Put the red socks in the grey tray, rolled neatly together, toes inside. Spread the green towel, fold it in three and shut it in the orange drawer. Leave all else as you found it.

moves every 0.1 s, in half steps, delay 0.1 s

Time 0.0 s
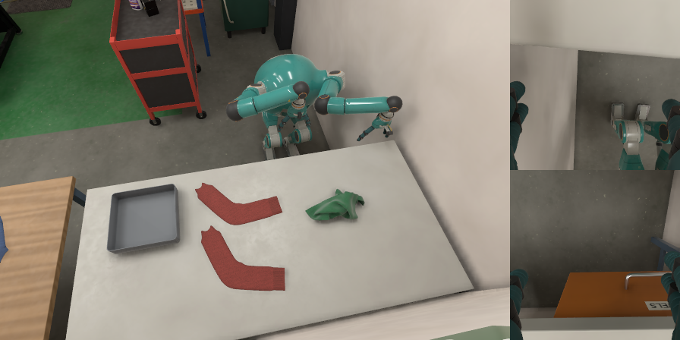C560 R546757458499600500598501520126t500425646i512574647m488574647e477725456 L651775454501600500402501479126t500575645i512426647m488426647e582739476

hold
R500498500 L500498500
R499490502e504500495 L499490502e503504497
R499482502e507498492 L499480502e506506493
R499476502e506492493 L500474500e506498495
R500470500e507482498 L500470500e507490498
R502460501e506474502 L500462500498500499500e508480502
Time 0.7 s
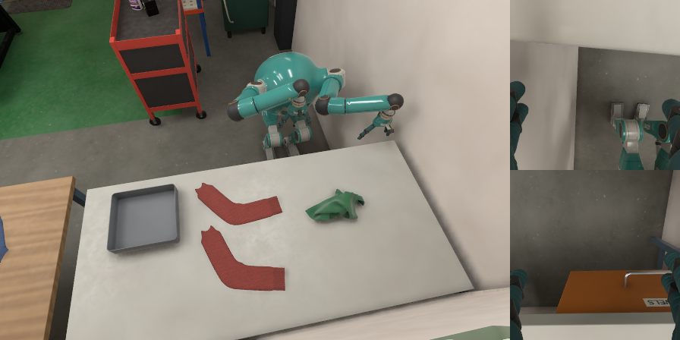C560 R546752458499600500598501520126t500425646i512574647m488574647e479723455 L651771455501600500402501479126t500575645i512426647m488426647e584738475

R499454502498500499500e508472502 L500456500e508476502
R499452502e508470502 L499452502e512474501
R500456500e505468504 L500454500e510472503
R500462500e503468505 L502460501e507470504
R500464500e503468505 L500464500e507472504
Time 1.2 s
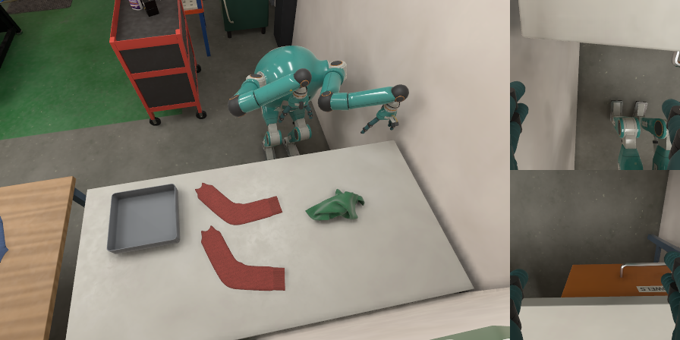C560 R546741459499600499598501520126t500425646i512574647m488574647e480716455 L651759455501600499402501479126t500575645i512426647m488426647e586733475

R500462500e503468505 L500462500e507470504
R500462500e503466505 L500462500e507468504
R500462500e503464505 L500462500e505468506
R501458498e502460507 L500460500e505464506
R501458498e502460509 L500458500e505462506
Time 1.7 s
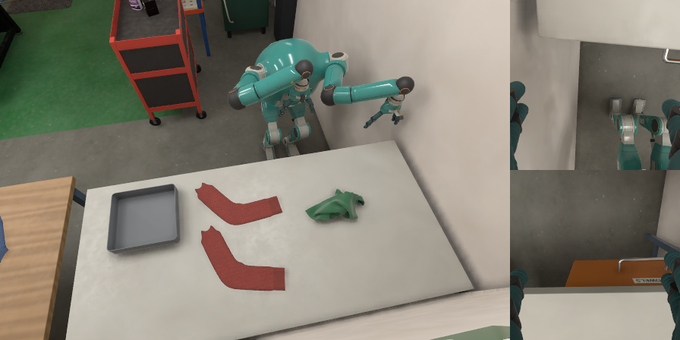C560 R546729459499600499598501520126t500425646i512574647m488574647e481705457 L651747455501600499402501479126t500575645i512426647m488426647e588722477

R500464500e500464506 L501464498e505466506
R500462500e500462506 L500462500e503462505
R500458500e500456508 L500456500e502456507
R500458500e500456508 L500458500e502456507
R500458500e500458508 L500458500e502458507
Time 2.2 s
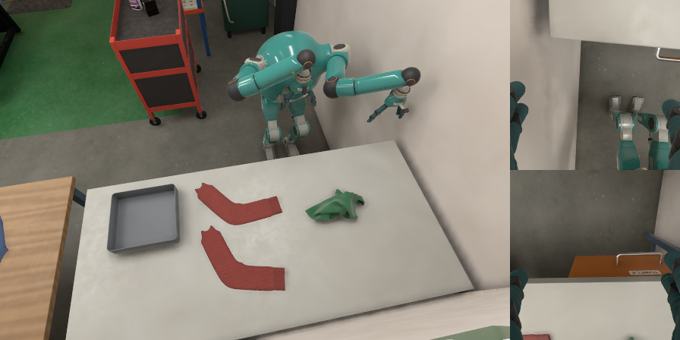C560 R546718459499600499598501520126t500425646i512574647m488574647e481694459 L651736455501600499402501479126t500575645i512426647m488426647e588711479

R500458500e502460507 L500460500e502460507
R500460500e500460506 L500462500e503462505
R502458501e500458506 L500458500e502458507
R500456500e500456508 L500454500e502454507
R500458500e500458508 L500458500e502458507
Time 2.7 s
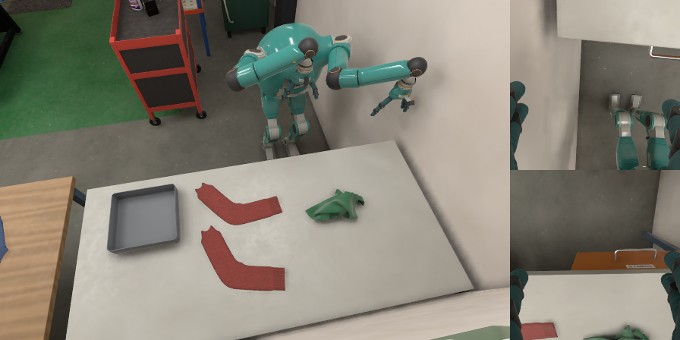C560 R546707459499600499598501521126t500425646i512574647m488574647e481685461 L651726455501600499402501479126t500575645i512426647m488426647e589702480

R500462500e500460508 L500462500e502462507
R500464500e500464506 L500462500e503464505
R500466500e500464506 L500464500e502464507
R500464500e498462506 L500464500e502462507
R500458500e500458508 L500460500498500499500e502458509
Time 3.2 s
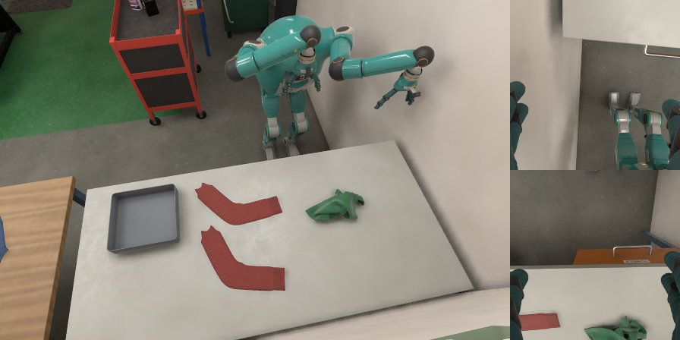C560 R546696459499600499598501520126t500425646i512574647m488574647e481672463 L651714455501600499402501479126t500575645i512426647m488426647e590689482

R500454500498500499500e501456511 L500454500e503456509
R499462502e500462508 L499462502e504462507
R499460502e502460509 L500460500e505460510
R500456500e500454513 L500454500e506454514
R500458500e500454515 L500456500e508454515
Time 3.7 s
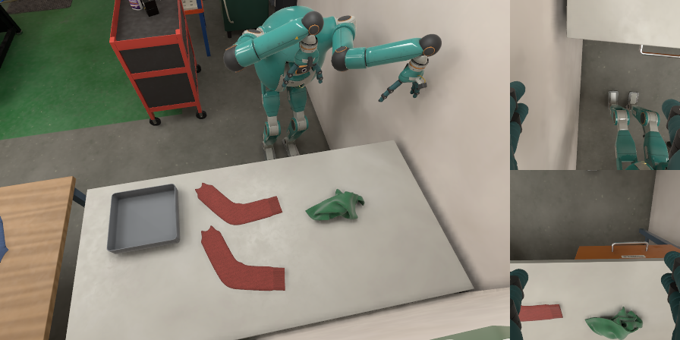C560 R546685459499600498598501520126t500425646i512574647m488574647e481663465 L651703455501600498402501479126t500575645i512426647m488426647e591680484

R500462500e499456516 L500462500e508456517
R501470498e499460518 L500472500e507462519
R501480498502500501500e499470516 L500482500502500501500e508472517
R501488496e501482511 L501490498e507482511
R499500496502500501500 L501500496502500501500e505496504
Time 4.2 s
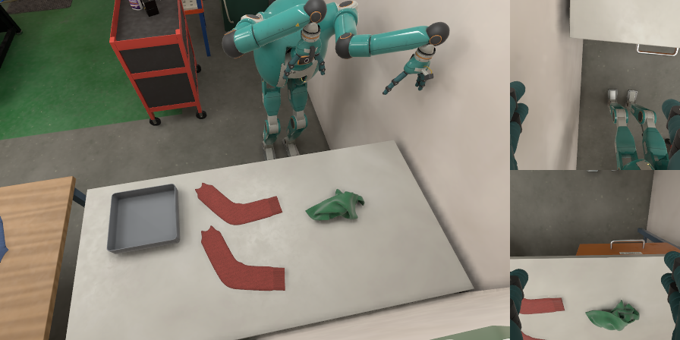C560 R546676459499600499598501521126t500425646i512574647m488574647e481651470 L651694455501600499402501479126t500575645i512426647m488426647e592669489

R501502496 L501502496
hold
hold
hold
E493505
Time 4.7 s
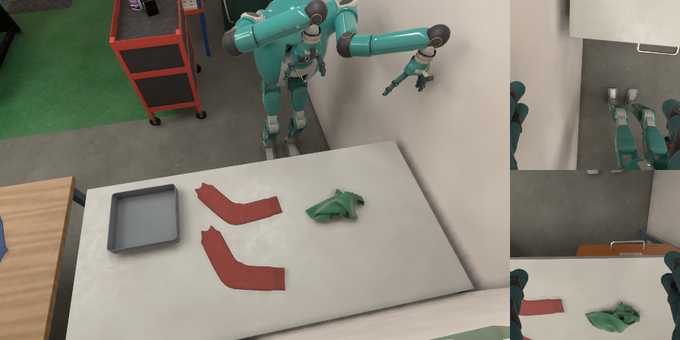C560 R546676458499600500598501521126t500425646i512574647m488574647e481651470 L651695454501600500402501479126t500575645i512426647m488426647e593669490

E471522
E439545
E410567
E395577
E401573
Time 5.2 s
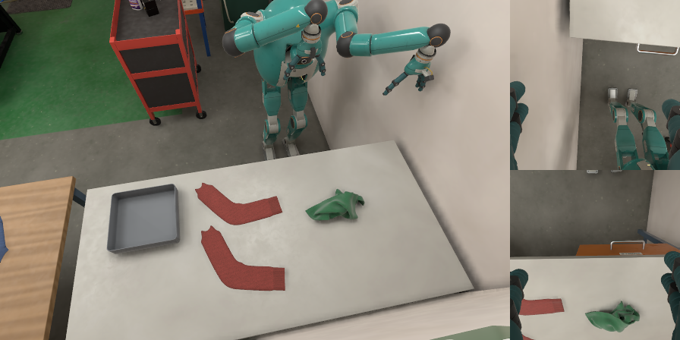C560 R546676458499600500598501521126t500425646i512574647m488574647e481651470 L651695454501600500402501479126t500575645i512426647m488426647e593669490

E427554
hold
hold
hold
hold
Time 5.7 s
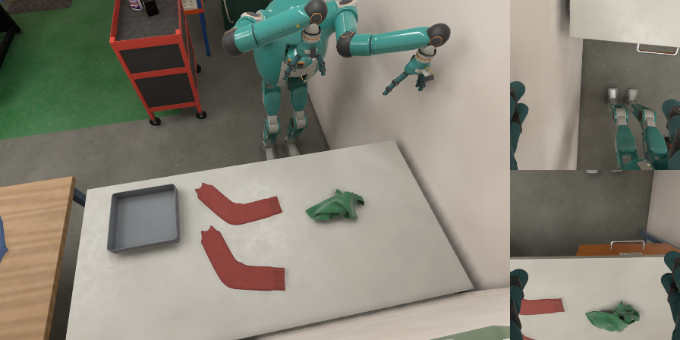C560 R546676458499600500598501521126t500425646i512574647m488574647e481651470 L651695454501600500402501479126t500575645i512426647m488426647e593669490

hold
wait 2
B501499499
B505496497
B510493494
B515488491
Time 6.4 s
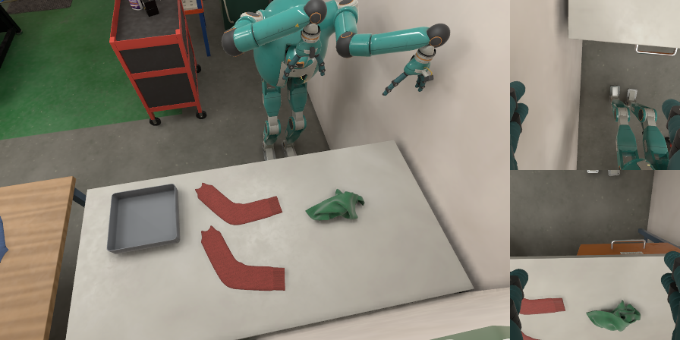C560 R544676456499600499598501520126t500425646i512574647m488574647e479651469 L650694452501600499402501480126t500575645i512426647m488426647e591669487

B521484488
B526480486
B530477483
B533474480
B537471477
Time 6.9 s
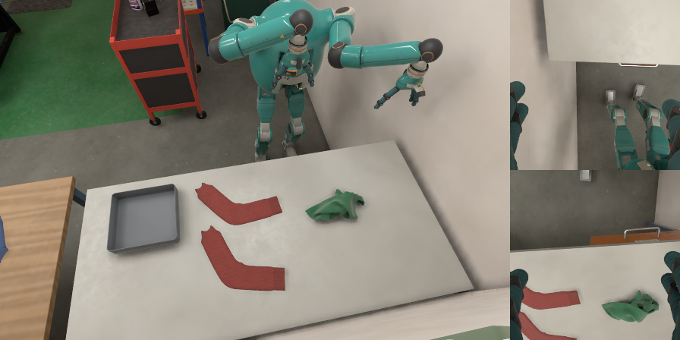C560 R531676442499600500599501515126t500425646i512574647m488574647e469651459 L636695432501600500401501485126t500575645i512426647m488426647e582669473

B540468476
B543466474
B546464473
B548462472
B549461471
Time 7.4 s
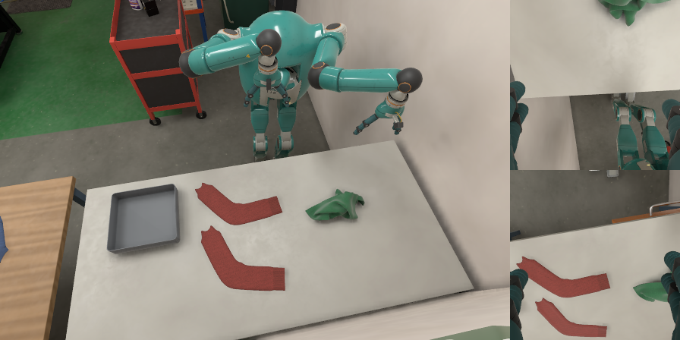C560 R505676418499600500600501505126t500425646i512574647m488574647e446651442 L609695398501600500400501495126t500575645i512426647m488426647e559669445

B549461470
B549461470
B549461471
B548462472
B547463472
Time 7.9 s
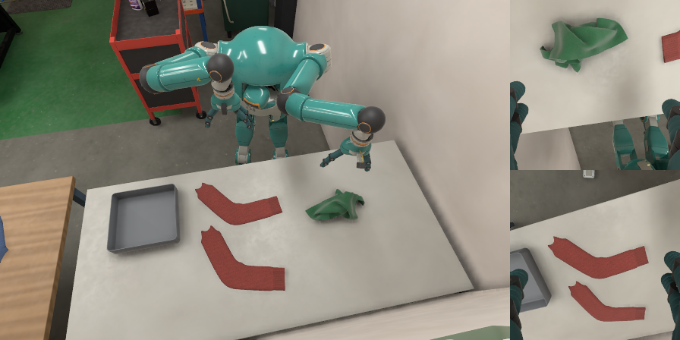C560 R472676393499600500600501494126t500425646i512574647m488574647e416651424 L573695362501600500400501506126t500575645i512426647m488426647e529669414

B545464473
B542467475
B539469477
B536472479
B532475481
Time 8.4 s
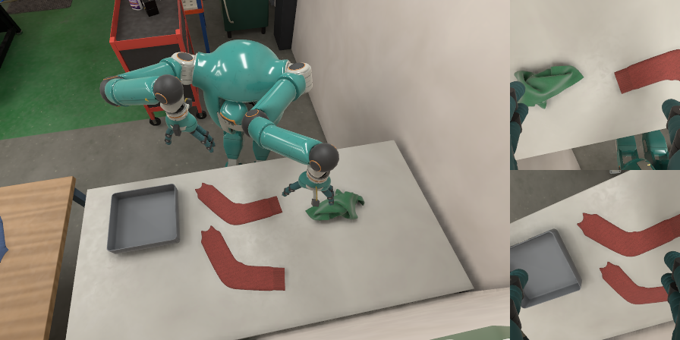C560 R439676374499600500599501483126t500425646i512574647m488574647e383651409 L536695332501600499401501516126t500575645i512426647m488426647e494669386

B528478483
R503498503 B523482486
B519486489
B514490492
B508494495
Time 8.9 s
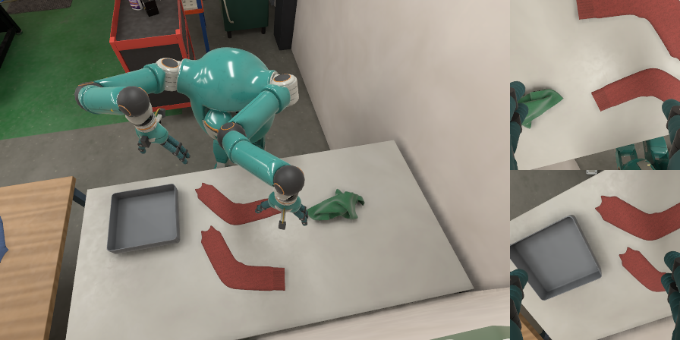C560 R423676367499600500598501479126t500425646i512574647m488574647e370651405 L518694320501600499402501521126t500575645i512426647m488426647e480669377

B503497498
hold
hold
L500500500
hold
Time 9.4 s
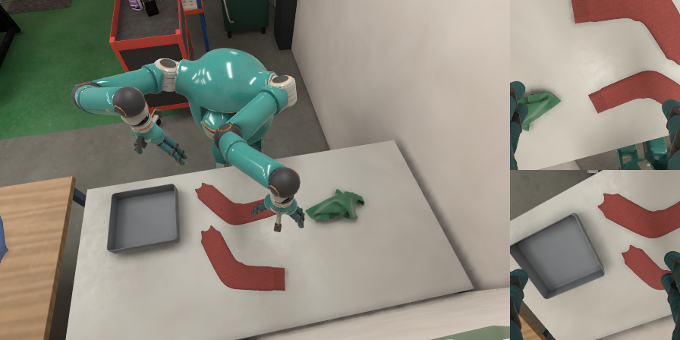C560 R422676366499600500598501478126t500425646i512574647m488574647e368651404 L516694319501600499402501522126t500575645i512426647m488426647e478668375

hold
hold
hold
E509500
E532500
E565500
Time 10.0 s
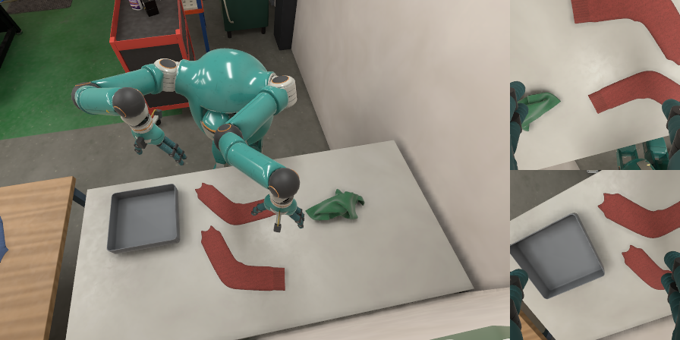C560 R421676366499600500598501478126t500425646i512574647m488574647e368651404 L516694319501600499402501522126t500575645i512426647m488426647e477668375

E595500
E613500
E614500
E596500
E563500
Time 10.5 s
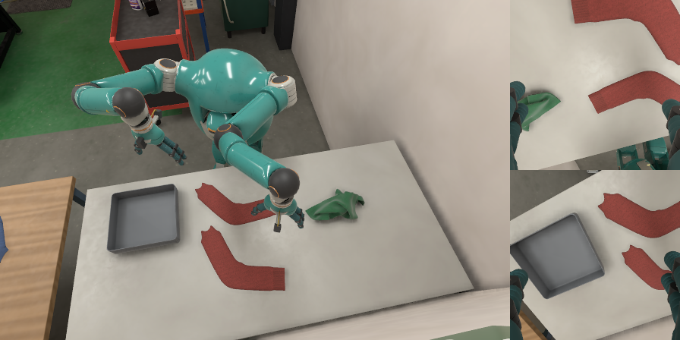C560 R421676366499600500598501478126t500425646i512574647m488574647e368651404 L516694319501600499402501522126t500575645i512426647m488426647e477669375

hold
hold
hold
hold
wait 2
R514536480500510500500t500502500i500498500m500498500e504494500 Lt500497500i500503500m500503500
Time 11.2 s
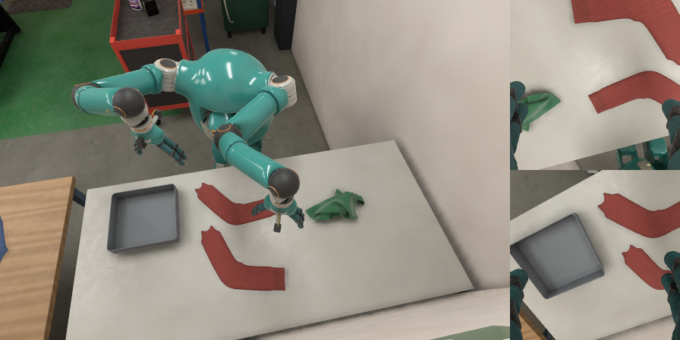C560 R421676366499600500598501478126t500425646i512574647m488574647e368651404 L516694319501600499402501522126t500575645i512426647m488426647e477669375

R527570457500522498500t500511500i500489500m500489500e512492496 Lt500489500i500511500m500511500
R533582449500526498500t500512500i500488500m500488500e520506484 Lt500488500i500512500m500512500
R533582451498526498500t500510499i500489499m500489499 Lt500490500i500511500m500511500
R533586451498526498500t500507499i500490499m500490499 Lt500492500i500511500m500511500
R533582451498526498500t500506500i500489500m500489500 Lt500494500i500511500m500511500
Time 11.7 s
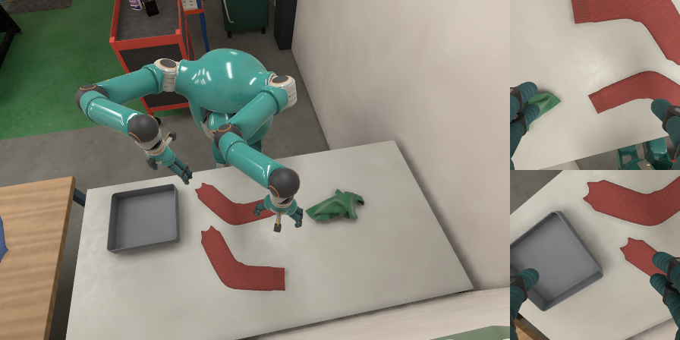C560 R428693356500600500592500461107t500437646i512561647m488561647e371653401 L516695319501600499402501522107t500563646i512439647m488439647e477669375

R531580451500526498500t500506500i500488500m500488500 Lt500494500i500511500m500511500
R533582451500524498500t500506500i500487500m500487500 Lt500494500i500511500m500511500
R533582451498524498500t500508500i500488500m500488500e535536473 Lt500493500i500511500m500511500
R533582451498526498500t500508500i500488500m500488500e537544475 Lt500492500i500511500m500511500
R531582453498526498500t500509500i500488500m500488500e541552475 Lt500492500i500512500m500512500
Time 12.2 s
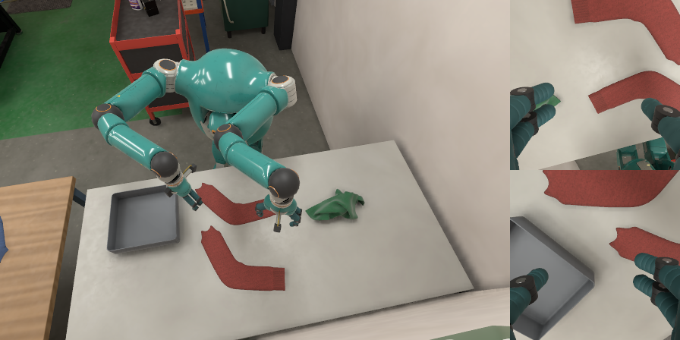C560 R437715342501600500580499440080t500446646i512544646m488544646e381664392 L516695319501600499402501522081t500553646i512455647m488455647e477669375

R533582453498526498500t500509500i500495500m500495500 Lt500491500i500512500m500512500
R533584451498526500500t500509500i500495500m500495500 Lt500491500i500512500m500512500
R533584451498524500500t500509500 Lt500491500i500505500m500505500
R531582451496524498500t500502500 Lt500489500i500504500m500504500
R529576455496524498500t500512498i500489498m500489498 Lt500488500
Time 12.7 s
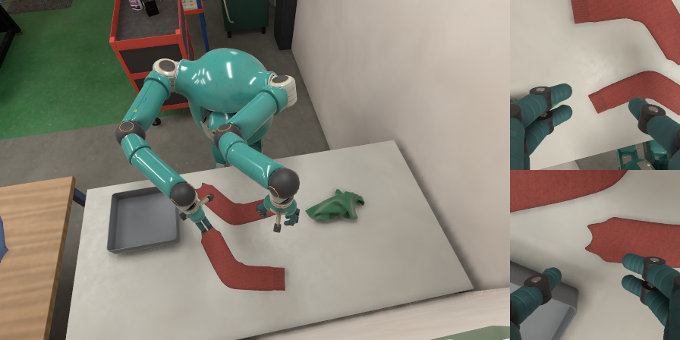C560 R446738329501600499563498422056t500460646i512533647m488533647e396678385 L516695319501600499402501522053t500540646i512471647m488471647e478668375

R517546474498516500500t500505500i500499500m500499500 Lt500496499i500505499m500505499
R506514490t500504500 Lt500488496i500512497m500512497
Lt500497500i500501500m500501500
Li500497501m500497501
hold
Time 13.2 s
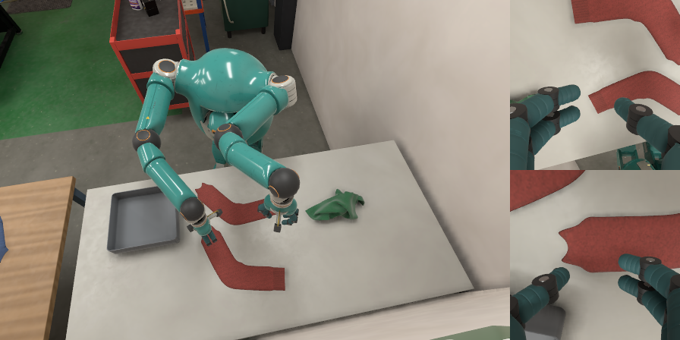C560 R449749323501600497553497415047t500467645i512531647m488531647e405684384 L516694319501600499402501522030t500526644i512479645m488479645e478668375

Ri500501500m500501500 L502500498t500501500
L502498494498502498500i500499500m500499500
L504494488494504498500e504504496
L506488484492508496500e506508492
L507484478490510494500e510508490
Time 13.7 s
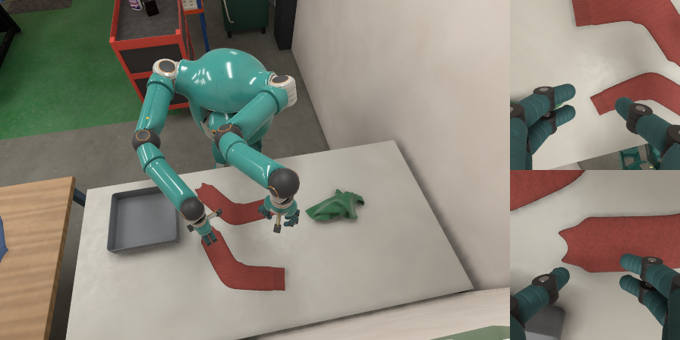C560 R449749323501600497553497416048t500467645i512532647m488532647e404685384 L517693317502600496403503524038t500528645i512473647m488473647e478669374

L507482472488512494500e512508490
L509478468486514492500e516506490
L509478464486518490500e516512488
L509472460484522488500e518512488
L505474458484524484500e520516486
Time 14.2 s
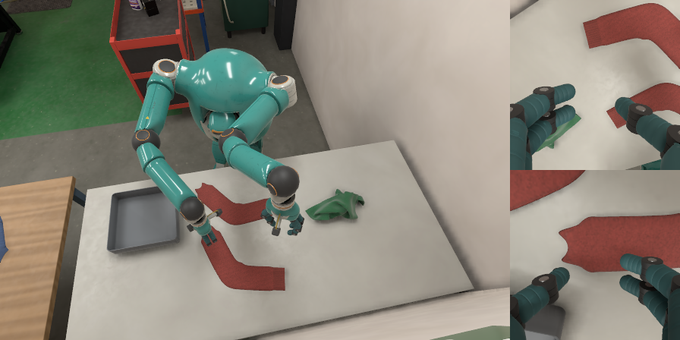C560 R449749323502600497553497416048t500467645i512532647m488532647e404685384 L519688308508598484408514536038t500528645i512473647m488473647e483672371

L503468456484526482500e522514485
L501474454486530480500e524518483
L497478452486532480500e526522483
L491474452485536478500e528520483
L485478452487538476500e530520485
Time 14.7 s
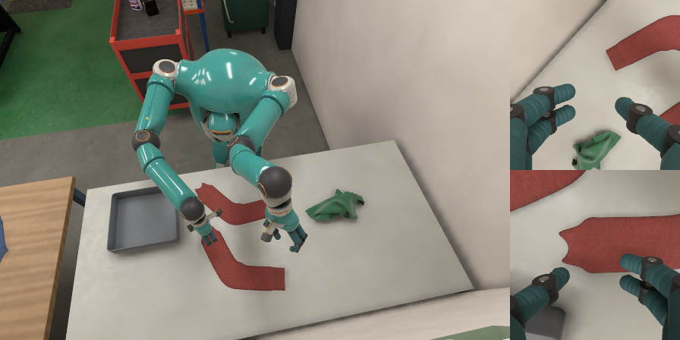C560 R449749323501600497553497416048t500467645i512532647m488532647e404685384 L519681296518593469423533554038t500528645i512473647m488473647e488675367

L477484455489540478500e530520485
L471482457490542480500e532516485
L461488459492544482500e532516485
L453490463494544484500e532512487
L449494471496544486500e532510489
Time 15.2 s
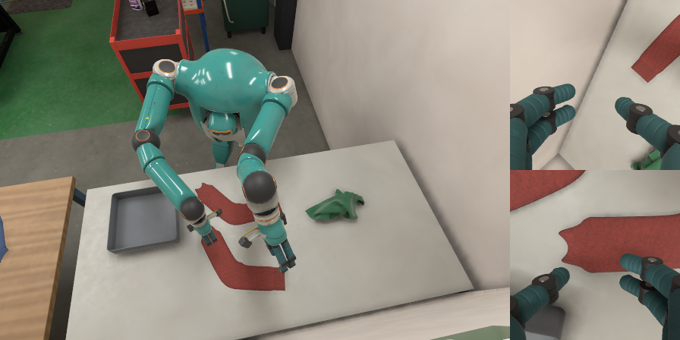C560 R449749323501600497553497416048t500467645i512532647m488532647e404685384 L511676283521585451461553576038t500528645i512473647m488473647e498680363

L448500479498544488500e532508491
L446506485500544490500e532506491
L448516489504544492500e532506491
L450528493508544492500e532506491
L454534499510542492500e532506493
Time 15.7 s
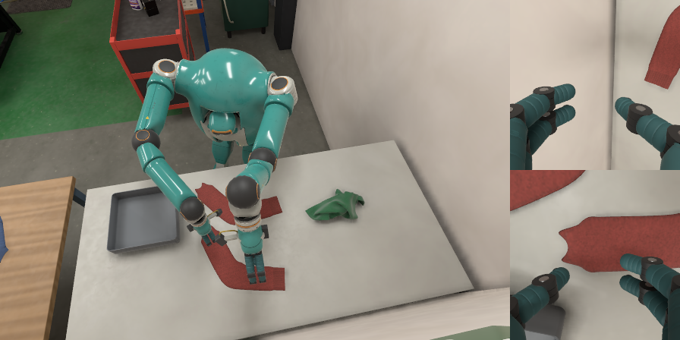C560 R449749323502600497553497416048t500467645i512532647m488532647e404685384 L498677278511584446497554584038t500528645i512473647m488473647e505681361

L462542503512542490500e534506493
L470552505514544488500e538508493
L480560504516546486500e542510493
L492564502514548486500e544510495
L504568498512552484500e548510495
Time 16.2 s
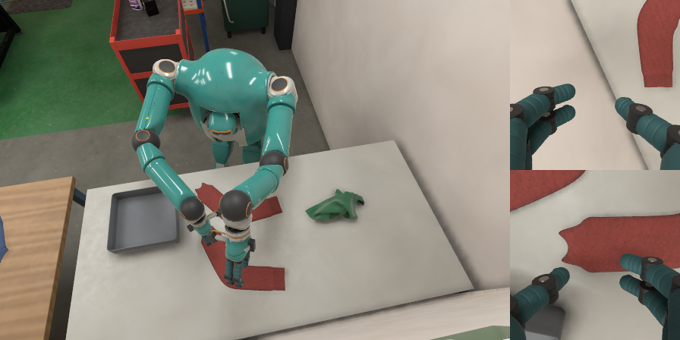C560 R449749323502600497553497416048t500467645i512532647m488532647e404685384 L488691279501589455537542583038t500528645i512473647m488473647e515683359

L514568496510556484500e550508497
L522576493510556484500e552514497
L528572493508556484500e554510499
L534576495506554484500e554512503
L540574497506552486500e552510505
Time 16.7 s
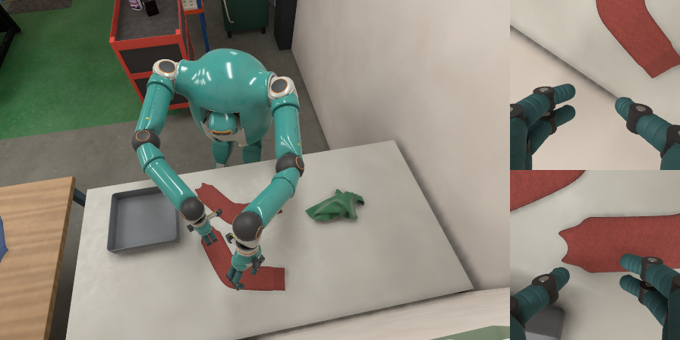C560 R449749323501600497553497416048t500467645i512532647m488532647e404685384 L492711278496594465579525556038t500528645i512473647m488473647e528686358

L544572501506548488500e550508505
L546576505508544490500e548510507
L544566505506538494500e544506507
L544564509508534494500e538508509
L542558511506530496500e536506507
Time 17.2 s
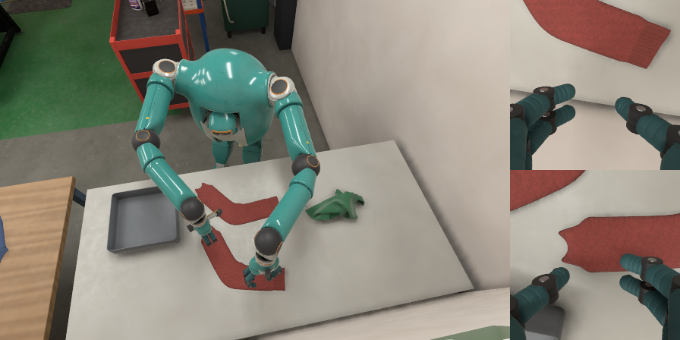C560 R449748323501600497553497416048t500467645i512532647m488532647e404684384 L504731278492596473598513518038t500528645i512473647m488473647e542689360

L540552511506526496500e532504507
L538544511506522498500e528504507
L532538509504516498500e522504507
R500498500 L528530509502514498500e520502508
L522524509504510500500e514502506
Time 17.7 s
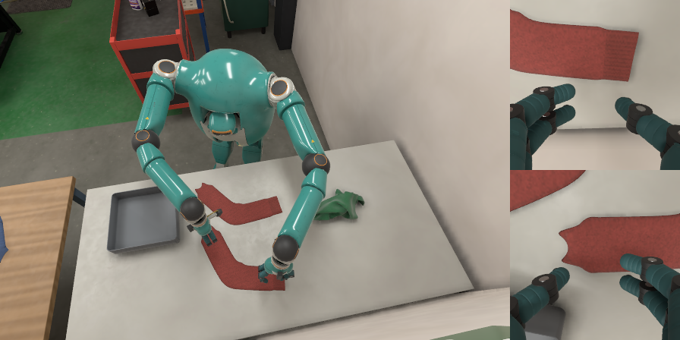C560 R449749323501600497553497416048t500467645i512532647m488532647e404685384 L515744282490597480599509495038t500528645i512473647m488473647e550690362

L516520506504506500500e508502504
L508510502500504500500
hold
hold
hold
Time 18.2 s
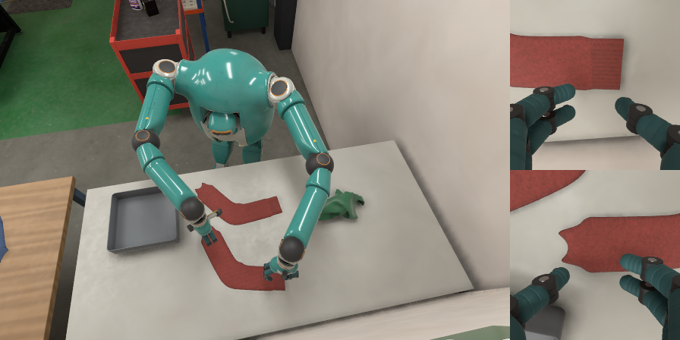C560 R449748323501600497553497416048t500467645i512532647m488532647e404684384 L519749283489598482599509489038t500528645i512473647m488473647e553691363

L500500500
R500504500 L502502500
R498524500500498498500 L506524500502498500500
R496548502 L512548498502496500500
R496558502e498526500 L512560496500494500500
R496556502e500522502 L512558498
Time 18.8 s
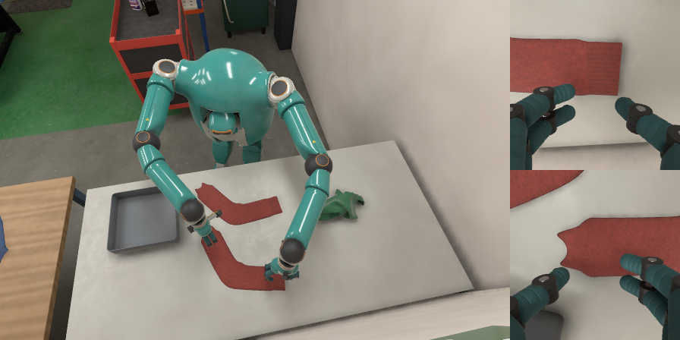C560 R449754323502600497554497416048t500467645i512532647m488532647e404688384 L520754283490598482599509491038t500528645i512473647m488473647e552693363

R498548502 L508548500500498500500
R498538502 L504538498
R500536502 L500536500
R500534500 L500536500
R500522500 L500520500
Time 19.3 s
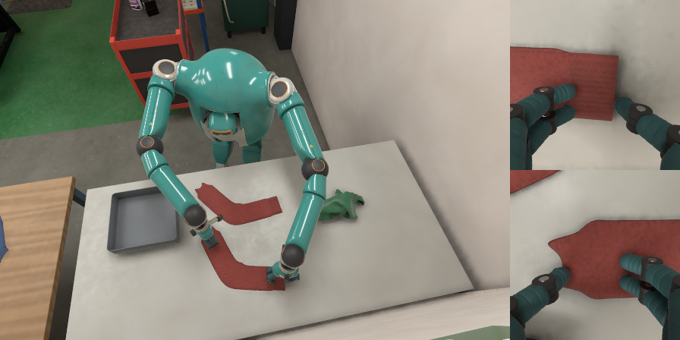C560 R448766324502600497554496416048t500467645i512532647m488532647e405694385 L522767283490598482599509493038t500528645i512473647m488473647e550700363

L500520500t500501501
hold
Rt500499502 Lt500502502
Rt500501502i500497500m500497500 L498518500t500500502i500504500m500504500
R502514496t500503501i500495500m500495500 L496514500t500498501i500505500m500506500
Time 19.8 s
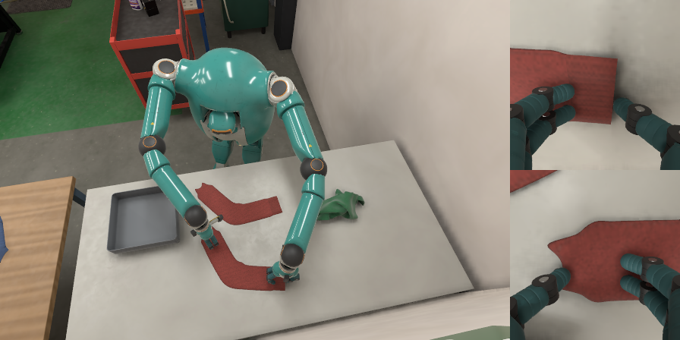C560 R448767324502600498554497416048t500468644i512532647m488532646e406694385 L522767282491598481599508493037t500526644i512472647m488473647e549700363

R504508492t500504501 L494508500t500497501i500505500
R506508490t500501501i500495500m500495500 L490508500t500496501i500505500m500506500
R504508492t500499500i500495500m500495500 L490508500i500505500m500506500
R504508492i500495500m500495500 L490508500t500495500i500505500m500506500
R504508492t500499500i500495500m500495500 L488508500t500495500i500506500m500506500
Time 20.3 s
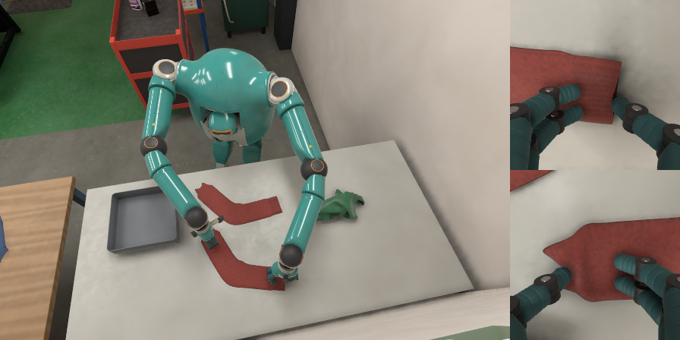C560 R449767323502600498554497416041t500468645i512525646m488526646e407695384 L521767283491598482599508493027t500524646i512479647m488482647e550700363

R504508492t500499501i500495500m500495500 L488508500t500495500i500506500m500506500
R504508492i500495500m500495500 L490508500t500495500i500505500m500506500
R504508492i500495500m500495500 L492508500t500495500i500505500m500506500
R504508492i500495500m500495500 L492508500t500495500i500505500m500506500
R504510492i500495500m500495500 L492508500t500495500i500505500m500506499
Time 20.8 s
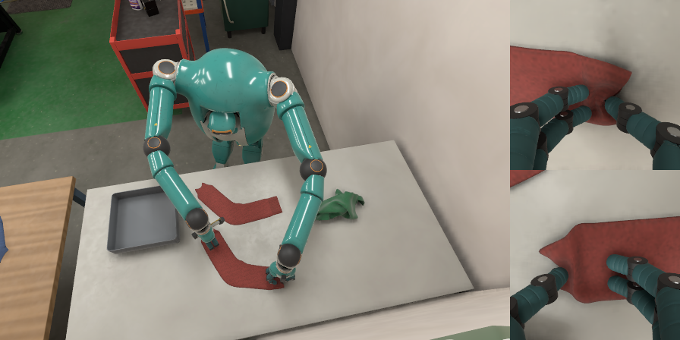C560 R450766321502600498554497416037t500465646i512518646m488519646e410695385 L519767283490598482599508493012t500518645i512487646m488490647e549700363

R504510492i500495500m500495500 L492508500t500495500i500504500m500506499
R504510494i500495500m500495500 L492508500t500495500i500504500m500506499
R504510492t500501500i500495500m500495500 L494508500t500495500i500504501m500505500
R504510492498498498500i500495500m500495500 Lt500495500i500503501
R504510492i500495500m500495500 L498508500t500495500i500503501
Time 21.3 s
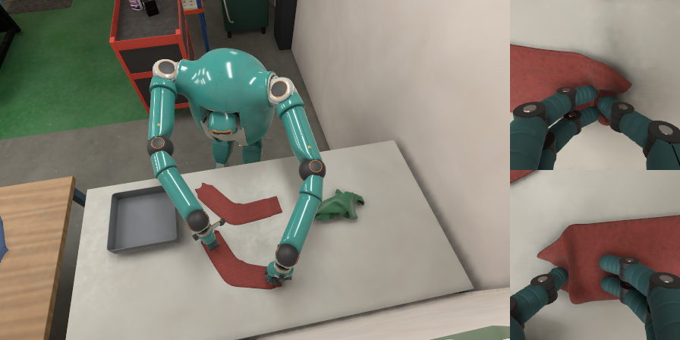C560 R451766320502600498554497416030t500465645i512512647m488512647e413695385 L517767283490598482599509493000t500511646i512494646m488497647e548700363

R504510492t500501500i500495500m500495500 Lt500494500i500504501
R504510492i500495500m500495500 Lt500493499i500504500
Rt500501500i500495500m500495500 Lt500497499i500503500
R502506496t500500501i500495500m500495500 L502506500t500493496i500504498m500507497
R504486496i500495500m500495500 L500486500t500488494i500507496m500511495
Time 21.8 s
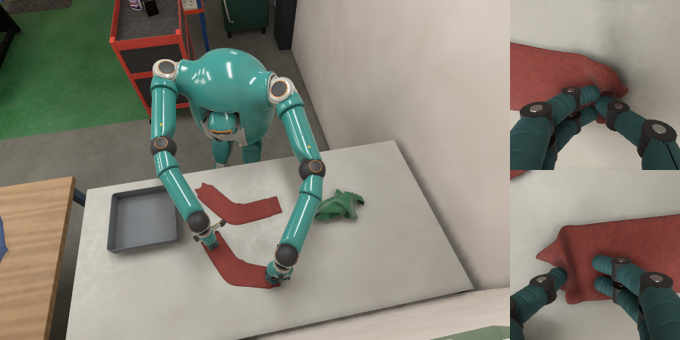C560 R451766319502600498555497416024t500464645i512505647m488506647e416695385 L517767283490598482599509493000t500509647i512496647m488496648e548700363

R506460496t500501500i500499500m500499500 L498460502t500484492i500510495m500514493
R506440496t500507499i500496498m500496498 L496438502m500513494
R504438498t500512497i500493496m500493496 L496436506i500507497
R504440498t500502500i500498500m500498500 L494440506t500488494e508464498
R504442500t500504500 L494442506
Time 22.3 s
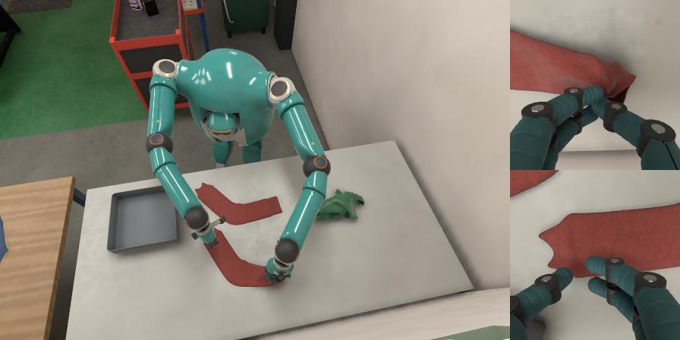C560 R453754318503600497555496416009t500472644i512498645m488499644e414689384 L516754284490598482599509493000t500505645i512499645m488497648e551695363

R502444508t500503501i500506502m500506502 L494444512
R496446516m500504501e472462501 L493446524502498500500
R491454530500494500500t500504500e450462501 L491454548504494500500
R487464540498486498500t500504500 L490460570508488500500
R483480550500484498500t500504500 L490478586512484500500
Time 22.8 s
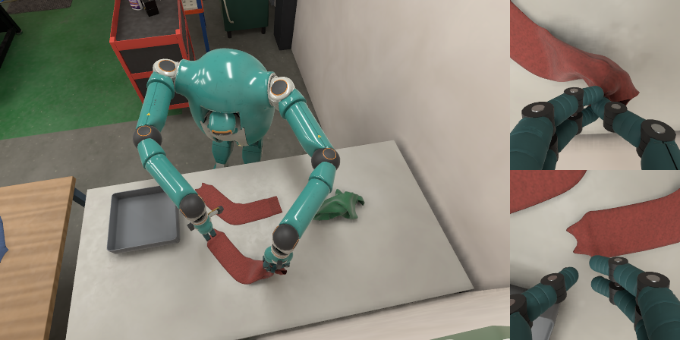C560 R452739322503600496558495418010t500476645i512503646m488503647e407679384 L514739292491598483600509496000t500505645i512500645m488498648e557686365

R479484555500484498500t500504500 L490488590512484502500
R477494559500484498500t500504500 L492498596512486502500
R477496559500484498500t500504500 L492498596512486502500e543486527
R475496561500484498500t500504500 L490496596512486502500
R475496561500484498500t500504500 L490496596512486502500
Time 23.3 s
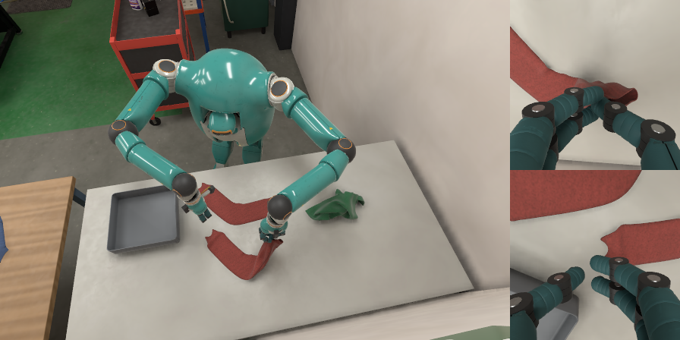C560 R446735338505600495569493428005t500482645i512504647m488503647e387676387 L511735317492599491599509512000t500505645i512500645m488498647e570683372

R475500561500484498500t500504500 L490500596512484502500
R477496559498486498500t500504500 L492498592512484502500
R485498538500490498500t500504500 L495498558
Rt500504500 L496500520504498500500
Rt500504500
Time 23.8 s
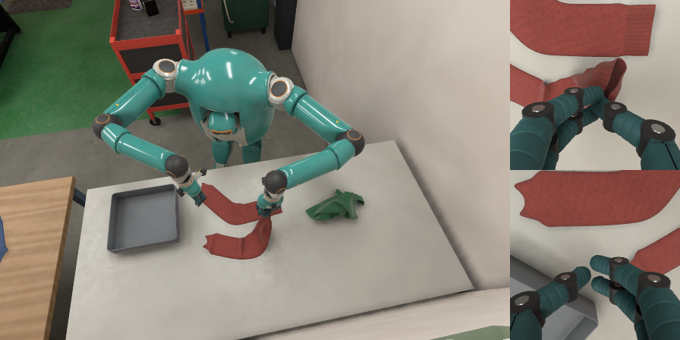C560 R441735351507600494577490437000t500488645i512504647m488503647e373675393 L509734338491600498597509523000t500505645i512500645m488498647e578681378

Rt500504500 L500502498
Rt500504500
Rt500502500
Rt500504498i500496498m500496498
Rt500508496i500492497m500493497
R502502496t500509495i500492496m500492496
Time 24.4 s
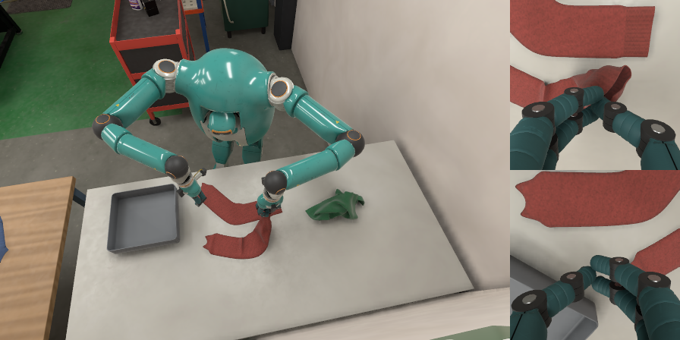C560 R441735351507600495577491437000t500493645i512504646m488503647e373676393 L509734338491600498597509523000t500505645i512500645m488498647e578681378

R510510480500492502500t500499498i500503499m500503499e520500490
R519518462500484502500t500483501i500518501m500518501e536506481
R523522453500480502500t500477502i500523501m500523501
R521520453500480502500t500476502i500525501m500525501
R521520455500482502500i500518500m500518500
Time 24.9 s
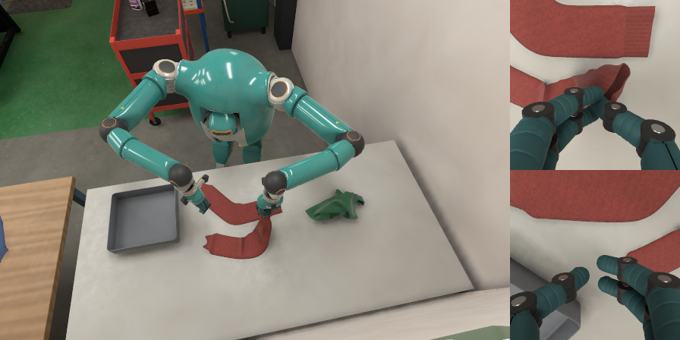C560 R444738344507600496583492445016t500481645i512514646m488514646e380677390 L509735338491600498597509523000t500505645i512500645m488498647e578681377

R521522455500482502500t500493500
R521522453500480502500
R521520453500480502500
R523520453500482502500
R523520453498482502500
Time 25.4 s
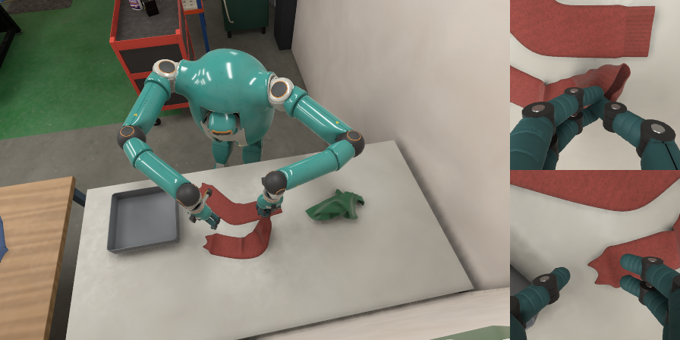C560 R450743332506600499592494461048t500467646i512532646m488532646e394682385 L509735338491600498597509523000t500505645i512500645m488498647e578681377

R521520453498482502500
R519520456500482502500
R517516464500484502500
R515512470498488502500
R511512472498490502500
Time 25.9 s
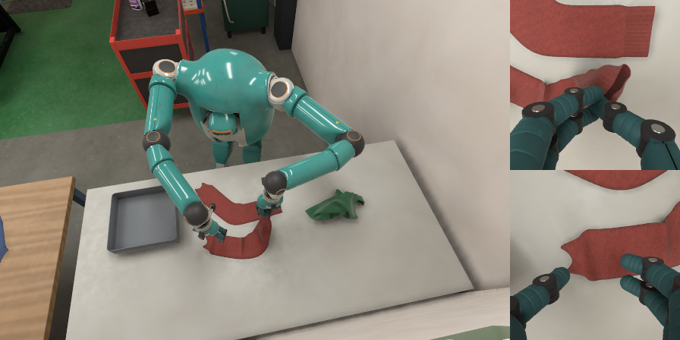C560 R456749319504600500597496478048t500467646i512532646m488532646e419687384 L509735338491600498597509523000t500505645i512500645m488498647e578681377

R508510482498492502500
hold
hold
hold
hold
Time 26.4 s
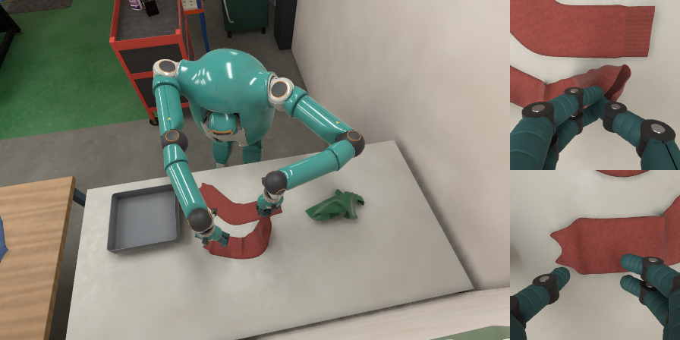C560 R457750316504600500598496483048t500467646i512532646m488532646e428688386 L509735338491600498597509523000t500505645i512500645m488498647e578681377

hold
R498506500
R490530502500502498500
R482556504500502496500
R482560504
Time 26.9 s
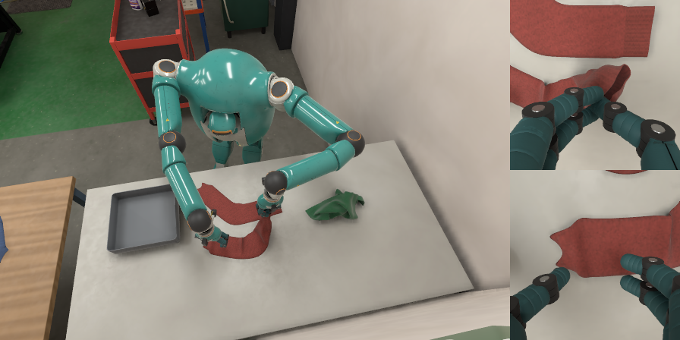C560 R456754316504600499598496482048t500467646i512532646m488532646e426689385 L509735338491600498597509523000t500505645i512500645m488498647e578681377

R490552502500502498500
R496544502
R500540502500500500500
R500524500
hold
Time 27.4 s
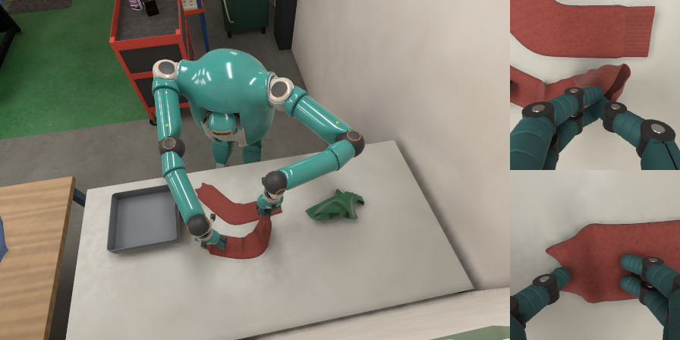C560 R454766317505600499598495481048t500467645i512532646m488532646e424697386 L509734338491600498597509523000t500505645i512500645m488498647e578681378

hold
hold
hold
R504510498496500498500t500503501i500496500m500496500
R506510498492500498500t500504500
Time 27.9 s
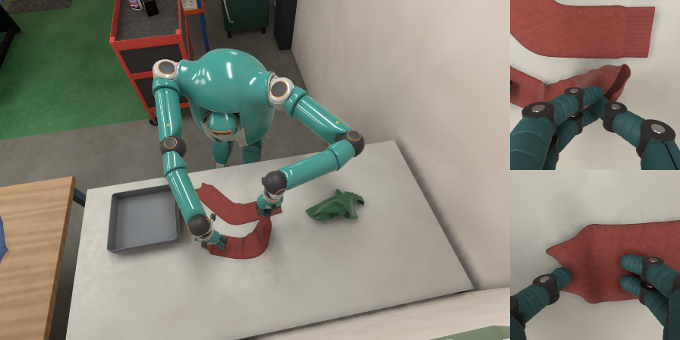C560 R454766317504600498598496481048t500467645i512532646m488532646e423697386 L509735338491600498597509523000t500505645i512500645m488498647e578681377

R508510500492500498500i500496500m500495500
R510510498492500498500t500505500i500496500m500495500e472496497
R512510498490500498500i500496500e474494497
R510510500490500498500i500496500m500496500
R510510502490500498500t500504500i500496500m500496500
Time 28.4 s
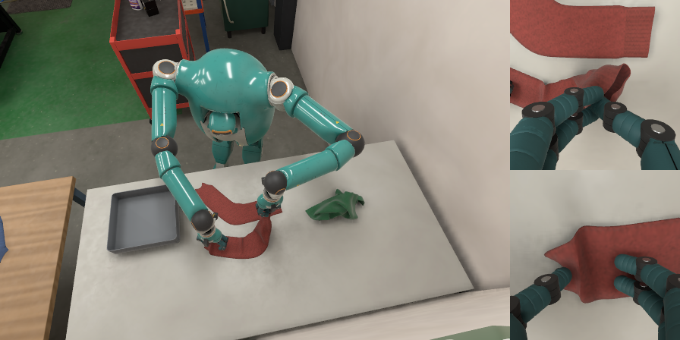C560 R455766316502600490598496481040t500469645i512526646m488526646e417695385 L509734338491600498597509523000t500505645i512500645m488498647e578681377

R510510502492500498500t500504500i500496500m500496500
R510510500i500496500m500496500
R510510500i500496500m500496500
R512510500t500504500i500496500m500496500
R510510500t500504500i500496500m500496500
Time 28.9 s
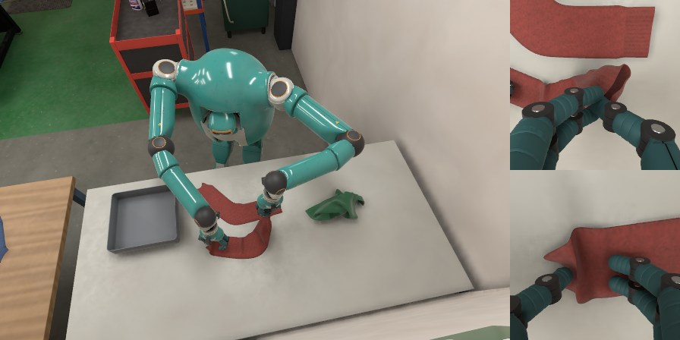C560 R456766316501599486598496481033t500470645i512520646m488520646e414694385 L509735338491600498597509523000t500505645i512500645m488498647e578681377

R510510500t500499500m500496500
R510510500i500497500m500496500
R510510500i500497500m500496500
R510510500t500500501i500497501m500496501
R510510500t500500501i500497501m500496500
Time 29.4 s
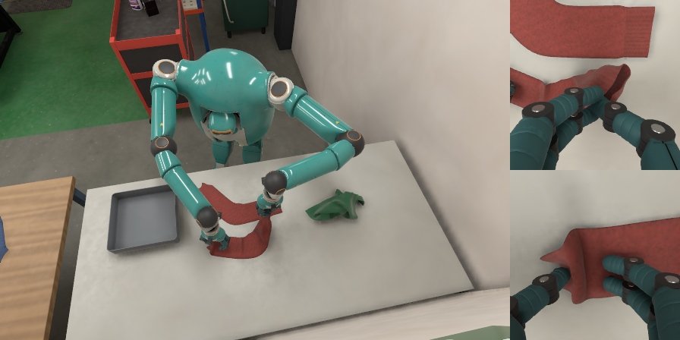C560 R458766316502599486598496481031t500467645i512515646m488514646e416695385 L509735338491600498597509523000t500505645i512500645m488498647e578681377

R510510500t500500501i500497501m500495500
Rt500501500i500496501m500494500
R506508502t500501500i500496500m500495500
R508492508t500501500i500495500m500495500
R510472514i500495500m500494500
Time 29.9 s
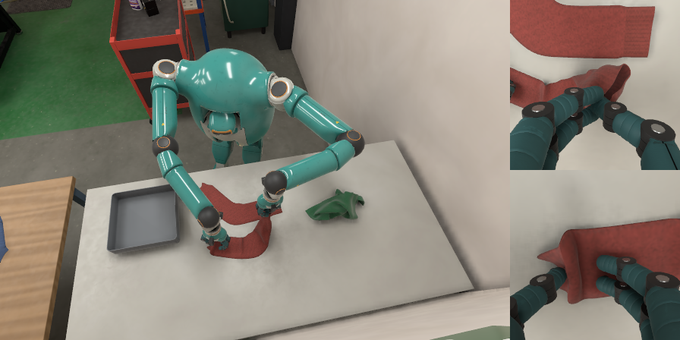C560 R460766316502599486598495481026t500464646i512508647m488507647e417694385 L509735338491600498597509523000t500505645i512500645m488498647e578681377

R510454514i500495500m500495500
R510452514i500495500m500494500
R508456516i500495500
R504456520t500504499i500498499m500497499
R497456526500504500500t500510498i500495497m500494497
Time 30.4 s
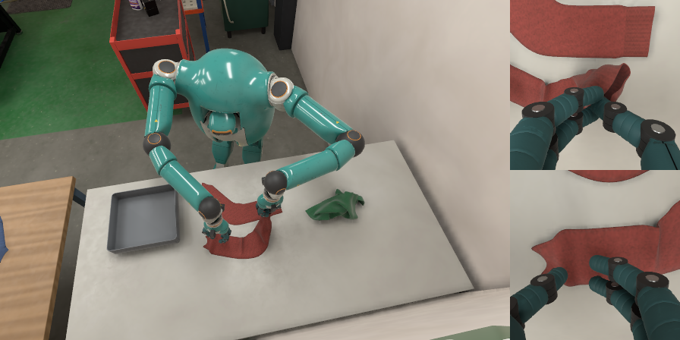C560 R462753321503599486598495481019t500465646i512502647m488500647e411687384 L509734338491600498597509523000t500505645i512500645m488498647e578681378

R491458532502508498500t500505500i500502500m500504500e460466501
R477460543506518496500t500504501
R465462553508526494500t500503501
R455468559508530494500t500505500
R451472559510530494500t500506500
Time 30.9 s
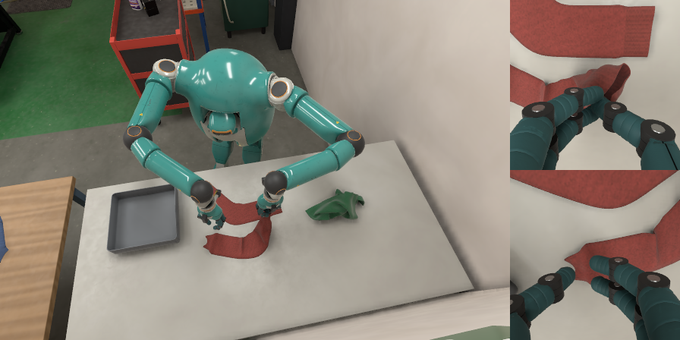C560 R455742333504599488593492463013t500474646i512503646m488504647e394679386 L509735338491600498597509523000t500505645i512500645m488498647e578681378

R451476559510530494500t500506500
R451476559510530494500t500505500e431480526
R451474561510528494500t500506500e433476528
R453476555508526496500t500506500
R471488535506516498500t500505500
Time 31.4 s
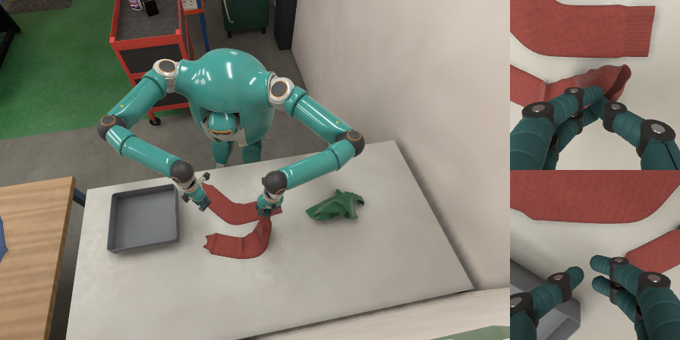C560 R442736350507600494579491439004t500483646i512504646m488504647e375674392 L509735338491600499597509523000t500505645i512500645m488498647e578681377

Rt500506500
Rt500505500
Rt500505500
R500500500500500500500t500505500
Rt500505500
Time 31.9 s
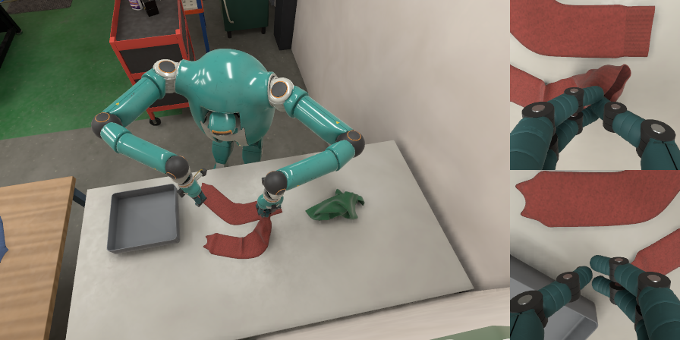C560 R441735351507600495577491437000t500490646i512504646m488504647e373673393 L509735338491600498597509523000t500505645i512500645m488498647e578681377

R502506490500496500500t500494500i500511500m500511500
R507514474500490500500t500484500i500520500m500519500
R511522462498486500500t500476500i500526500m500526500
R513522458498484498500t500477500i500524500m500524500
R513522460498482498500
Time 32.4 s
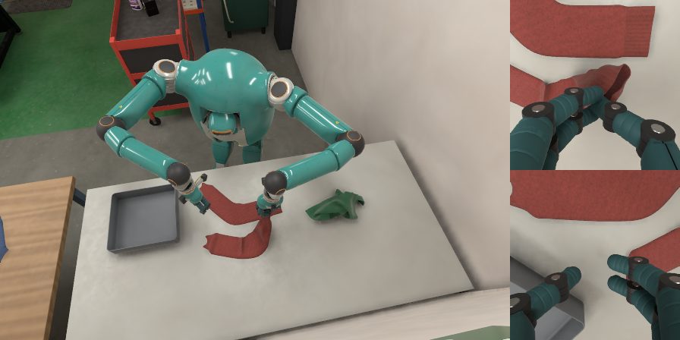C560 R442738345508600495582491444033t500474646i512524647m488524647e377676391 L509735338491600498597509523000t500505645i512500645m488498647e578681377

R513522460498482500500
R513522460498482500500
R513522460498482500500
R511522460498484498500
R511520458498484498500
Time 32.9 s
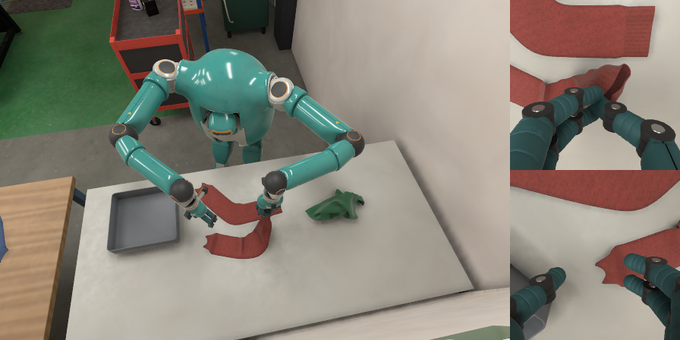C560 R446745333510599496591489460056t500463646i512536647m488536647e387682387 L509735338491600498597509523000t500505645i512500645m488498647e578681377

R513520458498484500500
R513522460498482500500
R511524460496482500500
R511524460496482500500
R511526466498484500500
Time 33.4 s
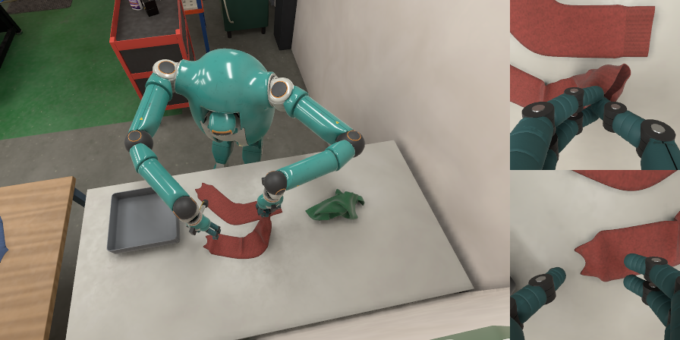C560 R450750322511599496596488476056t500463646i512536647m488536647e400687384 L509735338491600498597509523000t500505645i512500645m488498647e578681377

R509530474498490498500
R506534482498494500500
R502536490
R502538498
R500538500
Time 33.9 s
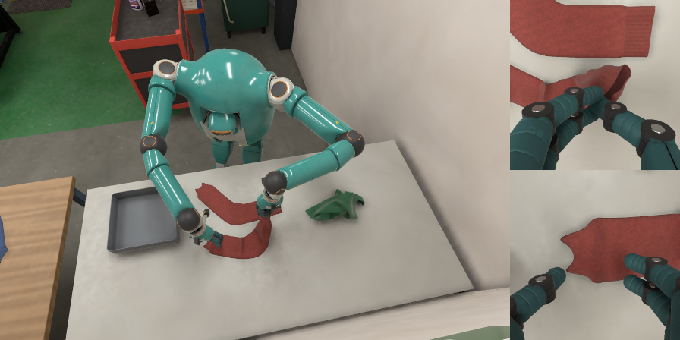C560 R451759317512599497598488482056t500463646i512536647m488536647e408692384 L509735338491600498597509523000t500505645i512500645m488498647e578681377

R500536500
R500536500
R500528500
hold
hold
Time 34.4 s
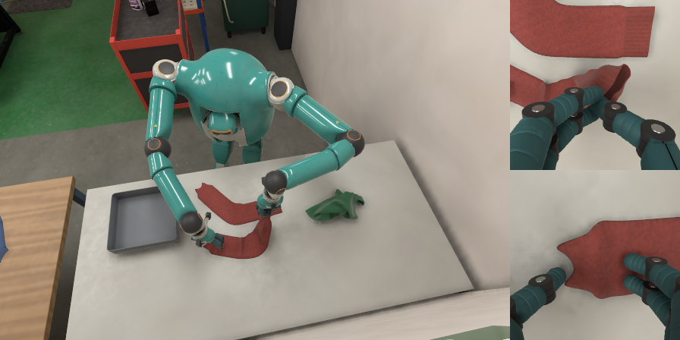C560 R451766317511599496598489482055t500463645i512536647m488536647e410696385 L509734338491600498597509523000t500505645i512500645m488498647e578681377

R502512500
hold
R502512500500500496500
Rt500504500i500495500m500495500
R504512500
R508512500i500495500m500495500
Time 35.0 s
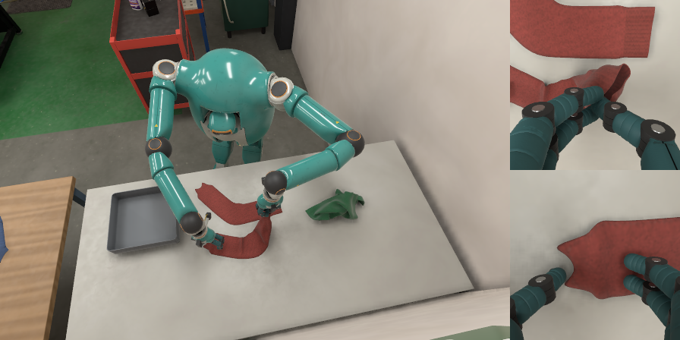C560 R451766317510599496598489481055t500464645i512535647m488535647e411697385 L509735338491600498597509523000t500505645i512500645m488498647e578681377

R510512498t500504501i500495500m500495500
R512512498i500495500m500494500
R512512500t500500501i500495500m500494500
R512514500i500495500m500494500
R512514500i500495500m500494500
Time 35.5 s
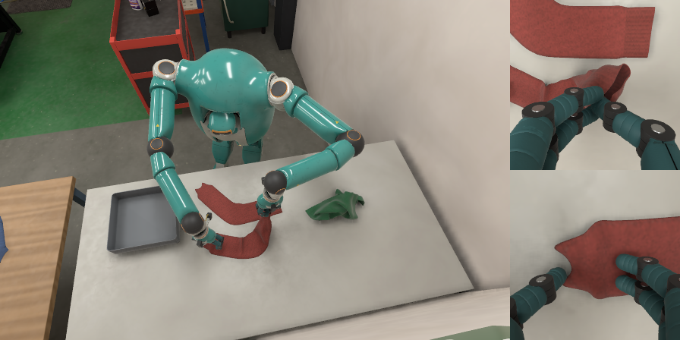C560 R452766317510599496598490481047t500463645i512527647m488527647e413697385 L509735338491600498597509523000t500505645i512500645m488498647e578681377

R512514500t500501500i500495500m500494500
R512514500t500501500i500495500m500494500
R512514500t500501500i500495500m500494500
R514514500t500501500i500495500m500494499
R514514500t500501501i500495500m500494500
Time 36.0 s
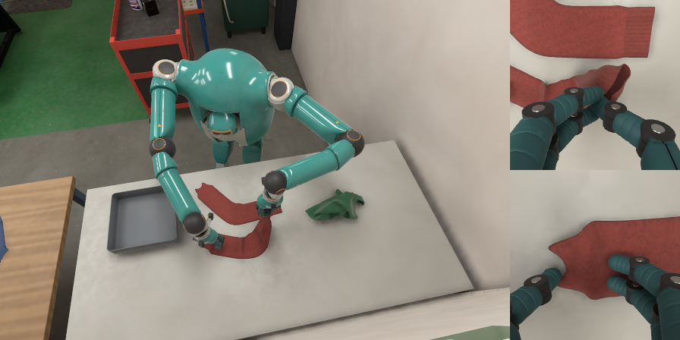C560 R453766317510599496598490481044t500458645i512520647m488518647e415697385 L509735338491600498597509523000t500505645i512500645m488498647e578681377

R512514500t500501501i500495500m500494500
R512516500t500501501i500495500m500495500
R512516500t500501500i500495500m500494500
R512516500t500501500i500495500m500494500
R512516500t500501501i500495500m500495500
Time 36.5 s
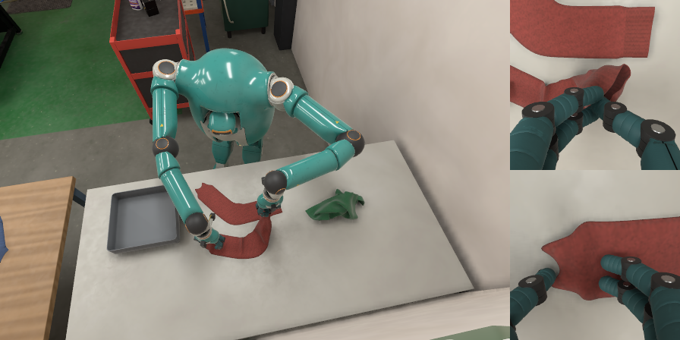C560 R455766316509599496598490481042t500452645i512513647m488510647e418697385 L509734338491600498597509523000t500505645i512500645m488498647e578681377

R512516500t500502501i500495500m500494500
R512516500i500495500m500494500
Rt500503501i500495500m500494500
Ri500495500
Ri500494500
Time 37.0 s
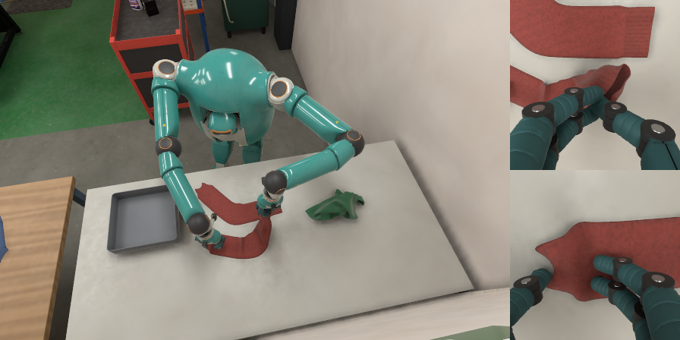C560 R456766316509600496598491482039t500448645i512505647m488501647e420697385 L509735338491600498597509523000t500505645i512500645m488498647e578681377

Rt500507501i500498499m500498499
Rt500513500i500496497m500495497
Rt500519500i500493496m500491495
R508516500t500523499i500491495m500489494
Rt500520499
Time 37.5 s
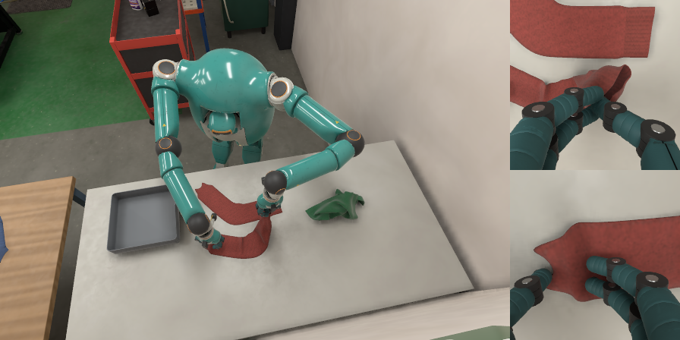C560 R456766316509600496598491481029t500452645i512499644m488496645e420697385 L509734338491600498597509523000t500505645i512500645m488498647e578681377

Rt500516499i500493498m500496498
Rt500512499i500494499
Rt500509499
Rt500507499
Rt500506499
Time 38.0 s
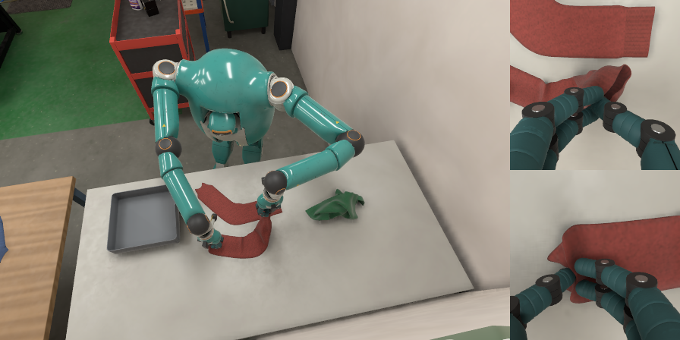C560 R456766316510599496598489481000t500473643i512489641m488489641e420697385 L509734338491600498597509523000t500505645i512500645m488498647e578681377

hold
R504504500
R506492500
R506480502i500499499
R506468502t500505499e490476496
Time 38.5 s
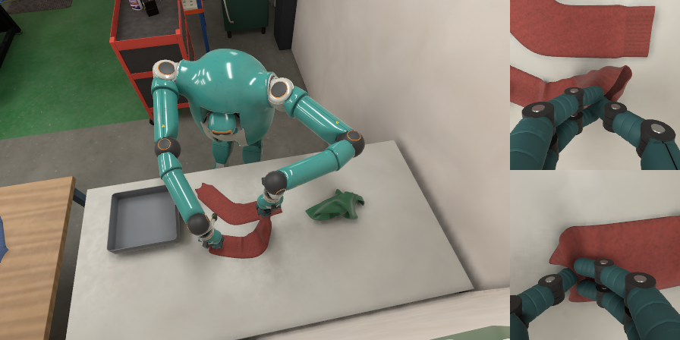C560 R457765316512599496598488482000t500475643i512489642m488490641e419697385 L509735338491600498597509523000t500505645i512500645m488498647e578681377

R506462508
R510454516
R511452524
R509448530
R501452538502506500500
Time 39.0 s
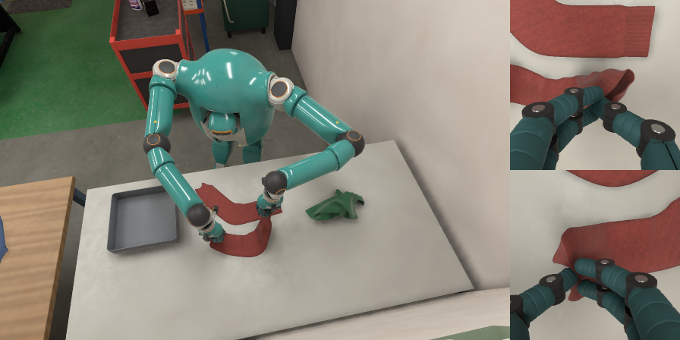C560 R460753320512599496597488481000t500476643i512490642m488490642e412690384 L509734338491600498597509523000t500505645i512500645m488498647e578681378

R487456548502518500500
R475460559504526500500e422466508
R466464567504532500500e420464514
R460470569504534500500e422470520
R458470569504534500500
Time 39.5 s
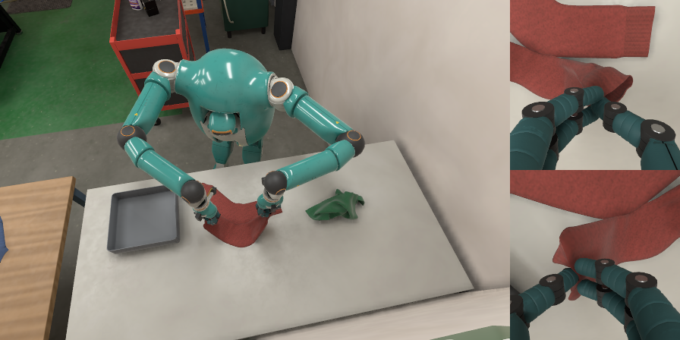C560 R454742335510599494591489461000t500476643i512490641m488490642e393681386 L509734338491600498597509523000t500505645i512500645m488498647e578681377

R458472569506532502500
R460470569506532502500
R467476555504526502500
R483488528502514500500
hold
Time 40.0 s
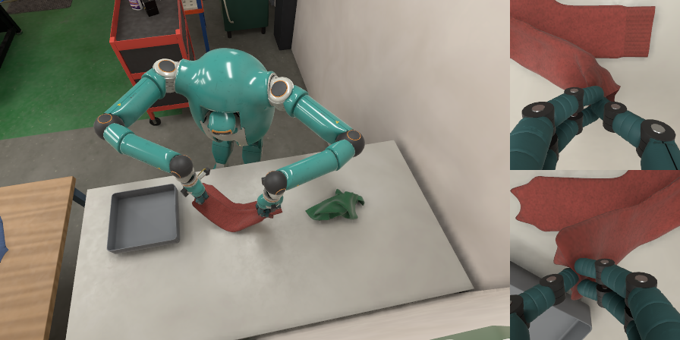C560 R443734352507600494577490437000t500476643i512490641m488490642e375674393 L509734338491600498597509523000t500505645i512500645m488498647e578681378

hold
hold
hold
hold
hold
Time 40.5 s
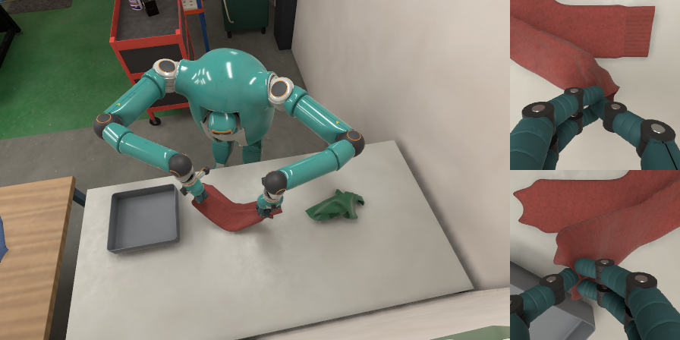C560 R444734352507600494577491437000t500476643i512490641m488490642e375674393 L509734338491600498597509523000t500505645i512500645m488498647e578681378

hold
hold
hold
hold
hold
hold
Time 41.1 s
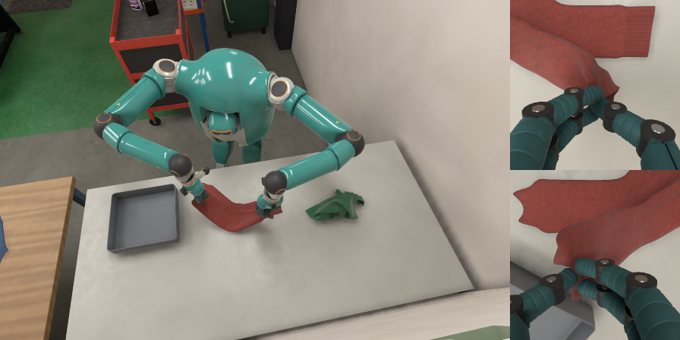C560 R444734352507600494577491437000t500476643i512490641m488490642e375674393 L509735338491600498597509523000t500505645i512500645m488498647e578681378

hold
hold
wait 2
R504500520 L504500520
R507500538 L507500538
R507504544 L509504544
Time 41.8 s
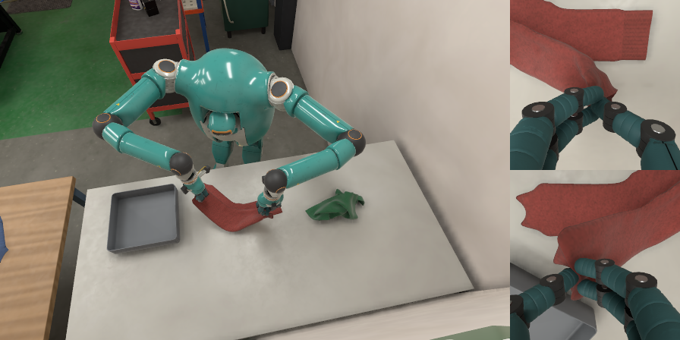C560 R444734356507600494577491437000t500476643i512490641m488490642e374673393 L510735342491600498597509523000t500505645i512500645m488498647e580680379

R505514540e492496504 L507512542
R503530530 L505528536
R501540522 L503542528
R498548520502500500500 L503548524
R498548518 L503548524e508508508
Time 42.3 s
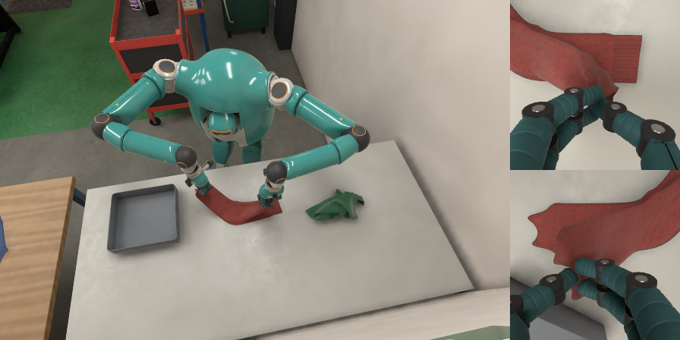C560 R445743364507600495577491437000t500476643i512490641m488490642e372676394 L511743351491600498597509523000t500505645i512500645m488498647e584682383

R498548518 L505548524
R496546518 L506546520
R496542518 L508542514
R496540520 L510538508
R495540522 L512538504
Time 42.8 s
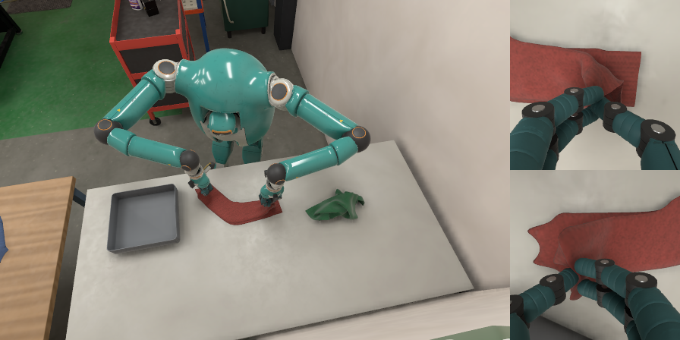C560 R444754369507600495577491437000t500476643i512490641m488490642e371682394 L513754356492600498597509523000t500505645i512500645m488498647e586684385

R494540520 L514540504
R494540520 L514538504
R496538520 L514536504
R498522512 L508522502
hold
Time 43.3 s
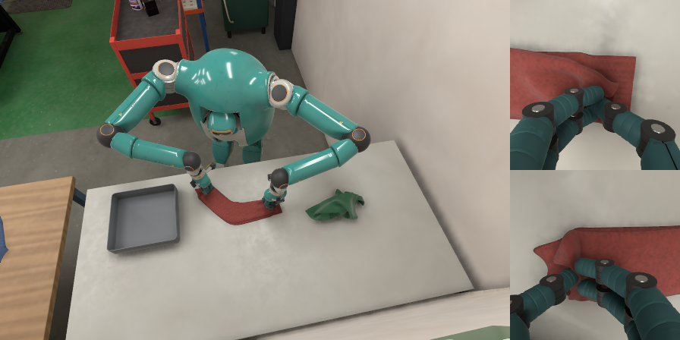C560 R443764374507600495577491437000t500476643i512490641m488490642e369689395 L516764357492600499597509523000t500505645i512500645m488498647e587688387

hold
R496500502i500499499m500499499 L504500500i500506497
R494500504t500501500i500509503m500509503 L506500502t500500498i500495500m500500498
R494500506t500496501i500527505m500527505 L508500502t500521501i500481502m500478500
R492500506t500492502i500538505m500538505 L508500502t500529502i500467502m500468500
R492500504t500492502 L508500502t500534501m500464500
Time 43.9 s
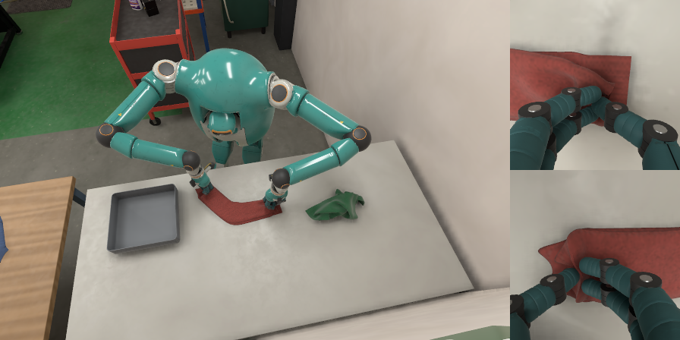C560 R442764375507600495577491437006t500476643i512498644m488499644e368689396 L517764357492600498597509523000t500509644i512495645m488494647e588688388

R494500504i500520501m500520501 L508500502t500521500i500475500m500477499
R494500506e496492502 L508500502
R494500506 L508500502
R494500504m500501499 L508500502
R492500506 L510500502
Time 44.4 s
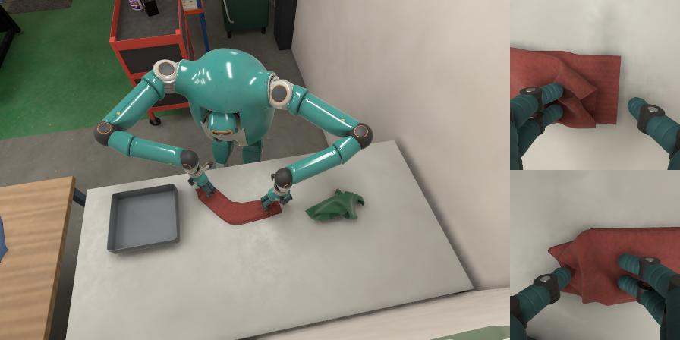C560 R440764377507600495577491437045t500468645i512530647m488530647e366688397 L520764358491600498597509523064t500541646i512461647m488460647e590686390

R486498510 L516498504
R480492514 L522494505
R478478517 L524482507
R480462516 L524470507
R488438510 L518458504
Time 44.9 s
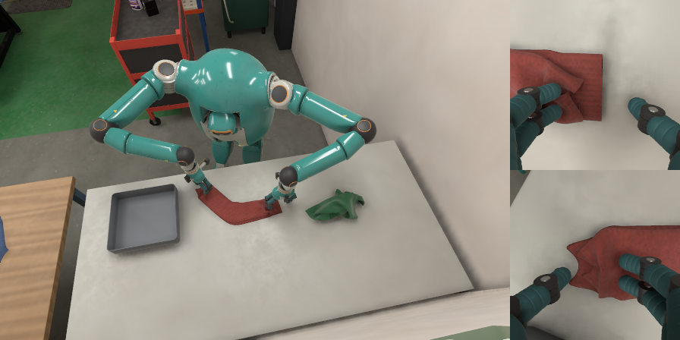C560 R436762380507600495577491437046t500468645i512531647m488530646e362686400 L524762359491600498597509523065t500541646i512460647m488460647e593683394

R494420504 L508448502
R492414502 L498442502
R488416502 L492444504
R474424501e481448526 L480454506500506498500
R460434501 L468464511500514496500
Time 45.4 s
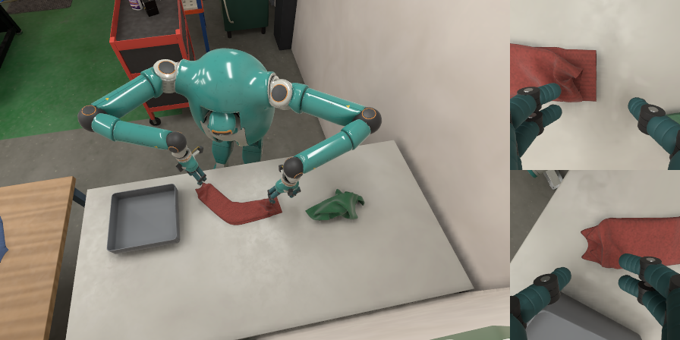C560 R433739381507600495577491437046t500468645i512531647m488531646e356671406 L526747360492600498597509523065t500541646i512460647m488460647e594675397

R446450501 L458476513498524496500
R436464501 L452486513498532494500
R426474502500500502500 L444492517498536494500e463520449
R420480502 L438498517498536494500e455520443
R416482502 L436500519498536494500
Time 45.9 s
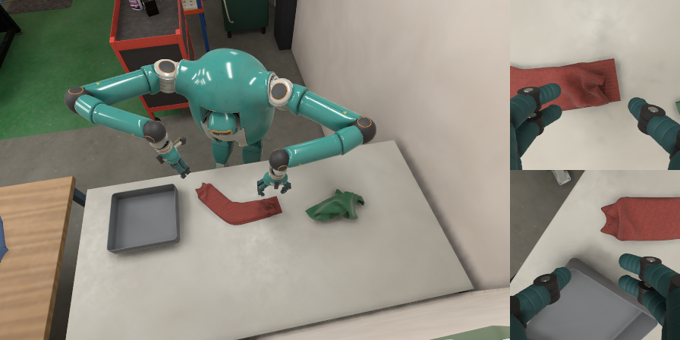C560 R418729382507600495577491437046t500468645i512531647m488531646e347666418 L514742363495600498600505499065t500541646i512460647m488460647e588678388

R416484500 L434502522498536494500
R416482500 L434500520496536494500
R416482502 L434502520498536494500
R416482502 L434502520498536494500
R416482502e483486562 L434502520496536494500
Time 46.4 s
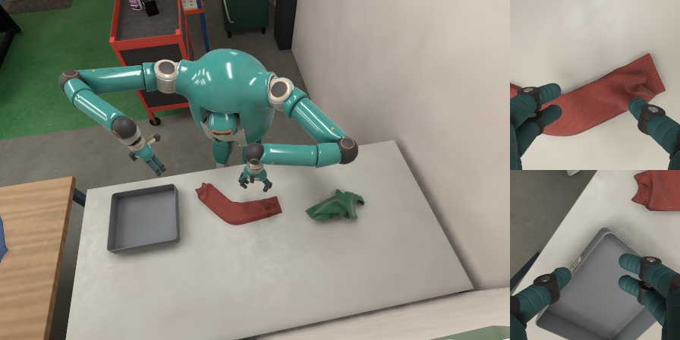C560 R395724383508600495577491437046t500468645i512531647m488531646e337664437 L496742369500600497594499465065t500541646i512460647m488460647e571685372

R418482502 L436502521496536494500
R418482502498500502500 L434502522498536494500
R416484502 L434504522498536494500
R416482502 L434500520498536494500
R416482502 L436500519498536494500
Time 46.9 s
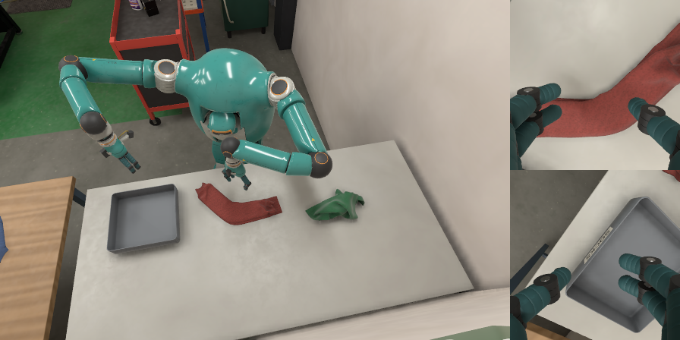C560 R372719383507600494577491437046t500468645i512531647m488531646e333662452 L479743374504600493576492436065t500541646i512460647m488460647e549689362

R416482502 L434502520496536494500
R416482502 L434502522496536494500
R422484502 L438502519498532494500
R452490501 L464500511498520498500
L488500504
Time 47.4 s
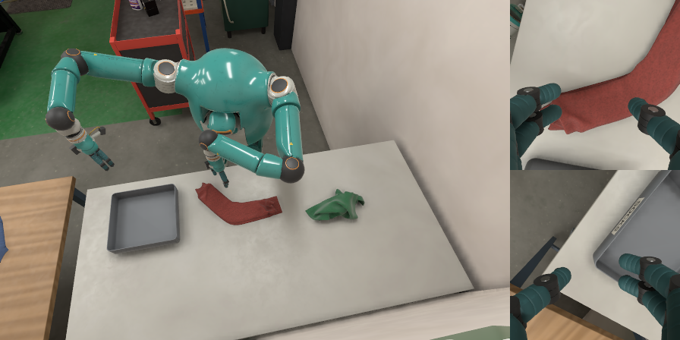C560 R350714384508600494577490437046t500468645i512531647m488531646e332662460 L461744380508599488550486415065t500541646i512460647m488460647e526689358

hold
L502500500502500500500
hold
hold
hold
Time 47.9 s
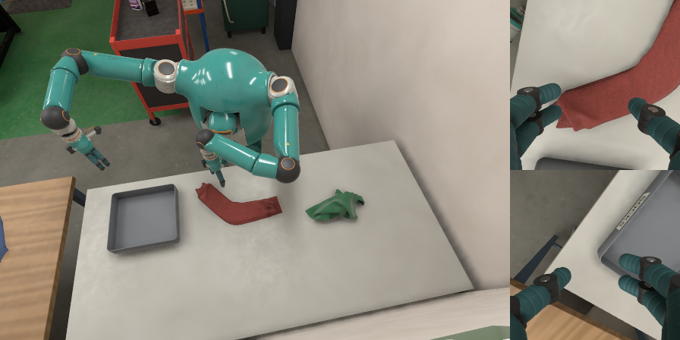C560 R348713384507600495577491437046t500468645i512531647m488531646e332662460 L459743380507599488547486413065t500541646i512460647m488460647e524689358

B500498503
B500493508
B501487513
B502482518
B502478522
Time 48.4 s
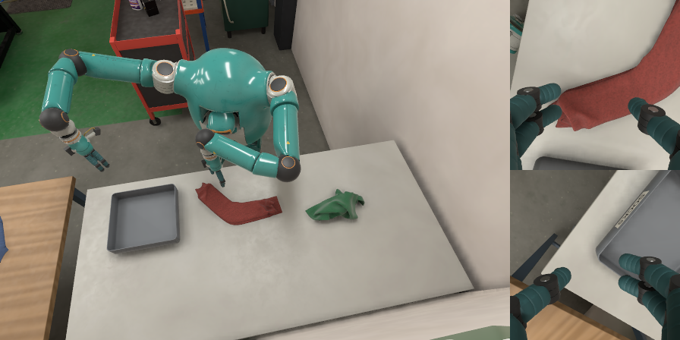C560 R347713381507600495579491439046t500468645i512531647m488531646e328662456 L458743380507599488550486414065t500541646i512460647m488460647e523689361

B503474526
B503471530
B503468534
B504466536
B504465537
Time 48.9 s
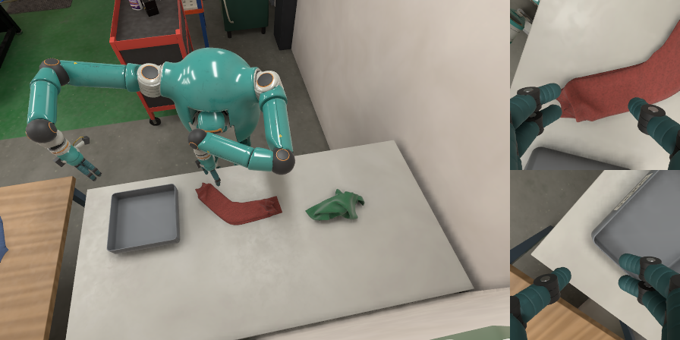C560 R342713371508600496585491447046t500468645i512531647m488531646e317662444 L453743381508599489558486420065t500541646i512460647m488460647e520689367

B504464537
B504464537
B504465536
B504467535
B503469532
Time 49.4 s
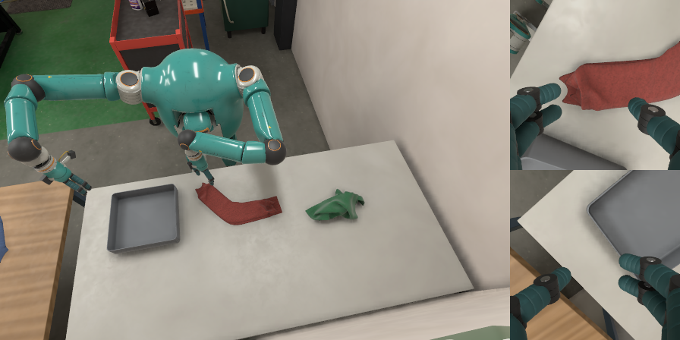C560 R336713355509600497591491460046t500468645i512531647m488531646e301662424 L445743381510599491569486429065t500541646i512460647m488460647e513689377

B503472529
B503475525
B502480521
B501484517
B501489511
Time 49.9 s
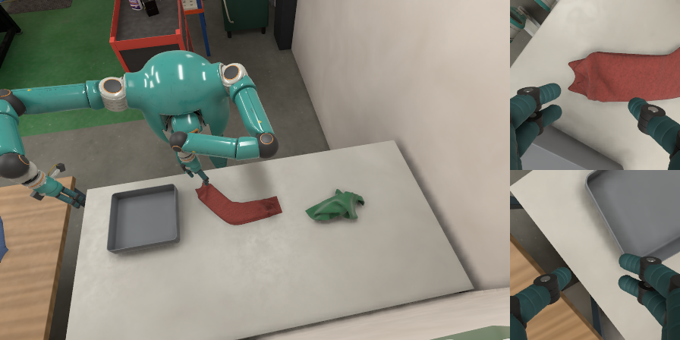C560 R334713342509600498595491470046t500468645i512531647m488531646e292662408 L439743379511599492576486436065t500541646i512460647m488460647e508689383

B501495506
hold
hold
hold
hold
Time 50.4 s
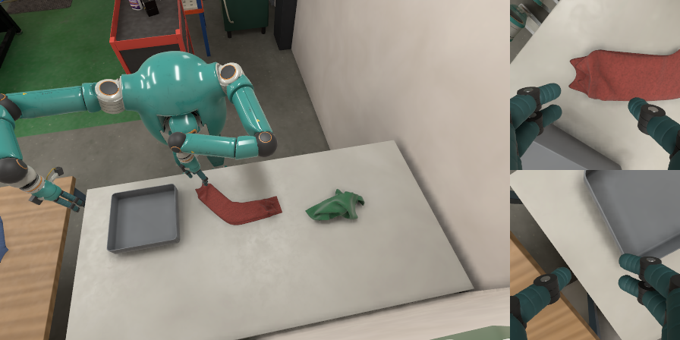C560 R334713340509600498596491472046t500468645i512531647m488531646e290662404 L439743379511599492577486438065t500541646i512460647m488460647e507689384

hold
hold
hold
L500528500498502499500
L499556497497504497500
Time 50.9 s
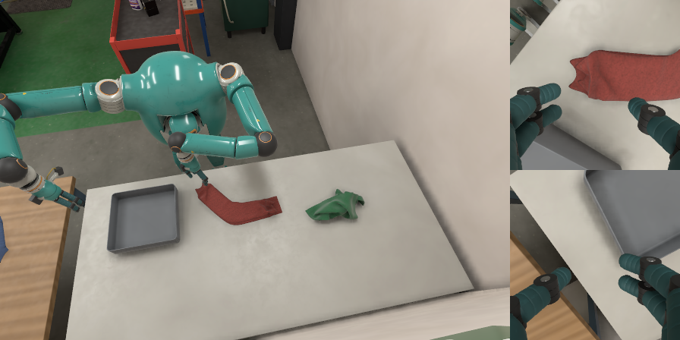C560 R334713340509600498596491472046t500468645i512531647m488531646e290662404 L439744379511599491577486438065t500541646i512460647m488460647e507689384

L499568497497506497500
L499564497497506497500
L501554498
L500542500
L500536500
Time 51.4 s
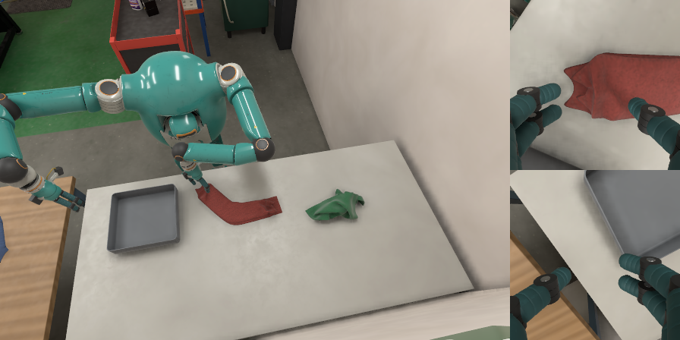C560 R334713340509600498596491472046t500468645i512531647m488531646e290662404 L439760379513598489574483435065t500541646i512460647m488460647e505698385

L500534500
L498522499
L500508500
hold
hold
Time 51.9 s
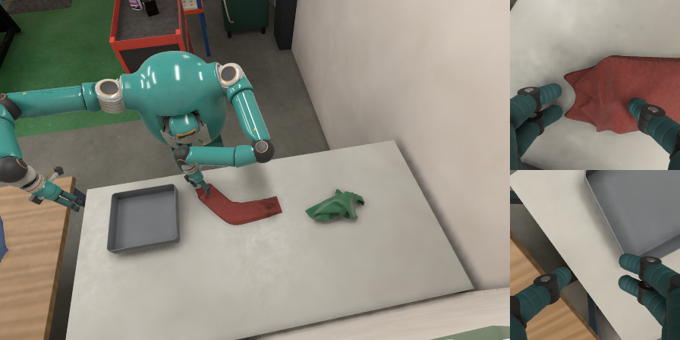C560 R334713340509600498596491472046t500468645i512531647m488531646e290662404 L438766379513599489574483435064t500541646i512461646m488461646e505702386

L503504497t500495500i500505501m500505501
L506504496
L507504494i500505500m500505500
L509504493t500495500i500505500m500505500
Lt500495500i500505500m500505500
L507502494t500495500i500505500m500505500
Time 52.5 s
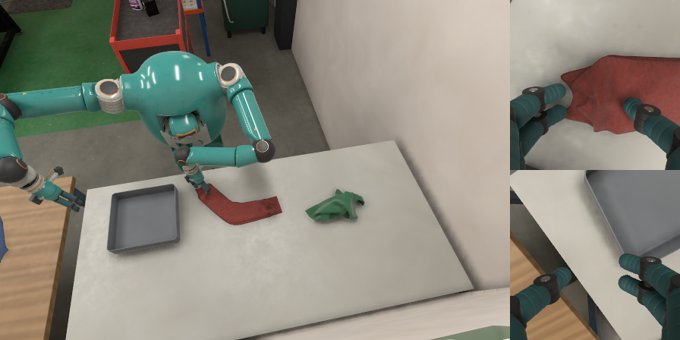C560 R334713340509600498596491472046t500468645i512531647m488531646e290662404 L439766378513599490574484435054t500536646i512465646m488465646e506702386

L507502494498500499500t500495500i500505500m500505500
L507502494t500494500i500505500m500505500
L506500496t500494500i500505500m500505500
L506500496t500494500i500505500m500505500
L506500496t500494500i500505500m500505500
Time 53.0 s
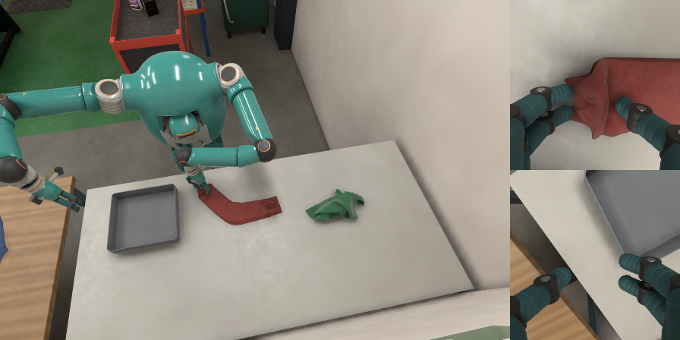C560 R334713340509600498596491472046t500468645i512531647m488531646e290662404 L441766377513599489574483435039t500528646i512472646m488472646e507701386

L506500496t500494500i500505500m500505500
L504500495t500494500i500504500m500505500
L504500495t500494500i500504500m500505500
L504500495t500494500i500504500m500505500
L506500496t500494500i500504500m500505500
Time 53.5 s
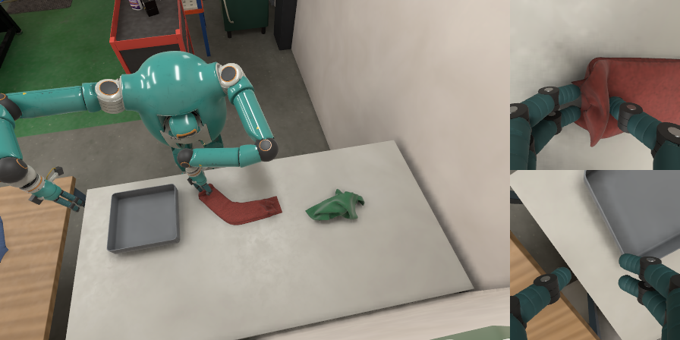C560 R334713340509600498596491472046t500468645i512531647m488531646e290662404 L442766376513599489574483435023t500519646i512478646m488479646e509701387

L505500498t500494500i500504500m500505500
L503500497t500494500i500504500m500505500
L504500495t500494500i500504500m500505500
L504500495t500494499i500505500m500505500
L503500497t500494499i500505500m500505500
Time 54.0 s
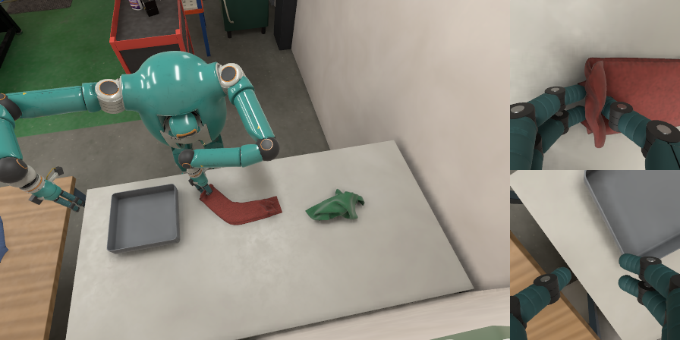C560 R334713340509600498596491472046t500468645i512531647m488531646e290662404 L443766374513599489574483435007t500509646i512484647m488487647e510700387

Lt500494500i500505500m500505500
Li500505500m500506500
Lt500494499i500506499m500507499
Lt500498499i500506500m500508499
Li500507499m500504498
L502498501502500501500i500507499
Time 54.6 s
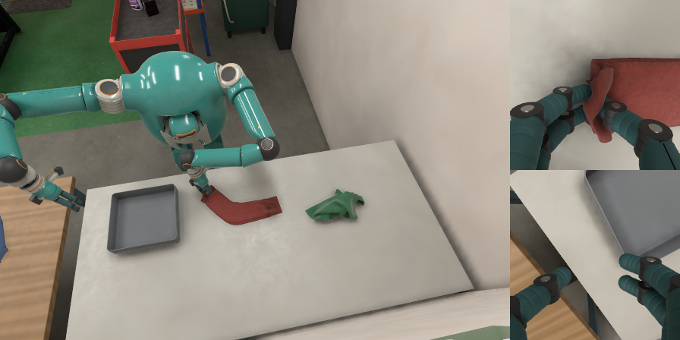C560 R334713340509600498596491472046t500468645i512531647m488531646e290662404 L444766374513599489574483435000t500507647i512490648m488490649e510700387

L506486496509500510500i500508499
L510472491518500520500i500508499
L517468485522500526500t500496498i500506498
L522470483524500527500t500491496i500506497m500506498
L526474478524500527500t500487494i500509495m500509497
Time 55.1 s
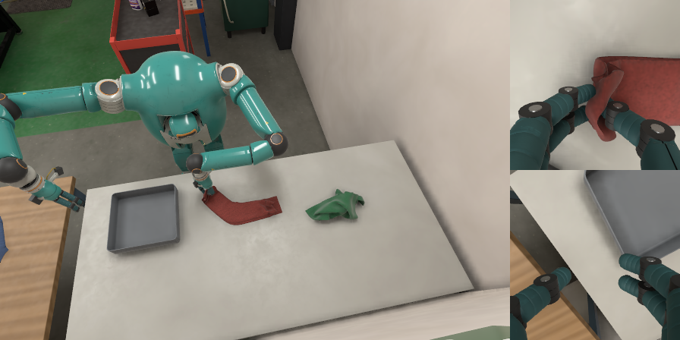C560 R334713340509600498596491472046t500468645i512531647m488531646e290662404 L446761372498600502575503434000t500508647i512493648m488491647e518699391

L530476473522500526500t500484492i500511494m500511495
L533482470522500526500t500485493
L536488469522500526500
L536496469524500527500
L536502469525500525500
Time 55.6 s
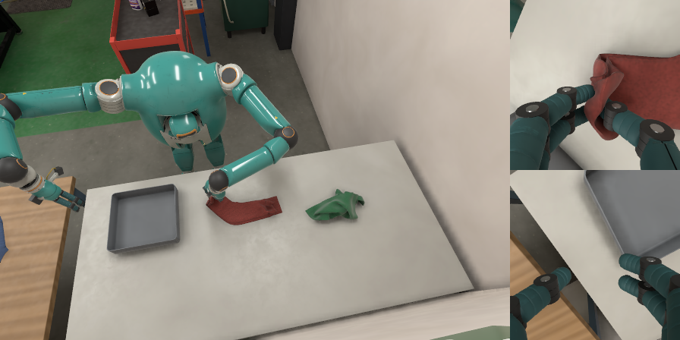C560 R334713340509600498596491472046t500468645i512531647m488531646e290662404 L454755365473594523571535439000t500506646i512492648m488491647e527699398

L533510470523500524500m500511496
L530514473522500526500i500512495
L526520478522500526500
L523522481522500526500
L517526485522500526500
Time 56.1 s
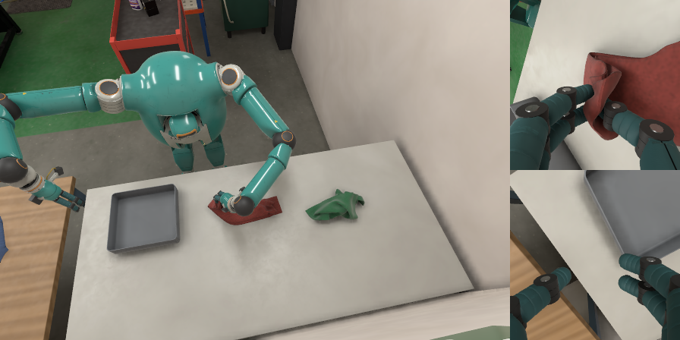C560 R334713340509600498596491472046t500468645i512531647m488531646e290662404 L462758358452577542558564450000t500506646i512492648m488491648e526706399

L511526489521500523500
L505518493512500513500
hold
hold
hold
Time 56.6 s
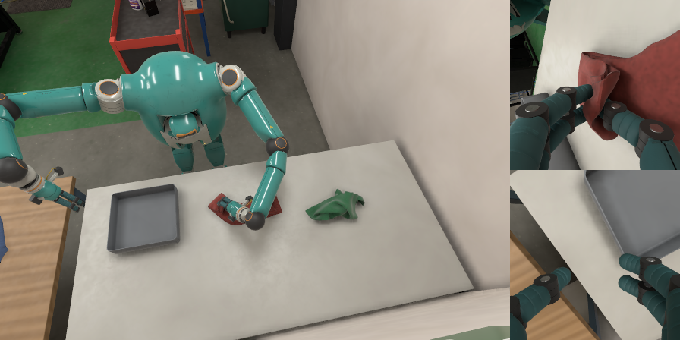C560 R334713340509600498596491472046t500468645i512531647m488531646e290662404 L464762356442564550548577458000t500506646i512492648m488491648e520713397

L503498499t500487494i500512495m500511495
L506496496t500496497i500504497m500503497
L507496494t500514500i500488499m500489499
L504496495t500525500i500478499m500479499
L504496495t500527499i500476499m500478499
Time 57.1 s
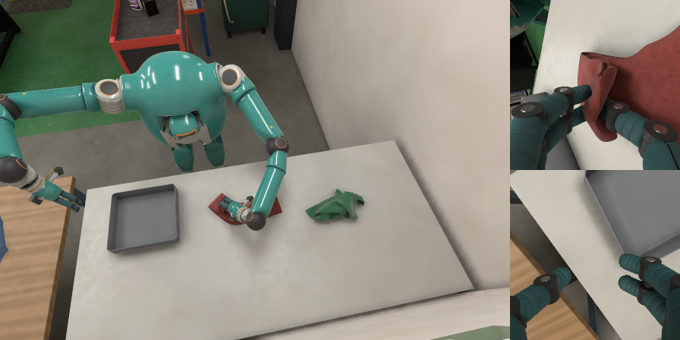C560 R334713340509600498596491472046t500468645i512531647m488531646e290662404 L465762355442564550549576458008t500512646i512487647m488486647e520712397

L506494496t500517500i500484500m500485500
L506496496i500493500m500494500
L506496496t500502500
L507496494
L511494489
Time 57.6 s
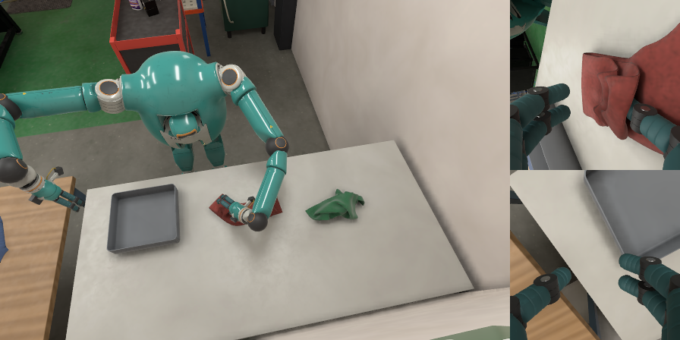C560 R334713340509600498596491472046t500468645i512531647m488531646e290662404 L467760354442564550549576458048t500533646i512468647m488468647e520711396

L518492481
L526488478
L522480483493500491500e507472494
L513472490484500481500e528460505
L503464497478500474500
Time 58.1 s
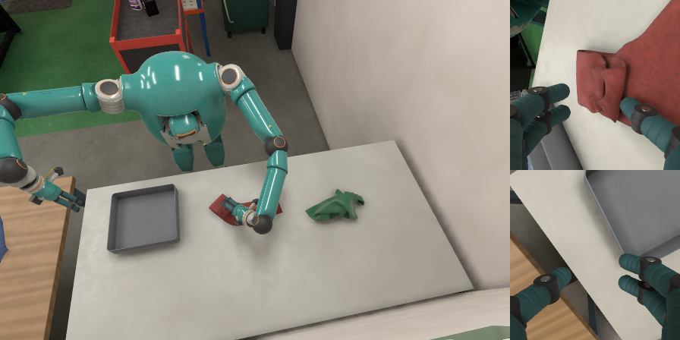C560 R334713340509600498596491472046t500468645i512531647m488531646e290662404 L472757350445569547552572455049t500534645i512468647m488468647e519708394

L497462503476500473500
L493466508476500473500
L487474512476500473500
L477482519476500473500
L468490526476500473500
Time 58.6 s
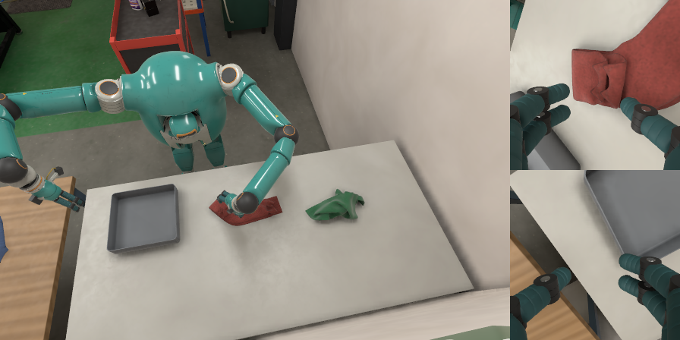C560 R334713340509600498596491472046t500468645i512531647m488531646e290662404 L470749351466589530567545442049t500534645i512468647m488468647e528697398

L464496531476500473500
L463498533476500473500
L463500533479500472500
L462498532478500474500
L462498532476500473500
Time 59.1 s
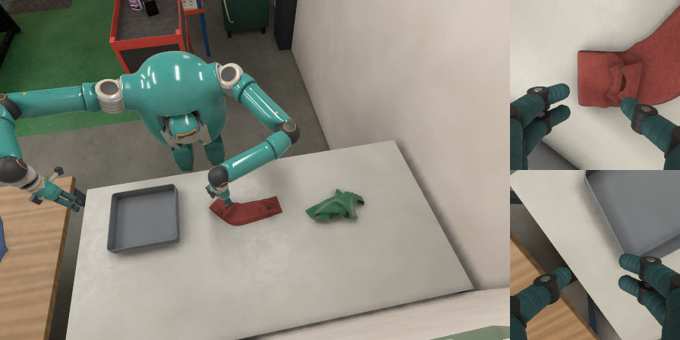C560 R334713340509600498596491472046t500468645i512531647m488531646e290662404 L461748359491599508575512435049t500534645i512468647m488468647e528691397

L464500531478500474500
L477500519487500484500e477484482
hold
hold
hold
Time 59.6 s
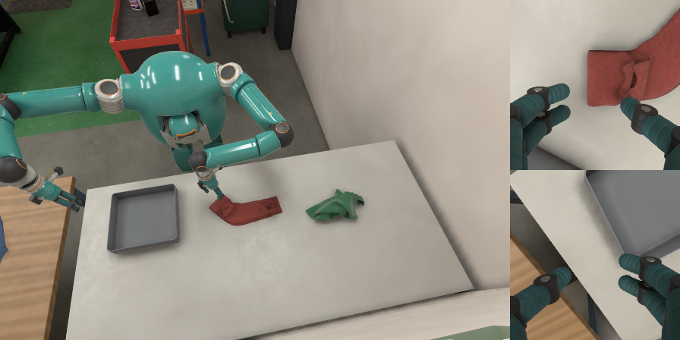C560 R334713340509600498596491472046t500468645i512531647m488531646e290662404 L455748364506600495575493435049t500534645i512468647m488468647e522687392

L503532493494500493500
L505564487489500489500
L504568489491500490500
L503556493492500493500
L501550498
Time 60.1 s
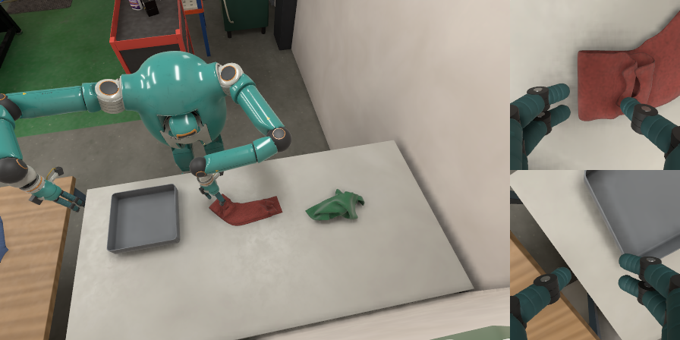C560 R334713340509600498596491472046t500468645i512531647m488531646e290662404 L457761362513599489574483435049t500534645i512468647m488468647e519694391

L500542500
L500526500
hold
hold
Lm500498500
Lt500496500i500503500m500503500
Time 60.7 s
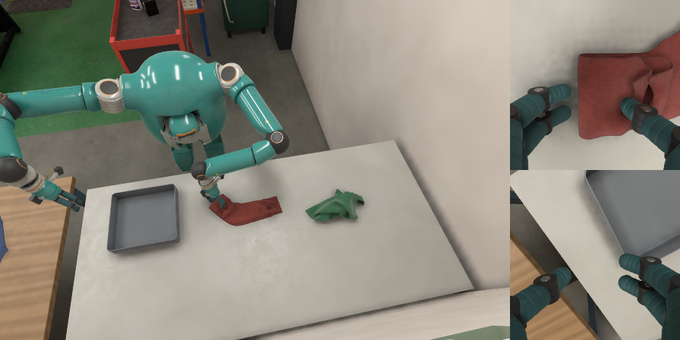C560 R334713340509600498596491472046t500468645i512531647m488531646e290662404 L456766362513599489574483435047t500534645i512469646m488469646e519697391

L503506497t500495500i500504500m500504500
L506506496t500495500
L507504494t500495500i500504501m500504501
L507504494t500495500i500504501m500504501
L509504495t500495500i500504501m500504501
L509504495t500495500i500504500m500505500
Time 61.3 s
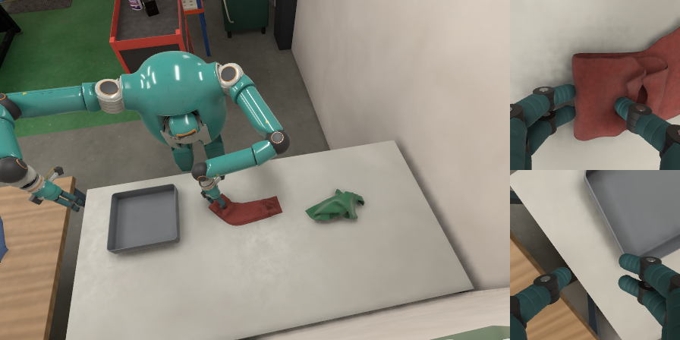C560 R334713340509600498596491472046t500468645i512531647m488531646e290662404 L457766361513599489574483435035t500526646i512475646m488475646e519697392

L506504496t500495500i500505500m500505500
L506504496t500495500i500505500m500505500
L506504496t500495500m500505500
L506502496t500495500i500504500m500505500
L505502498t500495500i500504500m500505500
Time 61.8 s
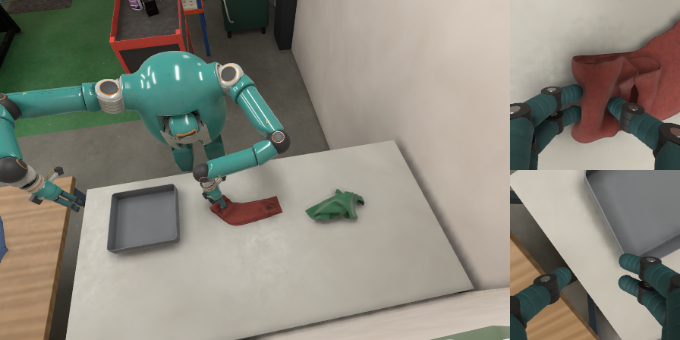C560 R334713340509600498596491472046t500468645i512531647m488531646e290662404 L458767360513598488574482435023t500520645i512481646m488481646e520697392

L505502498t500495500i500505500m500505500
L505502498t500495500i500505500m500505500
L506504496t500495500i500505500m500505500
L506504496t500495500i500505500m500506500
L505504498t500495500i500505500m500506500
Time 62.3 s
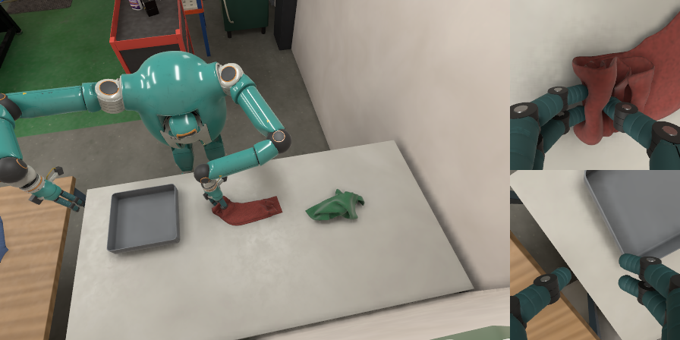C560 R334713340509600498596491472046t500468645i512531647m488531646e290662404 L460766359513598488574482435011t500515646i512486647m488487647e520696392

Lt500500499i500506500m500507499
Li500506500m500508499
Li500507500m500508499
L503504499i500507499m500508499
Lt500500501i500507499m500508499
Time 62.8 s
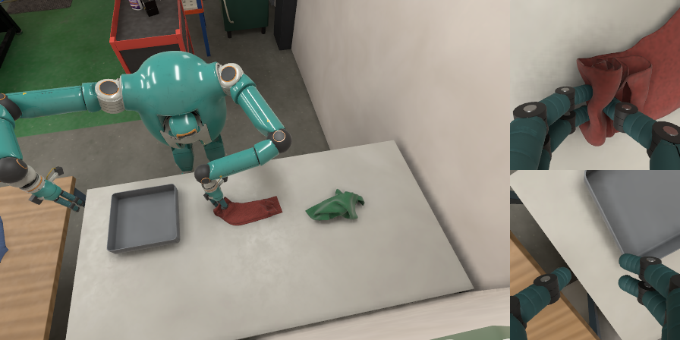C560 R334713340509600498596491472046t500468645i512531647m488531646e290662404 L460766358513598488574482435006t500516645i512492648m488492648e521696392

Lt500499500i500503499m500504498
L503502499502498501500t500493498i500506497m500507496
L505492498508494512500t500488496i500509496m500510495
L509482495514490525500t500486495i500511495m500511495
L514476492516488530500
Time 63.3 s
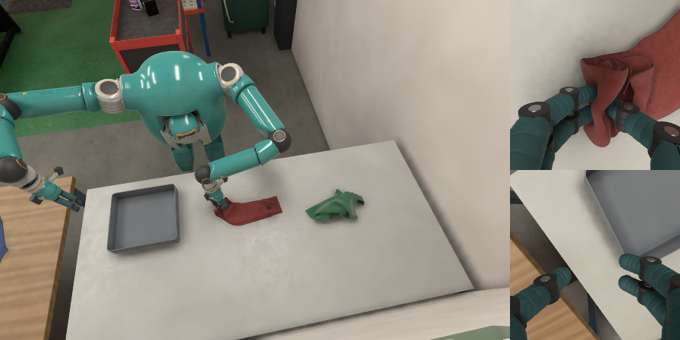C560 R334713340509600498596491472046t500468645i512531647m488531646e290662404 L460766358510599490576486436005t500516646i512495647m488495647e522696393

L516474491518488531500
L517476489518488531500
L518480486518486531500
L521484485515486532500
L524490483516486530500
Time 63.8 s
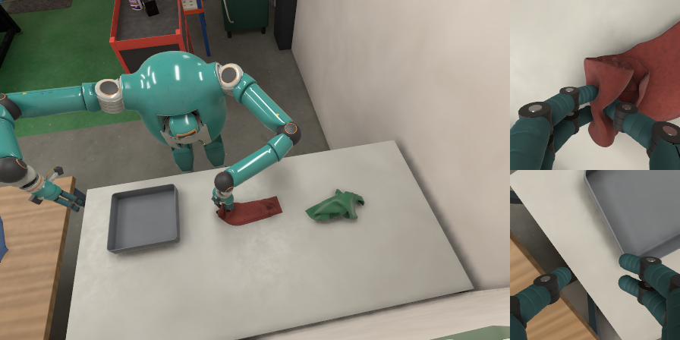C560 R334713340509600498596491472046t500468645i512531647m488531646e290662404 L464759355479597507583522448003t500515646i512495647m488495647e532697402

L524496483516488530500
L523500485518488531500
L523506485518486531500
L520508486516486530500
L518512488516488530500
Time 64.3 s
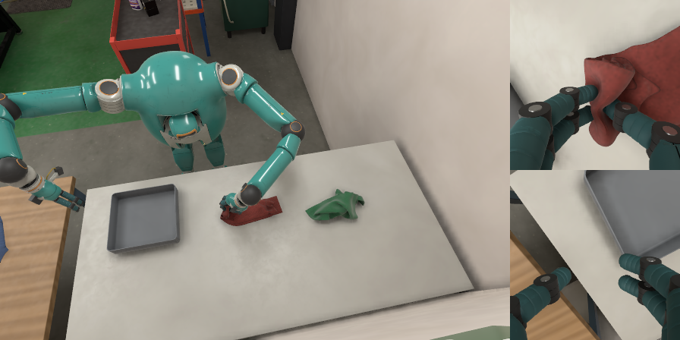C560 R334713340509600498596491472046t500468645i512531647m488531646e290662404 L470758351453587516578549462003t500515646i512495647m488495648e535702406

L514516491515488532500
L511518494516486530500
L509518495517488528500
L503514497510492519500e493518502
hold
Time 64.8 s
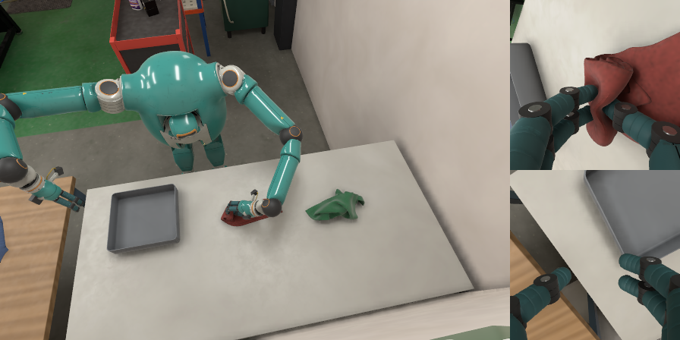C560 R334713340509600498596491472046t500468645i512531647m488531646e290662404 L473761349429567521564574481003t500514645i512495647m488494648e534711408

hold
hold
hold
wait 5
L503498499
L507496498t500494497i500505497m500505497
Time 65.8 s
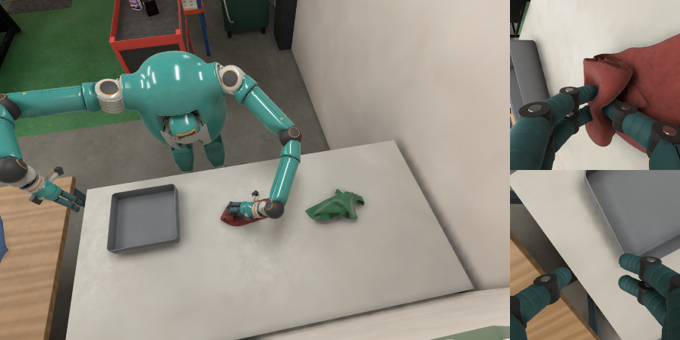C560 R334713340509600498596491472046t500468645i512531647m488531646e290662404 L473762349426565520562576482003t500514645i512495647m488494648e534711408

L508496497t500505499i500490499m500491499
L507496498t500514500i500479499m500479499
L505496498t500515500i500478499m500478499
L507494498t500512501i500483500m500483500
L507494498t500505500i500492500m500492500
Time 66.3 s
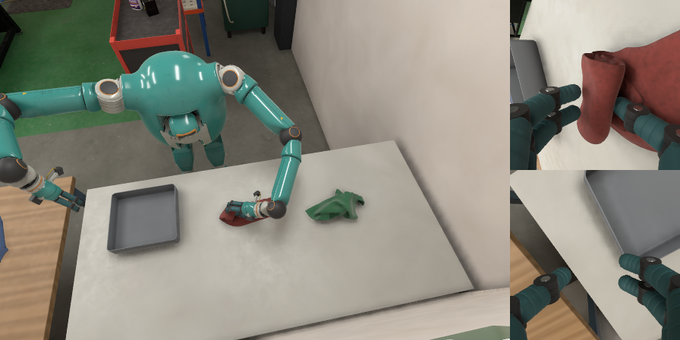C560 R334713340509600498596491472046t500468645i512531647m488531646e290662404 L475761349426565520562576482035t500527645i512476646m488476647e534711408

L508496497
L510496495
L515494495
L524492492
L532490491501500498500
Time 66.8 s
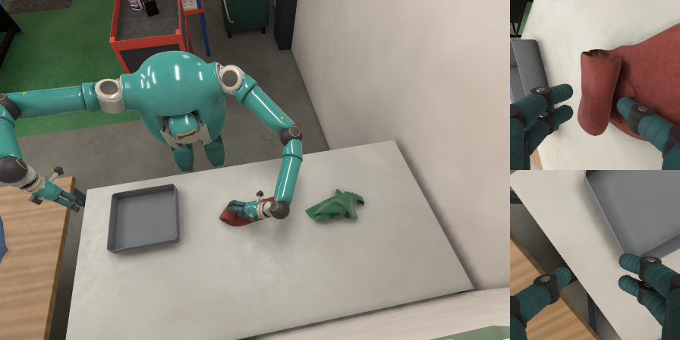C560 R334713340509600498596491472046t500468645i512531647m488531646e290662404 L479759347426564520562576482042t500530645i512471646m488471647e534710408

L528482494498500488500
L517472496494500476500
L504464500491500468500
L497462501490500466500
L490468503490500466500
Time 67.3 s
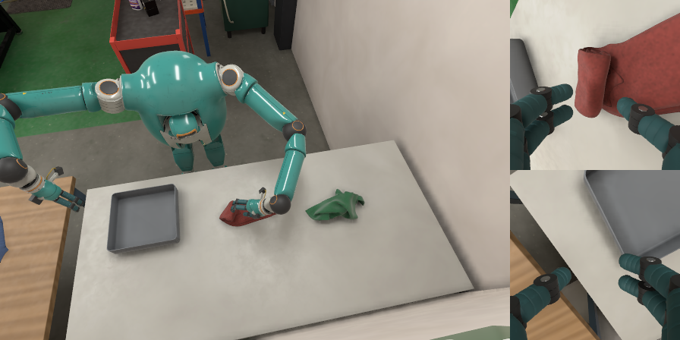C560 R334713340509600498596491472046t500468645i512531647m488531646e290661404 L483752346442580516577560479042t500530645i512471646m488471647e537700408

L483474504490500466500e505452493
L478482506490500464500
L474488507490500464500
L467494508490500466500
L464498510490500466500
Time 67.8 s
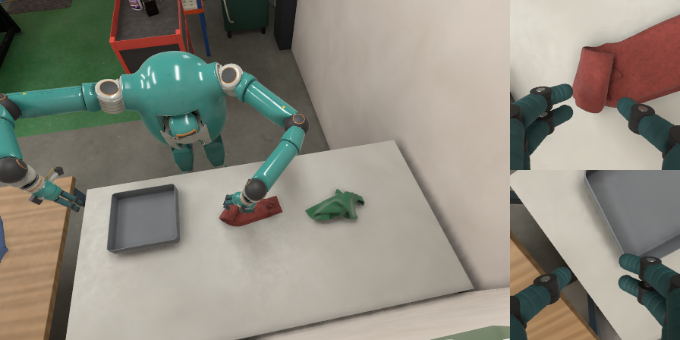C560 R334713340509600498596491472046t500468645i512531647m488531646e290662404 L478748347469595509591533475042t500530645i512471646m488471647e537691406

L464500510490500464500
L464500510490500466500
L465500512490500466500
L468500511491500468500
L479498505495500481500
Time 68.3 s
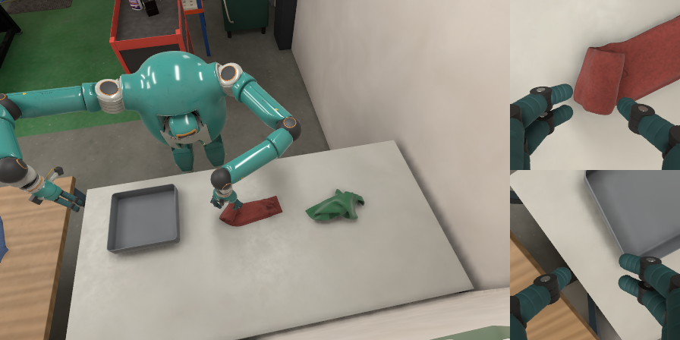C560 R334713340509600498596491472046t500468645i512531647m488531646e290662404 L468748350504600499596496473042t500530645i512471646m488471647e526686395

L493500502498500493500
hold
hold
L497530503494512483500
L493560508487522467500
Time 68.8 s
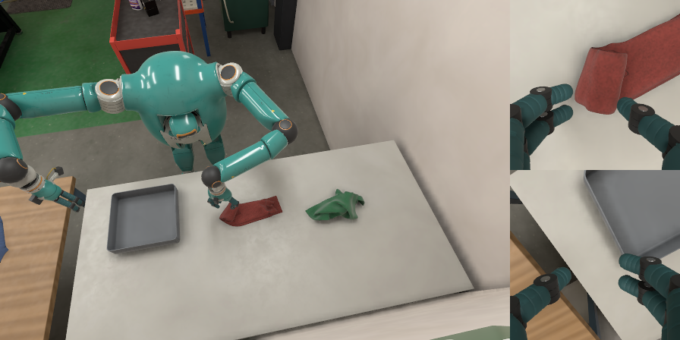C560 R334713340509600498596491472046t500468645i512531647m488531646e290662404 L468748350508600497596491473042t500530645i512471646m488471647e525685394

L493564508488520470500
L496554505493512480500e474518485
L499550504497506490500e484518492
L500544500
L500528500
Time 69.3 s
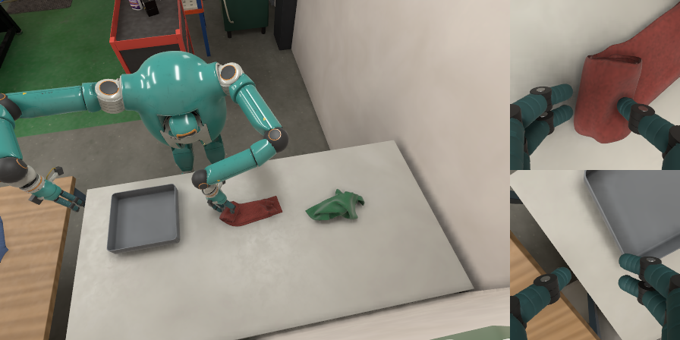C560 R334713340509600498596491472046t500468645i512531647m488531646e290662404 L467764352527596488587470461042t500530645i512471646m488471647e517690390

hold
hold
hold
L504506500t500496501i500503501m500503501
L507506498i500504501m500504501
L507506498t500495500
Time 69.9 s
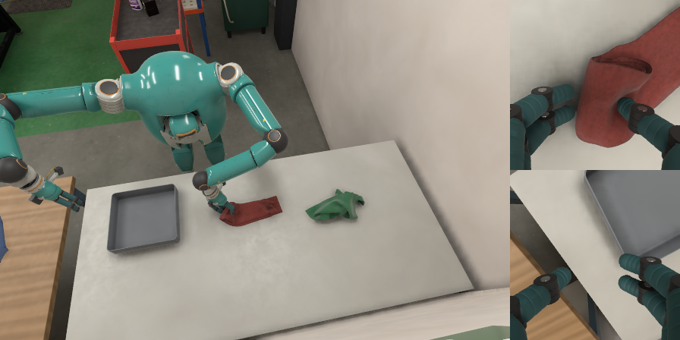C560 R334713340509600498596491472046t500468645i512531647m488531646e290662404 L467766352527596488587471461037t500528646i512474646m488475647e517692390

L507504498t500494500i500505500m500505500
L507504498t500494500i500505500m500505500
L507504498t500494500i500505500m500505500
L507502498t500494500i500505500m500505500
L507502498t500494500i500505500m500505500
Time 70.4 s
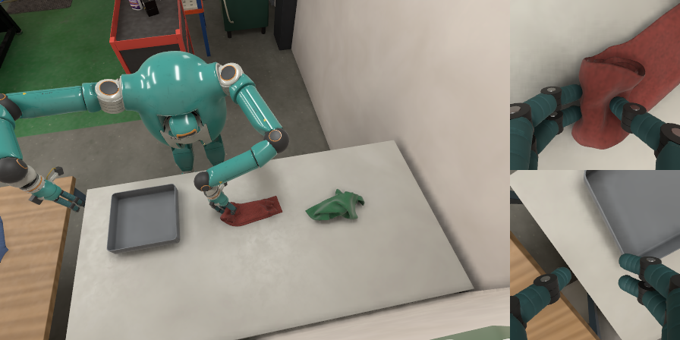C560 R334713340509600498596491472046t500468645i512531647m488531646e290662404 L469766351527595488587470462023t500522646i512481647m488481647e518692390

L505504498t500494500i500505500m500505500
L505504498t500494500i500505500m500505500
L505504498t500499500i500505500m500506500
L507504498i500506500m500506500
Li500506499m500507499
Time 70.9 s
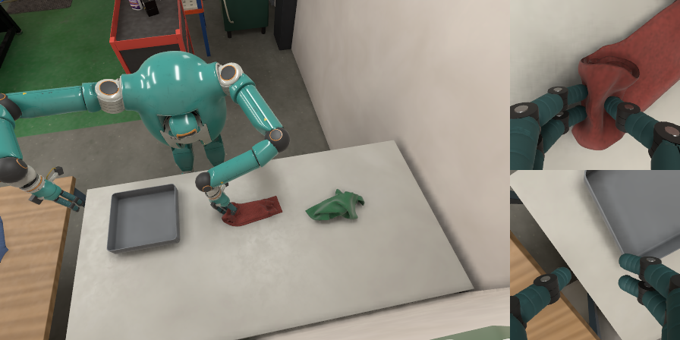C560 R334713340509600498596491472046t500468645i512531647m488531646e290662404 L470766350527595488587470462015t500518646i512486647m488486647e518692390

L507504498i500506499m500507499
Li500506499m500507499
L504502500501498503500m500506499
L506492500501492513500i500505500m500507499
L513482501502486527500t500498499i500506500m500507499
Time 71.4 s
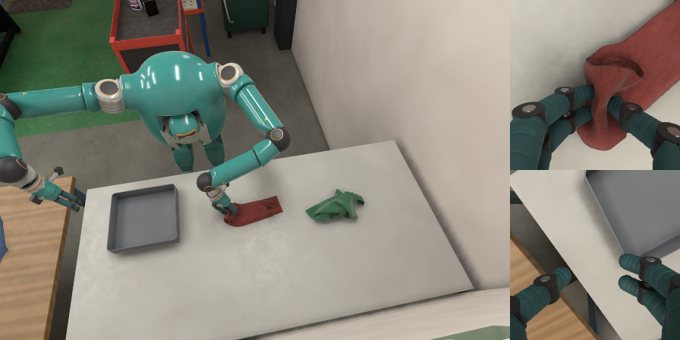C560 R334713340509600498596491472046t500468645i512531647m488531646e290662404 L471765350526596488588472462012t500520646i512491647m488492647e519692391

L516476502502484533500m500507499
L516474502502482533500i500507499
L519474501502482533500t500494498i500504498m500504498
L523476502502482533500t500490497i500506497m500506497
L526480504501482530500t500485495i500508495m500509495
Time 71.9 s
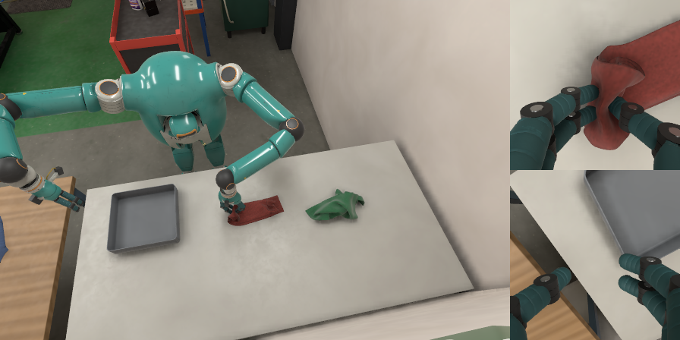C560 R334713340509600498596491472046t500468645i512531647m488531646e290662404 L475759351498600492597500478008t500521646i512496647m488496647e532690401

L529484503501484530500i500509495
L529488503502484533500
L531490504502482533500m500509496
L531494504501482530500i500508496
L531500504501482530500e530500550
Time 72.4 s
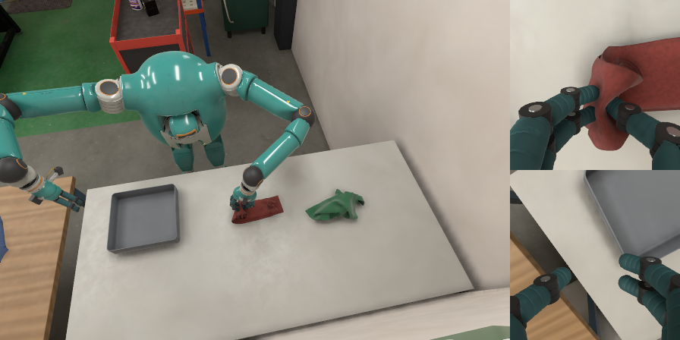C560 R334713340509600498596491472046t500468645i512531647m488531646e290662404 L482755352470595490595529494005t500518646i512496646m488496647e544691415

L531504504503482531500
L531506504502484533500
L526512504500484532500
L522512504501482530500
L520514504503482531500
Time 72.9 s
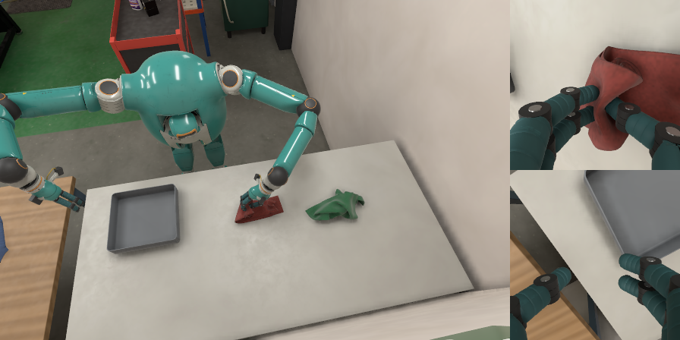C560 R334713340509600498596491472046t500468645i512531647m488531646e290661404 L489756352446583484582556509005t500518646i512496646m488496647e551693427

L516516502500482532500
L512518503500482532500
L510518502502484529500
L504512501502490518500
hold
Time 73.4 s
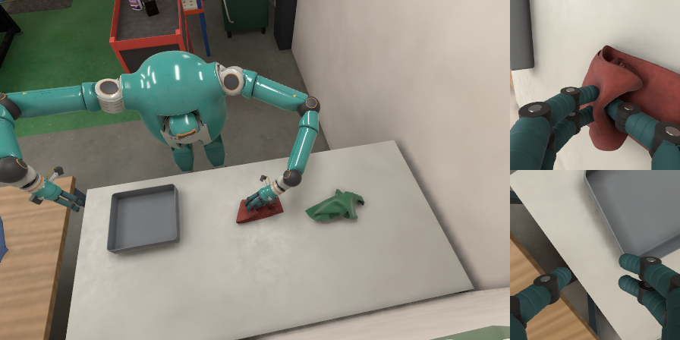C560 R334713340509600498596491472046t500468645i512531647m488531646e290661404 L493760353429565475562576522004t500517645i512496646m488496647e553701436

hold
L500500500
hold
L504498501t500495498i500500499m500501498
L506498502t500505499i500486500m500486499
L506496502t500512500i500477500m500478499
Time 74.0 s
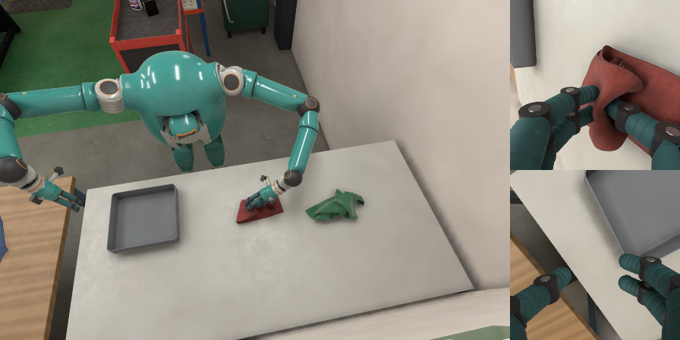C560 R334713340509600498596491472046t500468645i512531647m488531646e290661404 L493760353428564474561576522005t500517645i512495647m488496647e553702437

L507496503t500513501i500477500m500477500
L507496503i500485500
L507496503t500504500i500494500m500493500
L507496503
L507496503
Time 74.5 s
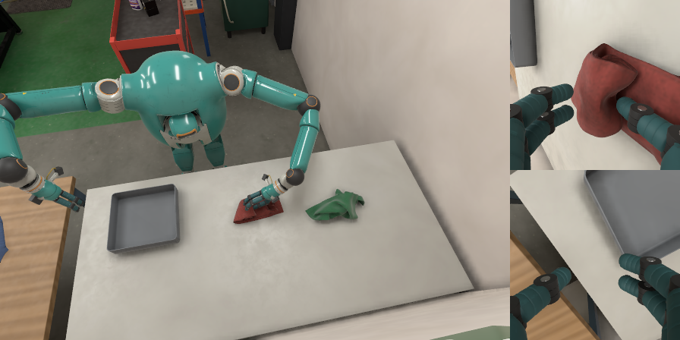C560 R334713340509600498596491472046t500468645i512531647m488531646e290661404 L495759354428564474561576522042t500530646i512471647m488471647e553701438

L509496504e504490501
L513496505
L522492509
L532486511
L527480508504500489500
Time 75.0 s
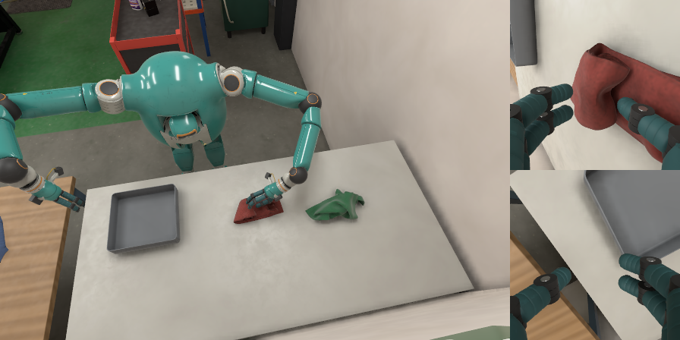C560 R334713340509600498596491472046t500468645i512531647m488531646e290662404 L498757355428564474561576522042t500530645i512471647m488471646e555698440

L516468504508500475500
L504458501510502469500
L497456501513500466500
L493462497514500465500
L485470494511500466500
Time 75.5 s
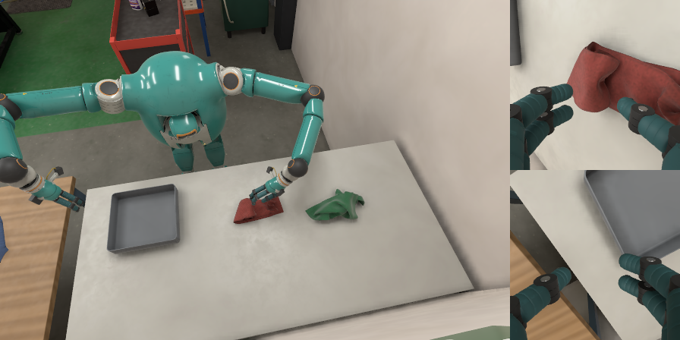C560 R334713340509600498596491472046t500468645i512531647m488531646e290662404 L502749357443580480575560527042t500530645i512471647m488471646e555688439

L478482491511500466500
L474488490511500466500e478484442
L468494488513500466500
L466498487513500466500
L466500487512500464500
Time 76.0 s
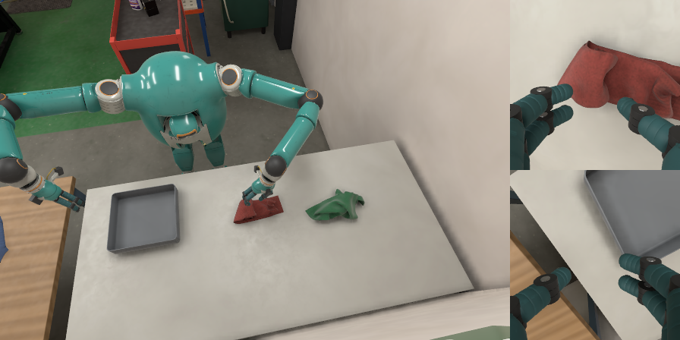C560 R334713340509600498596491472046t500468645i512531647m488531646e290662404 L497744354472595490590530532042t500530645i512471647m488471646e550683425

L464498488512500464500
L464498488511500466500
L466500489511500468500
L480500492505500481500
hold
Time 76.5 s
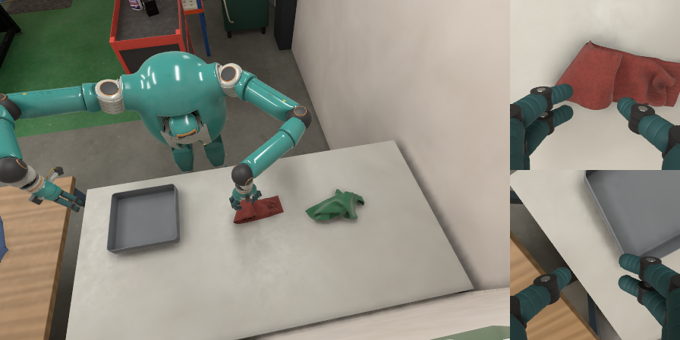C560 R334713340509600498596491472046t500468645i512531647m488531646e290662404 L488744351504600502594496534042t500530645i512471647m488471646e537683405

hold
L499500502500500500500
hold
hold
L490518498502514490500
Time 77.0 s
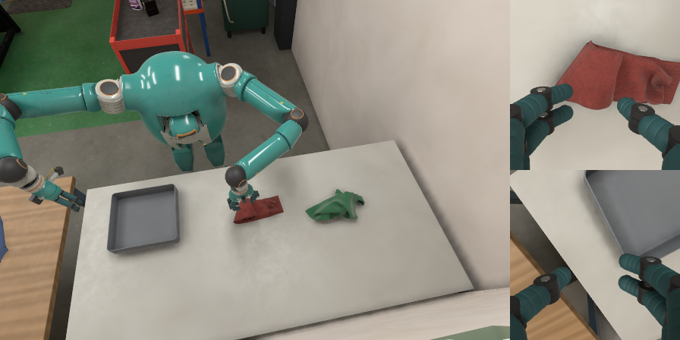C560 R334713340509600498596491472046t500468645i512531647m488531646e290662404 L487744351507600502594493534042t500530645i512471647m488471646e535683403

L480536496504528480500
L474544494503534475500
L476544495503536475500
L479544498503534475500
L481542499502530477500
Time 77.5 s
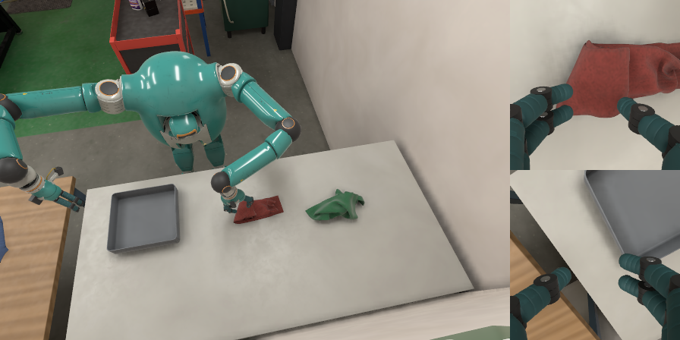C560 R334713340509600498596491472046t500468645i512531647m488531646e290662404 L483753350524597501597476510042t500530645i512471647m488471646e527686396

L486540497501520486500e469512481
L493536497
L498536499
L499536502
L500520500
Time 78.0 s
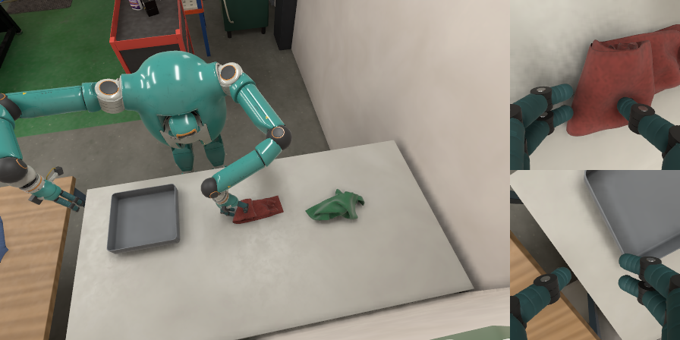C560 R334713340509600498596491472046t500468645i512531647m488531646e290662404 L480765350535594498594465496042t500530645i512471647m488471646e520692391

L500508500
hold
Li500497501m500498501
Lt500499500m500497501
Lt500496500i500502501m500502501
L504506500t500495500i500503501m500503501
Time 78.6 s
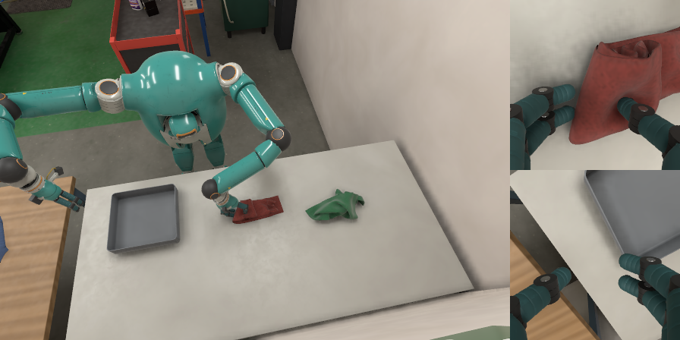C560 R334713340509600498596491472046t500468645i512531647m488531646e290662404 L480766350534594498594466496040t500530645i512473646m488473646e520692391

L508504501t500495500i500504501m500504501
L511504500t500495500i500504500m500504500
L509504499t500495500i500504500m500504500
L508504501t500495500i500504500m500504500
L508502501t500495500i500504500m500504500
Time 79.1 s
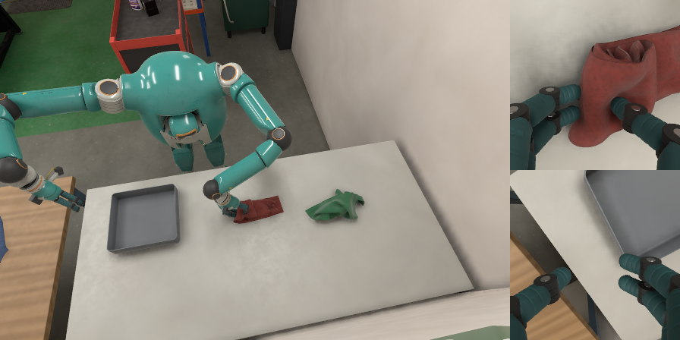C560 R334713340509600498596491472046t500468645i512531647m488531646e290662404 L481766349534594498594466496027t500523645i512479646m488479646e520692392

L506502500t500495500i500504500m500504500
L506502500t500495500i500504500m500504500
L506502500t500495500i500505500m500505500
L506502500t500494500i500505500m500505500
L508502501t500494500i500505500m500505500
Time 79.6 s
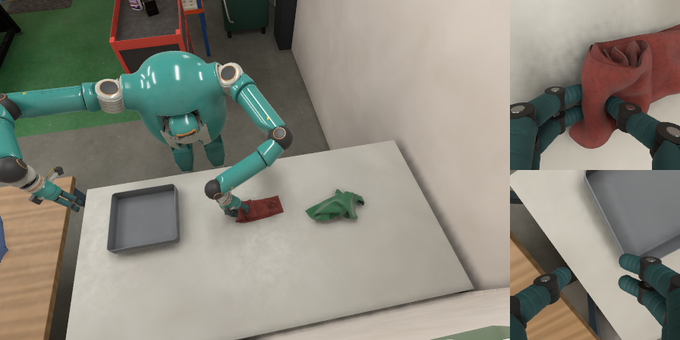C560 R334713340509600498596491472046t500468645i512531647m488531646e290662404 L483766349534594498594466496017t500518646i512484647m488484647e521692392

L508502501t500494500i500506500m500505500
Lt500499499i500506500m500506500
L504500500501500503500i500507499m500507499
L508488501500496515500i500507499m500507499
L516474504497494529500i500507499m500507499
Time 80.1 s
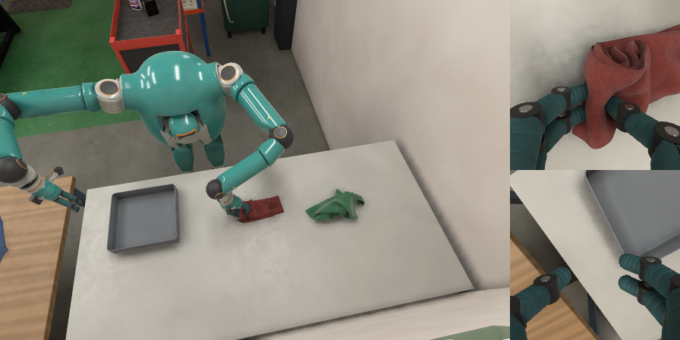C560 R334714340509600498596491472046t500468645i512531647m488531646e290662404 L484765350530595499595470497013t500518646i512489647m488489647e524691394

L522466504497492535500i500507499m500507499
L524466505496492537500t500498499i500507499m500507499
L528470507496492537500i500507499m500507499
L531474508497492535500i500507499m500507499
L538478508497494535500i500503499m500503499
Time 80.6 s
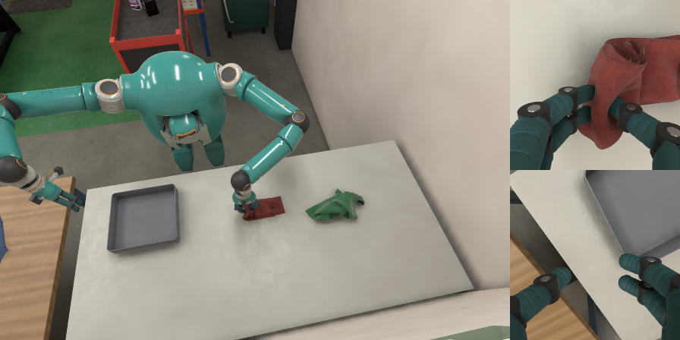C560 R334713340509600498596491472046t500468645i512531647m488531646e290662404 L490756351497600496600503505009t500520646i512494648m488494648e540688410

L543484510497494535500t500491497i500506497m500506497
L545490511498492538500t500487495i500509495m500509495
L543496510498492538500t500485495i500511495m500510495e534496561
L543500510497492535500m500510495
L543504510497492535500
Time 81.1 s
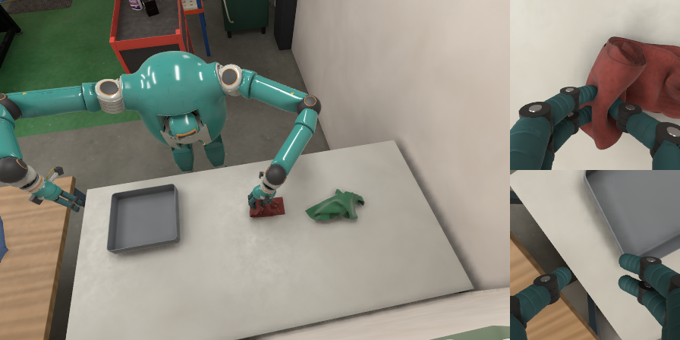C560 R334713340509600498596491472046t500468645i512531647m488531646e290662404 L500754354467594492594533510007t500518646i512495647m488494647e549687424

L539510509497492535500
L536516508497492535500
L529520507497494535500
L523524507496494537500
L517526505496492537500
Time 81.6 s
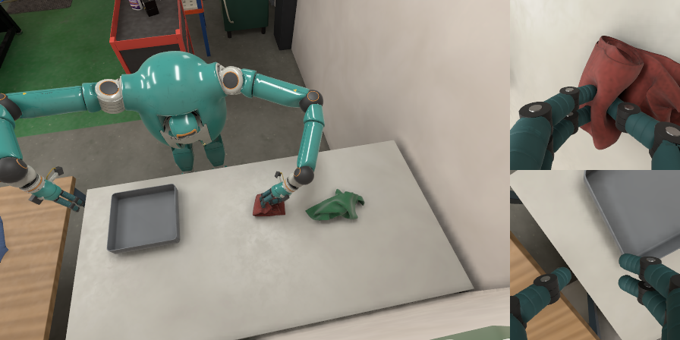C560 R334713340509600498596491472046t500468645i512531647m488531646e290662404 L509757356439578486577563515006t500517646i512494648m488494647e554692435

L514526503496492533500
L508516501498496521500
L502506501
hold
hold
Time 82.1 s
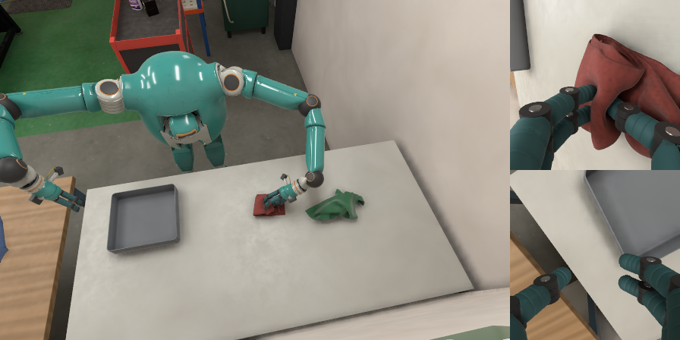C560 R334713340509600498596491472046t500468645i512531647m488531646e290662404 L512761356426564481562577516006t500517646i512494648m488494647e554700438

hold
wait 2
L504500501t500490496i500508496m500508496
L506498502t500499498i500495498m500495498
L507496503t500509500i500482499m500482499
L508494501t500513500i500478499m500479499
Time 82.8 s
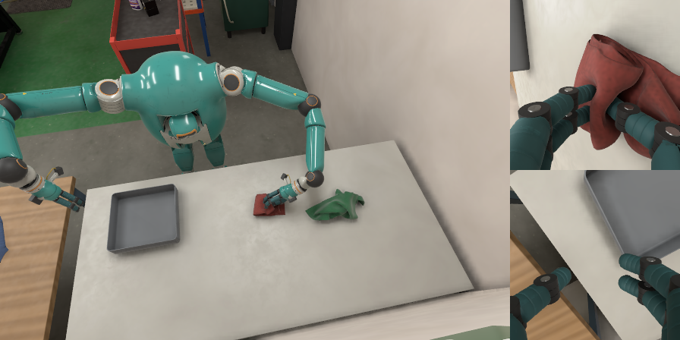C560 R334713340509600498596491472046t500468645i512531647m488531646e290662404 L512761357426564481562577516008t500517645i512493648m488492647e554700438

L506494500t500513501i500479499m500480500
L506496500t500507500i500490499m500490500
L508496501t500502500i500497500
L507496503
L509496504m500501500
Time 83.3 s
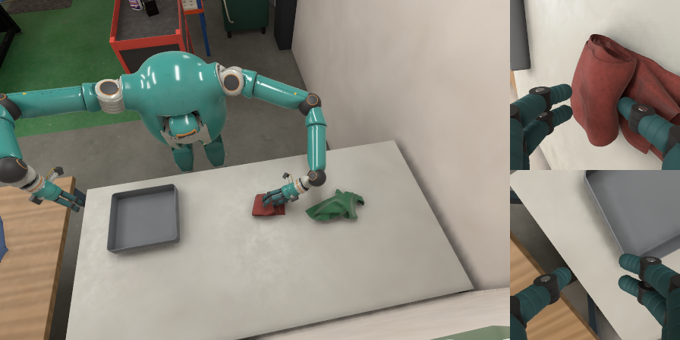C560 R334713340509600498596491472046t500468645i512531647m488531646e290662404 L514759357426564481562577516043t500531645i512470646m488470647e554699439

L514494503e502488501
L526492506
L534488507499498497500
L527478508503498488500
L517466505507500477500
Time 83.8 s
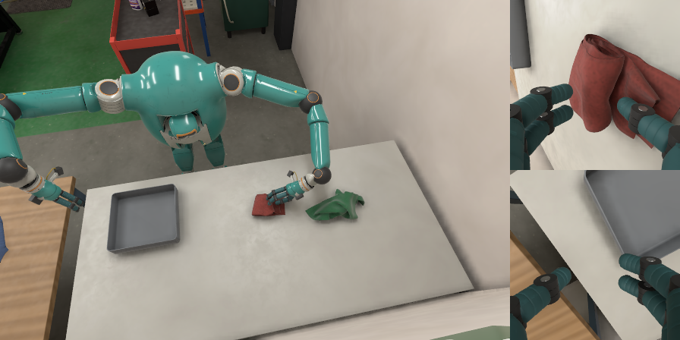C560 R334713340509600498596491472046t500468645i512531647m488531646e290662404 L519757358426565481563576516042t500530645i512471647m488471647e555696440

L504458501508502469500
L496456500509502465500
L490460498510500463500
L484468496509500465500
L475478492509500465500
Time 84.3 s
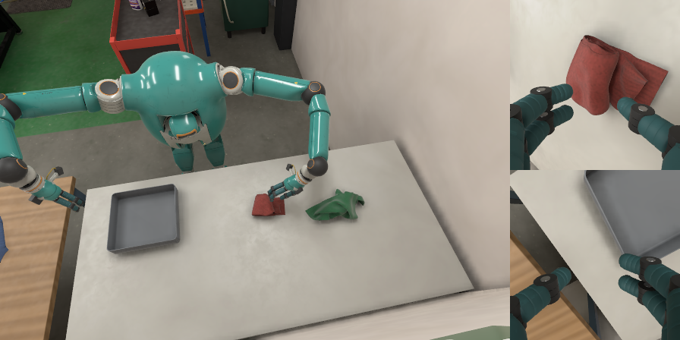C560 R334713340509600498596491472046t500468645i512531647m488531646e290662404 L521747359447584487581554521042t500530645i512471647m488471647e555685440

L469490492509500465500
L465496491508500464500
L463498490508500464500e481490450
L461498489509500465500
L461498489509500465500
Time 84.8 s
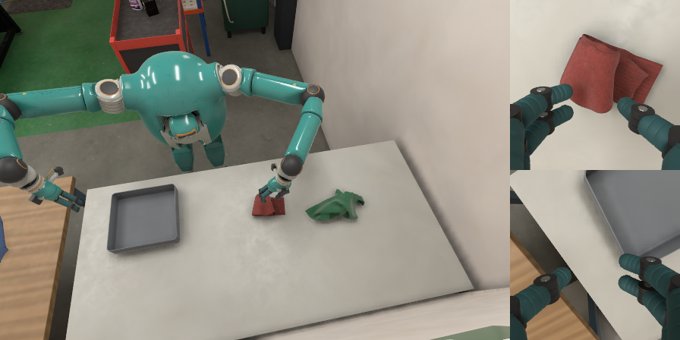C560 R334713340509600498596491472046t500468645i512531647m488531646e290662404 L513744357478597494594523524042t500530645i512471647m488471647e552681430

L462500492509500465500
L464500492509500467500
L477500493504500480500
L493500497
hold
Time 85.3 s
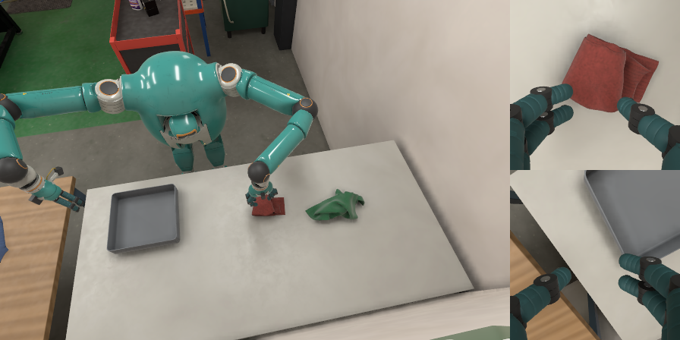C560 R334713340509600498596491472046t500468645i512531647m488531646e290662404 L505744354506600502597493525042t500530645i512471647m488471647e544681415

hold
L487524501502514484500
L473548502504526469500
L468556505504532463500
L473554504503532465500
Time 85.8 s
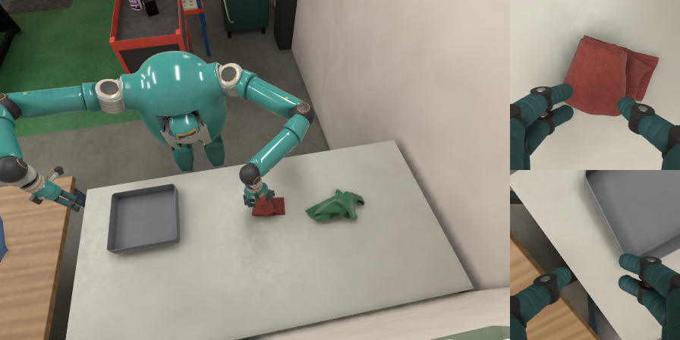C560 R334713340509600498596491472046t500468645i512531647m488531646e290662404 L502751355521598502597479512042t500530645i512471647m488471647e538685407

L480552503503522475500
L487548501501512486500
L493544502500506494500
L499540502
L502526501
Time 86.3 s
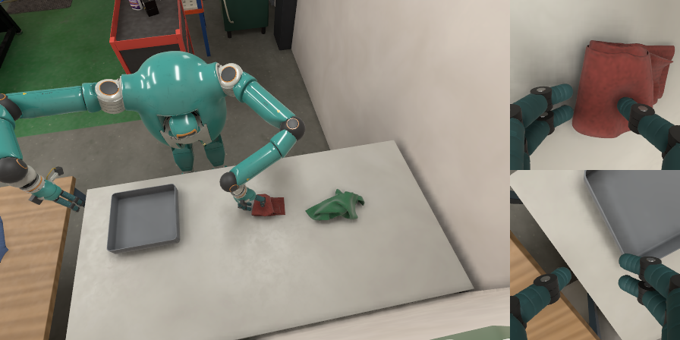C560 R334713340509600498596491472046t500468645i512531647m488531646e290662404 L498763356538593499593462497042t500530645i512471647m488471647e533691401

L500508500
Lm500498501
Li500497501
Lt500496500i500502501m500502501
L504504500t500495500i500504501m500504501
L507504498t500495500
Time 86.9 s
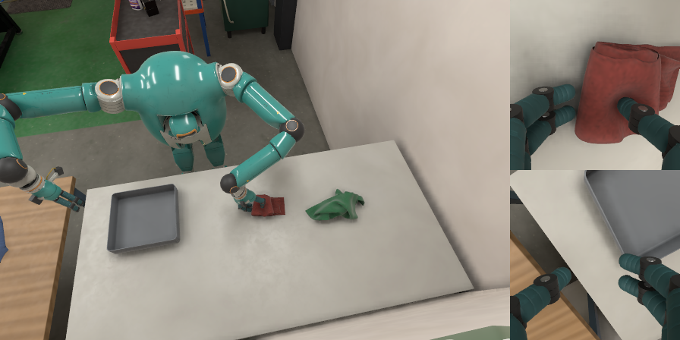C560 R334713340509600498596491472046t500468645i512531647m488531646e290662404 L498765356537593499593463497038t500529645i512474646m488474646e533693401

L509504499t500495500i500504500m500505500
L508504501t500495500i500505500m500505500
L508502501t500495500i500505500m500505500
L506502500t500495500i500505500m500505500
L506502500t500495500i500505500m500505500
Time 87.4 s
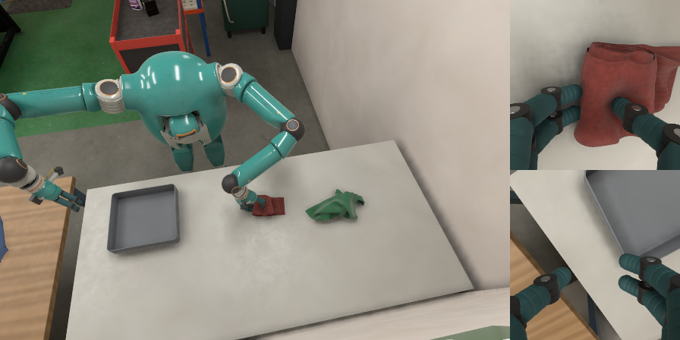C560 R334713340509600498596491472046t500468645i512531647m488531646e290662404 L500766356538593499593462497026t500524646i512481647m488481647e533692402

L506502500t500494500i500505500m500505500
L506502500t500494500i500505500m500506500
L508504501t500499500i500506500m500506500
L508504501m500507499
L506504500t500499499i500506499m500507499
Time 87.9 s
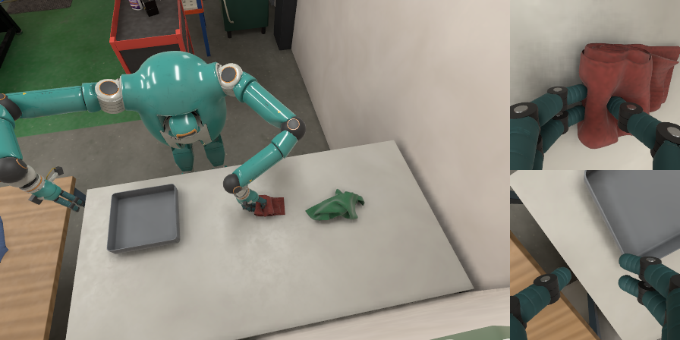C560 R334713340509600498596491472046t500468645i512531647m488531646e290662404 L501766356538593499593462497018t500521646i512485647m488485647e534692403

L506504500i500507499m500507499
L506500500501500503500m500506499
L508486501500498517500t500497499i500506499m500506499e522482521
L514472501499496530500i500506500m500506500
L520466504499496536500i500506500m500506500
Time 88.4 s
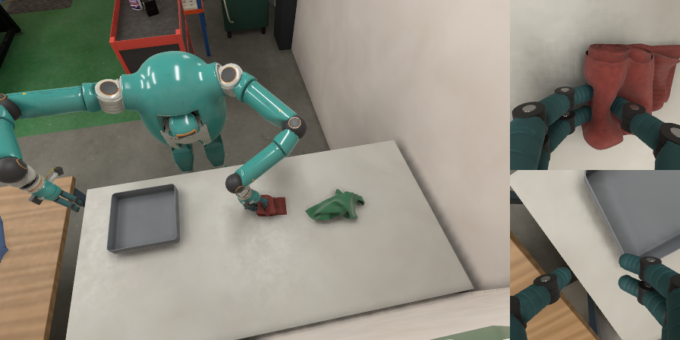C560 R334713340509600498596491472046t500468645i512531647m488531646e290662404 L502764355533594499594467498014t500523646i512492647m488492647e536691405

L523466502500498539500t500498499i500506499m500507499
L527468502498498538500t500496499i500503499m500504499
L531472504498496538500t500491497i500506497m500506497
L536478506500496539500t500487496i500508496m500508496
L543486506501496537500t500486495i500509495m500509495
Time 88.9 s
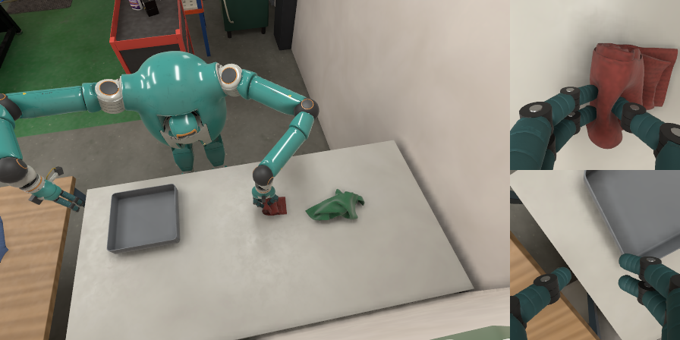C560 R334713340509600498596491472046t500468645i512531647m488531646e290662404 L508756356499600498600501501010t500522646i512495647m488496648e547685420

L543492506499498536500
L543496504498498538500
L543500504498496538500t500488496
L541506505499496536500
L536514506499498536500
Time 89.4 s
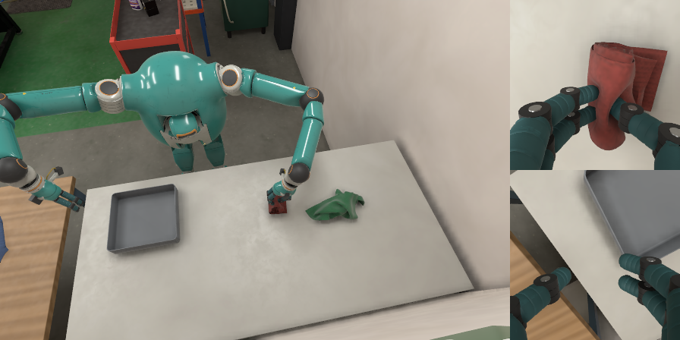C560 R334713340509600498596491472046t500468645i512531647m488531646e290662404 L519753358465594496593535504007t500520645i512496647m488496647e553685432

L533520504501498537500
L529524503501496537500
L523528502499496536500e494538493
L518530503499496536500
L512530503499498534500
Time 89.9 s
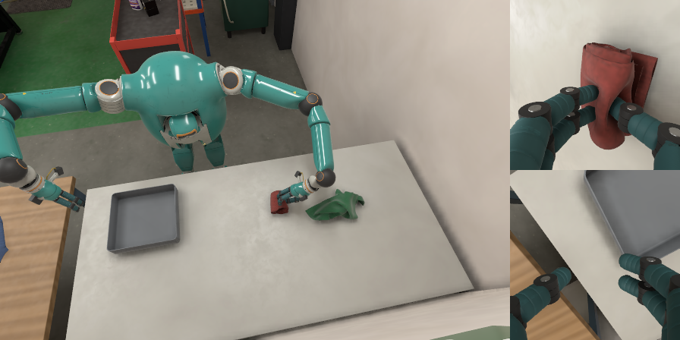C560 R334713340509600498596491472046t500468645i512531647m488531646e290662404 L527758359435576493576565506007t500519645i512495647m488496647e553694434

L506522502500498522500
hold
L500502500500500500500
hold
hold
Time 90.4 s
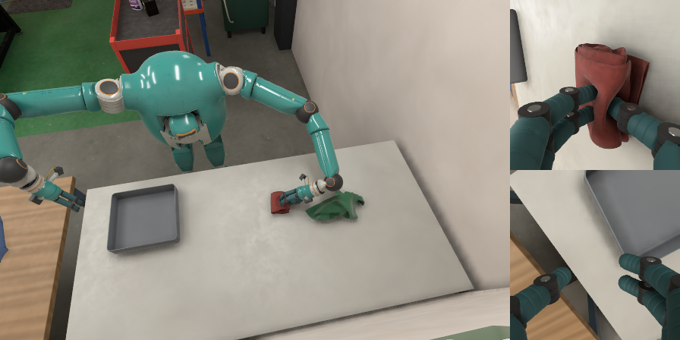C560 R334713340509600498596491472046t500468645i512531647m488531646e290661404 L528762359424564492564577507007t500519645i512495647m488495647e551701431

L502500501t500490497i500509496m500509496
L504498501t500502501i500494501m500494501
L506498500t500526503i500468504m500465503
L508498501t500540501i500452502m500447500
L506496500t500542498i500450497m500453498
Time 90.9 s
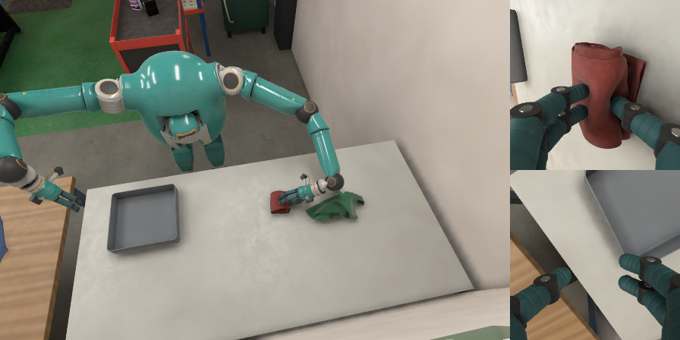C560 R334713340509600498596491472046t500468645i512531647m488531646e290662404 L529761359424564492564577507035t500530647i512479650m488477650e551701431

L510500502t500540495i500468496m500470496
L511508504t500539493
L511510504t500539491
L516512504t500539490
L519514505t500537490
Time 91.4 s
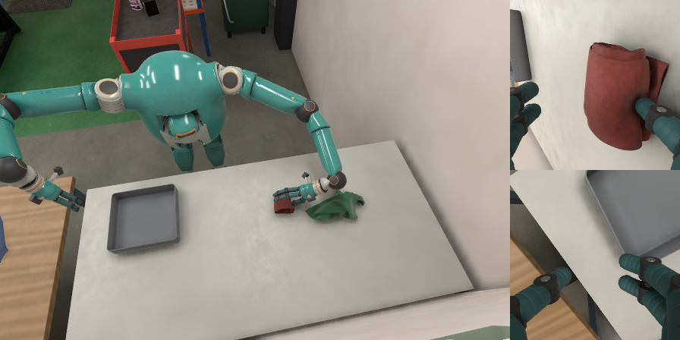C560 R334714340509600498596491472046t500468645i512531647m488531646e290661404 L531758359423564491563577506095t500550646i512438647m488438647e551700431

L529512507t500534490
L540508507503500497500
L534496507503500486500
L519480505505500476500t500526493
L509464504504500469500
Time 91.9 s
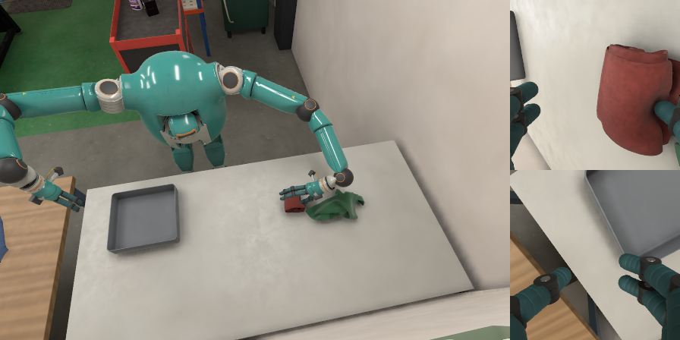C560 R334714340509600498596491472046t500468645i512531647m488531646e290662404 L539754360430571493571570508122t500577639i512438647m488438647e552696432

L500454500503500465500t500506500e514436520
L494454500504500463500t500485507
L490466498506500464500t500480508
L490478498503500465500t500482506
L490490498503500465500
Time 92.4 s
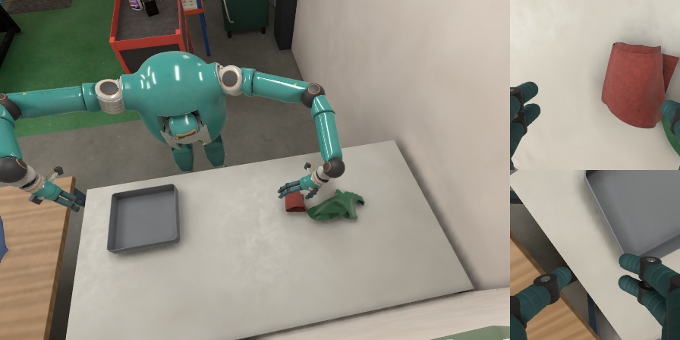C560 R334713340509600498596491472046t500468645i512531647m488531646e290662404 L538745360455589496589545510115t500570644i512438647m488438647e554684436

L490494498503500465500
L489496500503500465500
L487498499504500463500
L486500499504500463500
L486502497503500465500
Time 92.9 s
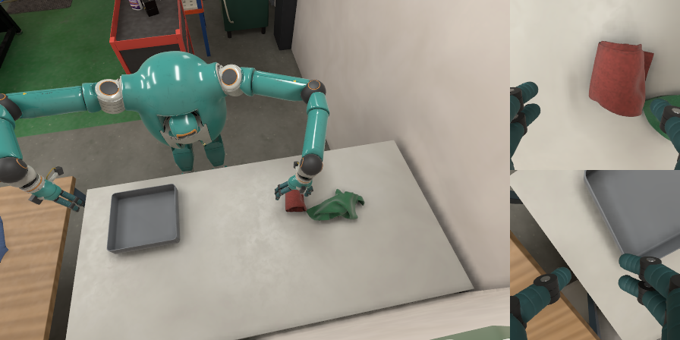C560 R334713340509600498596491472046t500468645i512531647m488531646e290662404 L536744360488599499599512510108t500563646i512438647m488438647e553679435

L488500497504500467500
L492500499504500480500
hold
hold
L522524500500500506500
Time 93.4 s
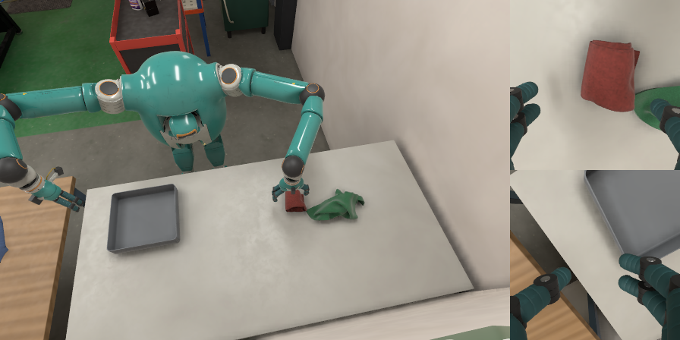C560 R334713340509600498596491472046t500468645i512531647m488531646e290662404 L534744360507600501599493511108t500563646i512438647m488438647e552678430

L539544498498500510500
L537550499498500510500e503510508
L522546498500500506500
L509542499
L502542501
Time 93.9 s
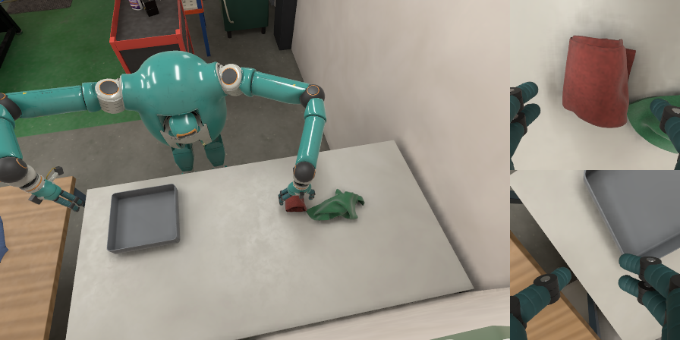C560 R334713340509600498596491472046t500468645i512531647m488531646e290662404 L541756359500600501599500511108t500563646i512438647m488438647e552682431

L500538500
L500538500
L500540500
L500536500
L500522500
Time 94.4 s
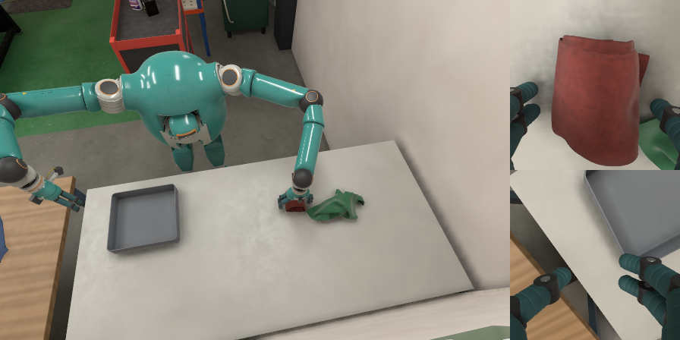C560 R334713340509600498596491472046t500468645i512531647m488531646e290662404 L541766359500600501599500511108t500563646i512438647m488438647e552686430

hold
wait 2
Lt500493500i500507500m500508500
Lt500489500i500511500m500511500
Lt500490500i500511500m500511500
L502502501500500500500t500493500i500511500m500512500
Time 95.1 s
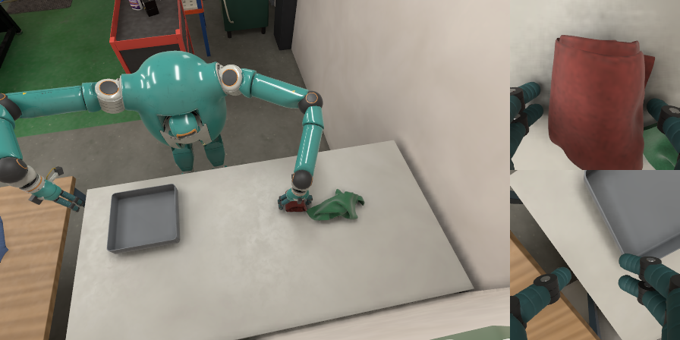C560 R334713340509600498596491472046t500468645i512531647m488531646e290662404 L541767359500600501599500511098t500558646i512442647m488443647e552687430

Lt500495500i500511500m500512500
Lt500495500i500512500m500512500
Lt500494500i500512500m500512500
Lt500493500i500512500m500512500
Lt500492500i500512500m500512500
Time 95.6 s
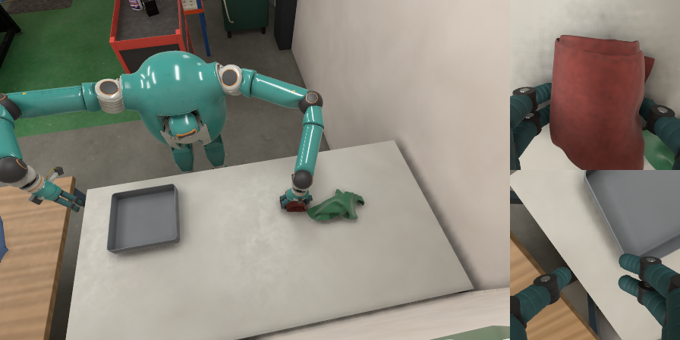C560 R334713340509600498596491472046t500468645i512531647m488531646e290662404 L541767359500600500599500511073t500548646i512457647m488459647e552687430

Lt500492500i500512500m500512500
Lt500490500i500512500m500512500
Lt500488500i500512500m500512500
Lt500488500i500511500m500505500
Lt500488500i500505500m500505500
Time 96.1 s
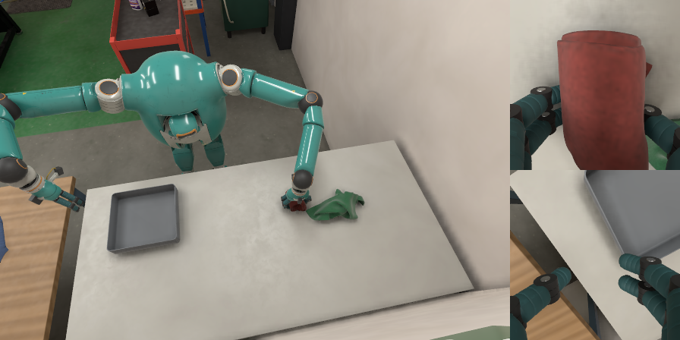C560 R334713340509600498596491472046t500468645i512531647m488531646e290662404 L541767359500600500599500511045t500536646i512473647m488475647e552687430

Lm500501500
Lt500496499i500504499m500505499
Lt500494497i500508498m500508498
Lt500492497i500510498m500510498
hold
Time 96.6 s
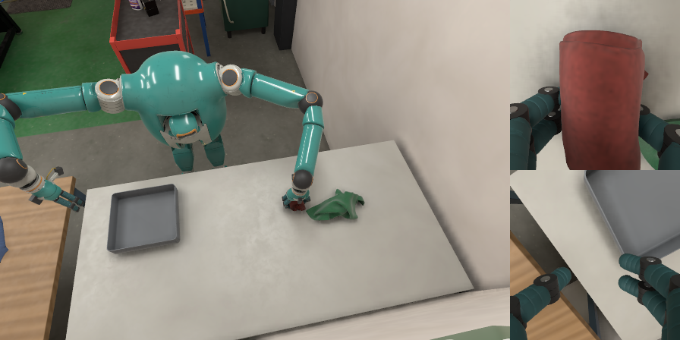C560 R334713340509600498596491472046t500468645i512531647m488531646e290662404 L541767359500600500599500511029t500525645i512479646m488480646e552687430

hold
Lt500495499i500505499m500505499
Lt500495499i500505499
hold
Lt500495499i500505499m500504499
Li500504499
Lt500497500m500503500
Lt500498500i500502500m500502500
Lt500499500m500501500
Lt500499500i500501500
Lt500500501
Lm500501500
hold
L500502500i500501500m500501500
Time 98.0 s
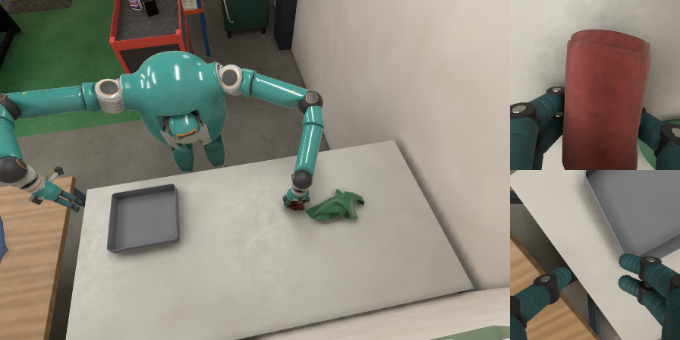C560 R334713340509600498596491472046t500468645i512531647m488531646e290662404 L541767359500600500599500511020t500522645i512484647m488485646e552687430

hold
hold
hold
hold
hold
hold
hold
Lm500501500
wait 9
L500476500
L500450500
L498436499
L494436500
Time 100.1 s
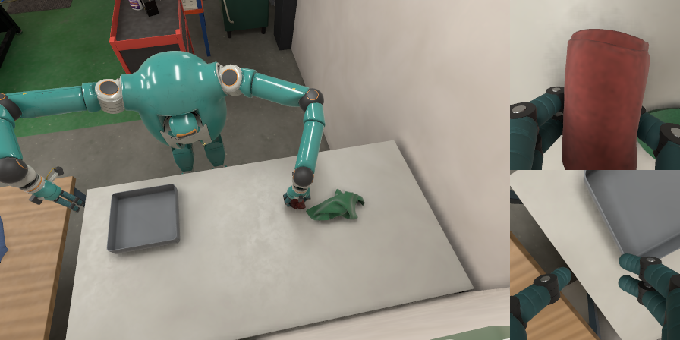C560 R334713340509600498596491472046t500468645i512531647m488531646e290662404 L541758359500600500599500511021t500522646i512484647m488485647e552684431

L484434498
L471432497500500500500
L452434496
L436434492e491474484
L428434491
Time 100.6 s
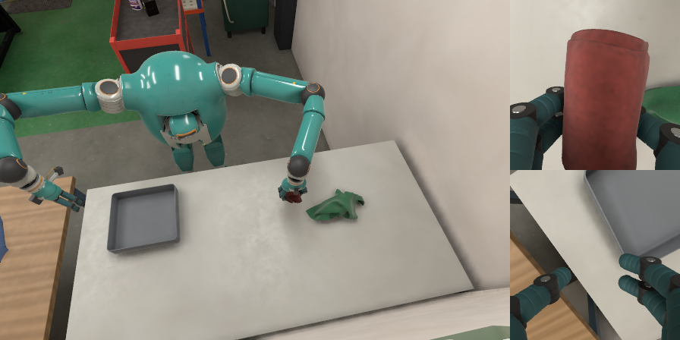C560 R334713340509600498596491472046t500468645i512531647m488531646e290662404 L531740358500600500599500511021t500522646i512484647m488485647e551677430

L432440493
L458464497
L487488499
hold
hold
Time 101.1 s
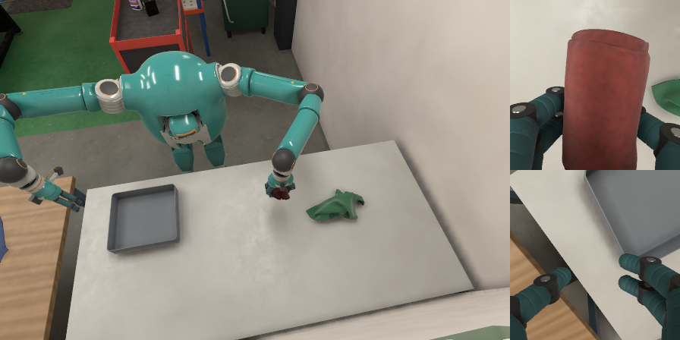C560 R334713340509600498596491472046t500468645i512531647m488531646e290662404 L521732357500600500599500511021t500522646i512484647m488485647e550675426

hold
hold
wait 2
L454502497500502500500
L408504494499506502500
L390504491499508502500
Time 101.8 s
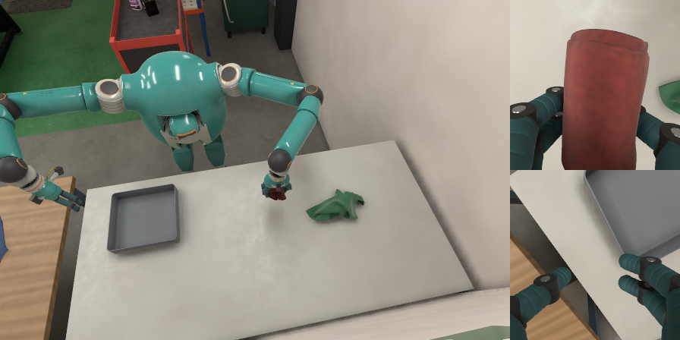C560 R334713340509600498596491472046t500468645i512531647m488531646e290662404 L515732357500600500600500509021t500522646i512484647m488485647e549675424

L391502492499506502500e468506445
L393502493501506503500e462504442
L393504493501506503500e457508440
L391504492499506504500e452510441
L391504492499506504500e448510441
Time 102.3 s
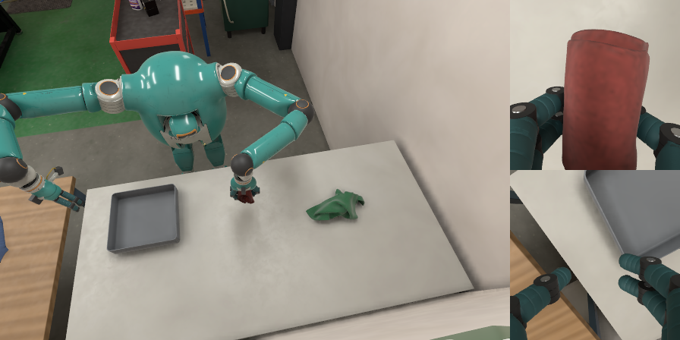C560 R334713340509600498596491472046t500468645i512531647m488531646e290662404 L485733354498600500600502503021t500522646i512484647m488485647e539678409

L394502491501508503500e441508442
L393504493501508503500
L393504493499506504500
L393506493499506504500
L391502492499506502500
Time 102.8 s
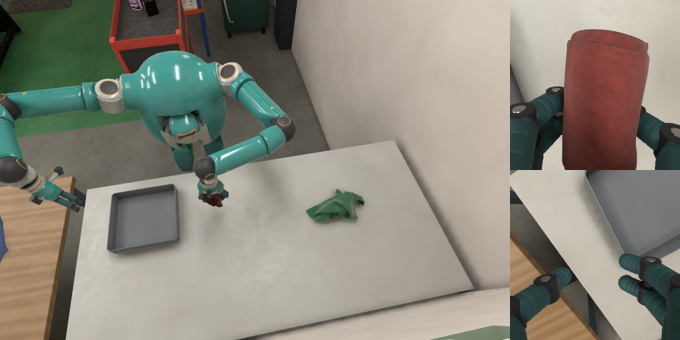C560 R334713340509600498596491472046t500468645i512531647m488531646e290662404 L455734352496600501600504497021t500522646i512484647m488485647e523680393

L391504492501506503500
L393504493500506504500e416500463
L393504493499506504500
L393502493499506502500
L393502493499508502500
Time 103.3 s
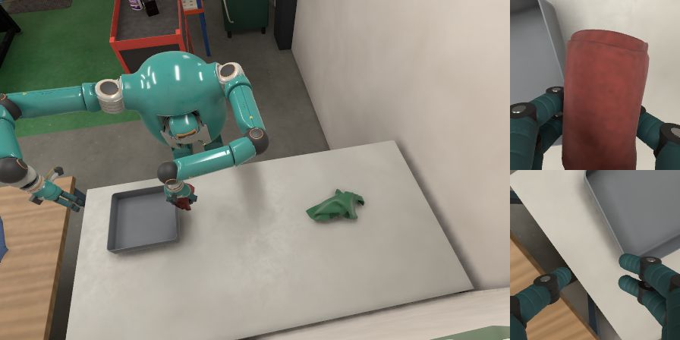C560 R334713340509600498596491472046t500468645i512531647m488531646e290662404 L423735349494600501599507491021t500522646i512484647m488485647e494682380

L393506493499508504500
L395510493499506504500
L402520492499506502500
L412534494499504502500e410510505
L427548495
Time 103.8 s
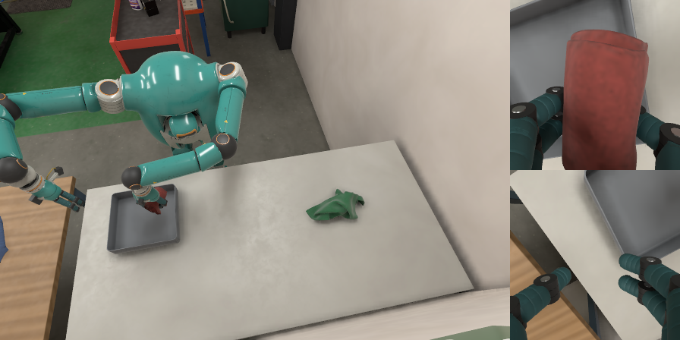C560 R334713340509600498596491472046t500468645i512531647m488531646e290662404 L397739347492600502599508485021t500522646i512484647m488485647e472683378

L444558495
L457566496
L462566498
L473558498
L487548499
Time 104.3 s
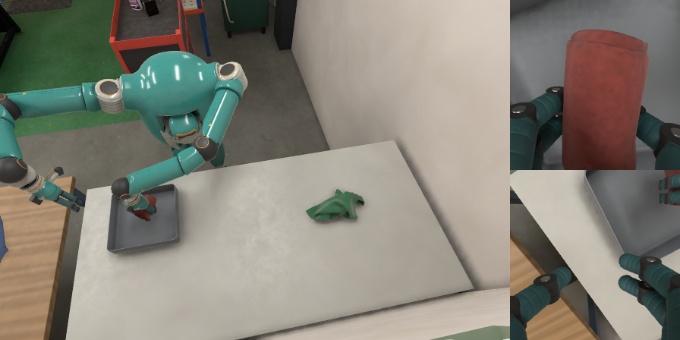C560 R334713340509600498596491472046t500468645i512531647m488531646e290662404 L384755346492600502598508485021t500522646i512484647m488485647e454691382

L496544499
L500542500
L500526500
hold
hold
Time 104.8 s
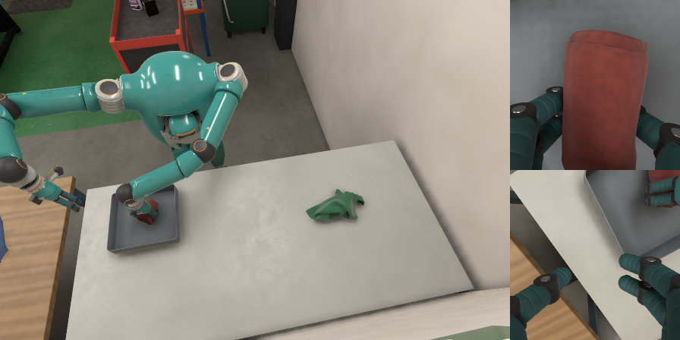C560 R334713340509600498596491472046t500468645i512531647m488531646e290662404 L383765346492600501598509485021t500522646i512484647m488485647e451697383

hold
Lt500499500
Lt500507500i500493501m500492501
Lt500520501i500476502m500476502
Lt500528499i500468500m500468500
Lt500523499i500472499m500471499
Li500483498m500482498
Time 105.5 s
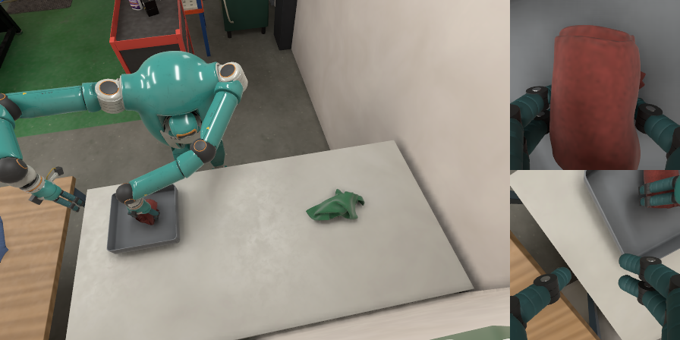C560 R334713340509600498596491472046t500468645i512531647m488531646e290662404 L383765346492600501598509485074t500548646i512456648m488457648e451697383

hold
Lt500502500
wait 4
L500498500
hold
hold
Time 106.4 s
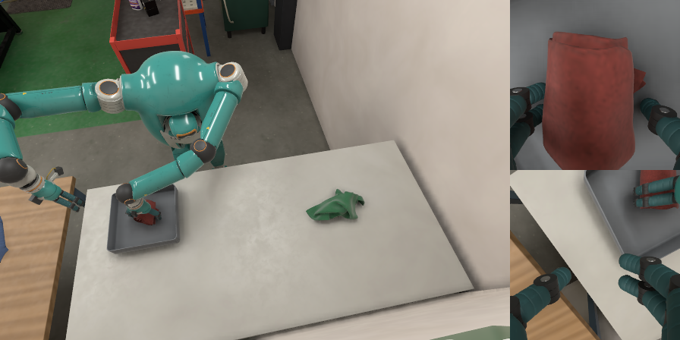C560 R334713340509600498596491472046t500468645i512531647m488531646e290662404 L383765346492600501598509485088t500553646i512448647m488448647e451697383

hold
L500498500
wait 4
L500498500
hold
hold
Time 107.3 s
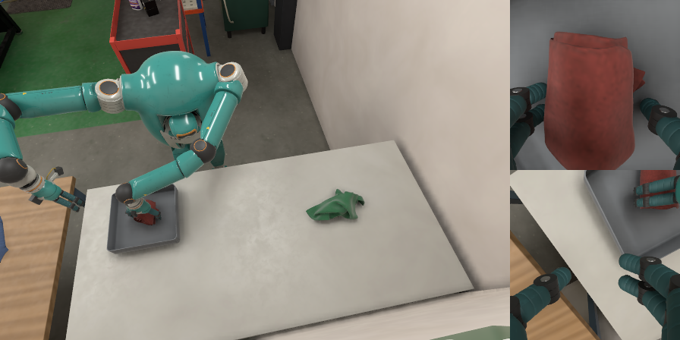C560 R334713340509600498596491472046t500468645i512531647m488531646e290662404 L383764346492600501598509485088t500553646i512448647m488448647e451697383

hold
L500498500
L500496500
L500480500
L500462500
L500440500e507460492
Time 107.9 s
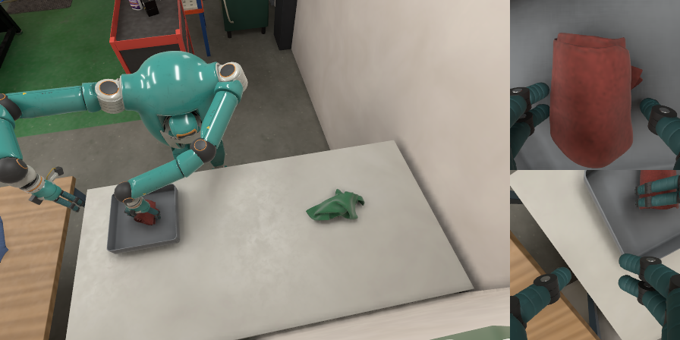C560 R334713340509600498596491472046t500468645i512531647m488531646e290662404 L383761346492600501598509485088t500553646i512448647m488448647e452696383

L500426500
L500420500
L500420500
L501420498
L500426500
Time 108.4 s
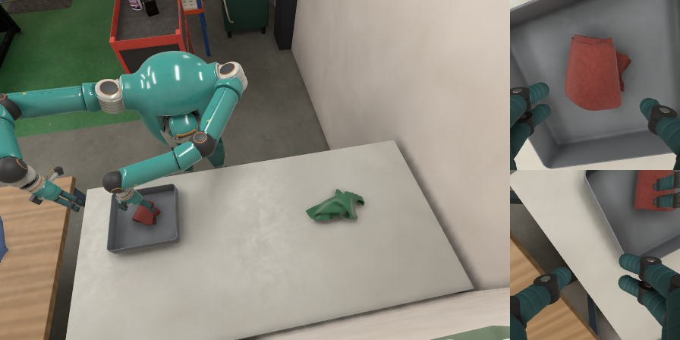C560 R334713340509600498596491472046t500468645i512531647m488531646e290662404 L383741346491600501598509485088t500553646i512448647m488448647e453685382

L500456500
L502486501
L500500500
hold
R506500500t500504500i500496499m500497500 L506498500t500494500i500504500m500504500
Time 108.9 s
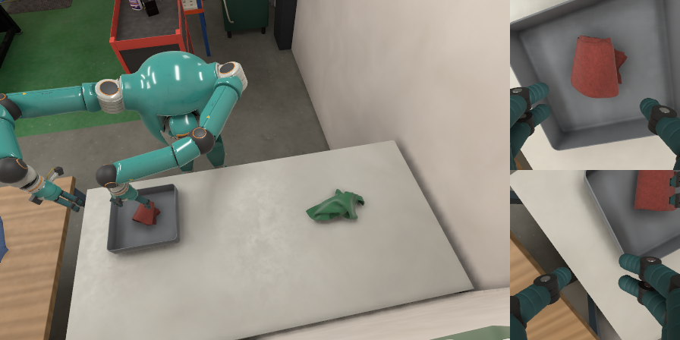C560 R334713340509600498596491472046t500468645i512531647m488531646e290662404 L383733346491600501598509485088t500553646i512448647m488448647e453680382

R544502502500494500500 L543490500500498500500t500486500i500512500m500512500e548490487
R584506505500488500500t500503500i500497500 L580482499501494498500
R604508504501488498500t500504499i500496500m500497500 L600478498501492498500t500492500i500512500m500512500
R604506504499488497500t500510497i500492498m500492498 L601476499501492498500i500512500m500512500
R600506507499488497500t500500501i500500501m500499500 L599476500501494498500t500498500i500512500m500512500
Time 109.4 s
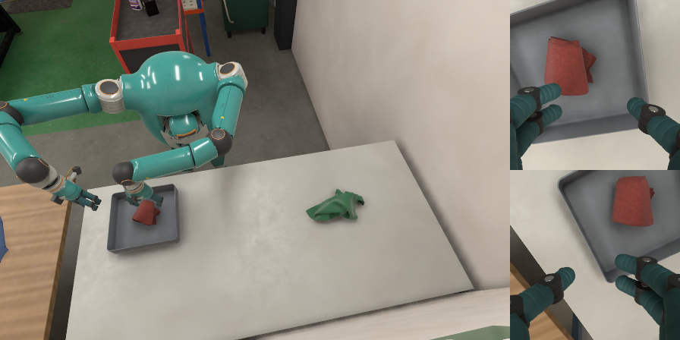C560 R352715341510600499597490479037t500473645i512526646m488527646e294663396 L400728346492600501599508489062t500540646i512461647m488461647e468678379

R600508507501488498500t500497501i500502501 L597476499501494498500t500490500i500511500m500511500
R601508505501486498500i500504501e551502441 L599476500501492496500t500488500i500505500m500505500e584484509
R603508506501486498500m500502501 L599478500501492496500t500499500e582482515
R603508506499488497500 L600478498499494497500t500497499i500506499m500506499
R601512505499488497500 L599482500501494498500t500496500i500502500m500502500
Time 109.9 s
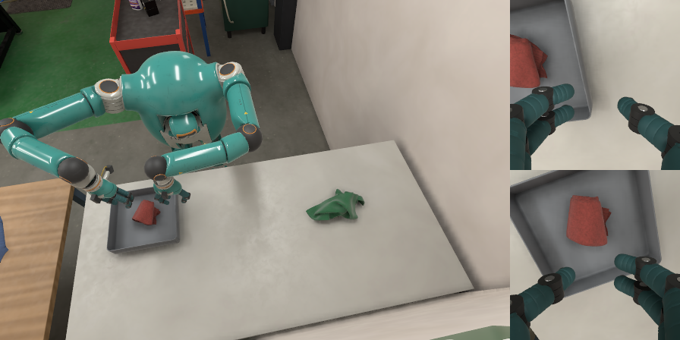C560 R380717342511599500599489491037t500472645i512527647m488527646e307664380 L427722346494600500600506496043t500532646i512472647m488472647e493675380

R599514505501488498500 L599484500501492496500t500495499i500502499m500502499
R598516506501488498500 L600484498501492496500t500492499i500503499m500503499
R598520506498488499500 L597488499501494498500t500498500i500499500m500499500
R600522507498488499500e582508461 L594490500501494498500m500499501e565492536
R599522505501488498500e584508466 L592494500501492498500i500498501e559490536
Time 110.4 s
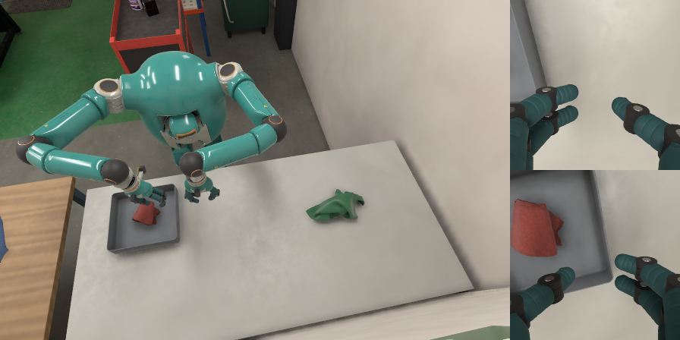C560 R410722344511599501599489504038t500472645i512527647m488527647e332668364 L457718346496600500600504503033t500526645i512475646m488475646e518673390

R597524504501486498500e584514471 L592496500501492498500
R597528506499488497500e587518476 L593498498501492496500
R598528506499488497500e588518483 L593496498501494496500
R597528506499488497500e591518488 L592498500501494498500
R597530506499488497500e593520493 L594500500499492497500
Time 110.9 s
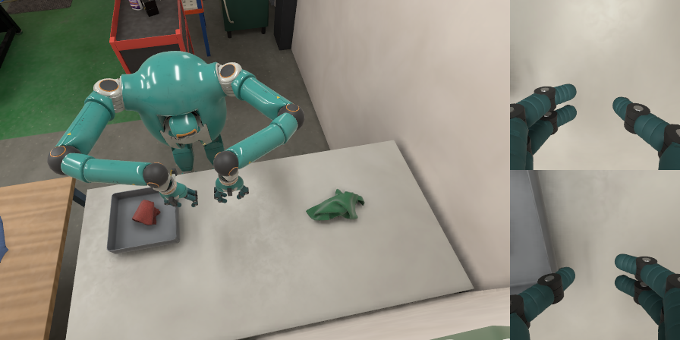C560 R434728345512599502598488515038t500472645i512527647m488527647e352672359 L480717346498600500600502509035t500526645i512474647m488474647e529672399

R597530506499488497500e592520500 L595500499499492497500
R597528506501488498500e596520508 L595498499501494498500
R597530506501488498500e598520513 L594500500501494498500
R590528505498488499500 L586500499499494497500
R555518502 L554500500501496498500
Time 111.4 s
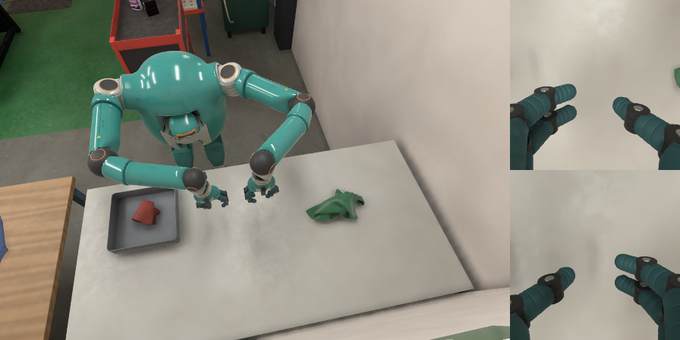C560 R463738347512599505595487527038t500472645i512527647m488527647e383678361 L508717346499600500599501516035t500526645i512474647m488474647e541672412

L517498500501498498500
R498500499499500497500 L498500499
hold
hold
hold
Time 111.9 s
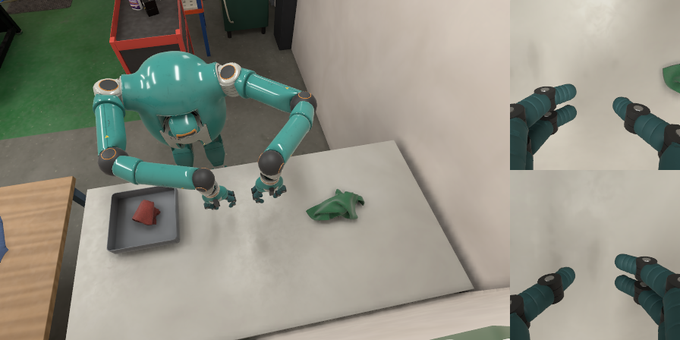C560 R465738346513599504595486528038t500472645i512527647m488527647e385679361 L510717346500600500599500517035t500526645i512474647m488474647e541672412

hold
R500500500
hold
hold
hold
B500502500
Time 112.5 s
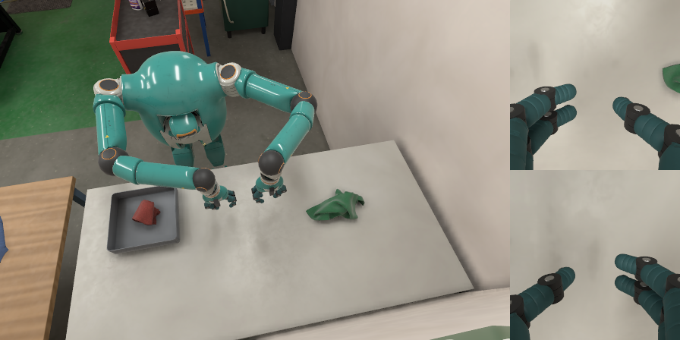C560 R466738346513599504595486528038t500472645i512527647m488527647e385679362 L510717346500600500599500517035t500526645i512474647m488474647e541672412

B501505500
B501508500
B502512500
B502515499
B503518499
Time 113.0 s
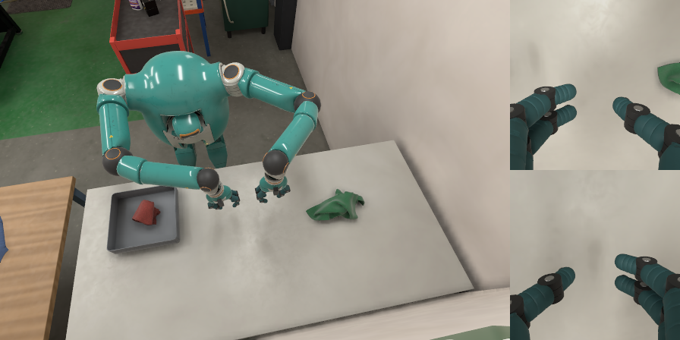C560 R470738347513599504595486528038t500472645i512527647m488527647e391679362 L515717346500600500599500517035t500526645i512474647m488474647e546672412

B503521500
B503524500
B504527499
B505529499
B505531499
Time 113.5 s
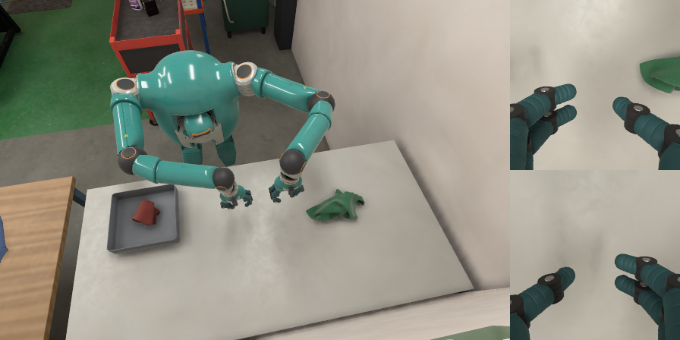C560 R482738347513599504595486528038t500472645i512527647m488527647e401679362 L527717347500600500599500517035t500526645i512474647m488474647e557672413

B505533499
B505535500
B505536500
B505537499
B505538499
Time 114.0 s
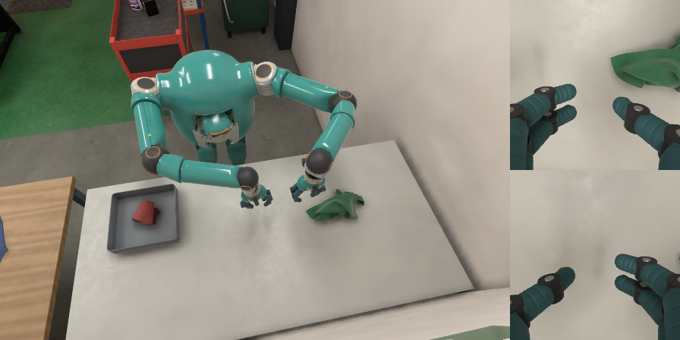C560 R501738347513599504595486528038t500472645i512527647m488527647e419679363 L546717347500600500599500517035t500526645i512474647m488474647e575672413

B506539499
B506539499
B506538499
B506538499
B505537499
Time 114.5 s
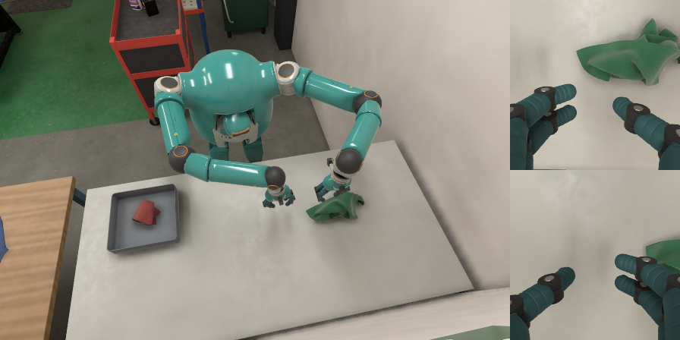C560 R522738348513599504595486527038t500472645i512527647m488527647e440679363 L567717347500600500599500516035t500526645i512474647m488474647e597672413

B505536499
B505535500
B505534500
B505532499
B504529499
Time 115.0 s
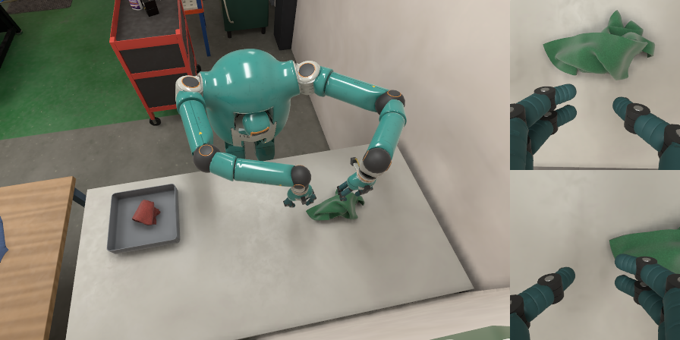C560 R542738348513599504595486527038t500472645i512527647m488527647e460679364 L587717347500600500599500516035t500526645i512474647m488474647e616672413

B504527499
B504524500
B503521500
B503519500
B502516499
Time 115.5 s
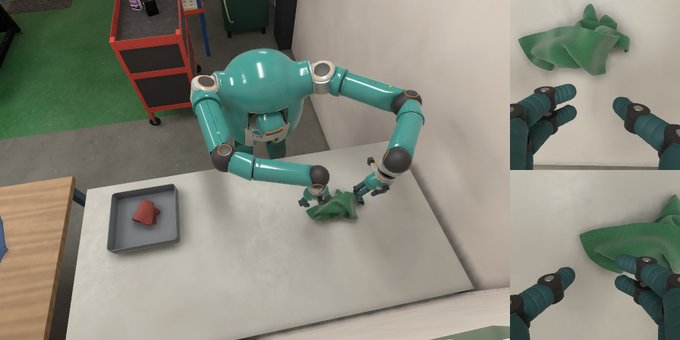C560 R556738348513599504595486527038t500472645i512527647m488527647e476679364 L601717347500600500599500516035t500526645i512474647m488474647e633672413

B502512499
B501509500
B501506500
hold
hold
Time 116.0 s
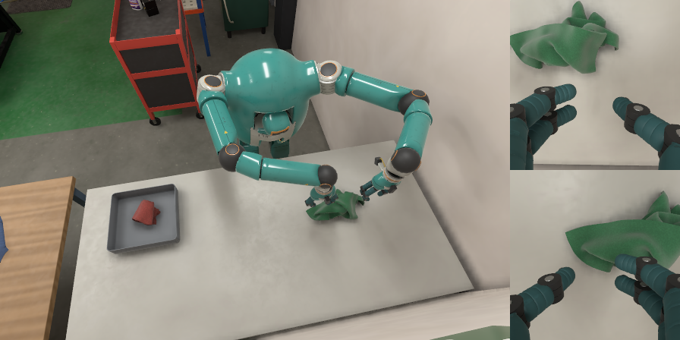C560 R560738348513599503595486527038t500472645i512527647m488527647e480679364 L605717347500600500599500516035t500526645i512474647m488474647e637672413

hold
hold
hold
hold
R493526502500520500500
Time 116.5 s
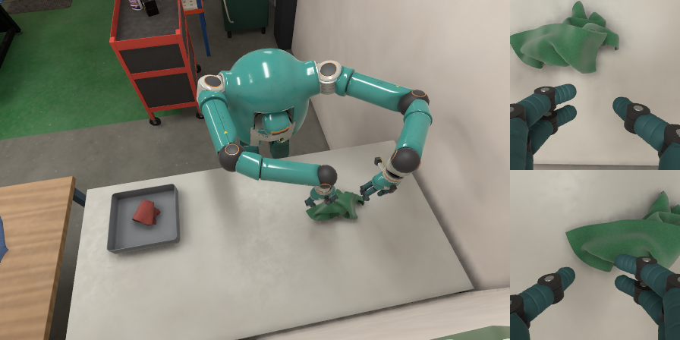C560 R560738348513599504595486527038t500472645i512527647m488527647e480679364 L605717347500600500599500516035t500526645i512474647m488474647e637672413

R488550504500538500500
R485560505500544500500
R483558504501546498500
R485558505503546499500
R488558504502542501500
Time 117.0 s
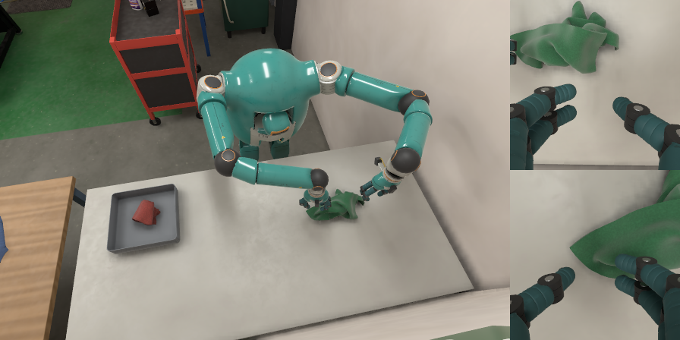C560 R556753349514599498598486487038t500472645i512527647m488527647e476686363 L605717347500600500599500516035t500526645i512474647m488474647e637672413

R492552504500528500500e497518501
R495544502500514500500
R497540501
R500540500500502500500
R500522500
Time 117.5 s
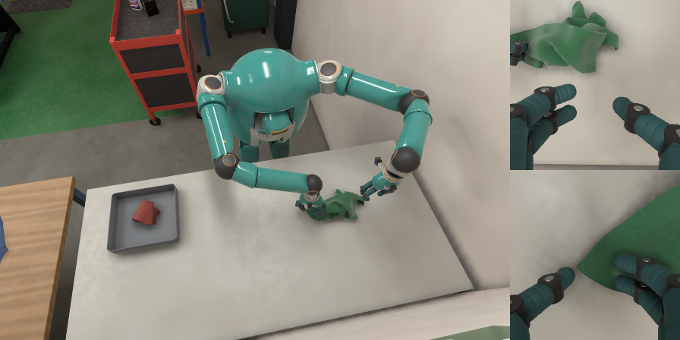C560 R555765350513599496595486473038t500472645i512527647m488527647e475691363 L605717347500600500599500516035t500526645i512474647m488474647e637672413

R500506500
hold
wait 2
R503504499t500504501i500495500m500495500
R504504500
R505504498t500504500i500495500m500495500
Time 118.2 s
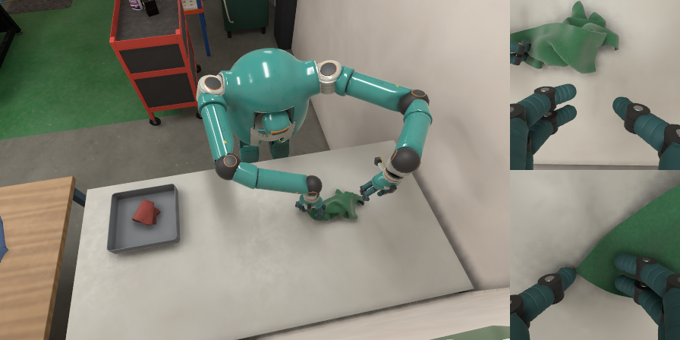C560 R555766349513599496595486473034t500474645i512525647m488525647e476692364 L605717347500600500599500516035t500526645i512474647m488474647e637672413

R507504498t500505500i500495500m500495500
R507504498t500505500i500495500m500495500
R507504498i500495500m500495500
R507502498t500504500i500495500m500495500
R507502498t500504500i500495500m500495500
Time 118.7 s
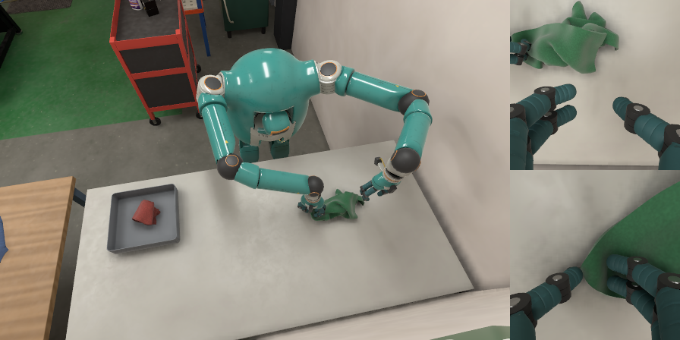C560 R557766349513599496595486473021t500480645i512518647m488518647e478693364 L605717347500600500599500516035t500526645i512474647m488474647e637672413

R507502498t500504500i500495500m500495500
R505502498t500504500i500495500m500495500
R505502498t500504500i500495500m500495500
R507502498t500504500i500495500m500495500
Rt500504500i500495500m500495500
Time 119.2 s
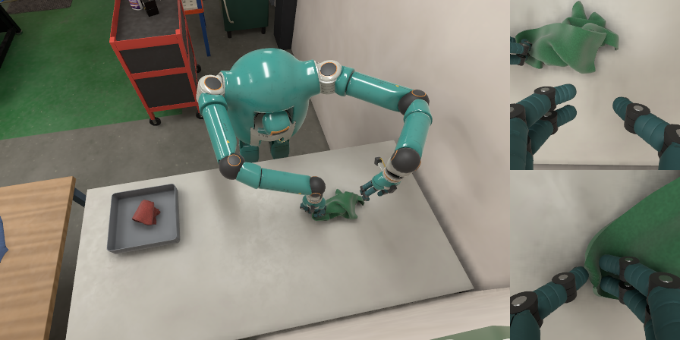C560 R558766348513599496595486473009t500486645i512511647m488511647e479693364 L605717347500600500599500516035t500526645i512474647m488474647e637672413

R504500500t500504500i500495500m500495500
Rt500505500i500495500m500495500
Rt500505500i500494500m500495500
R500502500t500504499i500494499m500494499
Ri500497499m500497499
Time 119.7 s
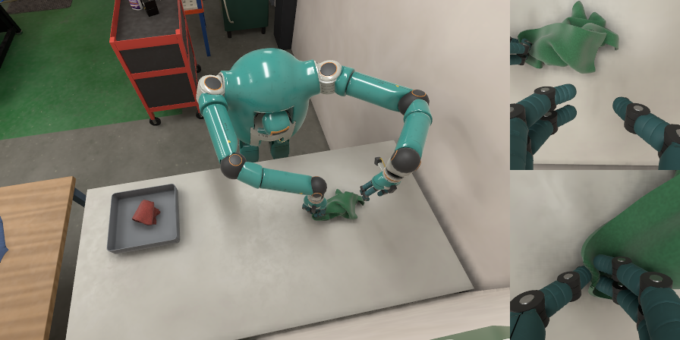C560 R559766348514599496595486473001t500489647i512506648m488506648e480693365 L605717347500600500599500516035t500526645i512474647m488474647e637672413

R500498500t500510496i500492497m500493497
R505470498t500516493i500488494m500489495
R512436496t500519491i500486493m500486493
R515420495
R512420496e508452501
R506420496e504450500
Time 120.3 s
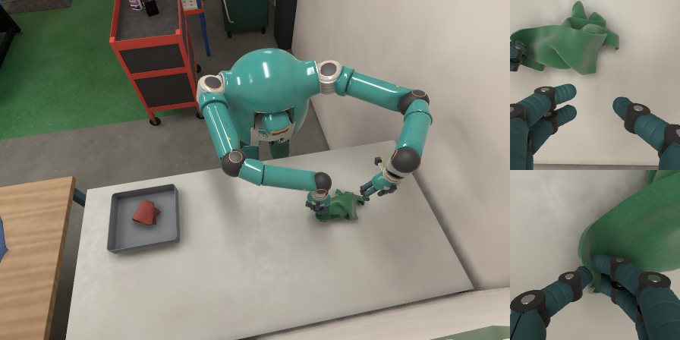C560 R562755348513599496595486473000t500490646i512505647m488505647e482687365 L605717347500600500599500516035t500526645i512474647m488474647e637672413

R495418496500502500500e496452499 L499498502500502500500
R478414496503516503500e482450497 L493490508492508504500
R461408496505532504500e469444497 L486482514487516506500
R445414499505538504500 L486480520485522507500
R435416497505540504500 L484476520482522508500
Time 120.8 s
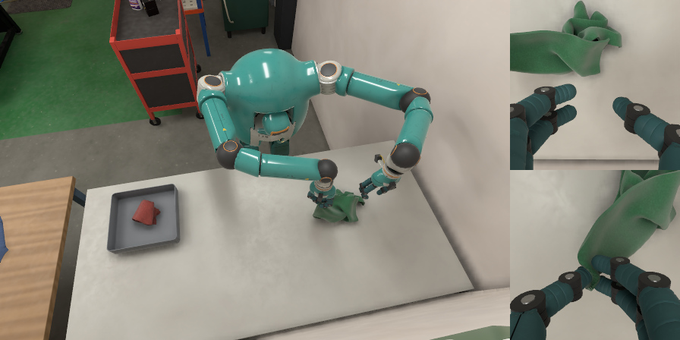C560 R558732347512599496591488461000t500490646i512505647m488505647e478673364 L603715349498600496600503509035t500526645i512474647m488474647e639672416

R429422497504542506500 L482478519482522508500
R429420497504542506500 L483478517485522507500
R429418497507542505500 L485478518485522507500
R429420497507540505500e449450511 L484478520484522509500
R429420497504540506500 L482478519484522509500
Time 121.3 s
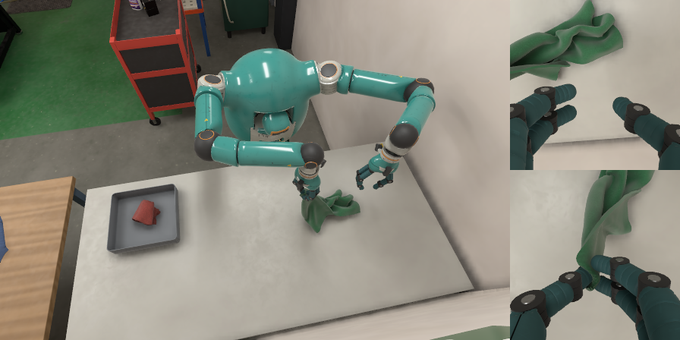C560 R539709346506600496570493428000t500490646i512505647m488505647e463660364 L599708353489597481599509487035t500526645i512474647m488474647e644670426

R429420497504542506500 L483478517482522508500
R431418496507542505500 L481480516482522508500
R438418496507542505500 L478480518485522507500
R454422498504542506500 L474478518484522509500
R470430500502544505500e496450526 L472476517482524508500
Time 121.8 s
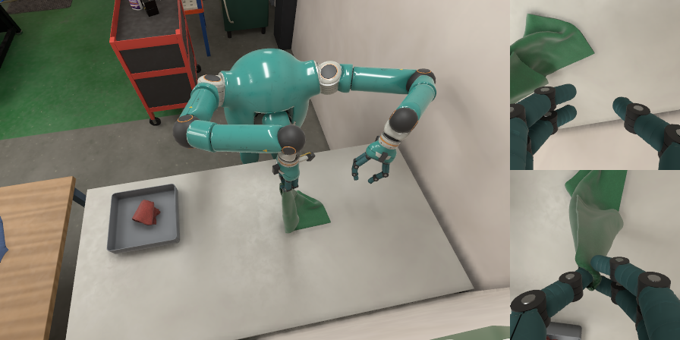C560 R520686345502600499537499407000t500491646i512504647m488505647e451648368 L593702358476592469593512465035t500526645i512474647m488474647e648668435

R482440497501546503500e500446530 L470474518482524508500
R490446498500546500500e504456525 L465474519481524510500
R494450498500546500500e511472517 L463478518481524510500
R498442499500546500500e516460525 L462472516479524509500e503494516
R500446500500546500500e520456531 L460474517482526508500e500490517
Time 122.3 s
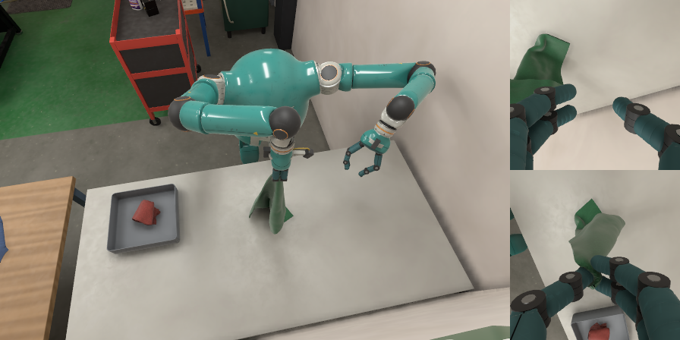C560 R514668345500600500490500401000t500491646i512504647m488505647e452634376 L583694363460582459580510441035t500526645i512474647m488474647e650666445

R500448500499546502500e525464524 L460478517482526508500e499492519
R500444500499546502500t500516492e526474522 L460476517481524510500
R502440501500546500500e530474522 L458474516481524510500
R500446500500548500500e531478520 L458476514481526510500
R500450500500544500500e533478521 L461478513482524508500
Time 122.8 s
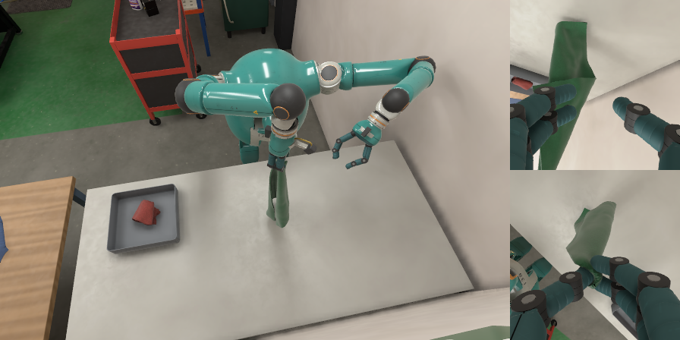C560 R514654345500600500452500412000t500491646i512504647m488505647e458627382 L572688367445572457565505425035t500526645i512474647m488474647e650665448

R500468500500526500500e522484517 L478486509490514505500
R500488500
hold
R500500500500500500500
L500500500
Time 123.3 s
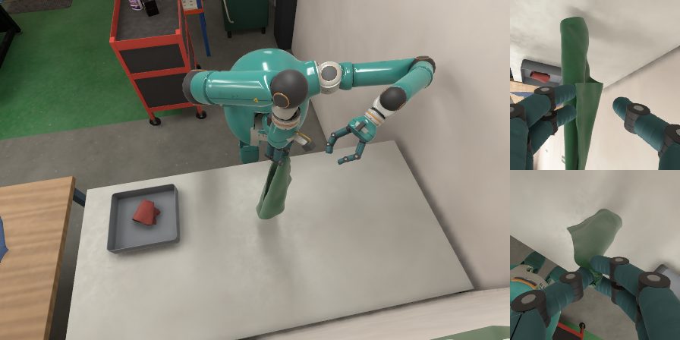C560 R514647345500600500435500424000t500491646i512504647m488505647e463624385 L567685369438566458556500417035t500526645i512474647m488474647e650665448

hold
R500500500
E500499
E494488
E484468
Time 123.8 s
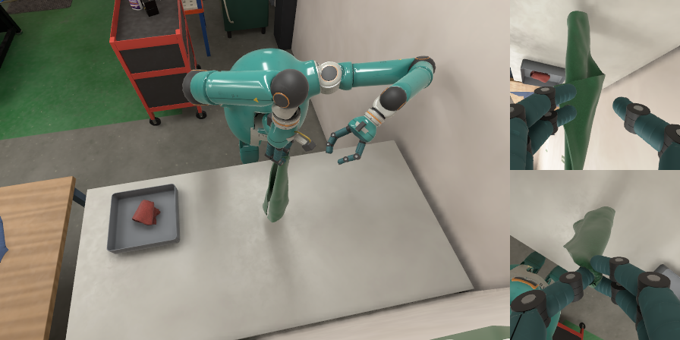C560 R514647345500600500435500424000t500491646i512504647m488505647e463624385 L567685369438566458557500417035t500526645i512474647m488474647e650665448

E476453
E478456
hold
hold
hold
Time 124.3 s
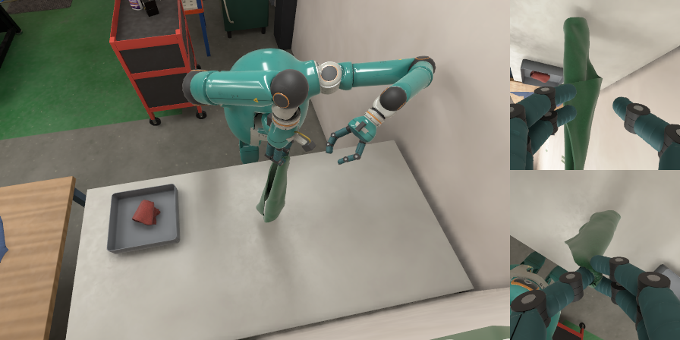C560 R514647345500600500435500424000t500491646i512504647m488505647e463624385 L567685369438566458557500418035t500526645i512474647m488474647e650665448

hold
hold
hold
hold
hold
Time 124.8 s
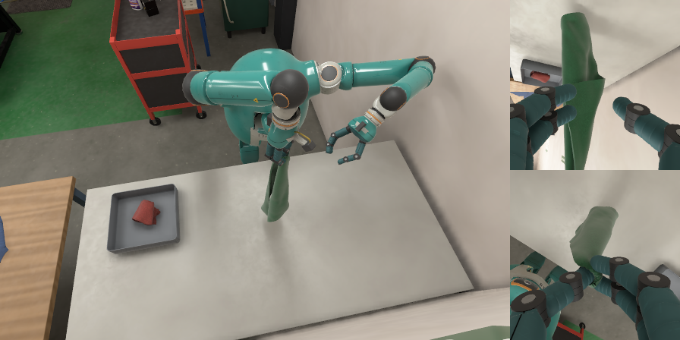C560 R514647345500600500435500424000t500491646i512504647m488505647e463624385 L567685369438566458557500418035t500526645i512474647m488474647e650665448

hold
hold
hold
hold
hold
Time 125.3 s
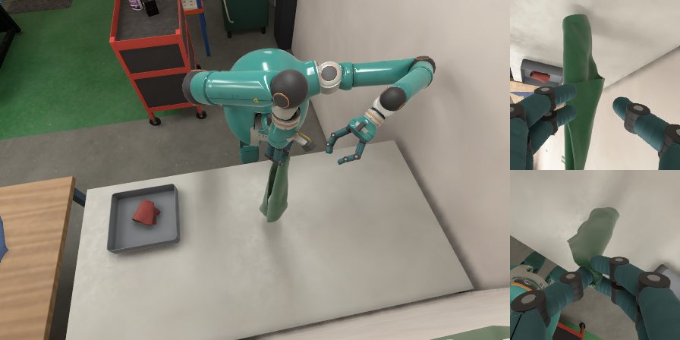C560 R514647345500600500435500424000t500491646i512504647m488505647e463624385 L567685369438566458557500418035t500526645i512474647m488474647e650665448

hold
hold
hold
hold
hold
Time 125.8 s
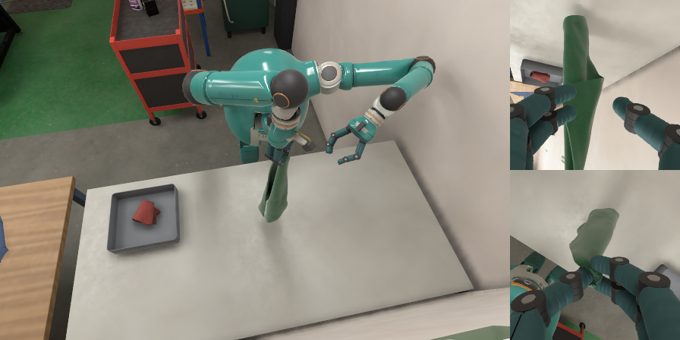C560 R514647345500600500435500424000t500491646i512504647m488505647e463624385 L567685369438566458557500418035t500526645i512474647m488474647e650665448

hold
hold
hold
hold
hold
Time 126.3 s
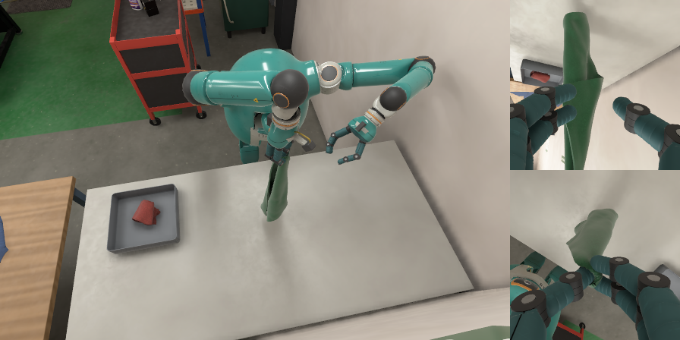C560 R514647345500600500435500424000t500491646i512504647m488505647e463624385 L567685369438566458557500418035t500526645i512474647m488474647e650665448

hold
hold
hold
hold
hold
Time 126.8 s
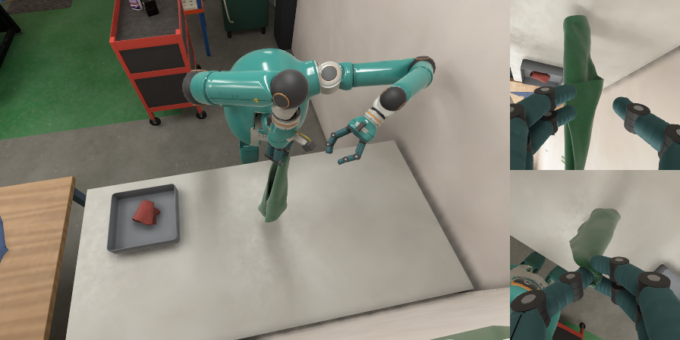C560 R514647345500600500435500424000t500491646i512504647m488505647e463624385 L567685369438566458557500418035t500526645i512474647m488474647e650665448

hold
hold
hold
hold
hold
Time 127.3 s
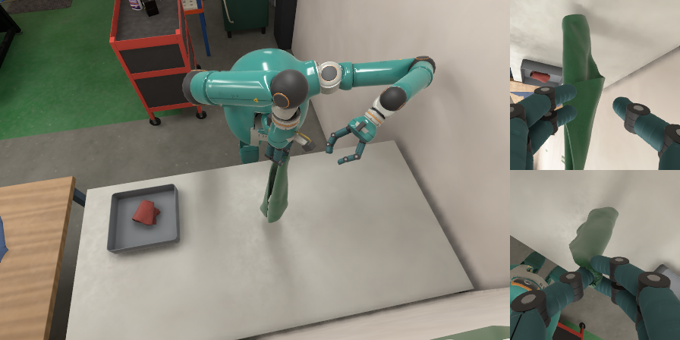C560 R514647345500600500435500424000t500491646i512504647m488505647e463624385 L567685369438566458557500418035t500526645i512474647m488474647e650665448

hold
hold
hold
hold
hold
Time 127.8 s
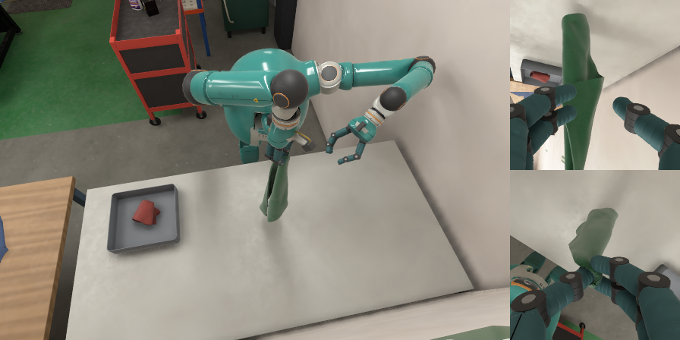C560 R514647345500600500435500424000t500491646i512504647m488505647e463624385 L567685369438566458557500418035t500526645i512474647m488474647e650665448

hold
hold
hold
hold
hold
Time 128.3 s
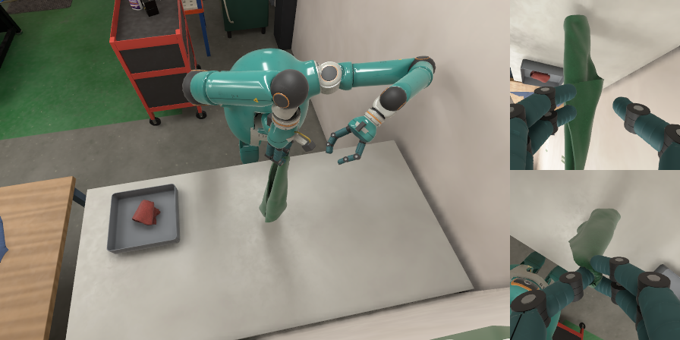C560 R514647345500600500435500424000t500491646i512504647m488505647e463624385 L567685369438566458557500418035t500526645i512474647m488474647e650665448

hold
hold
hold
hold
hold
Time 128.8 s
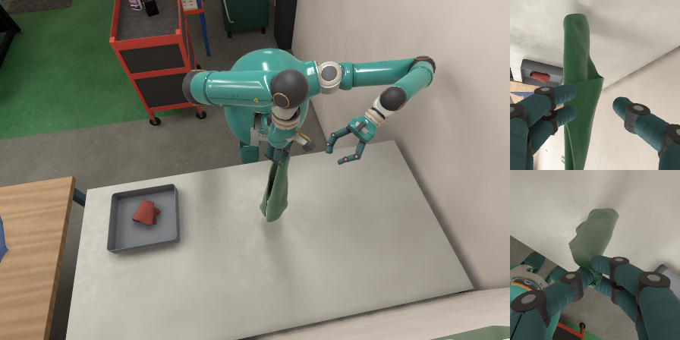C560 R514647345500600500435500424000t500491646i512504647m488505647e463624385 L567685369438566458557500418035t500526645i512474647m488474647e650665448

hold
hold
hold
hold
hold
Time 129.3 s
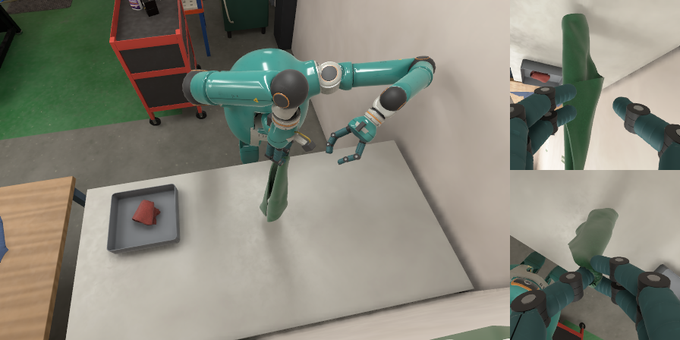C560 R514647345500600500435500424000t500491646i512504647m488505647e463624385 L567685369438566458557500418035t500526645i512474647m488474647e650665448

hold
hold
hold
hold
hold
R500500500500512500500 L482502499496494499500
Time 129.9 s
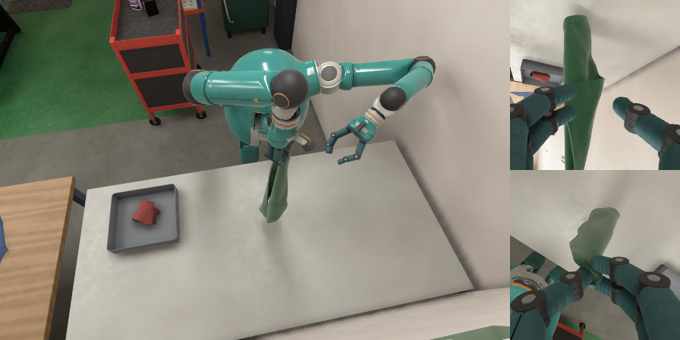C560 R514647345500600500435500424000t500491646i512504647m488505647e463624385 L567685369438566458557500418035t500526645i512474647m488474647e650665448

R500500500500522500500 L465502499494488498500
R498500499500526500500 L459502497497484497500
R500500500500526500500 L459502497497484497500
R500500500500526500500 L457502497494484498500
R500500500500526500500 L459502497494484498500
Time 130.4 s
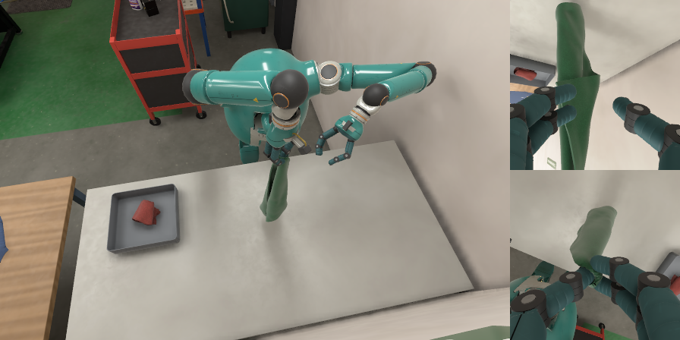C560 R514647345500600500419500441000t500491646i512504646m488505647e463624385 L556685368446565447567495426035t500526645i512474647m488474647e648666439

R500500500500526500500 L459502497497484497500
R501500498501526498500 L459502497497484497500
R501498498501526498500 L459502497494484498500
R500498500500526500500 L459502497494484498500
R499500502500526500500 L459502497496486499500
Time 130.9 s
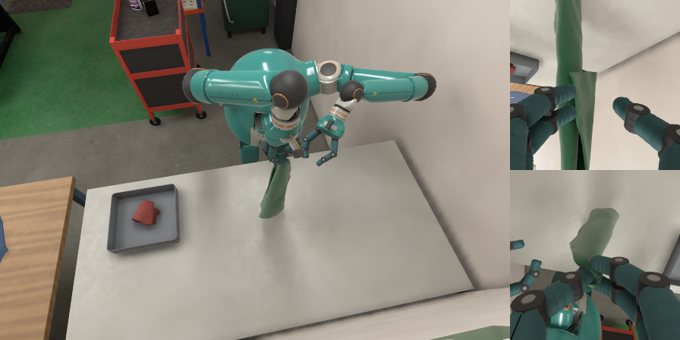C560 R514647345500600500408500461000t500491646i512504646m488505647e463624385 L546686367455564438576491436035t500526645i512474647m488474647e643665426

R500500500500526500500 L459502497496486499500
R500500500500526500500 L459502499495484497500
R500500500500524500500e502492509 L461502498495484497500
R498500499500516500500 L475500500
hold
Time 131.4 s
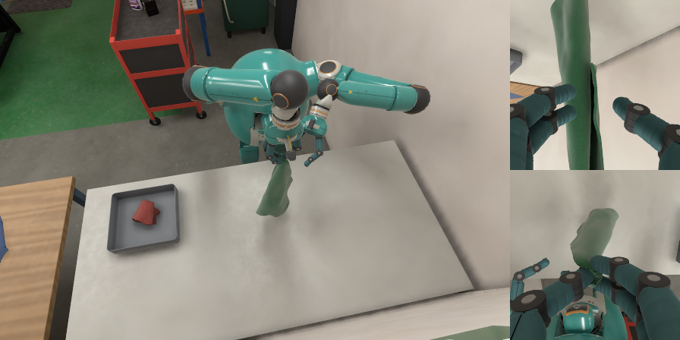C560 R514647345500600500401500483000t500491646i512504646m488505647e463622387 L536686366465562430584487447035t500526645i512474647m488474647e631662408

hold
R502500501
hold
hold
R498500499
R498500499
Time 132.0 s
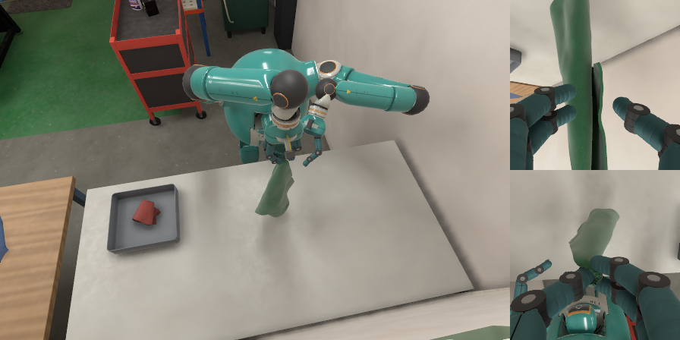C560 R514647345500600500401500484000t500491646i512504646m488505647e463622387 L535686366465562430584487447035t500526645i512474647m488474647e629661407

R498500499
hold
hold
hold
hold
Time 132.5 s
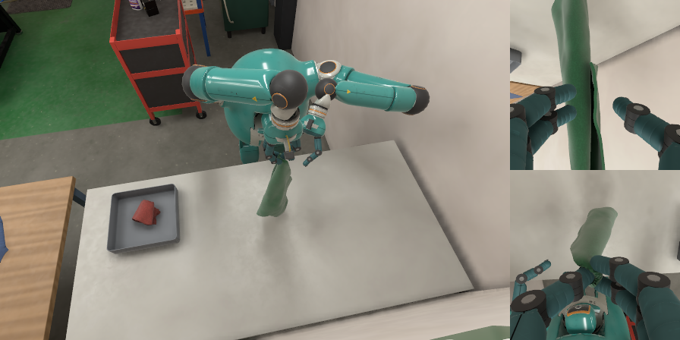C560 R514647345500600500401500484000t500491646i512504646m488505647e463622387 L535686366465562430584487447035t500526645i512474647m488474647e629661407

hold
hold
hold
hold
hold
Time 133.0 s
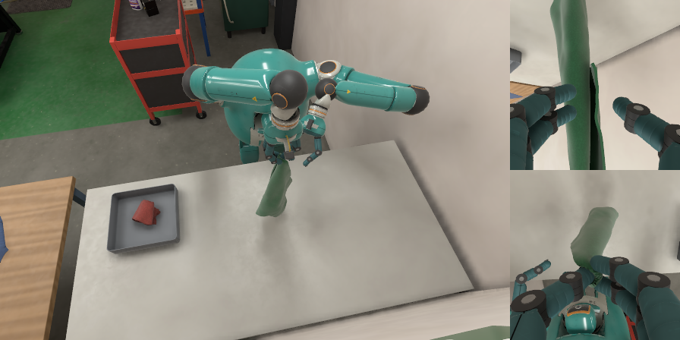C560 R514647345500600500401500484000t500491646i512504646m488505647e463622387 L535686366465562430584487447035t500526645i512474647m488474647e629661407

hold
hold
hold
hold
hold
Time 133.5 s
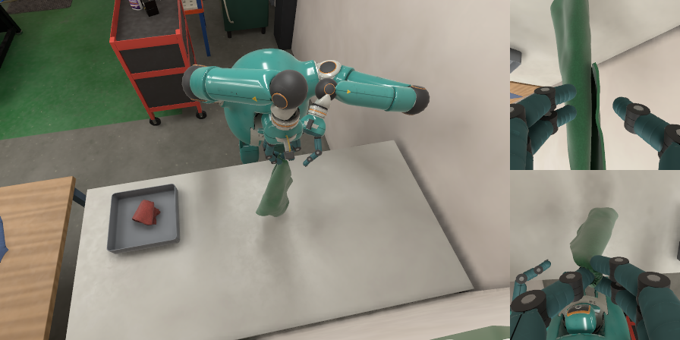C560 R514647345500600500401500484000t500491646i512504646m488505647e463622387 L535686366465562430584487447035t500526645i512474647m488474647e629661407

hold
hold
hold
hold
hold
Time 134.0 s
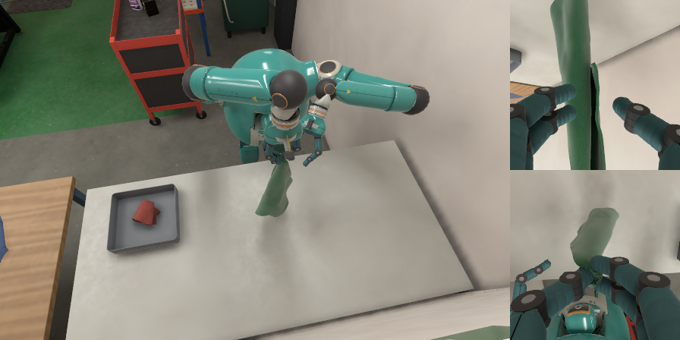C560 R514647345500600500401500484000t500491646i512504646m488505647e463622387 L535686366465562430584487447035t500526645i512474647m488474647e629661407

hold
hold
hold
hold
hold
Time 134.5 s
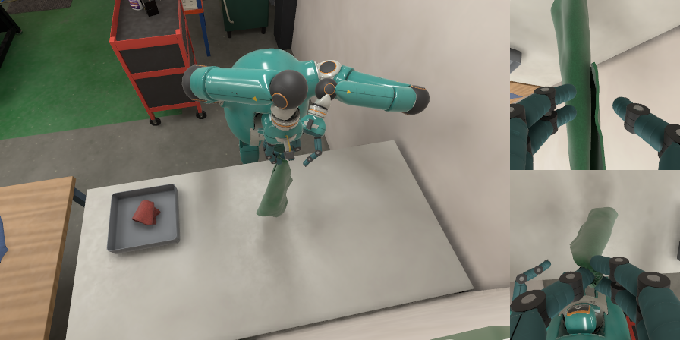C560 R514647345500600500401500484000t500491646i512504646m488505647e463622387 L535686366465562430584487447035t500526645i512474647m488474647e629661407

hold
L494518478
L488534458
L486540453
L487534457
L484530465e486518482
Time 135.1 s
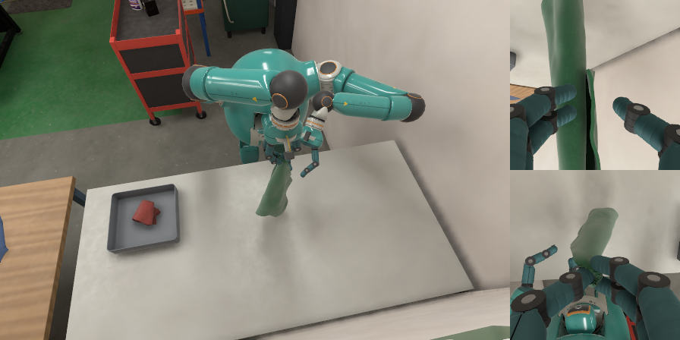C560 R514647345500600500401500484000t500491646i512504646m488505647e463622387 L533694357465562430584487447035t500526645i512474647m488474647e627668402

L485528469
L485526469
L487526472
L492516483
hold
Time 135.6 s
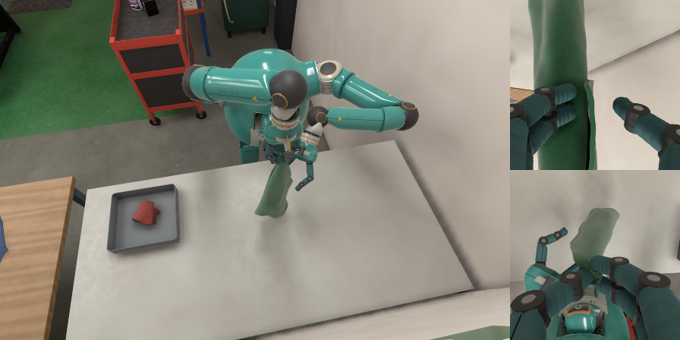C560 R514647345500600500401500484000t500491646i512504646m488505647e463622387 L529700350466562430584487447035t500526645i512474647m488474647e624672399

L500498500
hold
hold
hold
hold
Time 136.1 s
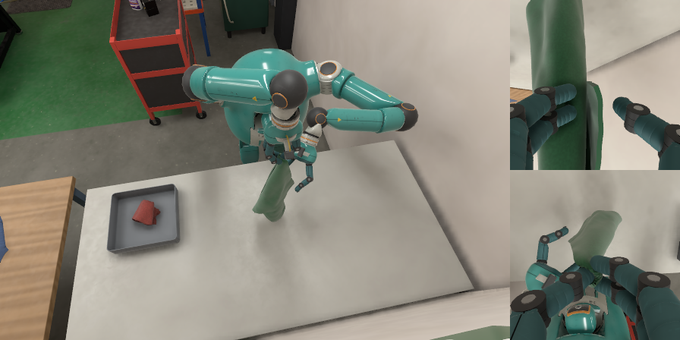C560 R514647345500600500401500484000t500491646i512504646m488505647e463622387 L529700350465562430584487447035t500526645i512474647m488474647e623672398

hold
hold
hold
hold
hold
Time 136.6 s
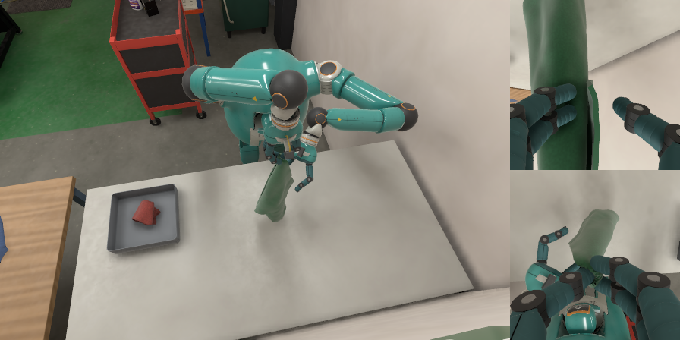C560 R514647345500600500401500484000t500491646i512504646m488505647e463622387 L529700350465562430584487447035t500526645i512474647m488474647e623672398

hold
Lt500495500i500505500m500506500
hold
Lt500495500i500505500m500506500
Lt500495500i500505500m500506500
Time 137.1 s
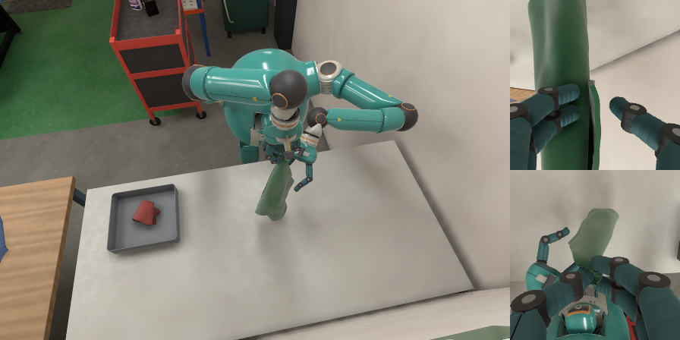C560 R514647345500600500401500484000t500491646i512504646m488505647e463622387 L529700350465562430584487447027t500522645i512478647m488479647e623672398

Lt500495500i500505500m500506500
Lt500495500i500505500m500506500
Lt500495500i500506500m500506500
Lt500495500i500505500m500506500
Lt500495500i500506500m500506500
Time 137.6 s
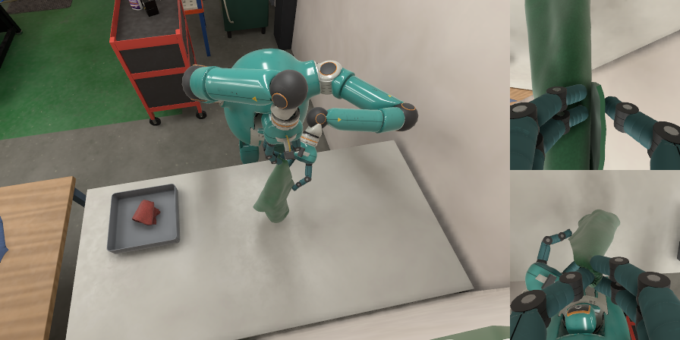C560 R514647345500600500401500484000t500491646i512504646m488505647e463622387 L529700350465562430584487447012t500515645i512485647m488487647e623672398

Lt500495500i500506500m500506500
Lt500495500i500506500m500506500
Lt500495500i500506499m500506499
Lt500495500i500506499m500507499
Lt500496499i500507499
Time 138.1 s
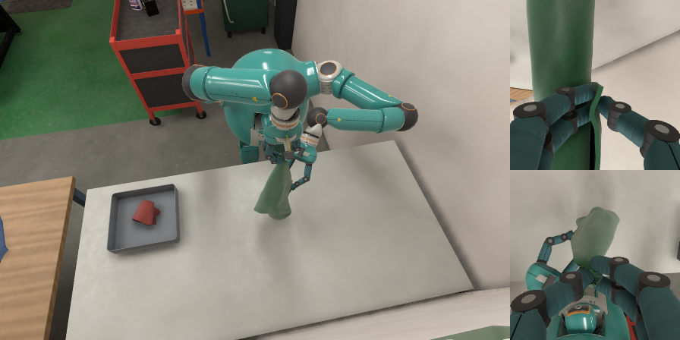C560 R514647345500600500401500484000t500491646i512504646m488505647e463622387 L529700350465562430584487447000t500510646i512492647m488493648e623672398

Lt500499499
Li500508499m500504498
Lt500492497i500505497m500507497
Lt500486494i500509495m500511495
Lt500480491i500512493m500514493
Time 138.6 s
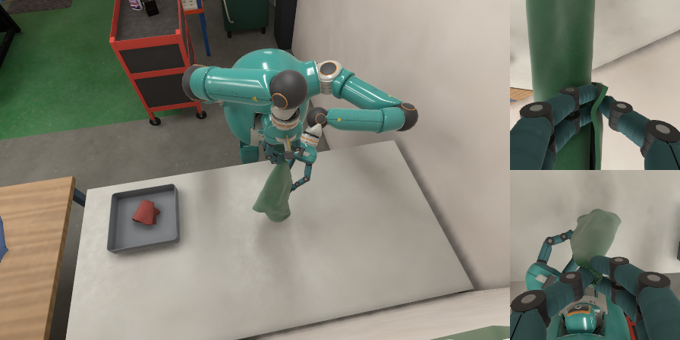C560 R514647345500600500401500484000t500491646i512503646m488505647e463622387 L529700350465562430584487447000t500511647i512494648m488495648e623672398

Li500513493m500515493
hold
hold
hold
hold
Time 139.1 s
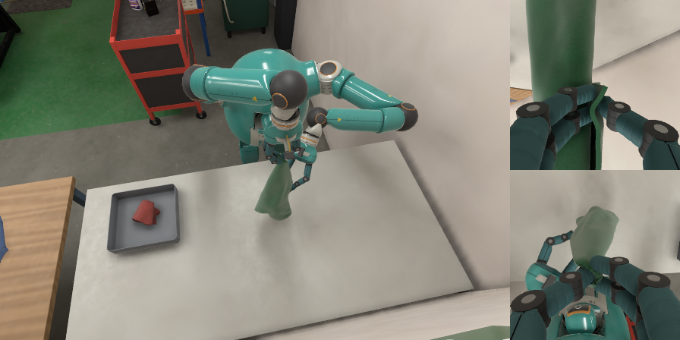C560 R514647345500600500401500484000t500491646i512503646m488505647e463622387 L529700350465562430584487447000t500509646i512493647m488495648e623672398

hold
hold
hold
hold
hold
hold
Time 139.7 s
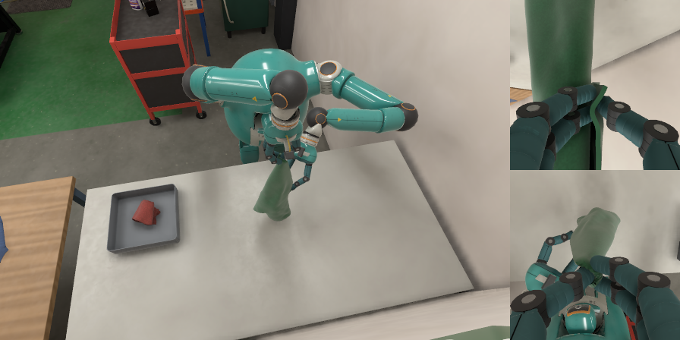C560 R514647345500600500401500484000t500491646i512503646m488505647e463622387 L529700350465562430584487447000t500509646i512493647m488495648e623672398

hold
hold
R499500498498498501500 L502498499501500498500
R495502486493486504500 L515490490499502489500
R494504476487476509500 L526480480498506483500
R493506471484472512500 L529476475497508481500
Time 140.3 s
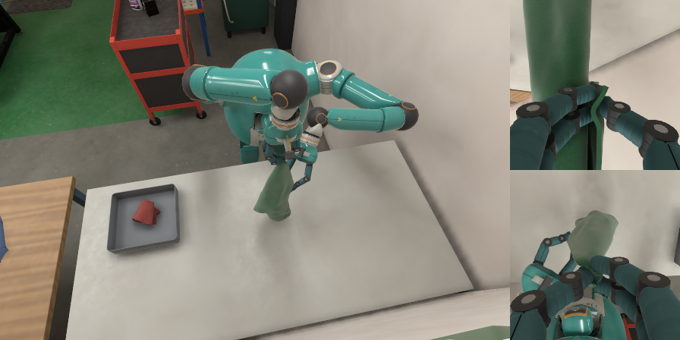C560 R513647344499600498402498480000t500491646i512504646m488505647e463622387 L531700349467563430583484447000t500509646i512493647m488495648e623671399

R493506471484470512500 L531476475497506479500
R493506473484470512500 L531476475497506479500
R493506473482470512500 L529476475497506479500
R493506473483470510500 L529476477497506479500
R495506474485470510500 L527476476497506479500
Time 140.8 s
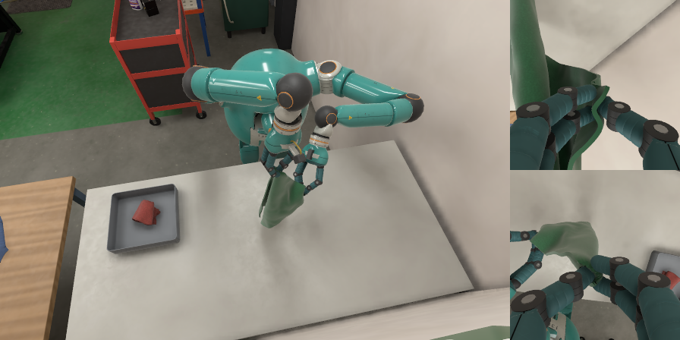C560 R511649335490598481412483455000t500491646i512504647m488504647e462622386 L539693342475567430575467442000t500509646i512493647m488496648e625664402

R495506472485472510500 L525476476497506479500
R497508472482472512500 L523476475497506479500
R498508475482470512500e482496504 L523474475495506478500
R498508475485470510500e481496503 L523476475495506478500
R498506475485470510500 L523474475497506479500
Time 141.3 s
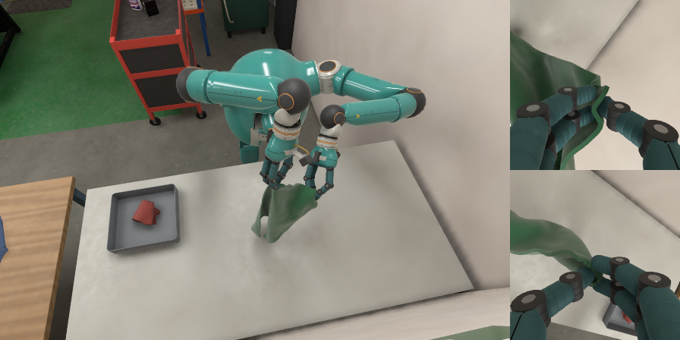C560 R510651327488592464431466437000t500491646i512504647m488504647e458623386 L547686335485569430563452439000t500509646i512493647m488496648e624659403

R499508473483470510500 L521474475497506481500
R499512473483470510500 L523478475497506479500
R498510475484470512500 L524474473497506479500
R498508475484472512500 L521472475497506479500
R501512473485472510500 L521472475497506479500
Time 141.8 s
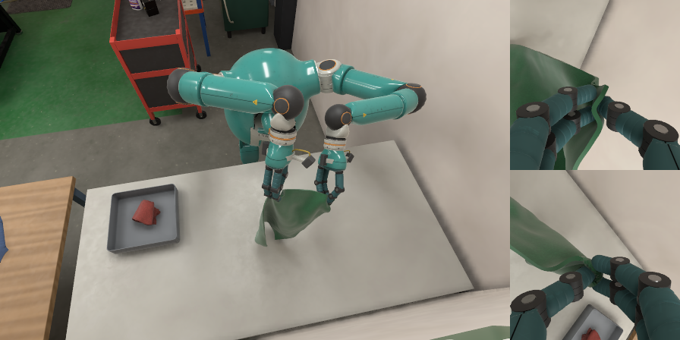C560 R510653320491584447455449426000t500491646i512505647m488504646e452623385 L553679328494570429548439437000t500509646i512493647m488496648e622655403

R500512475485470510500 L519472474497506479500
R498512475485470510500 L519472474495508480500
R499512473483470510500 L519470474495508480500
R503514474482470512500e476508498 L519468474497506479500
R503516474484472512500e476510498 L517466474497506479500
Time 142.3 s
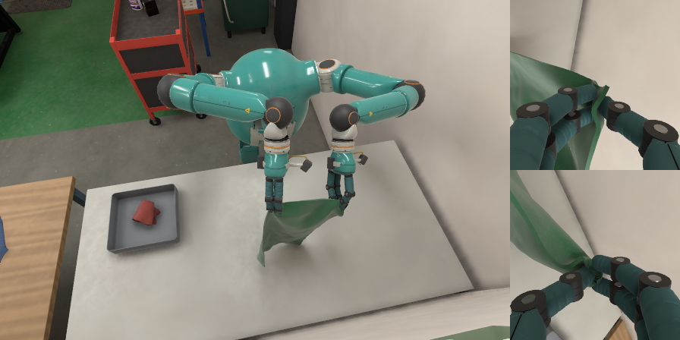C560 R510656312500575434482435426000t500491646i512505647m488503646e445627383 L559672321503568427530429436000t500509646i512493647m488496647e619651402

R500516475485472510500e472514495 L519468474497506479500
R501516473483470510500e473516493 L517466474495506478500
R502516476485472510500e476514496 L514472477497506481500
R502510486492484506500e486510496 L509482488
L505494497499500498500
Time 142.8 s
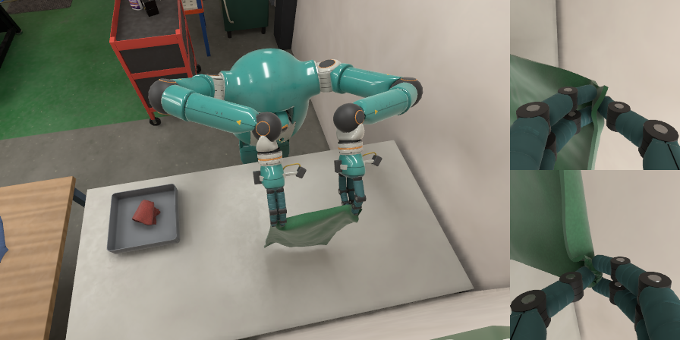C560 R511661304512565425510424436000t500491646i512505647m488503646e438630382 L564663313512565425511424436000t500509646i512494647m488496647e614647401

L502498501498500499500
hold
hold
hold
hold
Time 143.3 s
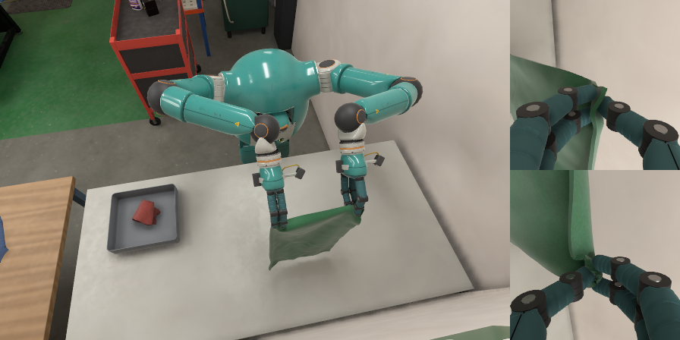C560 R511661304512564424510423436000t500491646i512505647m488503646e438630382 L565662313512564424511423437000t500509646i512494647m488496647e614647401

hold
hold
hold
hold
hold
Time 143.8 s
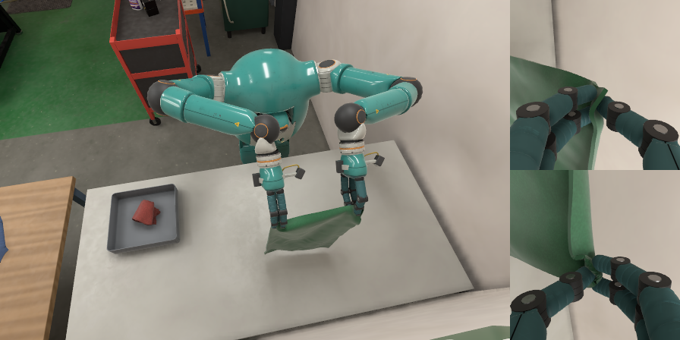C560 R511661304512564424510423436000t500491646i512505647m488503646e438630382 L565662313512564424511423437000t500509646i512494647m488496647e614647401

hold
hold
hold
hold
hold
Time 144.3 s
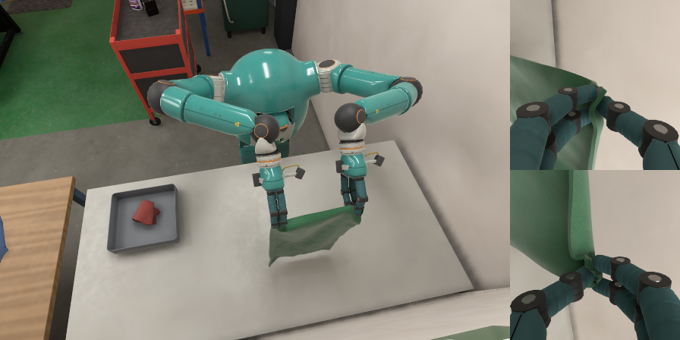C560 R511661304512564424510423436000t500491646i512505647m488503646e438630382 L565662313512564424511423437000t500509646i512494647m488496647e614647401

hold
hold
hold
hold
hold
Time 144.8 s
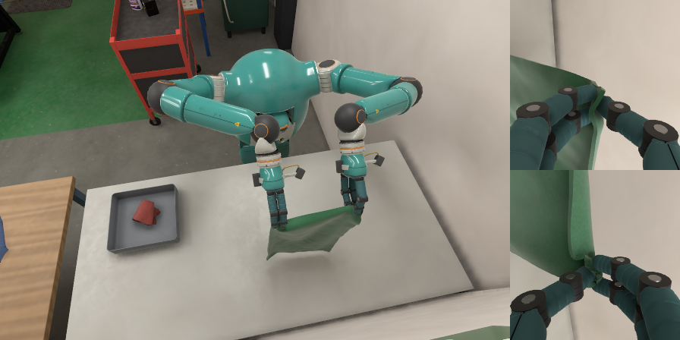C560 R511661304512564424510423436000t500491646i512505647m488503646e438630382 L565662313512564424511423437000t500509646i512494647m488496647e614647401

hold
hold
hold
hold
hold
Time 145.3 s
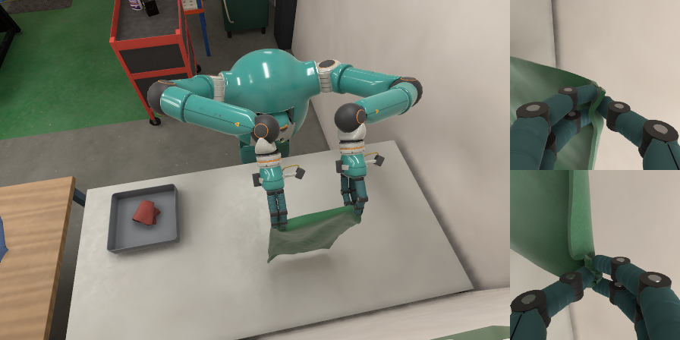C560 R511661304512564424510423436000t500491646i512505647m488503646e438630382 L565662313512564424511423437000t500509646i512494647m488496647e614647401

hold
hold
hold
hold
hold
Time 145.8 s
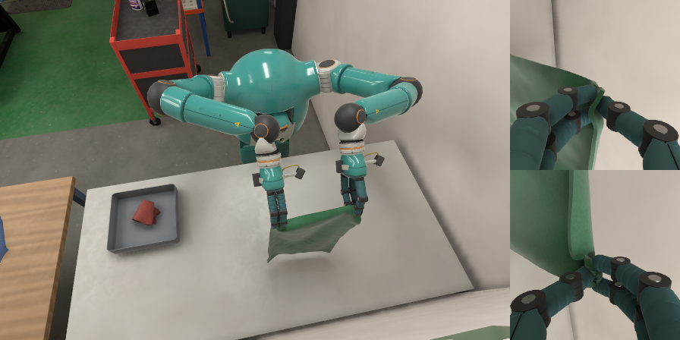C560 R511661304512564424510423436000t500491646i512505647m488503646e438630382 L565662313512564424511423437000t500509646i512494647m488496647e614647401

hold
hold
hold
hold
hold
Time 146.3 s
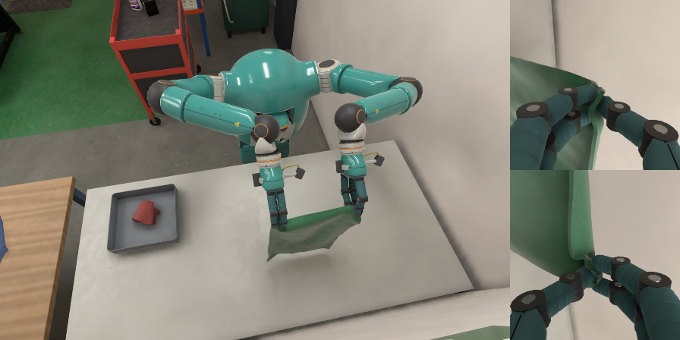C560 R511661304512564424510423436000t500491646i512505647m488503646e438630382 L565662313512564424511423437000t500509646i512494647m488496647e614647401

hold
R499528504 L499528504
R498556506 L498556506e514516502
R498568508 L500568506
R499564512 L499562512
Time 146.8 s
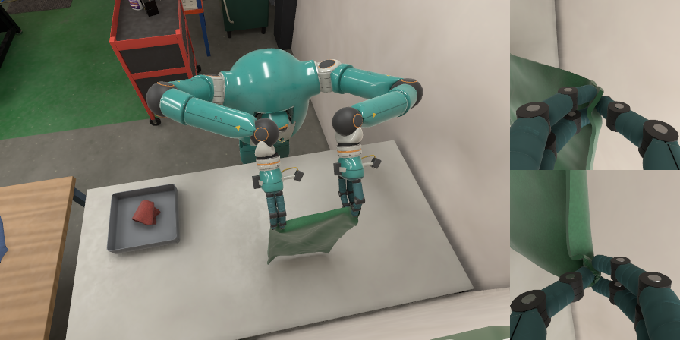C560 R511667305512564424510423436000t500491646i512505647m488503646e437632381 L565668314513564424510423437000t500509646i512494647m488496647e616649401

R496570524506500502500m500489495 L496570524506500502500
R493566535512500501500 L493566535512500501500
R492562547516500502500 L494562548516500502500
R491562556520500503500e489504501 L491562556518500503500
R490560560520500503500e489502503 L492560560520500503500
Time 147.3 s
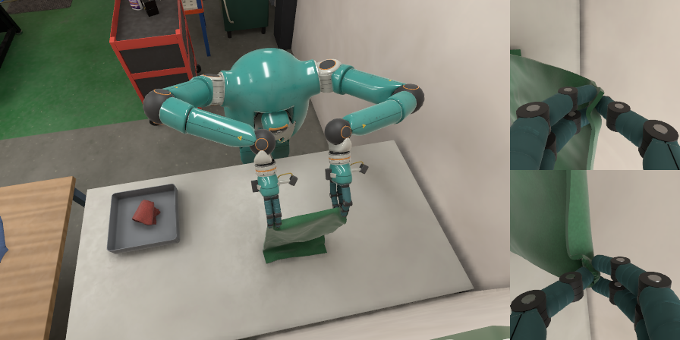C560 R509685313511570429511428431000t500491646i512505647m488503646e433636379 L563686322512569429511428431000t500509646i512494647m488496647e620655401

R490560561520500503500e489506501 L492560560520500503500e509508504
R490562560520500503500e492508498 L490560560520500503500
R490560560520500503500e495508497 L489558557520500503500
R490564560522500504500e495510495 L490564560522500504500
R490558560520498503500 L490560560520500503500
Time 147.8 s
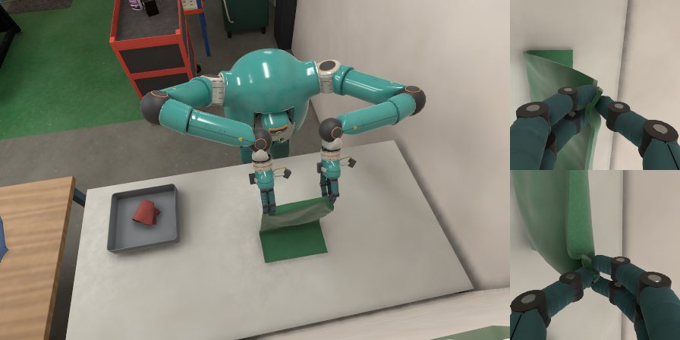C560 R507702330509582443513442419000t500491646i512505647m488503646e431638379 L560703339509581443513442420000t500509646i512493647m488496647e623658402

R490562560520500503500 L493562558520500503500
R490560560520500503500 L491562558520500503500
R490562560520500503500 L491560558520500503500
R490562560520500503500 L490562560522500504500
R490562560520500503500e505514489 L490562560520500503500
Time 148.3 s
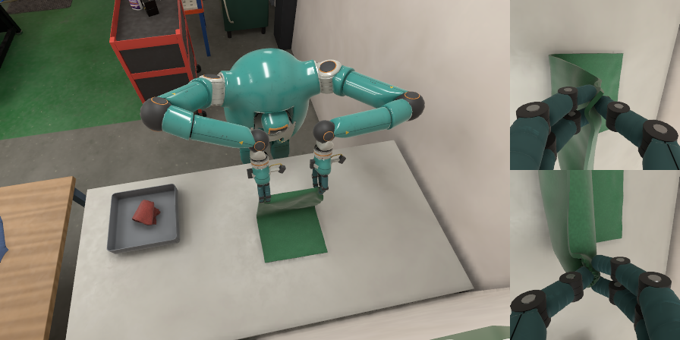C560 R504721348507592460515460410000t500491646i512505647m488503646e430643376 L558722357506591460515460410000t500508646i512493647m488496648e625665402

R490560560520500503500 L490560560520502503500
R490562560522500504500 L490560560520500503500
R491562558522500504500 L491562558520500503500
R490562560520500503500 L491562558520500503500
R490562560520498503500 L490562560520500503500
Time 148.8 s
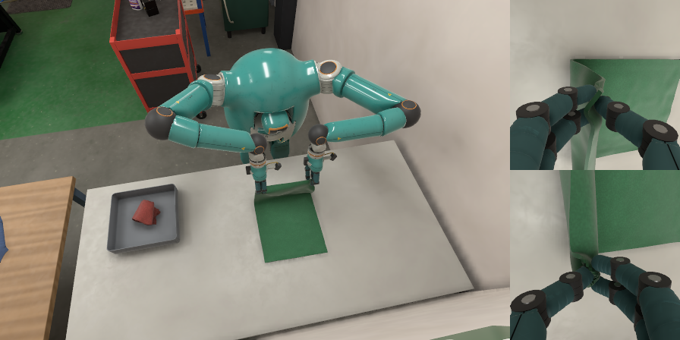C560 R501736363504597477515476404000t500491646i512505647m488503646e432648373 L555738372504597476516475404000t500508646i512493647m488496648e626672400

R490560560520500503500e515528483 L492560560520500503500e496530493
R489556559518500503500 L491556558520500503500
R490546553520500503500 L492546552520500503500
R493536544520500503500 L492536545520500503500
R496530540520500503500 L493530542520500503500
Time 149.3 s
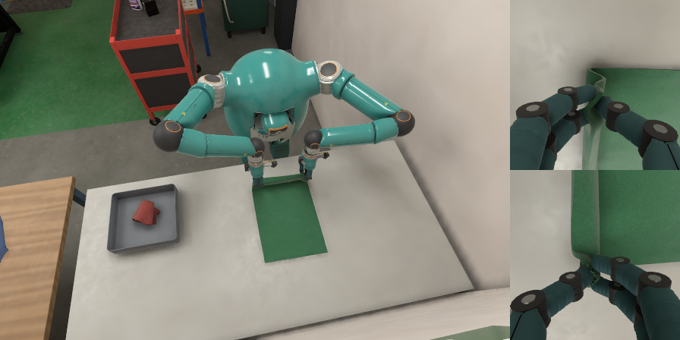C560 R499752380501600494516494401000t500491646i512505647m488503646e436656368 L553753388501600494516494402000t500508646i512493647m488496648e625681399

R493528542520500503500 L494528540520500503500
R493528542520500503500 L493530542520500503500
R493528542520500503500 L493530542520500503500
R493530542518500503500 L495528542520500503500
R494528538516500502500 L494526538518500503500
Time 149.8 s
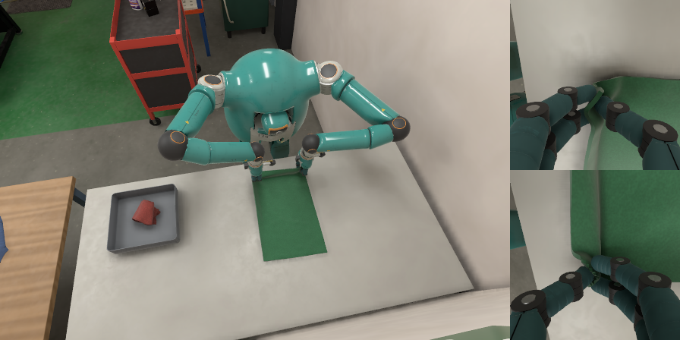C560 R497760391498599513516513402000t500491646i512505647m488503646e437664365 L550761400498599513516513402000t500508646i512493647m488496648e624688398

R496516524512500501500e507512498 L496516524
Re504500501
hold
hold
R500500500
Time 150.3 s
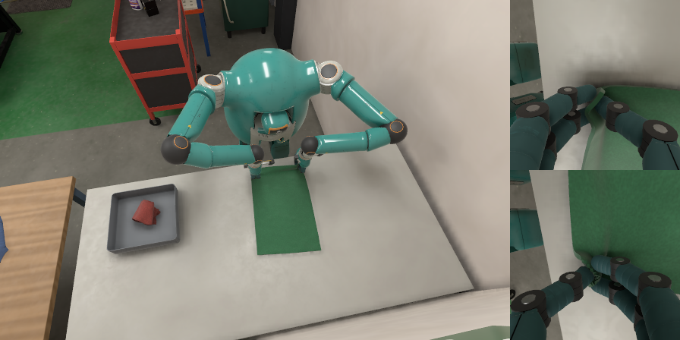C560 R496764397497598521516521404000t500491646i512505647m488503646e438667364 L550765406497598520516521403000t500508646i512493647m488496648e624692399

hold
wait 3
R496500499t500512494i500491496m500493496 L504500501t500488493i500510495m500510494
R494500498t500499498i500505499m500507499 L508500500t500501498i500497498m500496498
R492500498t500485499i500518500m500520500 L508500500t500516500i500484499m500482499
R492500500t500481500i500522500m500523501 L508500502t500520501i500481500m500478500
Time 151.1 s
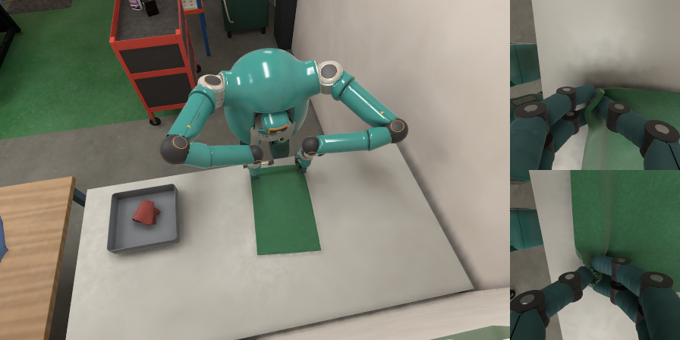C560 R495764397497598521516521404000t500490645i512507646m488506646e437667365 L551765406497598520516520403000t500509645i512492646m488494647e625692399

R492500500t500482501i500521501m500520501 L508500502t500519501i500482501m500479500
R492500498t500491500i500510500m500510500 L508500502t500509500i500491500m500489500
R492500498t500498500 L508500502m500496500
R490498499 L508500500
R482498497 L516500502
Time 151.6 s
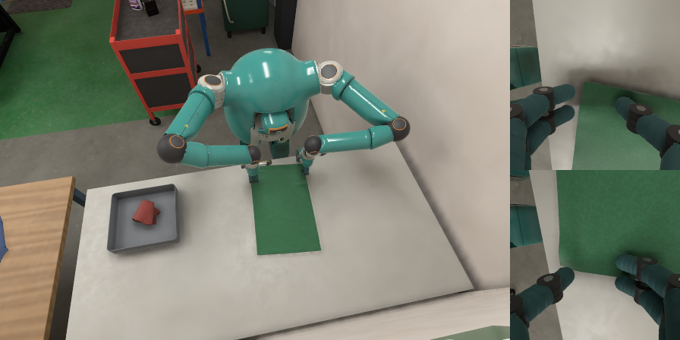C560 R493764396497598521516521404039t500471645i512527646m488527646e435667365 L553765406497598520516520403039t500528646i512473646m488472647e627691401

R474498495 L526498505
R464498495 L538496506
R456492493 L545492508
R456474493498500501500 L544476507
R465456491 L534456503
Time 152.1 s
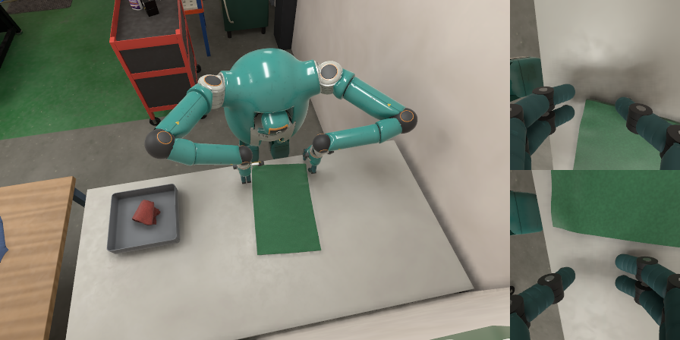C560 R484762395497598521515521404038t500472645i512527646m488527646e426665369 L562763408497598520516521404039t500528646i512473646m488472647e634688408

R483440485 L519438491
R501430473498498499500 L507430475498502499500
R515434450492500500500e497456518 L501434449492502498500
R525444430486500498500e510460511 L499444427486500496500e487460488
R530450419482500497500 L498452415482500497500e485466486
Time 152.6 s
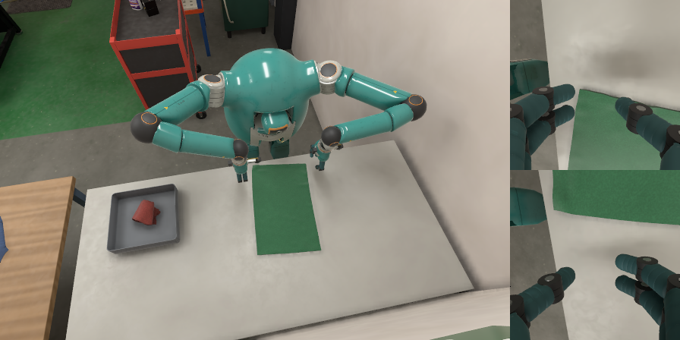C560 R483744384498599514516515402038t500472645i512527646m488527646e418653377 L566745398498599514516515402039t500528646i512473646m488472647e637675412

R530454417482500497500 L497454410482500497500
R530458417484500498500 L496458412484500498500
R529460421484500498500 L497458417484500498500
R517476451490500499500 L499474450490500497500
R506492485 L500492484
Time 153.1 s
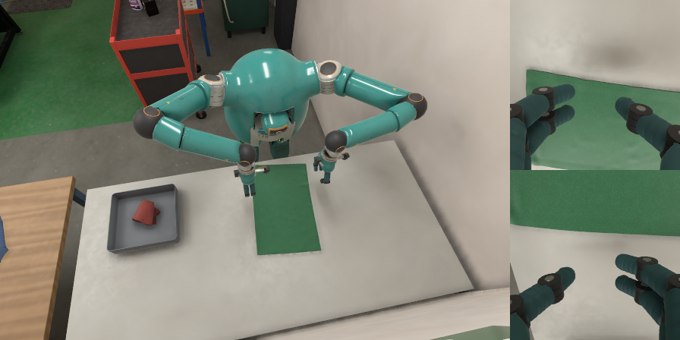C560 R490734364500600501516501401038t500472645i512527646m488527646e422649376 L565735377500600501516501401039t500528646i512473646m488472647e633670408

R500500500498500499500 L500500500498500499500
R499500502
R501502496 L500502494
R507512465500502500500 L494512459501502504500
R514522433502504501500e528516479 L489524423502504507500
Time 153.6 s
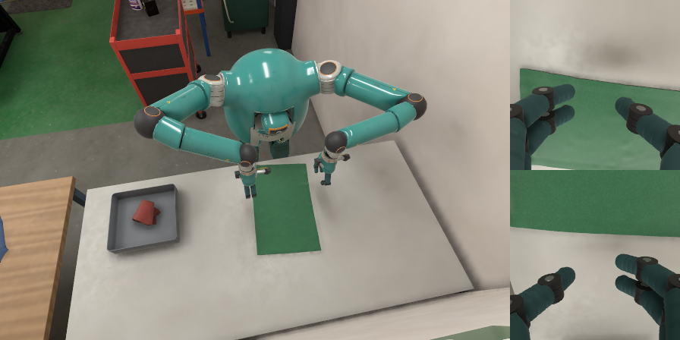C560 R491734363500600500516500401038t500472645i512527646m488527646e422649376 L565735375500600500516500401039t500528646i512473646m488472647e632670407

R515528419504504501500e536520474 L490528406502504509500
R518528418502504501500 L490526404500504508500
R517528420500506500500 L490526406500504508500e462524463
R517524420501506498500 L488524406500504508500e456522463
R515526419500504500500 L488526406500504508500e452526462
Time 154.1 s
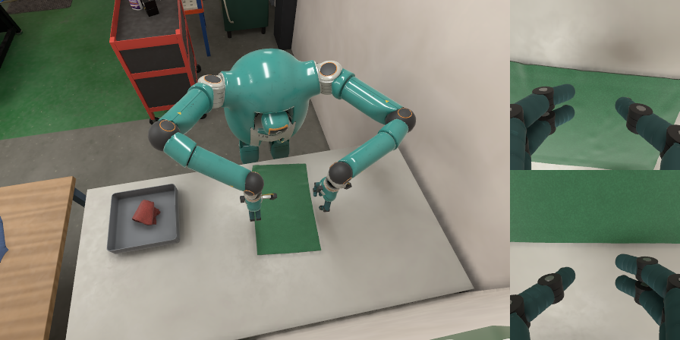C560 R496741341500600503511503401038t500472645i512527646m488527646e432656369 L562742349492600502512503401039t500528646i512473646m488472647e624677398

R515528419500504500500 L488528404499504510500e446528463
R517530420502506501500 L490530406499506510500
R517524420 L488524406500506508500
R514524431500504500500 L489524416500504506500
R510520439500504500500 L491520425498502506500
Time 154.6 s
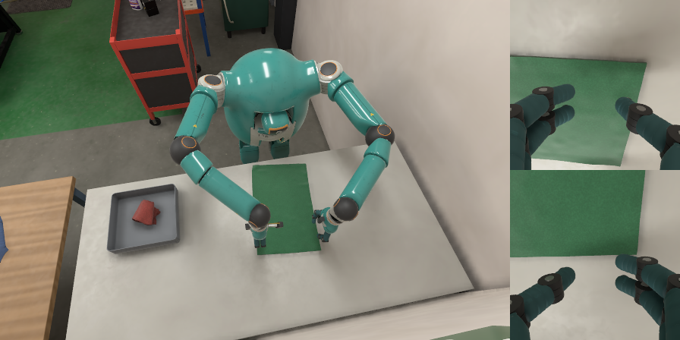C560 R500749318500600505507505400038t500472645i512527646m488527646e448669362 L559750322483598505506506400039t500528646i512473646m488472647e602687385

R509516449500504500500 L492514438498502506500
R505512472 L494508467
R502502492 L498502491
hold
hold
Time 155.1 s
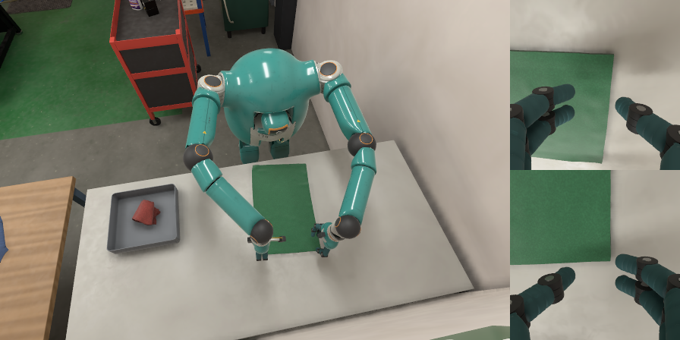C560 R501751311500600506505506400038t500472645i512527646m488527646e454674361 L558752314481598505505506400039t500528646i512473646m488472647e592689382

R500530500 L503530497499500502500
R502558499e511526497 L505556495
R502562501 L505560497499500502500
R502542499 L503544497
R500538500 L501538498
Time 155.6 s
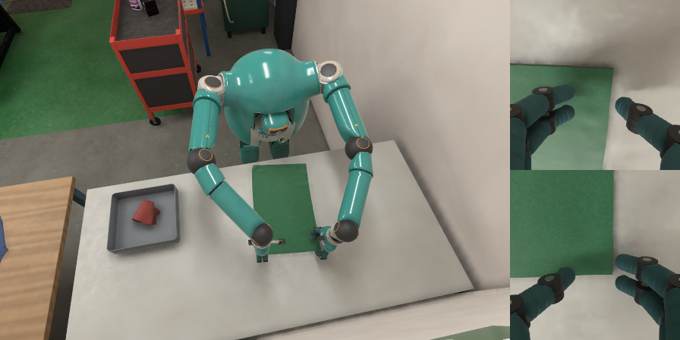C560 R502761311500600506505506400038t500472645i512527646m488527646e455678361 L559762313479598504505505400039t500528646i512473646m488472647e591694382

R500536500 L500536500
R500524500 L500524500
L500512500500500500500
hold
Li500500501
Rt500504500i500497500m500497500 Lt500496500i500502501m500504500
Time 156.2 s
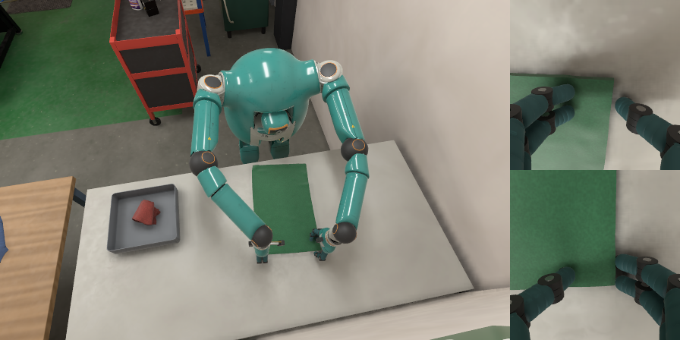C560 R502766311500600505505505400038t500472645i512527646m488527646e457683361 L559767313479598504505505400039t500528645i512473646m488472647e588698382

R499504502t500505500i500496500m500496500 L501508502i500503501m500505500
R500504506 L500506506t500496500m500505500
R500504506t500505500i500496501m500496501 L500506506t500496500i500503501m500505500
R498504506t500505500i500496501m500496501 L501506504t500496500i500503501m500505500
R498504506i500496500 L500506506t500496500i500503501m500505500
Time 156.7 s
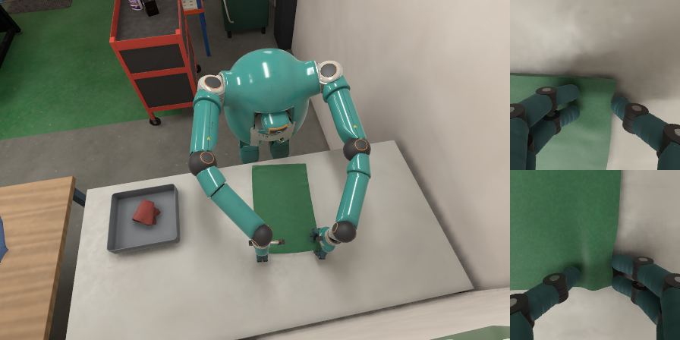C560 R502766312500600505505505400029t500477645i512523647m488523646e456682360 L559767314479598504505505400029t500524645i512477645m488479647e590698383

R498506506t500505500i500495500m500495500 L500506506t500496500i500503501m500505500e514494504
R498506506t500505500i500495500m500495500 L500506506t500496500i500502501m500505500
R498506508i500495500m500495500 L500506506t500496500i500502501m500505500
R498504506t500504500i500495500m500495500 L500506506t500496500i500502501m500505500
R498504506t500504500i500495500m500495500 L501506504t500496500i500502502m500505500
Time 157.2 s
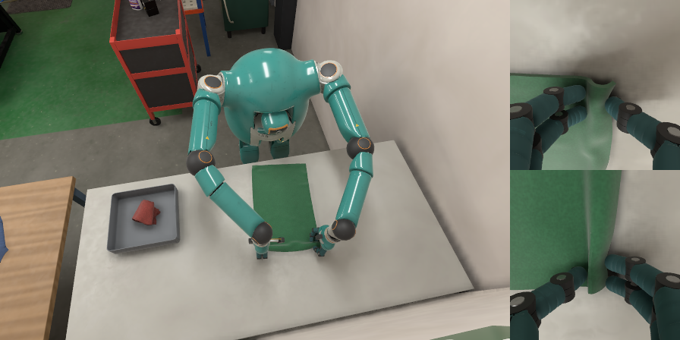C560 R502767314500600505505505400015t500485645i512516647m488517646e454681361 L558767316479598504505505400015t500517645i512484645m488486647e594697383

R498504506t500504500i500495500m500495500 L501506504t500496500i500501502m500505500
R498504506t500504501i500495500m500495500 L500506506t500496500i500502502m500505500
R498504506t500503501i500495500m500495500 L500506506t500495500i500502501m500506499
R498504506t500504501i500494500m500495500 L500506506t500495500i500502502m500506500
Rt500504500i500493499m500494499 Lt500494500i500502502m500506500
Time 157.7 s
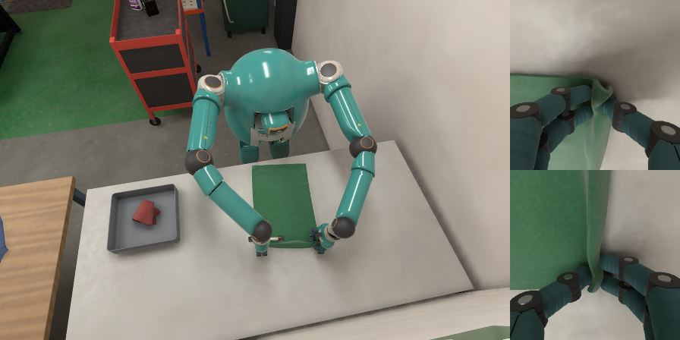C560 R502766315500600505505505400005t500490646i512512648m488512647e453680361 L558767318479598504505505400005t500513646i512490645m488493647e596696384

R499506502t500503500i500492499m500493499 Lt500494500i500502502m500506500
Rt500500499i500491499m500493499 Lt500493499i500503501m500506499
Ri500497499m500492499 Lt500497499i500504501m500506499
Rt500501499m500491498 Lt500494498i500501500m500506498
Rt500501499m500491498 Lt500488495i500505498m500509496
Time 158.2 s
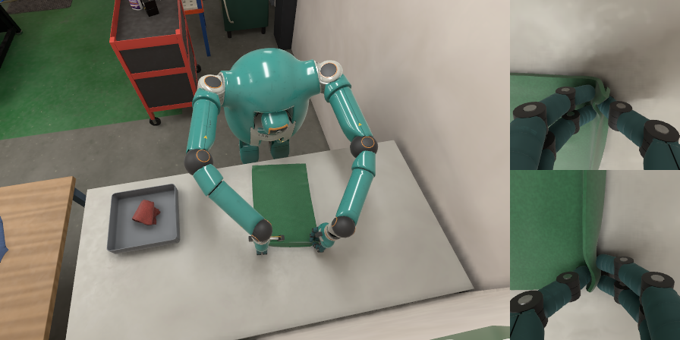C560 R502766315500600505505505400003t500488646i512510648m488508648e453680361 L558766318479598504505505400001t500512647i512492646m488495648e596696384

Rt500506498i500492497m500494497 Lt500483492i500508496m500513494
R498504501t500511495i500488495m500491495 L500506500t500482491i500510496m500514493
R498488508498500499500t500515494i500485494m500488494 L500490506497500497500t500483492
R496470514494500500500 L501472513493500496500
R497458518490500499500e473450507 L500458516491498496500
R498456522490500499500 L500456523489498495500
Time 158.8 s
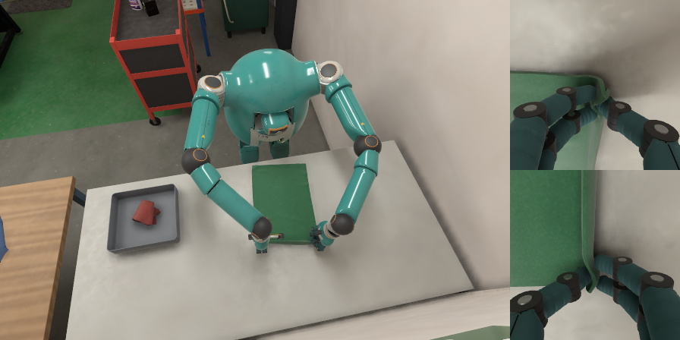C560 R502763317500600503505503400001t500489645i512507647m488507648e450677361 L558764319481598502505503400000t500510647i512493646m488496648e600694385

R496456538490500499500 L500456537489500493500
R496456555488500499500 L498456553489500493500m500513494
R497462567488500499500 L499464568487498493500e558460532
R496472578488500499500 L498472578487498493500e555462533
R495484581488500499500 L497484582487498493500
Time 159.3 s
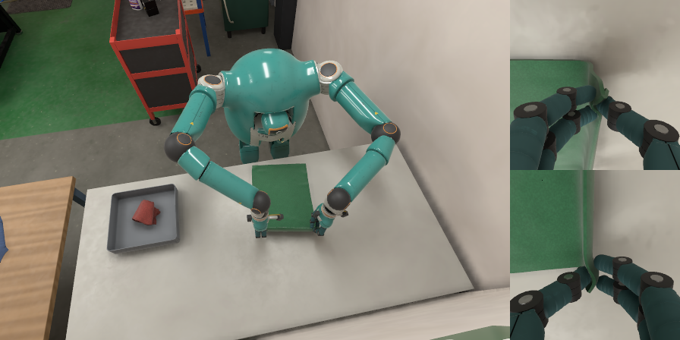C560 R501752328501600491505491401001t500490645i512507648m488508648e441662365 L558752331487599490506491401000t500510647i512493646m488496648e615685391

R494496583490500499500e483464516 L496496584489498493500
R495504581489500501500 L497506582487500493500
R495516581487500501500 L497516580487500493500
R495528573488500499500 L498528572489498493500
R494534561490500499500 L499534558490498491500
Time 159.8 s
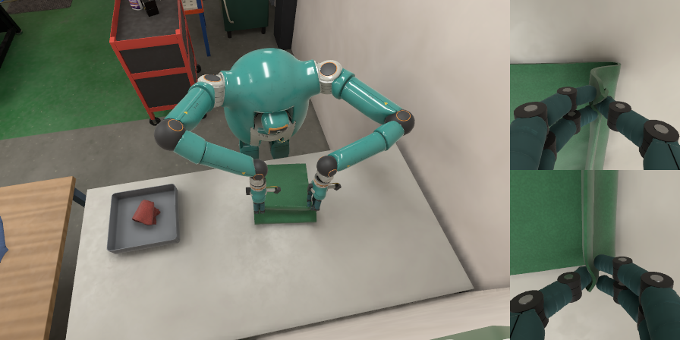C560 R500751350501598478505478403001t500490645i512507648m488508648e437654369 L556751353494597477506478403000t500510647i512494646m488496648e625680399

R495538542492500500500 L499538541489498493500
R497540528492500500500e522524487 L501538529491498494500
R499540520490502499500 L501540521491500494500
R499536518492500500500 L500538515491500494500
R497524510496500501500 L502524509
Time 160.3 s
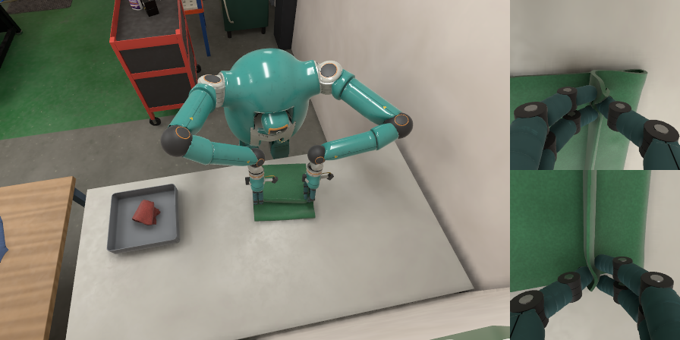C560 R500760361502595468505468405001t500490645i512507648m488508648e441659366 L556760363500595468505468405000t500510647i512494646m488496648e626686399

R498510501
hold
hold
R495502497t500510495i500490495m500490495 L506504500t500486493i500505497m500509495
R491502496t500499498i500501497m500501497 L508502500t500499497i500495500m500497498
R488502497t500486500i500515499m500514499 L511502499t500513499i500483501m500482499
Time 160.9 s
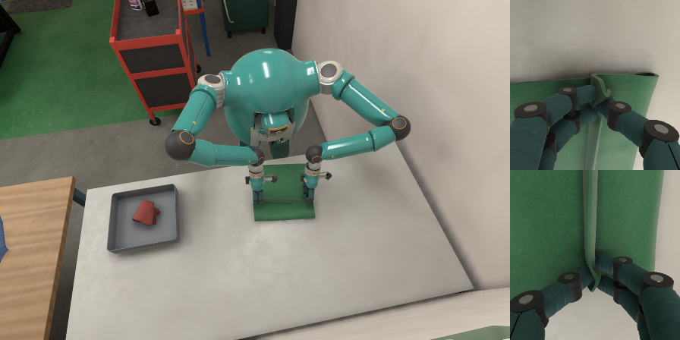C560 R499763362503594466505466406001t500490645i512508648m488508648e442662365 L556763365501594466505466406000t500510647i512493646m488496647e626688399

R486502496t500482501i500518499m500518499 L513502499t500518499i500480501m500478499
R491500496t500482501i500518500m500518500 L512502501t500519500i500483501m500478500
R493500496t500492500i500510500m500510500 L508500500t500509500i500492500m500489500
R492500498i500504500m500504500 L508500500m500496500
R490500497 L510500501t500499500
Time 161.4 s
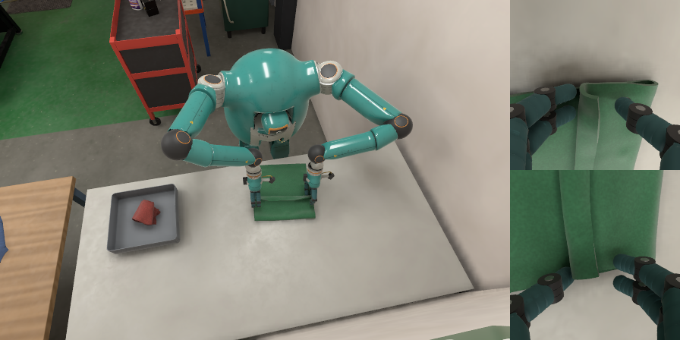C560 R497763362502594466505466406038t500471645i512527647m488526646e440662365 L558763365501594466505466406039t500529645i512473647m488473646e627687401

R480498497 L520500503m500501500
R468496496 L532498504
R458496493e460488516 L542494507
R453490492e455482521 L545488508
R461464492 L540466506e528464534
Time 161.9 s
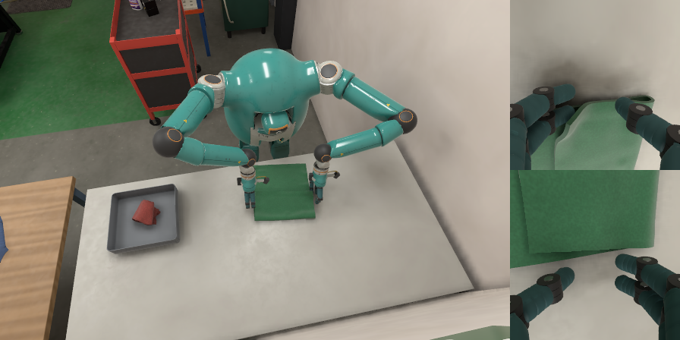C560 R490762361502594466505466406039t500471645i512527647m488527647e432660368 L565763366502594466505466406038t500528646i512473646m488473646e633685406

R475444500 L525444509e520452528
R503438521506500502500 L498438524506500500500
R526452550516500502500 L474454545517500498500
R544470568524500502500 L458472555525500500500
R554490578529500501500 L453490562529500501500
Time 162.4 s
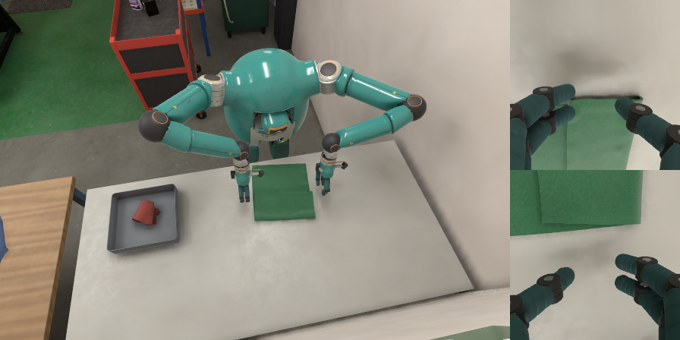C560 R487750365502596471505471404039t500471645i512527647m488527647e426650374 L568750372502596471505471404038t500528646i512473646m488473646e636675411

R558500586531500502500 L449500567531500502500
R553502580529500501500e565496482 L452500566529500501500
R532502550518500501500e542498490 L468500541516500500500
R510500517e511502497 L490500514506500500500
hold
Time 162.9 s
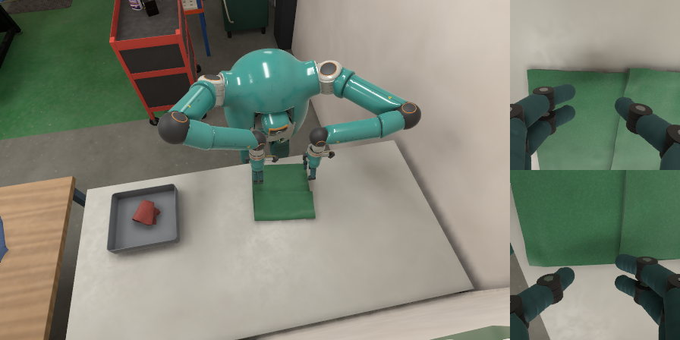C560 R500749385500600494505494400039t500471645i512527647m488527647e441648370 L556749388501600494505494400038t500528646i512473646m488473646e628675402

hold
B499500500
B490500500
B475500500
B462500500
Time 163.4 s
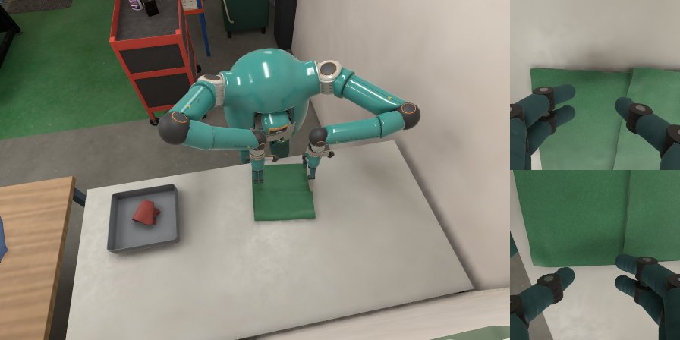C560 R500749386500600495505495400039t500471645i512527647m488527647e441648371 L556749389500600495505495400038t500528646i512473646m488473646e628675404

B456500501
B461500501
B474500500
L500504492
hold
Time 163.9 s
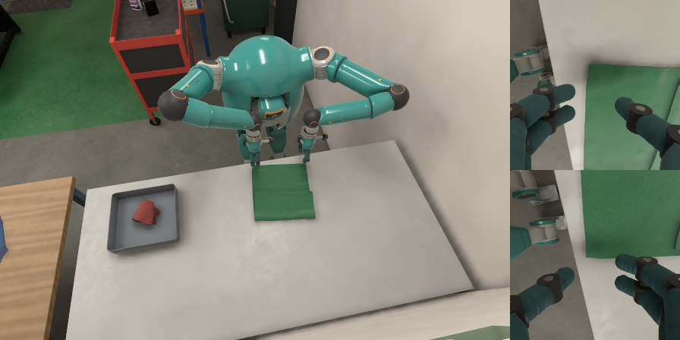C560 R496748407501600494505494400039t500471645i512527647m488527647e438648391 L553748411501600494505494400038t500528646i512473646m488473646e625675423

hold
hold
hold
hold
hold
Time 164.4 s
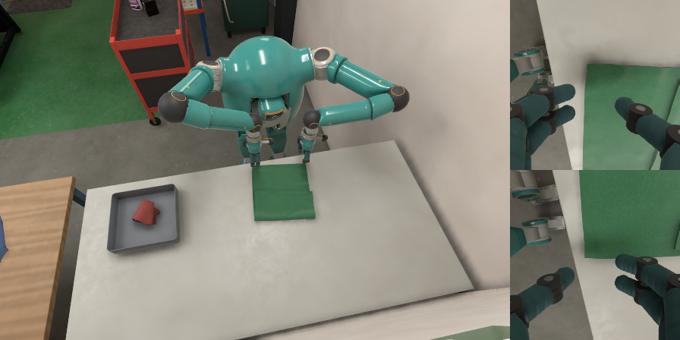C560 R497748406501600495505495400039t500471645i512527647m488527647e438648390 L553749409500600495505495400038t500528646i512473646m488473646e625675423

hold
hold
hold
R502532499496502499500 L501532496496500499500
R503562497494502500500 L502562492494502500500
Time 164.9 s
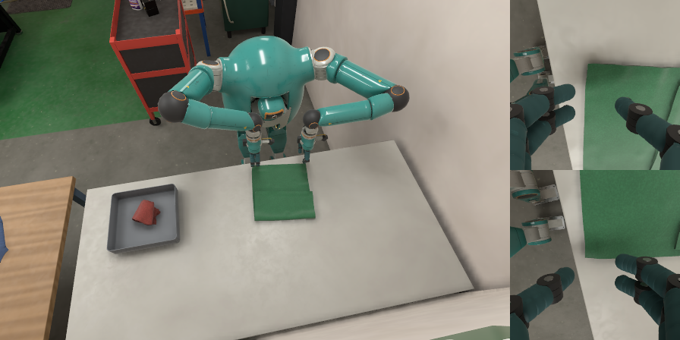C560 R497749406501600494505494400039t500471645i512527647m488527647e439650389 L553749409501600494505494400038t500528646i512473646m488473646e625677422

R502568499496502501500 L502566492496502501500
R503554497 L502554494
R500546500 L500546500
R498540501e513530489 L499540502
R500524500e510514494 L500524500
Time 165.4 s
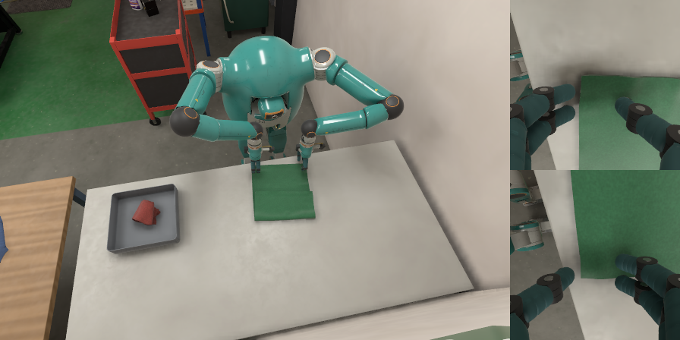C560 R497764405500600492504492400039t500471645i512527647m488527647e444660385 L553764408501600492504492400038t500528646i512473646m488473646e624686421

hold
Rt500500501 Lm500499501
Li500499501
Rt500502501i500496500m500496500 Lt500496500i500503501m500503501
R499504496t500504501i500495500m500495500 L501504496t500495500i500504501m500504501
R500504492i500495500 L502504492498500499500t500495500i500504500
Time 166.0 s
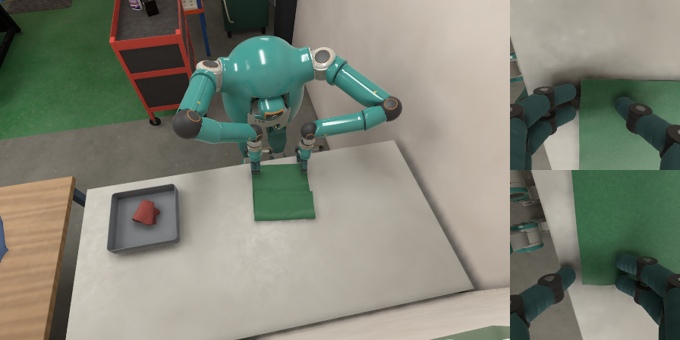C560 R497766406500600492504492400037t500473645i512527647m488527647e445662384 L553767408500600492504492400036t500527646i512474646m488474646e624688421

R501504490t500505500i500495500m500495500 L503504490t500495500i500505500m500505500
R501504490t500505500i500495500m500495500 L501504490t500495500i500505500m500505500
R499504487t500505500i500495500m500495500 L501504490t500495500i500505500m500505500
R499504489t500505500i500495500m500495500 L502504492t500495500i500504500m500504500
R501504490t500505500i500495500m500495500 L502504492t500495500i500504500m500504500
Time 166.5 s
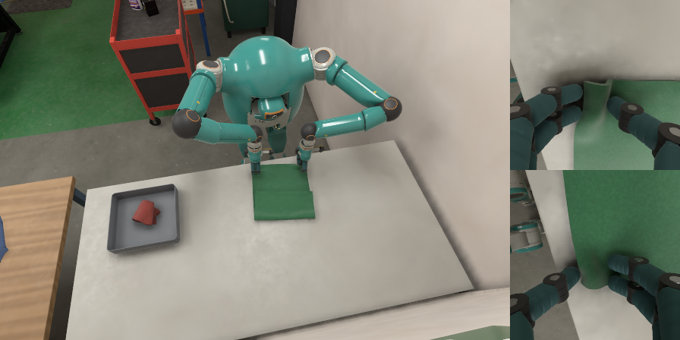C560 R497766404500600492504492400023t500478645i512518647m488518646e444661384 L553767406500600492504492400021t500519645i512481646m488481646e624688421

R501504490t500505500i500495500m500495500 L502502492t500495500i500504500m500504500
R501504490t500505500i500495500m500496500 L502502492t500495500i500504500
R498504491t500505500i500495500m500496500 L502502492t500495500i500504500m500504500
R498504491t500504500i500495500m500496500 L502502494t500496500i500504500
R500504492t500504500i500495500m500496500 L502502494t500496500i500504500m500504500
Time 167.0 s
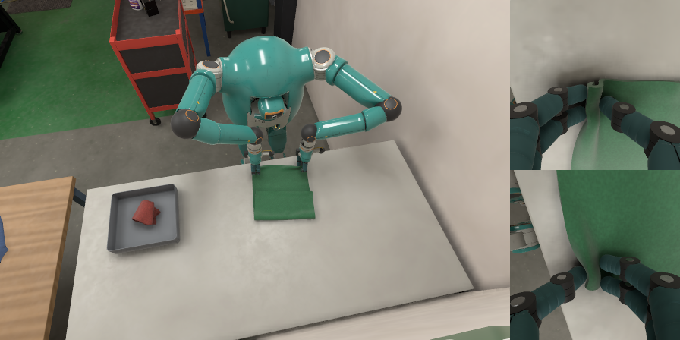C560 R497767402500600492504492400010t500484645i512512646m488512646e444661384 L553767405500600491504491400009t500512645i512486646m488485646e624688421

R500502492t500504500i500496500 L502502494t500496500i500504500m500504500
R500502492t500504500i500496500m500497501 L502502494t500496500i500505500m500504500
Rt500505500i500496500m500496501 Lt500496500i500505500m500505500
Rt500505500i500495500m500496500 Lt500501500i500506500m500505500
R499504498t500501500i500495500m500494500 Lt500500499i500507499m500506499
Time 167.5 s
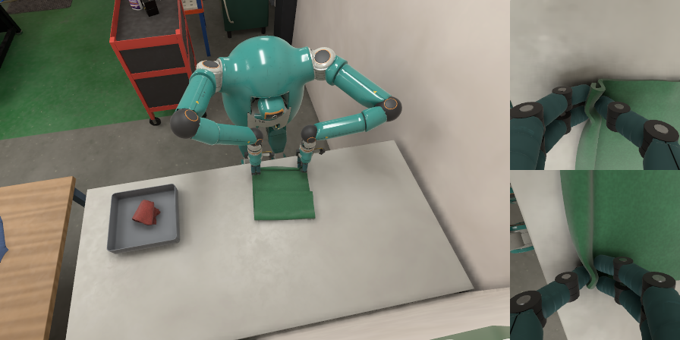C560 R497766401500600492504492400003t500487646i512507647m488508647e444661385 L553767404500600491504491400003t500508646i512489647m488488647e624687421

Ri500494499m500493499 Lt500500499i500508499m500507499
Rt500501499i500498499 Li500508499m500507499
Rt500508497i500495498m500495498 Lt500499499m500507499
R498502499t500514495i500492496m500492496 L501502496i500502499m500507499
R498488493504500501500t500518492i500488494m500490494 L503486490504500501500m500507499
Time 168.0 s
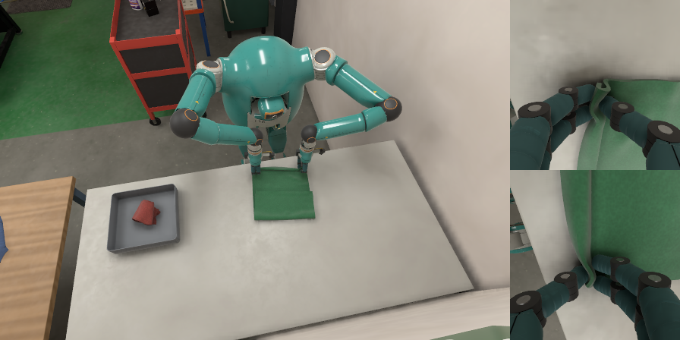C560 R497766401500600491504491400002t500486647i512505647m488505648e444661385 L553767404500600491504491400003t500513646i512494648m488492648e623687421

R500470485508500500500 L502468484508500500500t500495498i500505498m500504498
R501456480510500501500t500516493 L501456482510500501500t500489496i500510496m500507496
R499456479510500501500 L501456480510500501500t500485493i500513494m500510494
R502456463510500501500 L502456463513500499500t500484493i500513494
R502456445512500501500 L502456445515500500500
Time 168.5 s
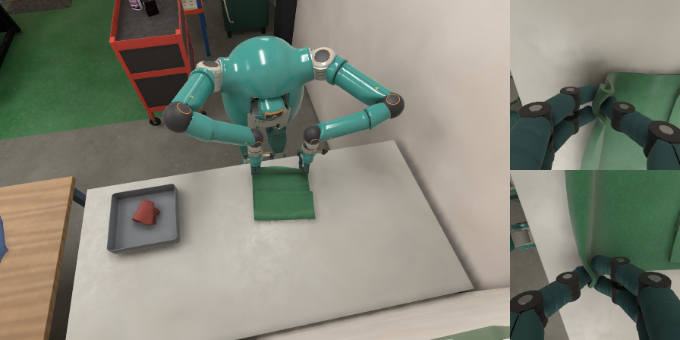C560 R497758397500600498504498400000t500488646i512505647m488506647e439655387 L554759400500600498504498400001t500513646i512495647m488495647e623682421

R503460428515500500500 L501462432515500500500i500512495
R502470422516500500500e490506499 L502470424515500500500e467486477
R503480418514500502500e506514493 L503480418515500500500
R504490416514500502500i500489495e514526487 L504488416515500500500
R504504416514500502500e521538483 L504504416515500500500
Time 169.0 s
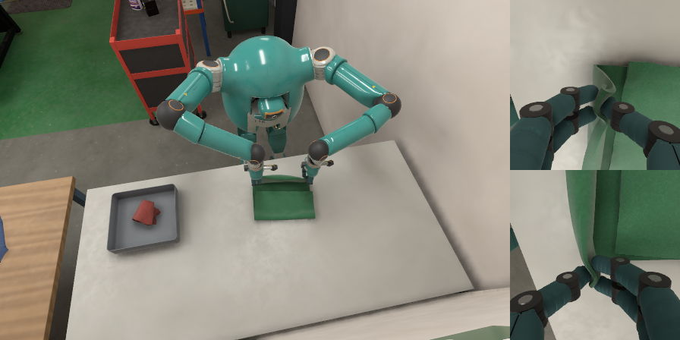C560 R498748378500599512504512401000t500488646i512505647m488505647e435655388 L554749381500599511504511401000t500512646i512495647m488495647e616678415

R504510416515500500500e530542481 L502510414514500502500
R501522426515498500500e536546481 L502522424514500502500
R500534438512500501500 L502532438513500499500
R502536453510500501500 L502534453511498499500
R502538468510500501500 L502538468511498499500
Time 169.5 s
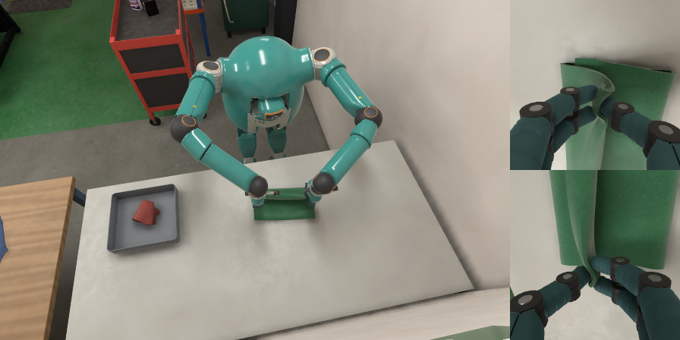C560 R499752358499597526504526403000t500488646i512504647m488505646e443668383 L555753361499597526503526403000t500512646i512495647m488495647e599685405

R500538475510500501500 L502540476510500501500
R501536482508500500500 L501536482508500500500
R501524490504500501500 L501524490
hold
hold
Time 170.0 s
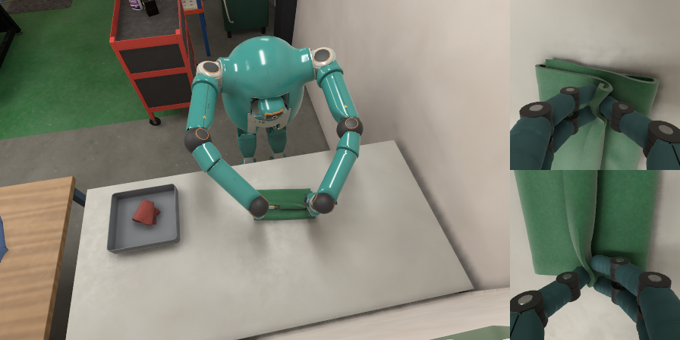C560 R499761352499594534504534406000t500488646i512504647m488505646e451679381 L555762355498594534504534406000t500512646i512495648m488495647e585692402

hold
R496502499m500490496 L504500501t500486494i500512494
R492500498t500508496i500498498m500498498 L506500500t500492496i500505496m500503497
R490500497t500492499i500514500m500514500 L508500500t500503499i500492499m500491500
R490500497t500482499i500523500m500523500 L510500503t500511500i500483499m500484500
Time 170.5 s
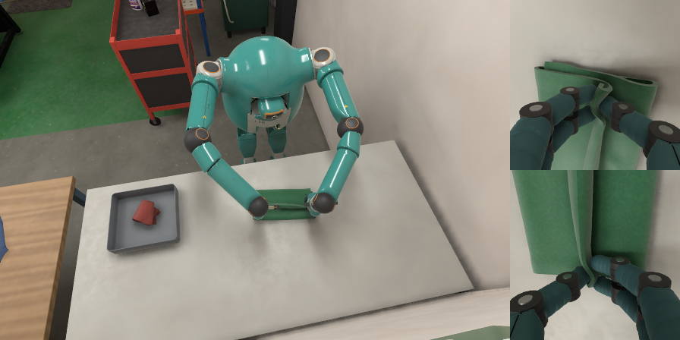C560 R498761352499594534504534406000t500488646i512505647m488505647e450679381 L556762355498594534504534406000t500512646i512495647m488494647e586692402

R490500499t500480500i500525500m500524500 L510500501t500513500i500483500m500483500
R492500500i500517500m500516500 L508500500m500488500
R492500498t500494500i500508500m500507500 L508500502t500504500m500495500
R490500497t500499500i500502500 L510500503i500499500
R482498497 L520498503
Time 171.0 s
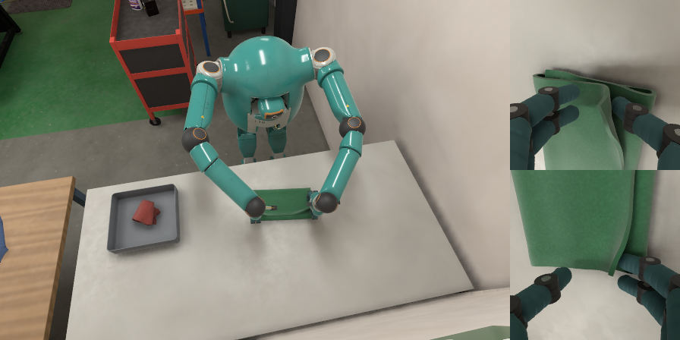C560 R496761352499594534504534406045t500468646i512530647m488530646e448679381 L558762355499594534504534406031t500525645i512477647m488477646e588692403

R470496496 L532496504
R458494493e474490503 L542494507
R452490493e472486505 L545490508
R460466494 L540468506
R474446497500498500500 L528446503e525464507
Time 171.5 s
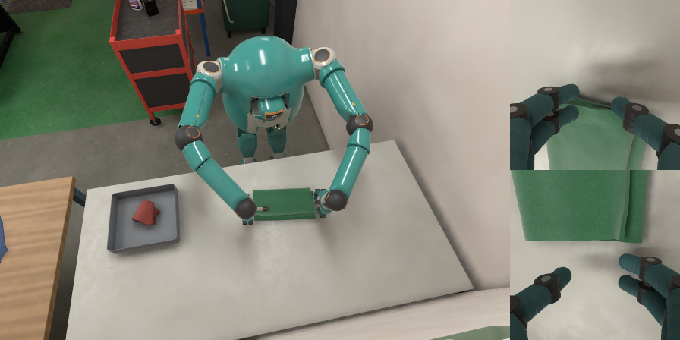C560 R486759350499594534503534406045t500468646i512531647m488530646e440675382 L569759357499594534504534406031t500525645i512477647m488477646e598689405

R493444502498492499500 L519436499496500499500e523456506
R511456507497484497500 L512444495490500497500
R514472508495472495500 L508462494482498497500
R513486507494462492500 L505480495476496498500
R511494507492458490500 L504488499471496499500
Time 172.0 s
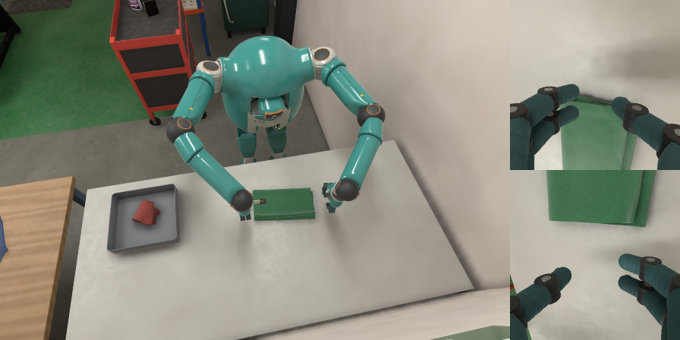C560 R486747351497595531516531406045t500468646i512531647m488530646e438669384 L572746356500597526505526404031t500525645i512477647m488477646e604681408

R511494505490458489500e495488503 L502488499469498498500
R511496507490458491500e495486505 L505488497471498499500
R513496507490458491500e493490504 L505488497471496499500
R513498507490456489500e489494503 L505490497472496497500
R513498507490456489500e491496502 L505490497472498497500
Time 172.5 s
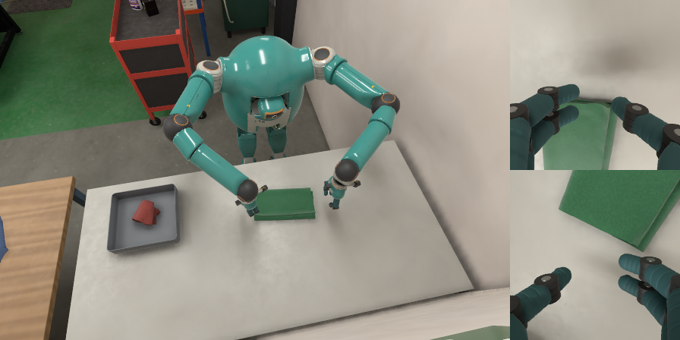C560 R489746353496598520558519421045t500468646i512531647m488530646e436666385 L574743355502600496509496400031t500525645i512477647m488477646e618676417

R514498508490458491500e491494504 L505490495469498498500
R514498508490458491500 L505490495469496498500
R514500510492456490500 L505492497471496499500
R514500508492456490500 L505490495472498497500
R514500508490458489500 L505492495472498497500
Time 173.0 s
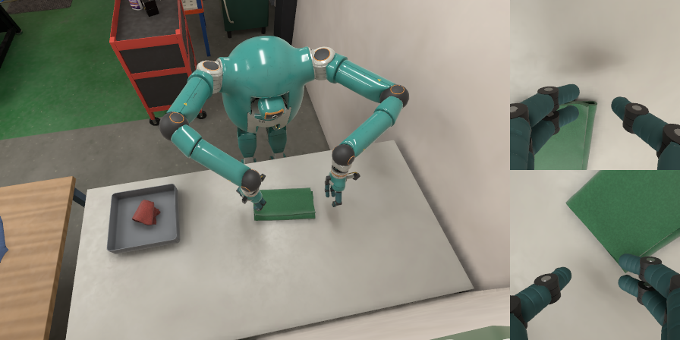C560 R493746355499599511587506450045t500468646i512531647m488530646e433666386 L575740353505595469511468406031t500525645i512477647m488477646e625673423

R514498508490458489500 L505492495471496499500e520494520
R514498510490458491500e491496504 L507490496469496498500e518494519
R514500510490458491500e491496504 L505490495470498496500
R514498508490458489500e486500505 L505490495472498497500
R513502507492460492500e489506503 L505494495473496499500
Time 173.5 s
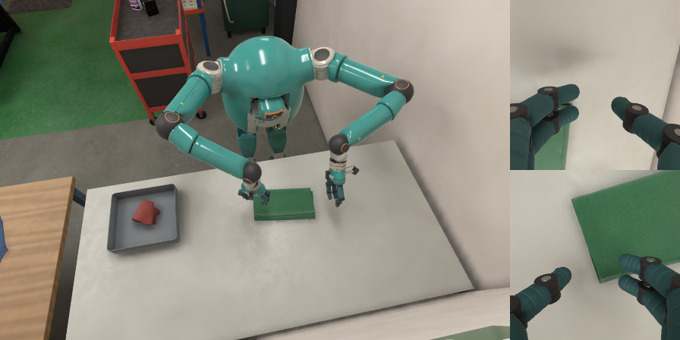C560 R497745357505600503599496485045t500468646i512531647m488530646e430665386 L577737351509584446512446417031t500525645i512477647m488477646e629673427

R507500504495476495500e493502502 L503496497484498500500
R504500501499492498500
R500502500
hold
hold
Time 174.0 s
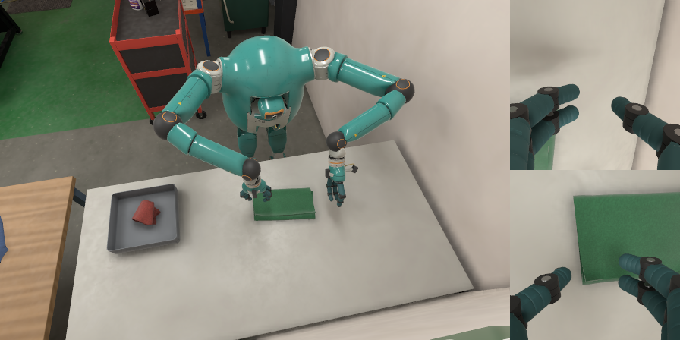C560 R498746357509600500600491504045t500468646i512531647m488530646e429666387 L578736350510577437512436424031t500525645i512477647m488477646e631674429

hold
R498526506
R497554510501502498500
R497564510
R498558508501502498500
R498548506
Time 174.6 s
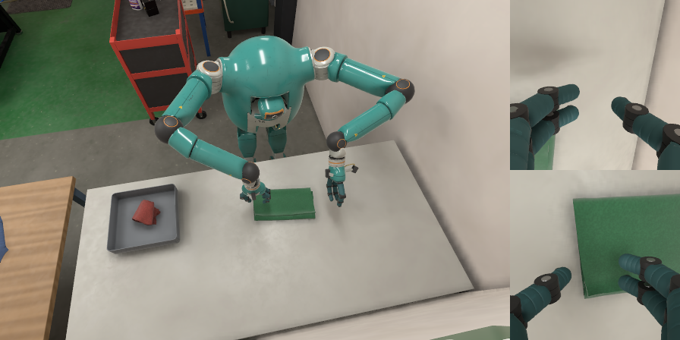C560 R498756359510600501599490503045t500468646i512531647m488530646e428673386 L577736350510577437512436424031t500525645i512477647m488477646e631674429

R497538503
R498534499e505512497
R500534500
R502520501
hold
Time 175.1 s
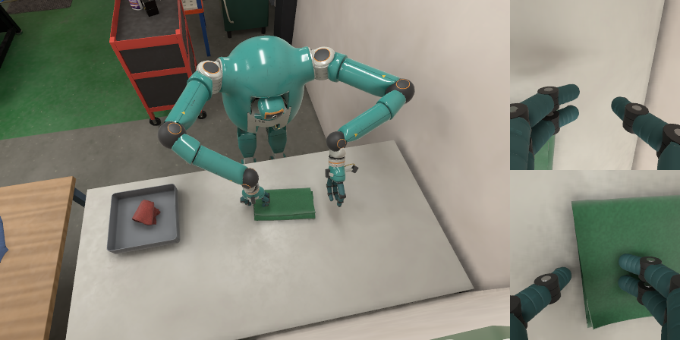C560 R498766360510599501599490503045t500468646i512530646m488530646e430676385 L577736350510577437512436424031t500525645i512477647m488477646e631674429

hold
R502506501500500500500t500505500i500496500m500496500
R504506501
R506506502t500505500i500496500m500496500
R506506502t500505500i500496501m500496501
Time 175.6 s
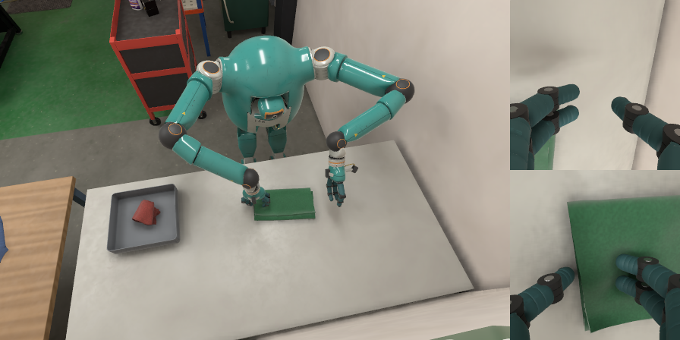C560 R498766360511599500599489503038t500472646i512527646m488527646e430677385 L578737350510577437512436424031t500525645i512477647m488477646e631674429

R506506502t500505500i500496501m500496501
R506506502t500505500i500496501m500496501
R504506501t500505500i500496500m500496500
R504506501t500505500i500496500m500496500
R506506502t500505500i500496501m500496501
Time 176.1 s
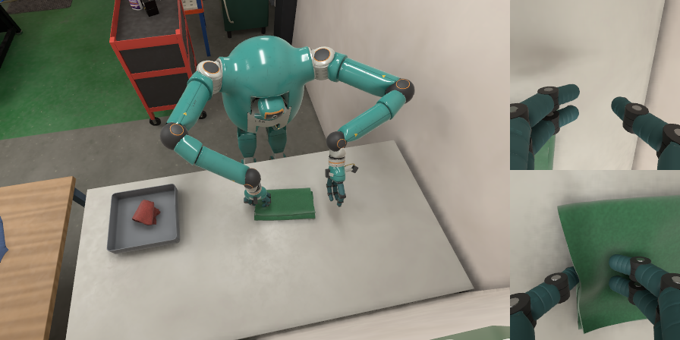C560 R500766360511599500599489503025t500479646i512521646m488521646e431677384 L578736350510577437512436424031t500525645i512477647m488477646e631674429

R506506502t500505500i500496501m500496501
R506506502t500505500i500496501m500497501
R504508501t500506500i500496501m500496501
R504508501t500506500i500496501m500496501
R504508501t500506499i500496500m500496500
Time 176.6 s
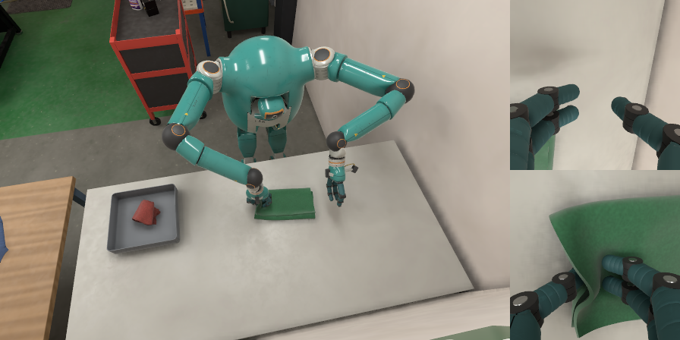C560 R502766360511599500599489503012t500485646i512514646m488514646e432677384 L578736350510577437512436424031t500525645i512477647m488477646e631674429

Rt500507499i500495500m500495500
Rt500502499i500495500m500495500
Rt500502499i500499500
Rt500507497i500497499m500498499
R498510501t500514495i500493497m500494497
Rt500519491i500489495m500490495
Rt500519491i500488495m500488495
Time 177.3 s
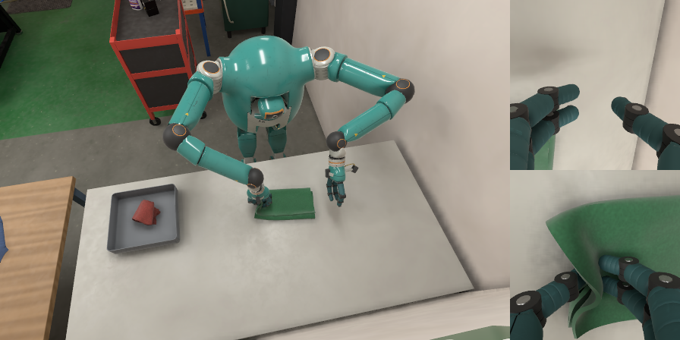C560 R503766360511599500599489503007t500487646i512511646m488510646e433677384 L578736350510577437512436424031t500525645i512477647m488477646e631674429

hold
hold
R506480502
R514454502m500490496
R520438501e510464503
R520434501e512460503
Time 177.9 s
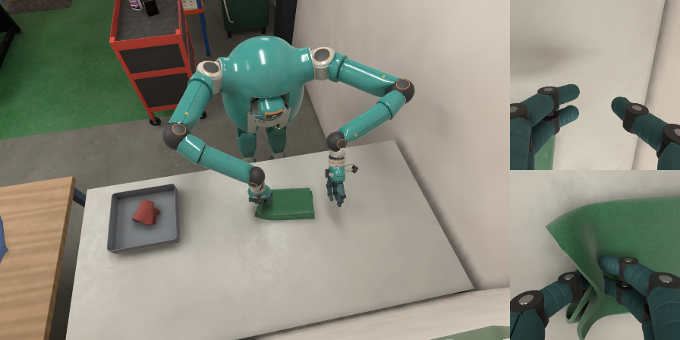C560 R505760360510599500599490503003t500490645i512511646m488509645e434673384 L577736350510577437512436424031t500525645i512477647m488477646e631674429

R518434501
R518436501
R519430499501500498500
R519426499501500496500
R518418501500500494500e499462510
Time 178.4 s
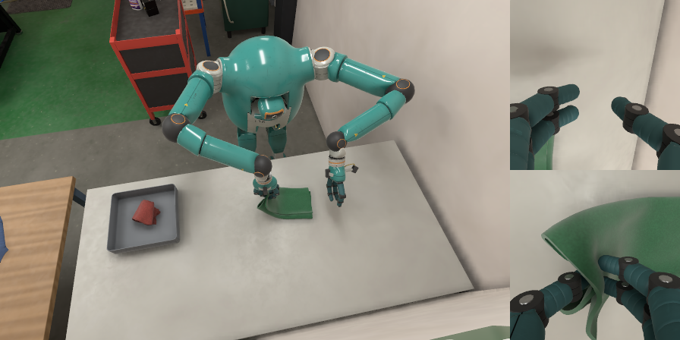C560 R510743360511599500599489503003t500490645i512511646m488509645e436666385 L578736350510577437512436424031t500525645i512477647m488477646e631674429

R520410501501500490500e497460512
R521404499501500488500e493464513
R519406499501500488500e495468511
R519402499501500488500e496466514
R518412501501500488500
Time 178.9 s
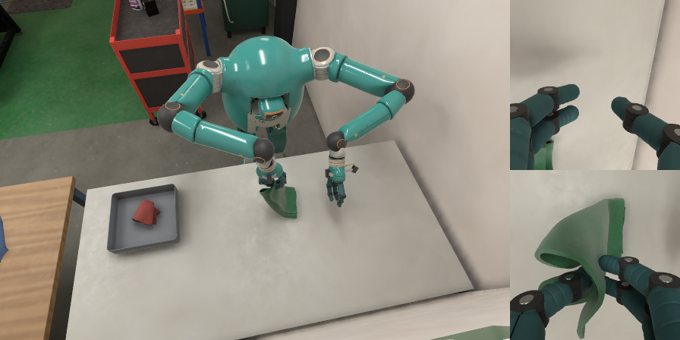C560 R515718360520598500598480503003t500491645i512511646m488509646e435656388 L578736350510577437512436424031t500525645i512477647m488477646e631674429

R510446501
R502484499
R500500500
hold
hold
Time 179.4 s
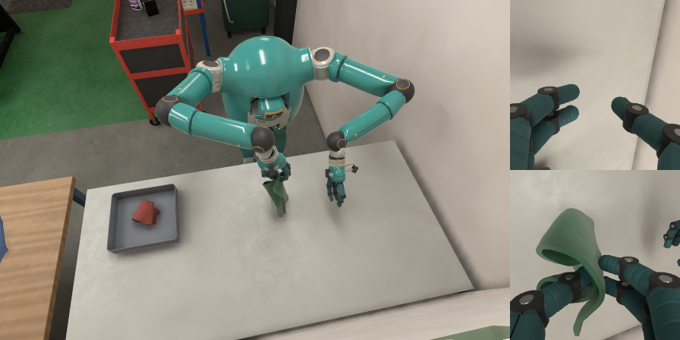C560 R518706360525597501597475503002t500491645i512511646m488509646e435652389 L578736350510577437512436424031t500525645i512477647m488477646e631674429

hold
hold
R502502499
hold
hold
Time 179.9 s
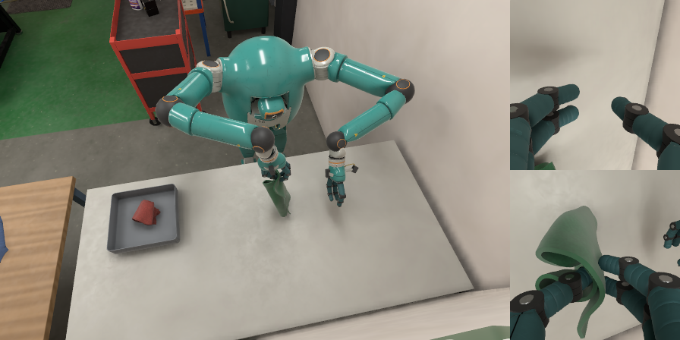C560 R518706360525597501597475503002t500491645i512511646m488509646e435652389 L578736350510577437512436424031t500525645i512477647m488477646e631674429

hold
hold
hold
hold
hold
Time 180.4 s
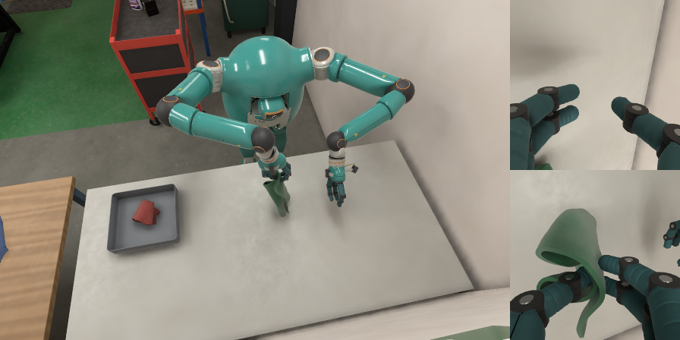C560 R518706360525597501597475503002t500491645i512511646m488509646e435652389 L578736350510577437512436424031t500525645i512477647m488477646e631674429

hold
hold
hold
hold
hold
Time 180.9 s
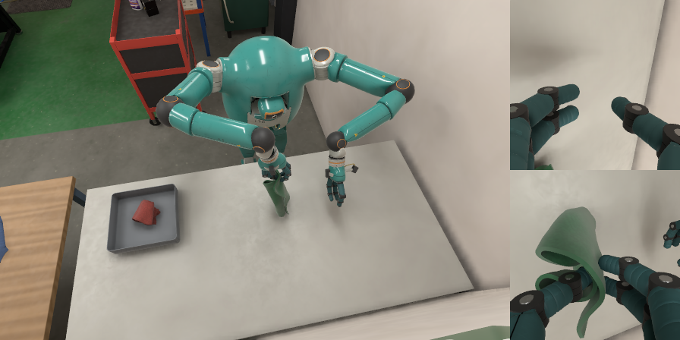C560 R518706360525597501597475503002t500491645i512511646m488509646e435652389 L578736350510577437512436424031t500525645i512477647m488477646e631674429

B498500501
B490501504
B479502509
R500496508 L500496506498500499500 B467503514
B457503519
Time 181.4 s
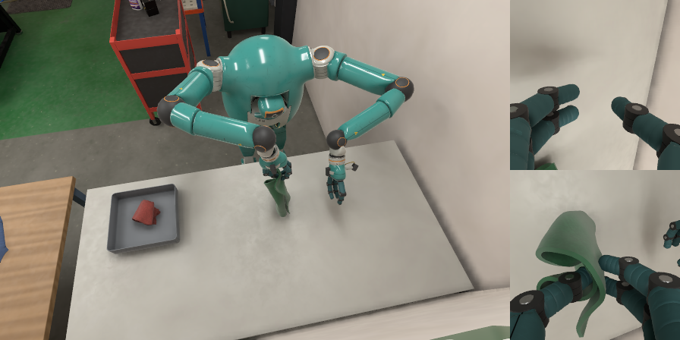C560 R520706366525597502597475504002t500491645i512511646m488509646e437652396 L580737357511577437514436424031t500525645i512477647m488477646e631674441

B449503522
B443504525
B438504527
B435504528
B434505528
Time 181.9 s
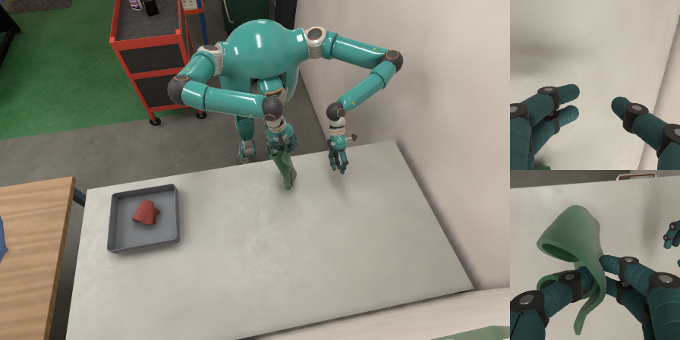C560 R526706394525597504596475512002t500491645i512511646m488509646e441652415 L587737390517577438520436426031t500525645i512477647m488477646e632674474

B436505527
B440504526
L499502497 B445503524
R500502496501500498500 B452503521
R499500497 B461503517
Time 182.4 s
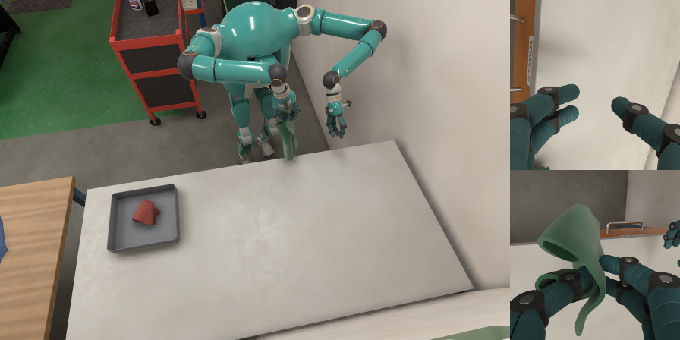C560 R531706431525597506594475522002t500491645i512511646m488509646e444652443 L592736433523576440527435429031t500525645i512477647m488477646e628674521

B470503513
B481502509
B492500504
hold
hold
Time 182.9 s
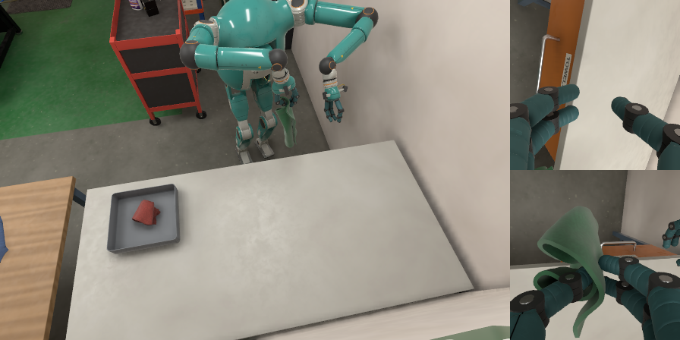C560 R532706446525597507593474526002t500491645i512511646m488509646e444652454 L592736451525576441530435430031t500525645i512477647m488477646e625674540

hold
hold
hold
hold
hold
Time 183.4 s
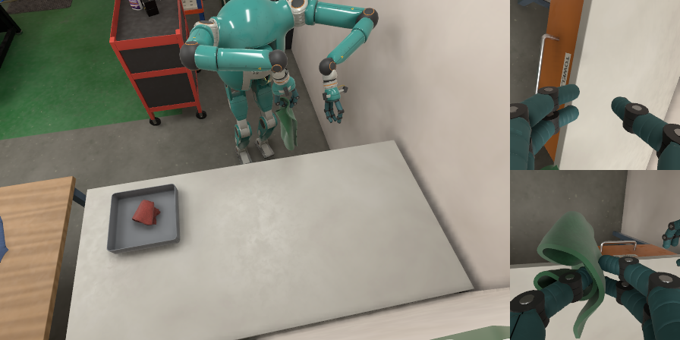C560 R532706446525597507593474526002t500491645i512511646m488509646e444652454 L592736450525576441530435430031t500525645i512477647m488477646e625674540

hold
hold
E500504
E500523
E500548
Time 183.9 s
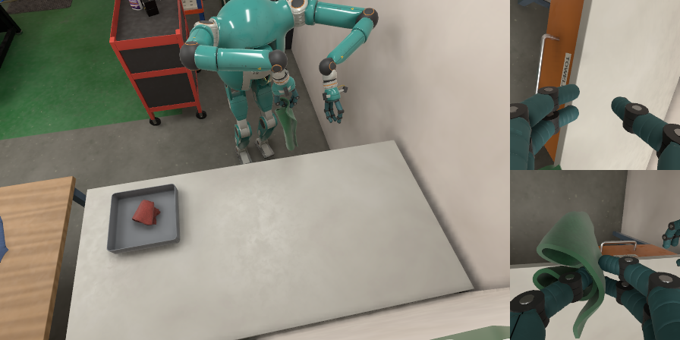C560 R532706446525597507593474526002t500491645i512511646m488509646e444652454 L592736450525576441530436430031t500525645i512477647m488477646e625674540

E500565
E500562
E500541
hold
hold
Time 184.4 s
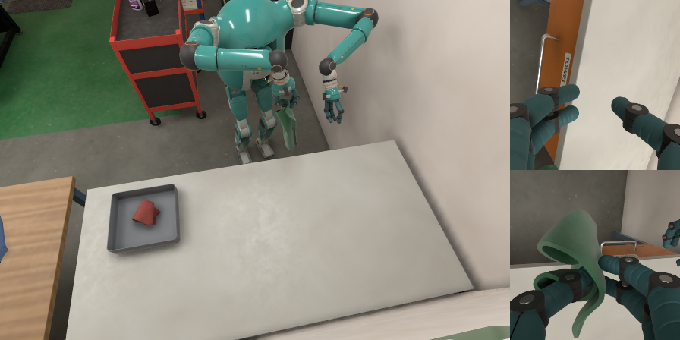C560 R532706446525597507593474526002t500491645i512511646m488509646e444652454 L592736450525576441530436430031t500525645i512477647m488477646e625674540

hold
hold
hold
hold
hold
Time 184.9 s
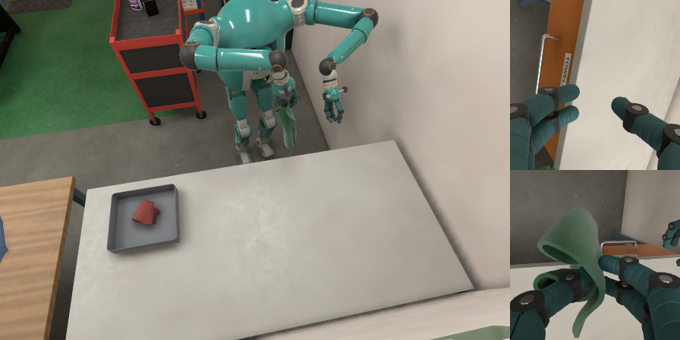C560 R532706446525597507593474526002t500491645i512511646m488509646e444652454 L592736450525576441530436430031t500525645i512477647m488477646e625674540

hold
hold
hold
hold
hold
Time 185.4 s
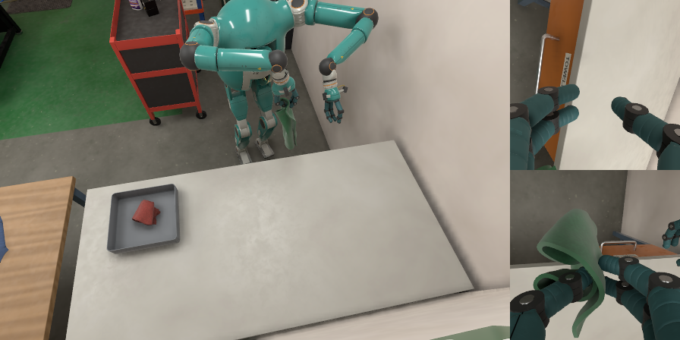C560 R532706446525597507593474526002t500491645i512511646m488509646e444652454 L592736450525576441530436430031t500525645i512477647m488477646e625674540

hold
L494542511498508499500
L489584519494516499500
L489602524492520498500
L489598524492520498500
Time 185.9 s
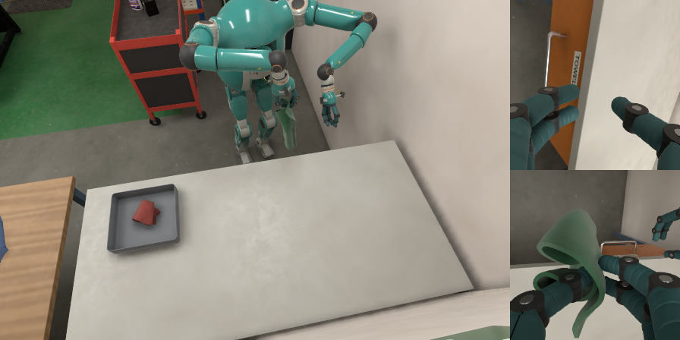C560 R532706446525597507593474526002t500491645i512511646m488509646e444652454 L591748453521575437524433429031t500525645i512477647m488477646e626679541

L487598520494520499500
L488598514494520499500
L493592505494514499500
L499582497
L500574488500502500500
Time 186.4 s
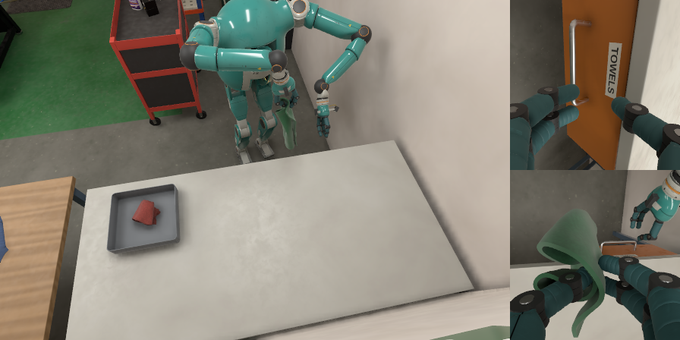C560 R532706446525597507593474526002t500491645i512511646m488509646e444652454 L588776456512571430512429430031t500525645i512477647m488477646e626699544

L501570482
L503568481
L503564481
L501540489
hold
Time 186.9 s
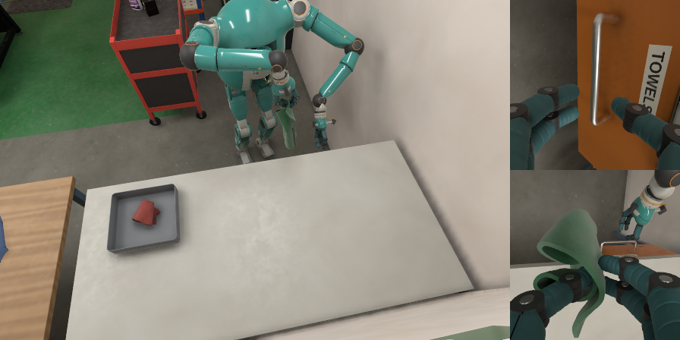C560 R532706446525597507593474526002t500491645i512511646m488509646e444652454 L588793452512571431511430430031t500525645i512477647m488477646e621711541

hold
hold
L502516483
L507530467
L505532466
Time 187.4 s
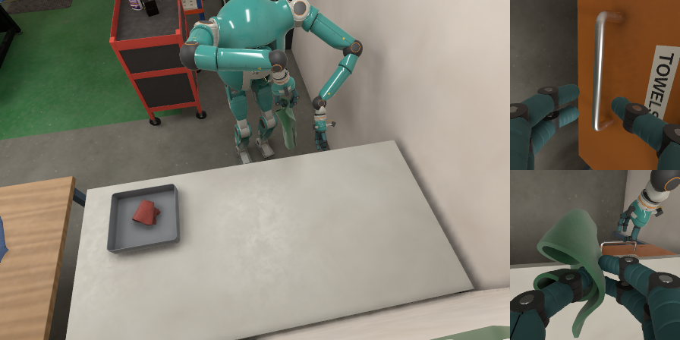C560 R532706446525597507593474526002t500491645i512511646m488509646e444652454 L589795449512571430511429430031t500525645i512477647m488477646e620712540

L505528471
L505526475
L505524475
L505524475
L504524477
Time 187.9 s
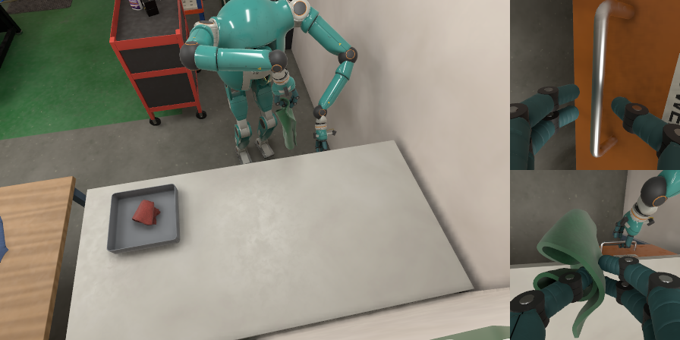C560 R532706446525597507593474526002t500491645i512511646m488509646e444652454 L590803442512571430511429430031t500525645i512477647m488477646e615717534

L501514487
hold
L500500500
hold
L500500500
hold
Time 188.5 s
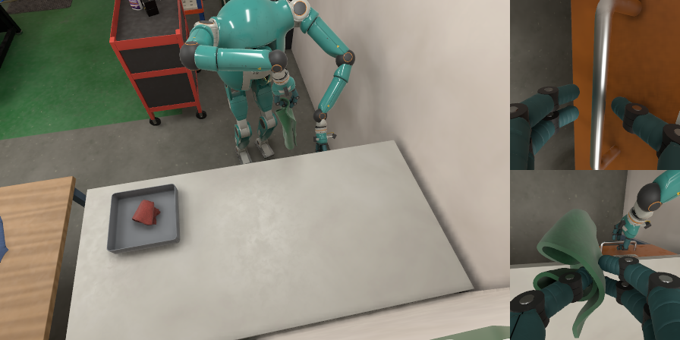C560 R532706446525597507593474526002t500491645i512511646m488509646e444652454 L591805439512571430511429430031t500525645i512477647m488477646e612719532

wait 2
Lt500496500i500504500m500504500
Lt500495500i500505500
Lt500495500i500505500m500504500
Lt500495500i500505500m500504500
Lt500495500i500505500m500504500
Lt500495500i500505500m500504500
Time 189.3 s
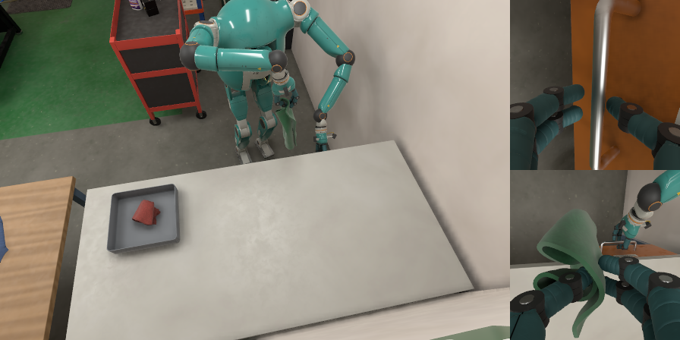C560 R532706446525597507593474526002t500491645i512511646m488509646e444652454 L591805439512571430511429430020t500519645i512482647m488481646e612719532

Lt500495500i500505500m500504500
Lt500495500i500505500m500504500
Lt500495500i500505500m500504500
Lt500501500i500505500m500504500
Lt500501500i500506500m500504500
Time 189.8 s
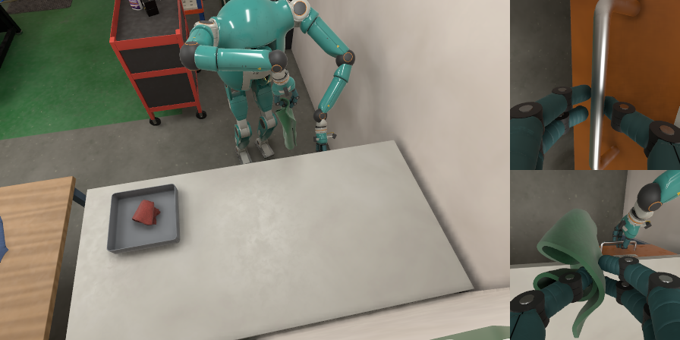C560 R532706446525597507593474526002t500491645i512511646m488509646e444652454 L591805439512571430511429430007t500513646i512490647m488487646e612719532

Lm500505500
Lm500505500
Lm500505500
Lt500496499i500503499m500501500
Lt500485493i500511494m500508495
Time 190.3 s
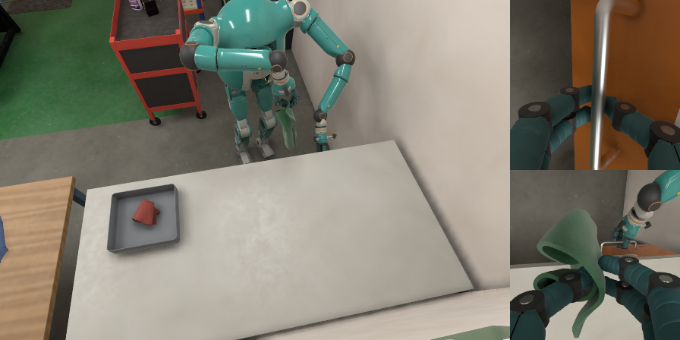C560 R532706446525597507593474526002t500491645i512511646m488509646e444652454 L591805439512571430511429430002t500514646i512495647m488494647e612719532

Lt500475486i500519490m500516491
Lt500471482i500522487m500520489
Lt500476485m500517490
Lt500479487i500519489m500516491
hold
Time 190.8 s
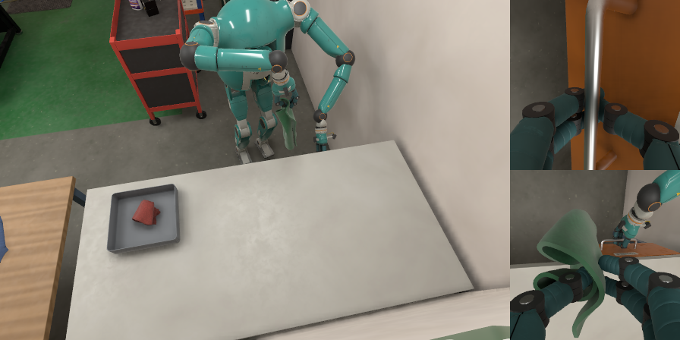C560 R532706446525597507593474526002t500491645i512511646m488509646e444652454 L591806439512571431511430430000t500504642i512500644m488499643e612719532

hold
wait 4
L500496504
L498496517
L495496529
L494496536
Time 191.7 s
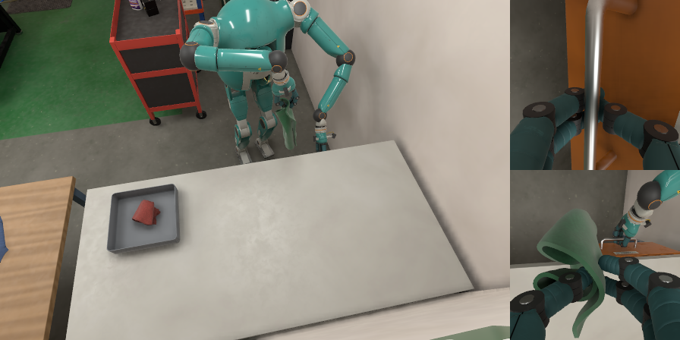C560 R532706445525597507593474526002t500491645i512511646m488509646e444652454 L590806442512571431511430430000t500503642i512501645m488499643e613719534

L495496538
L492496552m500516491
L489496569
L489496578
L488496580
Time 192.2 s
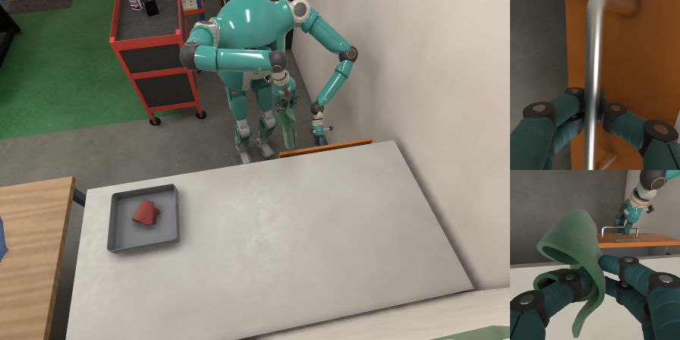C560 R532706445525597507593474526002t500491645i512511646m488509646e444652454 L588806454512571431511430430000t500503642i512501645m488499643e618720541

L489496578
L490496577
L490496579e520496547
L490496579e517496548
L490496579e514498549
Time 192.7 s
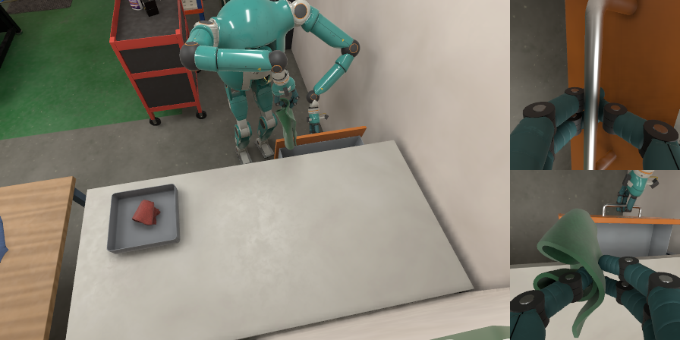C560 R532706446525597507593474526002t500491645i512511646m488509646e444652454 L584806477512571431511430430000t500503642i512500645m488499643e624721556

L490496579t500479487e513498551
L490496579e513498551
L491496578i500520488e511498550
L493496571t500479486e510498544
L495496563m500517490e506496540
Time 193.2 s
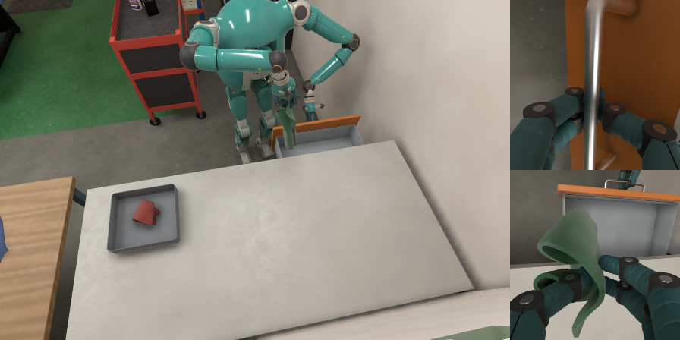C560 R532706446525597507593474526002t500491645i512511646m488509646e444652454 L581806495511571431511430430000t500503642i512500645m488499644e626721567

L496496553498500499500e504496534
L495498545e502496529
L498498529e504498518
hold
hold
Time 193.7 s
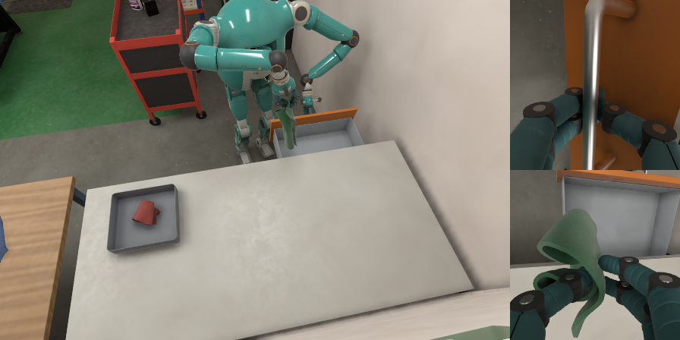C560 R532706446525597507593474526002t500491645i512511646m488509646e444652454 L579806506512571430511429430000t500502642i512501645m488499644e626721574

hold
hold
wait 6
R534506512502502492500
R572512524503504486500
R587514528502504483500
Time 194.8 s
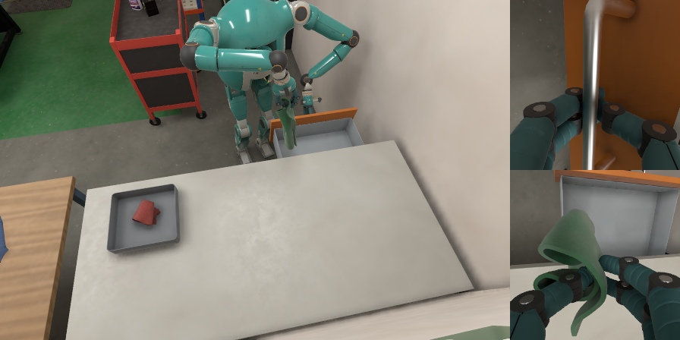C560 R535706446527596508593472525002t500491645i512511646m488509646e446653453 L579806506512571430511429430000t500502642i512501645m488499644e626721574

R587512525503504481500e548512499
R582514525503504481500e549512502
R582514525503504481500e549516502
R584514526503504481500
R584518526504506484500
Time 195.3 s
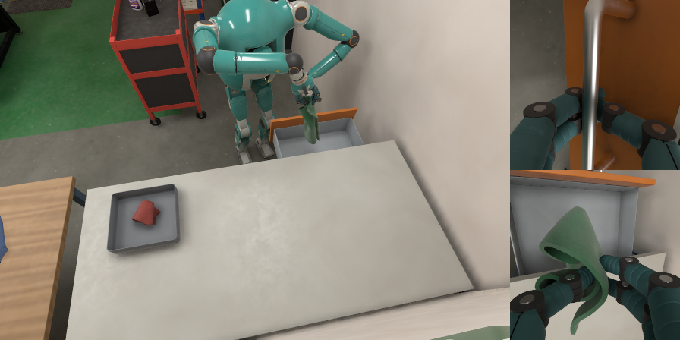C560 R559710454543590509588456520002t500491645i512512646m488509646e460657454 L579806505512571430511429430000t500502642i512501645m488499643e626721574

R584512526503506481500
R581516527503504481500
R578526525503504481500e549526511
R574538523503506481500e548528513
R567554519t500514493
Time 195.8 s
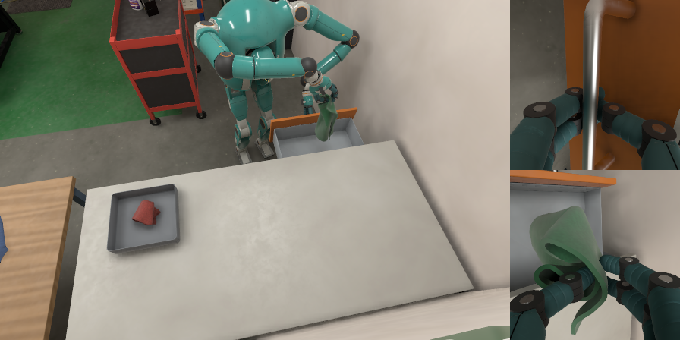C560 R582716460556582511581443515002t500492644i512512646m488510646e475664456 L579806505512571430511429430000t500502642i512501645m488499643e627721574

R554566514498502495500
R544576511
R537580507498502499500
R534582505498502499500e539548520
R533582507e539548524
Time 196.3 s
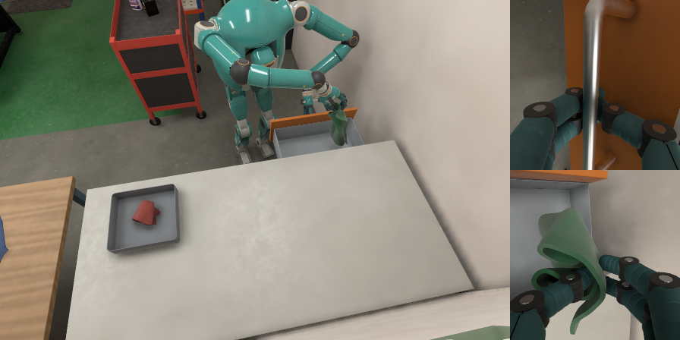C560 R598736464561579509578439513002t500492644i512512647m488510646e490679462 L579806505512571430511429430000t500502642i512501645m488499643e626721574

R535584508498502499500
R536582506496502498500
R534584505
R531578506498502499500
R519548503
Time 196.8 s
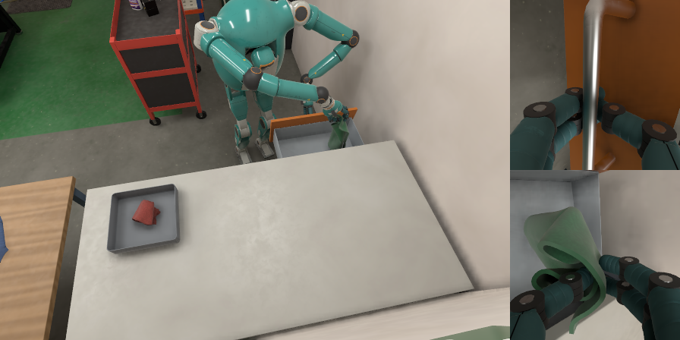C560 R606757465561579508578438513002t500492644i512512647m488510646e499693469 L579806506512571430511429430000t500502642i512501645m488499643e626721574

R506514501
hold
hold
hold
hold
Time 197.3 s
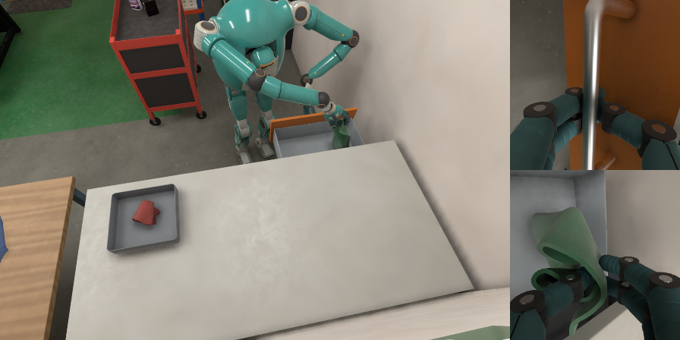C560 R609763466561579507578438513002t500492644i512512646m488510646e502698473 L579806505512571430511429430000t500502642i512501645m488499643e626721574

R500496500
hold
R502498501
hold
R500500500
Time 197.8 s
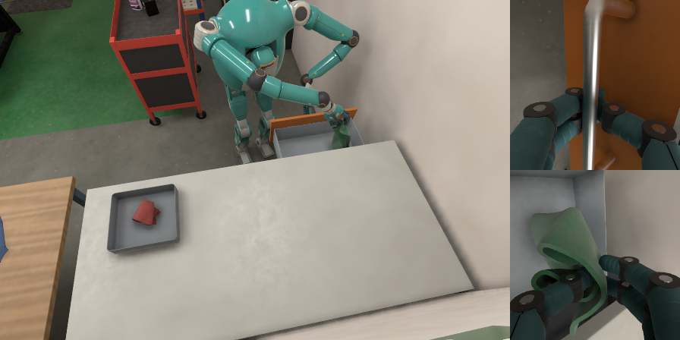C560 R609763466561579507578438513002t500492644i512512646m488510646e502698473 L579806505512571430511429430000t500502642i512501645m488499643e626721574

hold
hold
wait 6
R497502501
R481510497502500501500
R463520493503498504500e473496471
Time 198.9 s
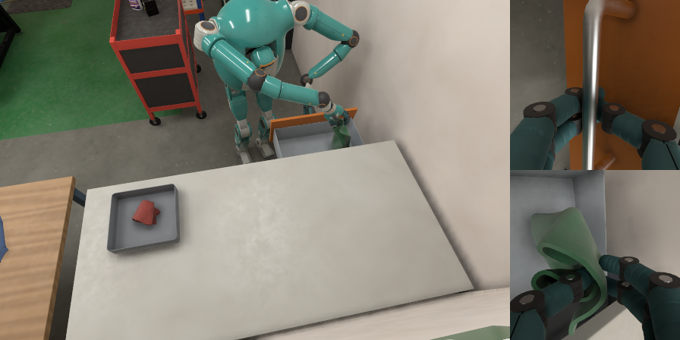C560 R608763466561579507578438513002t500492644i512512646m488510646e500698472 L580806505512571430511429430000t500502642i512501645m488499643e626721574

R455524491
R454526493503498504500
R454530493502498505500
R452534492501498507500
R449540493500498509500
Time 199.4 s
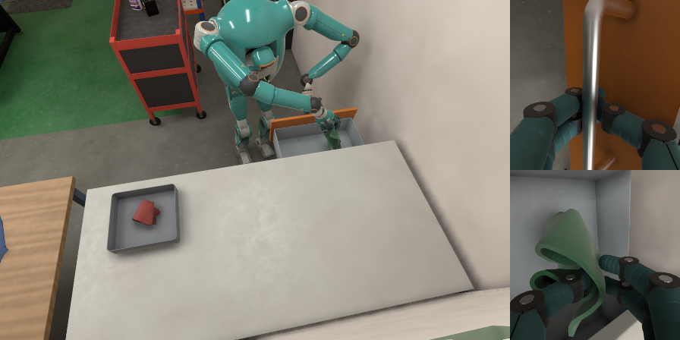C560 R597770464558581509580441513002t500492644i512512646m488510646e493698465 L580806505512571430511429430000t500502642i512501645m488499643e627721574

R449544493499500511500
R449546493499500511500
R452546492498500512500e484506491
R457544495498500512500e490506497
R464542494498500512500e496508500 L501496503
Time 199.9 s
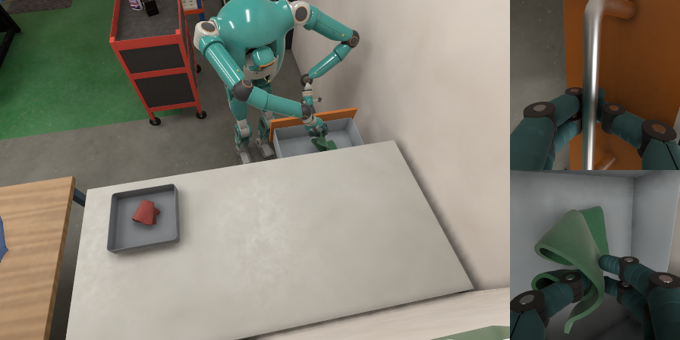C560 R583782461550586508585449514002t500492645i512512646m488509646e486701461 L580806505512571430511429430000t500502642i512501645m488499643e627721574

R466542495499500513500e497512501
R468542496500500512500e499514502
R471540495499500511500e498514504
R471540495496500511500
R470542497498500512500
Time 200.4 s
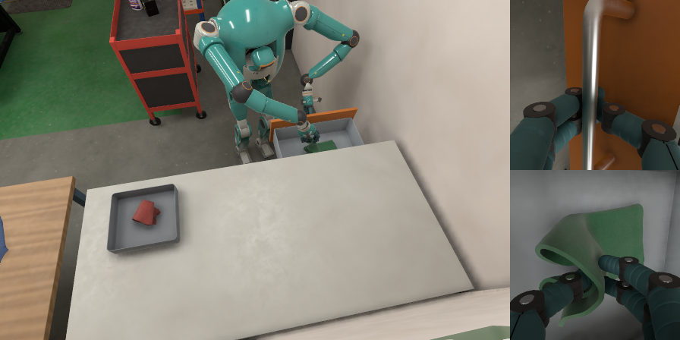C560 R574794460540591507590459514002t500491645i512511646m488509646e485704462 L580806505512571430511429430000t500502642i512501645m488499644e627721574

R471540495498500512500
R470540497498500512500
R470540497498500512500
R469544494498500512500
R469542494497500510500
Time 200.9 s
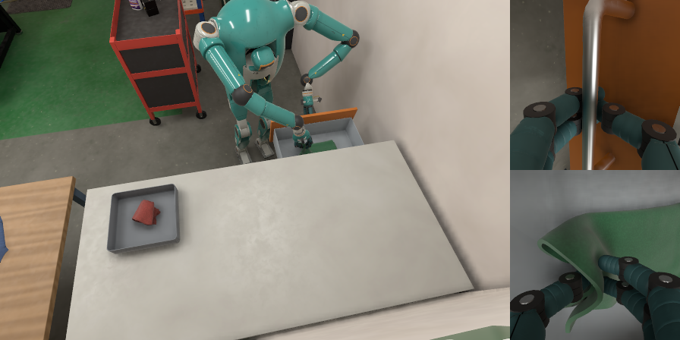C560 R565805459530595505594470515002t500491645i512511646m488509646e485709463 L580806506512571430511429430000t500502642i512501645m488499644e627721574

R470540497497500510500
R472538496499500511500
R481524497498500508500
hold
hold
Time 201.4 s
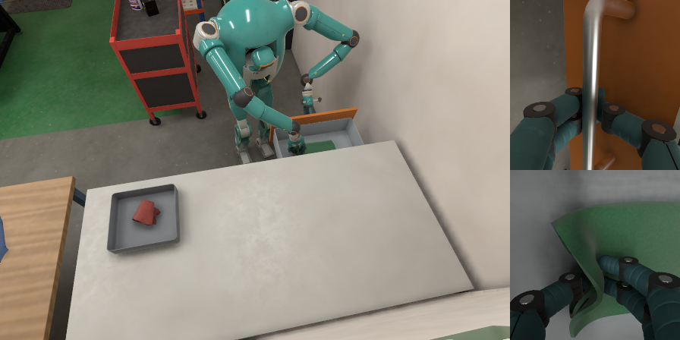C560 R557815457521598503596479516002t500491645i512511646m488509645e485715466 L580806505512571430511429430000t500502642i512501645m488499643e627721574

R500500500
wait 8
R497500501501500503500t500512494i500491496m500492497
R493500501500500504500t500499498i500501499m500503499
R491500500499500506500t500485500i500513500m500515501
R492498498499500506500t500481501i500517501m500519501
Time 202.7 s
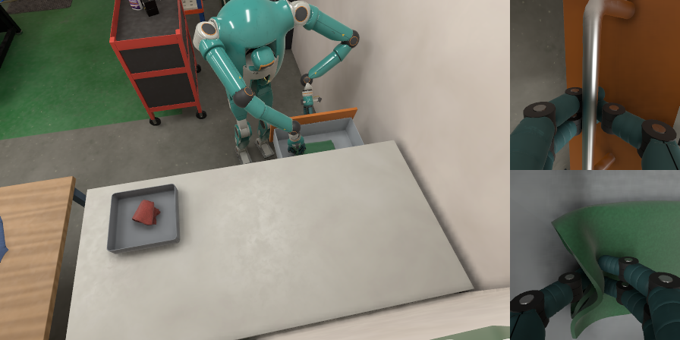C560 R557815457519598503597481516003t500490645i512511646m488509645e486715466 L580806506512571430511429430000t500502642i512501645m488499643e627721574

R493498501499500506500t500481501i500516501m500517501e510492503
R493500501499500506500t500490501i500508501m500509501e510492503
R493500501499500506500t500497500i500503500m500503500
R491500500499500506500
R492496498499500506500
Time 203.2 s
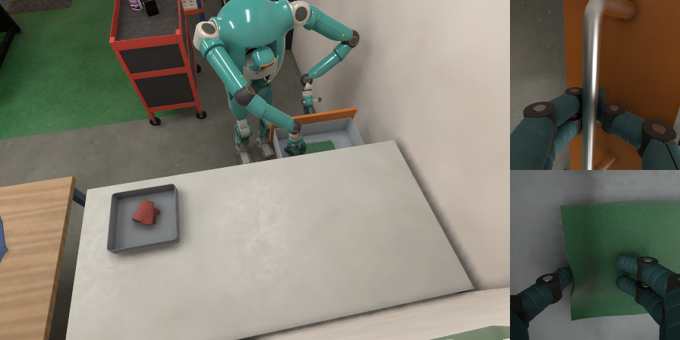C560 R554815457513599502598487516041t500470646i512528647m488528647e487713466 L580806506512571430511429430000t500502642i512501645m488499643e627721574

R492496498499500506500
R488492498500500509500
R483484498499500511500
R479474497499500511500
R480466498499500511500
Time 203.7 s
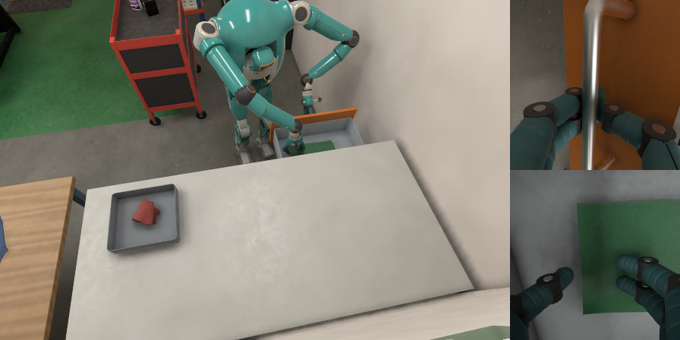C560 R551813456506600501599494516041t500471645i512528646m488528646e488711466 L580806505512571430511429430000t500502642i512501645m488499644e627721574

R488452498498500508500
R494436499500500504500e495446481
R500428500e495440481
R504424502
R508416502501500498500
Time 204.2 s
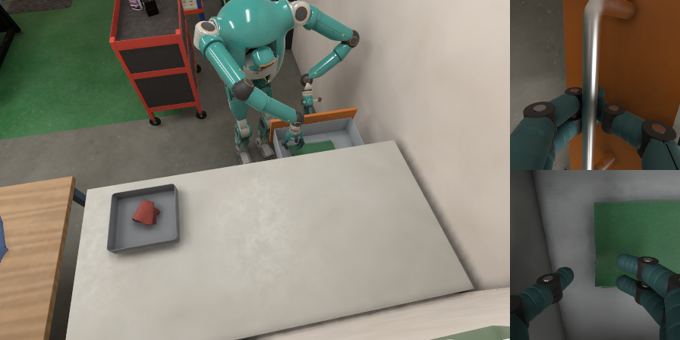C560 R548798456500600500599500516040t500471645i512528646m488528646e487698461 L580806505512570430511429430000t500502641i512501645m488499644e626721574

R511406501501500494500
R512400502503500490500e475432484
R512398502504500489500e474430485
R514396503502500488500
R514396503502500488500
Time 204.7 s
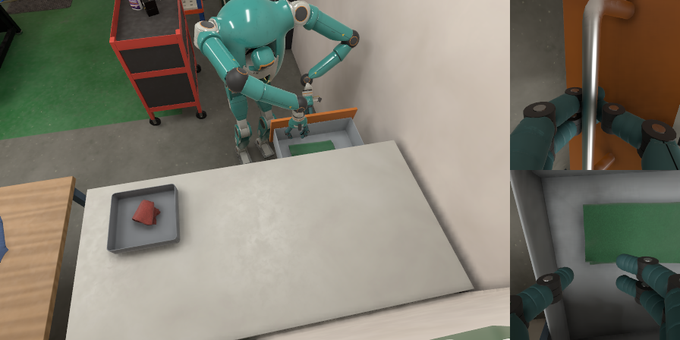C560 R551773456507600501598492516040t500471645i512528646m488528646e481681456 L580806506512570430511429430000t500502641i512501645m488499643e627721574

R513392501501500489500
R512402502503500490500e478448499
R508440502
R504482502501498498500
R500500500 Li500520488
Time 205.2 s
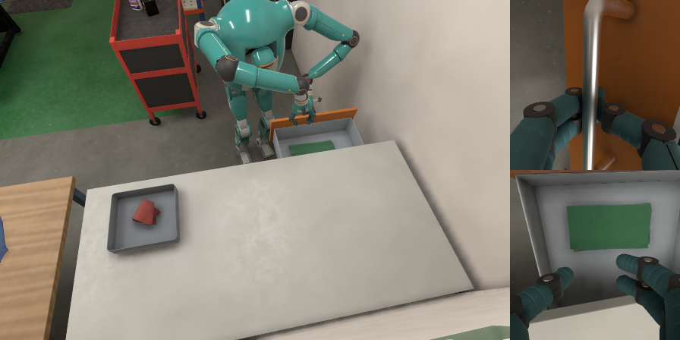C560 R555748457517599503597483516041t500471645i512528646m488528646e474667455 L580806506512570430511429430000t500502641i512501645m488499644e627721574

hold
hold
hold
L503496486t500489494i500511495m500509496
L505496471t500501500i500501500m500501500
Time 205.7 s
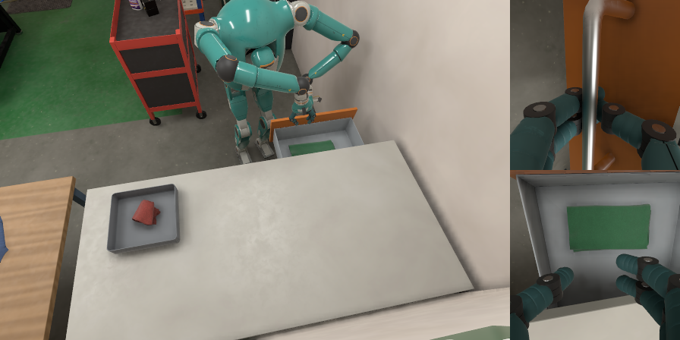C560 R555748457517599503597483516041t500471645i512528646m488528646e474667455 L580806505512571430511429430000t500502641i512501645m488499644e627721574

L505496462t500501500i500499500m500499500
L506496456t500502500i500499499m500498500
L508496445500500500500t500504500i500499499m500497499
L510496437t500510501i500490499m500492500
L511494426t500524503i500479500m500480501
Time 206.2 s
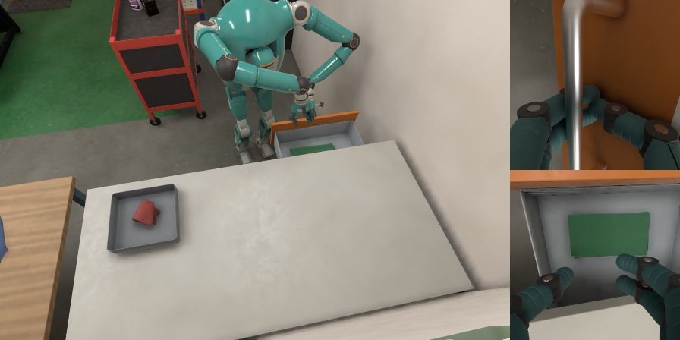C560 R555748457517599503597483516041t500471645i512528646m488528646e474667455 L582806494512571430512429430000t500503641i512496646m488495644e626721569

L511496422t500529504i500477500m500482502
L512496417t500531505i500487501m500488502
L512496417t500526504i500496501m500495501
L513496418t500521503e485490444
L512496420
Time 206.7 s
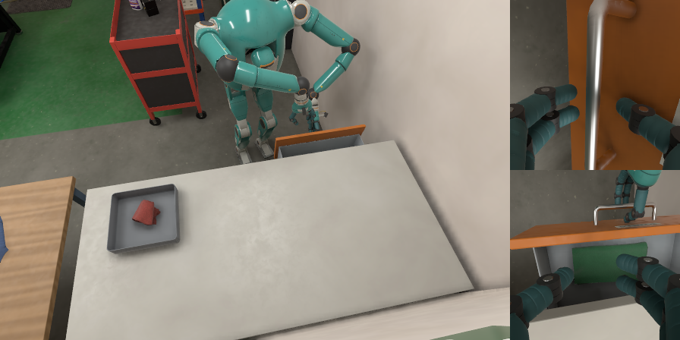C560 R555748457517599503597483516041t500471645i512528646m488528646e474667455 L585805472512571430512429430040t500533645i512475646m488477646e623720554

L513496418t500510501
L512500420t500507501
L512498420t500503501
L510496423t500501501
L509498439t500500502
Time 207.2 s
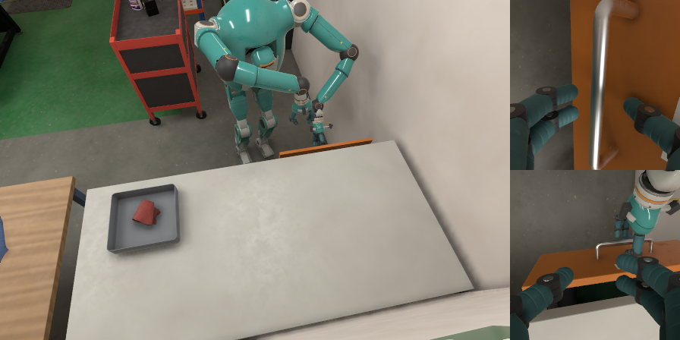C560 R555748457517599503597483516041t500471645i512528646m488528646e474667455 L588805453512571430512429430043t500536645i512476646m488477646e619719543

L506500456t500499501
L504500468t500498501
L503500470t500497501
L506502469t500498501
L506502469t500499500
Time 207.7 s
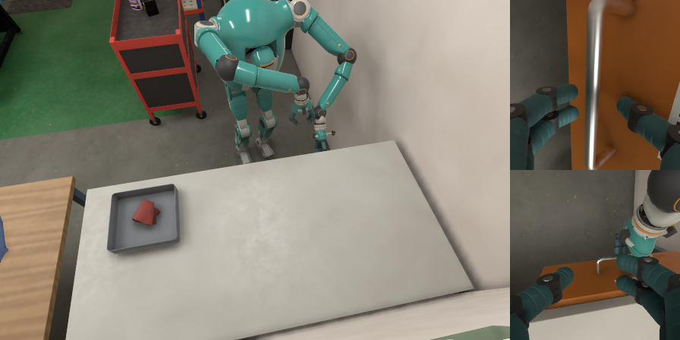C560 R555748457517599503597483516041t500471645i512528646m488528646e474667455 L590804443512570430512429431036t500529646i512476646m488477646e615718535

L506500469
L505500471
L503502481
hold
Lt500507502
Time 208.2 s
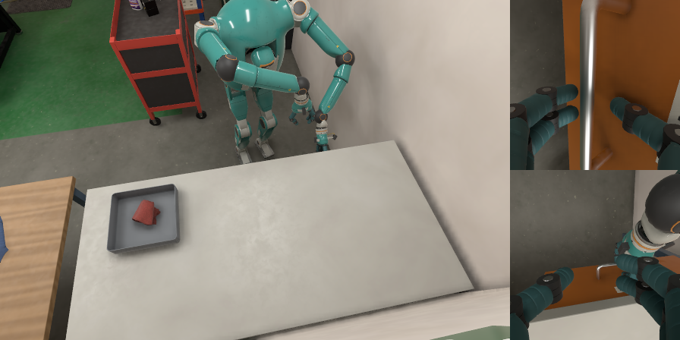C560 R555748457517599503597483516041t500471645i512528646m488528646e474667455 L591804437512570430512429431030t500523644i512476646m488477646e611718531

Lt500508502
L501500498t500509502
L500498509t500510502
L497492521t500510502
L496484532t500508502
L493480537t500499500
L495472538t500493499
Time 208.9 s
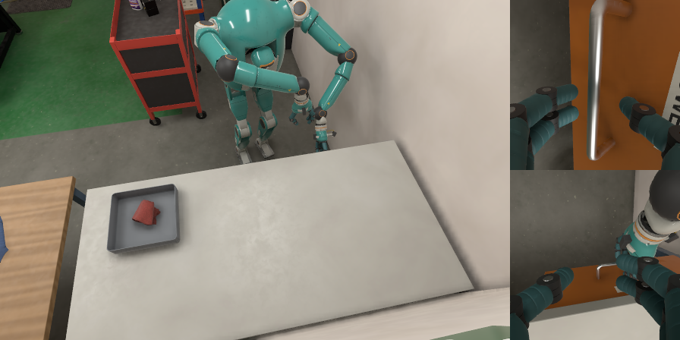C560 R555748457517599503597483516041t500471645i512528646m488528646e474667455 L590801443512571430512429430040t500533647i512476646m488477646e615716535

L495464538
L494456544t500495499
L493450551
L491446554
L491442557
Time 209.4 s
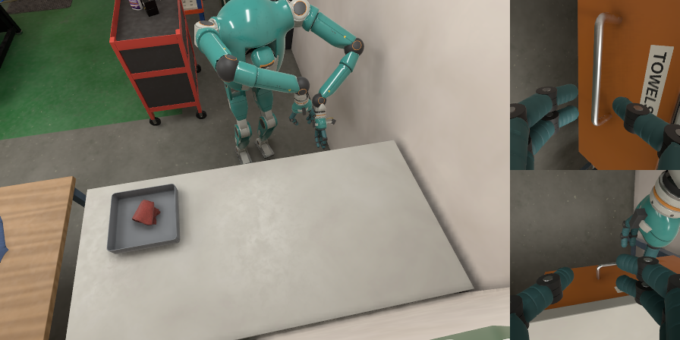C560 R555748457517599503597483516041t500471645i512528646m488528646e474667455 L588790454512571430512429430033t500526646i512476646m488477646e622710541

L491442557
L492446552
L494468531
L499490511
L500500500
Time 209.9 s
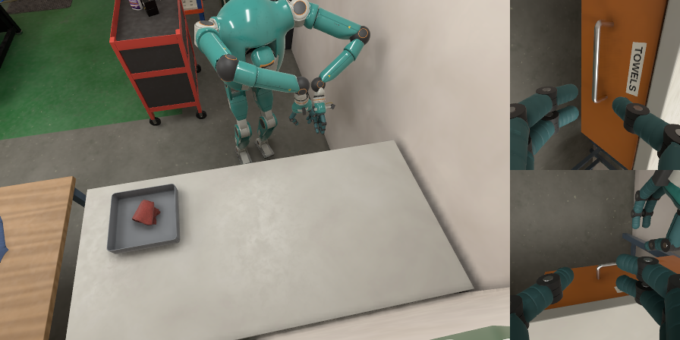C560 R555748457517599503597483516041t500471645i512528646m488528646e474667455 L586778466512571430512429430032t500526645i512476646m488477646e628701550

hold
R500500500
hold
hold
hold
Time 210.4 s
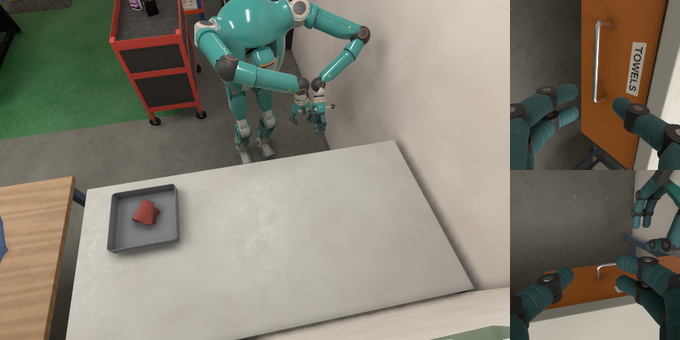C560 R555748457517599503597483516041t500471645i512528646m488528646e474667455 L586778466512571430512429430032t500526645i512476646m488477646e628701550

hold
hold
hold
hold
hold
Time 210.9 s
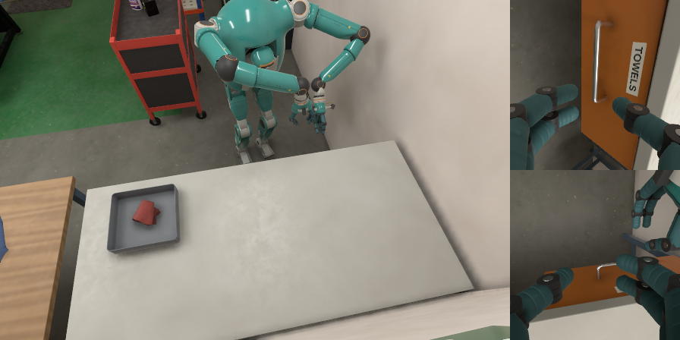C560 R555748457517599503597483516041t500471645i512528646m488528646e474667455 L586778466512571430512429430032t500526645i512476646m488477646e628701550

done
